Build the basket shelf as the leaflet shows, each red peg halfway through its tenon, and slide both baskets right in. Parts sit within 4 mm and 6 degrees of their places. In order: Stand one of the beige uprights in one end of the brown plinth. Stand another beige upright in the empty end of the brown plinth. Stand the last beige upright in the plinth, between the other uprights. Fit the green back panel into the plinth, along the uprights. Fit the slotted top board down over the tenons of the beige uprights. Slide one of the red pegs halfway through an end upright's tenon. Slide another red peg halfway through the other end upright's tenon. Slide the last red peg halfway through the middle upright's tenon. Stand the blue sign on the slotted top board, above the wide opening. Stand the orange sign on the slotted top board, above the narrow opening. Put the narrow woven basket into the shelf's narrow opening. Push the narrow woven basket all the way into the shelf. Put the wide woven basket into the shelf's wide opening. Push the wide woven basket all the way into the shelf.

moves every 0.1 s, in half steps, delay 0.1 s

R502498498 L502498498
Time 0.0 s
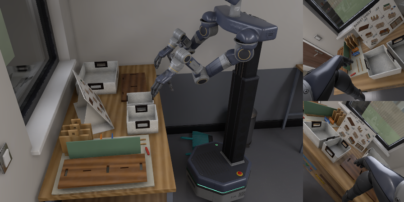C532 R515714706500600500405500469096t515488623i521606624m504606625r487607622l472604602e566709772 L508703596500600500595500531096t515512623i521394624m504394625r487393622l472396602e570703644

hold
L504500499i501500500r500511501l500502501
Li502500500m501500500r500542494l502524507
Li502500500m502500500r502563467l506554496
Lr503550448l507560468
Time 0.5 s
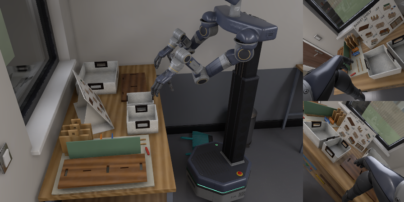C532 R515714706500600500405500469096t515488623i521606624m504606625r487607622l472604602e566709772 L508703596500600500595500531096t515512623i523395624m505394625r488439613l474425609e570703644

Ll505537455
Ll501510465
Ll500500486
Lr500499495l500499494
Le502508486
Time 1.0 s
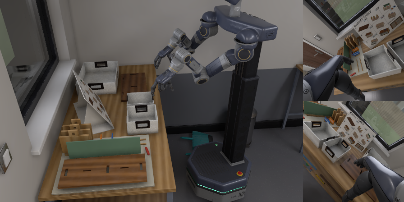C532 R515714706500600500405500469096t515488623i521606624m504606625r487607622l472604602e566709772 L508703596500600500595500531096t515512623i523394624m506394625r490461569l479462562e570703644

L502498498r500500498e507520465
Lr500500499e511526451
Le514526447
Le514522447
Le513518449
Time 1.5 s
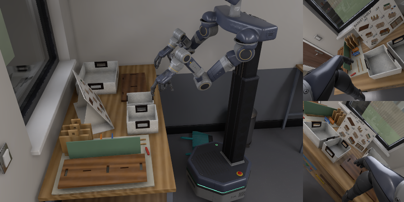C532 R515714706500600500405500469096t515488623i521606624m504606625r487607622l472604602e566709772 L508703595500600500595500531096t515512623i523394624m506394625r490460566l479461560e572709631

Le513516449
Le513512449
Le509508463
hold
hold
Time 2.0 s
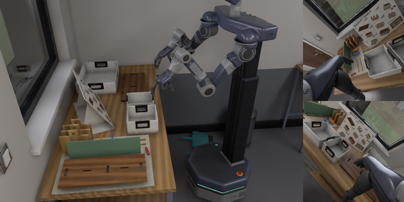C532 R515714706500600500405500469096t515488623i521606624m504606625r487607622l472604602e566709772 L508703595500600500595500531096t515512623i523394624m506394625r490460566l479461560e575712621

hold
L503498478492512503500t500495501i500509501m500506500
L505496450481524505500t500488501i500515501m500512500
L508496428473532506500t500488501i501513500m500512500
L510496417469538506500t500487500i501511500m500512500
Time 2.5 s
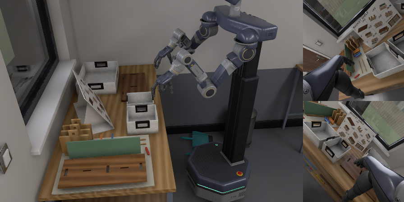C532 R515714706500600500405500469096t515488623i521606624m504606625r487607622l472604602e566709772 L508702586496599487599506515080t515502624i523409625m506405625r490460566l479461560e577713616

L511498409467540507500t500488500i500512500m500512500
L511498407464542509500t500487500i500513500m500512500
L511496407465544507500t500488500i500512500m500512500
L511496407465544507500t500489500i500512500m500512500
L512496405462544509500t500490500i500505500m500512500
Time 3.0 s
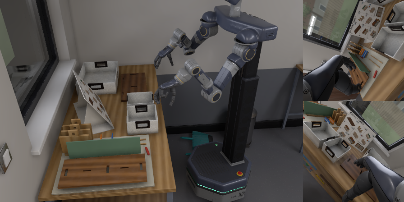C532 R515714706500600500405500469096t515488623i521606624m504606625r487607622l472604602e566709772 L510701559479590461596510472043t515483624i524427625m506424625r490460566l479461560e581713603

L511498407462542509500t500491500i500505500m500505500
L511498411467540507500t500497500i500503500m500505500
L512496419469538506500t500497500
L509496435473530506500t500497499i500502499m500503499
L507498452481522505500t501487497i499506499m500506498r500500498l500500498
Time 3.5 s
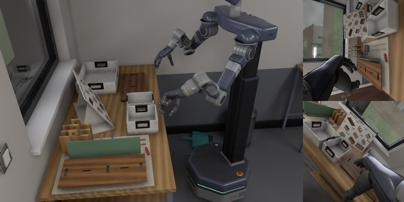C532 R515714706500600500405500469096t515488623i521606624m504606625r487607622l472604602e566709772 L511700535457573447579502439027t515475624i524433625m506432625r490460566l479461560e585710591

L505500477490512503500t500497500i500502500m500502500r500499500l501500500
L503498494t500493498i499504499m500504499r500499498l500500498
Lt499506502i500497501m500497501r500500501l500500501
hold
Li501496501
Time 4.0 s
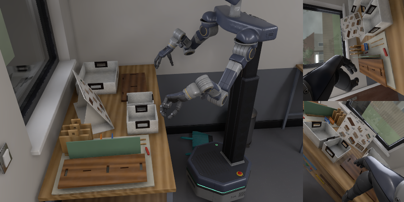C532 R515714706500600500405500469096t515488623i521606624m504606625r487607622l472604602e566709772 L511700532453570447575500434023t515472624i523434625m506434625r490460566l479461559e586709589

Lt500502500
L504498501
hold
L504498503
hold
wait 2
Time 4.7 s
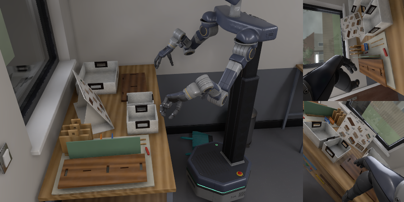C532 R515714706500600500405500469096t515488623i521606624m504606625r487607622l472604602e566709772 L512700532453570447576500435026t515474624i524433626m506433625r490460566l479461560e586709589

B501502497
B503508490
R502500500 B506517478
B509527467
B512535456
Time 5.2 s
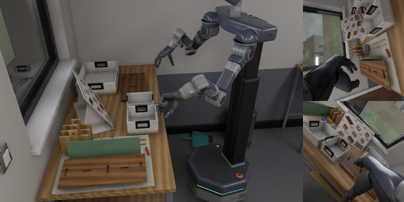C532 R517714707500600500403500475096t515488623i521606624m504606625r487607622l472604602e571709769 L502699534450570449571500430026t515474624i524433626m506433625r490460566l479461560e580709584

B515542447
B518548439
B520553433
B522556428
B523558425
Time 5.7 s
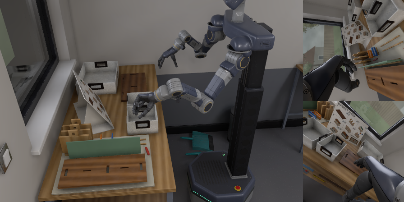C532 R523714703500600500400500499096t515488623i521606624m504606625r487607622l472604602e591709751 L468700538439570463553500415026t515474624i524433626m506433625r490460566l479461560e555709570

B524559424
B524559424
B523557426
B521554430
B519550435
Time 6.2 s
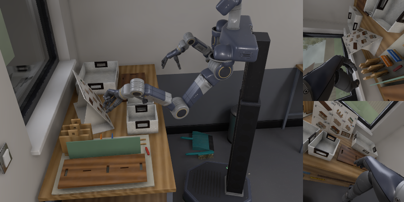C532 R528714697500600500404500527096t515488623i521606624m504606625r487607622l472604602e607709725 L428700555432571482526500404026t515474624i524433626m506433625r490460566l479461560e522709561

B517545442
B514538451
B511531461
B508522472
B504513483
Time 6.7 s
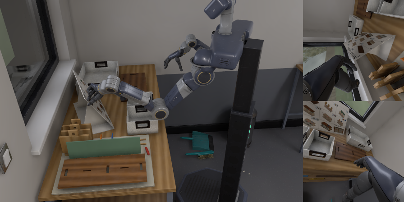C532 R530714694500600500410500543096t515488623i521606624m504606625r487607622l472604602e613709707 L408700571429571494509501400026t515474624i524433626m506433625r490460566l479461560e501709561

B501505494
hold
hold
hold
hold
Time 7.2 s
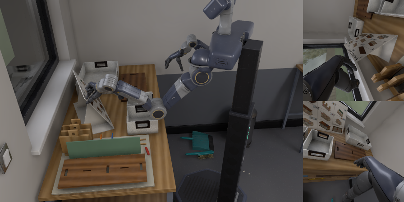C532 R532714694500600500410500544096t515488623i521606624m504606625r487607622l472604602e614709706 L407700573429570494508500400026t515474624i524433626m506433625r490460566l479461560e500709561

hold
hold
hold
hold
hold
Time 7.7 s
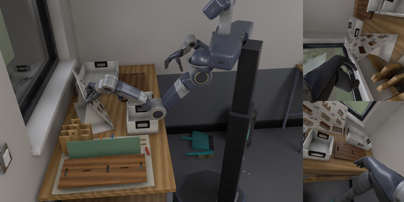C532 R531714694500600500410500544096t515488623i521606624m504606625r487607622l472604602e614709706 L407700573429570495508500400026t515474624i524433626m506433625r490460566l479461560e500709561

L502528502
L499562504
L497590506
L495602507
L487598504500502500500
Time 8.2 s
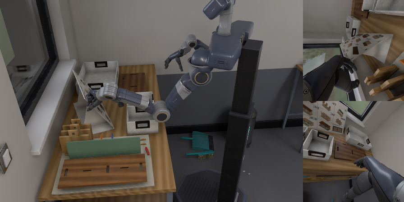C532 R531714694500600500410500544096t515488623i521606624m504606625r487607622l472604602e614709706 L406718574429571495508500400026t515474624i524433626m506433625r490460566l479461560e507716562

L476582501
L468562497
L468542497
L480520497
hold
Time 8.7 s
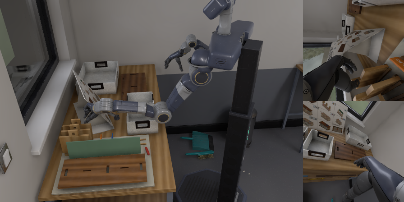C532 R531714694500600500410500544096t515488623i521606624m504606625r487607622l472604602e614709706 L398734574429571495507500400026t515474624i524433626m506433625r490460566l479461560e506715561

hold
hold
L490516501498500500500
L474532498
L468536495
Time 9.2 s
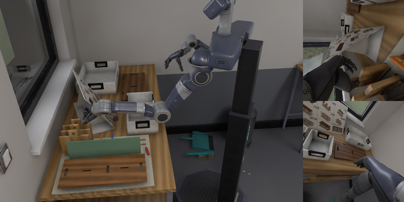C532 R531714694500600500410500544096t515488623i521606624m504606625r487607622l472604602e614709706 L395737574430571495507500400026t515474624i524433626m506433625r490460566l479461560e504713561

L470528496
L484516498
hold
hold
Lt500495500i500505500m500504500
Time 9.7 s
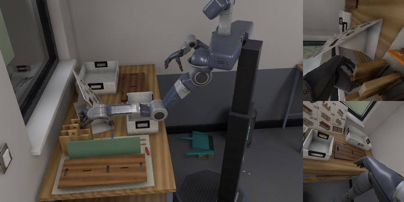C532 R531714694500600500410500544096t515488623i521606624m504606625r487607622l472604602e614709706 L391742574429571495507500400026t515474624i524433626m506433625r490460566l479461560e501711560

Li500506500m500505500
Lt500495500i500506500
Lt500496500i500506500m500505500
Lt500496500i500506500m500505500
Lt500496500i500506500m500505500
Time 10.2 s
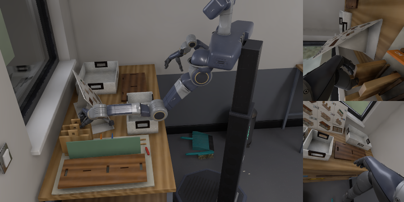C532 R531714694500600500410500544096t515488623i521606624m504606625r487607622l472604602e614709706 L391742574429571495507500400011t515467624i524441626m506440625r490460566l479461560e501711560

Lt500501500i500502499m500505500
Lm500505500
Lt500495499i499504499m500501499
Lt501485496i498508498m500503498r500500498l500500498
Lt502478493i498510497m500505496r500500497l501500497
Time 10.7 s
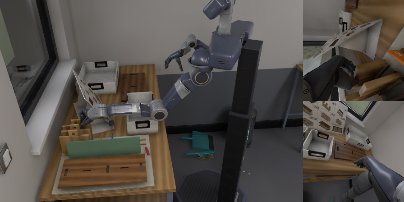C532 R531714694500600500410500544096t515488623i521606624m504606625r487607622l472604602e614709706 L391741574429571495507500400008t515467625i524444626m506443625r490460566l478461559e501711560

Lt502478492i497512496m500508496
Lr500500497l501499497
Li497513495m499509496r500500497
Lr500500497l500500498
Lm499508496r500500497l500500498
hold
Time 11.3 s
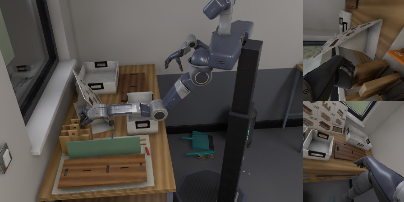C532 R531714694500600500410500544096t515488623i521606624m504606625r487607622l472604602e614709706 L391742574430571495507500400007t515466624i524444626m506444625r491460559l479460553e501711560

Lr500499497l500499498
hold
L500498498
Lr499499499l500499499
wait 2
L500472498r500499499
L500446498
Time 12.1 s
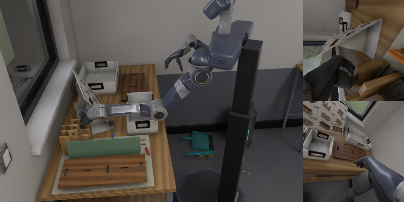C532 R531714694500600500410500544096t515488623i521606624m504606625r487607622l472604602e614709706 L391741574430571495507500400007t515466624i524444626m506444625r490458557l478458551e501710560

L502426498
L504418499
L502400500
L502384500502500500500
L502376500
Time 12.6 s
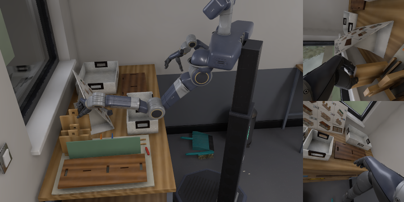C532 R531714694500600500410500544096t515488623i521606624m504606625r487607622l472604602e614709706 L391722573429571495507500400007t514466624i524444626m506443625r490458556l478458551e497707560

L502374500
L502372500e461440505
L504372501
L512376514502500502500
L522386529
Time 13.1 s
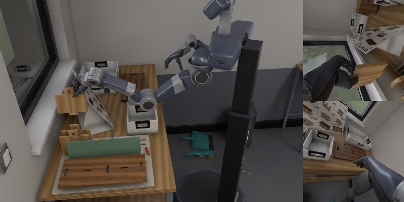C532 R531714694500600500410500544096t515488623i521606624m504606625r487607622l472604602e614709706 L391684574429571495507501400007t514466624i524444626m506443625r490458556l478458551e486689560

L542414559504500503500
L559446583504500503500
L566476600504500503500
L570492605506500503500
L572498603505500505500
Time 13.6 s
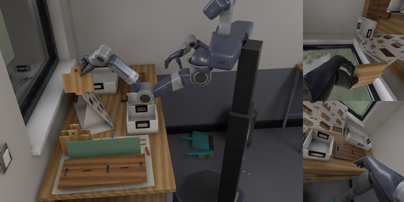C532 R531714694500600500410500544096t515488623i521606624m504606625r487607622l472604602e614709706 L404667595428569497508504400007t514466624i524445626m506443625r490458556l478458551e488691571

L572500601505500505500
L570500601506502503500
L570498601504502503500e531522551
L570498601504500503500t504480493i498513495m500508497r500499500e533520551
L572500603506500503500e534518547
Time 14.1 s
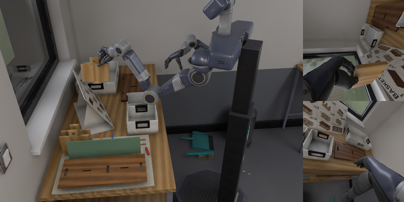C532 R531714694500600500410500544096t515488623i521606624m504606625r487607622l472604602e614709706 L424667623425567501507509401007t514466624i524445626m506443625r490458556l478458551e497699584

L572500603506500503500
L570498601505500505500
L571498599503502505500
L570498601504502503500
L570498601506500503500
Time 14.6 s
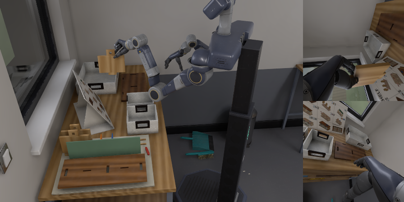C532 R531714694500600500410500544096t515488623i521606624m504606625r487607622l472604602e614709706 L443668652424564504506513401007t514466624i525445626m506443626r490457556l478458551e505701596

L570500601505500505500
L570502601505500505500
L569508597506502503500
L563534586506502503500
L551566570505500505500
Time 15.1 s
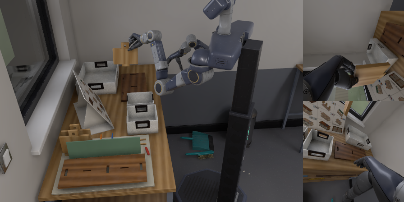C532 R531714694500600500410500544096t515488623i521606624m504606625r487607622l472604602e614709706 L462669681422562507506518402007t514466624i525445626m506443626r490457556l478458551e514701606

L532596543t505480493m499509495
L514614516
L504622501
L501624496
L501624496
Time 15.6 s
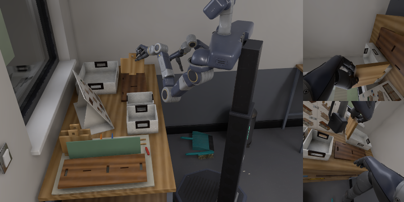C532 R531714694500600500410500544096t515488623i521606624m504606625r487607622l472604602e613709706 L468699690421561508506520402007t515466625i525445626m506443625r490457556l478458551e524715596

L503622496502500500500
L503616496
L503608496i496513494m500508496
L503586496
L502562498
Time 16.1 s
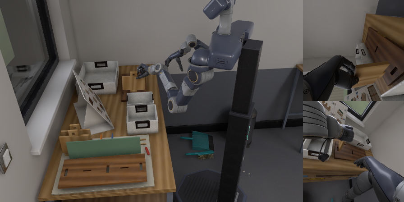C532 R531714694500600500410500544096t515488623i521606624m504606625r487607622l472604602e613709706 L468731689421560508506520402007t515466625i525445626m506443625r490457556l478458551e531723587

L502532498
hold
hold
hold
hold
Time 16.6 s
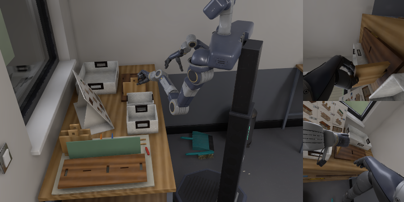C532 R531714694500600500410500544096t515488623i521606624m504606625r487607622l472604602e613709706 L468737690421560508506520402007t515466625i525445625m507443625r490457556l478458551e531723586

hold
L499496496
hold
hold
hold
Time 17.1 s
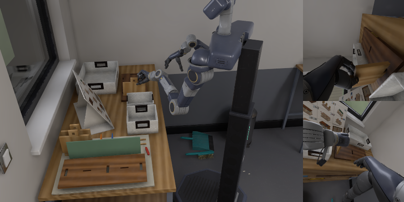C532 R531714694500600500410500544096t515488623i521606624m504606625r487607622l472604602e613709706 L468737689421560508506520402007t515466625i525445625m507443625r490457556l478458551e531723586

L505500497506500503500
L507504495513496506500
L509506495515496506500
L507506497
L505508495
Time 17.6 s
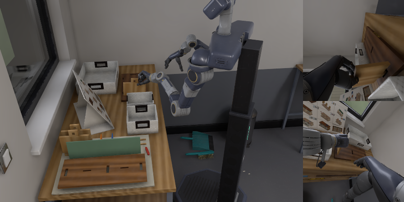C532 R531714694500600500410500544096t515488623i521606624m504606625r487607622l472604602e613709706 L469738689419557511507528404007t515466625i525445625m507443625r490457556l478458551e534725584

L503506494
L503504492
L503502490t505480493i495514494
L503500492
L505500495498498502500
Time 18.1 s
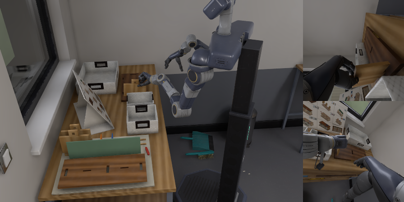C532 R531714694500600500410500544096t515488623i521606624m504606625r487607622l472604602e613709706 L470740688419557511507528404007t515466625i524445625m507443625r490457556l478458551e535726583

L504500499496498501500
L503500507494500499500
L503502508492500499500
L503500508492498499500
L499500508493498495500
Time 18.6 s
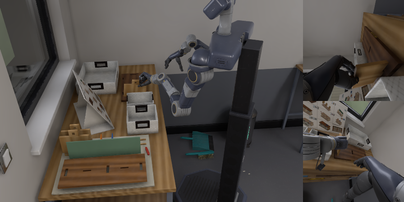C532 R531714694500600500410500544096t515488623i521606624m504606625r487607622l472604602e613709706 L470741689419558507507523403007t516466625i524445626m507444625r490457556l478458551e534724586

L495498507493500495500
L495498505493500495500
L495500505493500495500
L495500507495500493500
L493500507495500493500
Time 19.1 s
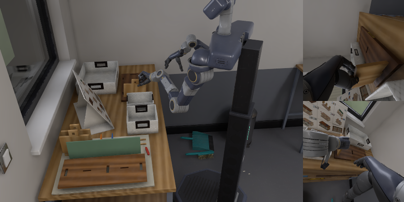C532 R531714694500600500410500544096t515488623i521606624m504606625r487607622l472604602e613709706 L469742692422562502509515402007t516466625i524445626m507444625r490457556l478458551e531721591

L493500507495500495500
L495502505495500495500
L495502505495500495500
L495502505495500495500
L497500504497500495500
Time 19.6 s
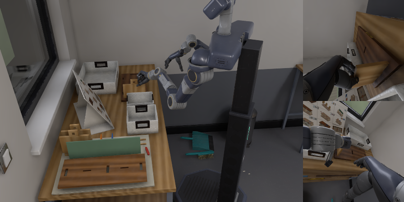C532 R531714694500600500410500544096t515488623i521606624m504606625r487607622l472604602e613709706 L467743694425566499510509401007t516466625i524445626m507444625r490457556l478458551e528718595

hold
L501498496t503480493i497514494m499507497
hold
hold
L500498498t502490497i499507497m500504498
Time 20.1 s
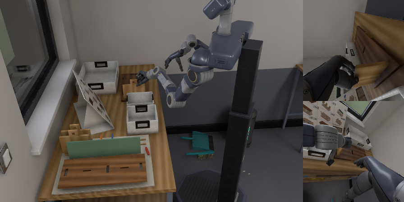C532 R531714694500600500410500544096t515488623i521606624m504606625r487607622l472604602e613709706 L467743695426567498510508401007t515466625i524445626m506443625r490457556l478458551e528718595

Lt501500500i500501500m501500500
Lt500501500i500498500m500499500
Lt500502500i500497500m500497500
Lt500503500i500496500m500496500
Lt500507500i500491500m500492500r500501502l500501501
Lt500504500r500502504l500502504
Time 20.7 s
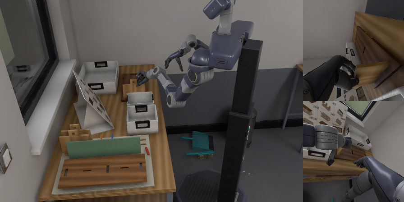C532 R531714694500600500410500544096t515488623i521606624m504606625r487607622l472604602e613709706 L467743695426567498510508401018t515471625i524439626m507438626r490457557l478459552e528718596

Lr500501503l500501503
Lr500501507l501501506
Lr500501505l501501504
Lr500501505l501501504
hold
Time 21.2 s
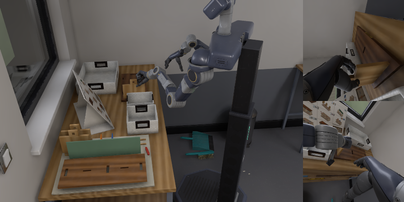C532 R531714694500600500410500544096t515488623i521606624m504606625r487607622l472604602e613709706 L467743695426567498510508401025t515473625i524434626m507434626r490460565l479461559e528718596

Ll500500501
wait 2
L522476499t500502500i500497500m500497500
L540452500t500500499i500499500m500499500
L549442497
L540446486
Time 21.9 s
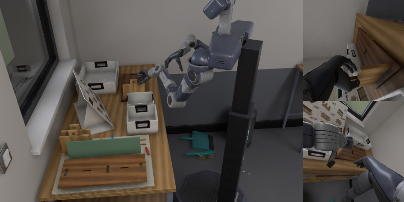C532 R531714694500600500410500544096t515488623i521606624m504606625r487607622l472604602e613709706 L472737695426567498510508401027t515474624i524432626m507432626r490460566l479461560e530718596

L507464452498500500500
L467482417
L447492393
L442494385498500498500
L442494383
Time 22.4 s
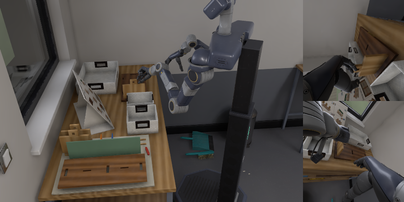C532 R531714694500600500410500544096t515488623i521606624m504606625r487607622l472604602e613709706 L468730676426567498510507401026t516473624i524433626m507433626r490460566l479461560e531725582

L442492385498500500500
L442494385496500499500
L442494385
L442494385498500498500
L442494383498500498500
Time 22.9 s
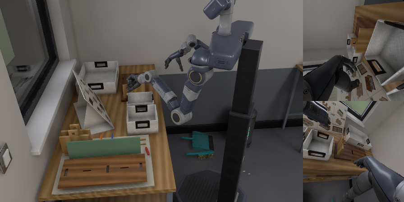C532 R531714694500600500410500544096t515488623i521606624m504606625r487607622l472604602e614709706 L451728645427568497509505401026t516473624i524433626m507433626r490460566l479461560e535729569

L442494385
L442494385496500499500
L442494385
L442494385498500498500e477492493
L442494385498500498500
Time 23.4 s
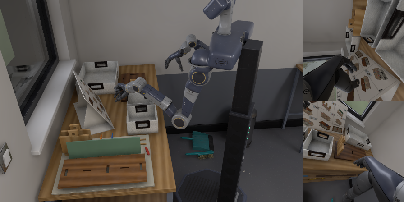C532 R531714694500600500410500544096t515488623i521606624m504606625r487607622l472604602e614709706 L435727613428569496509503400026t516473624i524433626m507433626r490460566l479461560e532728564

L442494385496500499500
L442494385
L444494385498502498500
L444494385
L443496389498500500500
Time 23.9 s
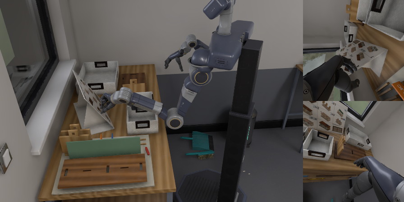C532 R531714694500600500410500544096t515488623i521606624m504606625r487607622l472604602e614709706 L418726581429570495508501400026t516473624i524433626m507433626r490460566l479461560e519723559

L441506405
L442518425498500500500
L448530456
L458534484
L478522499
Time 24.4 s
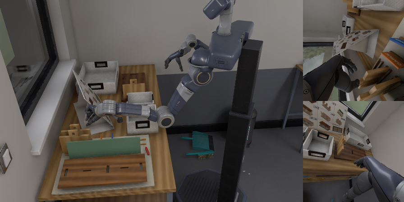C532 R531714694500600500410500544096t515488623i521606624m504606625r487607622l472604602e614709706 L402731562429571495507500400026t516473624i524433626m507433626r490460566l479461560e507715553

hold
L504498501
hold
hold
hold
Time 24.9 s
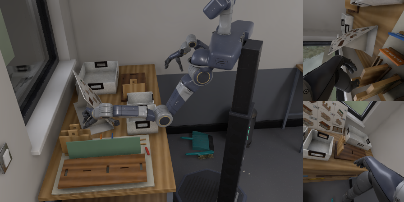C532 R531714694500600500410500544096t515488623i521606624m504606625r487607622l472604602e614709706 L400732561429570495508500400026t516473624i524433626m507433626r490460566l479461560e507715553

L504500503
L504500503
hold
hold
L492510499
L480522497
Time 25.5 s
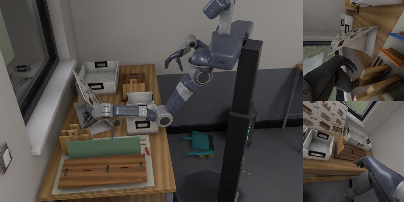C532 R531714694500600500410500544096t515488623i521606624m504606625r487607622l472604602e614709706 L400733562429570495508500400026t516473624i524433626m507433626r490460566l479461560e507715553

L474524496
L476524497
L478522497500500500500
L480520497
L490510499
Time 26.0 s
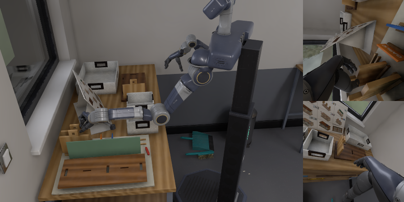C532 R531714694500600500410500544096t515488623i521606624m504606625r487607622l472604602e614709706 L393740561429571495508500400026t516473624i524433626m507433626r490460566l479461560e502711552

L498502500
hold
Lt499497501i500505500m500505500
Li500506500m500506500
Lt500496500i500506499m500506499
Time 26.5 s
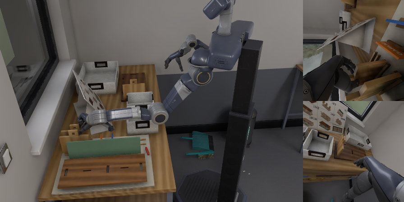C532 R531714694500600500410500544096t515488623i521606624m504606625r487607622l472604602e614709706 L392741561429571495508500400020t515471625i524437626m507437626r490460566l479461560e501710552

Lt500494500i500507500m500506500
Lt500494500m500505500
Lt500495500i500505500m500505500
Lt500499500i500502500m500506500
Lt501492497i499505498m499503498r500500499l500500499
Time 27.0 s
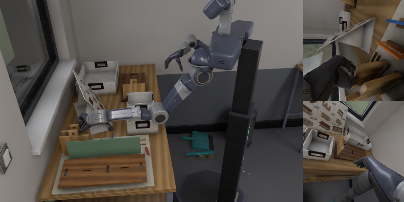C532 R531714694500600500410500544096t515488623i521606624m504606625r487607622l472604602e614709706 L392741561429571495508500400009t515467625i524443626m507443626r490460566l479461560e501710552

Lt502483494i498508497m499506496r500500497l500500498
Lt502477491i498510496m499508495l501500497
Lt502479492r500500497
Lr500500497l501499497
Li497511496r500500497
Lr500500497l500500498
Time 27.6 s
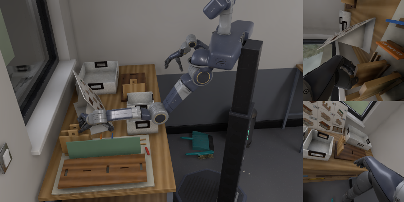C532 R531714694500600500410500544096t515488623i521606624m504606625r487607622l472604602e614709706 L392741561429571495508500400007t515465624i525444626m506443625r490460562l479461556e501710552

Lr500500497l500500498
hold
Lr500499498l500499498
hold
hold
L504496499r499499499l500499499
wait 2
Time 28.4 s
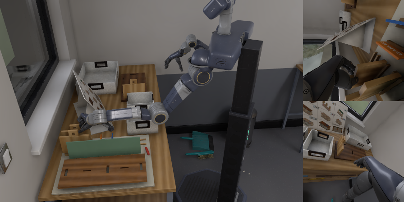C532 R531714694500600500410500544096t515488623i521606624m504606625r487607622l472604602e614709706 L392741561429571495508500400007t515465624i524444626m506443625r490459557l478459552e502710552

Lt502480493r500499499
L502484500
L500458500
L500434500498500500500
L502422500
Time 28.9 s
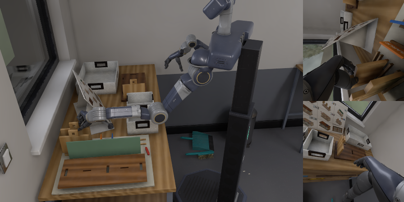C532 R531714694500600500410500544096t515488623i521606624m504606625r487607622l472604602e614709706 L392733561430571494508500400007t515465624i524444626m506443625r490458556l478459551e500709552

L502408502
L502388500502498500500
L502374500
L502372500
L502370500500498500500
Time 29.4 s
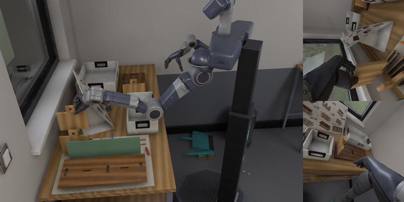C532 R531714694500600500410500544096t515488623i521606624m504606625r487607622l472604602e614709706 L392703561430571494508500400007t515465624i524444626m506443625r490458556l478459551e493700550

L502370500
L506374513502496502500
L514382532502494502500
L523404562503490505500
L535438594505484507500
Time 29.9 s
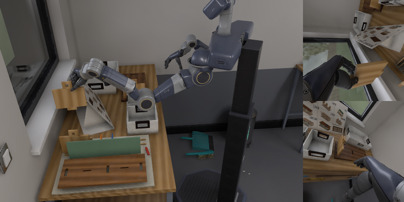C532 R531714693500600500410500544096t515488623i521606624m504606625r487607622l472604602e614709706 L393673566429570492513501401007t515465624i524444626m506443625r490458556l478459551e486687550

L542472615505480509500
L545490624505480509500e520542570
L545498624507480507500e524538570
L545500622507480507500e525532566
L546498620507480509500
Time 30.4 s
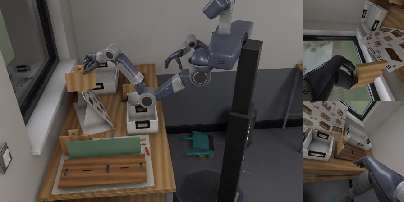C532 R531714694500600500410500544096t515488623i521606624m504606625r487607622l472604602e614709706 L404668598427566482530508405007t515465624i524444626m506443625r490458556l478459551e489694567

L546498620507480509500
L544498619507480509500
L543500621505480507500
L539516609505480507500
L533546583505482507500
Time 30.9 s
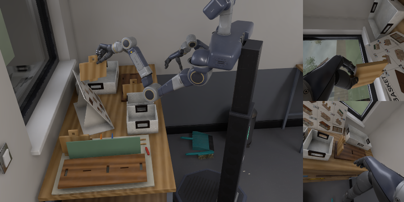C532 R531714694500600500410500544096t515488623i521606624m504606625r487607622l472604602e613709706 L417669634427561470549517414007t515465624i524444626m506443625r490458556l478459551e497698587

L521566549505488505500
L508566517503494505500
L501548496
L501520492
L503502496
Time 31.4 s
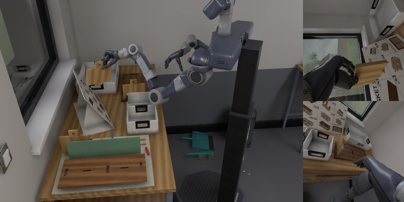C532 R531714694500600500410500544096t515488623i521606624m504606625r487607622l472604602e613709706 L420683640427560467553520418007t514465624i524444626m506443625r490458556l478459551e504706587

hold
hold
B502498497
B508492487
L500498498500498500500 B516484472
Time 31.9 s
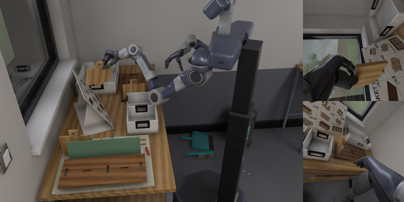C532 R532714696500600500411500546096t515488623i521606624m504606625r487607622l472604602e615709708 L420682644426560469552520417007t514465624i524444626m506443625r490458556l478459551e503706591

B524475458
B530468447
B535462438
B538458432
B539457429
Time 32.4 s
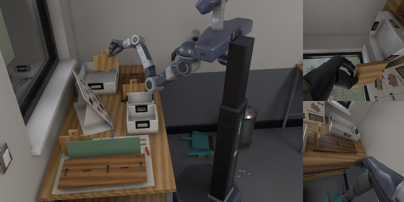C532 R548714732500600500423501563096t515488623i521606624m504606625r487607622l472604602e631709725 L427683705422560484534520408007t514465624i524444626m506443625r490458556l478459551e498705634

L507494495 B538457429
B537459432
B534463438
B529469447
B523475459
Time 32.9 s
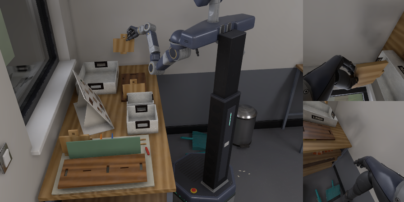C532 R577714768500600499441500580096t515488623i521606624m504606625r487607622l472604602e656709740 L453683772420560503511520403007t514465624i524444626m506443625r490458556l478459551e503705685

B516484472
B507493487
hold
hold
hold
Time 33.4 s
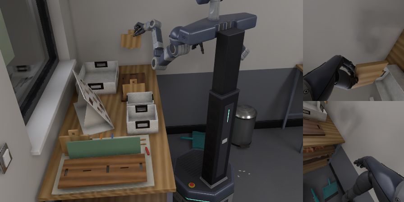C532 R583714773500600500445500583096t515488623i521606624m504606625r487607622l472604602e661709743 L460682783421560508506520402007t514465624i524444626m506443625r490458556l478459551e506706695

Lm499510495r500499500
hold
hold
hold
hold
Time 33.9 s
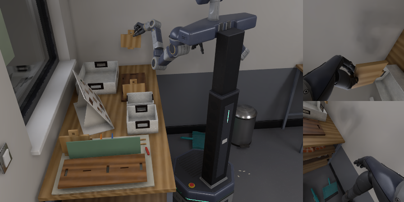C532 R584714774500600500445500583096t515488623i521606624m504606625r487607622l472604602e661709743 L460683784421560508505520402007t514465624i524444626m506443625r490457556l478459551e506705696

hold
L501530496
L502568498
L500596498
L501610496
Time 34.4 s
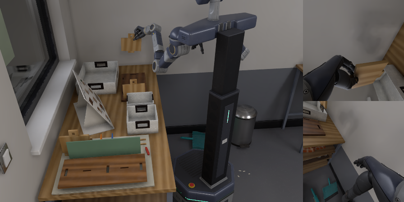C532 R584714774500600500445500583096t515488623i521606624m504606625r487607622l472604602e661709743 L460696784421560508506520402007t514465624i524444626m506443625r490457556l478459551e509711690

L501620496
L501622496502502500500
L503618496
L503608496
L504586499
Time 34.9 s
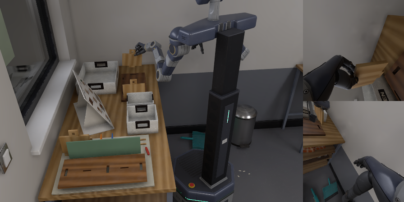C532 R584714774500600500445500583096t515488623i521606624m504606625r487607622l472604602e661709743 L461728783421560509505521402007t514465624i524444626m506443625r490457556l478459551e514721679

L502562498
L503532496
hold
hold
hold
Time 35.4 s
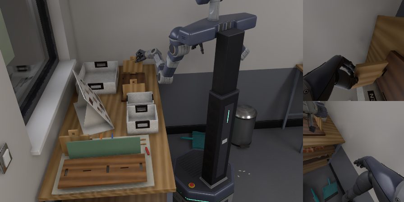C532 R584714774500600500445500583096t515488623i521606624m504606625r487607622l472604602e661709743 L461737783421560509505521402007t514465624i524444626m506443625r490457556l478459551e516722677

hold
hold
L498498498
hold
hold
L498496498
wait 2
L501502496502500502500
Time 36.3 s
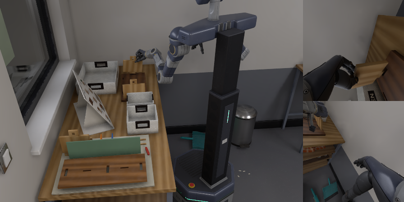C532 R584714774500600500445500583096t515488623i521606624m504606625r487607622l472604602e661709743 L461737784421560509505521402007t514465624i524444626m506443625r490457556l478459551e516722677

L502506498505500505500
L504508499509502505500
L504508499
L503508496
L503506494
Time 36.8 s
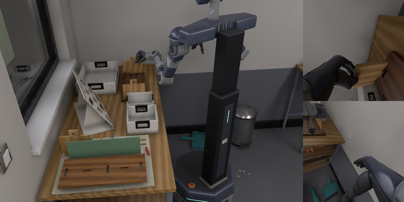C532 R584714774500600500445500583096t515488623i521606624m504606625r487607622l472604602e661709743 L461739784419557512503525403007t514465624i524444626m506443625r490457556l478459551e517723676

L503506492
L503504492
L503502490
L503500492
L503500496498500502500
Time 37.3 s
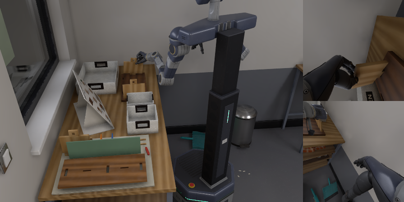C532 R584714774500600500445500583096t515488623i521606624m504606625r487607622l472604602e661709743 L462741782419557512503525403007t514465624i524444626m506443625r490457556l478459551e517724674

L504500503494500501500
L503500507492498499500
L503502508492498497500
L499502508492500497500
L495500507492500497500
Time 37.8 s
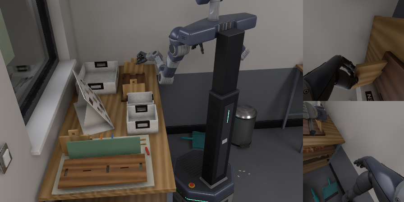C532 R584714774500600500445500583096t515488623i521606624m504606625r487607622l472604602e661709743 L463741784419559508504520402007t514465624i524444626m506443625r490457556l478459551e517723677

L493500507493500495500
L491502507493500493500
L491504505493498493500
L489506505493498493500
L487508504493500493500
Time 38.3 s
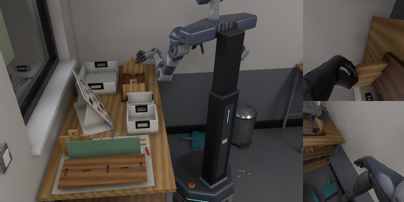C532 R584714774500600500445500583096t515488623i521606624m504606625r487607622l472604602e661709743 L462741787422563504505512401007t514465624i524444626m506443625r490457556l478459551e514719683

L487512504493500493500
L499500496500500500500
hold
hold
hold
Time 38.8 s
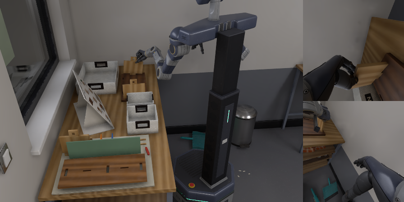C532 R584714774500600500445500583096t515488623i521606624m504606625r487607622l472604602e661709743 L461741788423564503505510401007t514465624i524444626m506443625r490457556l478459551e514718684

hold
hold
L497490495502500500500
L497480493504500501500
L499482492508500503500
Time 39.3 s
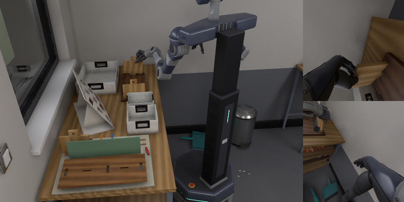C532 R584714774500600500445500583096t515488623i521606624m504606625r487607622l472604602e661709743 L461740788423564503505511401007t514465624i524444626m506443625r490457556l478459551e514718683

L502490488511500506500
L502496486513500508500
L500494486513500508500
L500496486511502506500t503481493i498512495
L500498488511502506500
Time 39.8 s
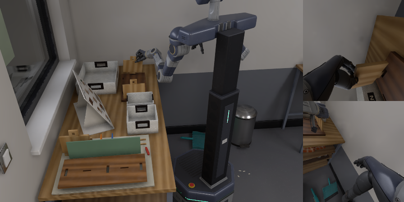C532 R584714774500600500445500583096t515488623i521606624m504606625r487607622l472604602e661709743 L461738785420559510504522402007t514465624i524444626m506443625r490457556l478459551e516722678

L499498492
L501498494
hold
hold
L500498498502498500500
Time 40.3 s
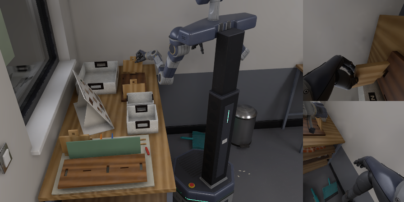C532 R584714774500600500445500583096t515488623i521606624m504606625r487607622l472604602e661709743 L461738784419557512503525403007t514466624i525445625m506443625r490457556l478459551e517723676

L502502498504496503500
L504508499505494505500
L505510497506494503500
L505506497
L503506494
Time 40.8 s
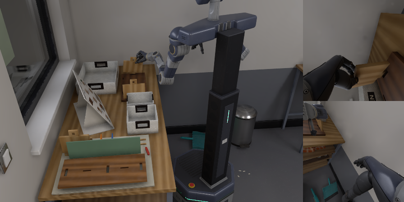C532 R584714774500600500445500583096t515488623i521606624m504606625r487607622l472604602e661709743 L461739784417555511506529404007t514466624i525445625m506443625r490457556l478459551e518724676

L503506492
L503504490
L503502490
L503502494498500502500
L502502498496500501500
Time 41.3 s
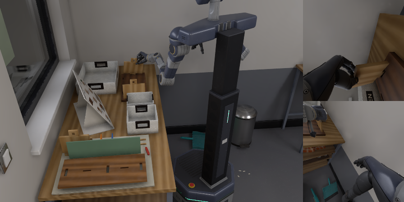C532 R584714774500600500445500583096t515488623i521606624m504606625r487607622l472604602e661709743 L462741783417555511506529404007t514466624i525445625m506444625r490457556l478459551e518724675

L502502502494500499500
L501502506492500497500
L501504508490498497500
L497506508490498497500
L495508509493500495500
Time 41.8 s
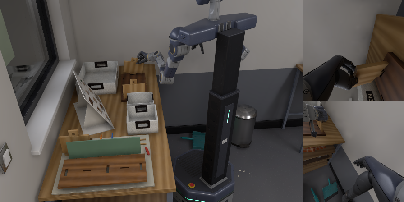C532 R584714774500600500445500583096t515488623i521606624m504606625r487607622l472604602e661709743 L463741784418556507507522403007t514466624i524445625m506444625r490457556l478459551e517722679

L491508507493500493500
L489510507493498493500t505480493
L489512507491498493500
L501500496502500500500
hold
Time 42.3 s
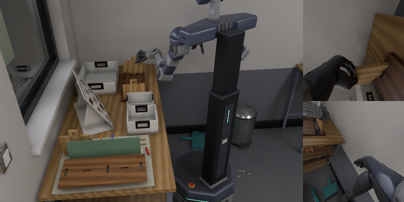C532 R584714774500600500445500583096t515488623i521606624m504606625r487607622l472604602e661709743 L462740787420560503509517402007t513466624i524446625m505444625r490457556l478459551e516720682

hold
L499500496500500500500t506479493i497510496
hold
hold
L499494496502500500500
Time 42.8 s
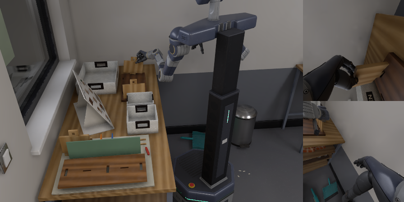C532 R584714774500600500445500583096t515488623i521606624m504606625r487607622l472604602e661709743 L462740786419559504508519402007t513466624i524445625m506444625r490457556l478459551e516721681

L499488494504502501500
L497486492508502503500
L497490490511502506500
L500494488512502504500
L500494488510502503500
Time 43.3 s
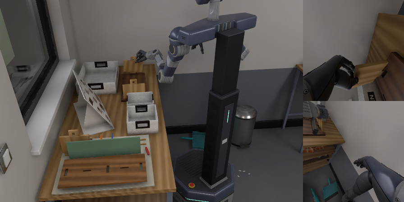C532 R584714774500600500445500583096t515488623i521606624m504606625r487607622l472604602e661709743 L461739785418557509506525403007t514466624i524445625m506444625r490457556l478459551e517723677

L499496492506500503500
hold
hold
hold
hold
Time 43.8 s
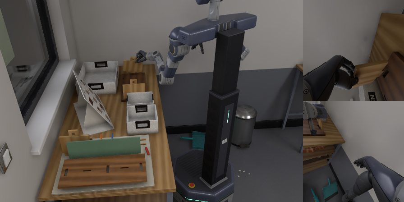C532 R584714774500600500445500583096t515488623i521606624m504606625r487607622l472604602e661709743 L461738784417555511506528404007t514466624i524445625m506444625r490457556l478459551e518723676

L500498498496500499500
L500502498492500499500
L500504498494500499500
L501506496
L503506494
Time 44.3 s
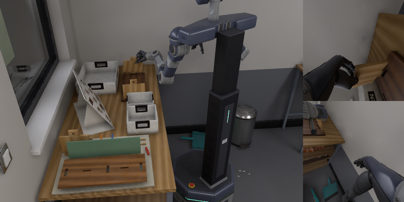C532 R584714774500600500445500583096t515488623i521606624m504606625r487607622l472604602e661709743 L461739784418556509506524403007t514466624i524445625m506444625r490457556l478459551e517723677

L503506492
L503504492
L501502492
L503500492498500502500
L503500496496498501500
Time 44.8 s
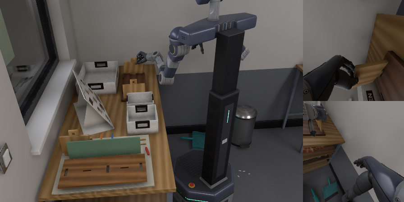C532 R584714774500600500445500583096t515488623i521606624m504606625r487607622l472604602e661709743 L462741783418556509506524403007t514466624i524445625m506444625r490457556l478459551e518724676

L504500503494498499500
L503500508492500499500i497512495m500508496
L503502508492500499500
L499500508492500497500
L495498507493500495500
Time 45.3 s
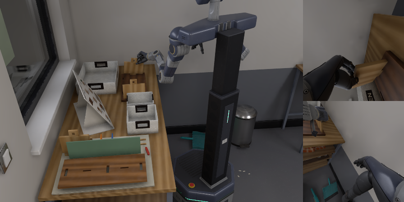C532 R584714774500600500445500583096t515488623i521606624m504606625r487607622l472604602e661709743 L463742785418557504507517402007t515466624i524445625m506444625r490457556l478459551e517721680

L493500507493498495500
L493500507493498495500
L493498507495500493500
L493498507495500493500
L493502505493500495500
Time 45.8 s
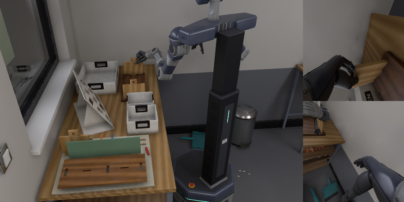C532 R584714774500600500445500583096t515488623i521606624m504606625r487607622l472604602e661709743 L461742787421562500508510401007t515466624i524445625m506444625r490457556l478459551e515718685

L493502505495500495500
L493504505495500495500
L493502505495500495500
L495502503497500495500
hold
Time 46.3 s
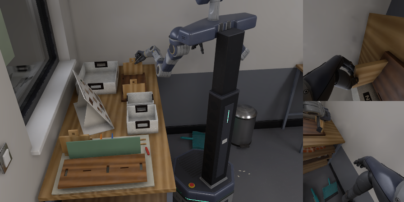C532 R584714774500600500445500583096t515488623i521606624m504606625r487607622l472604602e661709743 L459743789424565496509504400007t515466624i524445625m506444625r490457556l478459551e514714689

hold
Lt504482494i498510496m500507497
Lt501492498i499504499m500503499
Lt500501500i500499500m500499500
Lt500502500i500498500m500498500
Lt500503500i500497500m500497500
Lt501503500i500496500m500496500
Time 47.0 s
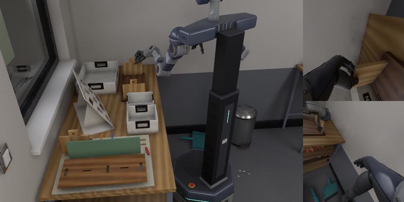C532 R584714774500600500445500583096t515488623i521606624m504606625r487607622l472604602e661709743 L459744790425566495509503400011t514468625i524443626m506442625r490457556l478459551e514714689

Lt501506500i500492500m500493500r500501502l500501501
Lt501503500i500493500m500494500r500502506l501502505
Lr500501505
Lm500498500r500501503l500501503
Lr500500502l500500502
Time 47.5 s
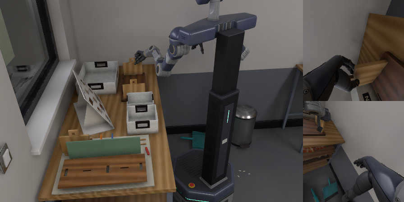C532 R584714774500600500445500583096t515488623i521606624m504606625r487607622l472604602e661709743 L459744789425566496509503400023t515473625i524434626m506435625r490459561l479461555e514714689

Lr500500502l500501502
Lr500500502l500500502
Lr500500502
Lr500500502l501500502
hold
Lr500501501
L500496498t500502500i500498500m500498500r500501501
L516480498t500503500i500497500m500497500
L534458501
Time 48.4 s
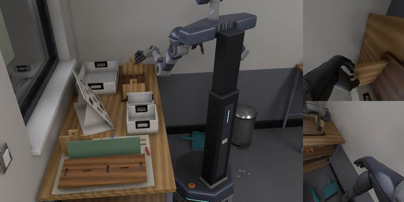C532 R584714774500600500445500583096t515488623i521606624m504606625r487607622l472604602e661709743 L460742790425566496509504400027t515474625i524432626m506432625r490460566l479461560e514714689

L545446498
L547442497t500498500i500501500m500501500
L537436479t500498500m500502500
L522428459
L509432451
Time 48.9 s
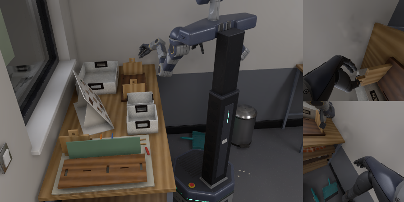C532 R584714774500600500445500583096t515488623i521606624m504606625r487607622l472604602e661709743 L471725786425566496509504400027t515474625i524432626m506433625r490460566l479461560e517716689

L504444456
L500468472498500500500
L499488490
hold
L500498498
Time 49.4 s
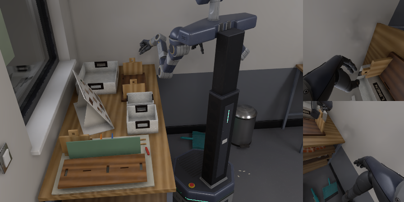C532 R584714774500600500445500583096t515488623i521606624m504606625r487607622l472604602e661709743 L472718780425566496508503400026t515474625i524432626m506433625r490460566l479461560e516717687

hold
B497503503
B491509510
B483516519
B476523528
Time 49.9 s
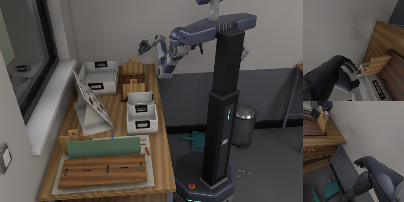C532 R580715770500600499442501582096t515488623i521606624m504606625r487607622l472604602e657709740 L468718773425566493511502401026t515474625i524432626m506433625r490460566l479461560e515717680

B469530535
B464535541
B459538546
B455541550
B452543552
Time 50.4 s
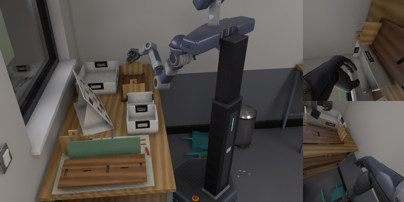C532 R558714737500600500430500571096t515488623i521606624m504606625r487607622l472604602e640709721 L446718722427566481528503404026t515474625i524432626m506433625r490460566l479461560e509717639

B451544554
B452544554
B453544553
B456541550
B460537545
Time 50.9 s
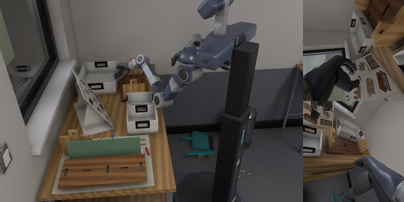C532 R539714693500600500417500556096t515488623i521606624m504606625r487607622l472604602e622709695 L433718655433566467546503411026t515474625i524432626m506433625r490460566l479461560e510717588

B465533539
B470528533
B477522526
B485515518
B492508510
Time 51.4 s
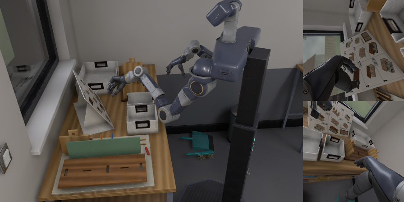C532 R532714666500600500411500546096t515488623i521606624m504606625r487607622l472604602e614709678 L431717616437566460556503417026t515474625i524432626m506433625r490460566l479461560e516717558

hold
hold
hold
hold
hold
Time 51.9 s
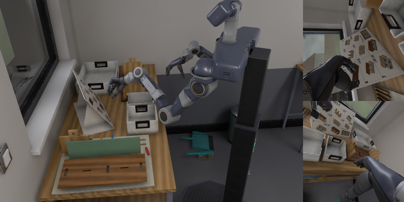C532 R532714666500600500411500545096t515488623i521606624m504606625r487607622l472604602e614709677 L431718616437566459557503418026t515474625i524432626m506433625r490460566l479461560e517717557

hold
hold
hold
hold
hold
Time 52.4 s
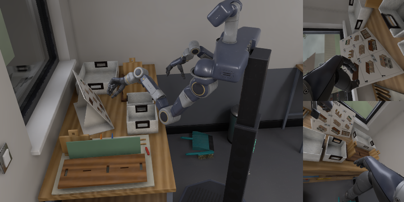C532 R532714666500600500411500545096t515488623i521606624m504606625r487607622l472604602e614709677 L431718616437566459557503418026t515474625i524432626m506433625r490460566l479461560e517717557

L493502467500506500500
L482506431500514498500
L471510403501520496500
L464512388501524496500
L462512381501526496500
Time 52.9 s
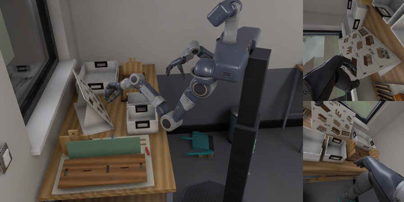C532 R532714666500600500411500545096t515488623i521606624m504606625r487607622l472604602e614709677 L426719601434567466547502412026t515474625i524432626m506433625r490460566l479461560e518721549

L462512381501528496500
L462514381499528496500
L462512381498526498500
L462512381501528496500
L462514385501528496500
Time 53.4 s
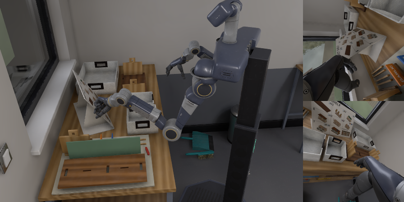C532 R532714666500600500411500545096t515488623i521606624m504606625r487607622l472604602e614709677 L414724565430570486520500402026t515474625i524432626m506433625r490460566l479461560e518723531

L457522403500522498500
L454532429500516498500
L455536461
L464534487498502500500
L480522499
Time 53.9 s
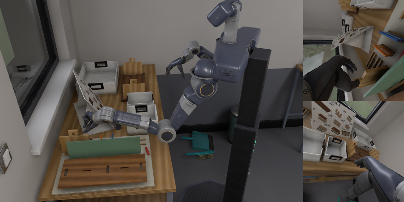C532 R532714665500600500411500545096t515488623i521606624m504606625r487607622l472604602e614709677 L403731549430571495508501400026t515474625i524432626m506433625r490460566l479461560e510718525

hold
hold
hold
hold
hold
L502500500
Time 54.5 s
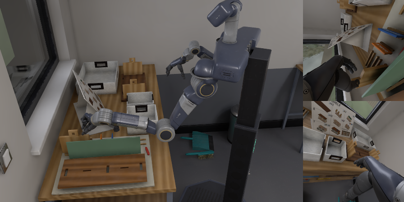C532 R532714665500600500411500545096t515488623i521606624m504606625r487607622l472604602e614709677 L401733549430571494508500400026t515474625i524432626m506433625r490460566l479461560e509717525

hold
L504500501
hold
L502498500
hold
L492506499
L478522497
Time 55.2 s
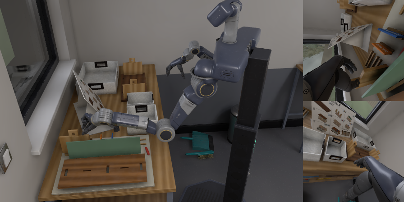C532 R532714665500600500411500545096t515488623i521606624m504606625r487607622l472604602e614709677 L401734550430571494508500400026t515474625i524432626m506433625r490460566l479461560e509717525

L468532495502502500500
L466534495
L474524496500500502500
L490510499
hold
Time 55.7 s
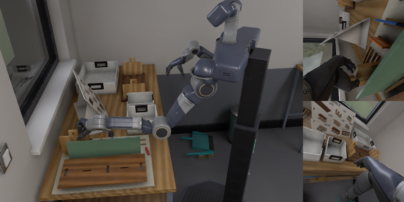C532 R532714665500600500411500545096t515488623i521606624m504606625r487607622l472604602e614709677 L393742549430571495507500400026t515474625i524432626m506433625r490460566l479461560e504713526

hold
Lt500494500i500506500m500505500
hold
Lt500494500i500506500m500505500
Lt500495500i500506500m500505500
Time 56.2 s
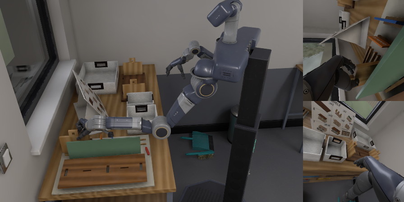C532 R532714665500600500411500545096t515488623i521606624m504606625r487607622l472604602e614709677 L393741549429571495508500400016t515469625i524438626m506437625r490460566l479461560e504713526

Lt500495500i500506500m500505500
Lt500495500i500506500m500505500
Lt500499499i500501499m500506499
Lt501491497i499505498m500503498r500500499l500499499
Lt502483494i498508497m499505497r500500497l500500498
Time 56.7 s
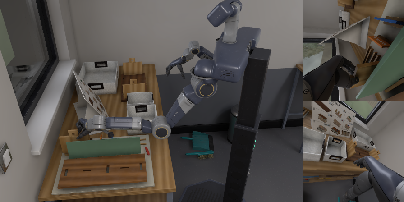C532 R532714665500600500411500545096t515488623i521606624m504606625r487607622l472604602e614709677 L393741549429571495508500400009t515467625i524443626m507443626r490460566l479461560e504713526

Lt502476491i498510496m499508495l501500497
Lt502478492i498511496r500500497l501500497
Lr500500497
Lr500500497l500500497
Lr500500497
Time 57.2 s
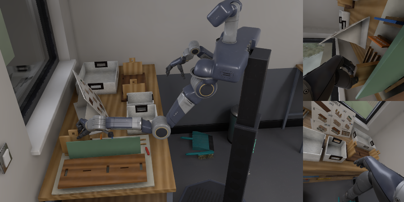C532 R532714665500600500411500545096t515488623i521606624m504606625r487607622l472604602e614709677 L393742549429571495508500400007t515464624i524443626m506443625r491460562l479461556e504713526

hold
Lr500499497l500499498
hold
L500496498
Lr499499499l500499499
L502496498
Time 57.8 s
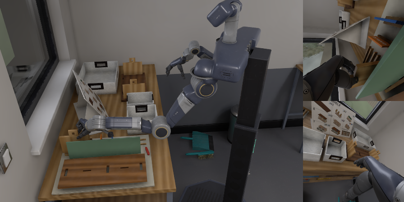C532 R532714665500600500411500545096t515488623i521606624m504606625r487607622l472604602e614709677 L393741549429571495508500400007t515464624i524443626m506443625r491459557l479460552e504713526

hold
Lr500499499l500499499
L502494500
L504472501
L508448503
L524442518502498502500
L543444538504496503500
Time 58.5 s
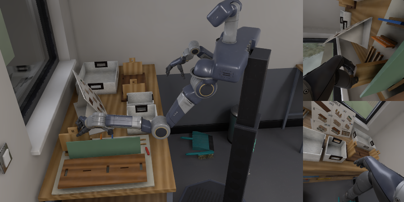C532 R532714665500600500411500545096t515488623i521606624m504606625r487607622l472604602e614709677 L394734549429570495508500400007t515464624i524443626m506442625r490458556l478458551e504714526

L563442557505494505500
L575436569505492507500
L580434574505490507500
L580432574507490505500
L580432576507492505500
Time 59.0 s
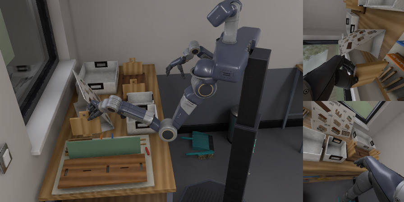C532 R532714665500600500411500545096t515488623i521606624m504606625r487607622l472604602e614709677 L412718567426567493515506401007t515464624i524443626m506442625r490458556l478458551e516722531

L580432576507492507500
L580434574507490507500
L580432574507490505500
L580432574507490505500
L580434574507490507500
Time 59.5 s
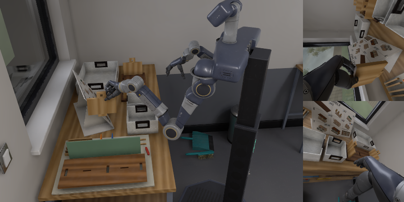C532 R532714665500600500411500545096t515488623i521606624m504606625r487607622l472604602e614709677 L434699588423564491523513404007t515464624i524443626m506442625r490458556l478458551e520724539

L577436570507492507500
L572440565505492505500
L559452551505494505500
L543464536504496503500
L522480517502496500500
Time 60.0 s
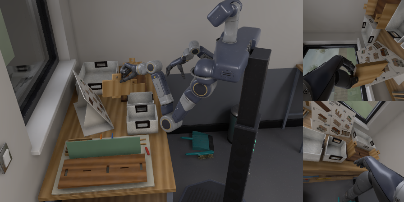C532 R532714666500600500411500545096t515488623i521606624m504606625r487607622l472604602e614709677 L453684605421560488529520406007t515464624i524443626m506442625r490458556l478458551e517720550

hold
hold
L501500496
hold
L502498498500502502500
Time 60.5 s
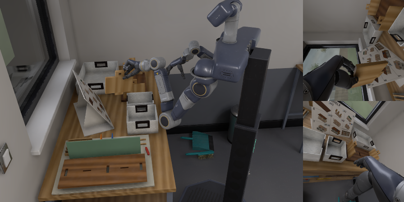C532 R532714666500600500411500545096t515488623i521606624m504606625r487607622l472604602e614709677 L454683607421560488531521407007t515464624i524443626m506442625r490458556l478458551e517719551

B501498499
B506492496
B512484492
B518475487
B523468483
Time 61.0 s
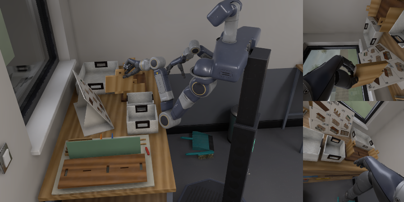C532 R533714671500600500411500547096t515488623i521606624m504606625r487607622l472604602e615709685 L454682613421560490528521406007t515464624i524443626m506442625r490458556l478458551e515720560

B528461480
B532455477
B535451475
B537448473
B538447472
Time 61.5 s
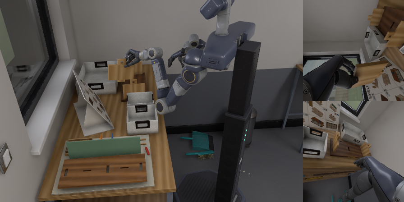C532 R538714706500600500416500554096t515488623i521606624m504606625r487607622l472604602e622709713 L454683656420560496520521404007t515464624i524443626m506442625r490458556l478458551e511720598

Lt504479492r500499500 B537446472
B537447473
B535450475
B532455477
B529460479
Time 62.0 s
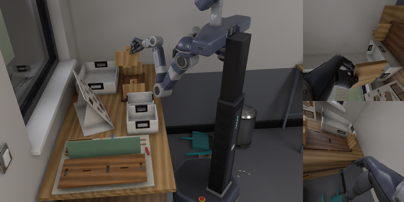C532 R548714747500600500422500562096t515488623i521606624m504606625r487607622l472604602e632709743 L460683706420560504510520403007t515464624i524443626m506442625r490457556l478458551e510720641

B525466482
B520473486
B514480490
B508489494
hold
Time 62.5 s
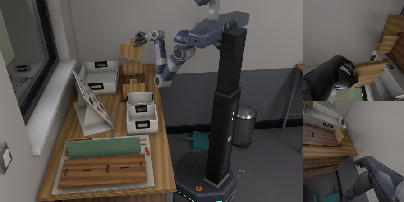C532 R555714768500600499425500566096t515488623i521606624m504606625r487607622l472604602e638709757 L465683731420560509505520402007t515464624i524443626m506442625r490457556l478458551e511720660

hold
hold
hold
hold
hold
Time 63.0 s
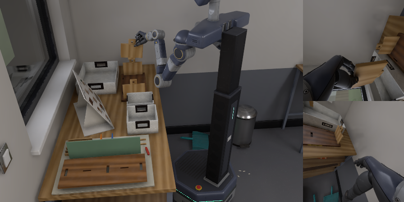C532 R556714768500600500425500567096t515488623i521606624m504606625r487607622l472604602e638709758 L465682731420560509504521402007t515464624i524443626m506442625r490457556l478458551e511720661

hold
hold
hold
hold
Le492498497
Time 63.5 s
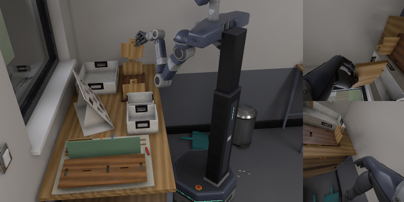C532 R556714768500600500426500567096t515488623i521606624m504606625r487607622l472604602e638709758 L465682732420560509504521402007t515464624i524443626m506442625r490457556l478458551e511720661

Le472492486
Le457486476
L501498496e451482473
Le447478472
Le448474470
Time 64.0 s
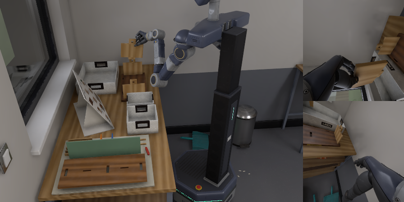C532 R556714768500600500426500567096t515488623i521606624m504606625r487607622l472604602e638709758 L465682732420560509504521402007t515464624i524443626m506442625r490457556l478458551e500716655

Le448470470
Le448464470
Le446460470
Le448454468
Le455456473
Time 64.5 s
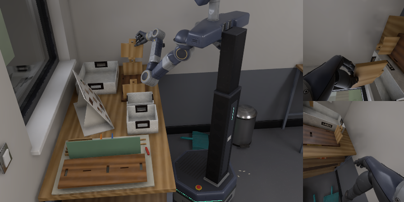C532 R556714768500600500426500567096t515488623i521606624m504606625r487607622l472604602e638709758 L465683732420560509504521402007t515464624i524443626m506442625r490457556l478458551e486706647

hold
hold
hold
L502532498t502479492i497512495m499508496
L500568498e529542466
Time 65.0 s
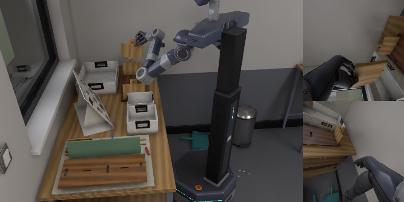C532 R556714768500600500426500567096t515488623i521606624m504606625r487607622l472604602e638709758 L465683732420560509504521402007t515464624i524443626m506442625r490457556l478458551e484705644

L499594496e543554454
L499612496e558560450
L500622498e570560449
L500622498500500500500e573552454
L502618498e570544464
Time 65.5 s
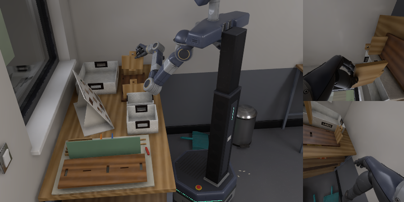C532 R556714768500600500426500567096t515488623i521606624m504606625r487607622l472604602e638709758 L465713732420560509504521402007t515464624i523443625m506442625r490457556l478458551e501720630

L502608498e564534473
L502586498e551524481
L502562498e536516489
L503534496e517508496
hold
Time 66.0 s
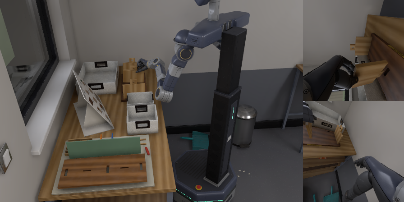C532 R556714768500600500426500567096t515488623i521606624m504606625r487607622l472604602e638709758 L465737732420560509505520402007t514464624i523443625m506442625r490457556l478458551e513726625

hold
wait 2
L500498498
hold
L499498496
hold
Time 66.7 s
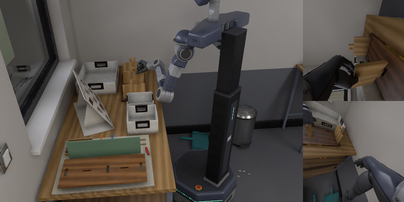C532 R556714768500600500426500567096t515488623i521606624m504606625r487607622l472604602e638709758 L465737732421560509505520402007t514464624i523443625m506442625r490457556l478458551e513726625

hold
L502498498
hold
L503504496504498503500
L505508497509496505500
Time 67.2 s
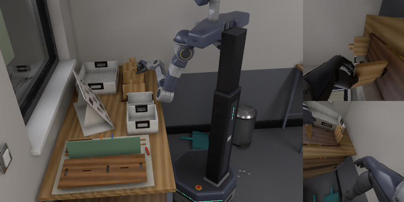C532 R556714768500600500426500567096t515488623i521606624m504606625r487607622l472604602e638709758 L465737732421560509504520402007t514464624i523443625m506442625r490457556l478458551e513726625

L506510499509498507500
L506508499505500505500
L505508497
L503506494
L503504492
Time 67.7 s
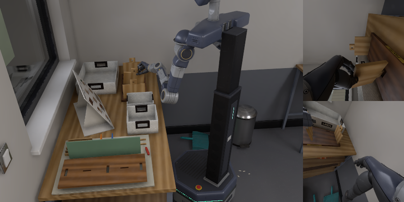C532 R556714768500600500426500567096t515488623i521606624m504606625r487607622l472604602e638709758 L466740731418557511505526404007t514464624i523443625m506442625r490457556l478458551e521729624

L505504493
L505502493
L505500493498500500500
L503500496496500499500
L502502500494498499500
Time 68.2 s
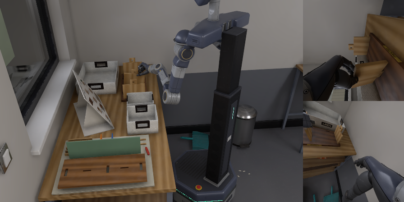C532 R556714768500600500426500567096t515488623i521606624m504606625r487607622l472604602e638709758 L467741730418557510505525403007t515464624i523443625m506442625r490457556l478458551e522729624

L501504506492498499500
L503502508492500499500
L501500508492500497500
L497500508492498497500
L495500507493500495500
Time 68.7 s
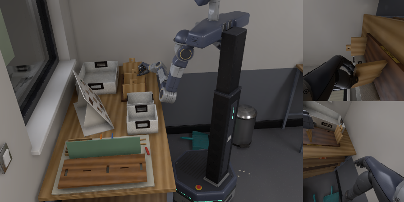C532 R556714768500600500426500567096t515488623i521606624m504606625r487607622l472604602e638709758 L467742732419559506506519402007t515464624i523443625m506442625r490457556l478458551e516728627

L493500507493500495500
L493500507493500495500
L495500507493500495500
L495500505495500495500
L495502505495500495500
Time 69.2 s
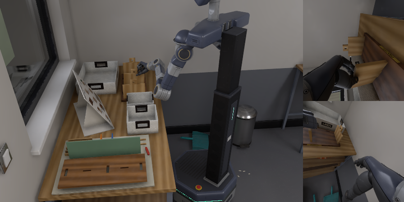C532 R556714768500600500426500567096t515488623i521606624m504606625r487607622l472604602e638709758 L465743735423563501507510401007t515464624i523443625m506442625r490457556l478458551e507724632

L493504505495500493500
L493504505495500493500
L497502506497500495500
L500502502
hold
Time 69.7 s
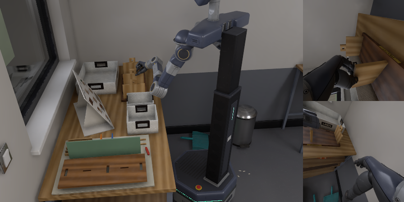C532 R556714768500600500426500567096t515488623i521606624m504606625r487607622l472604602e638709758 L463744737426567498508506400007t514464624i523443625m506442625r490457556l478458551e503722635

hold
L500498498
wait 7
Lt503485495i499509497m500507497
L502500498t501495499i500503499m500502499
L502502498t500501500i500499500m500499500
Lt500502500i499498500m500498500
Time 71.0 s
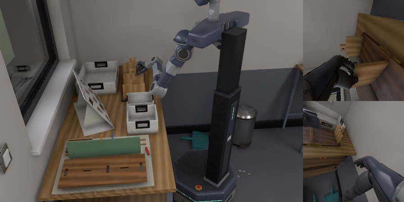C532 R556714768500600500426500567096t515488623i521606624m504606625r487607622l472604602e638709758 L463744737426567498508506401008t514465625i524443626m506441625r490457556l478458551e503722635

Lt500503500i500497500m500497500
Lt500503500i500496500m500496500
Lt501506500i500493500m500494500r500501502l500502504
L501498496r500502506l500501503
Lr500501504l501502506
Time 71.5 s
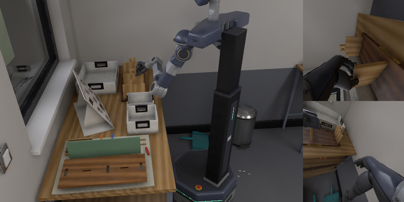C532 R556714768500600500426500567096t515488623i521606624m504606625r487607622l472604602e638709758 L464744737426567498508506400018t514470625i524438626m506436625r490457557l478459552e503722635

hold
Lr500500502l500500503
Ll500500502
Lr500500502l500500502
Lr500500502
Lr500500502
hold
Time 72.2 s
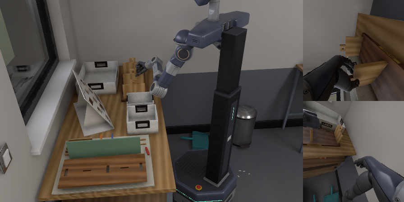C532 R556714768500600500426500567096t515488623i521606624m504606625r487607622l472604602e638709758 L464744737426567498508506400024t515473625i523434626m506434625r490459564l478461559e504722635

Lr500501501
L504494499t500502500i500497500m500497500r500501501
L520476499r500501501
L538456501t501500500i500499500m500499500
L544444500500498500500m500501500
L539440493500494500500t500499500
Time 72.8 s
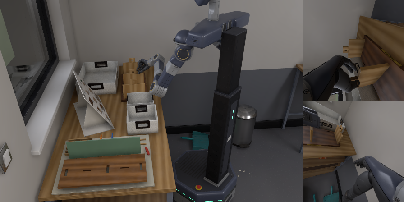C532 R556714768500600500426500567096t515488623i521606624m504606625r487607622l472604602e638709758 L469738737426567498508506401028t515474625i523432626m506432625r490460566l478461559e503722636

L508436469500484498500
L474432442503472496500
L452426424505462495500e477486505
L443422417505456495500e471480508
L440428411505454495500e473480506
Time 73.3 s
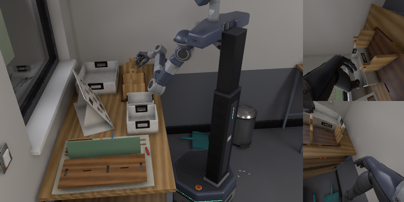C532 R556714768500600500426500567096t515488623i521606624m504606625r487607622l472604602e638709758 L464717721431570480536508407027t515474625i523432626m506432625r490460566l478461559e499719640

L441436405505454495500e476482501
L442448399507450495500e481486493
L441462393509448495500e486490486
L442478385508448497500e495498475
L444490383510448497500e502504470
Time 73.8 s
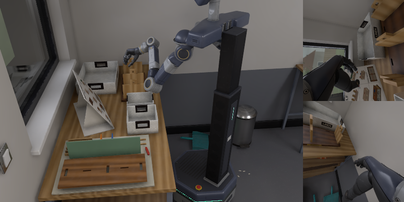C532 R556714768500600500426500567096t515488623i521606624m504606625r487607622l472604602e638709758 L450705696448575459571511430027t515474625i523432626m506432625r490460566l478461559e495716638

L448496381510446497500e506506471
L451498378510446499500e506504471
L455498376512448500500e507504469
L459498377512448500500e504502470
L463498376512448502500e502500472
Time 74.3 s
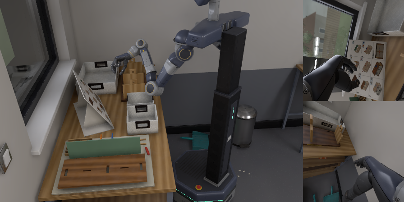C532 R556714768500600500426500567096t515488623i521606624m504606625r487607622l472604602e638709758 L436705659476582448597515480027t515474625i523432626m506432625r490460566l478461559e497717628

L466496374512448502500e500498472
L470498372514448502500e498496473
L474498371514448504500e498494473
L478496370513448506500e496490473
L482496370513446506500
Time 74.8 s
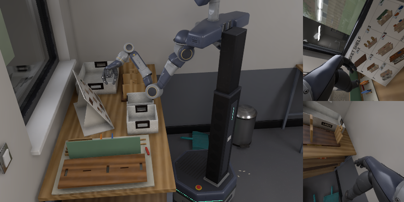C532 R556714768500600500426500567096t515488623i521606624m504606625r487607622l472604602e638709758 L428705624500589454594517531027t515474625i523432626m506432625r490460566l478461559e496716620

L486498369513446506500
L488498369513446506500
L492496370513446506500
L495498368513446508500
L499504368513446510500e483472463
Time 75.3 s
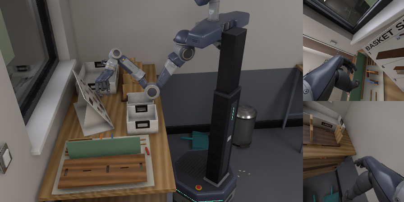C532 R556714768500600500426500567096t515488623i521606624m504606625r487607622l472604602e638709758 L425705588515594471564513576027t515474625i523432626m506432625r490460566l478461559e492710613

L503514369513446510500
L506530374511446510500
L507546380511448510500
L510558386511450510500
L511568393511452508500
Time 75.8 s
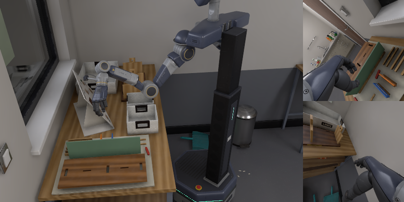C532 R556714768500600500426500567096t515488623i521606624m504606625r487607622l472604602e638709758 L426715555517598492517505598027t515474625i523432626m506432625r490460566l478461559e489703604

L511574407509458507500
L508574426505466507500
L506570458501480504500
L502558486
L502534500
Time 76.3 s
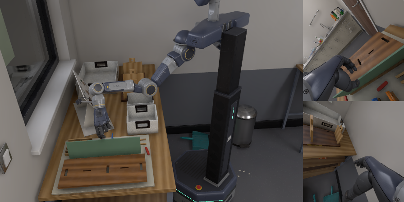C532 R555714768500600500426500567096t515488623i521606624m504606625r487607622l472604602e638709758 L427735538514599501491500600027t515474625i523432626m506432625r490460566l478461559e487698600

hold
L502498502
hold
hold
hold
L504498503
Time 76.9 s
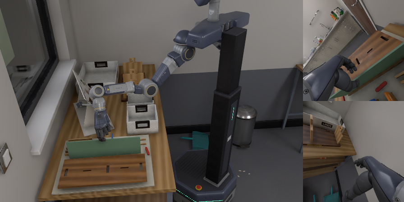C532 R555714768500600500426500567096t515488623i521606624m504606625r487607622l472604602e638709758 L427736539514599501492501600027t515474625i523432626m506432625r490460566l478461559e488699600

hold
L504498503
hold
hold
hold
L500518498502500500500
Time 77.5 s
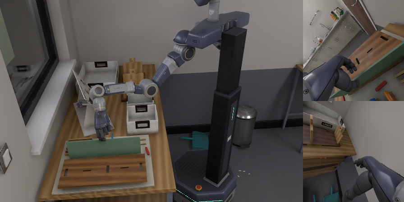C532 R556714768500600500426500567096t515488623i521606624m504606625r487607622l472604602e638709758 L428736539514599501492501600027t515474625i523432626m506432625r490460566l478461559e488699600

L498536498
L498540500
L500536500
L504522501
hold
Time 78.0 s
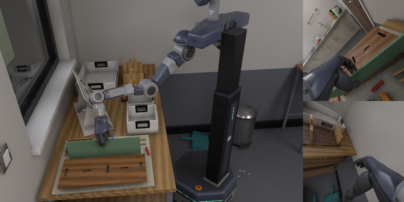C532 R555714768500600500426500567096t515488623i521606624m504606625r487607622l472604602e638709758 L427745539514599502492500600027t515474625i523432626m506432625r490460566l478461559e488700601

L504498501500500502500
Lt500495500i500505500m500504500
Lt500494500m500505500
Lt500494500i500506500m500505500
Lt500495500i500506500m500505500
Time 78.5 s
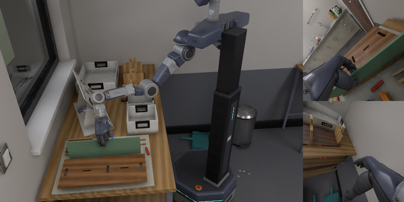C532 R556714768500600500426500567096t515488623i521606624m504606625r487607622l472604602e638709758 L427746539514599501492500600016t515468625i523437626m506437625r490460566l478461559e489700601

Lt500495500i500506500m500505500
Lt500495500i500506500m500505500
Lt500495500i500506500m500505500
Lt500495500i500506500m500505500
Lt500499499i500501499m500505500
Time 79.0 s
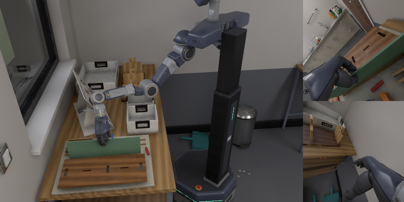C532 R556714768500600500426500567096t515488623i521606624m504606625r487607622l472604602e638709758 L427745539514599501492500600004t515463625i524445627m506444626r490460566l478461559e488700601

Lt500495499i500504499m500501500
Lt501490497i499505498m500502498r500500499
Lt501485496i499507498m500503498r500500497l501500497
Lt501484495i498508497m500505497
Lt501485495r500500497
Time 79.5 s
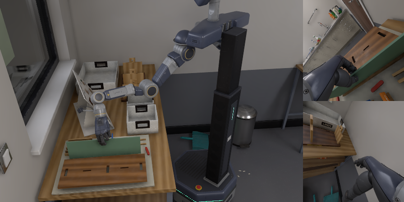C532 R556714768500600500426500567096t515488623i521606624m504606625r487607622l472604602e638709758 L427745539514599501492500600002t515462625i525446626m506445625r490460563l479461557e489700601

Lt501486495r500500497l501500498
Ll500500498
Lr500500497l500500498
L502494500l500500498
L502472500r500499497l500499498
L500446500500502500500
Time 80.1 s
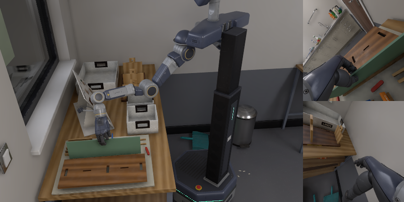C532 R555714768500600500426500567096t515488623i521606624m504606625r487607622l472604602e638709758 L427744539514599501492500600002t515462625i525446626m507445625r491460559l479460553e488700601

L491436507500510500500
L479434517500520500500r499499499l500499499
L464428529500532500500
L450424537500542500500
L443422542500548500500t502487495m499506497r500499499l500499499e486478500
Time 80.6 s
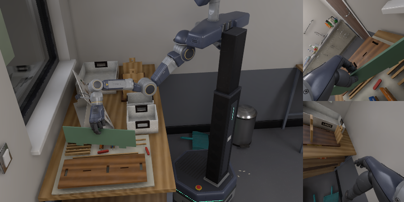C532 R556714768500600500426500567096t515488623i521606624m504606625r487607622l472604602e638709758 L419725545514599498515500599001t515461625i524446626m507444625r490459557l478459552e485697602

L441418544500550502500
L443418542500548502500
L443418542500548500500
L443418544500550500500
L443418544502550500500
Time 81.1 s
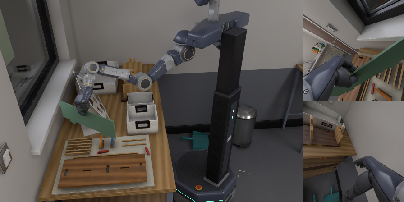C532 R555714768500600500426500567096t515488623i521606624m504606625r487607622l472604602e638709758 L402703557512599492559500581001t515462624i524446626m506445625r490458556l478458551e479686602

L443418544502548502500
L445418549500548502500
L449418563500548502500
L454422580500546502500
L469436601500538500500
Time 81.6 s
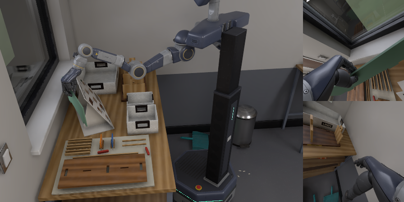C532 R555714768500600500426500567096t515488623i521606624m504606625r487607622l472604602e638709758 L386682573506599488589500546001t515462624i524446626m506445625r490458556l478458551e472669606

L484452615500528500500
L499470623502516502500
L512484625502508500500t503486496i498508497r500499500
L520492626
L522496626500500500500
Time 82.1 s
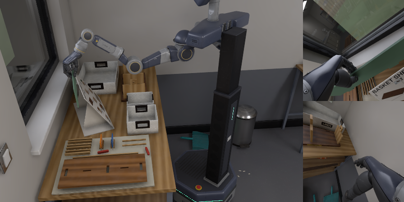C532 R555714768500600500426500567096t515488623i521606624m504606625r487607622l472604602e638709758 L385675607504599487595500532001t515462625i525446626m506445625r490457556l478458551e469672620

L524498627
L524496629
L522496626
L522496626
L522496626
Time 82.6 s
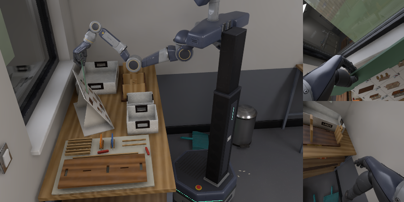C532 R555714768500600500426500567096t515488623i521606624m504606625r487607622l472604602e638709758 L390675638504599487595500533001t515462625i525446626m506445625r490457556l478458551e468675634

L522496626e503484561
L523496624
L523498624
L522502626
L521512620
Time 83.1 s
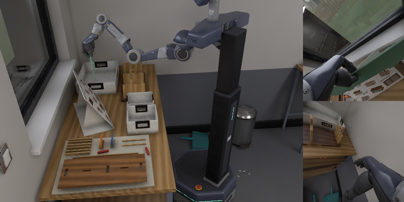C532 R556714768500600500426500567096t515488623i521606624m504606625r487607622l472604602e638709758 L396675677505599487594500533001t515462625i525446626m506445625r490457556l478458551e471670656

L516548585
L511582548
L506586517
L502564500
L501532496
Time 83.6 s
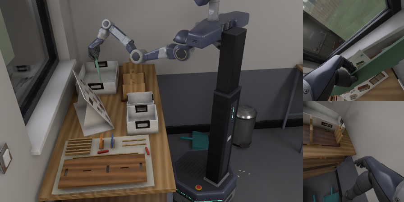C532 R556714768500600500426500567096t515488623i521606624m504606625r487607622l472604602e638709758 L399692691505599487595500533001t515462625i525446626m506445625r490457556l478458551e475676662

L503508496
hold
hold
hold
hold
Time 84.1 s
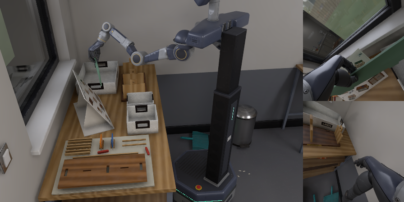C532 R556714768500600500426500567096t515488623i521606624m504606625r487607622l472604602e638709758 L398694691504599487595500533001t515462625i525446626m506445625r490457556l478458551e476680661

L503498496
L503498496
L503498496
hold
hold
B500500499
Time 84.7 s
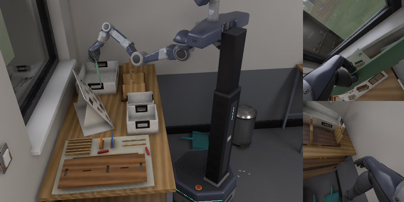C532 R556714768500600500426500567096t515488623i521606624m504606625r487607622l472604602e638709758 L398695691504599487595500533001t515462625i525446626m506445625r490457556l478458551e476680661

B497496490
B492490473
Lt504486495i497509496 B486485456
B483481445
B482479441
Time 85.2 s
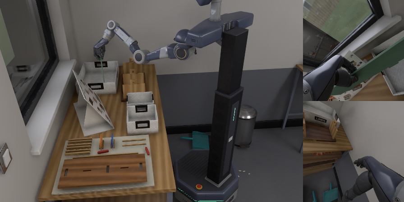C532 R577714772501600500434500575096t515488623i521606624m504606625r487607622l472604602e658709752 L411695714503599487598500521001t515462625i524446626m506445625r490457556l478458551e485680676

B483481445
B486485456
L491502493 B492491473
B498497490
hold
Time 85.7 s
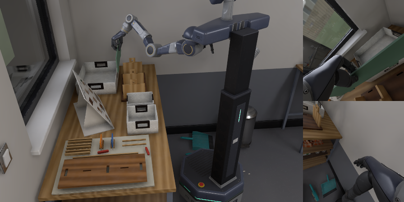C532 R603714774500600500445500584096t515488623i521606624m504606625r487607622l472604602e679709744 L431694739501599486600501507001t516462625i524446626m506445625r490457556l478458551e497679691

hold
hold
hold
hold
hold
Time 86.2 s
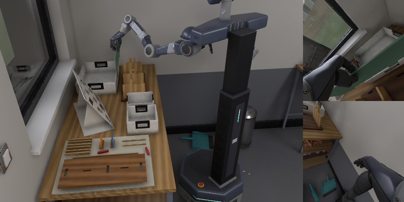C532 R602714774500600500445500584096t515488623i521606624m504606625r487607622l472604602e679709744 L430694739501599486600500507001t516462625i524446626m506445625r490457556l478458551e497680691

hold
hold
hold
L500520498
L500542498
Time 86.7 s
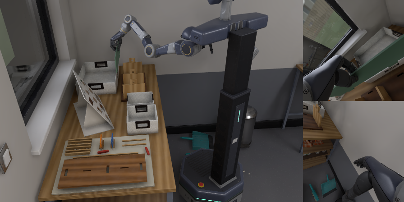C532 R602714774500600500445500584096t515488623i521606624m504606625r487607622l472604602e679709744 L430696739501599486600500507001t516462625i524446626m506445625r490457556l478458551e497681691

L502558498
L502558498t502487495i498509497m500507497
L504552499
L505540497
L505520497
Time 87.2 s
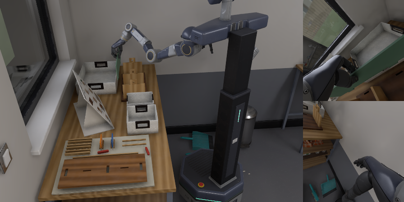C532 R602714774500600500445500584096t515488623i521606624m504606625r487607622l472604602e679709744 L430711739501599486600500507001t515462625i524446626m507445625r490457556l478458551e500689689

L504504499
hold
hold
hold
hold
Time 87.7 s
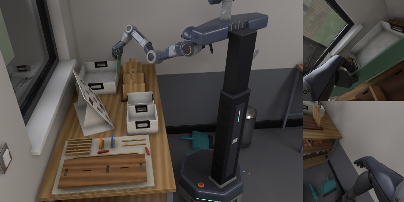C532 R602714774500600500445500584096t515488623i521606624m504606625r487607622l472604602e679709744 L430712740501599486600500507001t515462625i524446626m507445625r490457556l478458551e500690689

L505520495500494502500
L507546493501492504500
L507560495504494503500
L507560495506496501500
L507560495506498501500
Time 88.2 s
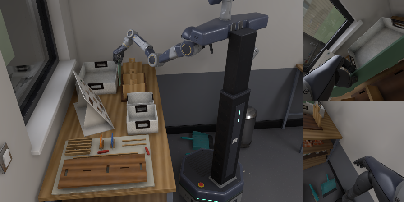C532 R602714774500600500445500584096t515488623i521606624m504606625r487607622l472604602e679709744 L431724739500599489599501512001t515462625i524446626m507445625r490457556l478458551e503696686

L507560495506500501500
L505552495
L505544495502500500500
L507536497
L507530497
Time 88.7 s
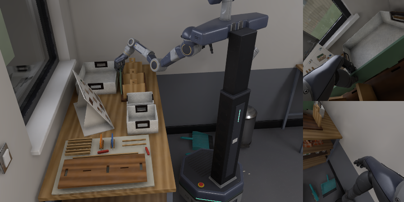C532 R602714774500600500445500584096t515488623i521606624m504606625r487607622l472604602e679709744 L432739738500600492599501512001t515462625i524446626m507445625r490457556l478458551e506703683

L504516499i498507497m499506497
L504508499
L506502499
L508500499
L508498499
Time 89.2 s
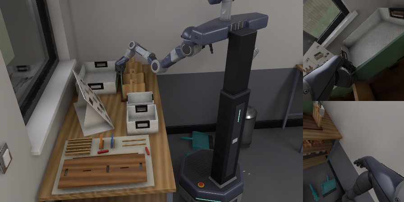C532 R602714774500600500445500584096t515488623i521606624m504606625r487607622l472604602e679709744 L433742738500600492599501512001t515462625i524446626m506445625r490457556l478458551e507704683

L510500499
L510500499
L508500497
L501500496
L494502497500498500500
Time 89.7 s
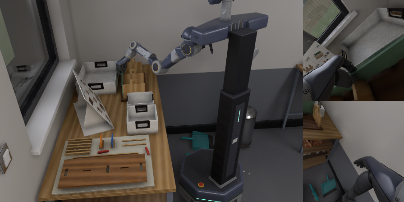C532 R602714774500600500445500584096t515488623i521606624m504606625r487607622l472604602e679709744 L435742739499600492599502512001t515462625i523446626m506445625r490457556l478458551e508705682

L496502497502496500500
L500502498
L500502498500500500500
L501502496500502500500
L503502496500504500500
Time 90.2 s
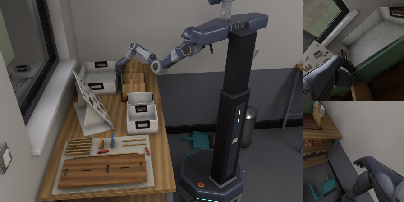C532 R602714774500600500445500584096t515488623i521606624m504606625r487607622l472604602e679709744 L434743739499600492599502513001t515462625i523446626m506445625r490457556l478458551e508705683

L503502496500506500500
L501502496500502500500
L501502496498496500500
L500500498
L502500500498498500500
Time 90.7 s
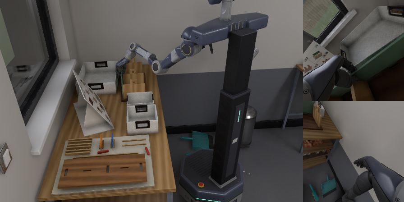C532 R602714774500600500445500584096t515488623i521606624m504606625r487607622l472604602e679709744 L434744738500600491599502513001t515462625i523446626m506445625r490457556l478458551e508705683

L504502501
L504504503496502499500
L504508503494502501500
L502514502
L502514502498500500500
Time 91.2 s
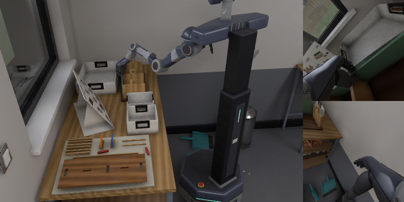C532 R602714774500600500445500584096t515488623i521606624m504606625r487607622l472604602e679709744 L434746739499599488599503512001t515462625i523446626m506446625r490457556l478458551e508704684

L502510500498500498500
L502508500
hold
L502506500
L502496500t504486496i499506498
L500486500
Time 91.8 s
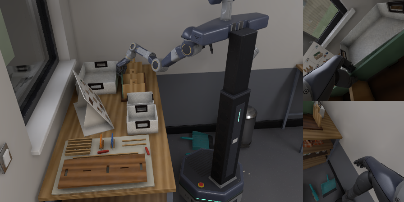C532 R602714774500600500445500584096t515488623i521606624m504606625r487607622l472604602e679709744 L434746739499599487599502512001t514462624i523446626m506446625r490457556l478458551e507703685

L494484501502502498500
L488486500503504496500
L492492499
L500498498
L507504497
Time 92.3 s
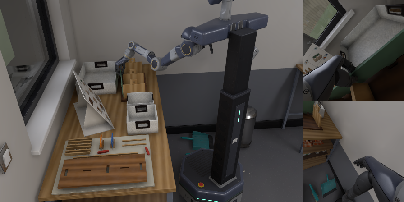C532 R602714774500600500445500584096t515488623i521606624m504606625r487607622l472604602e679709744 L433744740501599487599500511001t516462625i524445626m506445625r490457556l478458551e506701685

L508502499
L508500499
L510500499
L510502499
L508502499
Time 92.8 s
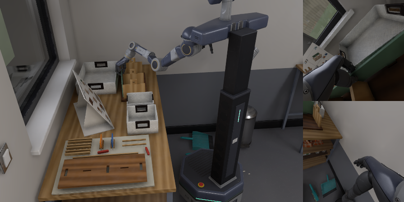C532 R602714774500600500445500584096t515488623i521606624m504606625r487607622l472604602e679709744 L434745740501599487599500511001t515462625i524446626m506445625r490457556l478458551e507702685

L502502498
L496504497500498500500
L494502497500496500500
L498500498
L500500498
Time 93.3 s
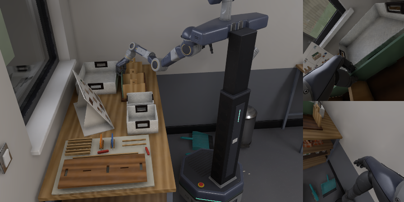C532 R602714774500600500445500584096t515488623i521606624m504606625r487607622l472604602e679709744 L434746740502599487599500512002t515462625i524446626m506445625r490457556l478458551e507702686

L502500498502502500500
L502500498500504500500
L500500498500506500500
L500500498500502500500
L503500496500498500500
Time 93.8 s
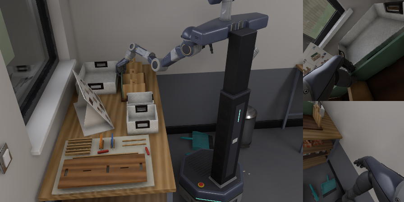C532 R602714774500600500445500584096t515488623i521606624m504606625r487607622l472604602e679709744 L434747740501599487600500509002t515462625i524446626m506445625r490457556l478458551e507703685

L502500498498496500500
L502502498498496500500
L502502500498498502500
L504504501496502501500
L504508501494502499500
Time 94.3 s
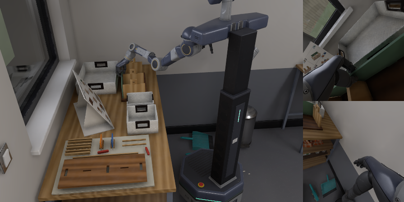C532 R602714774500600500445500584096t515488623i521606624m504606625r487607622l472604602e679709744 L434748740501599485599500511002t515462625i524446626m506445625r490457556l478458551e507702686

L502510500
L502510498498500500500
hold
hold
L500500498500500500500
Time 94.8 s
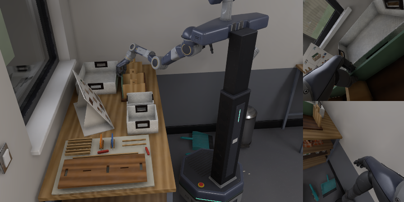C532 R602714774500600500445500584096t515488623i521606624m504606625r487607622l472604602e679709744 L434749740501598483599501511001t515462625i524446626m506445625r490457556l478458551e507700688

hold
L500500498
hold
hold
L500498498
hold
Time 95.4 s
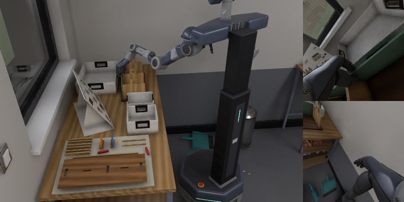C532 R602714774500600500445500584096t515488623i521606624m504606625r487607622l472604602e679709744 L434748740501598482599501511001t515462625i524446626m506445625r490457556l478458551e507700687

hold
L502498498
L502500498t502489497i499505499m499504498
L502504498t501496499i500502499m500502499
L504508499500500498500t500501500i500499500m500499500
L504510499t500502500i500498500m500498500
Lt500503500i500496500m500496500
Lt500504500i500496500m500496500
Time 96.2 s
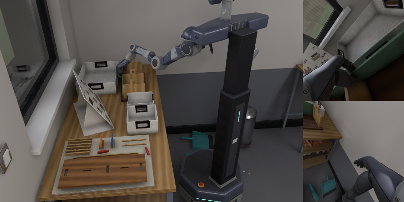C532 R602714774500600500445500584096t515488623i521606624m504606625r487607622l472604602e679709744 L435750740502598483599500511005t515464625i524444626m506444625r490457556l478458551e507700688

Lt500506499i500492499m500494500r500501502l501502502
Li500494499r500502506l500501503
Lt500502499r500501504l500502505
L500498498i500499500r500501503
Lr500500502
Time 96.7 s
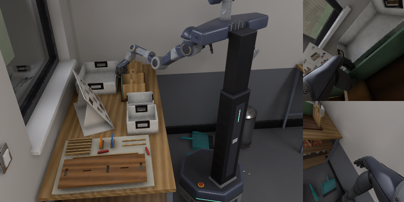C532 R602714774500600500445500584096t515488623i521606624m504606625r487607622l472604602e679709744 L435750740502598483599500511018t515470624i524436625m506437625r490459561l478460555e507700688

Ll501500502
Lr500500502
Lr500500502l500500502
Lr500500502l500500502
Lr500500502
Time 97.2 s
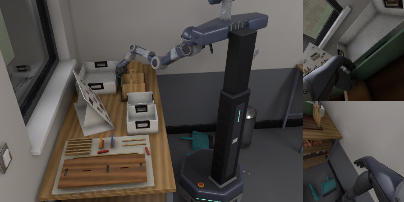C532 R602714774500600500445500584096t515488623i521606624m504606625r487607622l472604602e679709744 L434750740502598483599500511018t515470624i524436625m506437625r490459564l478461558e507700688

hold
Lr500501501
hold
hold
Rr500498500
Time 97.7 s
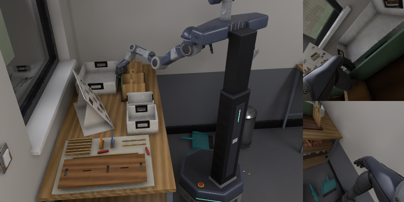C532 R602714774500600500445500584096t515488623i521606624m504606625r487607622l472604602e679709744 L434750740502598483599500511018t515470624i524436625m506437625r490460566l478461559e507700688

Ri501500500m501500500r500475500l501490505
Ri502500500m502500500r501445484l504460505
Ri502500500r502442458l507438483
Rr502464447l506450456
Rr501489464l503477457
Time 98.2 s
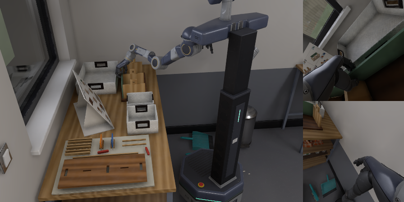C532 R602714774500600500445500584096t515488623i523605624m506606625r489544592l478548597e679709744 L434750740502598483599500511018t515470624i524436625m506437625r490460566l478461559e507700688

Rr501499486l500498478
Rr501500496l500500494
Rl501500498
Rr500500499l501500498 L502492498t500504500i500496500m500496500
Rl501500498 L502466498
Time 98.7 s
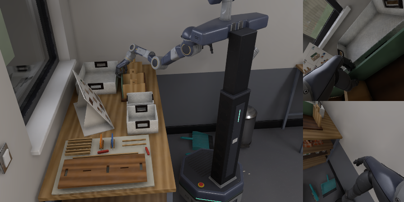C532 R602714774500600500445500584096t515488623i523606624m506606625r490540567l479538563e679709744 L434750740502598483599500511018t515470624i524436625m506437625r490460566l478461559e507700688

L502440498t500501500i500499500m500498500
Rl500500499 L513426496
L527420496m500501500
L541414498
Rl500501499 L549412499
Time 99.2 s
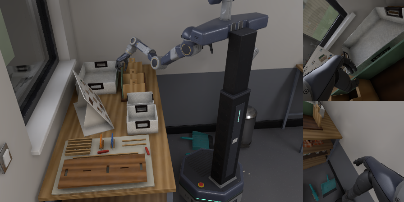C532 R602714774500600500445500584096t515488623i523606624m506606625r490540566l479538561e679709744 L438732740502599483599500511022t515472624i524434625m506434625r490460566l478461559e507700688

L545424498
L533444499
L516472498
L506492499
hold
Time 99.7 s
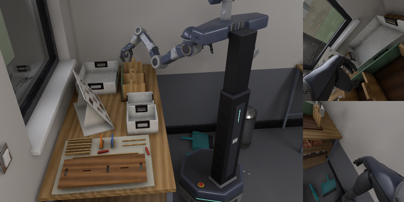C532 R602714774500600500445500584096t515488623i523606624m506606625r490540566l479539560e679709744 L447717740502598483599500511022t515472624i524435625m506435625r490460566l478461559e507699689

hold
hold
B498502501
B494506501
B489510502
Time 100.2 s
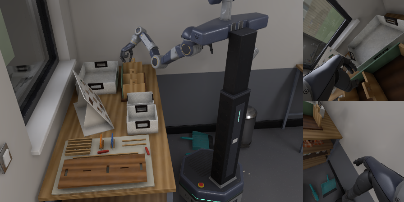C532 R601714774500600500445500583096t515488623i523606624m506606625r490540566l479539560e678709742 L446717739502598482599500511022t515472624i524435625m506435625r490460566l478461559e507699687

B485513503
B481517505
B478520506
B474523506
L498500498 B470526507
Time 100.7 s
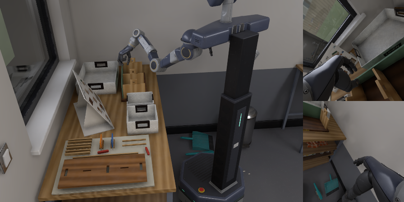C532 R597714758500600500443500582096t515488623i523606624m506606625r490540566l479539560e675709729 L443717721502598483599500513022t515472624i524435625m506435625r490460566l478461559e504699671

B467530508
B464533508
B461535509
B458537510
B456540511
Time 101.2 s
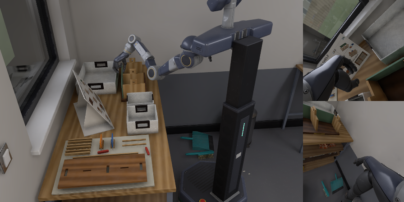C532 R590714730500600500441500580096t515488623i523606624m506606625r490540566l479539560e669709704 L437717688503598483599500516022t515472624i524435625m506435625r490460566l478461559e500699640

B453542511
B451543511
B449545511
B448546512
B447547513
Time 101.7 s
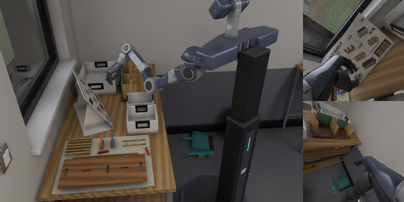C532 R582714693500600500437500578096t515488623i523606624m506606625r490540566l479539560e662709670 L431717644504598483598500520022t515472624i524435625m506435625r490460566l478461559e496699599

B447548513
B446548513
B445548512
B446548512
B447548513
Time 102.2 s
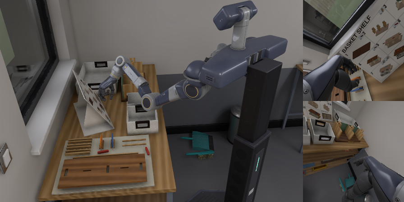C532 R575714652500600500433500575096t515488623i523606624m506606625r490540566l479539560e656709633 L426717596504598483597500525022t515472624i524435625m506435625r490460566l478461559e494699554

B447547513
B448546512
B449545511
B451543511
B453541511
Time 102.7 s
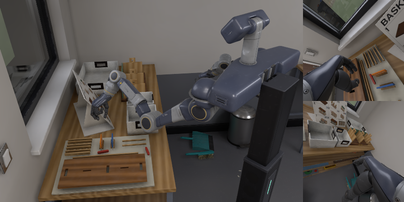C532 R570714612500600500430500571096t515488623i523606624m506606625r490540566l479539560e652709597 L424717549505598483596500529022t515472624i524435625m506435625r490460566l478461559e494699511

B456540511
B458538510
B461535509
B464532508
B468529508
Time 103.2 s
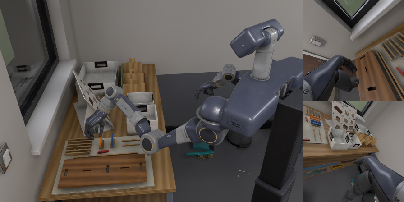C532 R568714580500600500427500569096t515488623i523606624m506606625r490540566l479539560e650709569 L424717512506598484594500533022t515472624i524435625m506435625r490460566l478461559e495699476

B471526507
B474523506
B478520505
B482517504
B486513503
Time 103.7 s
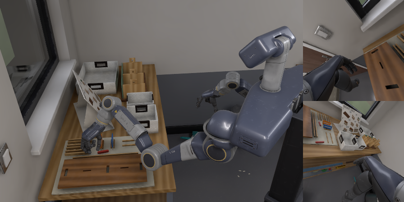C532 R567714562500600500426500567096t515488623i523606624m506606625r490540566l479539560e649709552 L425717490506598484594500535022t515472624i524435625m506435625r490460566l478461559e497699456

B490509503
B494505502
hold
hold
hold
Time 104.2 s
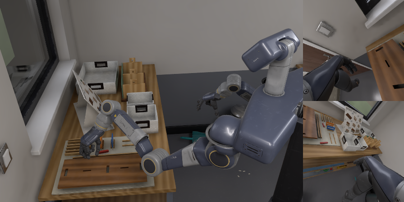C532 R567714558500600500426500567096t515488623i523606624m506606625r490540566l479539560e649709548 L425717486506598484593500536022t515472624i524435625m506435625r490460566l478461559e497699451

hold
hold
hold
Le491494493
Le479486477
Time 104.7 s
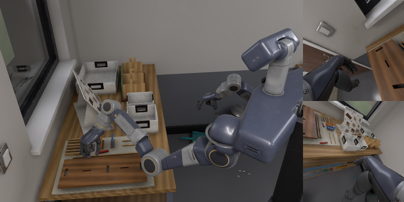C532 R567714558500600500425500567096t515488623i523606624m506606625r490540566l479539560e649709548 L425717486506598484594500535022t515472624i524435625m506435625r490460566l478461559e496699451

L500498500e471478465
Le469474465
Le471472465
Le472468468
Le474464470
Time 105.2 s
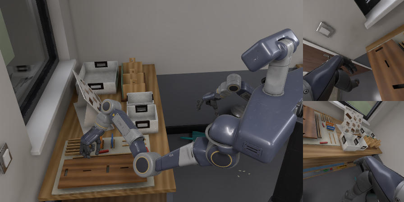C532 R567714558500600500426500567096t515488623i523606624m506606625r490540566l479539560e649709548 L425717486506598483593500536022t515472624i524435625m506435625r490460566l478461559e488692441

Le474460470
L502498498e476456472
Le477454477
Le480454481
Le482450483
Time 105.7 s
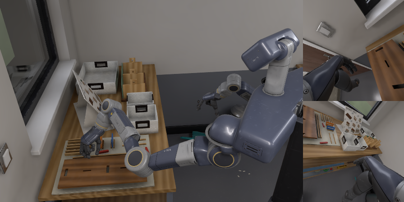C532 R567714558500600500426500567096t515488623i523606624m506606625r490540566l479539560e649709548 L425717486506598483593500536022t515472624i524435625m506435625r490460566l478461559e482680434

Le484444486
Le485440492
Le488440496
Le492442501
L502498498e496442499
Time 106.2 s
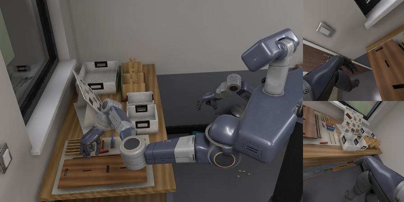C532 R567714558500600500426500567096t515488623i523606624m506606625r490540566l479539560e649709548 L425717486506598483593500536022t515472624i524435625m506435625r490460566l478461559e478664431

Le497444504
Le503440510
Le503444519
Le507446519
Le511444524
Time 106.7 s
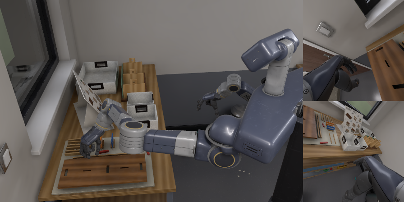C532 R567714558500600500425500567096t515488623i523606624m506606625r490540566l479539560e649709548 L425717486506598484593500536022t515472624i524435625m506435625r490460566l478461559e479648433

Le509462520
hold
hold
hold
L504512488511488495500
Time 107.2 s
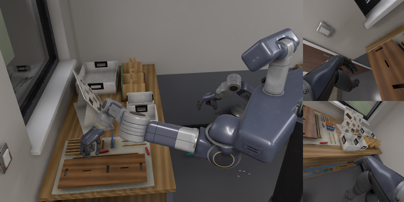C532 R567714558500600500426500567096t515488623i523606624m506606625r490540566l479539560e649709548 L425717486506598484593500536022t515472624i524435625m506435625r490460566l478461559e480643435

L505526479521474491500
L506536471528464488500
L507542467535458485500e492526454
L509546465539456483500
L511546465538454485500
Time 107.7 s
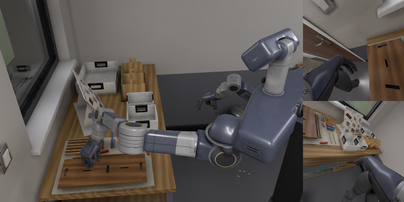C532 R567714558500600500425500567096t515488623i523606624m506606625r490540566l479539560e649709548 L427728480519597516575475561022t515472624i524435625m506435625r490460566l478461559e478649423

L513548464537454483500
L513548465537454483500
L511548465538454485500e510544433
L513550465538454485500e516546432
L515550466539454483500e522554432
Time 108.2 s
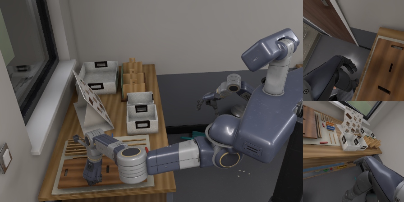C532 R567714558500600500425500567096t515488623i523606624m506606625r490540566l479539560e649709548 L430741472516581557538442572022t515472624i524435625m506435625r490460566l478461559e480661403

L517550468537456483500e530558434
L517550468537456483500e533564440
L516552474536456485500e538562445
L510556497530464488500
L507558521520476491500
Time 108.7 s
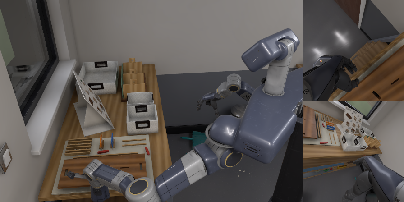C532 R567714558500600500426500567096t515488623i523606624m506606625r490540566l479539560e649709548 L433755467497555583500417555022t515472624i524435625m506435625r490460566l478461559e488678389

L503552539509488495500
L500542542
L500522526
hold
hold
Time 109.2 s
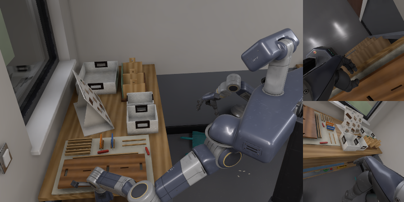C532 R567714558500600500426500567096t515488623i523606624m506606625r490540566l479539560e649709548 L432764475494552585495415552022t515472624i524435625m506435625r490460566l478461559e488685396

hold
L499500518
L499500538502500500500
L499500548
L497500546500500502500e486496540
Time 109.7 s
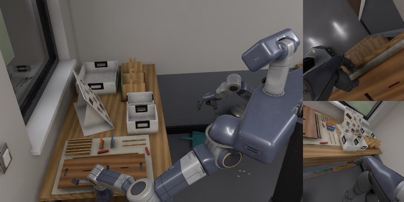C532 R567714558500600500426500567096t515488623i523606624m506606625r490540566l479539560e649709548 L432764481494551586496414551022t515472624i524435625m506435625r490460566l478461559e486686401

L498500542e486496540
L499500536e491500535
L501500522
hold
hold
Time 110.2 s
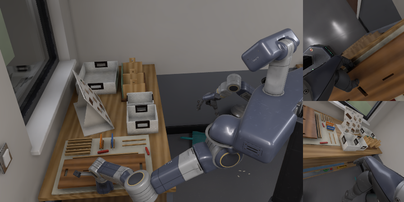C532 R567714558500600500425500567096t515488623i523606624m506606625r490540566l479539560e649709548 L431765489493551586496414551022t515472624i524435625m506435625r490460566l478461559e484685408

Lt500497500i500503500m500503500
Lt500496500i500504500m500504500
L502498498i500504500m500504500
Lt500497500i500505500m500505500
Lt500497500i500499500m500499500
Lt500497500m500499500
Lt501494498i499505498m500504498
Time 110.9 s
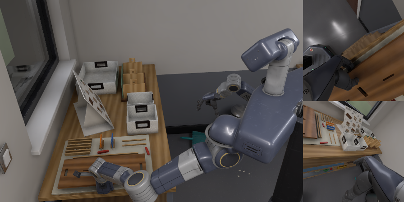C532 R567714558500600500426500567096t515488623i523606624m506606625r490540566l479539560e649709548 L431765489493551586496414551014t515467624i524437626m506438626r490460566l478461559e484685407

Lt502483494i498513497m499511496r500499498l500500498
Lt503472487i497519494m499517492r500500497
Lt504470486i497518493m499517492r500500497l501500497
Lt504469485i497517493r500500497
Lr500500497l501499498
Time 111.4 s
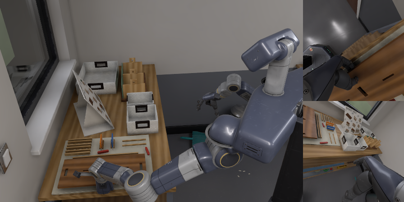C532 R567714558500600500426500567096t515488623i523606624m506606625r490540566l479539560e649709548 L431765489493551586496414551009t515464623i524441625m506441625r490460562l479460556e485686407

Lr500500497l500499498
Lm499516492r500500497l500500498
Ll500500498
Lt504470486r500499497l500499498
hold
L502498500
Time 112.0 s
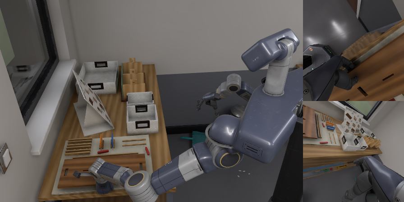C532 R567714558500600500426500567096t515488623i523606624m506606625r490540566l479539560e649709548 L431765489493551586496414550008t515464623i524440625m506441625r490458557l478458551e485686407

Lr499499499l500499498
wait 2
R492504497490500499500t500508501i500489501m500492500 L502494500508500501500r500498499
R483510492478502497500t500512501i500485501m500488500 L502490500518500503500
R475514488468502495500t500512501i501487500m500488500 L502488498520500503500
R469516488464502495500t500512500i501489500m500488500 L502486498522500501500
R467516487462504495500t500513500i500488500m500488500 L504486499524500501500
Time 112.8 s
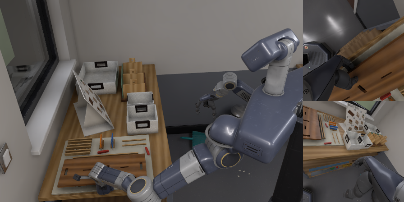C532 R562717555503598482426515566076t515500624i524590625m506594625r490540566l479539560e642709551 L431762489493539592497408539007t515463623i524441625m506441625r490457556l478458551e488691402

R468516485460506494500t500512500i500488500m500488500 L502484498528500502500
R470514486460506494500t500512500i500489500m500488500 L502482498530500502500
R472514486460506494500t500510500i500495500m501490500 L502482498532500505500
R472512486463508493500t500503500i500497500m501495500e468496510 L502482498532500505500
R470512486463510493500t500502500m500497500e470496510 L503480496532500503500
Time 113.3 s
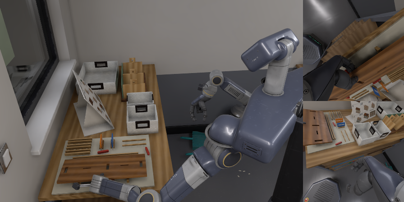C532 R553720550507584446432543559042t515518624i524574625m506575625r490540566l479539560e632709554 L431758490492513599499401513006t515463623i524442624m506442624r490457556l478458550e496701398

R469510488463512493500t500502500i500497500r500500499 L503474496534500503500
R471510488463514491500t501511498i499493499m500494498r500500497l500500498 L504472499534500503500t503470485i497514495
R473508488465514491500t500503500i500498500m500498500r500500499l500500499 L504470501534500503500
R473508488465514491500t500499500i500502500m500501500r500500501 L506470501534500503500
R471506488465514489500m500503501l500500501 L516466502532506503500
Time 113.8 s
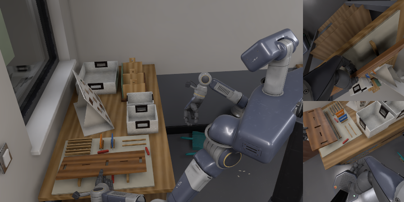C532 R544722546505559420443568547031t516524624i523570625m506571625r490540565l479539559e624709555 L431751489492483598501401483008t515465624i523442625m506442624r490457556l478458550e503709399

R471506490465516489500 L530462502528514502500e505506507
R471506492465518489500t500499500i500501500 L552458503518524501500
R473506490467518489500 L568454502508534501500
R473504492467518487500 L578452503504538501500
R471502494467520487500 L580452503502540500500
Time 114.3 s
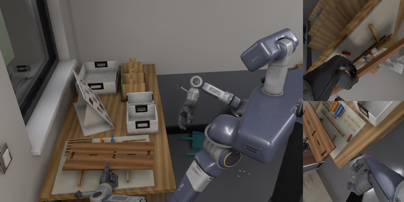C532 R534723543496530405458586529037t515521624i524573625m506573625r490540566l478539560e616710554 L444740490512469594496405469008t515465624i523442625m506442624r490457556l478458550e504709396

R470502496467520487500 L578452503502540500500t502469484
R470502496469520488500 L578452503504538501500e485482492
R468502495469520488500 L578454505504538499500
R470502498469522488500 L574456505502538498500
R470502498469522488500 L564462503502532498500
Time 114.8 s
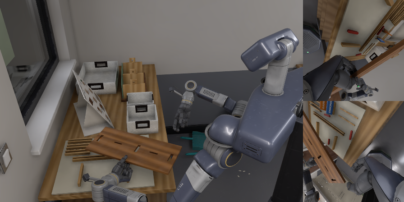C532 R525723542481503402471595509037t515521624i524573625m506573625r490540566l478539560e611711552 L464730490542469585486405472008t515465624i523442625m506442624r490457556l478458550e502705393

R470502500469522488500e486502496 L550470503504524499500
R468502499470524486500 L528482502504512499500
R466502499472524486500
R463504489473520488500 L502496498
R461504474479516491500 L502496498502500498500
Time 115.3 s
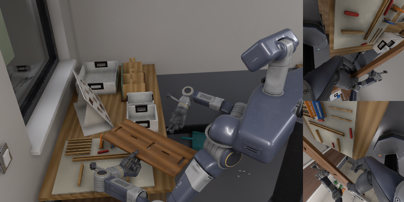C532 R515723542459480411483597485037t515521624i524573625m506573625r490540566l478539560e608712549 L475724491557469576481405475008t515465624i523442625m506442624r490457556l478458550e500703393

R461506462489510494500 L504496501
R468508457
R484506471 Li499513495m499514494
R497502490
hold
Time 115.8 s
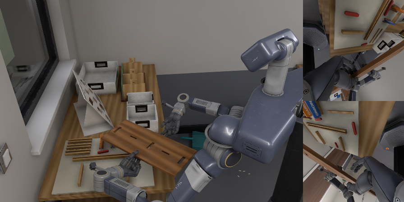C532 R505725534451473417487596477037t515521624i524573625m506573625r490540566l478539560e604715545 L474724490557469576481405475008t514465624i523442625m505442624r490457556l478458550e500703393

hold
hold
hold
R506496499
hold
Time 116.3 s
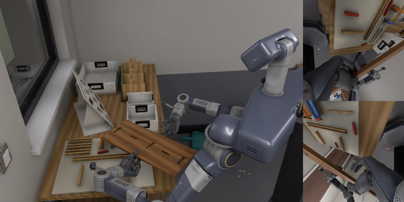C532 R505725534451473417486596477037t515521624i524573625m506573625r490540566l478539560e604715545 L474724491557469576481405475008t514465624i524442625m505442624r490457556l478458550e500703393

R506498501
hold
hold
hold
R491498480
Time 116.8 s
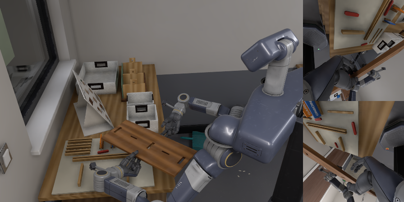C532 R505725534451473417486596477037t515521624i524573625m506573625r490540566l478539560e604715545 L474724491557469576481405475008t514465624i524442625m505442624r490457556l478458550e500703393

R477496462498502502500
R472498456 L504496499505500497500
R472498458
R473498460e484494498 L504496501502500498500
R479498465 L504496501t502468484m501514494
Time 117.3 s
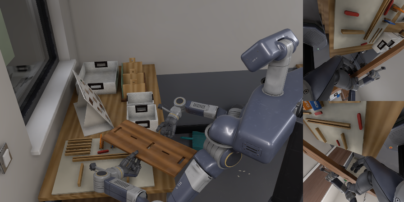C532 R497724523451472418486596476037t515521624i524573625m506573625r490540566l478539560e600716543 L474724490557468576481405475008t514465624i524442625m505442624r490457556l478458550e500703394

R489498480
R499498494
hold
Rt500504500i500496500m500496500
Rm500495500
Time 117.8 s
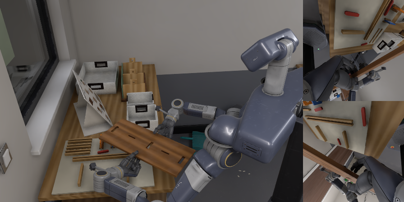C532 R495724521451472418486596476036t515522624i524572625m506573625r490540566l478539560e599715542 L474724490557469576481405475008t514464624i525443625m507441625r490457556l478458550e500703394

Rt500504500i500495500m500495500
Rt500504500i500495500m500495500
Ri500495500m500495500
Rt500503500i500495500m500495500
Rt500503500i500495500m500495500
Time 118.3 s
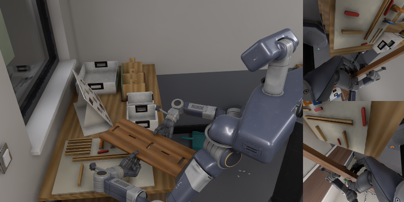C532 R495724521451472418486596476022t515527624i524564625m506564625r490540566l478539560e599715542 L474724490557469576481405475008t514464624i525443625m507441625r490457556l478458550e500703394

Rt500504500i500495500m500495500
Rt500504500i500495500m500495500
Rt499504500i500495500m500499500 Lt504468484i497512495m498516493
Rt499504500i500495500
Rt500504500i500498500
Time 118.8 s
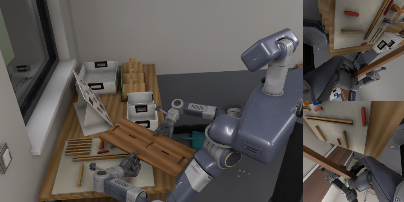C532 R495724521451472418486596476012t515532624i524558626m506560626r490540566l478539560e599715542 L474724490557468576481405475008t514464624i525443624m507441625r490457556l478458550e500703394

Rt501511496i499494497m500493497r500500499l501500499
Rt503523490i497487494m499487494r500500497l501500497
Rt504532484i496482491m499483491
Rt504531485i496483492m499484492r500500497l501500497
Ri497483493r500500497l501500497
Rr500500497
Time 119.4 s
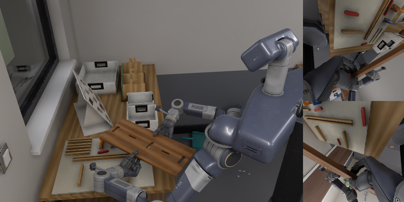C532 R495724521451472417486596476007t515535623i522557625m509558625r490540563l479539556e599715542 L474724491557468576481405475008t514464624i524442624m507441625r490457556l478458550e501703394

Rr500500497l500500498
Lt505468483
Rr500501497l500501498
L504498499500500500500t502483494i498506498m499508497
Lt499500500i500501500m500501500
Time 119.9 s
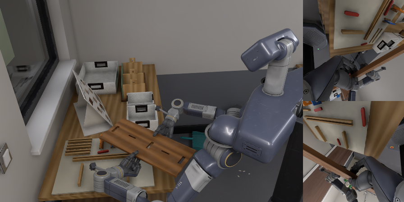C532 R495724521451473417486596477007t516535623i524557625m509558625r491541558l479540552e599715542 L474724490557469576481405475008t514464624i524442624m507441625r490457556l478458550e501703393

Rm496484492r499501499l500501499 Lt500502500i500499500m500499500
Lt500502500i500497500m500497500
Lt500503500i500496500m500496500
Rt505530486r500501499l500501499 Lt501508500i500492500m500492500r500501502l500501501
Lt501510500i500487500m500488500r500504504l501503503
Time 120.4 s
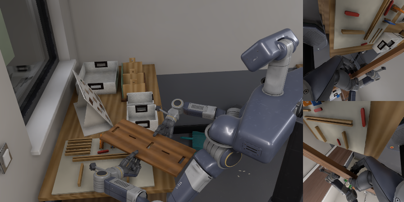C532 R495725521451473417486596477007t515535623i524557625m507558625r490542557l479541551e599715542 L474724490557468576481405475019t514470624i525437625m507435625r490457556l478458551e501703393

Li500487500m500492500r500501505l500501504
Lt501504500i499495500m500497500r500501503l500501503
Li499501500m500501500r500499504l500501505
Lr500500504
Ll501500504
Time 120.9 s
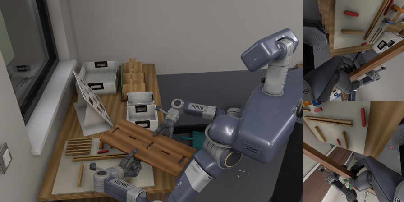C532 R495725521451473417486596477008t516535623i524557625m507558625r490542556l478542551e599715542 L474724490557468576481405475035t515478624i524428625m507428625r490459563l478461557e501703393

Lr500500502l501500502
hold
Lr500501501
Lr500501501
hold
L504498501
L506498501
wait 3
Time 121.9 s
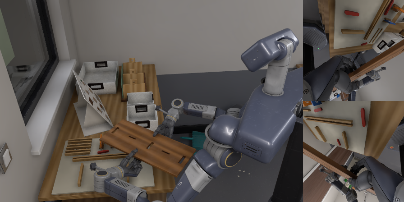C532 R495725521451473417486596477008t516535623i524557625m507558625r490542556l478542551e599715542 L475724491557468576481405475034t515478624i524428625m507428625r490460566l479461559e501704393

L483496475
L465496450
L454498437499502504500e480474497
L456496439501504510500e474470500
L471494462500510526500e478470501
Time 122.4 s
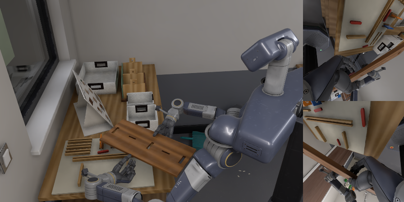C532 R495725521451473417486596477008t516535623i524557625m507558625r490542556l478542551e599715542 L465724478559470575483405475034t515478624i524428625m507428625r490460566l479461559e498699392

L492492487500516544500e480472497
L500492498498520554500
L500490498498520556500
L496488497498518556500
L495486495498518558500
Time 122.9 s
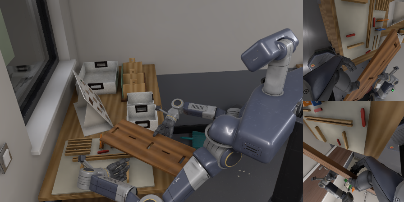C532 R495725521451473417486596477008t516535623i524557625m507558625r490542556l478542551e599715542 L463724476576500565521405475034t515478624i524428625m507428625r490460566l479461559e495693390

L493484495500518559500
L489482494500516557500e499474478
L488482496498514556500
L489480494498514558500
L487476494498514558500
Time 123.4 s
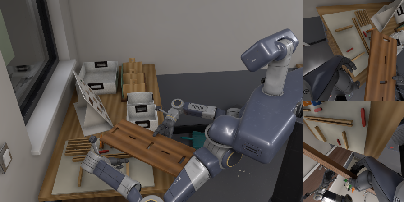C532 R495725521451473417486596477008t516535623i524557625m507558625r490542556l478542551e599715542 L459721474571548551567433469034t515478624i524428625m507428625r490460566l479461559e496686382

L485474492497512560500
L483472492495510560500e514480472
L483470490496508558500e514480474
L483468490494508558500e516484472
L484466488492506559500e516486474
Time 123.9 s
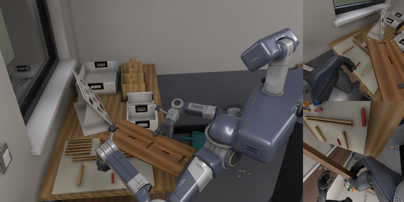C532 R495725521451473417486596477008t516535623i524557625m507558625r490542556l478542551e599715542 L452715471538582542590477463034t515478624i524428625m507428625r490460566l479461559e500681374

L486464488492504559500e518486476
L486462486490502559500
L484460482488500559500
L486458482488498557500
L488458482486496555500
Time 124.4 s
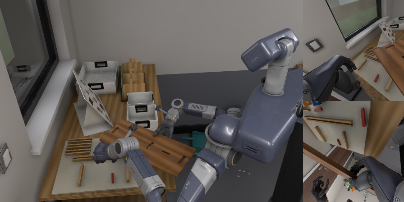C532 R495725521451473417486596477008t516535623i524557625m507558625r490542556l478542551e599715542 L446706467493594533590521461034t515478624i524428625m507428625r490460566l479461559e504679369

L490460482486494553500
L492466485490496543500
L496474487492496531500
L499486492495498518500
Le500500500
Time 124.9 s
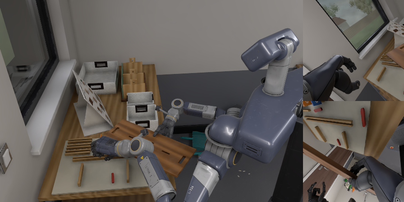C532 R495725521451473417486596477008t516535623i524557625m507558625r490542556l478542551e599715542 L441697462455586523577550461034t515478624i524428625m507428625r490460566l479461559e510684367

hold
hold
hold
B502497501
B506492502
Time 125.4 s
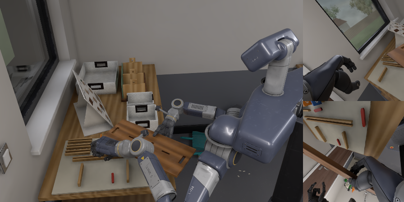C532 R495725521451473417486596477008t516535623i524557625m507558625r490542556l478542551e599715543 L441697462455586523577550461034t515478624i524428625m507428625r490460566l479461559e510684367

B510487503
B514482505
B518476507
Rt505530486i496482492r500501499 B522471508
B525467509
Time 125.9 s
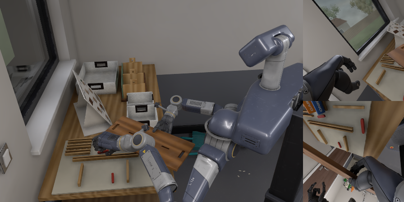C532 R495725531452473416487596477008t516535623i524557625m507558625r490542556l478542551e598715553 L442697471455586523578550462034t515478624i524428625m507428625r490460566l479461559e511684376

B528464510
B531460511
B534456512
B537452513
B539450514
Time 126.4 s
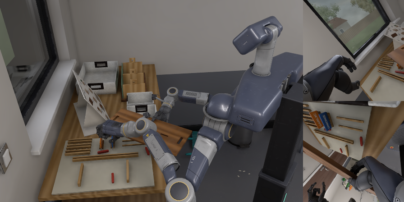C532 R493725557456473414488596476008t516535624i524557625m507558625r490543556l478542551e595715585 L443697495454586520579550466034t515478624i524428625m507428625r490460566l479461559e517684404

B540448514
B542446515
B543445516
B544444516
B544444515
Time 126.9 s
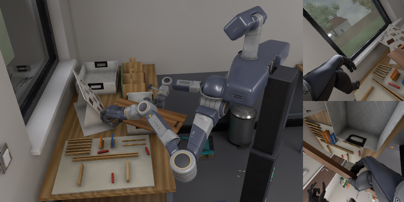C532 R489725588461473412489596475008t516535624i524557625m507558625r490543556l478542551e589715623 L442697524453586518581550470034t515478624i524428625m507428625r490460566l479461559e522684437

B544444515
B543445516
B542446515
B540447514
B539449514
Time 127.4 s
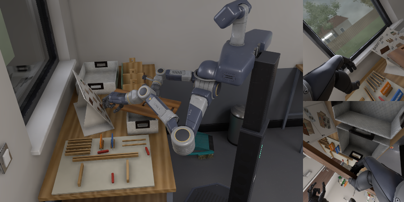C532 R483725620466473410491596475008t516535624i524557625m507558625r490543556l478542551e581715660 L440697553452586515583550475034t515478624i524428625m507428625r490460566l479461559e525684471

B537452514
B534456513
L502498498 B531459511
B529463510
B526467509
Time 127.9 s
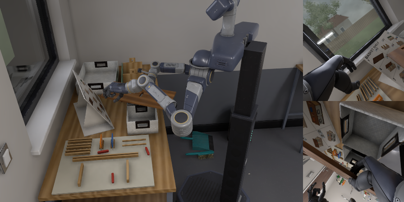C532 R477725645471473408492596474008t516535624i524557625m507558625r490543556l478542551e573715689 L438697576451586512584550479034t515478624i524428625m507428625r490460566l479461559e526684498

B522471508
B518476507
B514481505
B511486504
Rt503530486 B507492502
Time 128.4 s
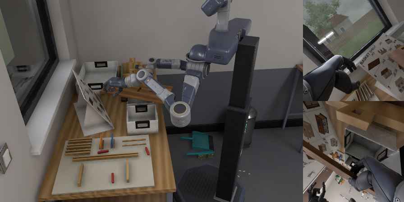C532 R473725658473473408493596474008t516535624i524557625m507558625r490543556l478542551e569715704 L436697588451586511584550481034t515478624i524428625m507428625r490460566l479461559e526684511

hold
hold
hold
hold
hold
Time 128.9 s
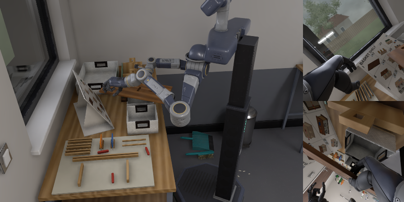C532 R473724657473473407493596474008t515535623i524557625m507558625r490543556l478542551e568715705 L435697587451586511584550481034t515478624i524428625m507428625r490460566l479461559e526684512

hold
R507496535500512500500
R511492566500524500500
R512486589498532502500
R512484597496536501500
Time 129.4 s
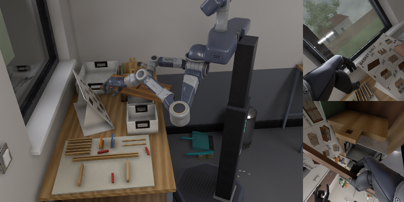C532 R473724670459475412489597477008t515535623i524557625m507558625r490543556l478542551e575718706 L435697588451586511584550481034t515478624i524428625m507428625r490460566l479461559e526684512

R514486601498538502500
R512484599498538502500
R510482598498536502500e536508503
R510484598497536504500e532506505
R510486598497536504500
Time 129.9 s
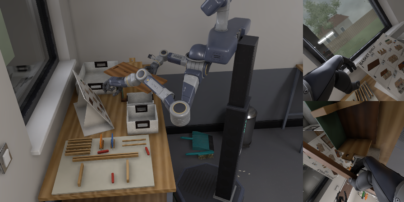C532 R475720699431474432482597482008t515535623i524557625m507558625r490543556l478542551e587722706 L435697588451586511584550481034t515478624i524428625m507428625r490460566l479461559e526684512

R510486598498538502500
R510486598498538502500
R508486596497538504500
R508486596497538504500
R506486596498536502500
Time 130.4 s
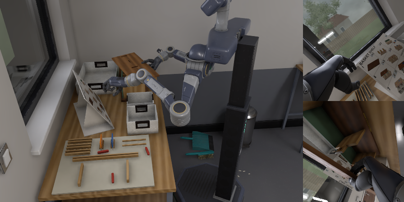C532 R476718728411474462476596489008t515535623i524557625m507558625r490543556l478542551e591723706 L435697588451586511584550481034t515478624i524428625m507428625r490460566l479461559e526684512

R503494591500534502500e505494511
R499508581499532504500e501494508
R489528547499520504500e494498501
R482540512
R486528496500500502500
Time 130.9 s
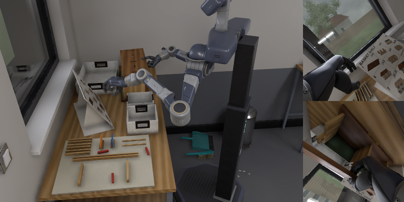C532 R474723746405473482474596494008t515535623i524557625m507558625r490543556l478542551e590722707 L435697588451586511584550481034t515478624i524428625m507428625r490460566l479461559e526684512

hold
R503494496
hold
hold
R502496498499500504500
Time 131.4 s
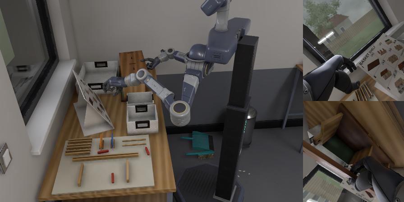C532 R473725745405474482474596494008t515535623i524557625m507558625r490543556l478542551e590722707 L436697588451586511584550481034t515478624i524428625m507428625r490460566l479461559e526684512

L507504511494506499500t500505500i500496500m500495500
L514512532480516495500
R502496498499500504500 L522518556469526493500
L530522573459534492500e426438520
L535524582455538492500e414426534
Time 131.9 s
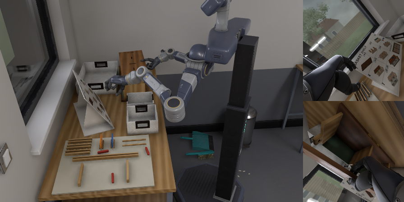C532 R473725745405473482474596494008t515535623i524557625m507558625r490543556l478542551e590722707 L440701599456590500581540456043t515482624i524424625m507424625r490460566l479461559e515675515

L536520584452540493500e410424550
L539514582452542495500e415426561
Re496500499 L539506580454542497500e421430572
L541502579456542500500e430436579
Re499498504 L544500577455544502500e437440590
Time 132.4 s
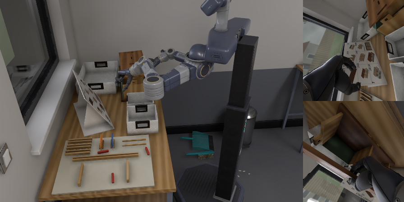C532 R473725745405473482474596494008t515535623i524557625m507558625r490543556l478542551e590723707 L449705621454586477555507417044t515482624i524424625m507423625r490460566l479461559e493655532

L546500575453544501500
L546500573455544504500
L548502574457544506500
L548500572457544506500e472464609
L549500570458544508500e482466609
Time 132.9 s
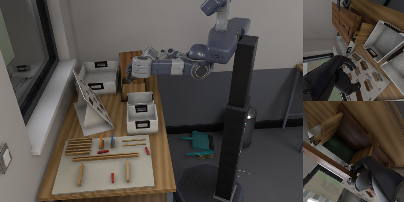C532 R473725745405473482474596494008t515535623i524557625m507558625r490543556l478542551e590722707 L461705641438570465518469407044t515482624i524424625m507423625r490460566l479461559e482642560

L551502570458546510500e490474610
L551502568458546510500e499482609
L551502568460546512500e507488608
L553502568460546514500e513492605
L555502566460546514500e521498606
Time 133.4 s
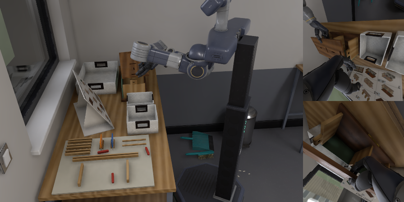C532 R473725746405473482474596494008t515535623i524557625m507558625r490543556l478542551e590722707 L474705661417548473486434426044t515482624i524424625m507423625r490460566l479461559e482637590

L557502567462546515500e528496599
R503494496 L557504565461546517500
L560510563461546519500
L561522565463546519500
L563538566463546519500e554526591
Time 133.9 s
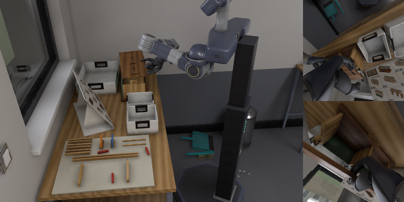C532 R474725746405473482474596494008t515535623i524557625m507558625r490543556l478542551e590722707 L489708681404527498475409466044t515482624i524424625m507423625r490460566l479461559e493639617

L566552564463546521500e562534590
L556558563467544521500e560546577
L538560560471540518500e554546560
L505548547478530511500
L470526528489514505500
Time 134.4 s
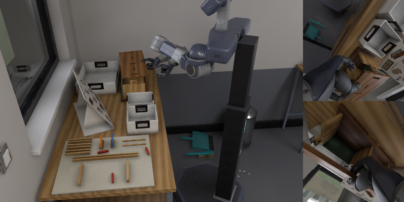C532 R474725746405473482474596494008t515535623i524557625m507558625r490543556l478542551e590722707 L501721699405514527485401501044t515482624i524424625m507423625r490460566l479461559e506647635

L460510512
L478502501
L496498497502502500500
hold
Rm498485493
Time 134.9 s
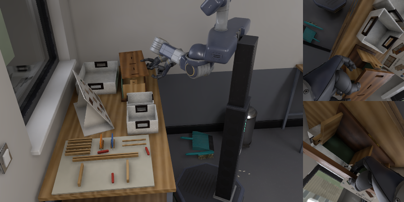C532 R473725745405473482474596494008t515535623i524557625m507558625r490543556l478542551e590722707 L495724702406514530487401504044t515482624i524424625m507423625r490460566l479461559e507651635

L503498496
L501498494
L499500492
Ri497481491m501487494 L499498490
hold
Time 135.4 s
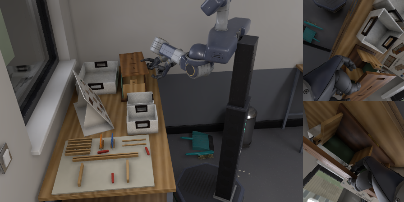C532 R473725746405473482474596494008t516535624i524557625m504558625r490543556l478542551e590722707 L494724702406514530487401504044t515482624i524424625m507423625r490460566l479461559e506651635

hold
Rt501530486i492485493m501486493
Ri491487494m500485493
L497500504500498500500
Ri494482492 L486504516
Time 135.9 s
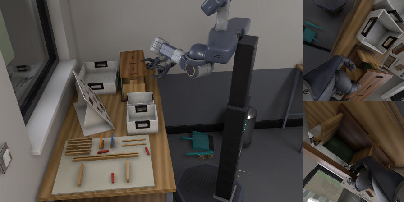C532 R474725746405473482474596494008t516535623i524558625m505558625r490543556l478542551e590722707 L494724702406514530487401504044t515482624i524424625m507423625r490460566l479461559e506651635

Rt503529487i495480491 L476508525500498500500
L472508528
Ri498479490 L468506524
Rt502529487i503477490 L464500515e503506505
L460498508
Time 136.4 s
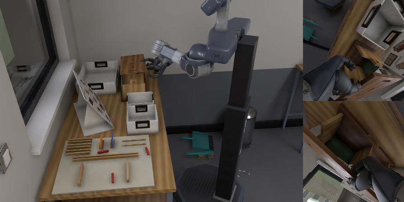C532 R473725746405473482474596494007t517535624i521558625m504557625r490543556l478542551e590722707 L487726709405514528487401504045t515483624i524424625m507423625r490460566l479461559e508655637

Rt498529487i498479491m501487494 L462496509
L471498504
Ri500478490 L486498500
Ri503477489m500487493
hold
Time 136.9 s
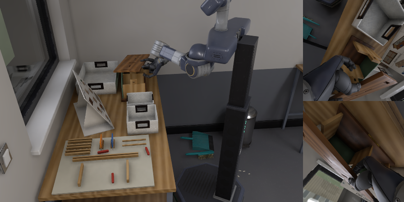C532 R473725746405473482474596494007t517535624i519558625m506557625r490543556l478542551e590722707 L479726711405514529487401504045t515484624i524424625m507423625r490460566l479461559e507656636

Rt497529486i499479490 Li500504500m500505500
Rt496530486i497481492
Lm500505500
Rt496529486i500479490m499488494 Lt500501501i500503501m500505500
Li500503501m500505500
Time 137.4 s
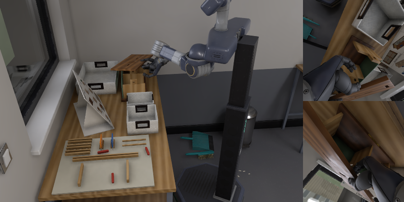C532 R473725746405473482473596494007t517535624i521558625m506556625r490543556l478542551e590722707 L479726711405514529487401504039t515483624i524428625m507430625r490460566l479461559e507656636

Li500504500m500505500
Ri498481491 Li500506500m500505500
Li500506500m500505500
Rt496530486i496484493m500489495 Li500505500m500505500
Ri493488495m500490495 Li500506500m500505500
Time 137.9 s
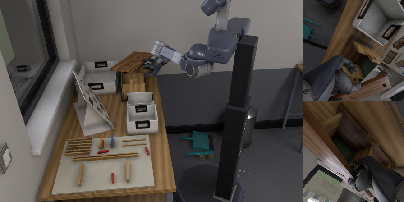C532 R473725746405473482473596493007t515534624i529555624m505556625r490543556l478542551e590722707 L479726711405514529487401504032t515484625i524436626m507438625r490460566l479461559e507656636

Li500506500m500505500
Rt500530486i494485494m500487494 Li500506500m500505500
Ri495482493m500488494 Li500506500m500505500
Rt499529487i495480492 Li500506500m500505500
Li500506500m500505500
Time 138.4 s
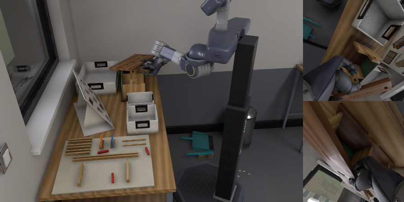C532 R473725746405473482473596493008t514535624i525558625m506557625r490543556l478542551e590722707 L479726711405514529487401504023t515484625i524445626m507446626r490460566l479461559e507656636

R501494496504500503500 Lt500489499i499503499m500503499
Lt500492499i500503499m500502499
Lt500490500m500501500
Lt500493500
Lt500493500i501496501
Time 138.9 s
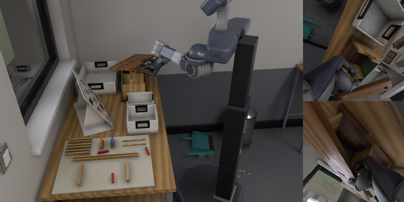C532 R473725746405473482474596494008t514535624i524558625m506557625r490543556l478542551e590722707 L479726711405514529487401504006t515473625i523454624m507449625r490460566l479461559e507656636

Lt500493500
Lt500493500
Lt500493500
Lt500493500
Lt500493500
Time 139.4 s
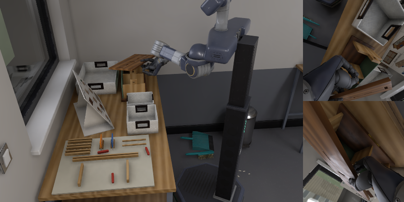C532 R473725746405473482474596494008t514535624i524558625m506557625r490543556l478542551e590722707 L479726711405514529487401504000t515464625i523453624m507449625r490460566l479461559e507656636

Lt500495499i501497501m500501500
Lt501494498i500499500m500502499r500500499l500500499
Rt500529486i495479491 Lt501496498i500499500r500500498
Lt500495498l500499498
Ri498478490 Lt501494498i500499500r500500498l500499498
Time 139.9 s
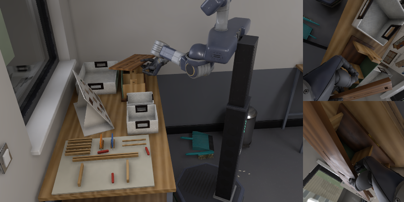C532 R473725746405473482473596494007t514535624i518558625m505557625r490543556l478542551e590722707 L479726711405514529487401504000t515461625i523452625m507450625r490460564l479461559e507656636

Ri502477489 L499496494500502500500t501497499i501496501m500499500
R503496496500500502500 L495492489498510500500t501507500i502487502m500489501r500500501l500500501
Ri498480490 L492488487496514499500t500518500i503475502m500480501r500500502
Rt497530486i496482492m500490495 L492486485496516499500t500521500i501473500m499478500l500501502
L492486485496516499500t500515500i499482498m499484500r500500502
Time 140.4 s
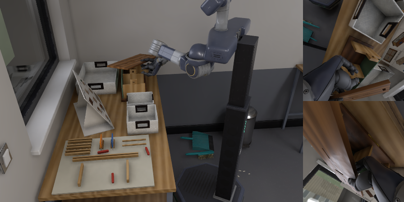C532 R473725746405473482473596494007t516534624i522557625m506555625r490543556l478542551e590722707 L477724709408515537487401508029t515476625i525432627m507432626r490460565l478461559e502652632

L492488485496516499500i499492498
Ri498481492 L492488485496516499500
L492488487496516499500
L492488487496516499500
Rt496531485i496482492 L492488485498516500500e485478478
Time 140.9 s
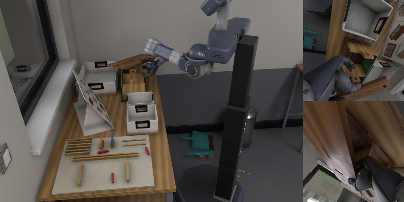C532 R473725746405473482473596494007t517534624i525557625m507555625r490543556l478542551e590722707 L475721707415518550488402514044t515483625i524424625m506424626r490460566l478461559e496648625

L490486484498516500500e485480478
Ri494484493 L492488485496516499500
L492488485496516499500
L492488487496516499500
Rt499530486i496481492 L490488486496514499500
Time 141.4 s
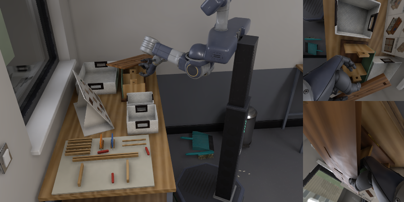C532 R474725746406473482473596494007t514535623i522558625m507556625r490543556l478542551e590722707 L472719704424520562490402519044t515483625i524424625m506424626r490460566l478461559e492643618

Ri497479491 L492488487496514499500
L493490489498512500500
Ri500478490 L499494492
hold
Ri498479490m498488494
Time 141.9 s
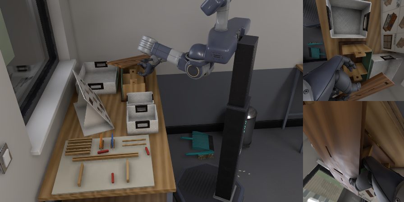C532 R473725745406473482473596494007t514535624i522558625m507556625r490543556l478542551e590722707 L471717703429521568491403522044t515483625i524424625m506424626r490460566l478461559e490641614

Ri497480491
R501488496506500501500 L494498497502504500500t500497500i500501500m500502500
R501476496514500500500m500490495 L480496499506512501500t500490499i500504500m500504499r500500498l501500499
R501468496518500501500i499478490 L470494500508518501500t500496499i500501500m500502499r499500500l501500500
R501466496520500501500 L466494499510522501500t501491499i500504500m500505499r500500498l500499499
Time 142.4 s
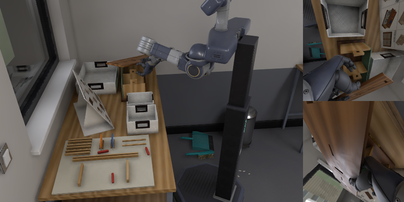C532 R473721746405475480474597501007t515535624i521559625m506555625r490543556l478542551e591722708 L467717704435519573493402519035t515476624i524427625m506427625r490460565l479461559e488641610

R501468496520500501500 L464494501512524500500t500503500i500501500m500500501r500500501l500500501e483502463
R502468498518502503500t495530486i497480492m499493497 L463494503512524500500t500504501i500500501
R502474498516502502500 L469492504510522501500i500499500
R503484496 L474494500508518501500
Rt494530486i496478490m500494497 L482496497506512501500
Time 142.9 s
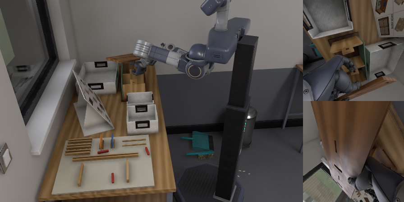C532 R474716746405479478475596514007t518535624i524560626m505553624r490543556l478542551e591721708 L459715706451511587497401511037t515479625i524427625m506427626r490460566l479461560e484642601

Ri496479491
Rt493529486i497477489 L503498496
Ri498475489
Rt492528486i501473487
Rt490528486i501475489 L503498496
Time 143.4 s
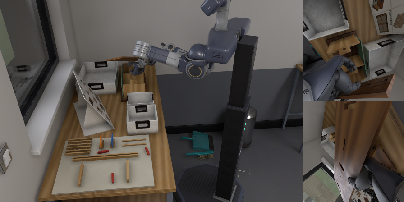C532 R474716745405478478475596514006t519536624i521561626m506553624r490543556l478542551e591721708 L457715706453510588497401510037t515480625i524427625m506427626r490460566l479461560e483642600

Ri498476490m500495498
R499494494t490529486i497480492
R499492492i493484493
Rm499490495
Rt497528487i495481492
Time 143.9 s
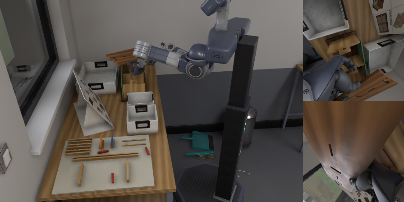C532 R473716745405478478475596514007t513536623i525560626m506556625r490543556l478542551e591721708 L457715706453510588497401510037t515480625i524427625m506427626r490460566l479461560e483642600

Ri496476490
Rt495527487i496477490m500491495
Ri496475489
hold
hold
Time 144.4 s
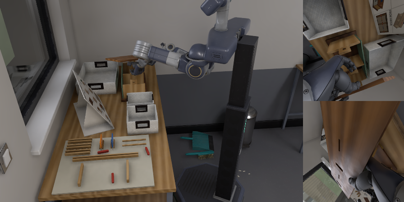C532 R473716745405478478475596514008t515535624i521561626m505555625r490543556l478542551e591721708 L457715706453510588497401510037t515480625i524427625m506427626r490460566l479461560e483642600

R501494496i498474488m500492496
hold
Rt493528486i498476490 L500492500498498502500t500502500i500498500m500497500
L495478507490496503500e509490520
L490466515481494503500i500498500e514488530
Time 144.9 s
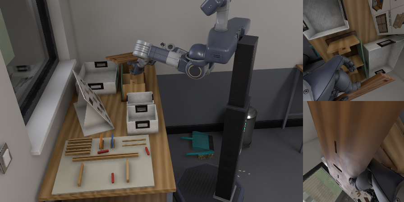C532 R473716745405478478475596514008t514535624i523561626m505555625r490543556l478542551e591721708 L456713707452513587498401513041t515481625i524426625m506425626r490460566l479461560e484641602

L489462519477492503500
Rt495528487i497475489 L489466521477492503500
L486476524484494502500
L484490526492496501500
L480500527
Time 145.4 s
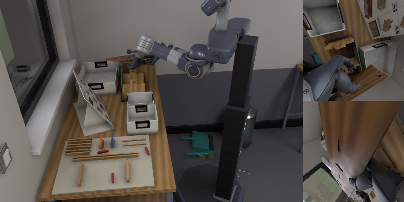C532 R473716745405478478475596514008t515535624i520561626m505555625r490543556l478542551e591721708 L452707714447526581498404529042t515481625i524425625m506424626r490460566l479461560e489640612

Ri499474488m500493497 L478506529
L480508529500500500500
L487504522
L495500507
Rt494529486i497476489
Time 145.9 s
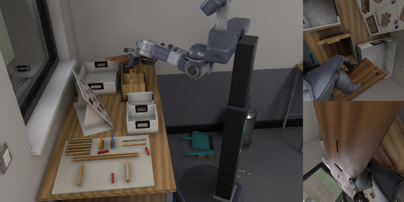C532 R473716745405478478475596514008t514535624i522561626m505555625r490543556l478542551e591721708 L447709722447526580498405530042t515481625i524425625m506424626r490460566l479461560e491648618

hold
Ri497479491 Lt500494500i500505500m500506500
hold
L503498496t500494500i500499500m500506500
Lt500495500i500497500m500506500
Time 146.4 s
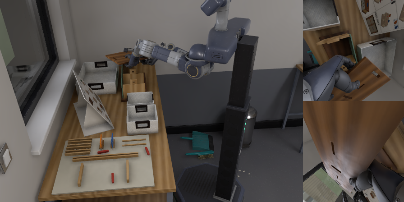C532 R473715745405478478475596513007t513535624i526559625m505556625r490543556l478542551e591721708 L447709721447526580498405530032t515476625i524428625m506429626r490460566l479461560e491648618

Rt497528486i494480491m500492496 Lt500495500m500501499
Lt500495500
Lt500495500
Lt500496500
R501496496504500501500 Lt500495500
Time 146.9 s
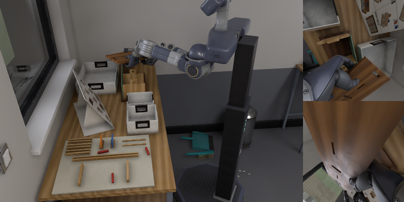C532 R473716745405478478475596513007t513535623i526559625m506555625r490543556l478542551e591721708 L447709722447526580498405530026t515468625i524425625m506430625r490460566l479461560e491648618

Rt497528487i493479491 Lt500496500
Lt500496500
Rt498528487i497476489 Lt500496500m501500500
R503494496i503473488 Lt500496500
Rt493527487i503473488 Lt500495498i500503500m500502500
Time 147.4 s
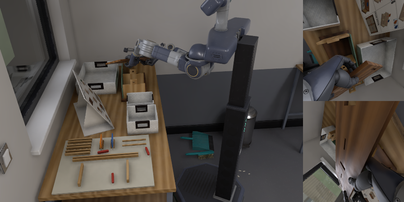C532 R473716745405479477476596514008t517536623i517562626m505556625r490543556l478542551e591721708 L447708722447526580498405530022t515465625i524425625m506430625r490460566l479461560e491647618

Lt501488495i499507499m499506498r500500497l500499498
Rt493528487i495476489m500493497 Lt502481492i499512498m499511497l501500497
Ri494479491 Lt502481492i499511498m500511496r500500497l501500497
Ri493481492 Lt502485493m500511496r500500497l501499497
Lr500500497l501500498
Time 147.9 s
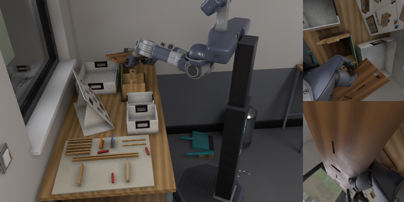C532 R473715745405478478475596514007t515535624i527559625m506555625r490543556l478542551e591721708 L447709722447526580498405530007t516454622i523432625m507433625r490460562l479461556e491648618

Rt495529486i493479490 Lm499512496r500500497l500500498
Rt495527487i496474488 Lt501484493m499511497r500500497l500500498
Rt494527487i497475489 Lm499509497l500500498
hold
Ri496475488 Li499507498m500511496r500499498l500499498
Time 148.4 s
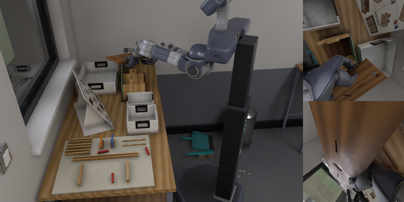C532 R473716745405479478475596514008t515536623i520561625m506556625r490543556l478542551e591721708 L447709721447526580498405530007t516455622i523433625m506434624r490460559l479460553e491647618

Ri501472487m500491496
Rt492526487i501474489 L507500493500496500500t502481491m500509497
R503494496501498504500 L512500488502492500500m500510497r499499499l500499499e505490507
R503496496499500504500t492528487i496477490 L516498486502488500500
R503496496499500504500i496478491m500493497 L516498486502486500500
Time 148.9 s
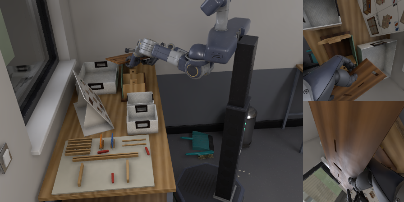C532 R473716745405478477475596513007t516535624i522560626m506556625r490543556l478542551e591721708 L449709720442525578497404529007t516455622i523433625m507434625r490459557l478459551e492645619

R501496496499500504500i497475489 L518502484502486500500t501483492m499511496r500498499
R501496496t492527487i499476490 L521502483502484500500
R501496494499500504500 L521500483502482500500
R501500494 L522502485504482501500
R501498494499500504500t496528487i500473487m499489495 L524504485504482501500e505508509
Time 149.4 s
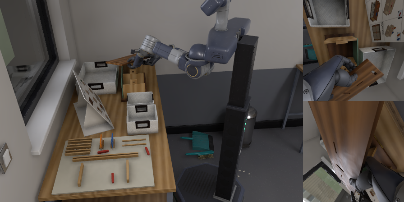C532 R474716745406476477473596510009t513535624i518561626m506558626r490543556l478542551e591722708 L452709717432524569493404527007t516455622i523433625m506434625r490457556l478459551e494642620

R501496494497500506500 L526504486504482501500e505512511
R501500494 L528506486504480501500
R501502494497502504500i497476489 L528508486504480501500
R501504494 L530508486502480500500
R501502494498500502500 L530508486502478500500e508522515
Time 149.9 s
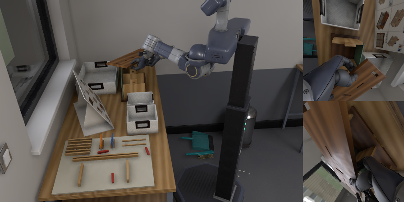C532 R474718745406474478472596507009t512535624i521560626m506557626r490543556l478542551e591722707 L459712713419521555489403522007t516455622i523433625m506434625r490457556l478459551e497643624

R501500494497500504500t498528487i498475488 L532510488504478501500
R499502494497500504500 L530512490504478501500
R499506494 L529512492504478501500
R501506496498502502500i495478490 L531510492504478501500
R503506496498502502500 L531512494504478501500
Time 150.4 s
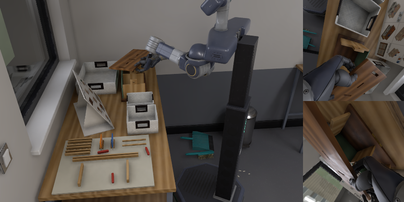C532 R474720744406473479472596502008t512534624i528558625m506557625r490543556l478542551e591722706 L466715710409519537486402517007t516455622i523433625m506434625r490457556l478459551e501647630

R503506496497500504500t499529487i493481492 L529512494502480498500
R501508494498500502500t501531486i490485493m499492496 L527510494502480500500t500484493i500508498m500512495
R501508494 L527512494504480501500
R501506494500502502500i491481492 L529514496504480501500
R501506494497500504500t503529487i492478490 L527514498502482500500
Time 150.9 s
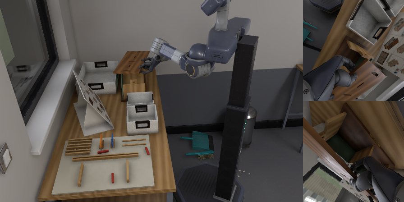C532 R474723744406473479472596499009t511535623i527559626m505558625r490543556l478542551e591722706 L472719709404519521484402512007t516455622i524433625m507434625r490457556l478459551e506652635

R501506494497500504500 L524514499502484500500
R501506496498500502500 L522512499504484501500
R501506496t503529487i489481491m500489495 L522510499504484501500
R501506496500502502500 L520510499502486500500
R503504494t505529488i491478490 L518510499502488500500
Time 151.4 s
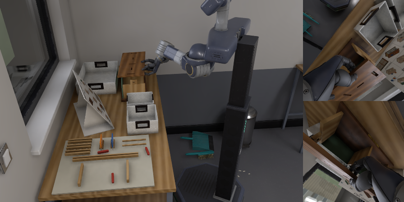C532 R474726744406472479473596496009t512535623i525558625m506558625r490543556l478542551e590723706 L478723709402518506482402507007t516455623i524433625m507434625r490457556l478459551e514658641

R503502496498502502500t504528488i497477489m499487495 L514508498502490500500
L510504497
R501496496 L505500497500498500500
hold
L503498494
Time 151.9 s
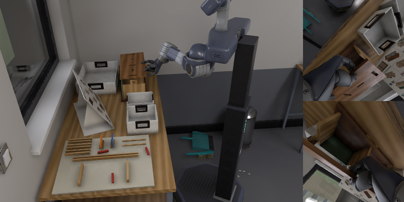C532 R474728744406473480473596495008t512535623i523557625m505558626r490543556l478542551e591723705 L480725710402518500482402505007t516455623i524433625m507434625r490457556l478459551e519661644

R501494496
Rt505529487
R500500498499500506500 L503502496500500502500
R500506500499500508500 L504510499499500504500
R500510500499502508500 L504514499499500504500
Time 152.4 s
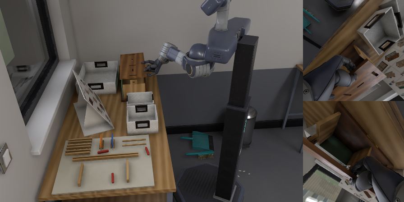C532 R474729744406471480472596494008t513535623i523557625m505558626r490543556l478542551e590723705 L480726710401517500484402505007t516455623i524433625m507434625r490457556l478459551e520663644

R502508500499502508500 L502512498499500506500
R500508500499500510500 L502512498499500506500
R500510498499500506500t504523491i497482492m500490496 L504512499499500504500
Rt502509497i499493497m500496498 L505506497
R503498496t500499500i501501500m500501500 L503500494502500502500
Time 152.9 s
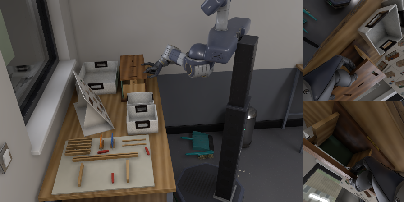C532 R474732745407468480468595493009t512534623i521558625m505558626r490543556l478542551e590723704 L481730711401513499487401506007t516455623i524433625m507434625r490457556l478459551e524667646

Rt500498500i501502500m500502500
R501498496500500502500t500497500i500503500m500503500
Rt500496500i500503500m500504500 L503498496
Rt501490501i500511500m500512500r500499502l500499501
Rt502492501i501510500r500498506l501498506
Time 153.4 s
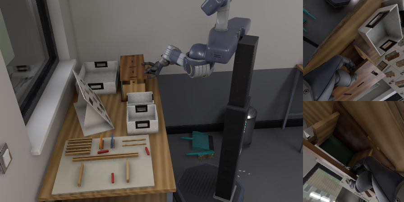C532 R474732745408467480467594493022t513528624i523565625m505566626r490543556l478542551e589723704 L481730710401512499488401506007t516455623i524433625m507434625r490457556l478459551e524667646

Ri501507500m501506500r500499504l500498504
Rt501498500r500499506
Rt501499500r500499505l501498503
Rr500499505
Rr500500502
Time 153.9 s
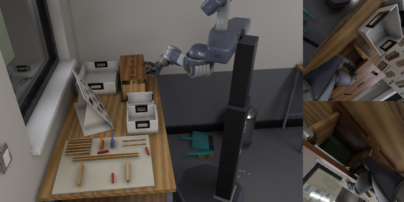C532 R474732745408467480467594493034t515523624i524571625m506572626r490540565l479538557e589723704 L481729710401512500488401506007t516455623i524433625m507434625r490457556l478459551e524667646

Rr500500501l500500501 L501498496
Rl500501501
R501496506
R500496514l500501501
R497496518500502500500
R498498516
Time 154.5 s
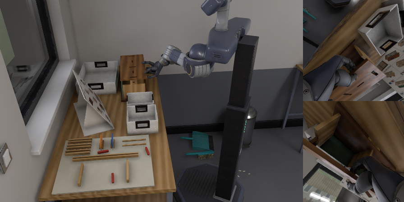C532 R474732747408467480467594493034t515523624i524571625m506572626r490540566l479539559e589723705 L481730710401512500488401506007t516455623i524433625m507434625r490457556l478459551e525667646

R499496518500502498500
R500496516
R501496510
hold
hold
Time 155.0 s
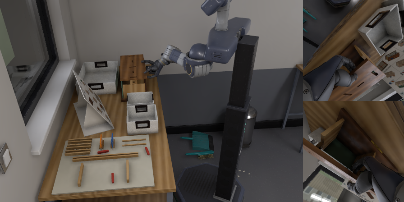C532 R473732752407468482468595494034t515523624i524571625m506572626r490540566l479539559e587721708 L481730711401512500488401506007t516455623i524433625m507434625r490457556l478459551e525667646

Rt500503500i500497500m500496500
Rt500505500i500495500m500494500
Rt500505500m500494500
Rt500504500i500495500m500494500
Rt500504500i500495500m500494500
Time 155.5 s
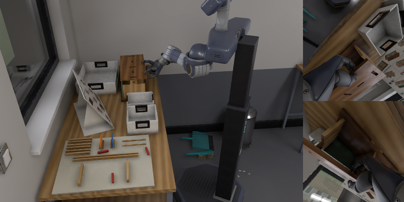C532 R473732752407468482468595494024t515527624i524567625m506565626r490540566l479539559e587721708 L481730710401512500488401506007t516455623i524433625m507434625r490457556l478459551e525667646

Rt500504500i500495500m500494499
Rt500504500i500495500m500499499
Rt500504500i500495500
Rt500504500i500499500
Rt500505500
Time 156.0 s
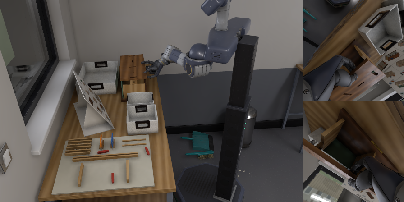C532 R473732752407468482468595493013t515534624i524561626m506562625r490540566l479539559e587721708 L481729711401512500488401506007t516455623i524433625m507434625r490457556l478459551e524667646

Rt500505500
Rt501510497i499492498m500495499r500500499
Rt502521491i498485495m499489495r500500497l500500498
R501498496t504532484i497479492m499483492
Rt504531484m499485492r500500497l501500497
Rt504532484m499485493r500500497
Rl501501498
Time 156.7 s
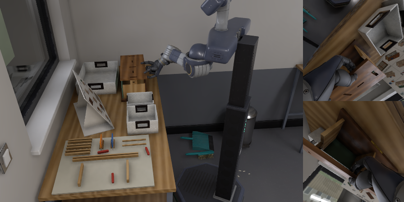C532 R473732751407468482469595493008t516537624i526559625m506560624r490540562l479539557e587721708 L481730711401512500488401506007t516455623i524433625m507434625r490457556l478459551e525667646

Rr500500497l500500498
hold
Ri494481492r500500497l500500498
hold
R503492496 L503492494
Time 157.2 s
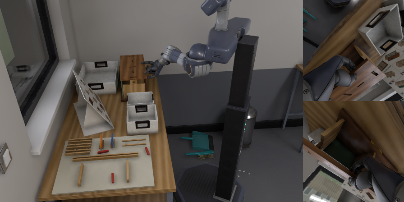C532 R473732752407469482469595494008t516537624i526559625m505560624r491540558l479539553e587721708 L481730711401512500488401506007t516455623i524433625m507434625r490457556l478459551e525667646

R503482494r499501499l500501498 L503482492
R506476489 L504478486e488474498
R509480479499502504500 L507484477e480472495
R510486475i494480491m501485493r500501499l500501499 L508490473500500500500e477482491
R504488484
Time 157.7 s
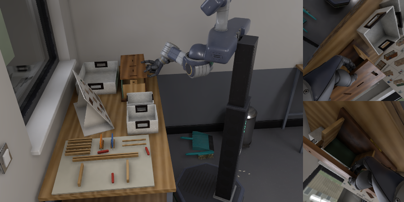C532 R474730749407469483469595493008t516537624i525560626m505560624r490541557l479541551e590723706 L482726708401512500488401506007t516455623i524433625m507434625r490457556l478459551e520661644

R501490494 Lt501484492i499507498m499513494
Rt503531484i500480492r500502499
hold
hold
R503506496501500504500 L503512494502502500500
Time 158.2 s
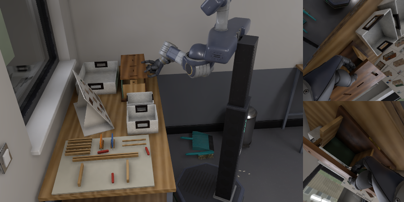C532 R475729748407469482469595493008t516537624i524559625m507560625r490543556l478541551e590723705 L482726707401512500488401506007t516455622i523433625m506434625r490457556l478459551e519661644

R503516496503500505500 L503524494504502503500
R499518496 L501524494e504528501
R494510497 L497516495e502526500
R492506497 L493510495e500516498
R490502497 L491506495e500512500
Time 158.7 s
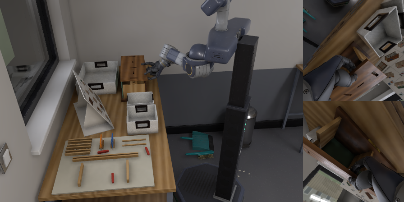C532 R474733748407468482468595494007t516537624i525559625m507560625r490543556l478541551e588723705 L481731707401511500489401505007t516455622i523433624m506434625r490457556l478459551e519666644

R497506495 L499508494
R503508496 L505512495
R505506497
hold
hold
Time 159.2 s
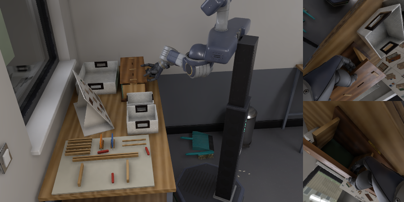C532 R473736748407468482469595494008t516537624i525559625m507560624r490543556l478541551e588723705 L480734707401511501489401505007t516455622i523433624m506434625r490457556l478459551e520667644

L503498494
R503496496 L503500494
R501508496 L503510494
R500520498 L503522494
R500522498e495496503 L503526494
R502516498501502504500e497496504 L503522494
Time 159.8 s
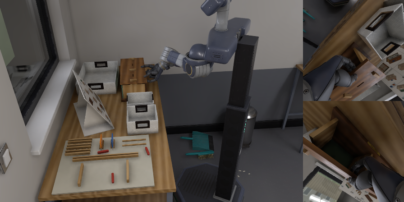C532 R473740748407468482469595494008t516537624i525559625m507560624r490543556l478541551e588723705 L480738707401511501489401504007t516455622i523433624m506434625r490457556l478459551e522671644

R502508498
L505502495
hold
hold
Rt501525489i496486494m499489495 Lt502487494i500504499m499509496
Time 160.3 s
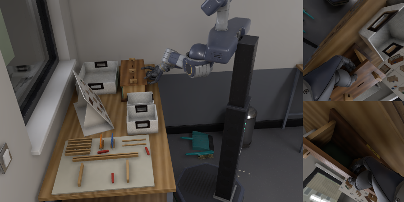C532 R473742748407468482468595495008t517537624i525559625m507560624r490543556l478541551e588722705 L481739707401511501489401504007t516456622i523433624m506434624r490457556l478459551e523672644

R503498496t500509497i499495498m499496498 Lt501495498i500501500m500503499
Rt500499500i500501500m500501500 Lt500501500i500499500m500499500
Rt500498500i501502500m500502500 Lt500502500i500498500m500498500
Rt500497500i500503500m500503500 Lt500502500i500496500m500496500
Rt500496500i500503500m500504500 Lt500503500i500495500m500495500
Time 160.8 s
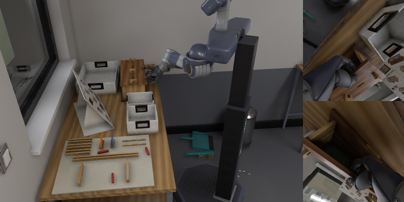C532 R473742748407467482467594495013t516534624i525562626m507562624r490543556l478541551e588723705 L481740707401511501489401505012t515459623i523432624m506433625r490457556l478459551e523672644

Rt500492500i500507500m500509501r500498504l500500503 Lt500513500m500498500r500502504l500501504
R501500496t499493500i499506500m500506501l500499503 Lt500514501i500500501m500501501r500501504l500501503
Ri499503500m500502500r500498507l501498506 Li500503501r500502507l501502505
Rr500500504l500499504 Li500504500m500502500r500500504l500500503
Rr500500504l500500503 Li500503500r500500503l500500503
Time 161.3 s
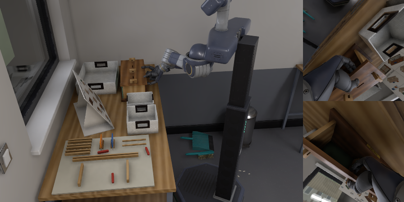C532 R473742748407467482467594495028t516526624i524569625m507569625r490541562l479540556e587723705 L481740707401511501489401505028t515473624i523430625m506431626r490459562l478460555e523672644

Rm499500500l500500502 Lr500500502l500500503
Rr500500502 Lt500501500r500500502l500500502
Ll501500501
Rr500499501l501500501 Lr500501501l501500501
Rr500499501 Lr500501501
Lr500501501l500501501
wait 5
R502500498
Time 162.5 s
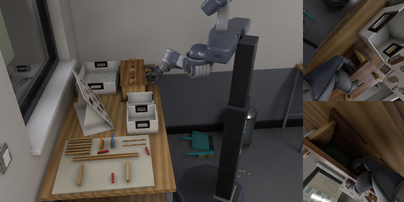C532 R473742748407467482467594495028t515526624i524568625m506568625r490540566l479540559e588723705 L481740707401511501489401505028t515475624i523432625m506432625r490460566l478461560e523672644

hold
hold
R501496496
L507498497t500502500i500498500m500498500
L531498496
L557498496t500501500i500499500m500499500
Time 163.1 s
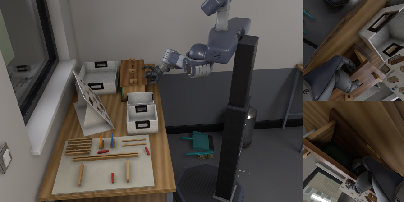C532 R473742748407467482467594495028t515526624i524568625m506568625r490540566l479540559e587723705 L482740707401511501489401504030t515476624i523431625m506431625r490460566l478461560e523672644

L569494496
L569482498
L553452497
L535426497500498500500e495452505
L521424495e493446503
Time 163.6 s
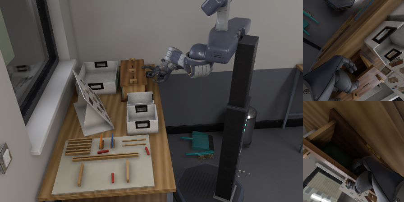C532 R474742748407466482467594495028t515526624i524568625m506568625r490540566l479540559e587723705 L498733707401511501489401504031t515476624i523430625m506430625r490460566l478461560e525665646

L515440494
L508466497
L502488498
hold
hold
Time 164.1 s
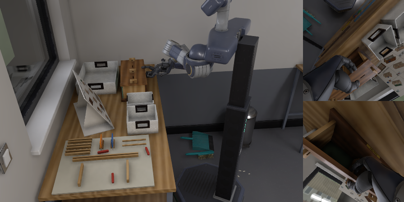C532 R473742748407467482467594495028t515526624i524568625m506568625r490540566l479540559e588723705 L501722707401511500489401505031t515476624i523430625m506430625r490460566l478461560e524659646

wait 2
Lt500501501i500499501m500501500
Lt500508502i499490502m499508496
Lt500521502i496477502m499519479
Lt500528500i494472499m500524461
Lt500527497i494476496m501515459
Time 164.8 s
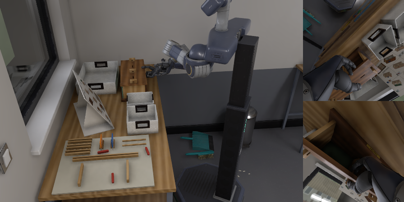C532 R473742748407467482467594495028t515526624i524568625m506568625r490540566l479540559e588723705 L501722707401511500489401505052t515496626i520407628m505451602r490460566l478461560e524659646

Li495487496m501504476
Lm501502491
Lm500501495
hold
R516498500t500498500i500502500m500502500 L494492487504494501500t500488501i500508501
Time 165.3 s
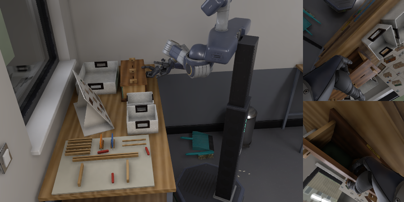C532 R473742748407467482467594495028t515526624i524568625m506568625r490540566l479540559e588723705 L501722707401511500489401505072t515512623i515394624m506457575r490460566l478461560e524659646

R544498506 L482480471512480502500t500484502i500511502
R563496509i500501500m500501500 L468466457522466503500t500486501i500513501
R569490510 L457458445528456502500t500489500i500513500
R559470508 L452456437530450502500t500490500i500511500
R544436506 L451456434530446504500t500489500i500511500e454466467
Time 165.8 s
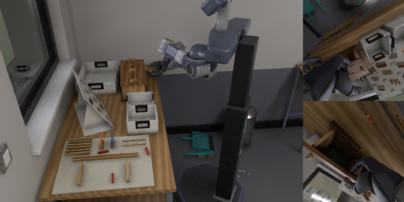C532 R488739751407467483467594495031t515524624i524570626m506570625r490540566l479540559e596726700 L492714694405513470493402481041t515492625i515414625m506457574r490460566l478461560e513653640

R533418507510500501500 L449460434529446506500t500490500i500512500
R535420511526502504500 L451466434531446507500t500491500i500512500
R540434516540504506500 L453474433531448508500t500491500i500512500
R542454518551506507500 L453480433529448510500t500491500i500506500
R542470520557506508500 L453486433529446510500t501497500i500505500e460488456
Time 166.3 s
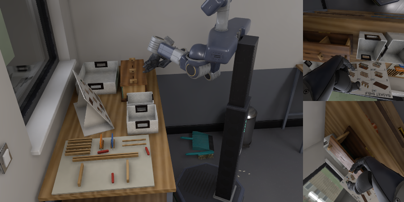C532 R499721755408470476465591522031t515524624i524570626m506570625r490540566l479540559e600728697 L479706675430521432516412456018t515477625i515431626m506457574r490460566l478461560e500647629

R541474522560508507500 L455492431529446510500t501499500i500501500e462490456
R544474520560508503500 L455496431527446512500t501494498i501508498r500500499l501500499e464494454
R544474520561510501500 L458496429526446514500t500497500i500501500r500499500l501500500e465494449
R546474521559510498500 L458496429526446516500t500494499i500506499r500500499l500500499e467494447
R546474519559510494500 L458496429526446516500t500489497i501510497m500500497r500500497l500500498e469494445
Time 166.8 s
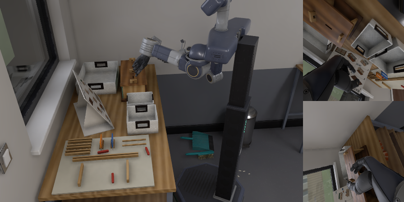C532 R509716761406482470466567566031t515524624i524570626m506570625r490540566l479540559e603729691 L469705658464535414547427451011t516472624i516435625m506457574r490460566l479461559e491645617

R546474519558512492500 L460496428524446516500t499501500i499498500m500499500r500500501l500500501e472496443
R548476517558512490500 L462496428522446517500l500500501e476494442
R548476517558514488500 L462496428521448519500m500500502r500500502
R548474517557514486500 L462496426521448521500
R550474517555514482500 L462496424521446521500
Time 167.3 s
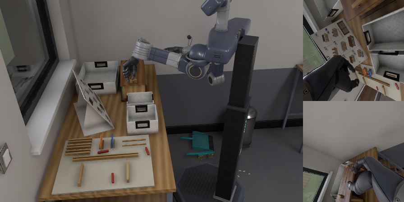C532 R524710767402510480482518597031t515524624i524570626m506570625r490540566l479540559e605731684 L458705636505553416582449472012t515472624i515434625m506456574r490460566l478461560e482643597

R550476517553516479500 L462496426519446521500
R548476517553516479500 L464496426517446521500e492492440
R550476517552518477500 L466498424517446521500e499474447
R552478516550520473500 L468496425517446523500e501474448
R553478514549520471500 L469496423515446524500e502486444
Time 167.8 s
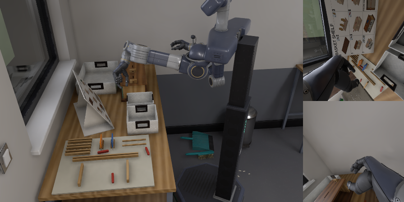C532 R538705774407536508497471596031t515524624i524570626m506570625r490540566l479540559e605732678 L449705617532571437594469512012t514472624i515434625m506456574r490460566l478461560e481639580

R551476513547520470500 L469496423513446524500
R553478514547520468500 L471496423513446524500
R553478514545520466500 L473496423510446526500
R553478512541522465500 L475498422508444525500e507500452
R553476512540524463500 L475500422508444525500e508500455
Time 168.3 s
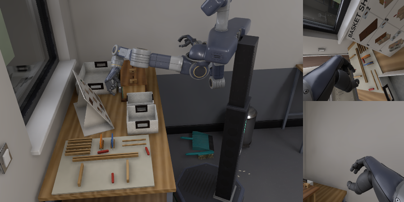C532 R552699779426551544498434575031t515524624i524570626m506570625r490540566l479540559e604732673 L440705597539585465581486558012t514472624i515434625m506456574r490460566l478461560e482638564

R553476512540524461500 L477502422508446525500e508502457
R553478510538524461500 L479514422507446525500e508510459
R551480509534524462500 L479528422505446525500e508520461
R543484508529520468500 L481548422504446527500e503534464
R533488507522516475500 L483568421502444527500e503542468
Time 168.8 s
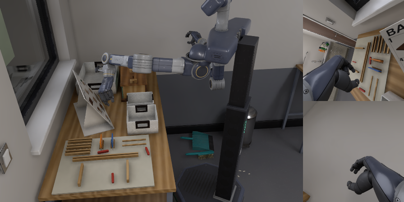C532 R567694783459552575484415551031t515524624i524570625m506570625r490540566l479540559e603732669 L433712576528595490543497590012t514472624i515434625m506456574r490460566l478461560e484642552

R521492505514510484500 L484584425503446525500
R510496501 L486596429501450524500
R504500501502502500500 L488602432499452524500
L489604434499452522500
L490600440499458520500
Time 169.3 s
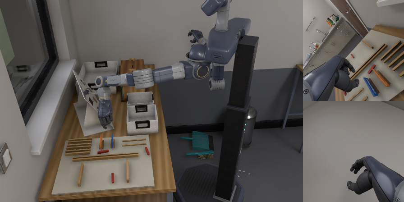C532 R570692784467550580481413546031t515524624i524570626m506570625r490540566l479540559e603733668 L428739557509600500495501600012t514472624i515434625m506456574r490460566l478461560e485660547

L493596452500466516500
L496584469498476512500
L502568488
R504500501 L502544498e499524520
L502518502
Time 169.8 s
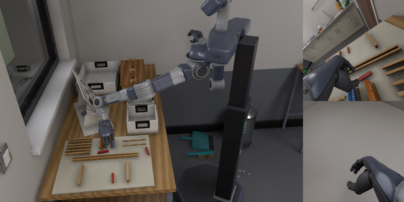C532 R570692784466550580481413546031t515524624i524570626m506570625r490540566l479540559e603733668 L426760549500600500477500597012t514472624i515434625m506456574r490460566l478461560e485674551

hold
hold
hold
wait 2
R504502503 L502496502
hold
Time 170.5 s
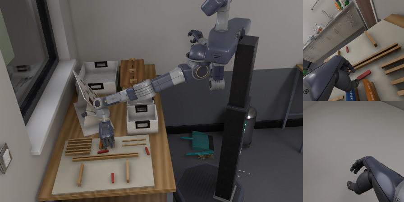C532 R570692784466550580481413546031t515524624i524570626m506570625r490540566l479540559e603733668 L426761550500600500477500597012t514472624i515434625m506456574r490460566l478461560e485674551

L504498503
hold
hold
L506516501502498502500
L508534501502496502500
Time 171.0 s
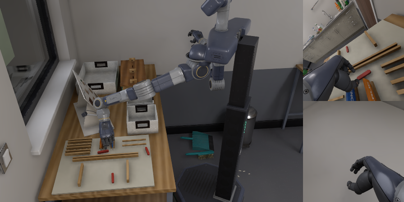C532 R570693784466550580481413546031t515524624i524570626m506570625r490540566l479540559e603733668 L426762550500600500476500597012t514472624i515434625m506456574r490460566l478461560e485675551

R502500500 L506538501500496500500
L504534501
L504520501
hold
hold
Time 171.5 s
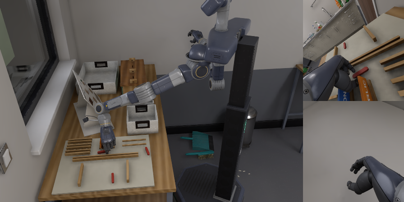C532 R570693784466550580481413546031t515524624i524570626m506570625r490540566l479540559e603733668 L427769550500600500475500597012t514472624i515434625m506456574r490460566l478461560e485680555

Lt500495500i500503500
Li500504500
Lt500495500i500504500
Lt500496500i500505500
Lt500496500
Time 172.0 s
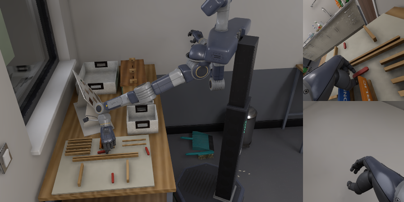C532 R570693784466550580481413546031t515524624i524570626m506570625r490540566l479540559e603733668 L427769550500600500475500597005t515467624i515438625m506457574r490460566l478461560e485680555

Lt500496500i500505500
Lt500496500i500505500
Lt500499499i500502499
Lt501495498i501506498m500500499r500500499l500500499
Lt502490496i502510496m500500497r500500497l501500497
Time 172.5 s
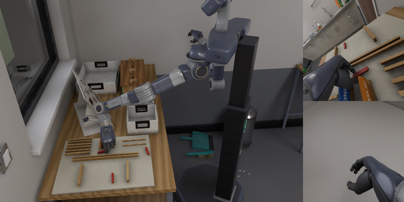C532 R570693784466550580481413546031t515524624i524570626m506570625r490540566l479540559e603733668 L427769550500600500475500597001t515465624i516441626m506457574r490460566l478461559e485680555

Lt502489496i502511496
Lt501489497m500500497r500500497l501499497
Lm500500497r500500497l501499497
Lm500500497r500500497
Lm500500497r500500497l500500498
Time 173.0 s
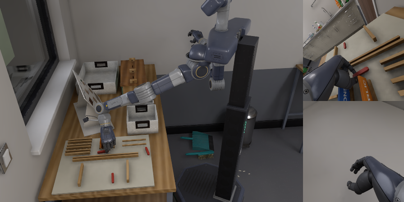C532 R570693784466550580481413546031t515524624i524570625m506570625r490540566l479540559e603733668 L427769550500600500475500597000t515464624i516442625m506456569r490460561l479460555e485680555

L502494500
L502474502m500500497r500499497l500500498
L501448504
L506426517500504500500m500500497l500499498e495448475
L512414532500506500500m500500497r499499499e493440479
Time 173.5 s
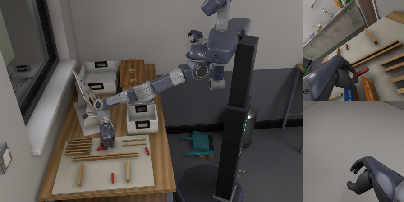C532 R570693784466550580481413546031t515524624i524570626m506570625r490540566l479540559e603732668 L427760552500600500476500597000t515464624i516442625m506456565r491459557l479460552e485673550

L516400545500508500500e497436479
L518392557500512500500e498434486
L522400572500520500500m500499499r500499499l500499500
L526416589500528500500
L529444605500538500500e488462529
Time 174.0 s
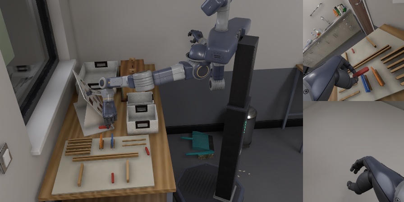C532 R570693784466550580481413546031t515524624i524570626m506570625r490540566l479540559e603732668 L432733570499600500492500600000t515464624i516441625m506455563r490458556l478458551e484657547

L534468618500546498500e484474542
L535484622500550498500e483486550
L533490622500552500500e484490552
L535494622500552500500e483498562
L535494622500552500500e487496563
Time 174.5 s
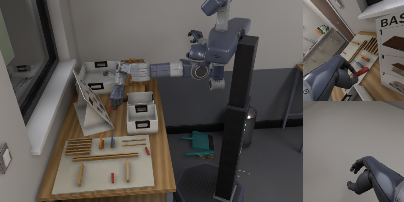C532 R570693784466550580481413546031t515524624i524570626m506570625r490540566l479540559e602732668 L441728603500600500538501592000t515464624i516441625m506455562r490458556l478458551e480652561

L535494620500554500500e488498567
Re502502502 L535494620500554500500e492498570
L533494622502552500500e496498572
L535496622500552500500e500500571
L535492622500554500500e504498573
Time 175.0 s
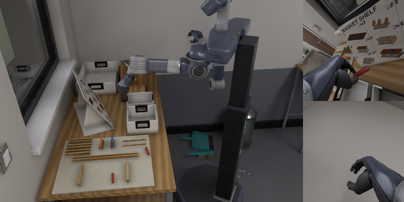C532 R570693784467550580481413546031t515524624i524570626m506570625r490540566l479540559e603733668 L450727634500600500575501566000t515464624i516441625m506455562r490458556l478458551e478652576

L535494620502554500500e508500574
L533494620502552500500e512500572
L532496618502552500500e514506571
L529508605502546500500e515512563
L524524586502536500500
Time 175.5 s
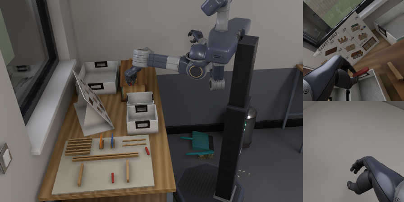C532 R570693784466550580481413546031t515524624i524570626m506570625r490540566l479540559e603732668 L460727670500600499598501517000t515464624i516441625m506455562r490458556l478458551e482652600

L513542552500520500500
L503550521
L499532504502500500500
L498510498
hold
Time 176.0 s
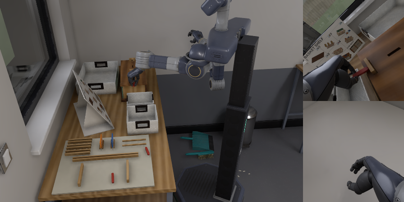C532 R570693784466550580481413546031t515524624i524570625m506570625r490540566l479540559e603732668 L461736678500600500600500508000t515464624i516441625m506455562r490458556l478458551e484659606

hold
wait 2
L501500496
L501500494
hold
hold
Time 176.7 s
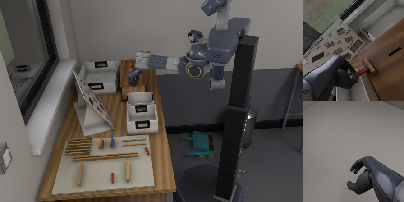C532 R570693784466550580481413546031t515524624i524570626m506570625r490540566l479540559e603732668 L461736678500600500600500508000t515464624i516441625m506455562r490458556l478458551e484659606

hold
L502498500498498502500
L501496504495496503500
L503496508495496503500
L503498510496496501500
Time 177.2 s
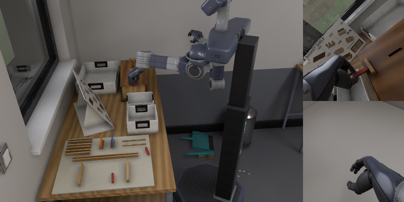C532 R570693784466550580481413546031t515524624i524570625m506570625r490540566l479540559e603732668 L461735679498600497599502510000t515464624i516441625m506455562r490458556l478458551e485659609

L500498512
L500498516
L499500518502500500500
L499500518504500501500e509500520
L499500518506500501500
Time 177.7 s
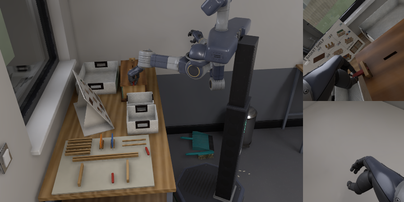C532 R570693784466550580481413546031t515524624i524570626m506570625r490540566l479540559e603732668 L461736684498600497599503512000t515464624i516441625m506455562r490458556l478458551e488660614

L500500516
L500500516504500501500
L500498514504500501500
L501498506
L500498500
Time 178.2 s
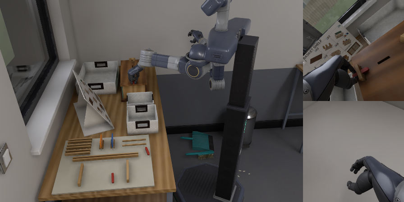C532 R570693784466550580481413546031t515524624i524570626m506570625r490540566l479540559e603733668 L460736689498600500599502512000t515464624i516441625m506455562r490458556l478458551e489661616

hold
hold
Lt502492498i501507498r500499500
Lt500497499i500503499
Lt500501500i500499500r500501500
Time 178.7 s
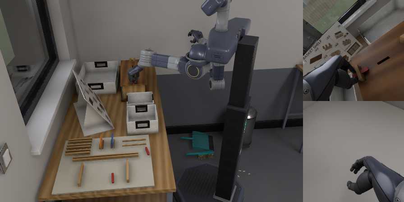C532 R570693784466550580481413546031t515524624i524570626m506570625r490540566l479540559e603733668 L460736689497600500599502512001t515464624i516441625m506455562r490457556l478458551e489661616

Lt500502500i500498500r500501500
Lt500503500i500497500
Lt500504500i500496500
Lt500506500i499495500m500501505r500501502l500501501
Lt500505500m500501504r500501506l501502505
Lm500501508r500501506l500501504
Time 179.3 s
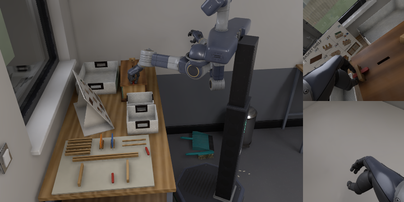C532 R570693784466550580481413546031t515524624i524570626m506570625r490540566l479540559e603733668 L460736689497600500599503512010t515470624i515435625m507456565r490459558l478459552e489661616

Lm500500505r500500503l500501502
Lt500501500m500500503r500500502l500500502
Lm500500502r500500502
Lm500500502
Lm500500502r500500502l500500502
Lm500500502r500500502
hold
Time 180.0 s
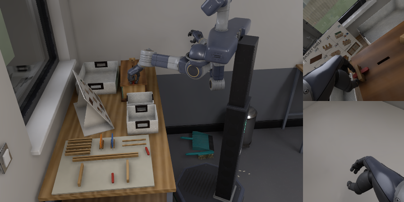C532 R570693784466550580481413546031t515524624i524570626m506570625r490540566l479540559e603733668 L460736689497600500599503512012t515472624i515434625m507457573r490459566l478460559e489661616

Ll501500501
hold
Rt499497501i499505501m500496498 Lm499500501l501501501
Rt499486502i497517502m499484487
Rt500474501i496527500m499477470
Rt501470498i495528497m500481461
Rt501478497i494519496m501490468
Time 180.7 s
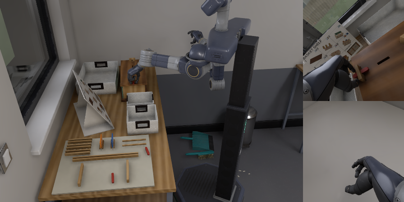C532 R570693784466550580481413546057t515499626i520597626m505546594r490540566l479540559e603733668 L460736689497600500599503512012t515472624i515434625m506457574r490460566l479461560e489661616

hold
Rm501498493
Rm500500496
hold
Rm500501498
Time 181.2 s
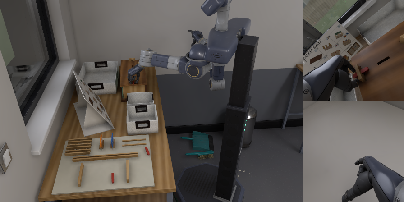C532 R570693784466550580481413546072t515488623i515606624m506544574r490540566l479540559e603733668 L460736689497600500599503512012t515472624i515434625m506457574r490460566l479461560e489661616

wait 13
Le499524496
Le497546490
Le500554488
Le503554490
Le507554491
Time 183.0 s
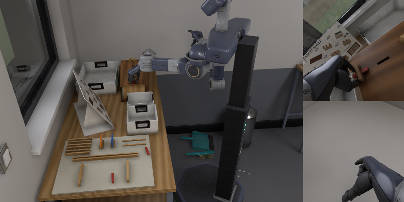C532 R570693784466550580481413546072t515488623i515606624m506544574r490540566l479540559e603733668 L460736689498600500599502512012t515472624i515434625m506457574r490460566l479461560e489668614

Le511554493
Le515552496
Le518550499
L502500498e520546499
Le524546503
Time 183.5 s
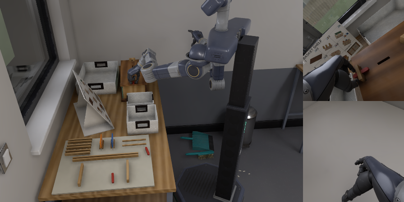C532 R570693784466550580481413546072t515488623i515606624m506544574r490540566l479540559e603732668 L460736689498600500599502512012t515472624i515434625m506457574r490460566l479461560e493685613

Le525544506
Le527540506
Le531538508
Le533538511
Le533534511
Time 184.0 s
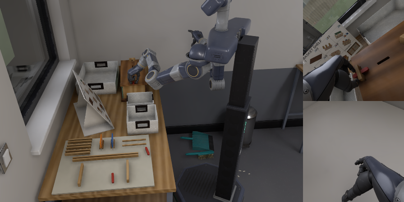C532 R570693784466550580481413546072t515488623i515606624m506544574r490540566l479540559e603733668 L460736689498600500599502512012t515472624i515434625m506457574r490460566l479461560e501697614

Le535530513
Le536526513
Le536524515
Le538522518
Le538518518
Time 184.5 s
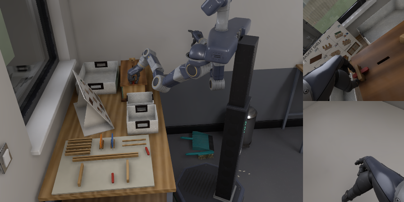C532 R570693784466550580481413546072t515488623i515606624m506544574r490540566l479540559e603733668 L460736689498600500599502512012t515472624i515434625m506457574r490460566l479461560e511704618

Le538514518
Le538512520
R495500491498498498500t500504501i500489502 L501492496e534508519
R471500474493496495500t500511501i500482502 L501466490e516502512
R444502454487494490500t500512501i500484501 L501444478500500502500
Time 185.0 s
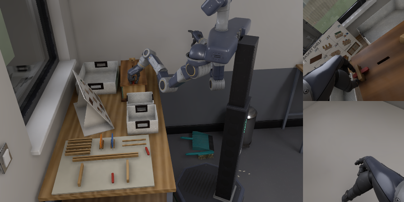C532 R569693783466551579479414547066t515491624i515599625m506544574r490540566l479540559e603733668 L460734688498600500599502512012t515472624i515434625m506457574r490460566l479461560e520707622

R422504436484490488500t500513500i500488500 L495442451501502506500
R408506424480488485500t500512500i500488500 L486450425501506510500
R402506419478488483500t500512500i500488500 L481460404500510512500
R402506421478488483500t500512500i500488500 L477464392500510514500
R402508421478488483500t500511500i500488500 L476468387500510516500
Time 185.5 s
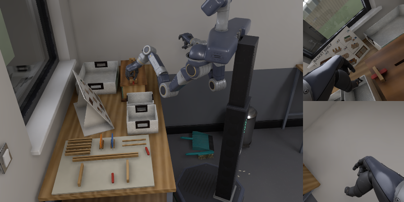C532 R545696765467569565463427558034t516511625i515576625m506544574r490540566l479540559e604733671 L456721671489599501599510506012t515472624i515434625m506457574r490460566l479461560e519716610

R402508421478490483500t500510500i500495500e491490594 L476468387500510516500
R402508423478490483500t500509500i500495500 L476468387500510516500
R402508423478488483500t500499500 L476468387500510516500
R400508421476486482500t500508498i501487497m500500499r500500499l500500499 L476470387500510516500
R400508421476488482500t499504500i499499500m500500501r500500501l500499501 L476470387502510516500
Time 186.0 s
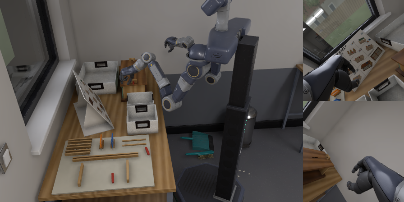C532 R517699743474585546446448566018t515522625i516566626m506544574r490540566l479540559e594727698 L449712640474597503597526497012t515472624i515434625m506457574r490460566l479461560e524725593

R400508421476488482500t500510498i500493498m500500499r500500499l500499500 L476468385502510516500
R400510421476488482500t501518495i502486495m500500497r500500497l500500498e401446542 L476468385500510516500
R400510421478488483500t500499501i500504501m500500501r499500500l500500501e402444524 L476470387500512516500
R400508423478488485500m500500502r500500502l500500501e404446506 L475470389500512516500
R398508423478486485500m500500502r500500502e406446491 L477470392500510516500
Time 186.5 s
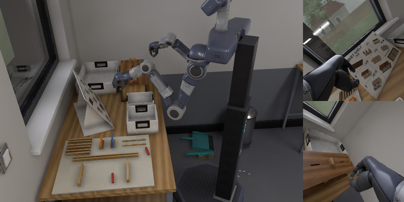C532 R489702721485596524432473568002t515534623i516558624m506543574r490540565l479539559e566712708 L441703609460591508591540487012t515472624i515434625m506457574r490460566l479461560e529728582

R400512423478486485500e412446479 L480472402500508516500
R402522423480488485500t500499500 L485478423500506512500
R405534428481490489500 L492484446501504508500
R416552436487492492500 L496490473
R429562443491496495500 L501496494
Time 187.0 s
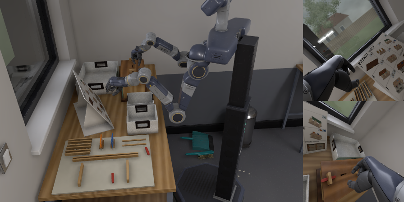C532 R462709699498600504423496564012t515527625i516566626m506544575r490540566l479539559e546700699 L435698588451587511585550482012t515472624i515434625m506457574r490460566l479461560e528728577

R445556458494496499500
R464542473496498499500
R483522490
R498506500
R504500503
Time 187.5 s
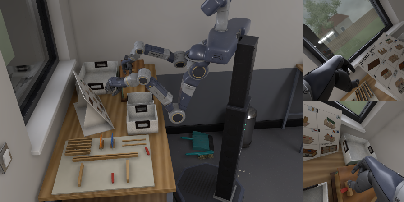C532 R450720690501600500422501562012t515527625i516566626m506544575r490540566l479539559e542697693 L435698588451587511585550482012t515472624i515434625m506457574r490460566l479461560e528728577

hold
hold
hold
L504500503
R504498503
L504498503
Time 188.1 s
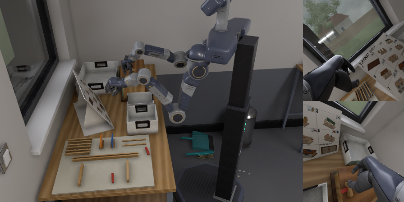C532 R450720690501600500422501562012t515527625i516566626m506544575r490540566l479539559e542698693 L435698588451587511585550482012t515472624i515434625m506457574r490460566l479461560e528728578

hold
hold
hold
B500502503
B499506511
B498512523
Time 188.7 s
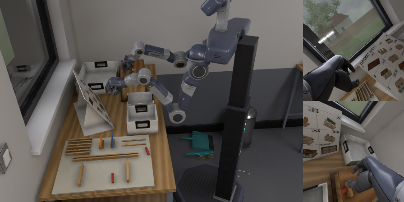C532 R450720689501600500421501562012t515527625i516566626m506544575r490540566l479539559e542698693 L435697587451587510585550482012t515472624i515434625m506457574r490460566l479461560e528728577

B497518534
B497524544
B496529552
B494533560
B493536567
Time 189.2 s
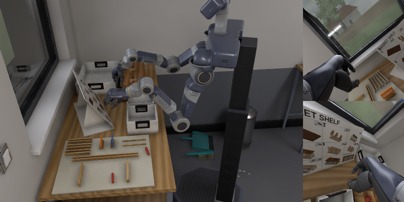C532 R434720647501600500411501546012t515527625i516566626m506544575r490540566l479539559e524698667 L439698544450587501587550498012t515472624i515434625m506457574r490460566l479461560e532728551

B493538572
B493540575
B492541577
B492541577
B492540575
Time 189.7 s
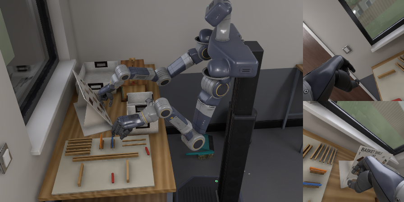C532 R427720578501600500402501519012t515527625i516566626m506544575r490540566l479539559e507698623 L461698480452587487583550523012t515472624i515434625m506457574r490460566l479461560e548728514

B493538571
B494536566
B495532560
B495528552
B496523543
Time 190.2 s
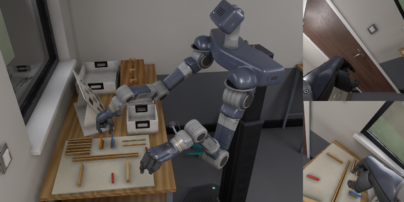C532 R437720519501600501400501494012t515527625i516566626m506544575r490540566l479539559e503698583 L494698432456587476575550543012t515472624i515434625m506457574r490460566l479461560e570728487

R501498506 B497518533
B498512523
B499506511
hold
hold
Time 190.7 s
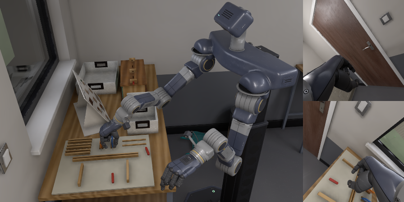C532 R443720502500600501401501487012t515527625i516566626m506544575r490540566l479539559e504698570 L506698420458587472572550548012t515472624i515434625m506457574r490460566l479461560e577728480

hold
hold
hold
hold
hold
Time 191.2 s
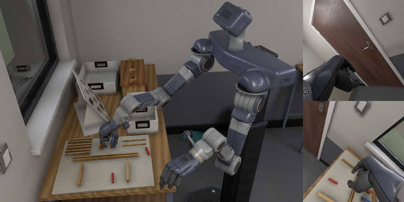C532 R442720502501600500401501487012t515527625i516566626m506544575r490540566l479539559e504698570 L505698420458587472572550548012t515472624i515434625m506457574r490460566l479461560e577728480

hold
R501504504
R499532506
R499566508
R497596510
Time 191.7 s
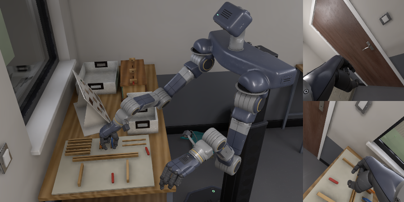C532 R442727503501600501401501487012t515527625i516566626m506544575r490540566l479539559e506701572 L505698420458587472572550548012t515472624i515434625m506457574r490460566l479461560e577728480

R495612509
R495614509498502502500
R497604508
R501584504
R504562503
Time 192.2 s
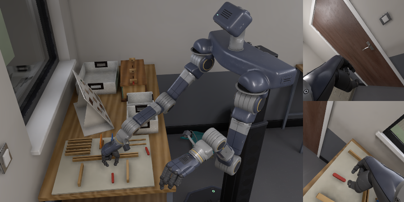C532 R441754505501600500401501488012t515527625i516566626m506544575r490540566l479539559e511708574 L505698421458587472572550548012t515472624i515434625m506457574r490460566l479461560e577728480

R502532502
R502508502
hold
hold
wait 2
R500516502
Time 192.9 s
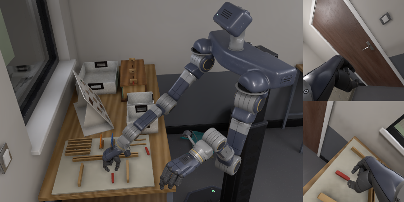C532 R441761505500600500401500488012t515527625i516566626m506544575r490540566l479539559e513709574 L505698420458587472572550548012t515472624i515434625m506457574r490460566l479461560e577728480

R500532502
R502538502
R502534502500502500500
R501520504
R502504502500500502500
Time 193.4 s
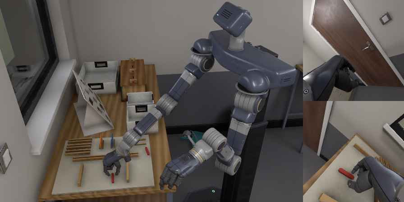C532 R440769505500600500401500489012t515527625i516565626m506544575r490540566l479539559e514709572 L505698420458587472572550548012t515472624i515434625m506457574r490460566l479461560e577728480

R502498502
Rt500505500i500496500
Rt500506500i500495500
Ri500494500
Rt500505500i501494500
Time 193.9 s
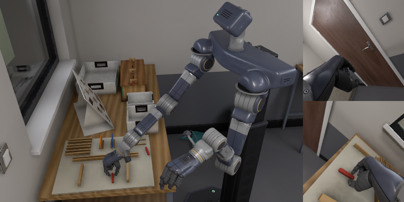C532 R440769505500600500401500489005t515532625i516561626m506544574r490540566l479539559e514709572 L505698420458587472572550548012t515472624i515434625m506457574r490460566l479461560e577728480

Rt500505500i501494500
Rt500505500i501494500
Rt500503498i500495498
Rt501507497i501491496m500500498r500501498l500501498
Rt501512496i502488495m500500497r500500497l501500497
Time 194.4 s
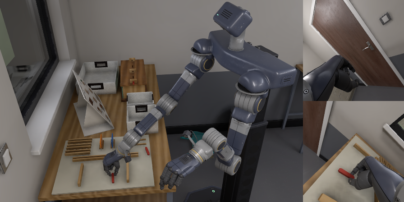C532 R440769505500600500401500489001t515534624i516557626m506544574r490540566l478539559e514709572 L505698420458587472572550548012t515472624i515434625m506457574r490460566l479461560e577728480

Rm500500497r500500497l501501497
Rt501512496m500500497r500500497l501501497
Rm500500497r500500497
Rm500500497r500500497l500500498
hold
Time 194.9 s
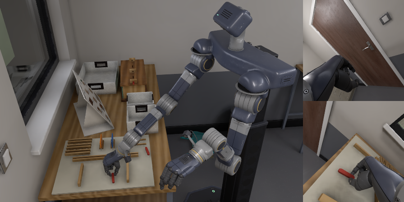C532 R440769505500600500401500489000t515535624i516557625m506544569r490540560l479540554e514709572 L505698420458587472572550548012t515472624i515434625m506457574r490460566l479461560e577728480

Rm500500497r500501497l500500498
R501494504
R501474508
R501454518m500500497r499501498l500501498e489500519
R497454550500498498500
R492464586
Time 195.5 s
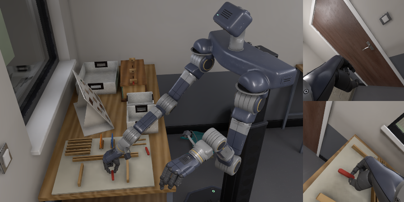C532 R440764506500600500401500489000t515535624i516557625m507544566r490541557l479541552e513710575 L505698420458587472572550548012t515472624i515434625m506457574r490460566l479461560e577728480

R488468609500496500500m500501498r500502499l500501499
R487466621500494500500
R486466625500494500500
R486466625500494500500
R486464625500494500500e520514559
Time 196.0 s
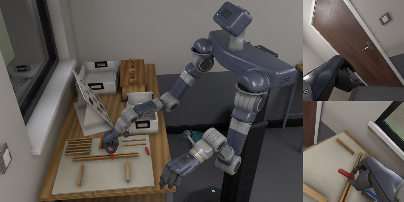C532 R437754539500600500401500484001t515535624i516557625m507545563r490543556l478542550e520720597 L505698421458587472572550548012t515472624i515434625m506457574r490460566l479461560e577728480

R488464626502494498500e514508555
R488466624502494498500e513504548
R486466623500494500500
R486464625500496500500
R486464625500496500500
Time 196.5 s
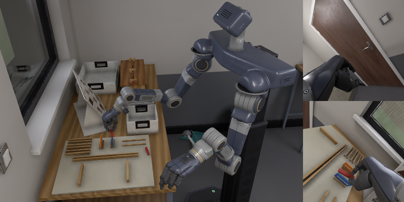C532 R433745570500600500402500479001t515535624i516557625m507545562r490543556l478542550e524721608 L505698421458587472572550548012t515472624i515434625m506457574r490460566l479461560e577728480

R486464623500494500500
R486464623500494500500
R486464623502494498500
R486464623502494500500e483468550
R488464624500496500500e482464552
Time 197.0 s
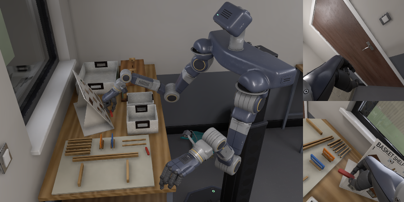C532 R429734607500600500404500473001t515535624i516557625m507545562r490543556l478542550e522716622 L505698421458587472572550548012t515472624i515434625m506457574r490460566l479461560e577728480

R488464626500496500500e479460549
R486464623500494500500t502511496e475452549
R487464621500494500500
R489464618502496500500
R490468610502496500500
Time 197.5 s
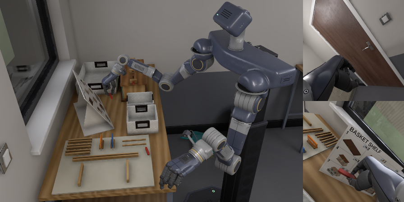C532 R425725642501600500405500469001t515535624i516557625m507545562r490543556l478542550e516702636 L505697421458587472572550548012t515472624i515434625m506457574r490460566l479461560e577728480

R491474590500496502500
R495478564
R499488532502498500500
hold
hold
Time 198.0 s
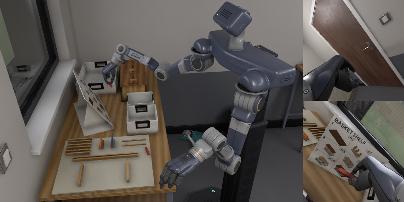C532 R423720660500600500406500466001t515535624i516557625m507545562r490543556l478542550e512692641 L505697421458587472572550548012t515472624i515434625m506457574r490460566l479461560e577728480

hold
hold
R502496498
R505496497
hold
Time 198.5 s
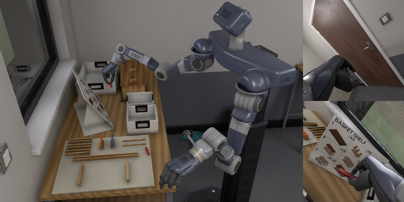C532 R423720659500600500406500466001t515535624i516557625m507545562r490543556l478542550e512693641 L505697421458587472572550548012t515472624i515434625m506457574r490460566l479461560e577728480

hold
R502498498
hold
B500498500
B499493498
B498486494
B497477491
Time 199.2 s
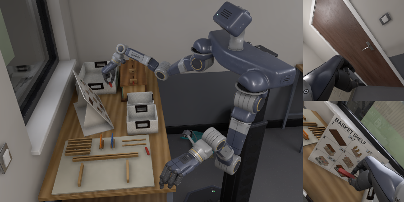C532 R423720660500600501406500466001t515535624i516557625m507545562r490543556l478542550e512693643 L505698422458587472572550548012t515472624i515434625m506457574r490460566l479461560e577728481

B496469489
B494462487
R501502506498500500500 B493456484
B493451482
B492447480
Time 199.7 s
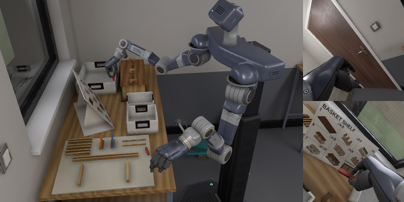C532 R425720690500600500404500471001t515535624i516557625m507545562r490543556l478542550e514693671 L494698448457587475575550544012t515472624i515434625m506457574r490460566l479461560e569728506

B491443479
B491440478
B491438477
B491438477
B491439477
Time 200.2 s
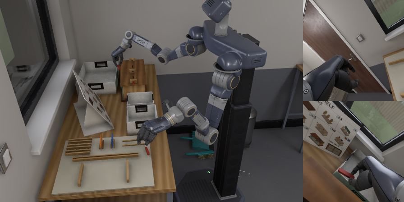C532 R432720737500600500402500479001t515535624i516557625m507545562r490543556l478542550e519693711 L481698490455587478578550538012t515472624i515434625m506457574r490460566l479461560e559728542

B491440478
B491442479
B492446480
B493451482
B494457484
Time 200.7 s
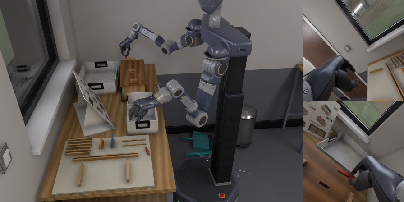C532 R443720783500600500401500487001t515535624i516557625m507545562r490543556l478542550e527693748 L471697532453587482581550531012t515472624i515434625m506457574r490460566l479461560e554728576

B494463486
B495470489
B497477492
B498485494
B499492497
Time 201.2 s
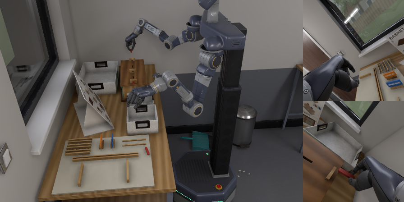C532 R450720806500600500400500492001t515535624i516557625m507545562r490543556l478542550e532693765 L467697555452586484582550528012t515472624i515434625m506457574r490460566l479461560e552728593

hold
hold
hold
hold
Rt502511497
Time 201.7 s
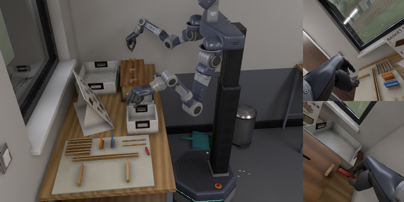C532 R451720807500600500400500492001t515535624i516557625m507545562r490543556l478542550e532693766 L467698555452587484582550527012t515472624i515434625m506457574r490460566l479461560e552728593

hold
hold
hold
R501516492
R501538490
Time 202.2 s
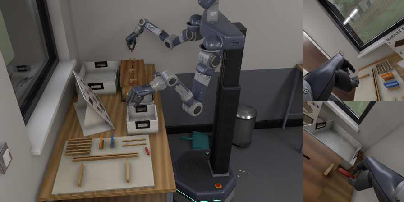C532 R451720807500600500400500492001t516535624i516557625m507545562r490543556l478542550e532693766 L467697556452587484582550527012t515472624i515434625m506457574r490460566l479461560e552728593

R504552488
R504554488
R504546488
R503534490
R503516494
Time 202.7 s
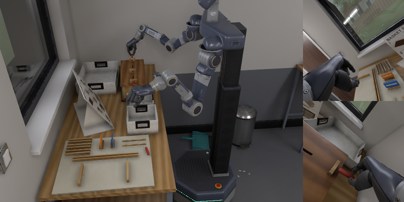C532 R451734805500600500400500492001t516535624i516557625m507545562r490543556l478542550e534700762 L467697556452587484582550527012t515472624i515434625m506457574r490460566l479461560e552728593

R503504496
hold
hold
R503498496504502503500
R501498492508504503500
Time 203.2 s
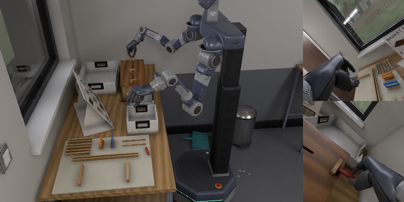C532 R451735804500600500400500492001t516535624i516557625m507545562r490543556l478542550e534700762 L467697556452587484582550527012t515472624i515434625m506457574r490460566l479461560e552728593

R501498490508504503500
R504500488506502503500
R504498484
R503498480
R503498476
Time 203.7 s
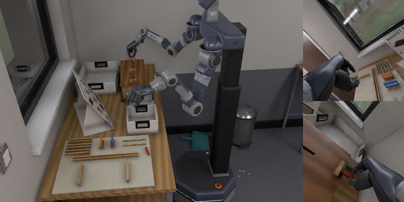C532 R451735801498600505400498494001t516535624i516557625m507545562r490543556l478542550e537706759 L467697556452587484582550527012t515472624i515434625m506457574r490460566l479461560e552728593

R506500475498500500500
R503500476496500499500
R503500478496500499500
R503500478496500499500
R505498480496500499500
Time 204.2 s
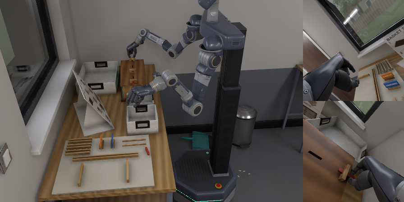C532 R451736795498600502400499494001t516535624i516557625m507545562r490543556l478542550e538708757 L467697556452587484582550527012t515472624i515434625m506457574r490460566l479461560e552728593

R504498488
hold
hold
Rt501508498i501492497
Rt500503499i500497499
Rt500499500i500501500
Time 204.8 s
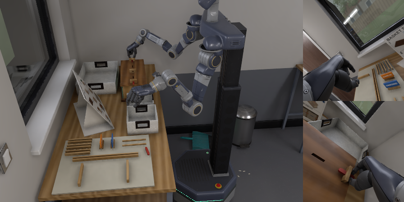C532 R451736794499600501400499494002t516534624i516557625m507545562r490543556l478542550e538709756 L467697556452587484582550527012t515472624i515434625m506457574r490460566l479461560e552728593

Rt500498500i500502500
Rt500497500i500503500
Rt500496500i499504500
Rt500495500i499507500m500499505r500498504l500498504
Rm500499504r500499503l501497504
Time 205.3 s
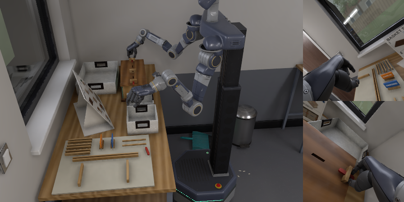C532 R451736794499600501400499494008t515530624i516561626m507545563r490543556l478542551e538709756 L467697556452587484582550527012t515472624i515434625m506457574r490460566l479461560e552728593

Rm500499507r500498507l500499504
Rr500499504l500500502
Rm500501504r500500504l500500502
Rm499501503r500500502
Rr500500502l501500502
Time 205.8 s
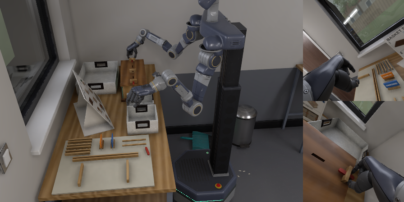C532 R451736794499600501400499494013t515527624i515566626m507544571r490541563l478540556e538709756 L467697556452587484582550527012t515472624i515434625m506457574r490460566l479461560e552728593

Rm500500502r500500502
Rr500500502l500500502
Rm500500502r500499501
hold
R502492498l501500501
R501472504
R501450506
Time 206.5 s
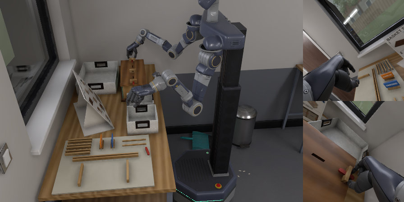C532 R451735794499600501400499494013t515527624i515566626m506544574r490540566l479540559e538708757 L467698556452587484582550527012t515472624i515434625m506457574r490460566l479461560e552728593

R503440490
R505442466l500499500
R506450442
R508460428e506514489
R509472435500500500500
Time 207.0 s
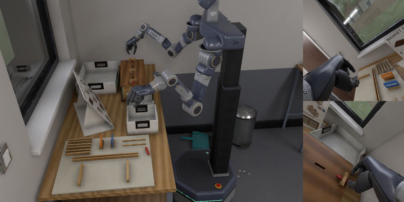C532 R452722788498600502400498494013t515527624i515566626m506544574r490540566l479539559e537707757 L467697556452587484582550527012t515472624i515434625m506457574r490460566l479461560e552728593

R507480452
R504488474
hold
hold
hold
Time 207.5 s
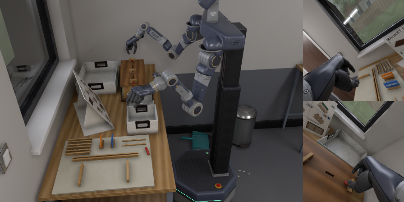C532 R453717777498600502400498495013t515527624i515566626m506544574r490540566l479539559e537709755 L467698556452587484582550527012t515472624i515434625m506457574r490460566l479461560e552728593

hold
hold
B500503500
B500512500
B500525500
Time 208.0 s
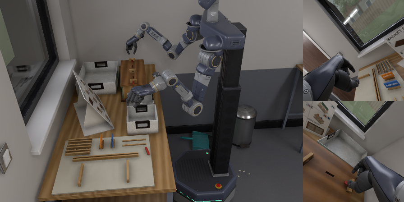C532 R453718776498600501400499494013t515527624i515566626m506544574r490540566l479539559e537709753 L467697555452586484582550527012t515472624i515434625m506457574r490460566l479461560e552728591

B500538500
B500548500
B500556501
B500561501
B500562500
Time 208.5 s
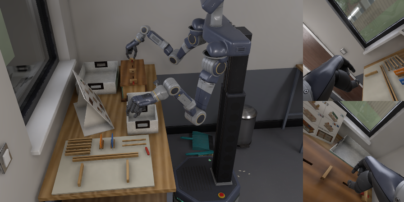C532 R454717747498600502400499494013t515527624i515566626m506544574r490540566l479539559e539709726 L469698526452587484582550528012t515472624i515434625m506457574r490460566l479461560e554728564

B501559500
B501555500
B500548500
B500539500
B500527501
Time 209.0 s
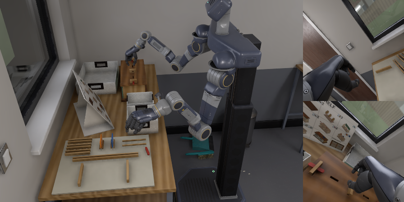C532 R456717719498600502400499494013t515527624i515566626m506544574r490540566l479539559e540709697 L470698497453587485582550528012t515472624i515434625m506457574r490460566l479461560e555728536

B500514500
hold
hold
hold
hold
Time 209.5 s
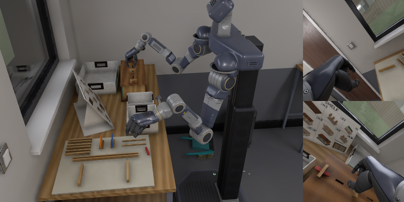C532 R456718717498600501400498495013t515527624i515566626m506544574r490540566l479539559e541709694 L470697496452587484582550527012t515472624i515434625m506457574r490460566l479461560e555728532

hold
hold
hold
hold
hold
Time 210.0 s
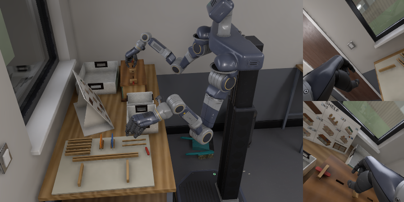C532 R456717716498600502400499494013t515527624i515566626m506544574r490540566l479539559e540709694 L470698494452587484582550528012t515472624i515434625m506457574r490460566l479461560e555728532

R508504469500498500500
R514510431500496500500
R518514402500496500500
R520516386500496500500
R523520378500494500500
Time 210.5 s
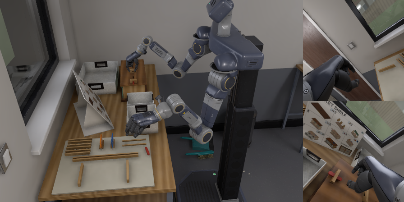C532 R459720697498600502400498491013t515527624i515566626m506544574r490540566l479539559e544717686 L470698494453587484582550527012t515472624i515434625m506457574r490460566l479461560e555728532

R523520378500494500500
R523520378498494498500
R523520378498494498500e518522462
R523520378500494500500
R523520378500494500500
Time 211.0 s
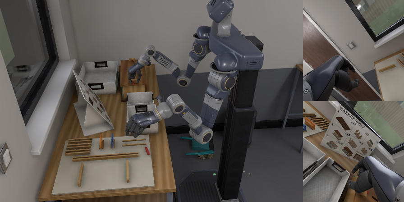C532 R464726666499600501401499486013t515527624i515566626m506544574r490540566l479539559e548724675 L470697494452587484582550527012t515472624i515434625m506457574r490460566l479461560e555728532

R523520378498494498500
R521520380498494500500
R521520380498494500500
R523520378498494500500
R523520378500494500500e484500482
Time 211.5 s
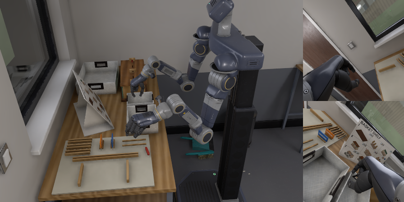C532 R470732629499600500402499480013t515527624i515566626m506544574r490540566l479539559e551728663 L470698494453587484582550527012t515472624i515434625m506457574r490460566l479461560e555728532

R523520380500494500500e476496484
R523520382500494500500
R523522380498494500500
R523520380498494500500
R523520380498494500500
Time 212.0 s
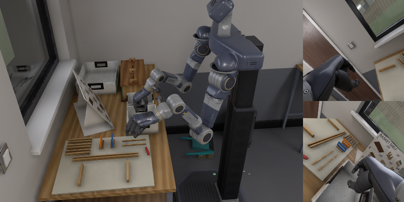C532 R476738595500600501403500475013t515527624i515566626m506544574r490540566l479539559e542726657 L470698494453587484582550528012t515472624i515434625m506457574r490460566l479461560e555728532

R521522380498494500500
R521524380498494500500e451474450
R523530382498494500500e456472443
R522538388e467476437
R520548404e480482441
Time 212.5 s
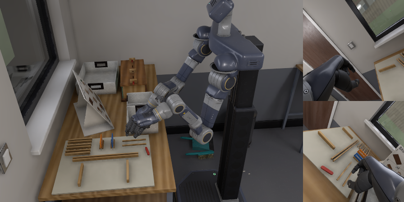C532 R481745565500600500405501470013t515527624i515566626m506544574r490540566l479539559e531721645 L470698494453587484582550528012t515472624i515434625m506457574r490460566l479461560e555728532

R517556426498498500500e493486452
R510558461
R503554490
R501534504
R501510506500500502500
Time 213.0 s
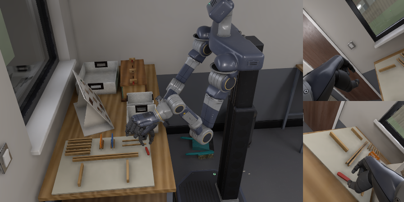C532 R484760551501600500405501469013t515527624i515566626m506544574r490540566l479539559e530718635 L470698494452587484582550528012t515472624i515434625m506457574r490460566l479461560e555728532

R501500504
hold
hold
hold
R501498504
R501498506
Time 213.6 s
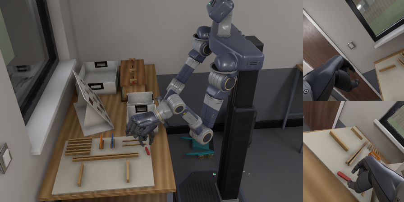C532 R484760551500600500405500469013t515527624i515566626m506544574r490540566l479539559e530719635 L470698494452587484582550528012t515472624i515434625m506457574r490460566l479461560e555728532

hold
hold
hold
R499514508500506500500
R498530512500512500500
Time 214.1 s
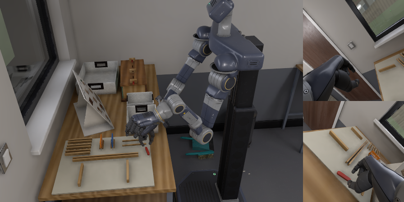C532 R483762552500600500404500471013t515527624i515566626m506544574r490540566l479539559e531719636 L470698494452587484582550528012t515472624i515434625m506457574r490460566l479461560e555728532

R499538510
R501538504
R502526502
hold
hold
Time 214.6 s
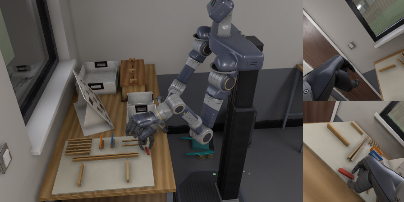C532 R483769553500600500403500474013t515527624i515566625m506544574r490540566l479539559e533720636 L470698494452587484582550528012t515472624i515434625m506457574r490460566l479461560e555728532

Rt500504500i500496500
Ri500495500
Rt499504500i500495500
Rt500504500i501494500
Rt500504500i501494500m500499500
Rt500504500i501494500
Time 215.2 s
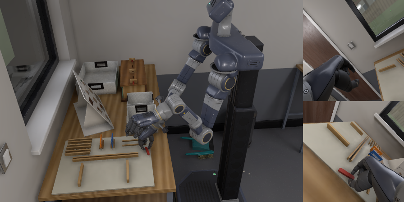C532 R483769553500600500403500474006t515532624i515561626m506544574r490540566l479539559e533720636 L470698494452587484582550528012t515472624i515434625m506457574r490460566l479461560e555728532

Rt500504500i501493500
Rt500502499i501495498
Rt500506498i501491497m500500498r500501498l500501499
Rt501511496i502488495m500500497r500500497l501500497
Rt501512496m500500497r500500497l501500497
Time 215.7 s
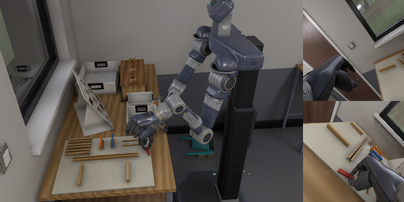C532 R483769553500600500403500474001t515534624i516557626m506543573r490540565l479539559e533720636 L470698494452587484582550528012t515472624i515434625m506457574r490460566l479461560e555728532

Rt501512496i502488495m500500497r500500497l501501497
Rm500500497r500500497l501500498
Rm500500497r500500497l500500498
Rt502511497m500500497r500500497l500500498
R502496502
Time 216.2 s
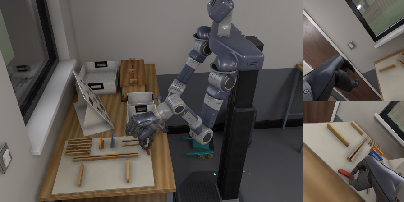C532 R483769553500600500403500474000t515535624i516557626m506544568r490540560l479539554e533720636 L470698494452587484582550528012t515472624i515434625m506457574r490460566l479461560e555728532

R501474504m500500497r500501498l500501498
R501448508
R499430522i502488496m500500497r500501498
R497418538498502500500e489498523
R495404552m500501498r499501499l500501499
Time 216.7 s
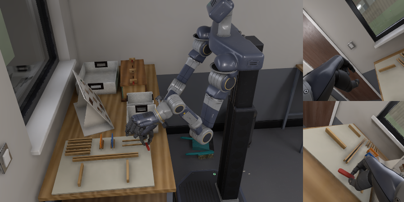C532 R483758556500600500403500475000t515535624i516557626m506544564r491541557l479541552e531720639 L470698494452587484582550528012t515472624i515434625m506457574r490460566l479461560e555728532

R492392557
R491390561
R493392566r500502499
R491400577
R489416591502502500500e479486533
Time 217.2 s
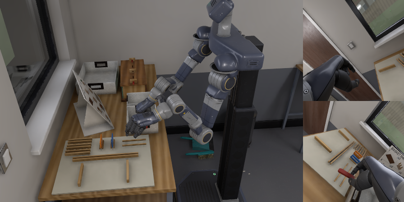C532 R481732571500600499403500475001t515535624i516557626m506545563r490542556l478541551e528719643 L470698494452587484582550527012t515472624i515434625m506457574r490460566l479461560e555728532

R485440607502504500500e493496548
R483466619500504498500e514508555
R484484625500504498500e530518557
R486496625e541520554
R484500625502504500500e544520549
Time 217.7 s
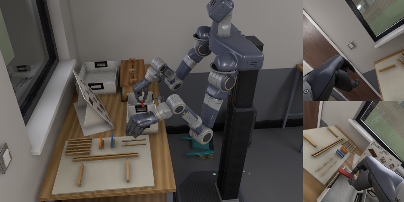C532 R476718603500600499402500478001t515535624i516557626m506545563r490543556l478542551e532721659 L470698494452587484582550527012t515472624i515434625m506457574r490460566l479461560e555728532

R484500625e540516542
R484500623500504500500e537512538
R484500623500504500500e531506535
R484500625500504500500
R484500625502504500500
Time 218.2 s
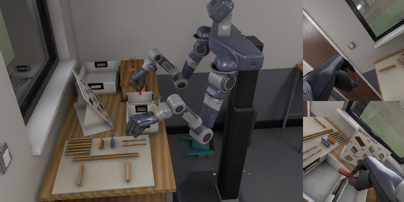C532 R471718638500600499402500482001t515535624i516557626m506545563r490543556l478542551e543724670 L470698494452587484582550527012t515472624i515434625m506457574r490460566l479461560e555728532

R484500623502504500500
R482498623500504500500
R482498625500504500500
R484500625502504500500
R484500623502504500500
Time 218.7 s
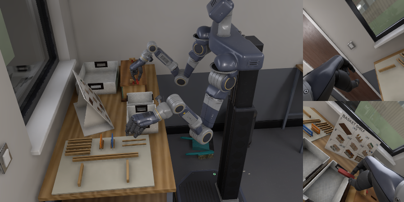C532 R466718672500600499401500485001t515535624i516557626m506545563r490543556l478542551e545721678 L470698494452587484582550527012t515472624i515434625m506457574r490460566l479461560e555728532

R484498623500504500500e495474546
R484498623500504500500e495470548
R486500623502504500500e492466545
R484500623502504502500
R484500623500504502500
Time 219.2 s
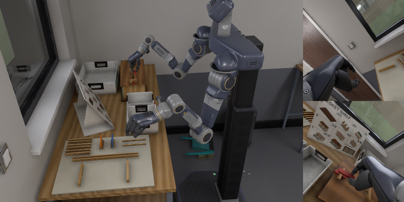C532 R462718707501600500401501488001t515535624i516557626m506545563r490543556l478542551e542713691 L470697494452587484582550527012t515472624i515434625m506457574r490460566l479461560e555728532

R485502621500504500500
R485508621502504500500
R485520619
R486530615
R488542597502502500500
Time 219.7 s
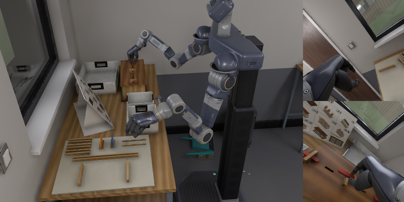C532 R457722741501600499400501491001t515535624i516557626m506545563r490543556l478542551e537697703 L470698494452587484582550527012t515472624i515434625m506457574r490460566l479461560e555728532

R490552571
R495556534
R500552500
R501534490
hold
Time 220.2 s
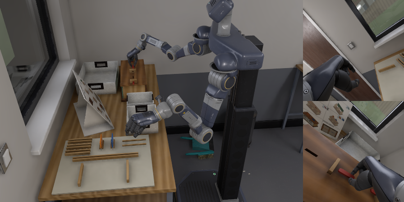C532 R455735754501600499400501492001t515535624i516557626m506545563r490543556l478542551e534691705 L470697495452587484582550527012t515472624i515434625m506457574r490460566l479461560e555728532

hold
hold
hold
hold
R501498492504502503500
R500496486505502505500
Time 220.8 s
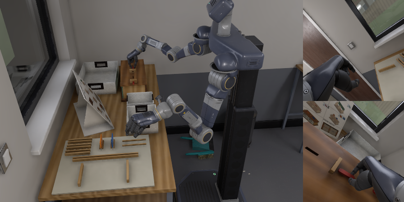C532 R455736753500600500400500492001t515535624i516557626m506545563r490543556l478542551e535694704 L470697494452587484582550527012t515472624i515434625m506457574r490460566l479461560e555728532

R500494484505502505500
R500494484505502505500
R503496482
R505498479
R505498477
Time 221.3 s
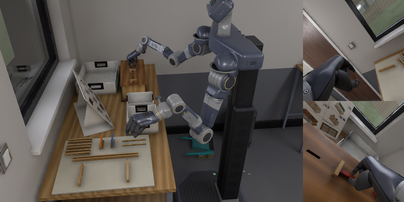C532 R455736749497600504400497494001t515535624i516557626m506545563r490543556l478542551e538701700 L470697494453587484582550527012t515472624i515434625m506457574r490460566l479461560e555728532

R503498476498500500500
R503500476496500499500
R503500478496500499500
R503498478496500499500e506506499
R505498480496500499500
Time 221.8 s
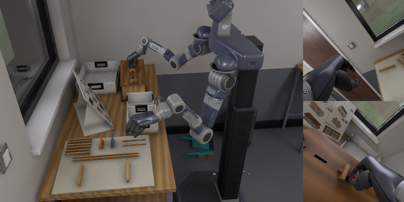C532 R455736743497600502400497494001t515535624i516557626m506545563r490543556l478542551e539704698 L470697494452587484582550527012t515472624i515434625m506457574r490460566l479461560e555728532

R504498488
Rt502512496
hold
hold
hold
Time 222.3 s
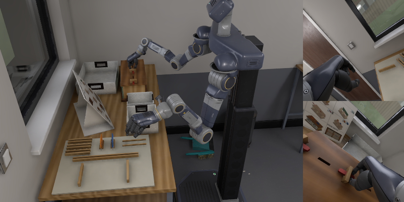C532 R455736741497600500400498494001t515535624i516557626m506545563r490543556l478542551e540705698 L470697494452587484582550527012t515472624i515434625m506457574r490460566l479461560e555728532

hold
R503496496
hold
R503498496
hold
hold
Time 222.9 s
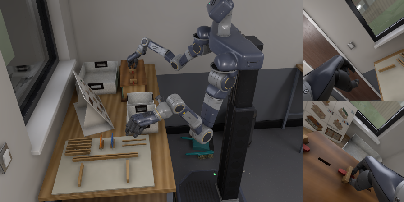C532 R455736741497600500400497494001t515535624i516557626m506545563r490543556l478542551e540705698 L470697494452587484582550527012t515472624i515434625m506457574r490460566l479461560e555728532

R500498500
R502498502
hold
Rt501509497i501491497
Rt500503499i500497499
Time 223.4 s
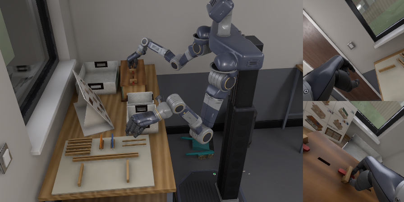C532 R455736741497600500400497494001t515535624i516557626m506545563r490543556l478542551e540705698 L470697494452587484582550527012t515472624i515434625m506457574r490460566l479461560e555728532

Rt500499500i500501500
Rt500498500i500502500
Rt500497500i500503500
Rt500496500i499504500
Rt500494500i499508500m500500502r500498503l500500503
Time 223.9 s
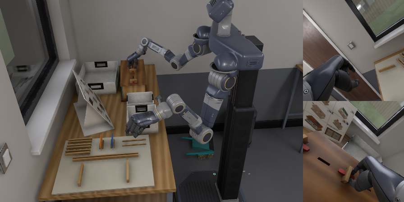C532 R455736741497600500400497494006t515532624i516560626m506545563r490543556l478542551e540705698 L470697494452587484582550527012t515472624i515434625m506457574r490460566l479461560e555728532

Rt500497500m500499507r500499503l500499503
Rm500499505r500498506l501498506
Rm500498505r500499504
Rm500499504l500500503
Rr500500502l500500502
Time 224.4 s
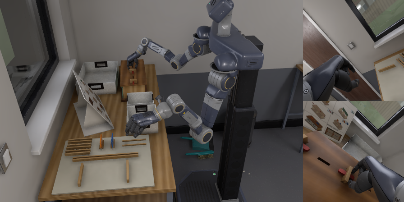C532 R455736741497600500400497494012t515528624i515567626m507543570r490541562l479539557e540705698 L470697494452587484582550527012t515472624i515434625m506457574r490460566l479461560e555728532

R502496498m500500502r500500502
Rm500501502r500500502
Rr500500502l500500501
hold
Rm500501501
R502494498r500499501
R501476504
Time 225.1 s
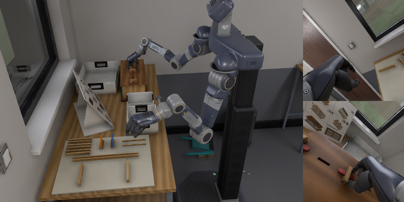C532 R455736741497600500400497494013t515528624i515567626m507544574r490541566l478540559e540705698 L470697494452587484582550527012t515472624i515434625m506457574r490460566l479461560e555728532

R501456508
R501450508
R501456508
R503474505
hold
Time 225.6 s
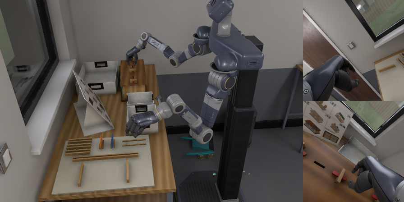C532 R455725744497600501400497494013t515528624i515567626m507544574r490540566l478540559e538700701 L470697494452587484582550527012t515472624i515434625m506457574r490460566l479461560e555728532

R502498498
hold
Rt500499500
Rt500495501i500505501m499500504
Rt500484503i501516502m498505523
Rt500472501i504529500m498526543
Rt500468498i506530498m501551544
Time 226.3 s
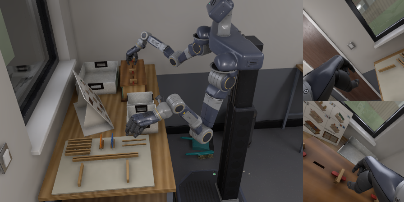C532 R455725744497600500400497494030t515517626i516579628m504545590r490540566l478540559e538700701 L470697494452587484582550527012t515472624i515434625m506457574r490460566l479461560e555728532

Rt500476496i503518497m502551525
Ri505510498m501536507
Ri503504499m500518500
hold
hold
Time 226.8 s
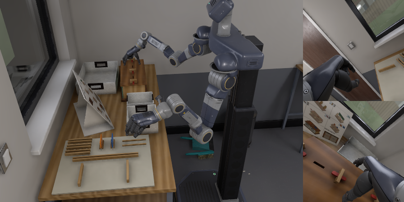C532 R455725744497600500400497494096t515488623i523605624m506604626r490540566l478540559e538700701 L470697494452587484582550527012t515472624i515434625m506457574r490460566l479461560e555728532

hold
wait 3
R501496492t500502501i500499500m500499500
R499486465t500515502i500491501m500491500
R495474433t500517502i500487501m500488500
R492466404498500500500t500513500i500487500m500488500
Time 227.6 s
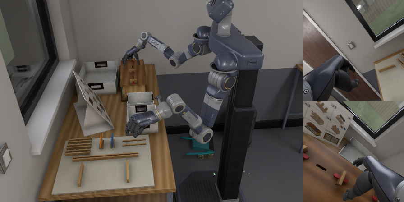C532 R454723737497600500400497494082t515500625i523596626m506598625r490540566l478540559e538703699 L470697495453587484582550527012t515472624i515434625m506457574r490460566l479461560e555728532

R488466383t500508499i500489500m500488500
R488474373498498500500t500511500i500488500m500488500
R486486371496498499500t500515500i500488500m500488500
R486494371494500499500t500513500i500488500m500488500e493524465
R488498369t500510500i500488500m500488500
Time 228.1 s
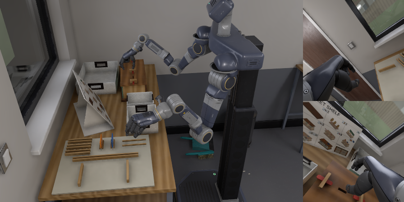C532 R450717706497600498400497493049t515517625i523579625m506581626r490540566l478540559e537710690 L470698494453587484582550527012t515472624i515434625m506457574r490460566l479461560e555728532

R488498369496500497500t500509500i500489500m500488500
R486498369494498497500t501501500i500499500m500498500
R486498371494498499500t501507498i500497499m500496498r500501498l501500499
R488500371496500499500t500500499i500499500m500499500r500501500l501500500
R488498371496500499500t500504499i500496499m500496499r500500499
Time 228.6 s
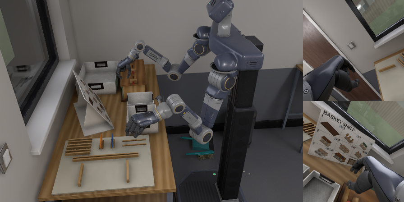C532 R446717670499600494400498493027t515527624i523569625m506570625r490540565l479540559e533715679 L470698494453587484582550527012t515472624i515434625m506457574r490460566l479461560e555728532

R488498371496500499500t500506499i500495499m500496499r500500498l500500498e473496466
R488500373496500499500t500500501i500499500m500498500r500500501l500499500e471492465
R486498373494500499500t500498501r500500501e467490461
R486498371t500502500i500499500m500498500r500500499l500500499
R488498371496498499500t500501500i500501500m501500500r500500501l500500501
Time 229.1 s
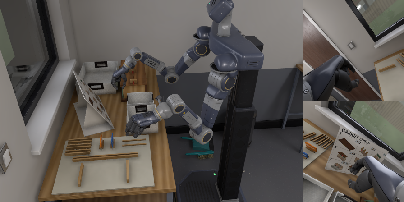C532 R442717634500600490400499493023t515528624i523566625m506567625r490540566l479539559e526714669 L470698494453587484582550527012t515472624i515434625m506457574r490460566l479461560e555728532

R488498371496498499500t500499501r500500501
R488500373496500501500t500497501i500501501m500501501
R488506373494500501500
R488516375t500499500
R489536381496500499500e480476443
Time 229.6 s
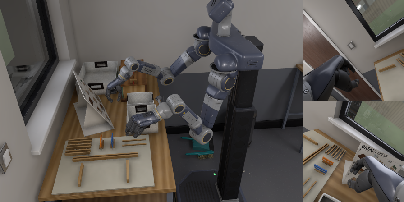C532 R437719594501599487400500492024t515527625i523566626m506567625r490540566l479539560e515707649 L470698494452587484582550528012t515472624i515434625m506457574r490460566l479461560e555728532

R490556389
R490578404
R492592418498500502500
R495596437
R496592455
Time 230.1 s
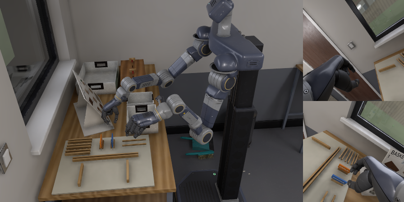C532 R434741568501599485400500492024t515527625i523566626m506567625r490540566l479539560e514704635 L470698494453587484582550528012t515472624i515434625m506457574r490460566l479461560e555728532

R497582477
R498564498
R501536506
hold
R503500505
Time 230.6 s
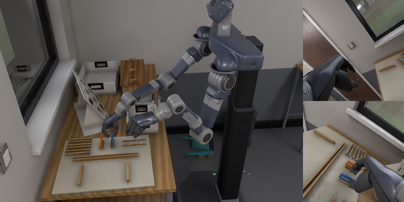C532 R434755565501599485400500492024t515527625i523566626m506567625r490540566l479539560e516705631 L470698494452587484582550528012t515472624i515434625m506457574r490460566l479461560e555728532

hold
hold
hold
R501500504
R501500506
hold
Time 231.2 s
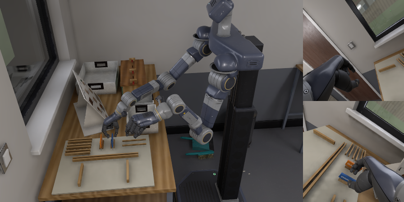C532 R434755565501599485400500492024t515527625i523566626m506567625r490540566l479539560e516705632 L470698494452587484582550528012t515472624i515434625m506457574r490460566l479461560e555728532

hold
hold
R504514503
R503530505498500500500
R503536505
R504528503
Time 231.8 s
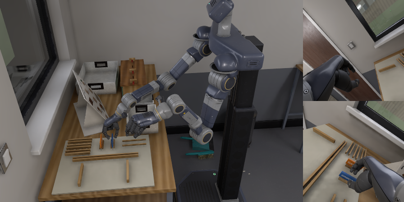C532 R434760566501599484400500493024t515527625i523566626m506567625r490540566l479539560e517706631 L470698494452587484582550528012t515472624i515434625m506457574r490460566l479461560e555728532

R504516503
hold
hold
Rt500505500i500495500m500495500
Rt500506500i500494500
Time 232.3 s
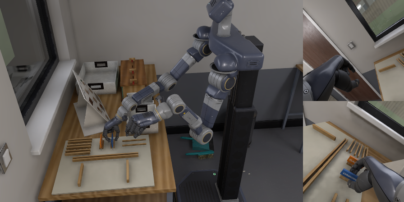C532 R434763566501599484400500493022t515528625i523565626m506565626r490540566l479539560e517706631 L470698494452587484582550528012t515472624i515434625m506457574r490460566l479461560e555728532

Ri500494500m500494500
Rt500505500i500494500m500494500
Rt500505500i500494500m500494500
Rt500505500i500493500m500494500
Rt500505500i500493500m500494500
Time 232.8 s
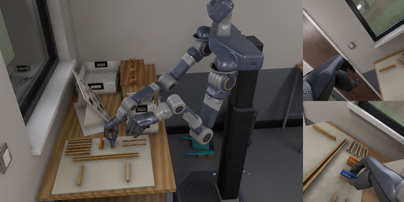C532 R434763566501599484400500493005t515536625i524555626m506556626r490540566l479539560e517706631 L470698494452587484582550528012t515472624i515434625m506457574r490460566l479461560e555728532

Rt500502499i500497499m500499499
Rt500507497i499497498m500498498r500500499l500500499
Rt501512496i499496498m500497498r500500497l501500497
Rt501513496i498494498m500495498
Ri498493497r500500497l501501497
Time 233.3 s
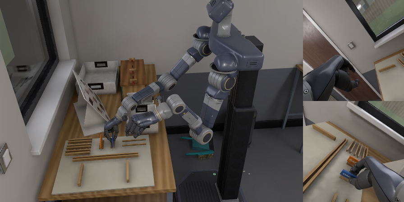C532 R434763566501599484400500493002t515538624i524555626m507555625r490540564l479539557e517706631 L470698494453587484582550528012t515472624i515434625m506457574r490460566l479461560e555728532

Ri498492497m499494497r500500497l501500497
Rr500500497l500500498
Rr500500497l500500498
R502494502
R502474502500502500500r500501497l500501498
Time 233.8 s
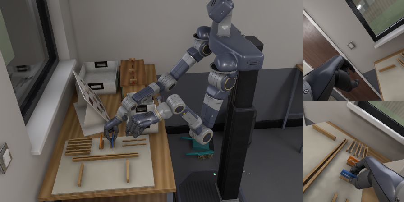C532 R434763566501599484400500492002t515538624i524554626m506555625r491540560l479539554e517706631 L470698494452587484582550528012t515472624i515434625m506457574r490460566l479461560e555728532

R503450505
R508434517e491498521
R512426530r499501498l500501499e492502531
R514416540
R518412543
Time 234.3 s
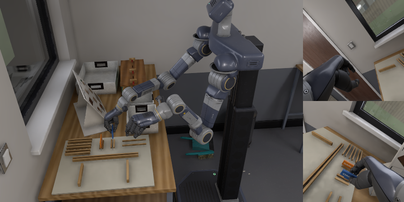C532 R436745571501599484400500494002t515538624i524554626m506555625r490542557l478541552e516707638 L470698494452587484582550528012t515472624i515434625m506457574r490460566l479461560e555728532

R515424536r500502499l500501499
R512444528
R508470515
R503490505
hold
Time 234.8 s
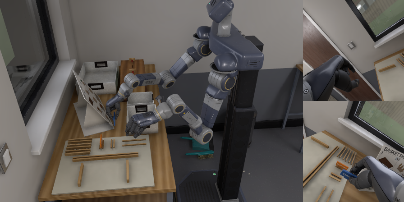C532 R438732577501599484400500493002t515538624i524554626m506555625r490543556l478542551e516708642 L470698494452587484582550528012t515472624i515434625m506457574r490460566l479461560e555728532

hold
R502498502
hold
B500496497
B502486489
R501498506500500500500 B503472477
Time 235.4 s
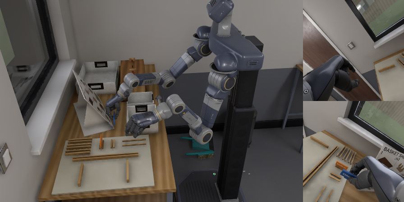C532 R438732580501599485400500495002t515538624i524554626m506555625r490543556l478542551e516707645 L469698497452587485582550527012t515472624i515434625m506457574r490460566l479461560e554728535

B504459466
B505449457
B505443453
B505443453
B505447457
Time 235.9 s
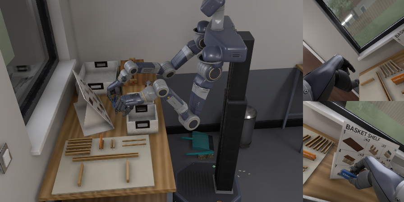C532 R433733630499599484400500509002t515538624i524554626m506555625r490543556l478542551e520707676 L452697543451587492585550514012t515472624i515434625m506457574r490460566l479461560e544728562

B504455463
R503498490 B503467472
B502481483
hold
hold
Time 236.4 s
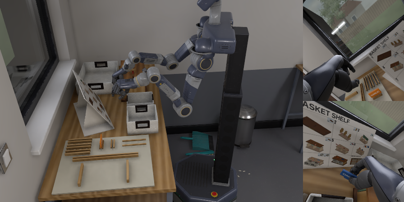C532 R436732666497599484402500520002t515538624i524554626m506555625r490543556l478542551e527707706 L445697577450587497586550505012t515472624i515434625m506457574r490460566l479461560e537728590

hold
hold
hold
hold
R503498505500500500500
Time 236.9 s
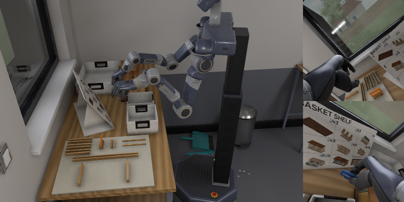C532 R435732664497599485402500520002t515538624i524554626m506555625r490543556l478542551e527707706 L445698575450587497586550505012t515472624i515434625m506457574r490460566l479461560e537728590

hold
hold
hold
R507472523
R513446548500498502500
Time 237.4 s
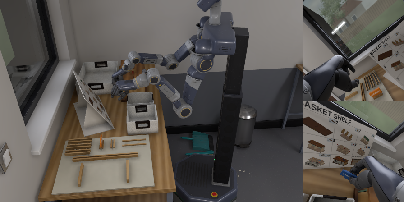C532 R436730665497599485402500519002t515538624i524554626m506555625r490543556l478542551e527707707 L445698575450587497586550505012t515472624i515434625m506457574r490460566l479461560e537728590

R520432574501496506500
R525436594503496508500
R527458611505494511500
R529482621506490513500
R531496626506490513500e557530555
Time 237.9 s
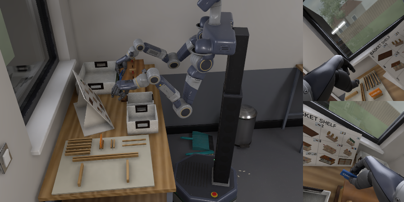C532 R442717692489599488401491514002t515538624i524554626m506555625r490543556l478542551e535711719 L445698575450587497586550505012t515472624i515434625m506457574r490460566l479461560e537728590

R531500626506490513500e560526549
R531500626506490515500e559524539
R533498624506490515500t502512496m500495498e556520532
R533498624508490515500e548516529
R531500624508490515500e542510528
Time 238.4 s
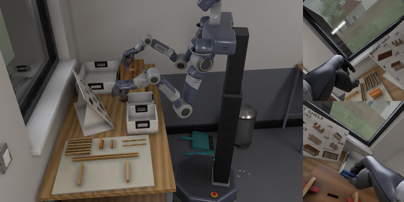C532 R449717727476597492403476503002t515538624i524554626m506555625r490543556l478542551e551718730 L445698575450587497586550505012t515472624i515434625m506457574r490460566l479461560e537728590

R531500626506490515500
R531500624506490513500 L502498500
R530506617506492513500
R526514603506492513500
R517534563
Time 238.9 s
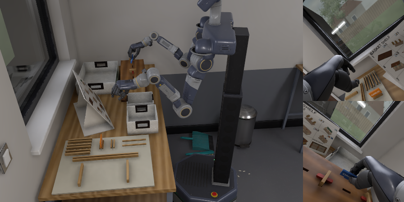C532 R456718757465594495407465495002t515538624i524554626m506555625r490543556l478542551e558718736 L445698576450587497586550505012t515472624i515434625m506457574r490460566l479461560e537728590

R509546523502498502500
R504532501
R501510496
hold
hold
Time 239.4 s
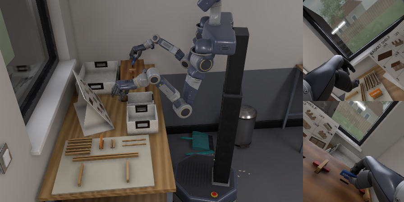C532 R457726762463593495407463492002t515538624i524554626m506555625r490543556l478542551e561720735 L445698576450587497586550505012t515472624i515434625m506457574r490460566l479461560e537728590

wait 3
R503498496
hold
R502498498
hold
hold
R504512501498504502500
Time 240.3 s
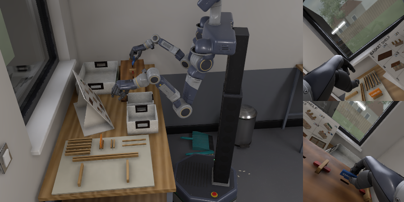C532 R457726762463593495407463492002t515538624i524554626m506555625r490543556l478542551e561720735 L445698576450587497586550505012t515472624i515434625m506457574r490460566l479461560e537728590

R504524503495508503500
R504520503
R502510500
R502504498500502500500
R504502499
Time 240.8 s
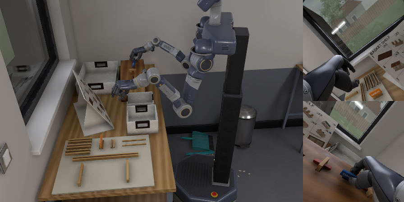C532 R458730763462592495408462497002t515538624i524554626m506555625r490543556l478542551e563722732 L445698576450587497586550505012t515472624i515434625m506457574r490460566l479461560e537728590

R504500499501500496500
R504498499501500492500
R501496494502500488500
R495498491500500484500
R493500491501500482500
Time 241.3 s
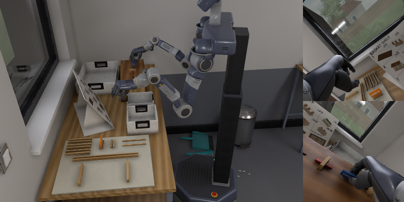C532 R458730762470595495405470497002t515538624i524554626m506555625r490543556l478542551e560720735 L445697576450587497586550505012t515472624i515434625m506457574r490460566l479461560e537728590

R493498489503498480500
R493498493501500480500t503512496
R490502499497500477500
R490504503495498479500
R491504505493498481500
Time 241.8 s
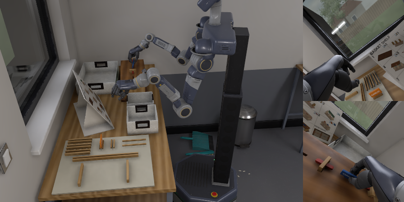C532 R455731761489599494401489497002t516538624i524554626m506554625r490543556l478542551e552712740 L445698575450587497586550505012t515472624i515434625m506457574r490460566l479461560e537728590

R493506505488500484500
R495504507488500488500
R497502506491500493500
R497500504494500497500
R500500502496500499500
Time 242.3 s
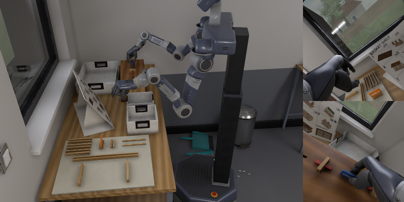C532 R454732762500599484400499497002t516538624i524554626m506555625r490543556l478542551e547706743 L445698576450587497586550505012t515472624i515434625m506457574r490460566l479461560e537728590

hold
hold
R502498498t502509497i499494498m500496498
Rt501503499i500498499m500499499
Rt500499500i500501500m500501500
Rt500498500i500502500m500502500
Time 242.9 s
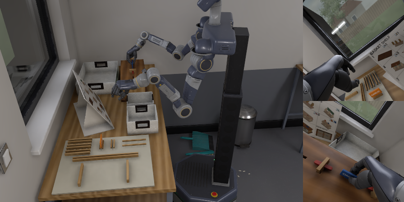C532 R454732763500599484400499497002t516537624i524554626m507555625r490543556l478542551e547706743 L445698576450587497586550505012t515472624i515434625m506457574r490460566l479461560e537728590

Rt500497500i500503500m500503500
Rt500496500i499504500m500504500
Rt500495500i499508500m500507500r500498504l500498504
Ri500506500m500505500l500499503
Rr500498507l501498506
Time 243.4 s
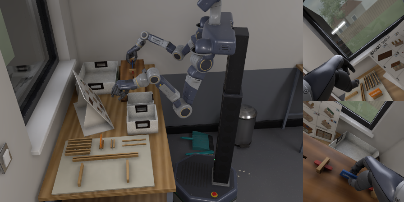C532 R454732763500599484400499497015t515531624i523561626m507562625r490542558l478541553e547706743 L445698576450587497586550505012t515472624i515434625m506457574r490460566l479461560e537728590

Rr500500504l500500503
Rr500500504l500500503
Rl500500502
Rr500500502
hold
Rr500499501l501500501
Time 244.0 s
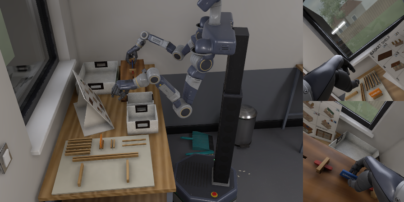C532 R454732763500599484400499497018t516530624i524563626m507563626r490540566l479540559e547706743 L445698576450587497586550505012t515472624i515434625m506457574r490460566l479461560e537728590

Rr500499501
hold
Rl500499501
Lt500504501i500494501m500500504
Lt500516502i501483502m499494522
Lt500529501i504471501m499471544
Lt501531499i507470498m500448543
Lt501524496i504481497m501449525
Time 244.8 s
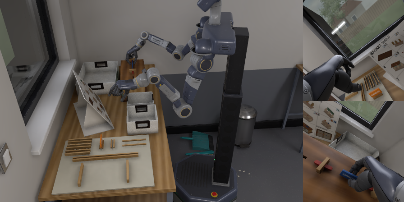C532 R454732763500599484400499497018t516530624i524563626m507563626r490540566l479539560e547706743 L445698576450587497586550505067t515499626i519404627m505430619r490460566l479461560e537728590

Lt500513497i505490497m501465506
Li503496499m501483501
Lm500493500
hold
hold
R504468499t499497500i500503500m500503500 L485526492503500492500t500496501i500504501m500504500
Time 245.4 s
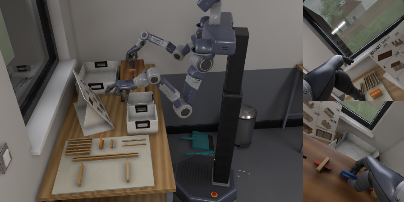C532 R454732763500599484400499497018t516530624i524563626m507563626r490540566l479539560e547706743 L445698576450587497586550505096t515512623i524394624m506394625r490460566l479461560e537728590

R508438499502504502500e500484516 L466554485507500483500t500488501i500512501m500512500
R530430500507514511500 L453574477510502475500t500486501i500513501m500512500
R555434500513524522500t500499500 L445586474510502471500t500487500i500511500m500512500
R575432499518534531500 L443594474510502471500t500488500i500511500m500512500
R587430498519540535500 L441596473512500471500t500487500i500511500m500512500
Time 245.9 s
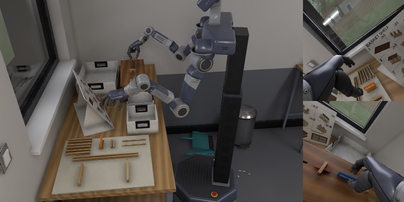C532 R461717763486599492401487510024t515527624i524566626m507566626r490540566l479539560e557713742 L434716571469595504595531507072t515496624i524410626m506409625r490460566l479461560e529725587

R589430499519540537500 L439598473512500469500t500486500i500511500m500512500
R585434500519540535500 L437600473510502469500t500489500i500511500m500512500
R571444500518534529500 L447596476510502475500t500490500i500512500m500512500
R555458500513526522500 L462590482507500483500t500491500m500510500
R532476501506514513500 L479578491503500490500t500498500i500507500
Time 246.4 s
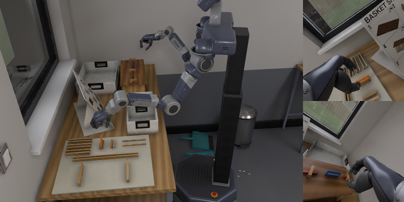C532 R482699764458589519419454536024t515527624i524566626m507566626r490540566l479539560e571726726 L419743565496599515600503507034t515478624i524429626m506429626r490460566l479461560e516716582

R514492502503504505500 L494562499t500497500
L502536502i500503499m500502499
Lt500493499i499504499m500504499r500500498l500499498
L502500500t500499500i500501500m501500500r499500500l500499500
Lt500499500i500499500r500500501l500500501
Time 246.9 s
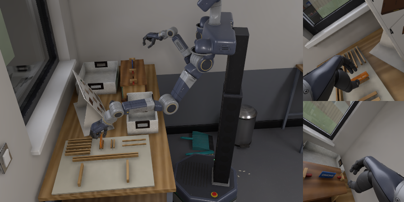C532 R484697764455587523422450539024t515527624i524566626m507566626r490540566l479539560e572727725 L417755564499599516600500507021t515472624i523436625m506435625r490460565l479461559e516716582

Lt500501500
L502510500
L504526501498498500500
L504534501
L502532500
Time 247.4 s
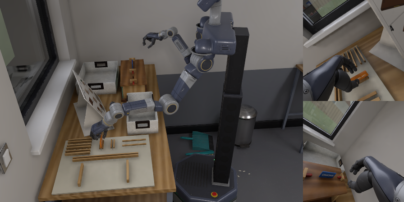C532 R484697764455587523422450538024t515527624i524566626m507566626r490540566l479539560e572727725 L418759564499599515600500508024t515472624i524434625m507433625r490460566l479461560e517716583

L502522500
L502508498500500500500
hold
L502496500t500498500i500501500m500503500
Lt500496500i500504500m500505500
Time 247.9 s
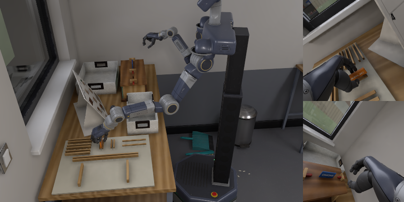C532 R484697764455587523422450538024t515527624i524566626m507566626r490540566l479539560e572727725 L418763564499599515600500508024t515472624i524434625m507433625r490460566l479461560e517716582

Lm500505500
Lt500497500i500504500m500505500
Lt500497500i500504500m500505500
Lt500497500i500504500m500505500
Lt500497500i500504500m500505500
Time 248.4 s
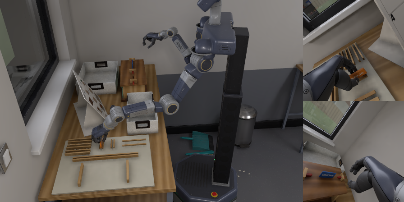C532 R484697764455587523422450538024t515527624i524566626m507566626r490540566l479539560e572727725 L418763564499599515600500508011t515467624i524440625m507442625r490460566l479461560e517716583

Lt500497500i500504500m500505500
Lt500497500i500504500m500506500
Lt500498500i500504500m499501499
Lt500501500i500505500m499500499
Lt500498500i500501500m499503499
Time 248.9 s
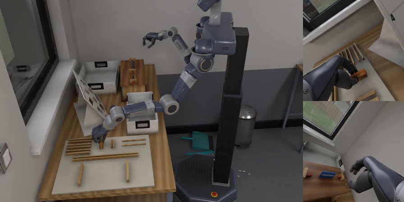C532 R484697764455587523422450538024t515527624i524566626m507566626r490540566l479539560e572727725 L418763564499599515600500508004t515465625i524446625m506446626r490460566l479461560e517716583

Lt500494498i499501499m500506499r500500499l500500499
Lt501488497i499502499m500507498r500500497l500500497
Lt501487496i499504498m500507497l501500497
Lr500500497
Lm499508496r500500497l501499497
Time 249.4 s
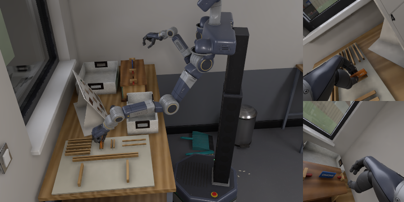C532 R484697764455587523422450538024t515527624i524566626m507566626r490540566l479539560e572727725 L417763564499599515600500508002t515464624i523447625m507447626r490460564l479461557e517716582

hold
Lr500500497l500500498
L504498501r500500497l500500498
L504488501
L504474501r499499497l500499498
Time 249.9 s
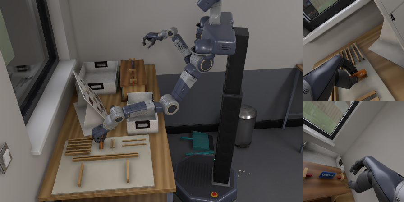C532 R484697764456587523422450538024t515527624i524566626m507566626r490540566l479539560e572727725 L418763564499599515600500508002t515464624i524447625m507447626r491460559l479460554e517717583

L502468500502500500500
L502470500
L502480500r500499499l500499499
L502490500
hold
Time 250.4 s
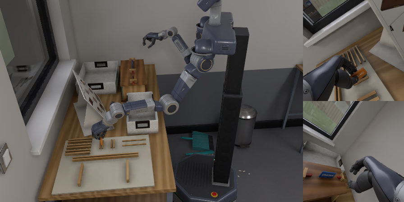C532 R484697764455587523422450538024t515527624i524566626m507566626r490540566l479539560e572727725 L418757564499599516600500508002t516464624i524447625m507448626r490459557l478459552e517716582

Lm499508496r500499499
hold
B502493500
B505479499
B508467499
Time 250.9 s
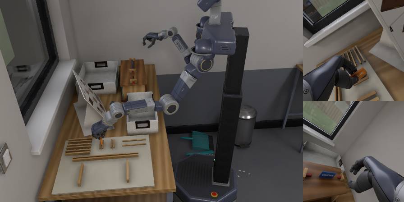C532 R484697765455587523422450538024t515527624i524566626m507566626r490540566l479539560e571727729 L418757565499599517600500508002t516464624i524446625m507448626r490458556l478458551e516716586

B508465499
B506474500
hold
R503488478502500500500
R502486470
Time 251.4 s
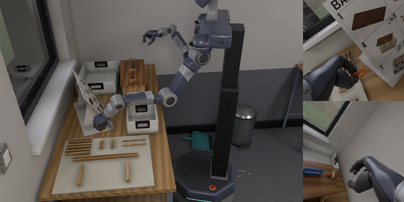C532 R484699784456587522422451539024t515527624i524566626m507566626r490540566l479539560e571727741 L417755583499599515600500508002t516464624i524446625m507448626r490458556l478458551e516716598

hold
hold
hold
hold
hold
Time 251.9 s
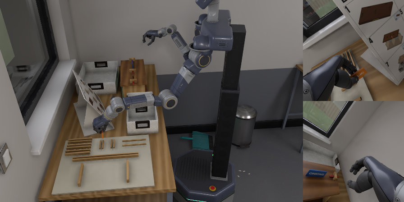C532 R484698779456587523422450539024t515527624i524566626m507566626r490540566l479539560e571727740 L417756580499599516600500508002t516464624i524446625m507448626r490458556l478458551e516716597

hold
hold
L502466498
L502428502t500488496i499503499m499508495
L501398504498500502500
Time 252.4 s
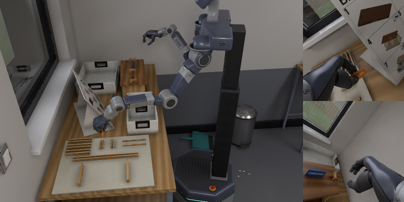C532 R484697779456587523422450539024t515527624i524566626m507566626r490540566l479539560e571727740 L417754579499599516600500508002t516464624i524446625m507448626r490458556l478458551e516716597

L505384505
L510378518499500504500
L515388538499500504500
L526420572497500506500
L534450602497500508500
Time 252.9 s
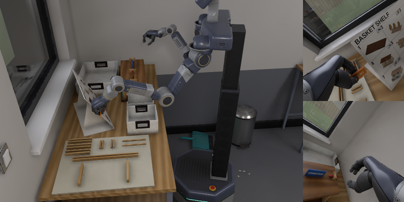C532 R484697779456587523422450539024t515527624i524566626m507566626r490540566l479539560e571727740 L419721585495599514600504509002t516464624i523446625m507448625r490458556l478458551e512713599

L540478617497500508500
L541494621495500507500
L541500621495500507500
L542500619497500510500
L542500619497500510500
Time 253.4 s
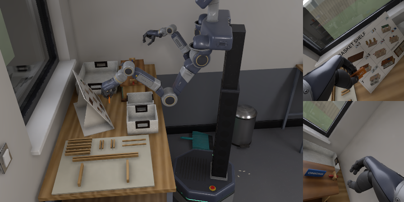C532 R484697779456587523422450539024t515527624i524566626m507566626r490540566l479539560e571727740 L430717618487599510599512509002t516464624i523446625m507448625r490458556l478458551e522722611

L541500621497500508500
L541498621497500508500t499489496m499508496
L542500619497500510500
L540500619497500510500
L540500619497500508500
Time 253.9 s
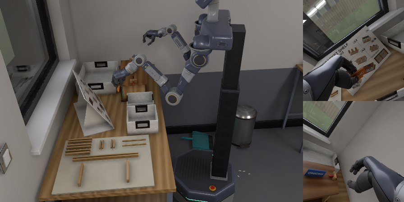C532 R484697779456587523422450539024t515527624i524566626m507566626r490540566l479539560e571727740 L440717651478597506597522508002t516464624i523446625m507448625r490458556l478458551e528724620

L542498619497500508500
L542498619497500508500
L542498619497500510500
L540500619497498510500
R502498498 L540500619497498510500
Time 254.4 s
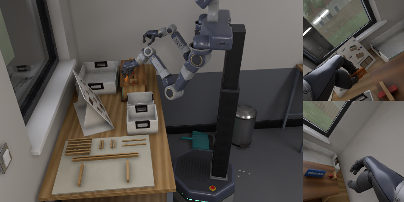C532 R484697779456587523422450539024t515527624i524566626m507566626r490540566l479539560e571727740 L451717685470595503595530508002t516464624i523446625m507448625r490458556l478458551e527721632

L540500617497500510500e485466561
L539504609497500508500
L535514594497500506500
L522532558
L510544518500502502500
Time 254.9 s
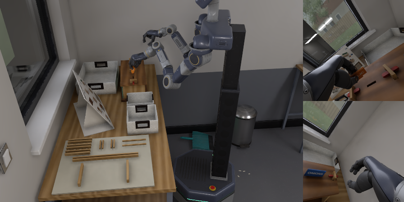C532 R484697780456587523422450539024t515527624i524566626m507566626r490540566l479539560e571727740 L461720714463593499593537508002t516464624i523446625m507448625r490458556l478458551e526713647

L504532499
L501512494502500500500
L501500496
hold
hold
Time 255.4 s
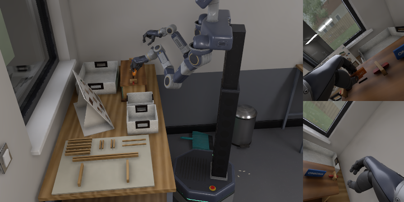C532 R484697779456587523422450539024t515527624i524566626m507566626r490540566l479539560e571727740 L461726715462593499592537508002t516464624i523446625m507448625r490458556l478458551e527714646

L502504498498504500500
L504510499498510502500t498489497
L505514497498512502500
L503512496498510500500
L502510498
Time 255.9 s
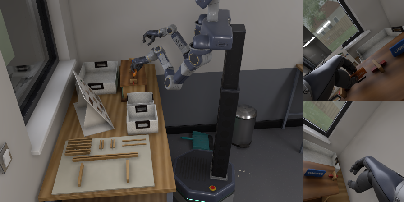C532 R484697779456587523422450539024t515527624i524566626m507566626r490540566l479539560e571727740 L462728715462592500592538501002t515464624i523446625m507448625r490458556l478458551e528716643

L502510498
hold
L504500499
L504500499501500496500
L504498499501500492500
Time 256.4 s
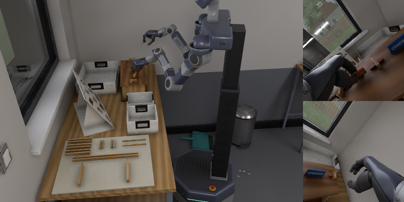C532 R484697779456587523422450539024t515527624i524566626m507566626r490540566l479539560e571727740 L462730716463593500593537499002t515464624i523446625m507448625r490458556l478458551e528717643

L498498502500500488500
L493498503500500484500
L491498505503500482500
L491498505503500482500
L492498501505500480500
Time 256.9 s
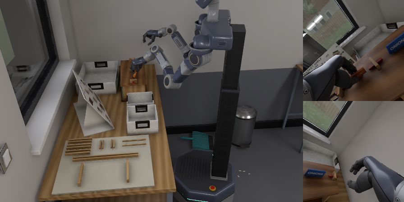C532 R484697779456587523422450539024t515527624i524566626m507566626r490540566l479539560e571727740 L461730717474597501597526500002t515464625i523446625m507448625r490458556l478458551e526714646

L491502495507502479500
L489504492509502481500
L491506491512500484500
L493506489514500486500
L496506487514502490500
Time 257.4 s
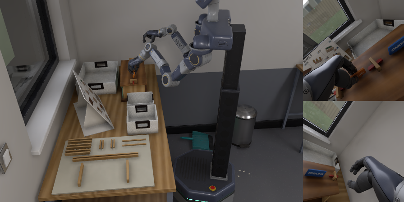C532 R484697779456587523422450539024t515527624i524566626m507566626r490540566l479539560e571727740 L459731716493599509600507500002t515464625i523446625m507449625r490458556l478458551e523712646

L498506488511500493500
L499502492508500497500
L501500494504500499500
hold
hold
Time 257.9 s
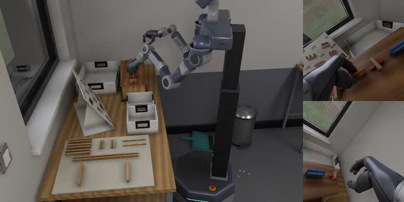C532 R484697779456587523422450539024t515527624i524566626m507566626r490540566l479539560e571727740 L458732715498599517600502500002t515464625i523446625m507449625r490458556l478458551e524714644

hold
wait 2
L503498496
hold
hold
Lt499491497i500502499m499506497
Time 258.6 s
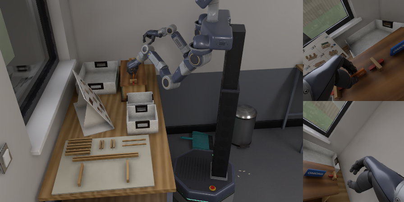C532 R484697779456587523422450539024t515527624i524566626m507566626r490540566l479539560e571727740 L458732715498599517600502500002t515464625i523446625m507448625r490458556l478458551e524714644

Lt500497499i500501500m500502499
Lt500501500i500499500m500499500
Lt500502500i500498500m500498500
Lt500503500i500496500m500497500
Lt500504500i500495500m500496500
Lt500505500i500493500m500491500r500500503l500501501
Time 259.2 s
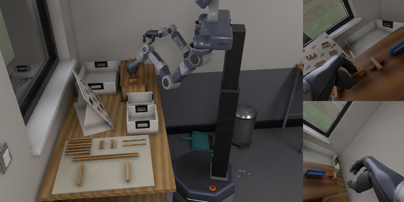C532 R484697779456587523422450539024t515527624i524566626m507566626r490540566l479539560e571727740 L458732715498599517600502500008t515467625i524443625m507445626r490458556l478458551e524714644

Lt500502500r500501504l501502505
Lr500500505l500501504
Lr500500504l500501503
Lr500500503l500500502
hold
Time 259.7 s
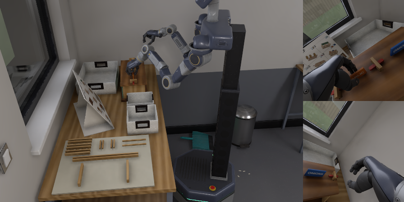C532 R484697779456587523422450539024t515527624i524566626m507566626r490540566l479539560e571727740 L458732715498599517600502500018t515470625i524437625m507437626r490458561l478460556e524714644

Lr500500502l500500502
hold
Ll500500502
Lr500501501l501500501
Ll501500501
Lr500501501
Rt500496501i500506501m500503500r500500501 Lr500501501
Rt500484502i500519502m500513502r500499514l501499504
Rt500471501i498529501m499526502r498511539l501500525
Rt500467498i497528498m498530501r497541552l497524545
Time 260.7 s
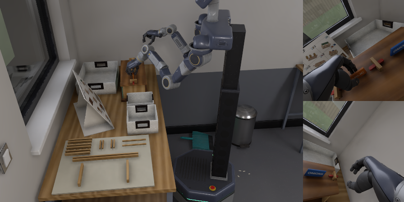C532 R484697779456587523422450539045t515517626i524580628m507575627r490538575l479538563e571727740 L458732715498599517600502500018t515470625i524437625m507437626r490460566l479460559e524714644

Rt500476496i497520496m498521499r496567538l492559538
Ri499510497m498515497r499549515l492562515
Rr501527500l496537497
Rr501509498l500515494
Rl501505497
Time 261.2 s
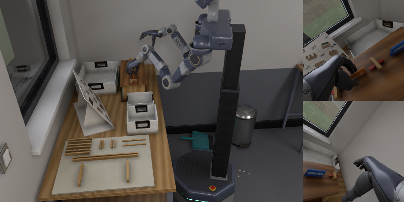C532 R484697779456587523422450539096t515488623i521606624m504605625r487603622l471600605e571727740 L458732715498599517600502500018t515470625i524437625m507437626r490460566l479460559e524714644

Rl500503498
Rr500501500
Rl500500501
hold
Rl501500500
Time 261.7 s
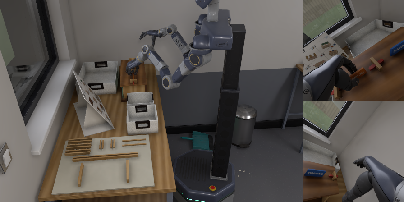C532 R484697779456587523422450539096t515488623i521606624m504606625r487607622l472604602e571727740 L458732715498599517600502500018t515470625i524437625m507437626r490460566l479460559e524714644

Rl500501499
hold
hold
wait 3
Rt500513501i500493501m500492500r500492500l500493504 L501468494t500503500i500497501m500497500
Rt500517501i500488501m500487500r500488500l500489505 L500442488
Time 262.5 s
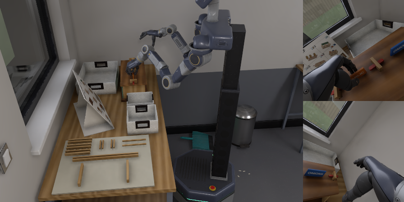C532 R484697779456587523422450539096t515491623i521603625m504604625r488605622l473599605e571727740 L458730714498599517600502500019t515471625i524436625m507436626r490460566l479460559e523713644

Rt500516501i500487500m500487500r500488500l500488504 L498444459499498506500i500497500
Rt500514500i500489500m500488500r500488500l500488502 L497460423497498510500
Rt500513500i500488500m500488500r500488500l500489500 L495470394496498512500
Rt500512500i500487500m500488500r500488500 L491474380496498514500
Rt500510500i500488500m500488500r500488500l499492499 L490476375494498513500
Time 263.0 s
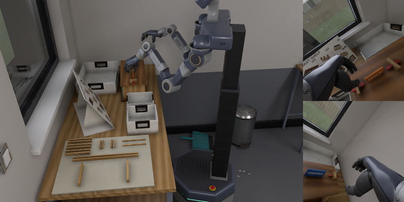C532 R484697779456587523422450539052t515515624i521582625m504583625r488584622l473579609e571727740 L456719693489598514599511502024t515473625i524434625m507434626r490460566l479460559e525719635

Rt500508500i500488500m500488500r500488500l499496500 L491474378494496513500
Rt501501500i500499500m501500500r500494500l500499500 L491474378494496513500
Rt501506499i500497500m500499500r500495500l500498500 L492476376494498513500
Rt500499500i500499500m500499500 L492476376494498513500
Rt500502500i500496500 L491474378494496513500
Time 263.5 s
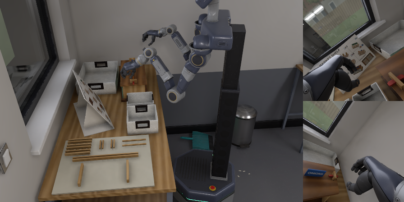C532 R484697779456587523422450539036t515523624i521573625m504576625r488572622l472574609e571727740 L453712662477597509597523503024t515473625i524433625m507434626r490460566l479460559e530725624

Rm500497500 L491474378494496515500
Rt500502500m500499500 L492476376494496515500
Rt500506499i500497499m500499500 L492476376494496513500
Rt500501500i500499500 L491476378496498514500
Rt500498500i500501500m500498500 L491476378496498516500
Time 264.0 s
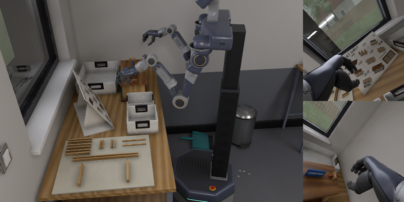C532 R484697779456587523422450539029t515527624i521569625m504572625r488571622l472573609e571727740 L449705625463593503593537505024t515473625i524433625m507434626r490460566l479460559e538729613

L491476378494496515500
Ri500501500 L491476381494496513500
L492476390496498512500
L494482412497498510500
L497486437497498510500
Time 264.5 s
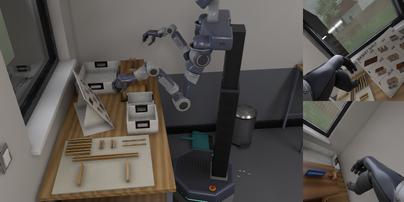C532 R484697779456587523422450539032t515523624i521571625m504570625r488571622l472573609e571727740 L446699596453588499588547505024t515473625i524433625m507434626r490460566l479460559e537728608

L499492465
hold
L502500500
hold
hold
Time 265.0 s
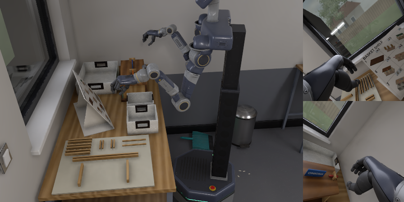C532 R484697779456587523422450539032t515523624i521571625m504570625r488571622l472573609e571727740 L445698590450587498586550505024t515473625i524433625m507434626r490460566l479460559e536728606

hold
hold
L502500502
hold
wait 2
B497501500
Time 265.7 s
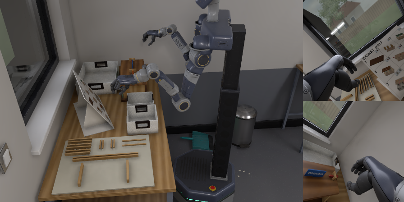C532 R484697779456587523422450539032t515523624i521571625m504570625r488571622l472573609e571727740 L445698590450587498586550505024t515473625i524433625m507434626r490460566l479460559e536728606

B490505500
B479511500
B468516500
B458521500
B451524500
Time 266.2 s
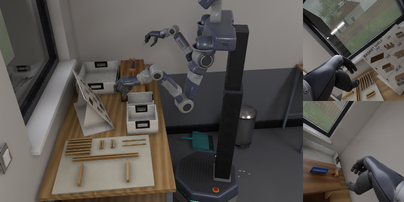C532 R493698772456587522422450539032t515523624i521571625m504570625r488571622l472573609e583727730 L454698584450587497587550505024t515473625i524433625m507434626r490460566l479460559e548728597

B446527500
B444528500
B445528500
B448526500
B452524500
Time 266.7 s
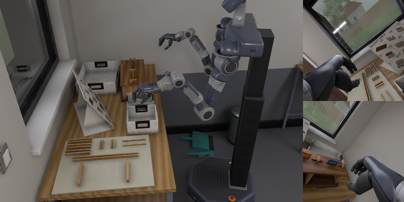C532 R520697751456587523422450539032t515523624i521571625m504570625r488571622l472573609e609727710 L481698562450587498586550505024t515473625i524433625m507434626r490460566l479460559e574728576

B458521500
B466517500
B477512500
B488506500
hold
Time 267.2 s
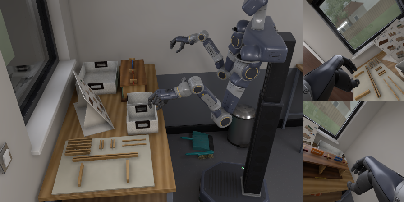C532 R537696737455586523423450539032t515523624i521571625m504570625r488571622l472573609e623727698 L498698548450586498586550505024t515473625i524433625m507434626r490460566l479460559e589728565

hold
hold
hold
hold
hold
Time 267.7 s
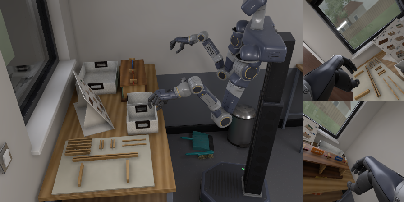C532 R536698738456587523422450539032t515523624i521571625m504570625r488571622l472573609e623727698 L496698549450587498587550505024t515473625i524433625m507434626r490460566l479460559e589728565

hold
hold
hold
L502498500
R496504485500496498500
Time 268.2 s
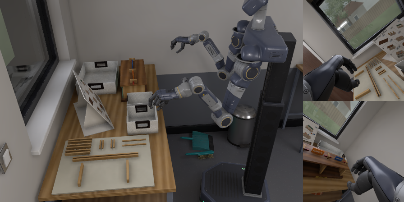C532 R536697738456587523422450539032t515523624i521571625m504570625r488571622l472573609e623727698 L497698549450587498586550505024t515473625i524433625m507434626r490460566l479460559e589728565

R485516464499492496500
R470530439499486494500
R457540421499482492500
R450544410499480490500
R451544406497478490500
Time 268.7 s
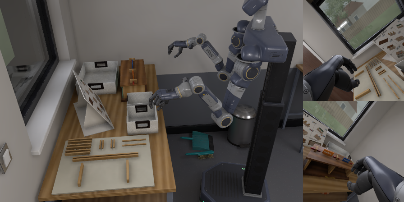C532 R528705723459589517416455530032t515523624i521571625m504570625r488571622l472573609e622728695 L497698549450587498586550505024t515473625i524433625m507434626r490460566l479460559e589728565

R451546406497478490500
R451546406497478490500
R451546406497476490500
R449546406497476490500e470490510
R449546408499478490500
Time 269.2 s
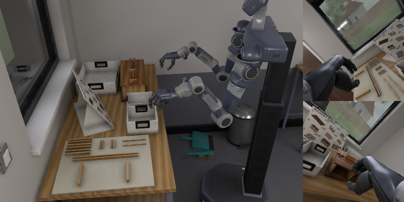C532 R514718697466594507407466511032t515523624i521571625m504570625r488571622l472573609e616727694 L497698549450587498586550505024t515473625i524433625m507434626r490460566l479460559e589728565

R449546408497478490500
R451546406497478490500
R451546406497478490500
R452546412497480492500
R457550421497482492500
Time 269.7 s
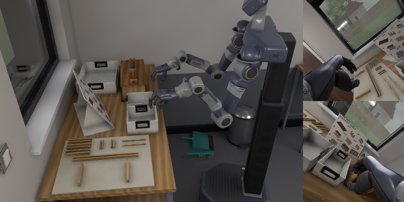C532 R499732670476597499403476491032t515523624i521571625m504570625r488571622l472573609e603722694 L497698549450587498586550505024t515473625i524433625m507434626r490460566l479460559e589728565

R472552443499486494500
R488552474
R499540496
R504518503
hold
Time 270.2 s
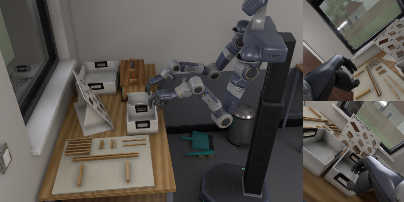C532 R494745660480598497403480484032t515523624i521571625m504570625r488571622l472573609e600721692 L497698549450587498586550505024t515473625i524433625m507434626r490460566l479460559e589728565

L502500500
hold
hold
R502520500
R502542500
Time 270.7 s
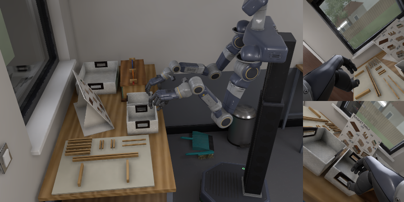C532 R494745660480598497403479484032t515523624i521571625m504570625r488571622l472573609e601722691 L497698549450587498586550505024t515473625i524433625m507434626r490460566l479460559e589728565

R504552499500498502500
R502552500e510504501
R502550500
R502544500
R502526500
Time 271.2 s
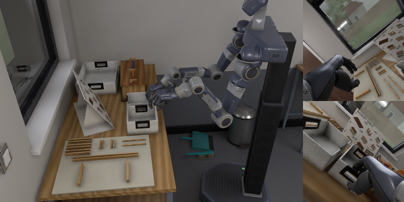C532 R494759660479598496404479483032t515523624i521571625m504570625r488571622l472573609e604723691 L497698549450587498586550505024t515473625i524433625m507434626r490460566l479460559e589728565

R502506500
hold
Rt500503500i500496500m500496500r500495500l500496500
Rm500495500l500495500
Rt500503500i500496500m500495500r500495500l500495500
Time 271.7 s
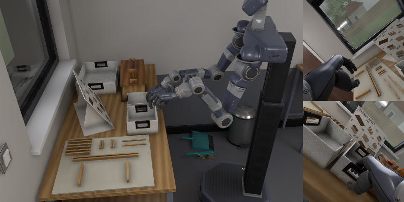C532 R494762660479598496404479483027t515525624i521568625m504567625r488567622l472570609e604723690 L497698549450587498586550505024t515473625i524433625m507434626r490460566l479460559e589728565

Rt500503500i500496500m500495500r500495500l500495500
Ri500496500m500495500r500495500l500495500
Rt500503500i500496500m500495500r500494500l501495500
Rt500503500i500495500m500495500r500494500l501495500
Rt500503500i500495500m500495500r500494500l500495500
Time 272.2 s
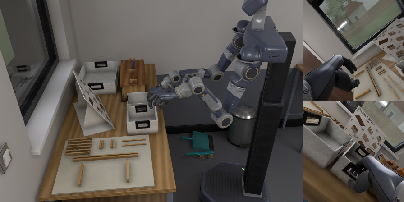C532 R494762660479598496404479483016t515529624i521561625m504559625r488559622l473562609e604723690 L497698549450587498586550505024t515473625i524433625m507434626r490460566l479460559e589728565

Rt500503500i500495500m500495500r500494500l500495500
Rt500504500i500495500m500495500r500494500l500495500
Ri500495500m500495500l500495500
Rt499504500i500495500m500495500l500496500
Rt499504501i500495500m500497500
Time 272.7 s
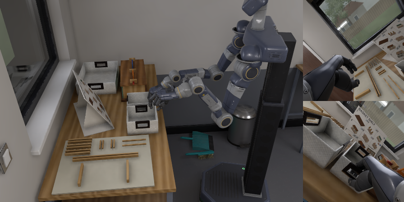C532 R494762660479598496404479483004t515534624i521554626m504552626r488552622l472554609e604723690 L497698549450587498586550505024t515473625i524433625m507434626r490460566l479460559e589728565

Rt500502501m500499500
Rt501505498i500497498m500498498r500495500l500496500
Rt501510496i499494497m500497498
Rt501514494i499493496m500496497
Rt501514495m500497498r501497498
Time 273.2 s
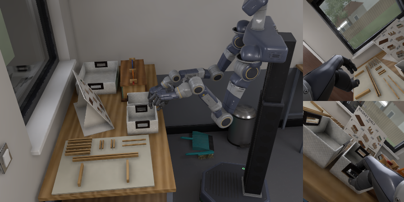C532 R494762660479598497404479483001t515535624i521552625m504551625r487549623l472550609e604723690 L497698549450587498586550505024t515473625i524433625m507434626r490460566l479460559e589728565

Rt501514495i499492497m500496498r501497498
Rm501496499
Rt501513496r500498499
R502494502500500502500
R504474503497494510500
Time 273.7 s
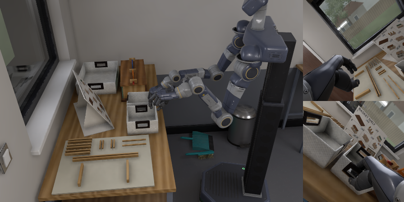C532 R494762660479598496404479483001t516536624i520552625m504550625r487548622l472549609e604723690 L497698549450587498586550505024t515473625i524433625m507434626r490460566l479460559e589728565

R504452503495490518500
R504430503496490516500
R506414503499494510500
R505406505
R507404507
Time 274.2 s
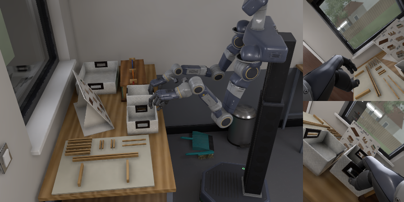C532 R494742661469595493408468477001t516535624i520553625m505550625r487548622l472549609e606723693 L497698549450587498586550505024t515473625i524433625m507434626r490460566l479460559e589728565

R512392514
R519380525e469472532
R529380538500498500500
R539390554
R552418574t500514495
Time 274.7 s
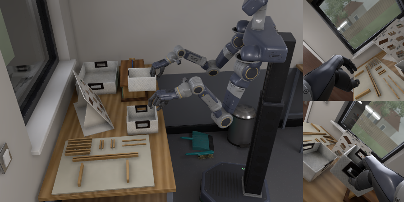C532 R500712669469595492408469477001t516535624i520553625m505550625r487548622l472549609e599717701 L497698549450587498586550505024t515473625i524433625m507434626r490460566l479460559e589728565

R565446594
R574474606
R576492608
R576502608498498500500e560516519
R576510608e561514515
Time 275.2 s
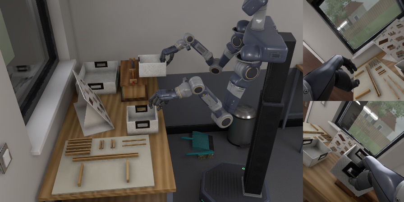C532 R519705697469595492408468476001t516536624i520553625m505550625r487548622l472549609e612719708 L497698549450587498586550505024t515473625i524433625m507434626r490460566l479460559e589728565

R570534601
R562560590
R547592565
R534612545
R520618529502498500500
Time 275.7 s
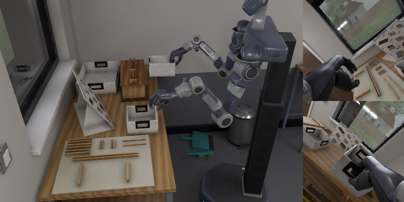C532 R534725718470595491408468476001t516536624i520553625m505550625r487548622l472549609e627727699 L497698549450587498586550505024t515473625i524433625m507434626r490460566l479460559e589728565

R511614520
R497604510
R483588504t499514496r501498499
R478572499
R480556497
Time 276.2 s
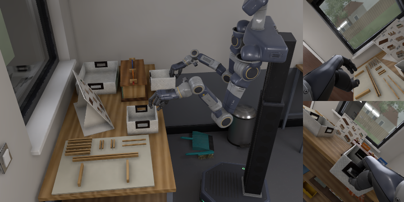C532 R532752721470595491408469475001t515536624i520553625m505550625r488548622l472549609e630730691 L497698549450587498586550505024t515473625i524433625m507434626r490460566l479460559e589728565

R490530497
R498506498
hold
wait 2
R502498500
R494498499499500504500
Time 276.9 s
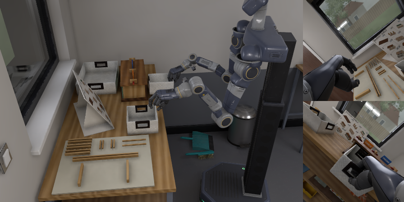C532 R530756721470595492408469475001t515536624i520553625m505550625r488548622l472549609e630730691 L497698549450587498586550505024t515473625i524433625m507434626r490460566l479460559e589728565

R482496495499498506500
R473496494501498506500
R468498495
R466498497
R466496497e482490528
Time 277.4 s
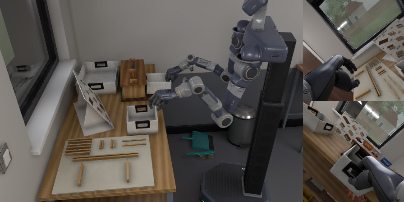C532 R523756720468594492409466474001t515535625i520552625m505550625r488548622l472549609e626729694 L497698549450587498586550505024t515473625i524433625m507434626r490460566l479460559e589728565

R472494496t499515494i500493497m500498499r499500500
R486496498
hold
Rt499515495i500494498r501498499
hold
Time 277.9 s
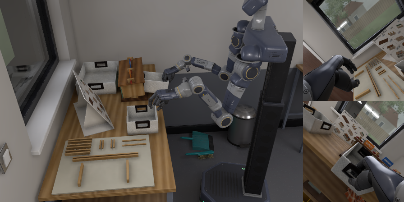C532 R519756720467594492410466474001t515535624i521552625m504550625r487547622l472549609e625728697 L497698549450587498586550505024t515473625i524433625m507434626r490460566l479460559e589728565

hold
hold
hold
R506496499
R510496499
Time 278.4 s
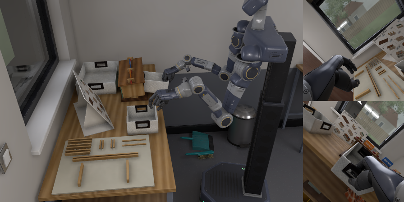C532 R519756720467594492410466474001t515535624i521552625m504550625r488547621l472549609e625728697 L497698549450587498586550505024t515473625i524433625m507434626r490460566l479460559e589728565

R514496500
R514496500m500499500r500499500
R514498502
R514498502
R514496502
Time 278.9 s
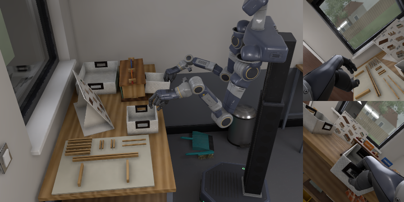C532 R523756720467594492410466474001t515535624i521552625m504550626r488547622l472549609e627729695 L497698549450587498586550505024t515473625i524433625m507434626r490460566l479460559e589728565

R514496500
R514496500
R514496502
R516498500
R520498501r501497498
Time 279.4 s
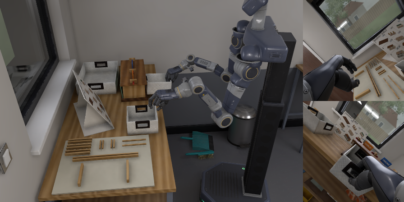C532 R526756720467594492410466474001t515535624i521553626m504550626r487548622l472549609e629729693 L497698549450587498586550505024t515473625i524433625m507434626r490460566l479460559e589728565

R524498501
R524498501
R514498500
hold
hold
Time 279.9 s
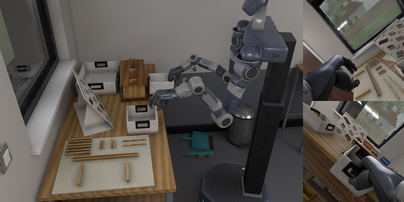C532 R530756721467594492410466474001t515535624i521553626m504550626r488548622l472549609e631730690 L497698549450587498586550505024t515473625i524433625m507434626r490460566l479460559e589728565

R498496498501500496500
R492494497501502492500
R486494498501502492500
R480496497
R476500497
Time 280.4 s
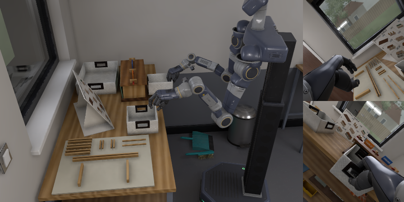C532 R527756720472596492408471475001t515535624i521553626m504550626r488548622l472549609e628729694 L497698549450587498586550505024t515473625i524433625m507434626r490460566l479460559e589728565

R472500496500500500500
R466498495
R466496495
R480496497
hold
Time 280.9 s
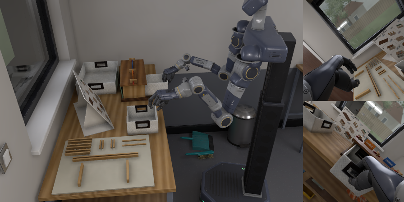C532 R519756720473596492407472475001t515535624i521553626m504550626r488548622l472549609e623727698 L497698549450587498586550505024t515473625i524433625m507434626r490460566l479460559e589728565

hold
hold
R480498497502500502500
R456498496
R444498494
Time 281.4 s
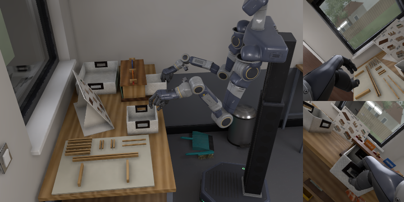C532 R514756719472596493408472475001t515535624i521553626m504550626r488548622l472549609e620726700 L497698549450587498586550505024t515473625i524433625m507434626r490460566l479460559e589728565

R440498493
R438496493
R440496495
R454500495
R470504496
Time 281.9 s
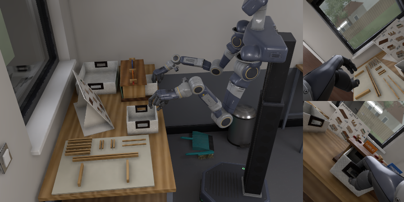C532 R497756718473596493407472475001t515535624i521553626m504550626r488548622l472549609e608719706 L497698549450587498586550505024t515473625i524433625m507434626r490460566l479460559e589728565

R486502496
hold
hold
hold
R502498500t500507498i500496499r500499499
Rt500501500i500500501m500499500r500499500
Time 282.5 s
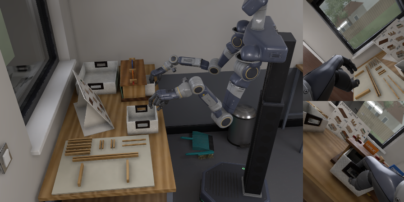C532 R495757718472596493408471475001t515535624i521553626m504550626r488548622l472549609e606718706 L497698549450587498586550505024t515473625i524433625m507434626r490460566l479460559e589728565

Rt500499500i500501500m500502500r500501500l500502500
Rt500498500i500504500m500503500r500503500l500503500
Rt500497499i500504499m500505499r500504500l500505500
Rt500494500i500510500m500510500r501507499l500508500
Rt500496500i500506500m500509500r500511500l500511500
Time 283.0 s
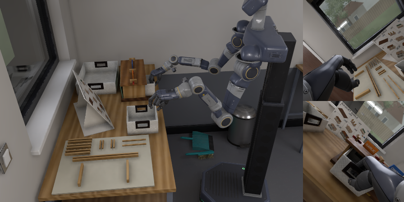C532 R495757718472596493408471475007t515533624i521556626m504553626r488551622l472552609e606718706 L497698549450587498586550505024t515473625i524433625m507434626r490460566l479460559e589728565

Rt499500500i500504500r500510500l500508500
Rt500502500l500506500
Rt500502500
hold
hold
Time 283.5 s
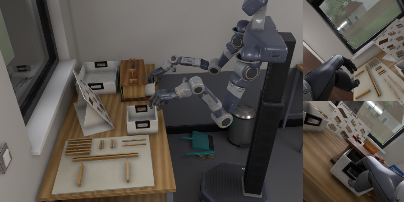C532 R495757718472596493408471475017t515531624i521563626m504562626r488563621l472565609e606718706 L497698549450587498586550505024t515473625i524433625m507434626r490460566l479460559e589728565

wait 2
R504470499t500498500i500502500m500502500r500502500l500502500e500494512
R504442499
R502430500
R506434499500500502500
R528450502498504512500
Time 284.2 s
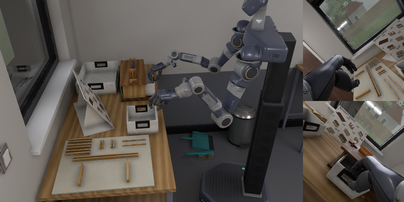C532 R496744718471596493408470475020t515529624i521565626m504564626r488564622l472567609e607717708 L497698549450587498586550505024t515473625i524433625m507434626r490460566l479460559e589728565

R552476503495508521500
R562500505494510529500
R558520504493512533500
R538554501493512533500
R516582498493512533500
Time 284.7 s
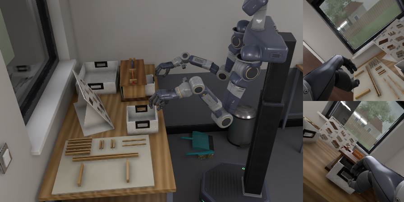C532 R508746719446584492417445486020t515529624i521565626m504564626r488565622l472567609e624729694 L497698549450587498586550505024t515473625i524433625m507434626r490460566l479460559e589728565

R503594496493510531500
R496588497496510526500
R480558499497508518500
R462524497
R450504495501502504500
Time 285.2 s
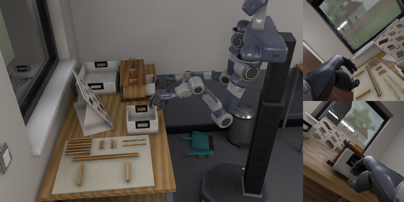C532 R503764718430571494429430494020t515529624i521565626m504564626r488565622l472567609e622730689 L497698549450587498586550505024t515473625i524433625m507434626r490460566l479460559e589728565

R450498495
R454496495500500500500
R462496497
R472498496
R478498497
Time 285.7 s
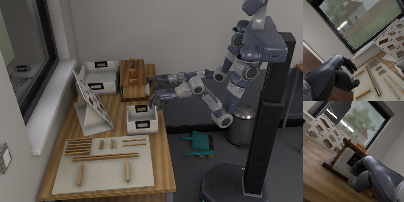C532 R491764717430571494429429494020t515529624i521565626m504564626r488565622l472567609e612726693 L497698549450587498586550505024t515473625i524433625m507434626r490460566l479460559e589728565

R488496498
hold
Rm499501500
hold
R508496501
R528484502e530508504
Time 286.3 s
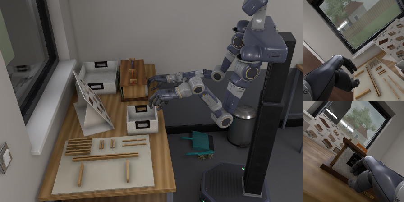C532 R490764717430571494429429494020t515529624i521565626m503564625r488565622l472567609e611726693 L497698549450587498586550505024t515473625i524433625m507434626r490460566l479460559e589728565

R548466503500500498500e554516502
R546444503501498490500m501500500
R533426499501498482500t500498500i500502500m501502500r500503500l501503500
R520416485504494474500t500494500i500506500m500506500r500506500l501506500
R513418465504486470500
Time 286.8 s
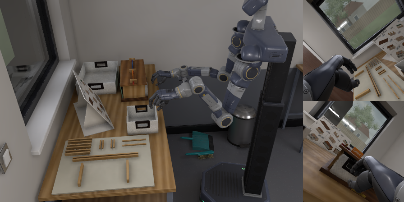C532 R499750717437577494423437492023t515528624i521566626m504566625r488566622l472568609e623727696 L497698549450587498586550505024t515473625i524433625m507434626r490460566l479460559e589728565

R511444437506472475500
R511476407507456483500m500501500
R512490387508448489500
R515492383509446491500
R521494384510444489500
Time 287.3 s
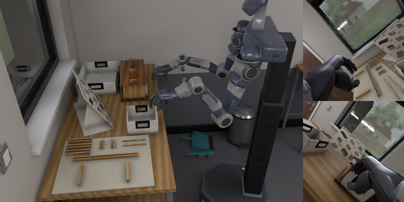C532 R503741693456588482422453459032t515523624i521571626m504570625r488570622l473572609e617724703 L497698549450587498586550505024t515473625i524433625m507434626r490460566l479460559e589728565

R522494386509444491500
R526494387509444491500
R530494387509444491500e449472515
R534492388509444491500e446470510
R538492390509444493500e439468499
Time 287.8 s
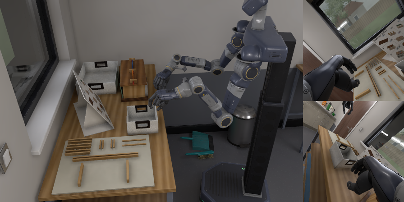C532 R510740662477594473451465420032t515523624i521571626m504570625r488570622l473572609e605717706 L497698549450587498586550505024t515473625i524433625m507434626r490460566l479460559e589728565

R539492395511444493500
R541492397511444493500
R542492403509446493500
R541492409509450493500
R535492426507460495500
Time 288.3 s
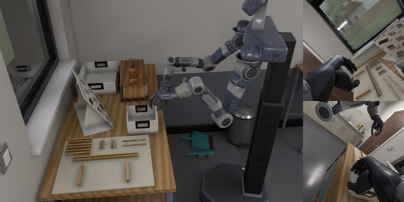C532 R521738633497597476497476403032t515523624i521571626m504570625r488570622l473572609e587708700 L497698549450587498586550505024t515473625i524433625m507434626r490460566l479460559e589728565

R526492447505470497500
R516496472502482498500
hold
hold
R502498502
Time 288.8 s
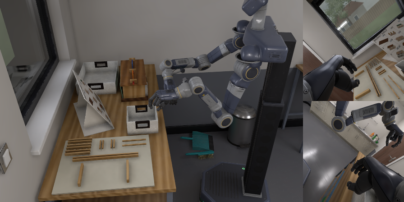C532 R526737623504598480516479403032t515523624i521571626m504570625r488570622l473572609e582705695 L497698549450587498586550505024t515473625i524433625m507434626r490460566l479460559e589728565

hold
B504500500
B513500500
B523499500
B532499500
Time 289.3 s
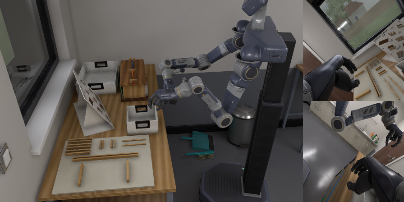C532 R524736624503598480516479403032t515523624i521571626m504570625r488570622l473572609e577705696 L495697549450586498586550505024t515473625i524433625m507434626r490460566l479460559e584728566

B540499501
B547499501
B550498501
B550498500
B549498500
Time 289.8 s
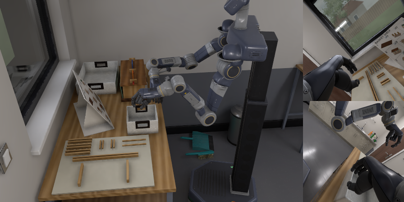C532 R501737629504598480516479403032t515523624i521571626m504570625r488570622l473572609e557705701 L472698554450587498587550505024t515473625i524433625m507434626r490460566l479460559e565728571

B546499500
B540499501
B533499501
B525499500
B515499500
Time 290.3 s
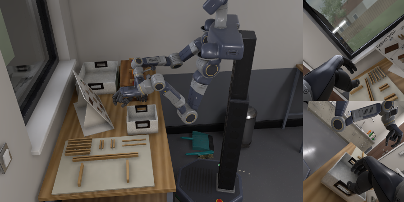C532 R478737634504598479516479404032t515523624i521571626m504570625r488570622l473572609e534705707 L449698560450587497587550505024t515473625i524433625m507434626r490460566l479460559e542728576

hold
hold
hold
hold
hold
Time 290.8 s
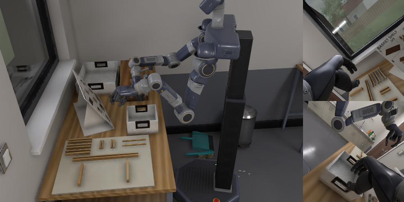C532 R476737635504598480516479404032t515523624i521571626m504570625r488570622l473572609e531705708 L447698560450586497586550505024t515473625i524433625m507434626r490460566l479460559e538728577

hold
hold
hold
hold
hold
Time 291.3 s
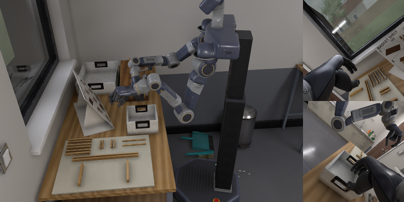C532 R475737635504598480516479404032t515523624i521571626m504570625r488570622l473572609e531705708 L446698561450587497586550505024t515473625i524433625m507434626r490460566l479460559e538728577

R502516502
R500532502
R502536502
R502530500500500502500
R502516500
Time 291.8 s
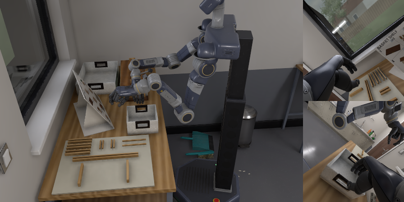C532 R475742635504598480516479404032t515523624i521571626m504570625r488570622l473572609e532707707 L446698560450587497586550505024t515473625i524433625m507434626r490460566l479460559e538728577

R504504501
hold
hold
hold
hold
R502522502
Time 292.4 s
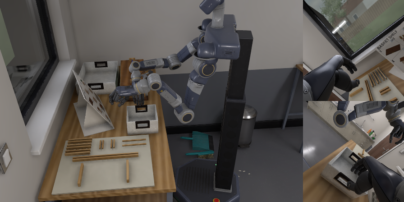C532 R475745635503598479516479404032t515523624i521571626m504570625r488570622l473572609e532707706 L446698560450587497586550505024t515473625i524433625m507434626r490460566l479460559e538728577

R502544502
R502552500500498500500
R500550500
R502550500
R502546502
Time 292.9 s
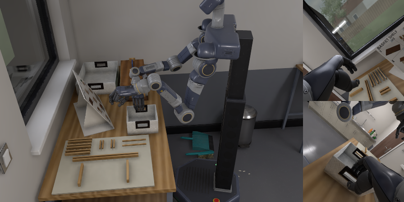C532 R475758635504598479517479404032t515523624i521571626m504570625r488570622l473572609e533710703 L446698560450587497586550505024t515473625i524433625m507434626r490460566l479460559e538728577

R502526502
hold
hold
Rt500504500i500494500m500495500r500496500l500496500
Rt500505500r500495500
R502500500i500493500m500494500r500495500l500495500
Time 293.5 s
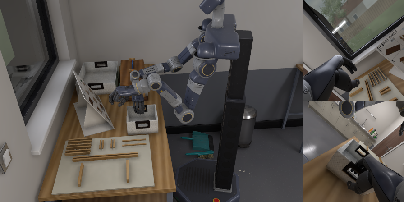C532 R474762635504598480517479404028t515525624i521568626m504568626r488568622l473570609e534711702 L446698560450587497586550505024t515473625i524433625m507434626r490460566l479460559e538728577

Rt500504501i500493500m500494500r500495500l500495500
Rt500503501i500493500m500494500r500495500l500495500
Rt500504500i500493500m500494500r500495500l500495500
Rt500507499i500493499m500494499r500495500l500495500
Rt500507499i500493499m500494499r500495500l500495500
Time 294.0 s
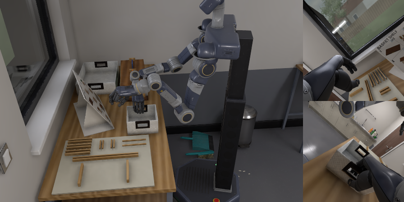C532 R474762635504598480517479404009t515532625i521556626m504557625r488560622l473562609e534710702 L446698560450587497586550505024t515473625i524433625m507434626r490460566l479460559e538728577

Rm500495500r500495500l500495500
Rt500499500i499500500m500496500r500495500l500495500
Rt500502499i499498499m500501500r500492500l500492500
Rt501508498i499495498m500500499
Rt501514496i500492498m500499499
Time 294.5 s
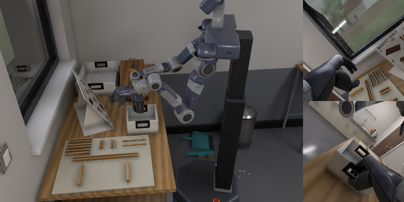C532 R474762635503598480517479404003t515535624i521553625m504554625r488551622l472552610e534710702 L446698560450587497586550505024t515473625i524433625m507434626r490460566l479460559e538728577

Rt501514495i500492497r500497499
Rt501514495i500491497m500497499l501498499
Rr501496498
hold
hold
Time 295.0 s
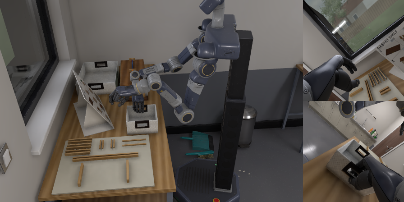C532 R474762635504598480517479404001t516536624i522553626m504552624r488550622l473550609e534710702 L446698560450587497586550505024t515473625i524433625m507434626r490460566l479460559e538728577

R501474504490494497500r500497499l499500500
R501446506480488495500e483482506
R499426504482490497500e484480512
R502418502490494499500e488482512
R504422501e490484511
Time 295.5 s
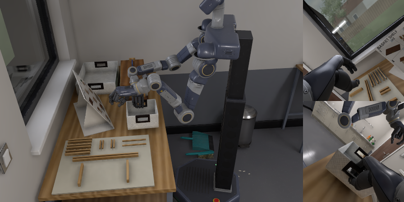C532 R474748636508595470523469408001t516536624i522553626m504552624r487549622l472551609e531707704 L446698560450587497586550505024t515473625i524433625m507434626r490460566l479460559e538728577

R504436501t500514495i498490496l501499500e491486509
R502462500
hold
hold
R504500503498500500500
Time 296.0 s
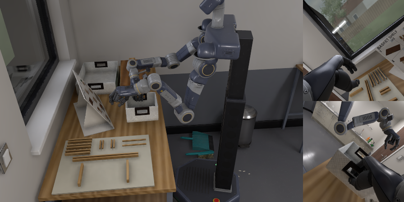C532 R474739636508595470523469408001t516536624i521553626m504552624r487549622l472550609e530705706 L446698560450587497586550505024t515473625i524433625m507434626r490460566l479460559e538728577

R504498503 B500500499
B500500490
B500500473
R502498502498500500500 B501500456
Rt499514496m501499500r501497499 B501500445
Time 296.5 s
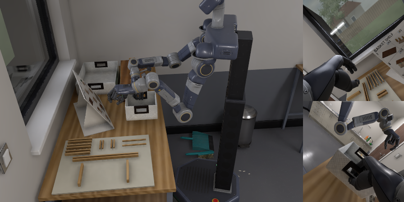C532 R475739644506595469516469406001t516536624i521553626m504552624r487549622l472550609e536705710 L441698571450587501587550499024t515473625i524433625m507434626r490460566l479460559e534728581

B501500441
B501500445
B501500456
B500500472
hold
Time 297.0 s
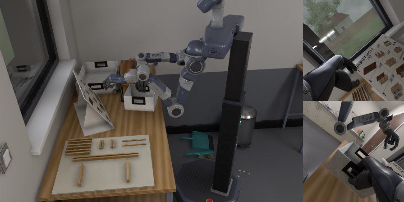C532 R479739666500595468499468405001t515536625i521553626m505552625r488549622l472550609e551705719 L433698601451587510585550483024t515473625i524433625m507434626r490460566l479460559e526728593

hold
hold
hold
hold
hold
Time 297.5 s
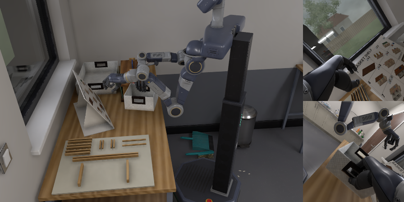C532 R479739666500595468499468405001t515536625i521553626m505552625r488549622l472550609e551705719 L433698600451587510585550483024t515473625i524433625m507434626r490460566l479460559e526728593

hold
hold
R509468509
R515436522500504500500
R518410533498506500500
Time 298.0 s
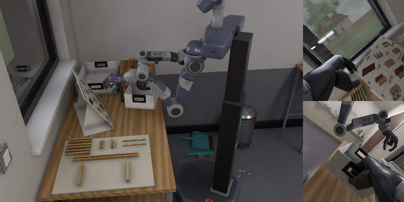C532 R480735667500595468498468405001t515536625i521553626m505552625r488549622l472550609e551705720 L433698600451587510585550483024t515473625i524433625m507434626r490460566l479460559e526728593

R522396542498506500500
R531394553498512500500e518480543
R537404564498518500500e532486547
R547430581500528500500e552502544
R553454596500536500500e573518539
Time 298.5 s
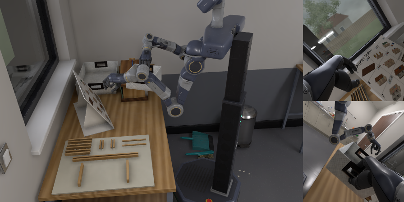C532 R489708684495595469483469407001t515536625i521553626m505552625r488549622l472550609e560702733 L433698600451587510585550483024t515473625i524433625m507434626r490460566l479460559e526728593

R558476605498542500500e585530528
R560492606498546500500e591534517
R560498606498546500500e588532508
R560498606500546500500
R558498605500546500500
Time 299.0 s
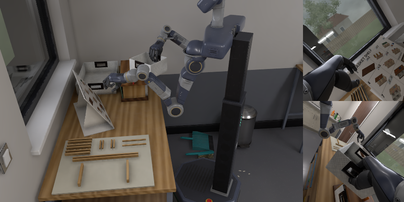C532 R504705714482595474445468423001t515536625i521553626m505552625r488549622l472550609e584711736 L433698600451587510585550483024t515473625i524433625m507434626r490460566l479460559e526728593

R558498605500546500500
R558498605500546500500
R558500605500546500500e556508492
R558510605500544500500
R554522601502542500500
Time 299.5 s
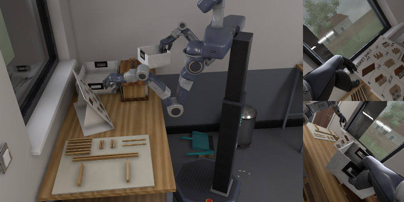C532 R518705741473595483419468451001t515536625i521553626m505552625r488549622l472550609e598714734 L433698600451587510585550483024t515473625i524433625m507434626r490460566l479460559e526728593

R548548588502534500500
R542572575500526500500
R532592559500518500500
R524604546502510500500t498514495i500491497
R516606533502506500500e509518467
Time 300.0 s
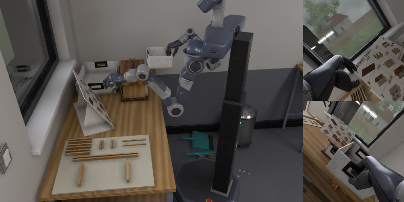C532 R530727764470595491409468474001t515536625i521553626m505552625r488549622l472550609e606722723 L433698601451587510585550483024t515473625i524433625m507434626r490460566l479460559e526728593

R508602525e506514475
R496590516500502500500e497512481
R483578504e490510486
R478564497e492506489
R480550495502500502500e493504493
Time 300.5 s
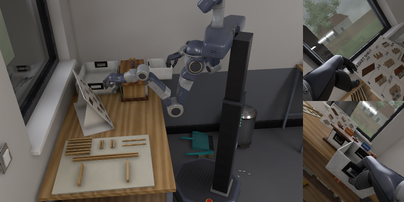C532 R528752768470595491408469476002t515536625i522553626m505552625r488549622l472550609e605724719 L433698601451587510585550483024t515473625i524433625m507434626r490460566l479460559e526728593

R488526496
R496506497
hold
hold
R502496498
hold
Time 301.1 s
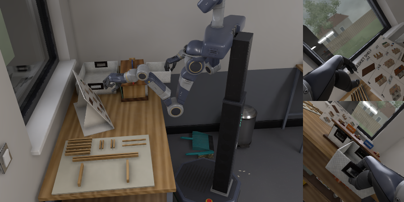C532 R526756768470595492408469476002t515536625i522553626m505552625r488549622l472550609e605725718 L433698600451587510585550483024t515473625i524433625m507434626r490460566l479460559e526728593

R500496498500502500500
R494496497501504496500
R488496496501504494500
R484498498501504496500
R478498497
R472500496
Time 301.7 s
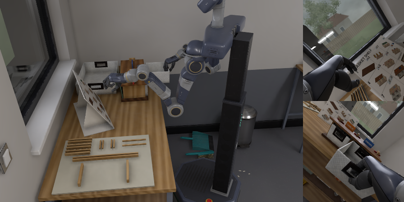C532 R523756768473596493406472478002t515536625i522553626m505552625r488549622l472550609e603724719 L433698600451587510585550483024t515473625i524433625m507434626r490460566l479460559e526728593

R468498495500500500500
R466498495
R472496496
hold
hold
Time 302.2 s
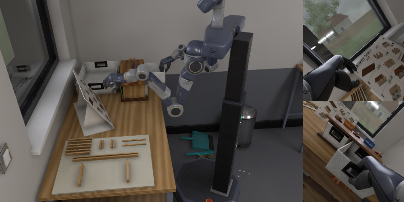C532 R515756767474596492406473478002t515536625i522553626m505552625r488549622l472550609e600723722 L433698601451587510585550483024t515473625i524433625m507434626r490460566l479460559e526728593

hold
R502498498t499514495i499492497r501496498l502499500
R498498498
R479498495
R458498494502500500500
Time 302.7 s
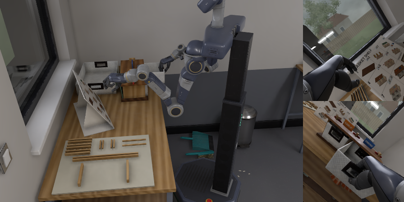C532 R514756767474596492406473479002t515536624i522553626m505552625r488548622l474550610e599723722 L433698600451587510585550483024t515473625i524433625m507434626r490460566l479460559e526728593

R444498494r500497498l499499499
R438496493
R436496493
R440498493
R452500493
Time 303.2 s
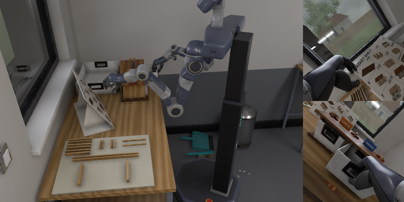C532 R498756766475597493406474478002t515536624i522553626m505552625r487548622l472549609e590719728 L433698600451587510585550483024t515473625i524433625m507434626r490460566l479460559e526728593

R468502495
R486500498
hold
hold
R502498498500500500500t500511496i499493497r501498499l500501500
Rt500504499i500498499r500499500l500501500
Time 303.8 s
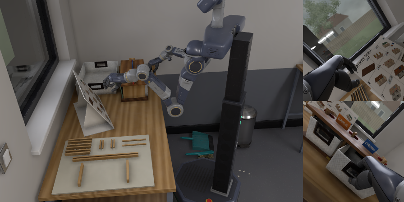C532 R491757766474596493406474478002t515536624i522553626m505552625r487548622l472549609e587718729 L433698600451587510585550483024t515473625i524433625m507434626r490460566l479460559e526728593

Rt500499500i500501500m500501500r500501500
Rt500498500i500502500m500502500r500502500l500502500
Rt500497500i500503500m500504500r500504500l500503500
Rt500496500i500504500m500505500r500505500l500504500
Rt500495500i500508500m500508501r500508499l499509500
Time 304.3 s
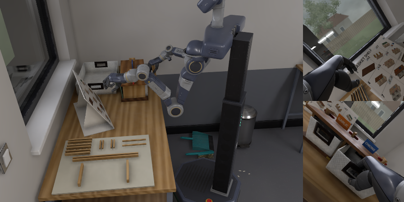C532 R491757766475596493406474478008t516533624i522556626m505555625r487552622l473552609e587717729 L433698600451587510585550483024t515473625i524433625m507434626r490460566l479460559e526728593

Rt500499500r500507499l500511500
Ri499504499r500508500
Rl500505500
hold
hold
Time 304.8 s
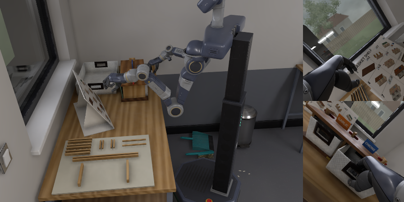C532 R491757766475596493406474478016t516531625i521563625m505562626r487563622l472565609e587718729 L433698600451587510585550483024t515473625i524433625m507434626r490460566l479460559e526728593

R502498498
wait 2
R502470498t499498500i500502501m499503500r500502500l500502500
R502442498e508488515
R504430499i500501500
R508432499500500502500
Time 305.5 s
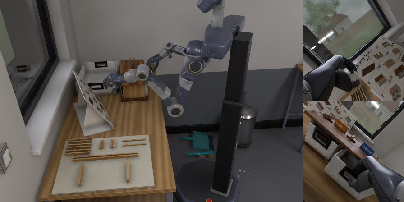C532 R492749765475596493406474478020t515529624i521565626m504564626r487564622l473566609e588717730 L433698600451587510585550483024t515473625i524433625m507434626r490460566l479460559e526728593

R526450500498502512500
R548472503497506524500
R560498503495510532500
R558520502495510534500
R540554500495510534500
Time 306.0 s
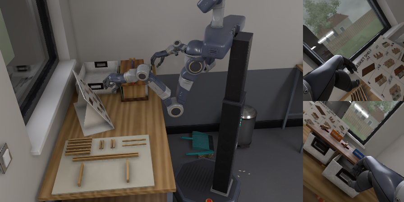C532 R501741766456590493412456484020t515529625i521564625m504565626r487565622l473567609e596722724 L433698600451587510585550483024t515473625i524433625m507434626r490460566l479460559e526728593

R519582497495510534500
R505594495495510534500
R497588495496508530500
R480558495497506520500
R462526495
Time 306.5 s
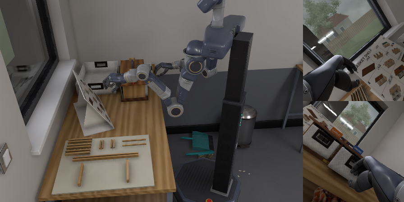C532 R502763765430571494429430494020t515529625i521564625m504565626r487565622l473567609e596728711 L433698600451587510585550483024t515473625i524433625m507434626r490460566l479460559e526728593

R450508495502500502500
R448500495
R454498493
R462496495m501500500
R470496496
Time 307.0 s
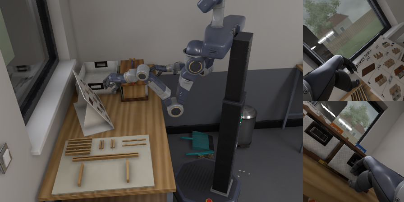C532 R490764764430571494429429494020t515529625i521564625m504564626r487565622l473567609e590726715 L433698600451587510585550483024t515473625i524433625m507434626r490460566l479460559e526728593

R478498497e490492515
R488498496
hold
Rm499500500
hold
R506496499
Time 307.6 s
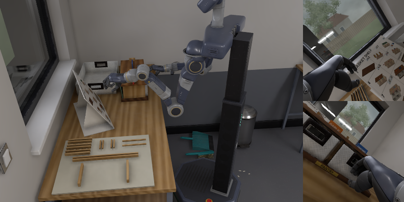C532 R486764764430571495429429494020t515529625i521564625m504564626r487565622l473567609e588725717 L433698600451587510585550483024t515473625i524433625m507434626r490460566l479460559e526728593

R526484502
R544468502500500498500
R546446503499500490500
R538426501501500482500t500496500i500504500m500504500r500504500l500504500
R534416503501500476500t500490500i500510500m500510500r500510500l500510500
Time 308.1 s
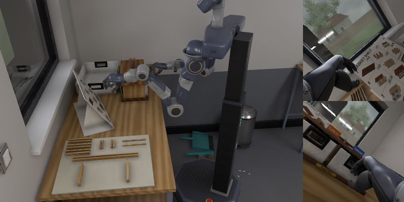C532 R493757765432573495427432494020t515529625i521564625m504564626r487565622l473567609e594727713 L433698600451587510585550483024t515473625i524433625m507434626r490460566l479460559e526728593

R536418501501500476500
R554436504500500484500
R572460504499500492500
R570476504
R556486504e519502493
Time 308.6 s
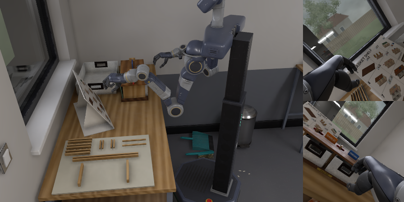C532 R509739766446584496416445494040t515519624i521574625m504574626r487575622l473576609e601728711 L433698600451587510585550483024t515473625i524433625m507434626r490460566l479460559e526728593

R530494502
R510498499
R500498498
hold
hold
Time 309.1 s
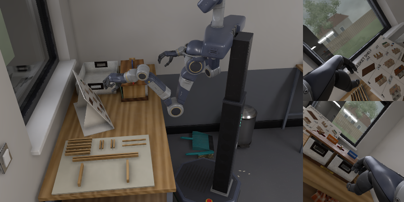C532 R514738767445584496417445494040t515519625i521574625m504574626r487575622l473577609e603728711 L433698600451587510585550483024t515473625i524433625m507434626r490460566l479460559e526728593

hold
L497518522504506501500
L489538549508512499500
L484550566510514499500
L486556573512516500500
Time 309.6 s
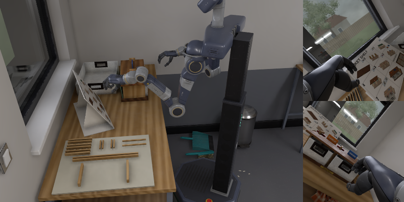C532 R514737767445584496417445494040t515519625i521574625m504574626r487575622l473577609e603728711 L431705610453586518584550479024t515473625i524433625m507434626r490460566l479460559e530730594

L485560575512518500500
L483560576512518502500
L483560576512516502500
L483558574512516500500
L483558574514518500500
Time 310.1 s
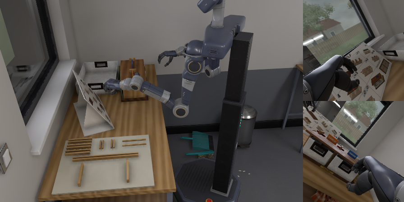C532 R514738767445584496417445494040t515519625i521574625m504574626r487575622l473577609e603728711 L427720630456584533580553472024t515473625i524433625m507434626r490460566l479460559e535731594

L481558576514518500500
L483560576512516500500
L483558574512516500500
L482556572512516502500
L484554572512516502500
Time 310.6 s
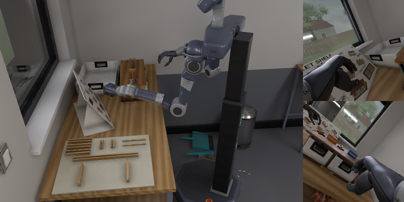C532 R514738767445584496417445494040t515519625i521574625m504574626r487575622l473577609e603728711 L422737652464579550576556466024t515473625i524433625m507434626r490460566l479460559e532730595

L487548561510514499500
L490534545508510501500
L495516521504506501500
L501504504502502500500
hold
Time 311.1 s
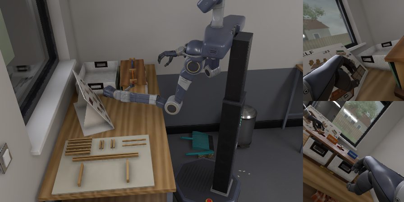C532 R514738767445584496417445494040t515519625i521574625m504574626r487575622l473577609e603728711 L419747665469575558572558463024t515473625i524433625m507434626r490460566l479460559e525727598

L502498498
L502498502500502500500
L510502516499508494500
L518504531498516488500
L522506542496520483500
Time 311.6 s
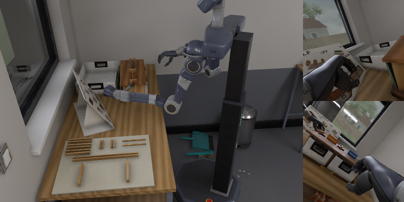C532 R514738767445584496417445494040t515519625i521574625m504574626r487575622l473577609e603728711 L420747668474576559572556460024t515473625i524433625m507434626r490460566l479460559e524727598

L522506544497520481500
L524508544497522481500
L524508544497522481500
L526508544496518483500
L528508542498516486500
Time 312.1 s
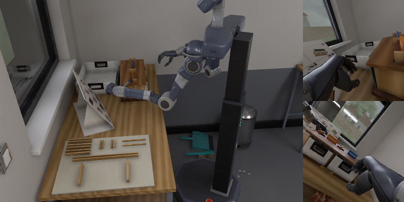C532 R514738767445584496417445494040t515519625i521574625m504574626r487575622l473577609e603728711 L428750682502581559571540442024t515473625i524433625m507434626r490460566l479460559e514722602

L529510535499510492500
L528510528
L522506515
L516500504
L512498500
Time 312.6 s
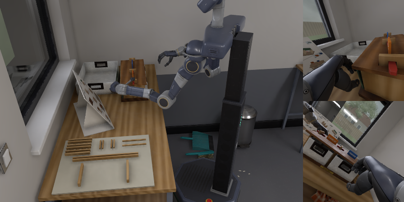C532 R514738767445584496417445494040t515519625i521574625m504574626r487575622l473577609e603728711 L435752688507581558570538439024t515473625i524433625m507434626r490460566l479460559e515722604

L512500500
L510498499
L510498499
hold
L501498496
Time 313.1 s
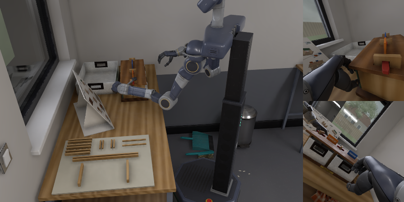C532 R514738767445584496417445494040t515519625i521574625m504574626r487575622l473577609e603728711 L437752689507581558570538439024t515473625i524433625m507434626r490460566l479460559e517723603

L487496492
L474494486
L467490473
L469484461500498502500
L472484454501490508500
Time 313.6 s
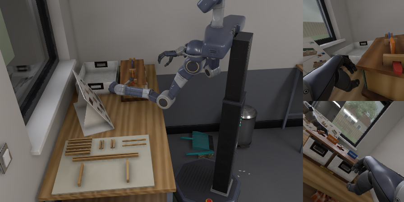C532 R514738767445584496417445494040t515519625i521574625m504574626r487575622l473577609e603728711 L430750683507581558570538439024t515473625i524433625m507434626r490460566l479460559e513721603

L477486452504484515500
L480490453503480519500
L480490455503478519500
L478492456503478519500
L478492458504480517500
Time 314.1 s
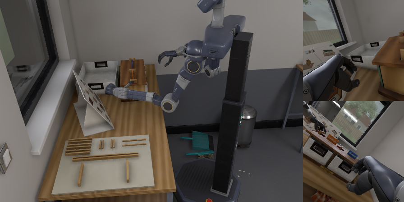C532 R514738767445584496417445494040t515519625i521574625m504574626r487575622l473577609e603728711 L423748671483579559573551454024t515473625i524433625m507434626r490460566l479460559e521726599

L481492463504482515500
L486494470502484512500
L494496483501492508500
hold
hold
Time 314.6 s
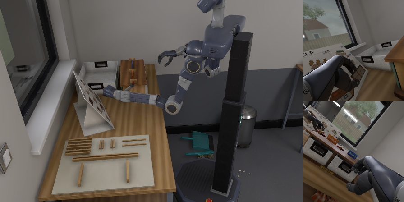C532 R514738767445584496417445494040t515519625i521574625m504574626r487575622l473577609e603728711 L419746665469575558572558463024t515473625i524433625m507434626r490460566l479460559e525727598

hold
L510480483
L521458467
L529444456
L531438452
L533434450
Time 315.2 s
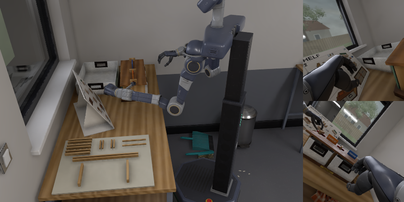C532 R514738767445584496417445494040t515519625i521574625m504574626r487575622l473577609e603728711 L423737658469575558572559463024t515473625i524433625m507434626r490460566l479460559e530729595

L531434450
L531438452
L529440454
L526450461
L520462473
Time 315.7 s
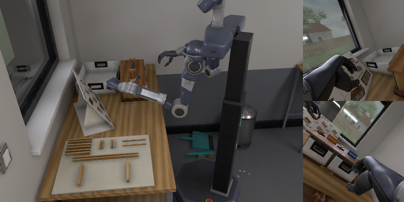C532 R514738767445584495417445494040t515519625i521574625m504574626r487575622l473577609e603728711 L431722646469575558572558463024t515473625i524433625m507434626r490460566l479460559e534730593

L510478483
hold
hold
hold
hold
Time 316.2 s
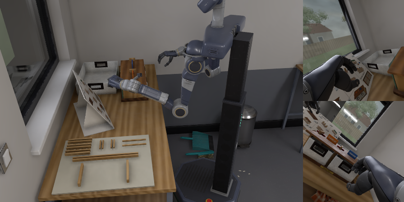C532 R514738767445584496417445494040t515519625i521574625m504574626r487575622l473577609e603728711 L433716642469575558572558462024t515473625i524433625m507434626r490460566l479460559e534730593

hold
hold
L501498496
hold
hold
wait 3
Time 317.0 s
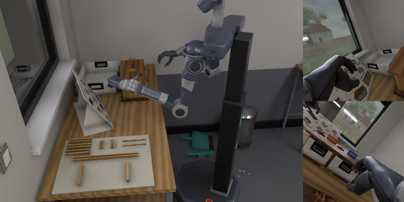C532 R514738767445584496417445494040t515519625i521574625m504574626r487575622l473577609e603728711 L433716642469575558572558462024t515473625i524433625m507434626r490460566l479460559e534730593

hold
hold
hold
hold
hold
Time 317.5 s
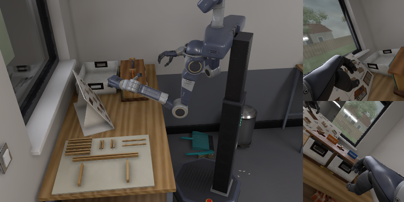C532 R514738767445584496417445494040t515519625i521574625m504574626r487575622l473577609e603728711 L433716642469575558572558462024t515473625i524433625m507434626r490460566l479460559e534730593

done
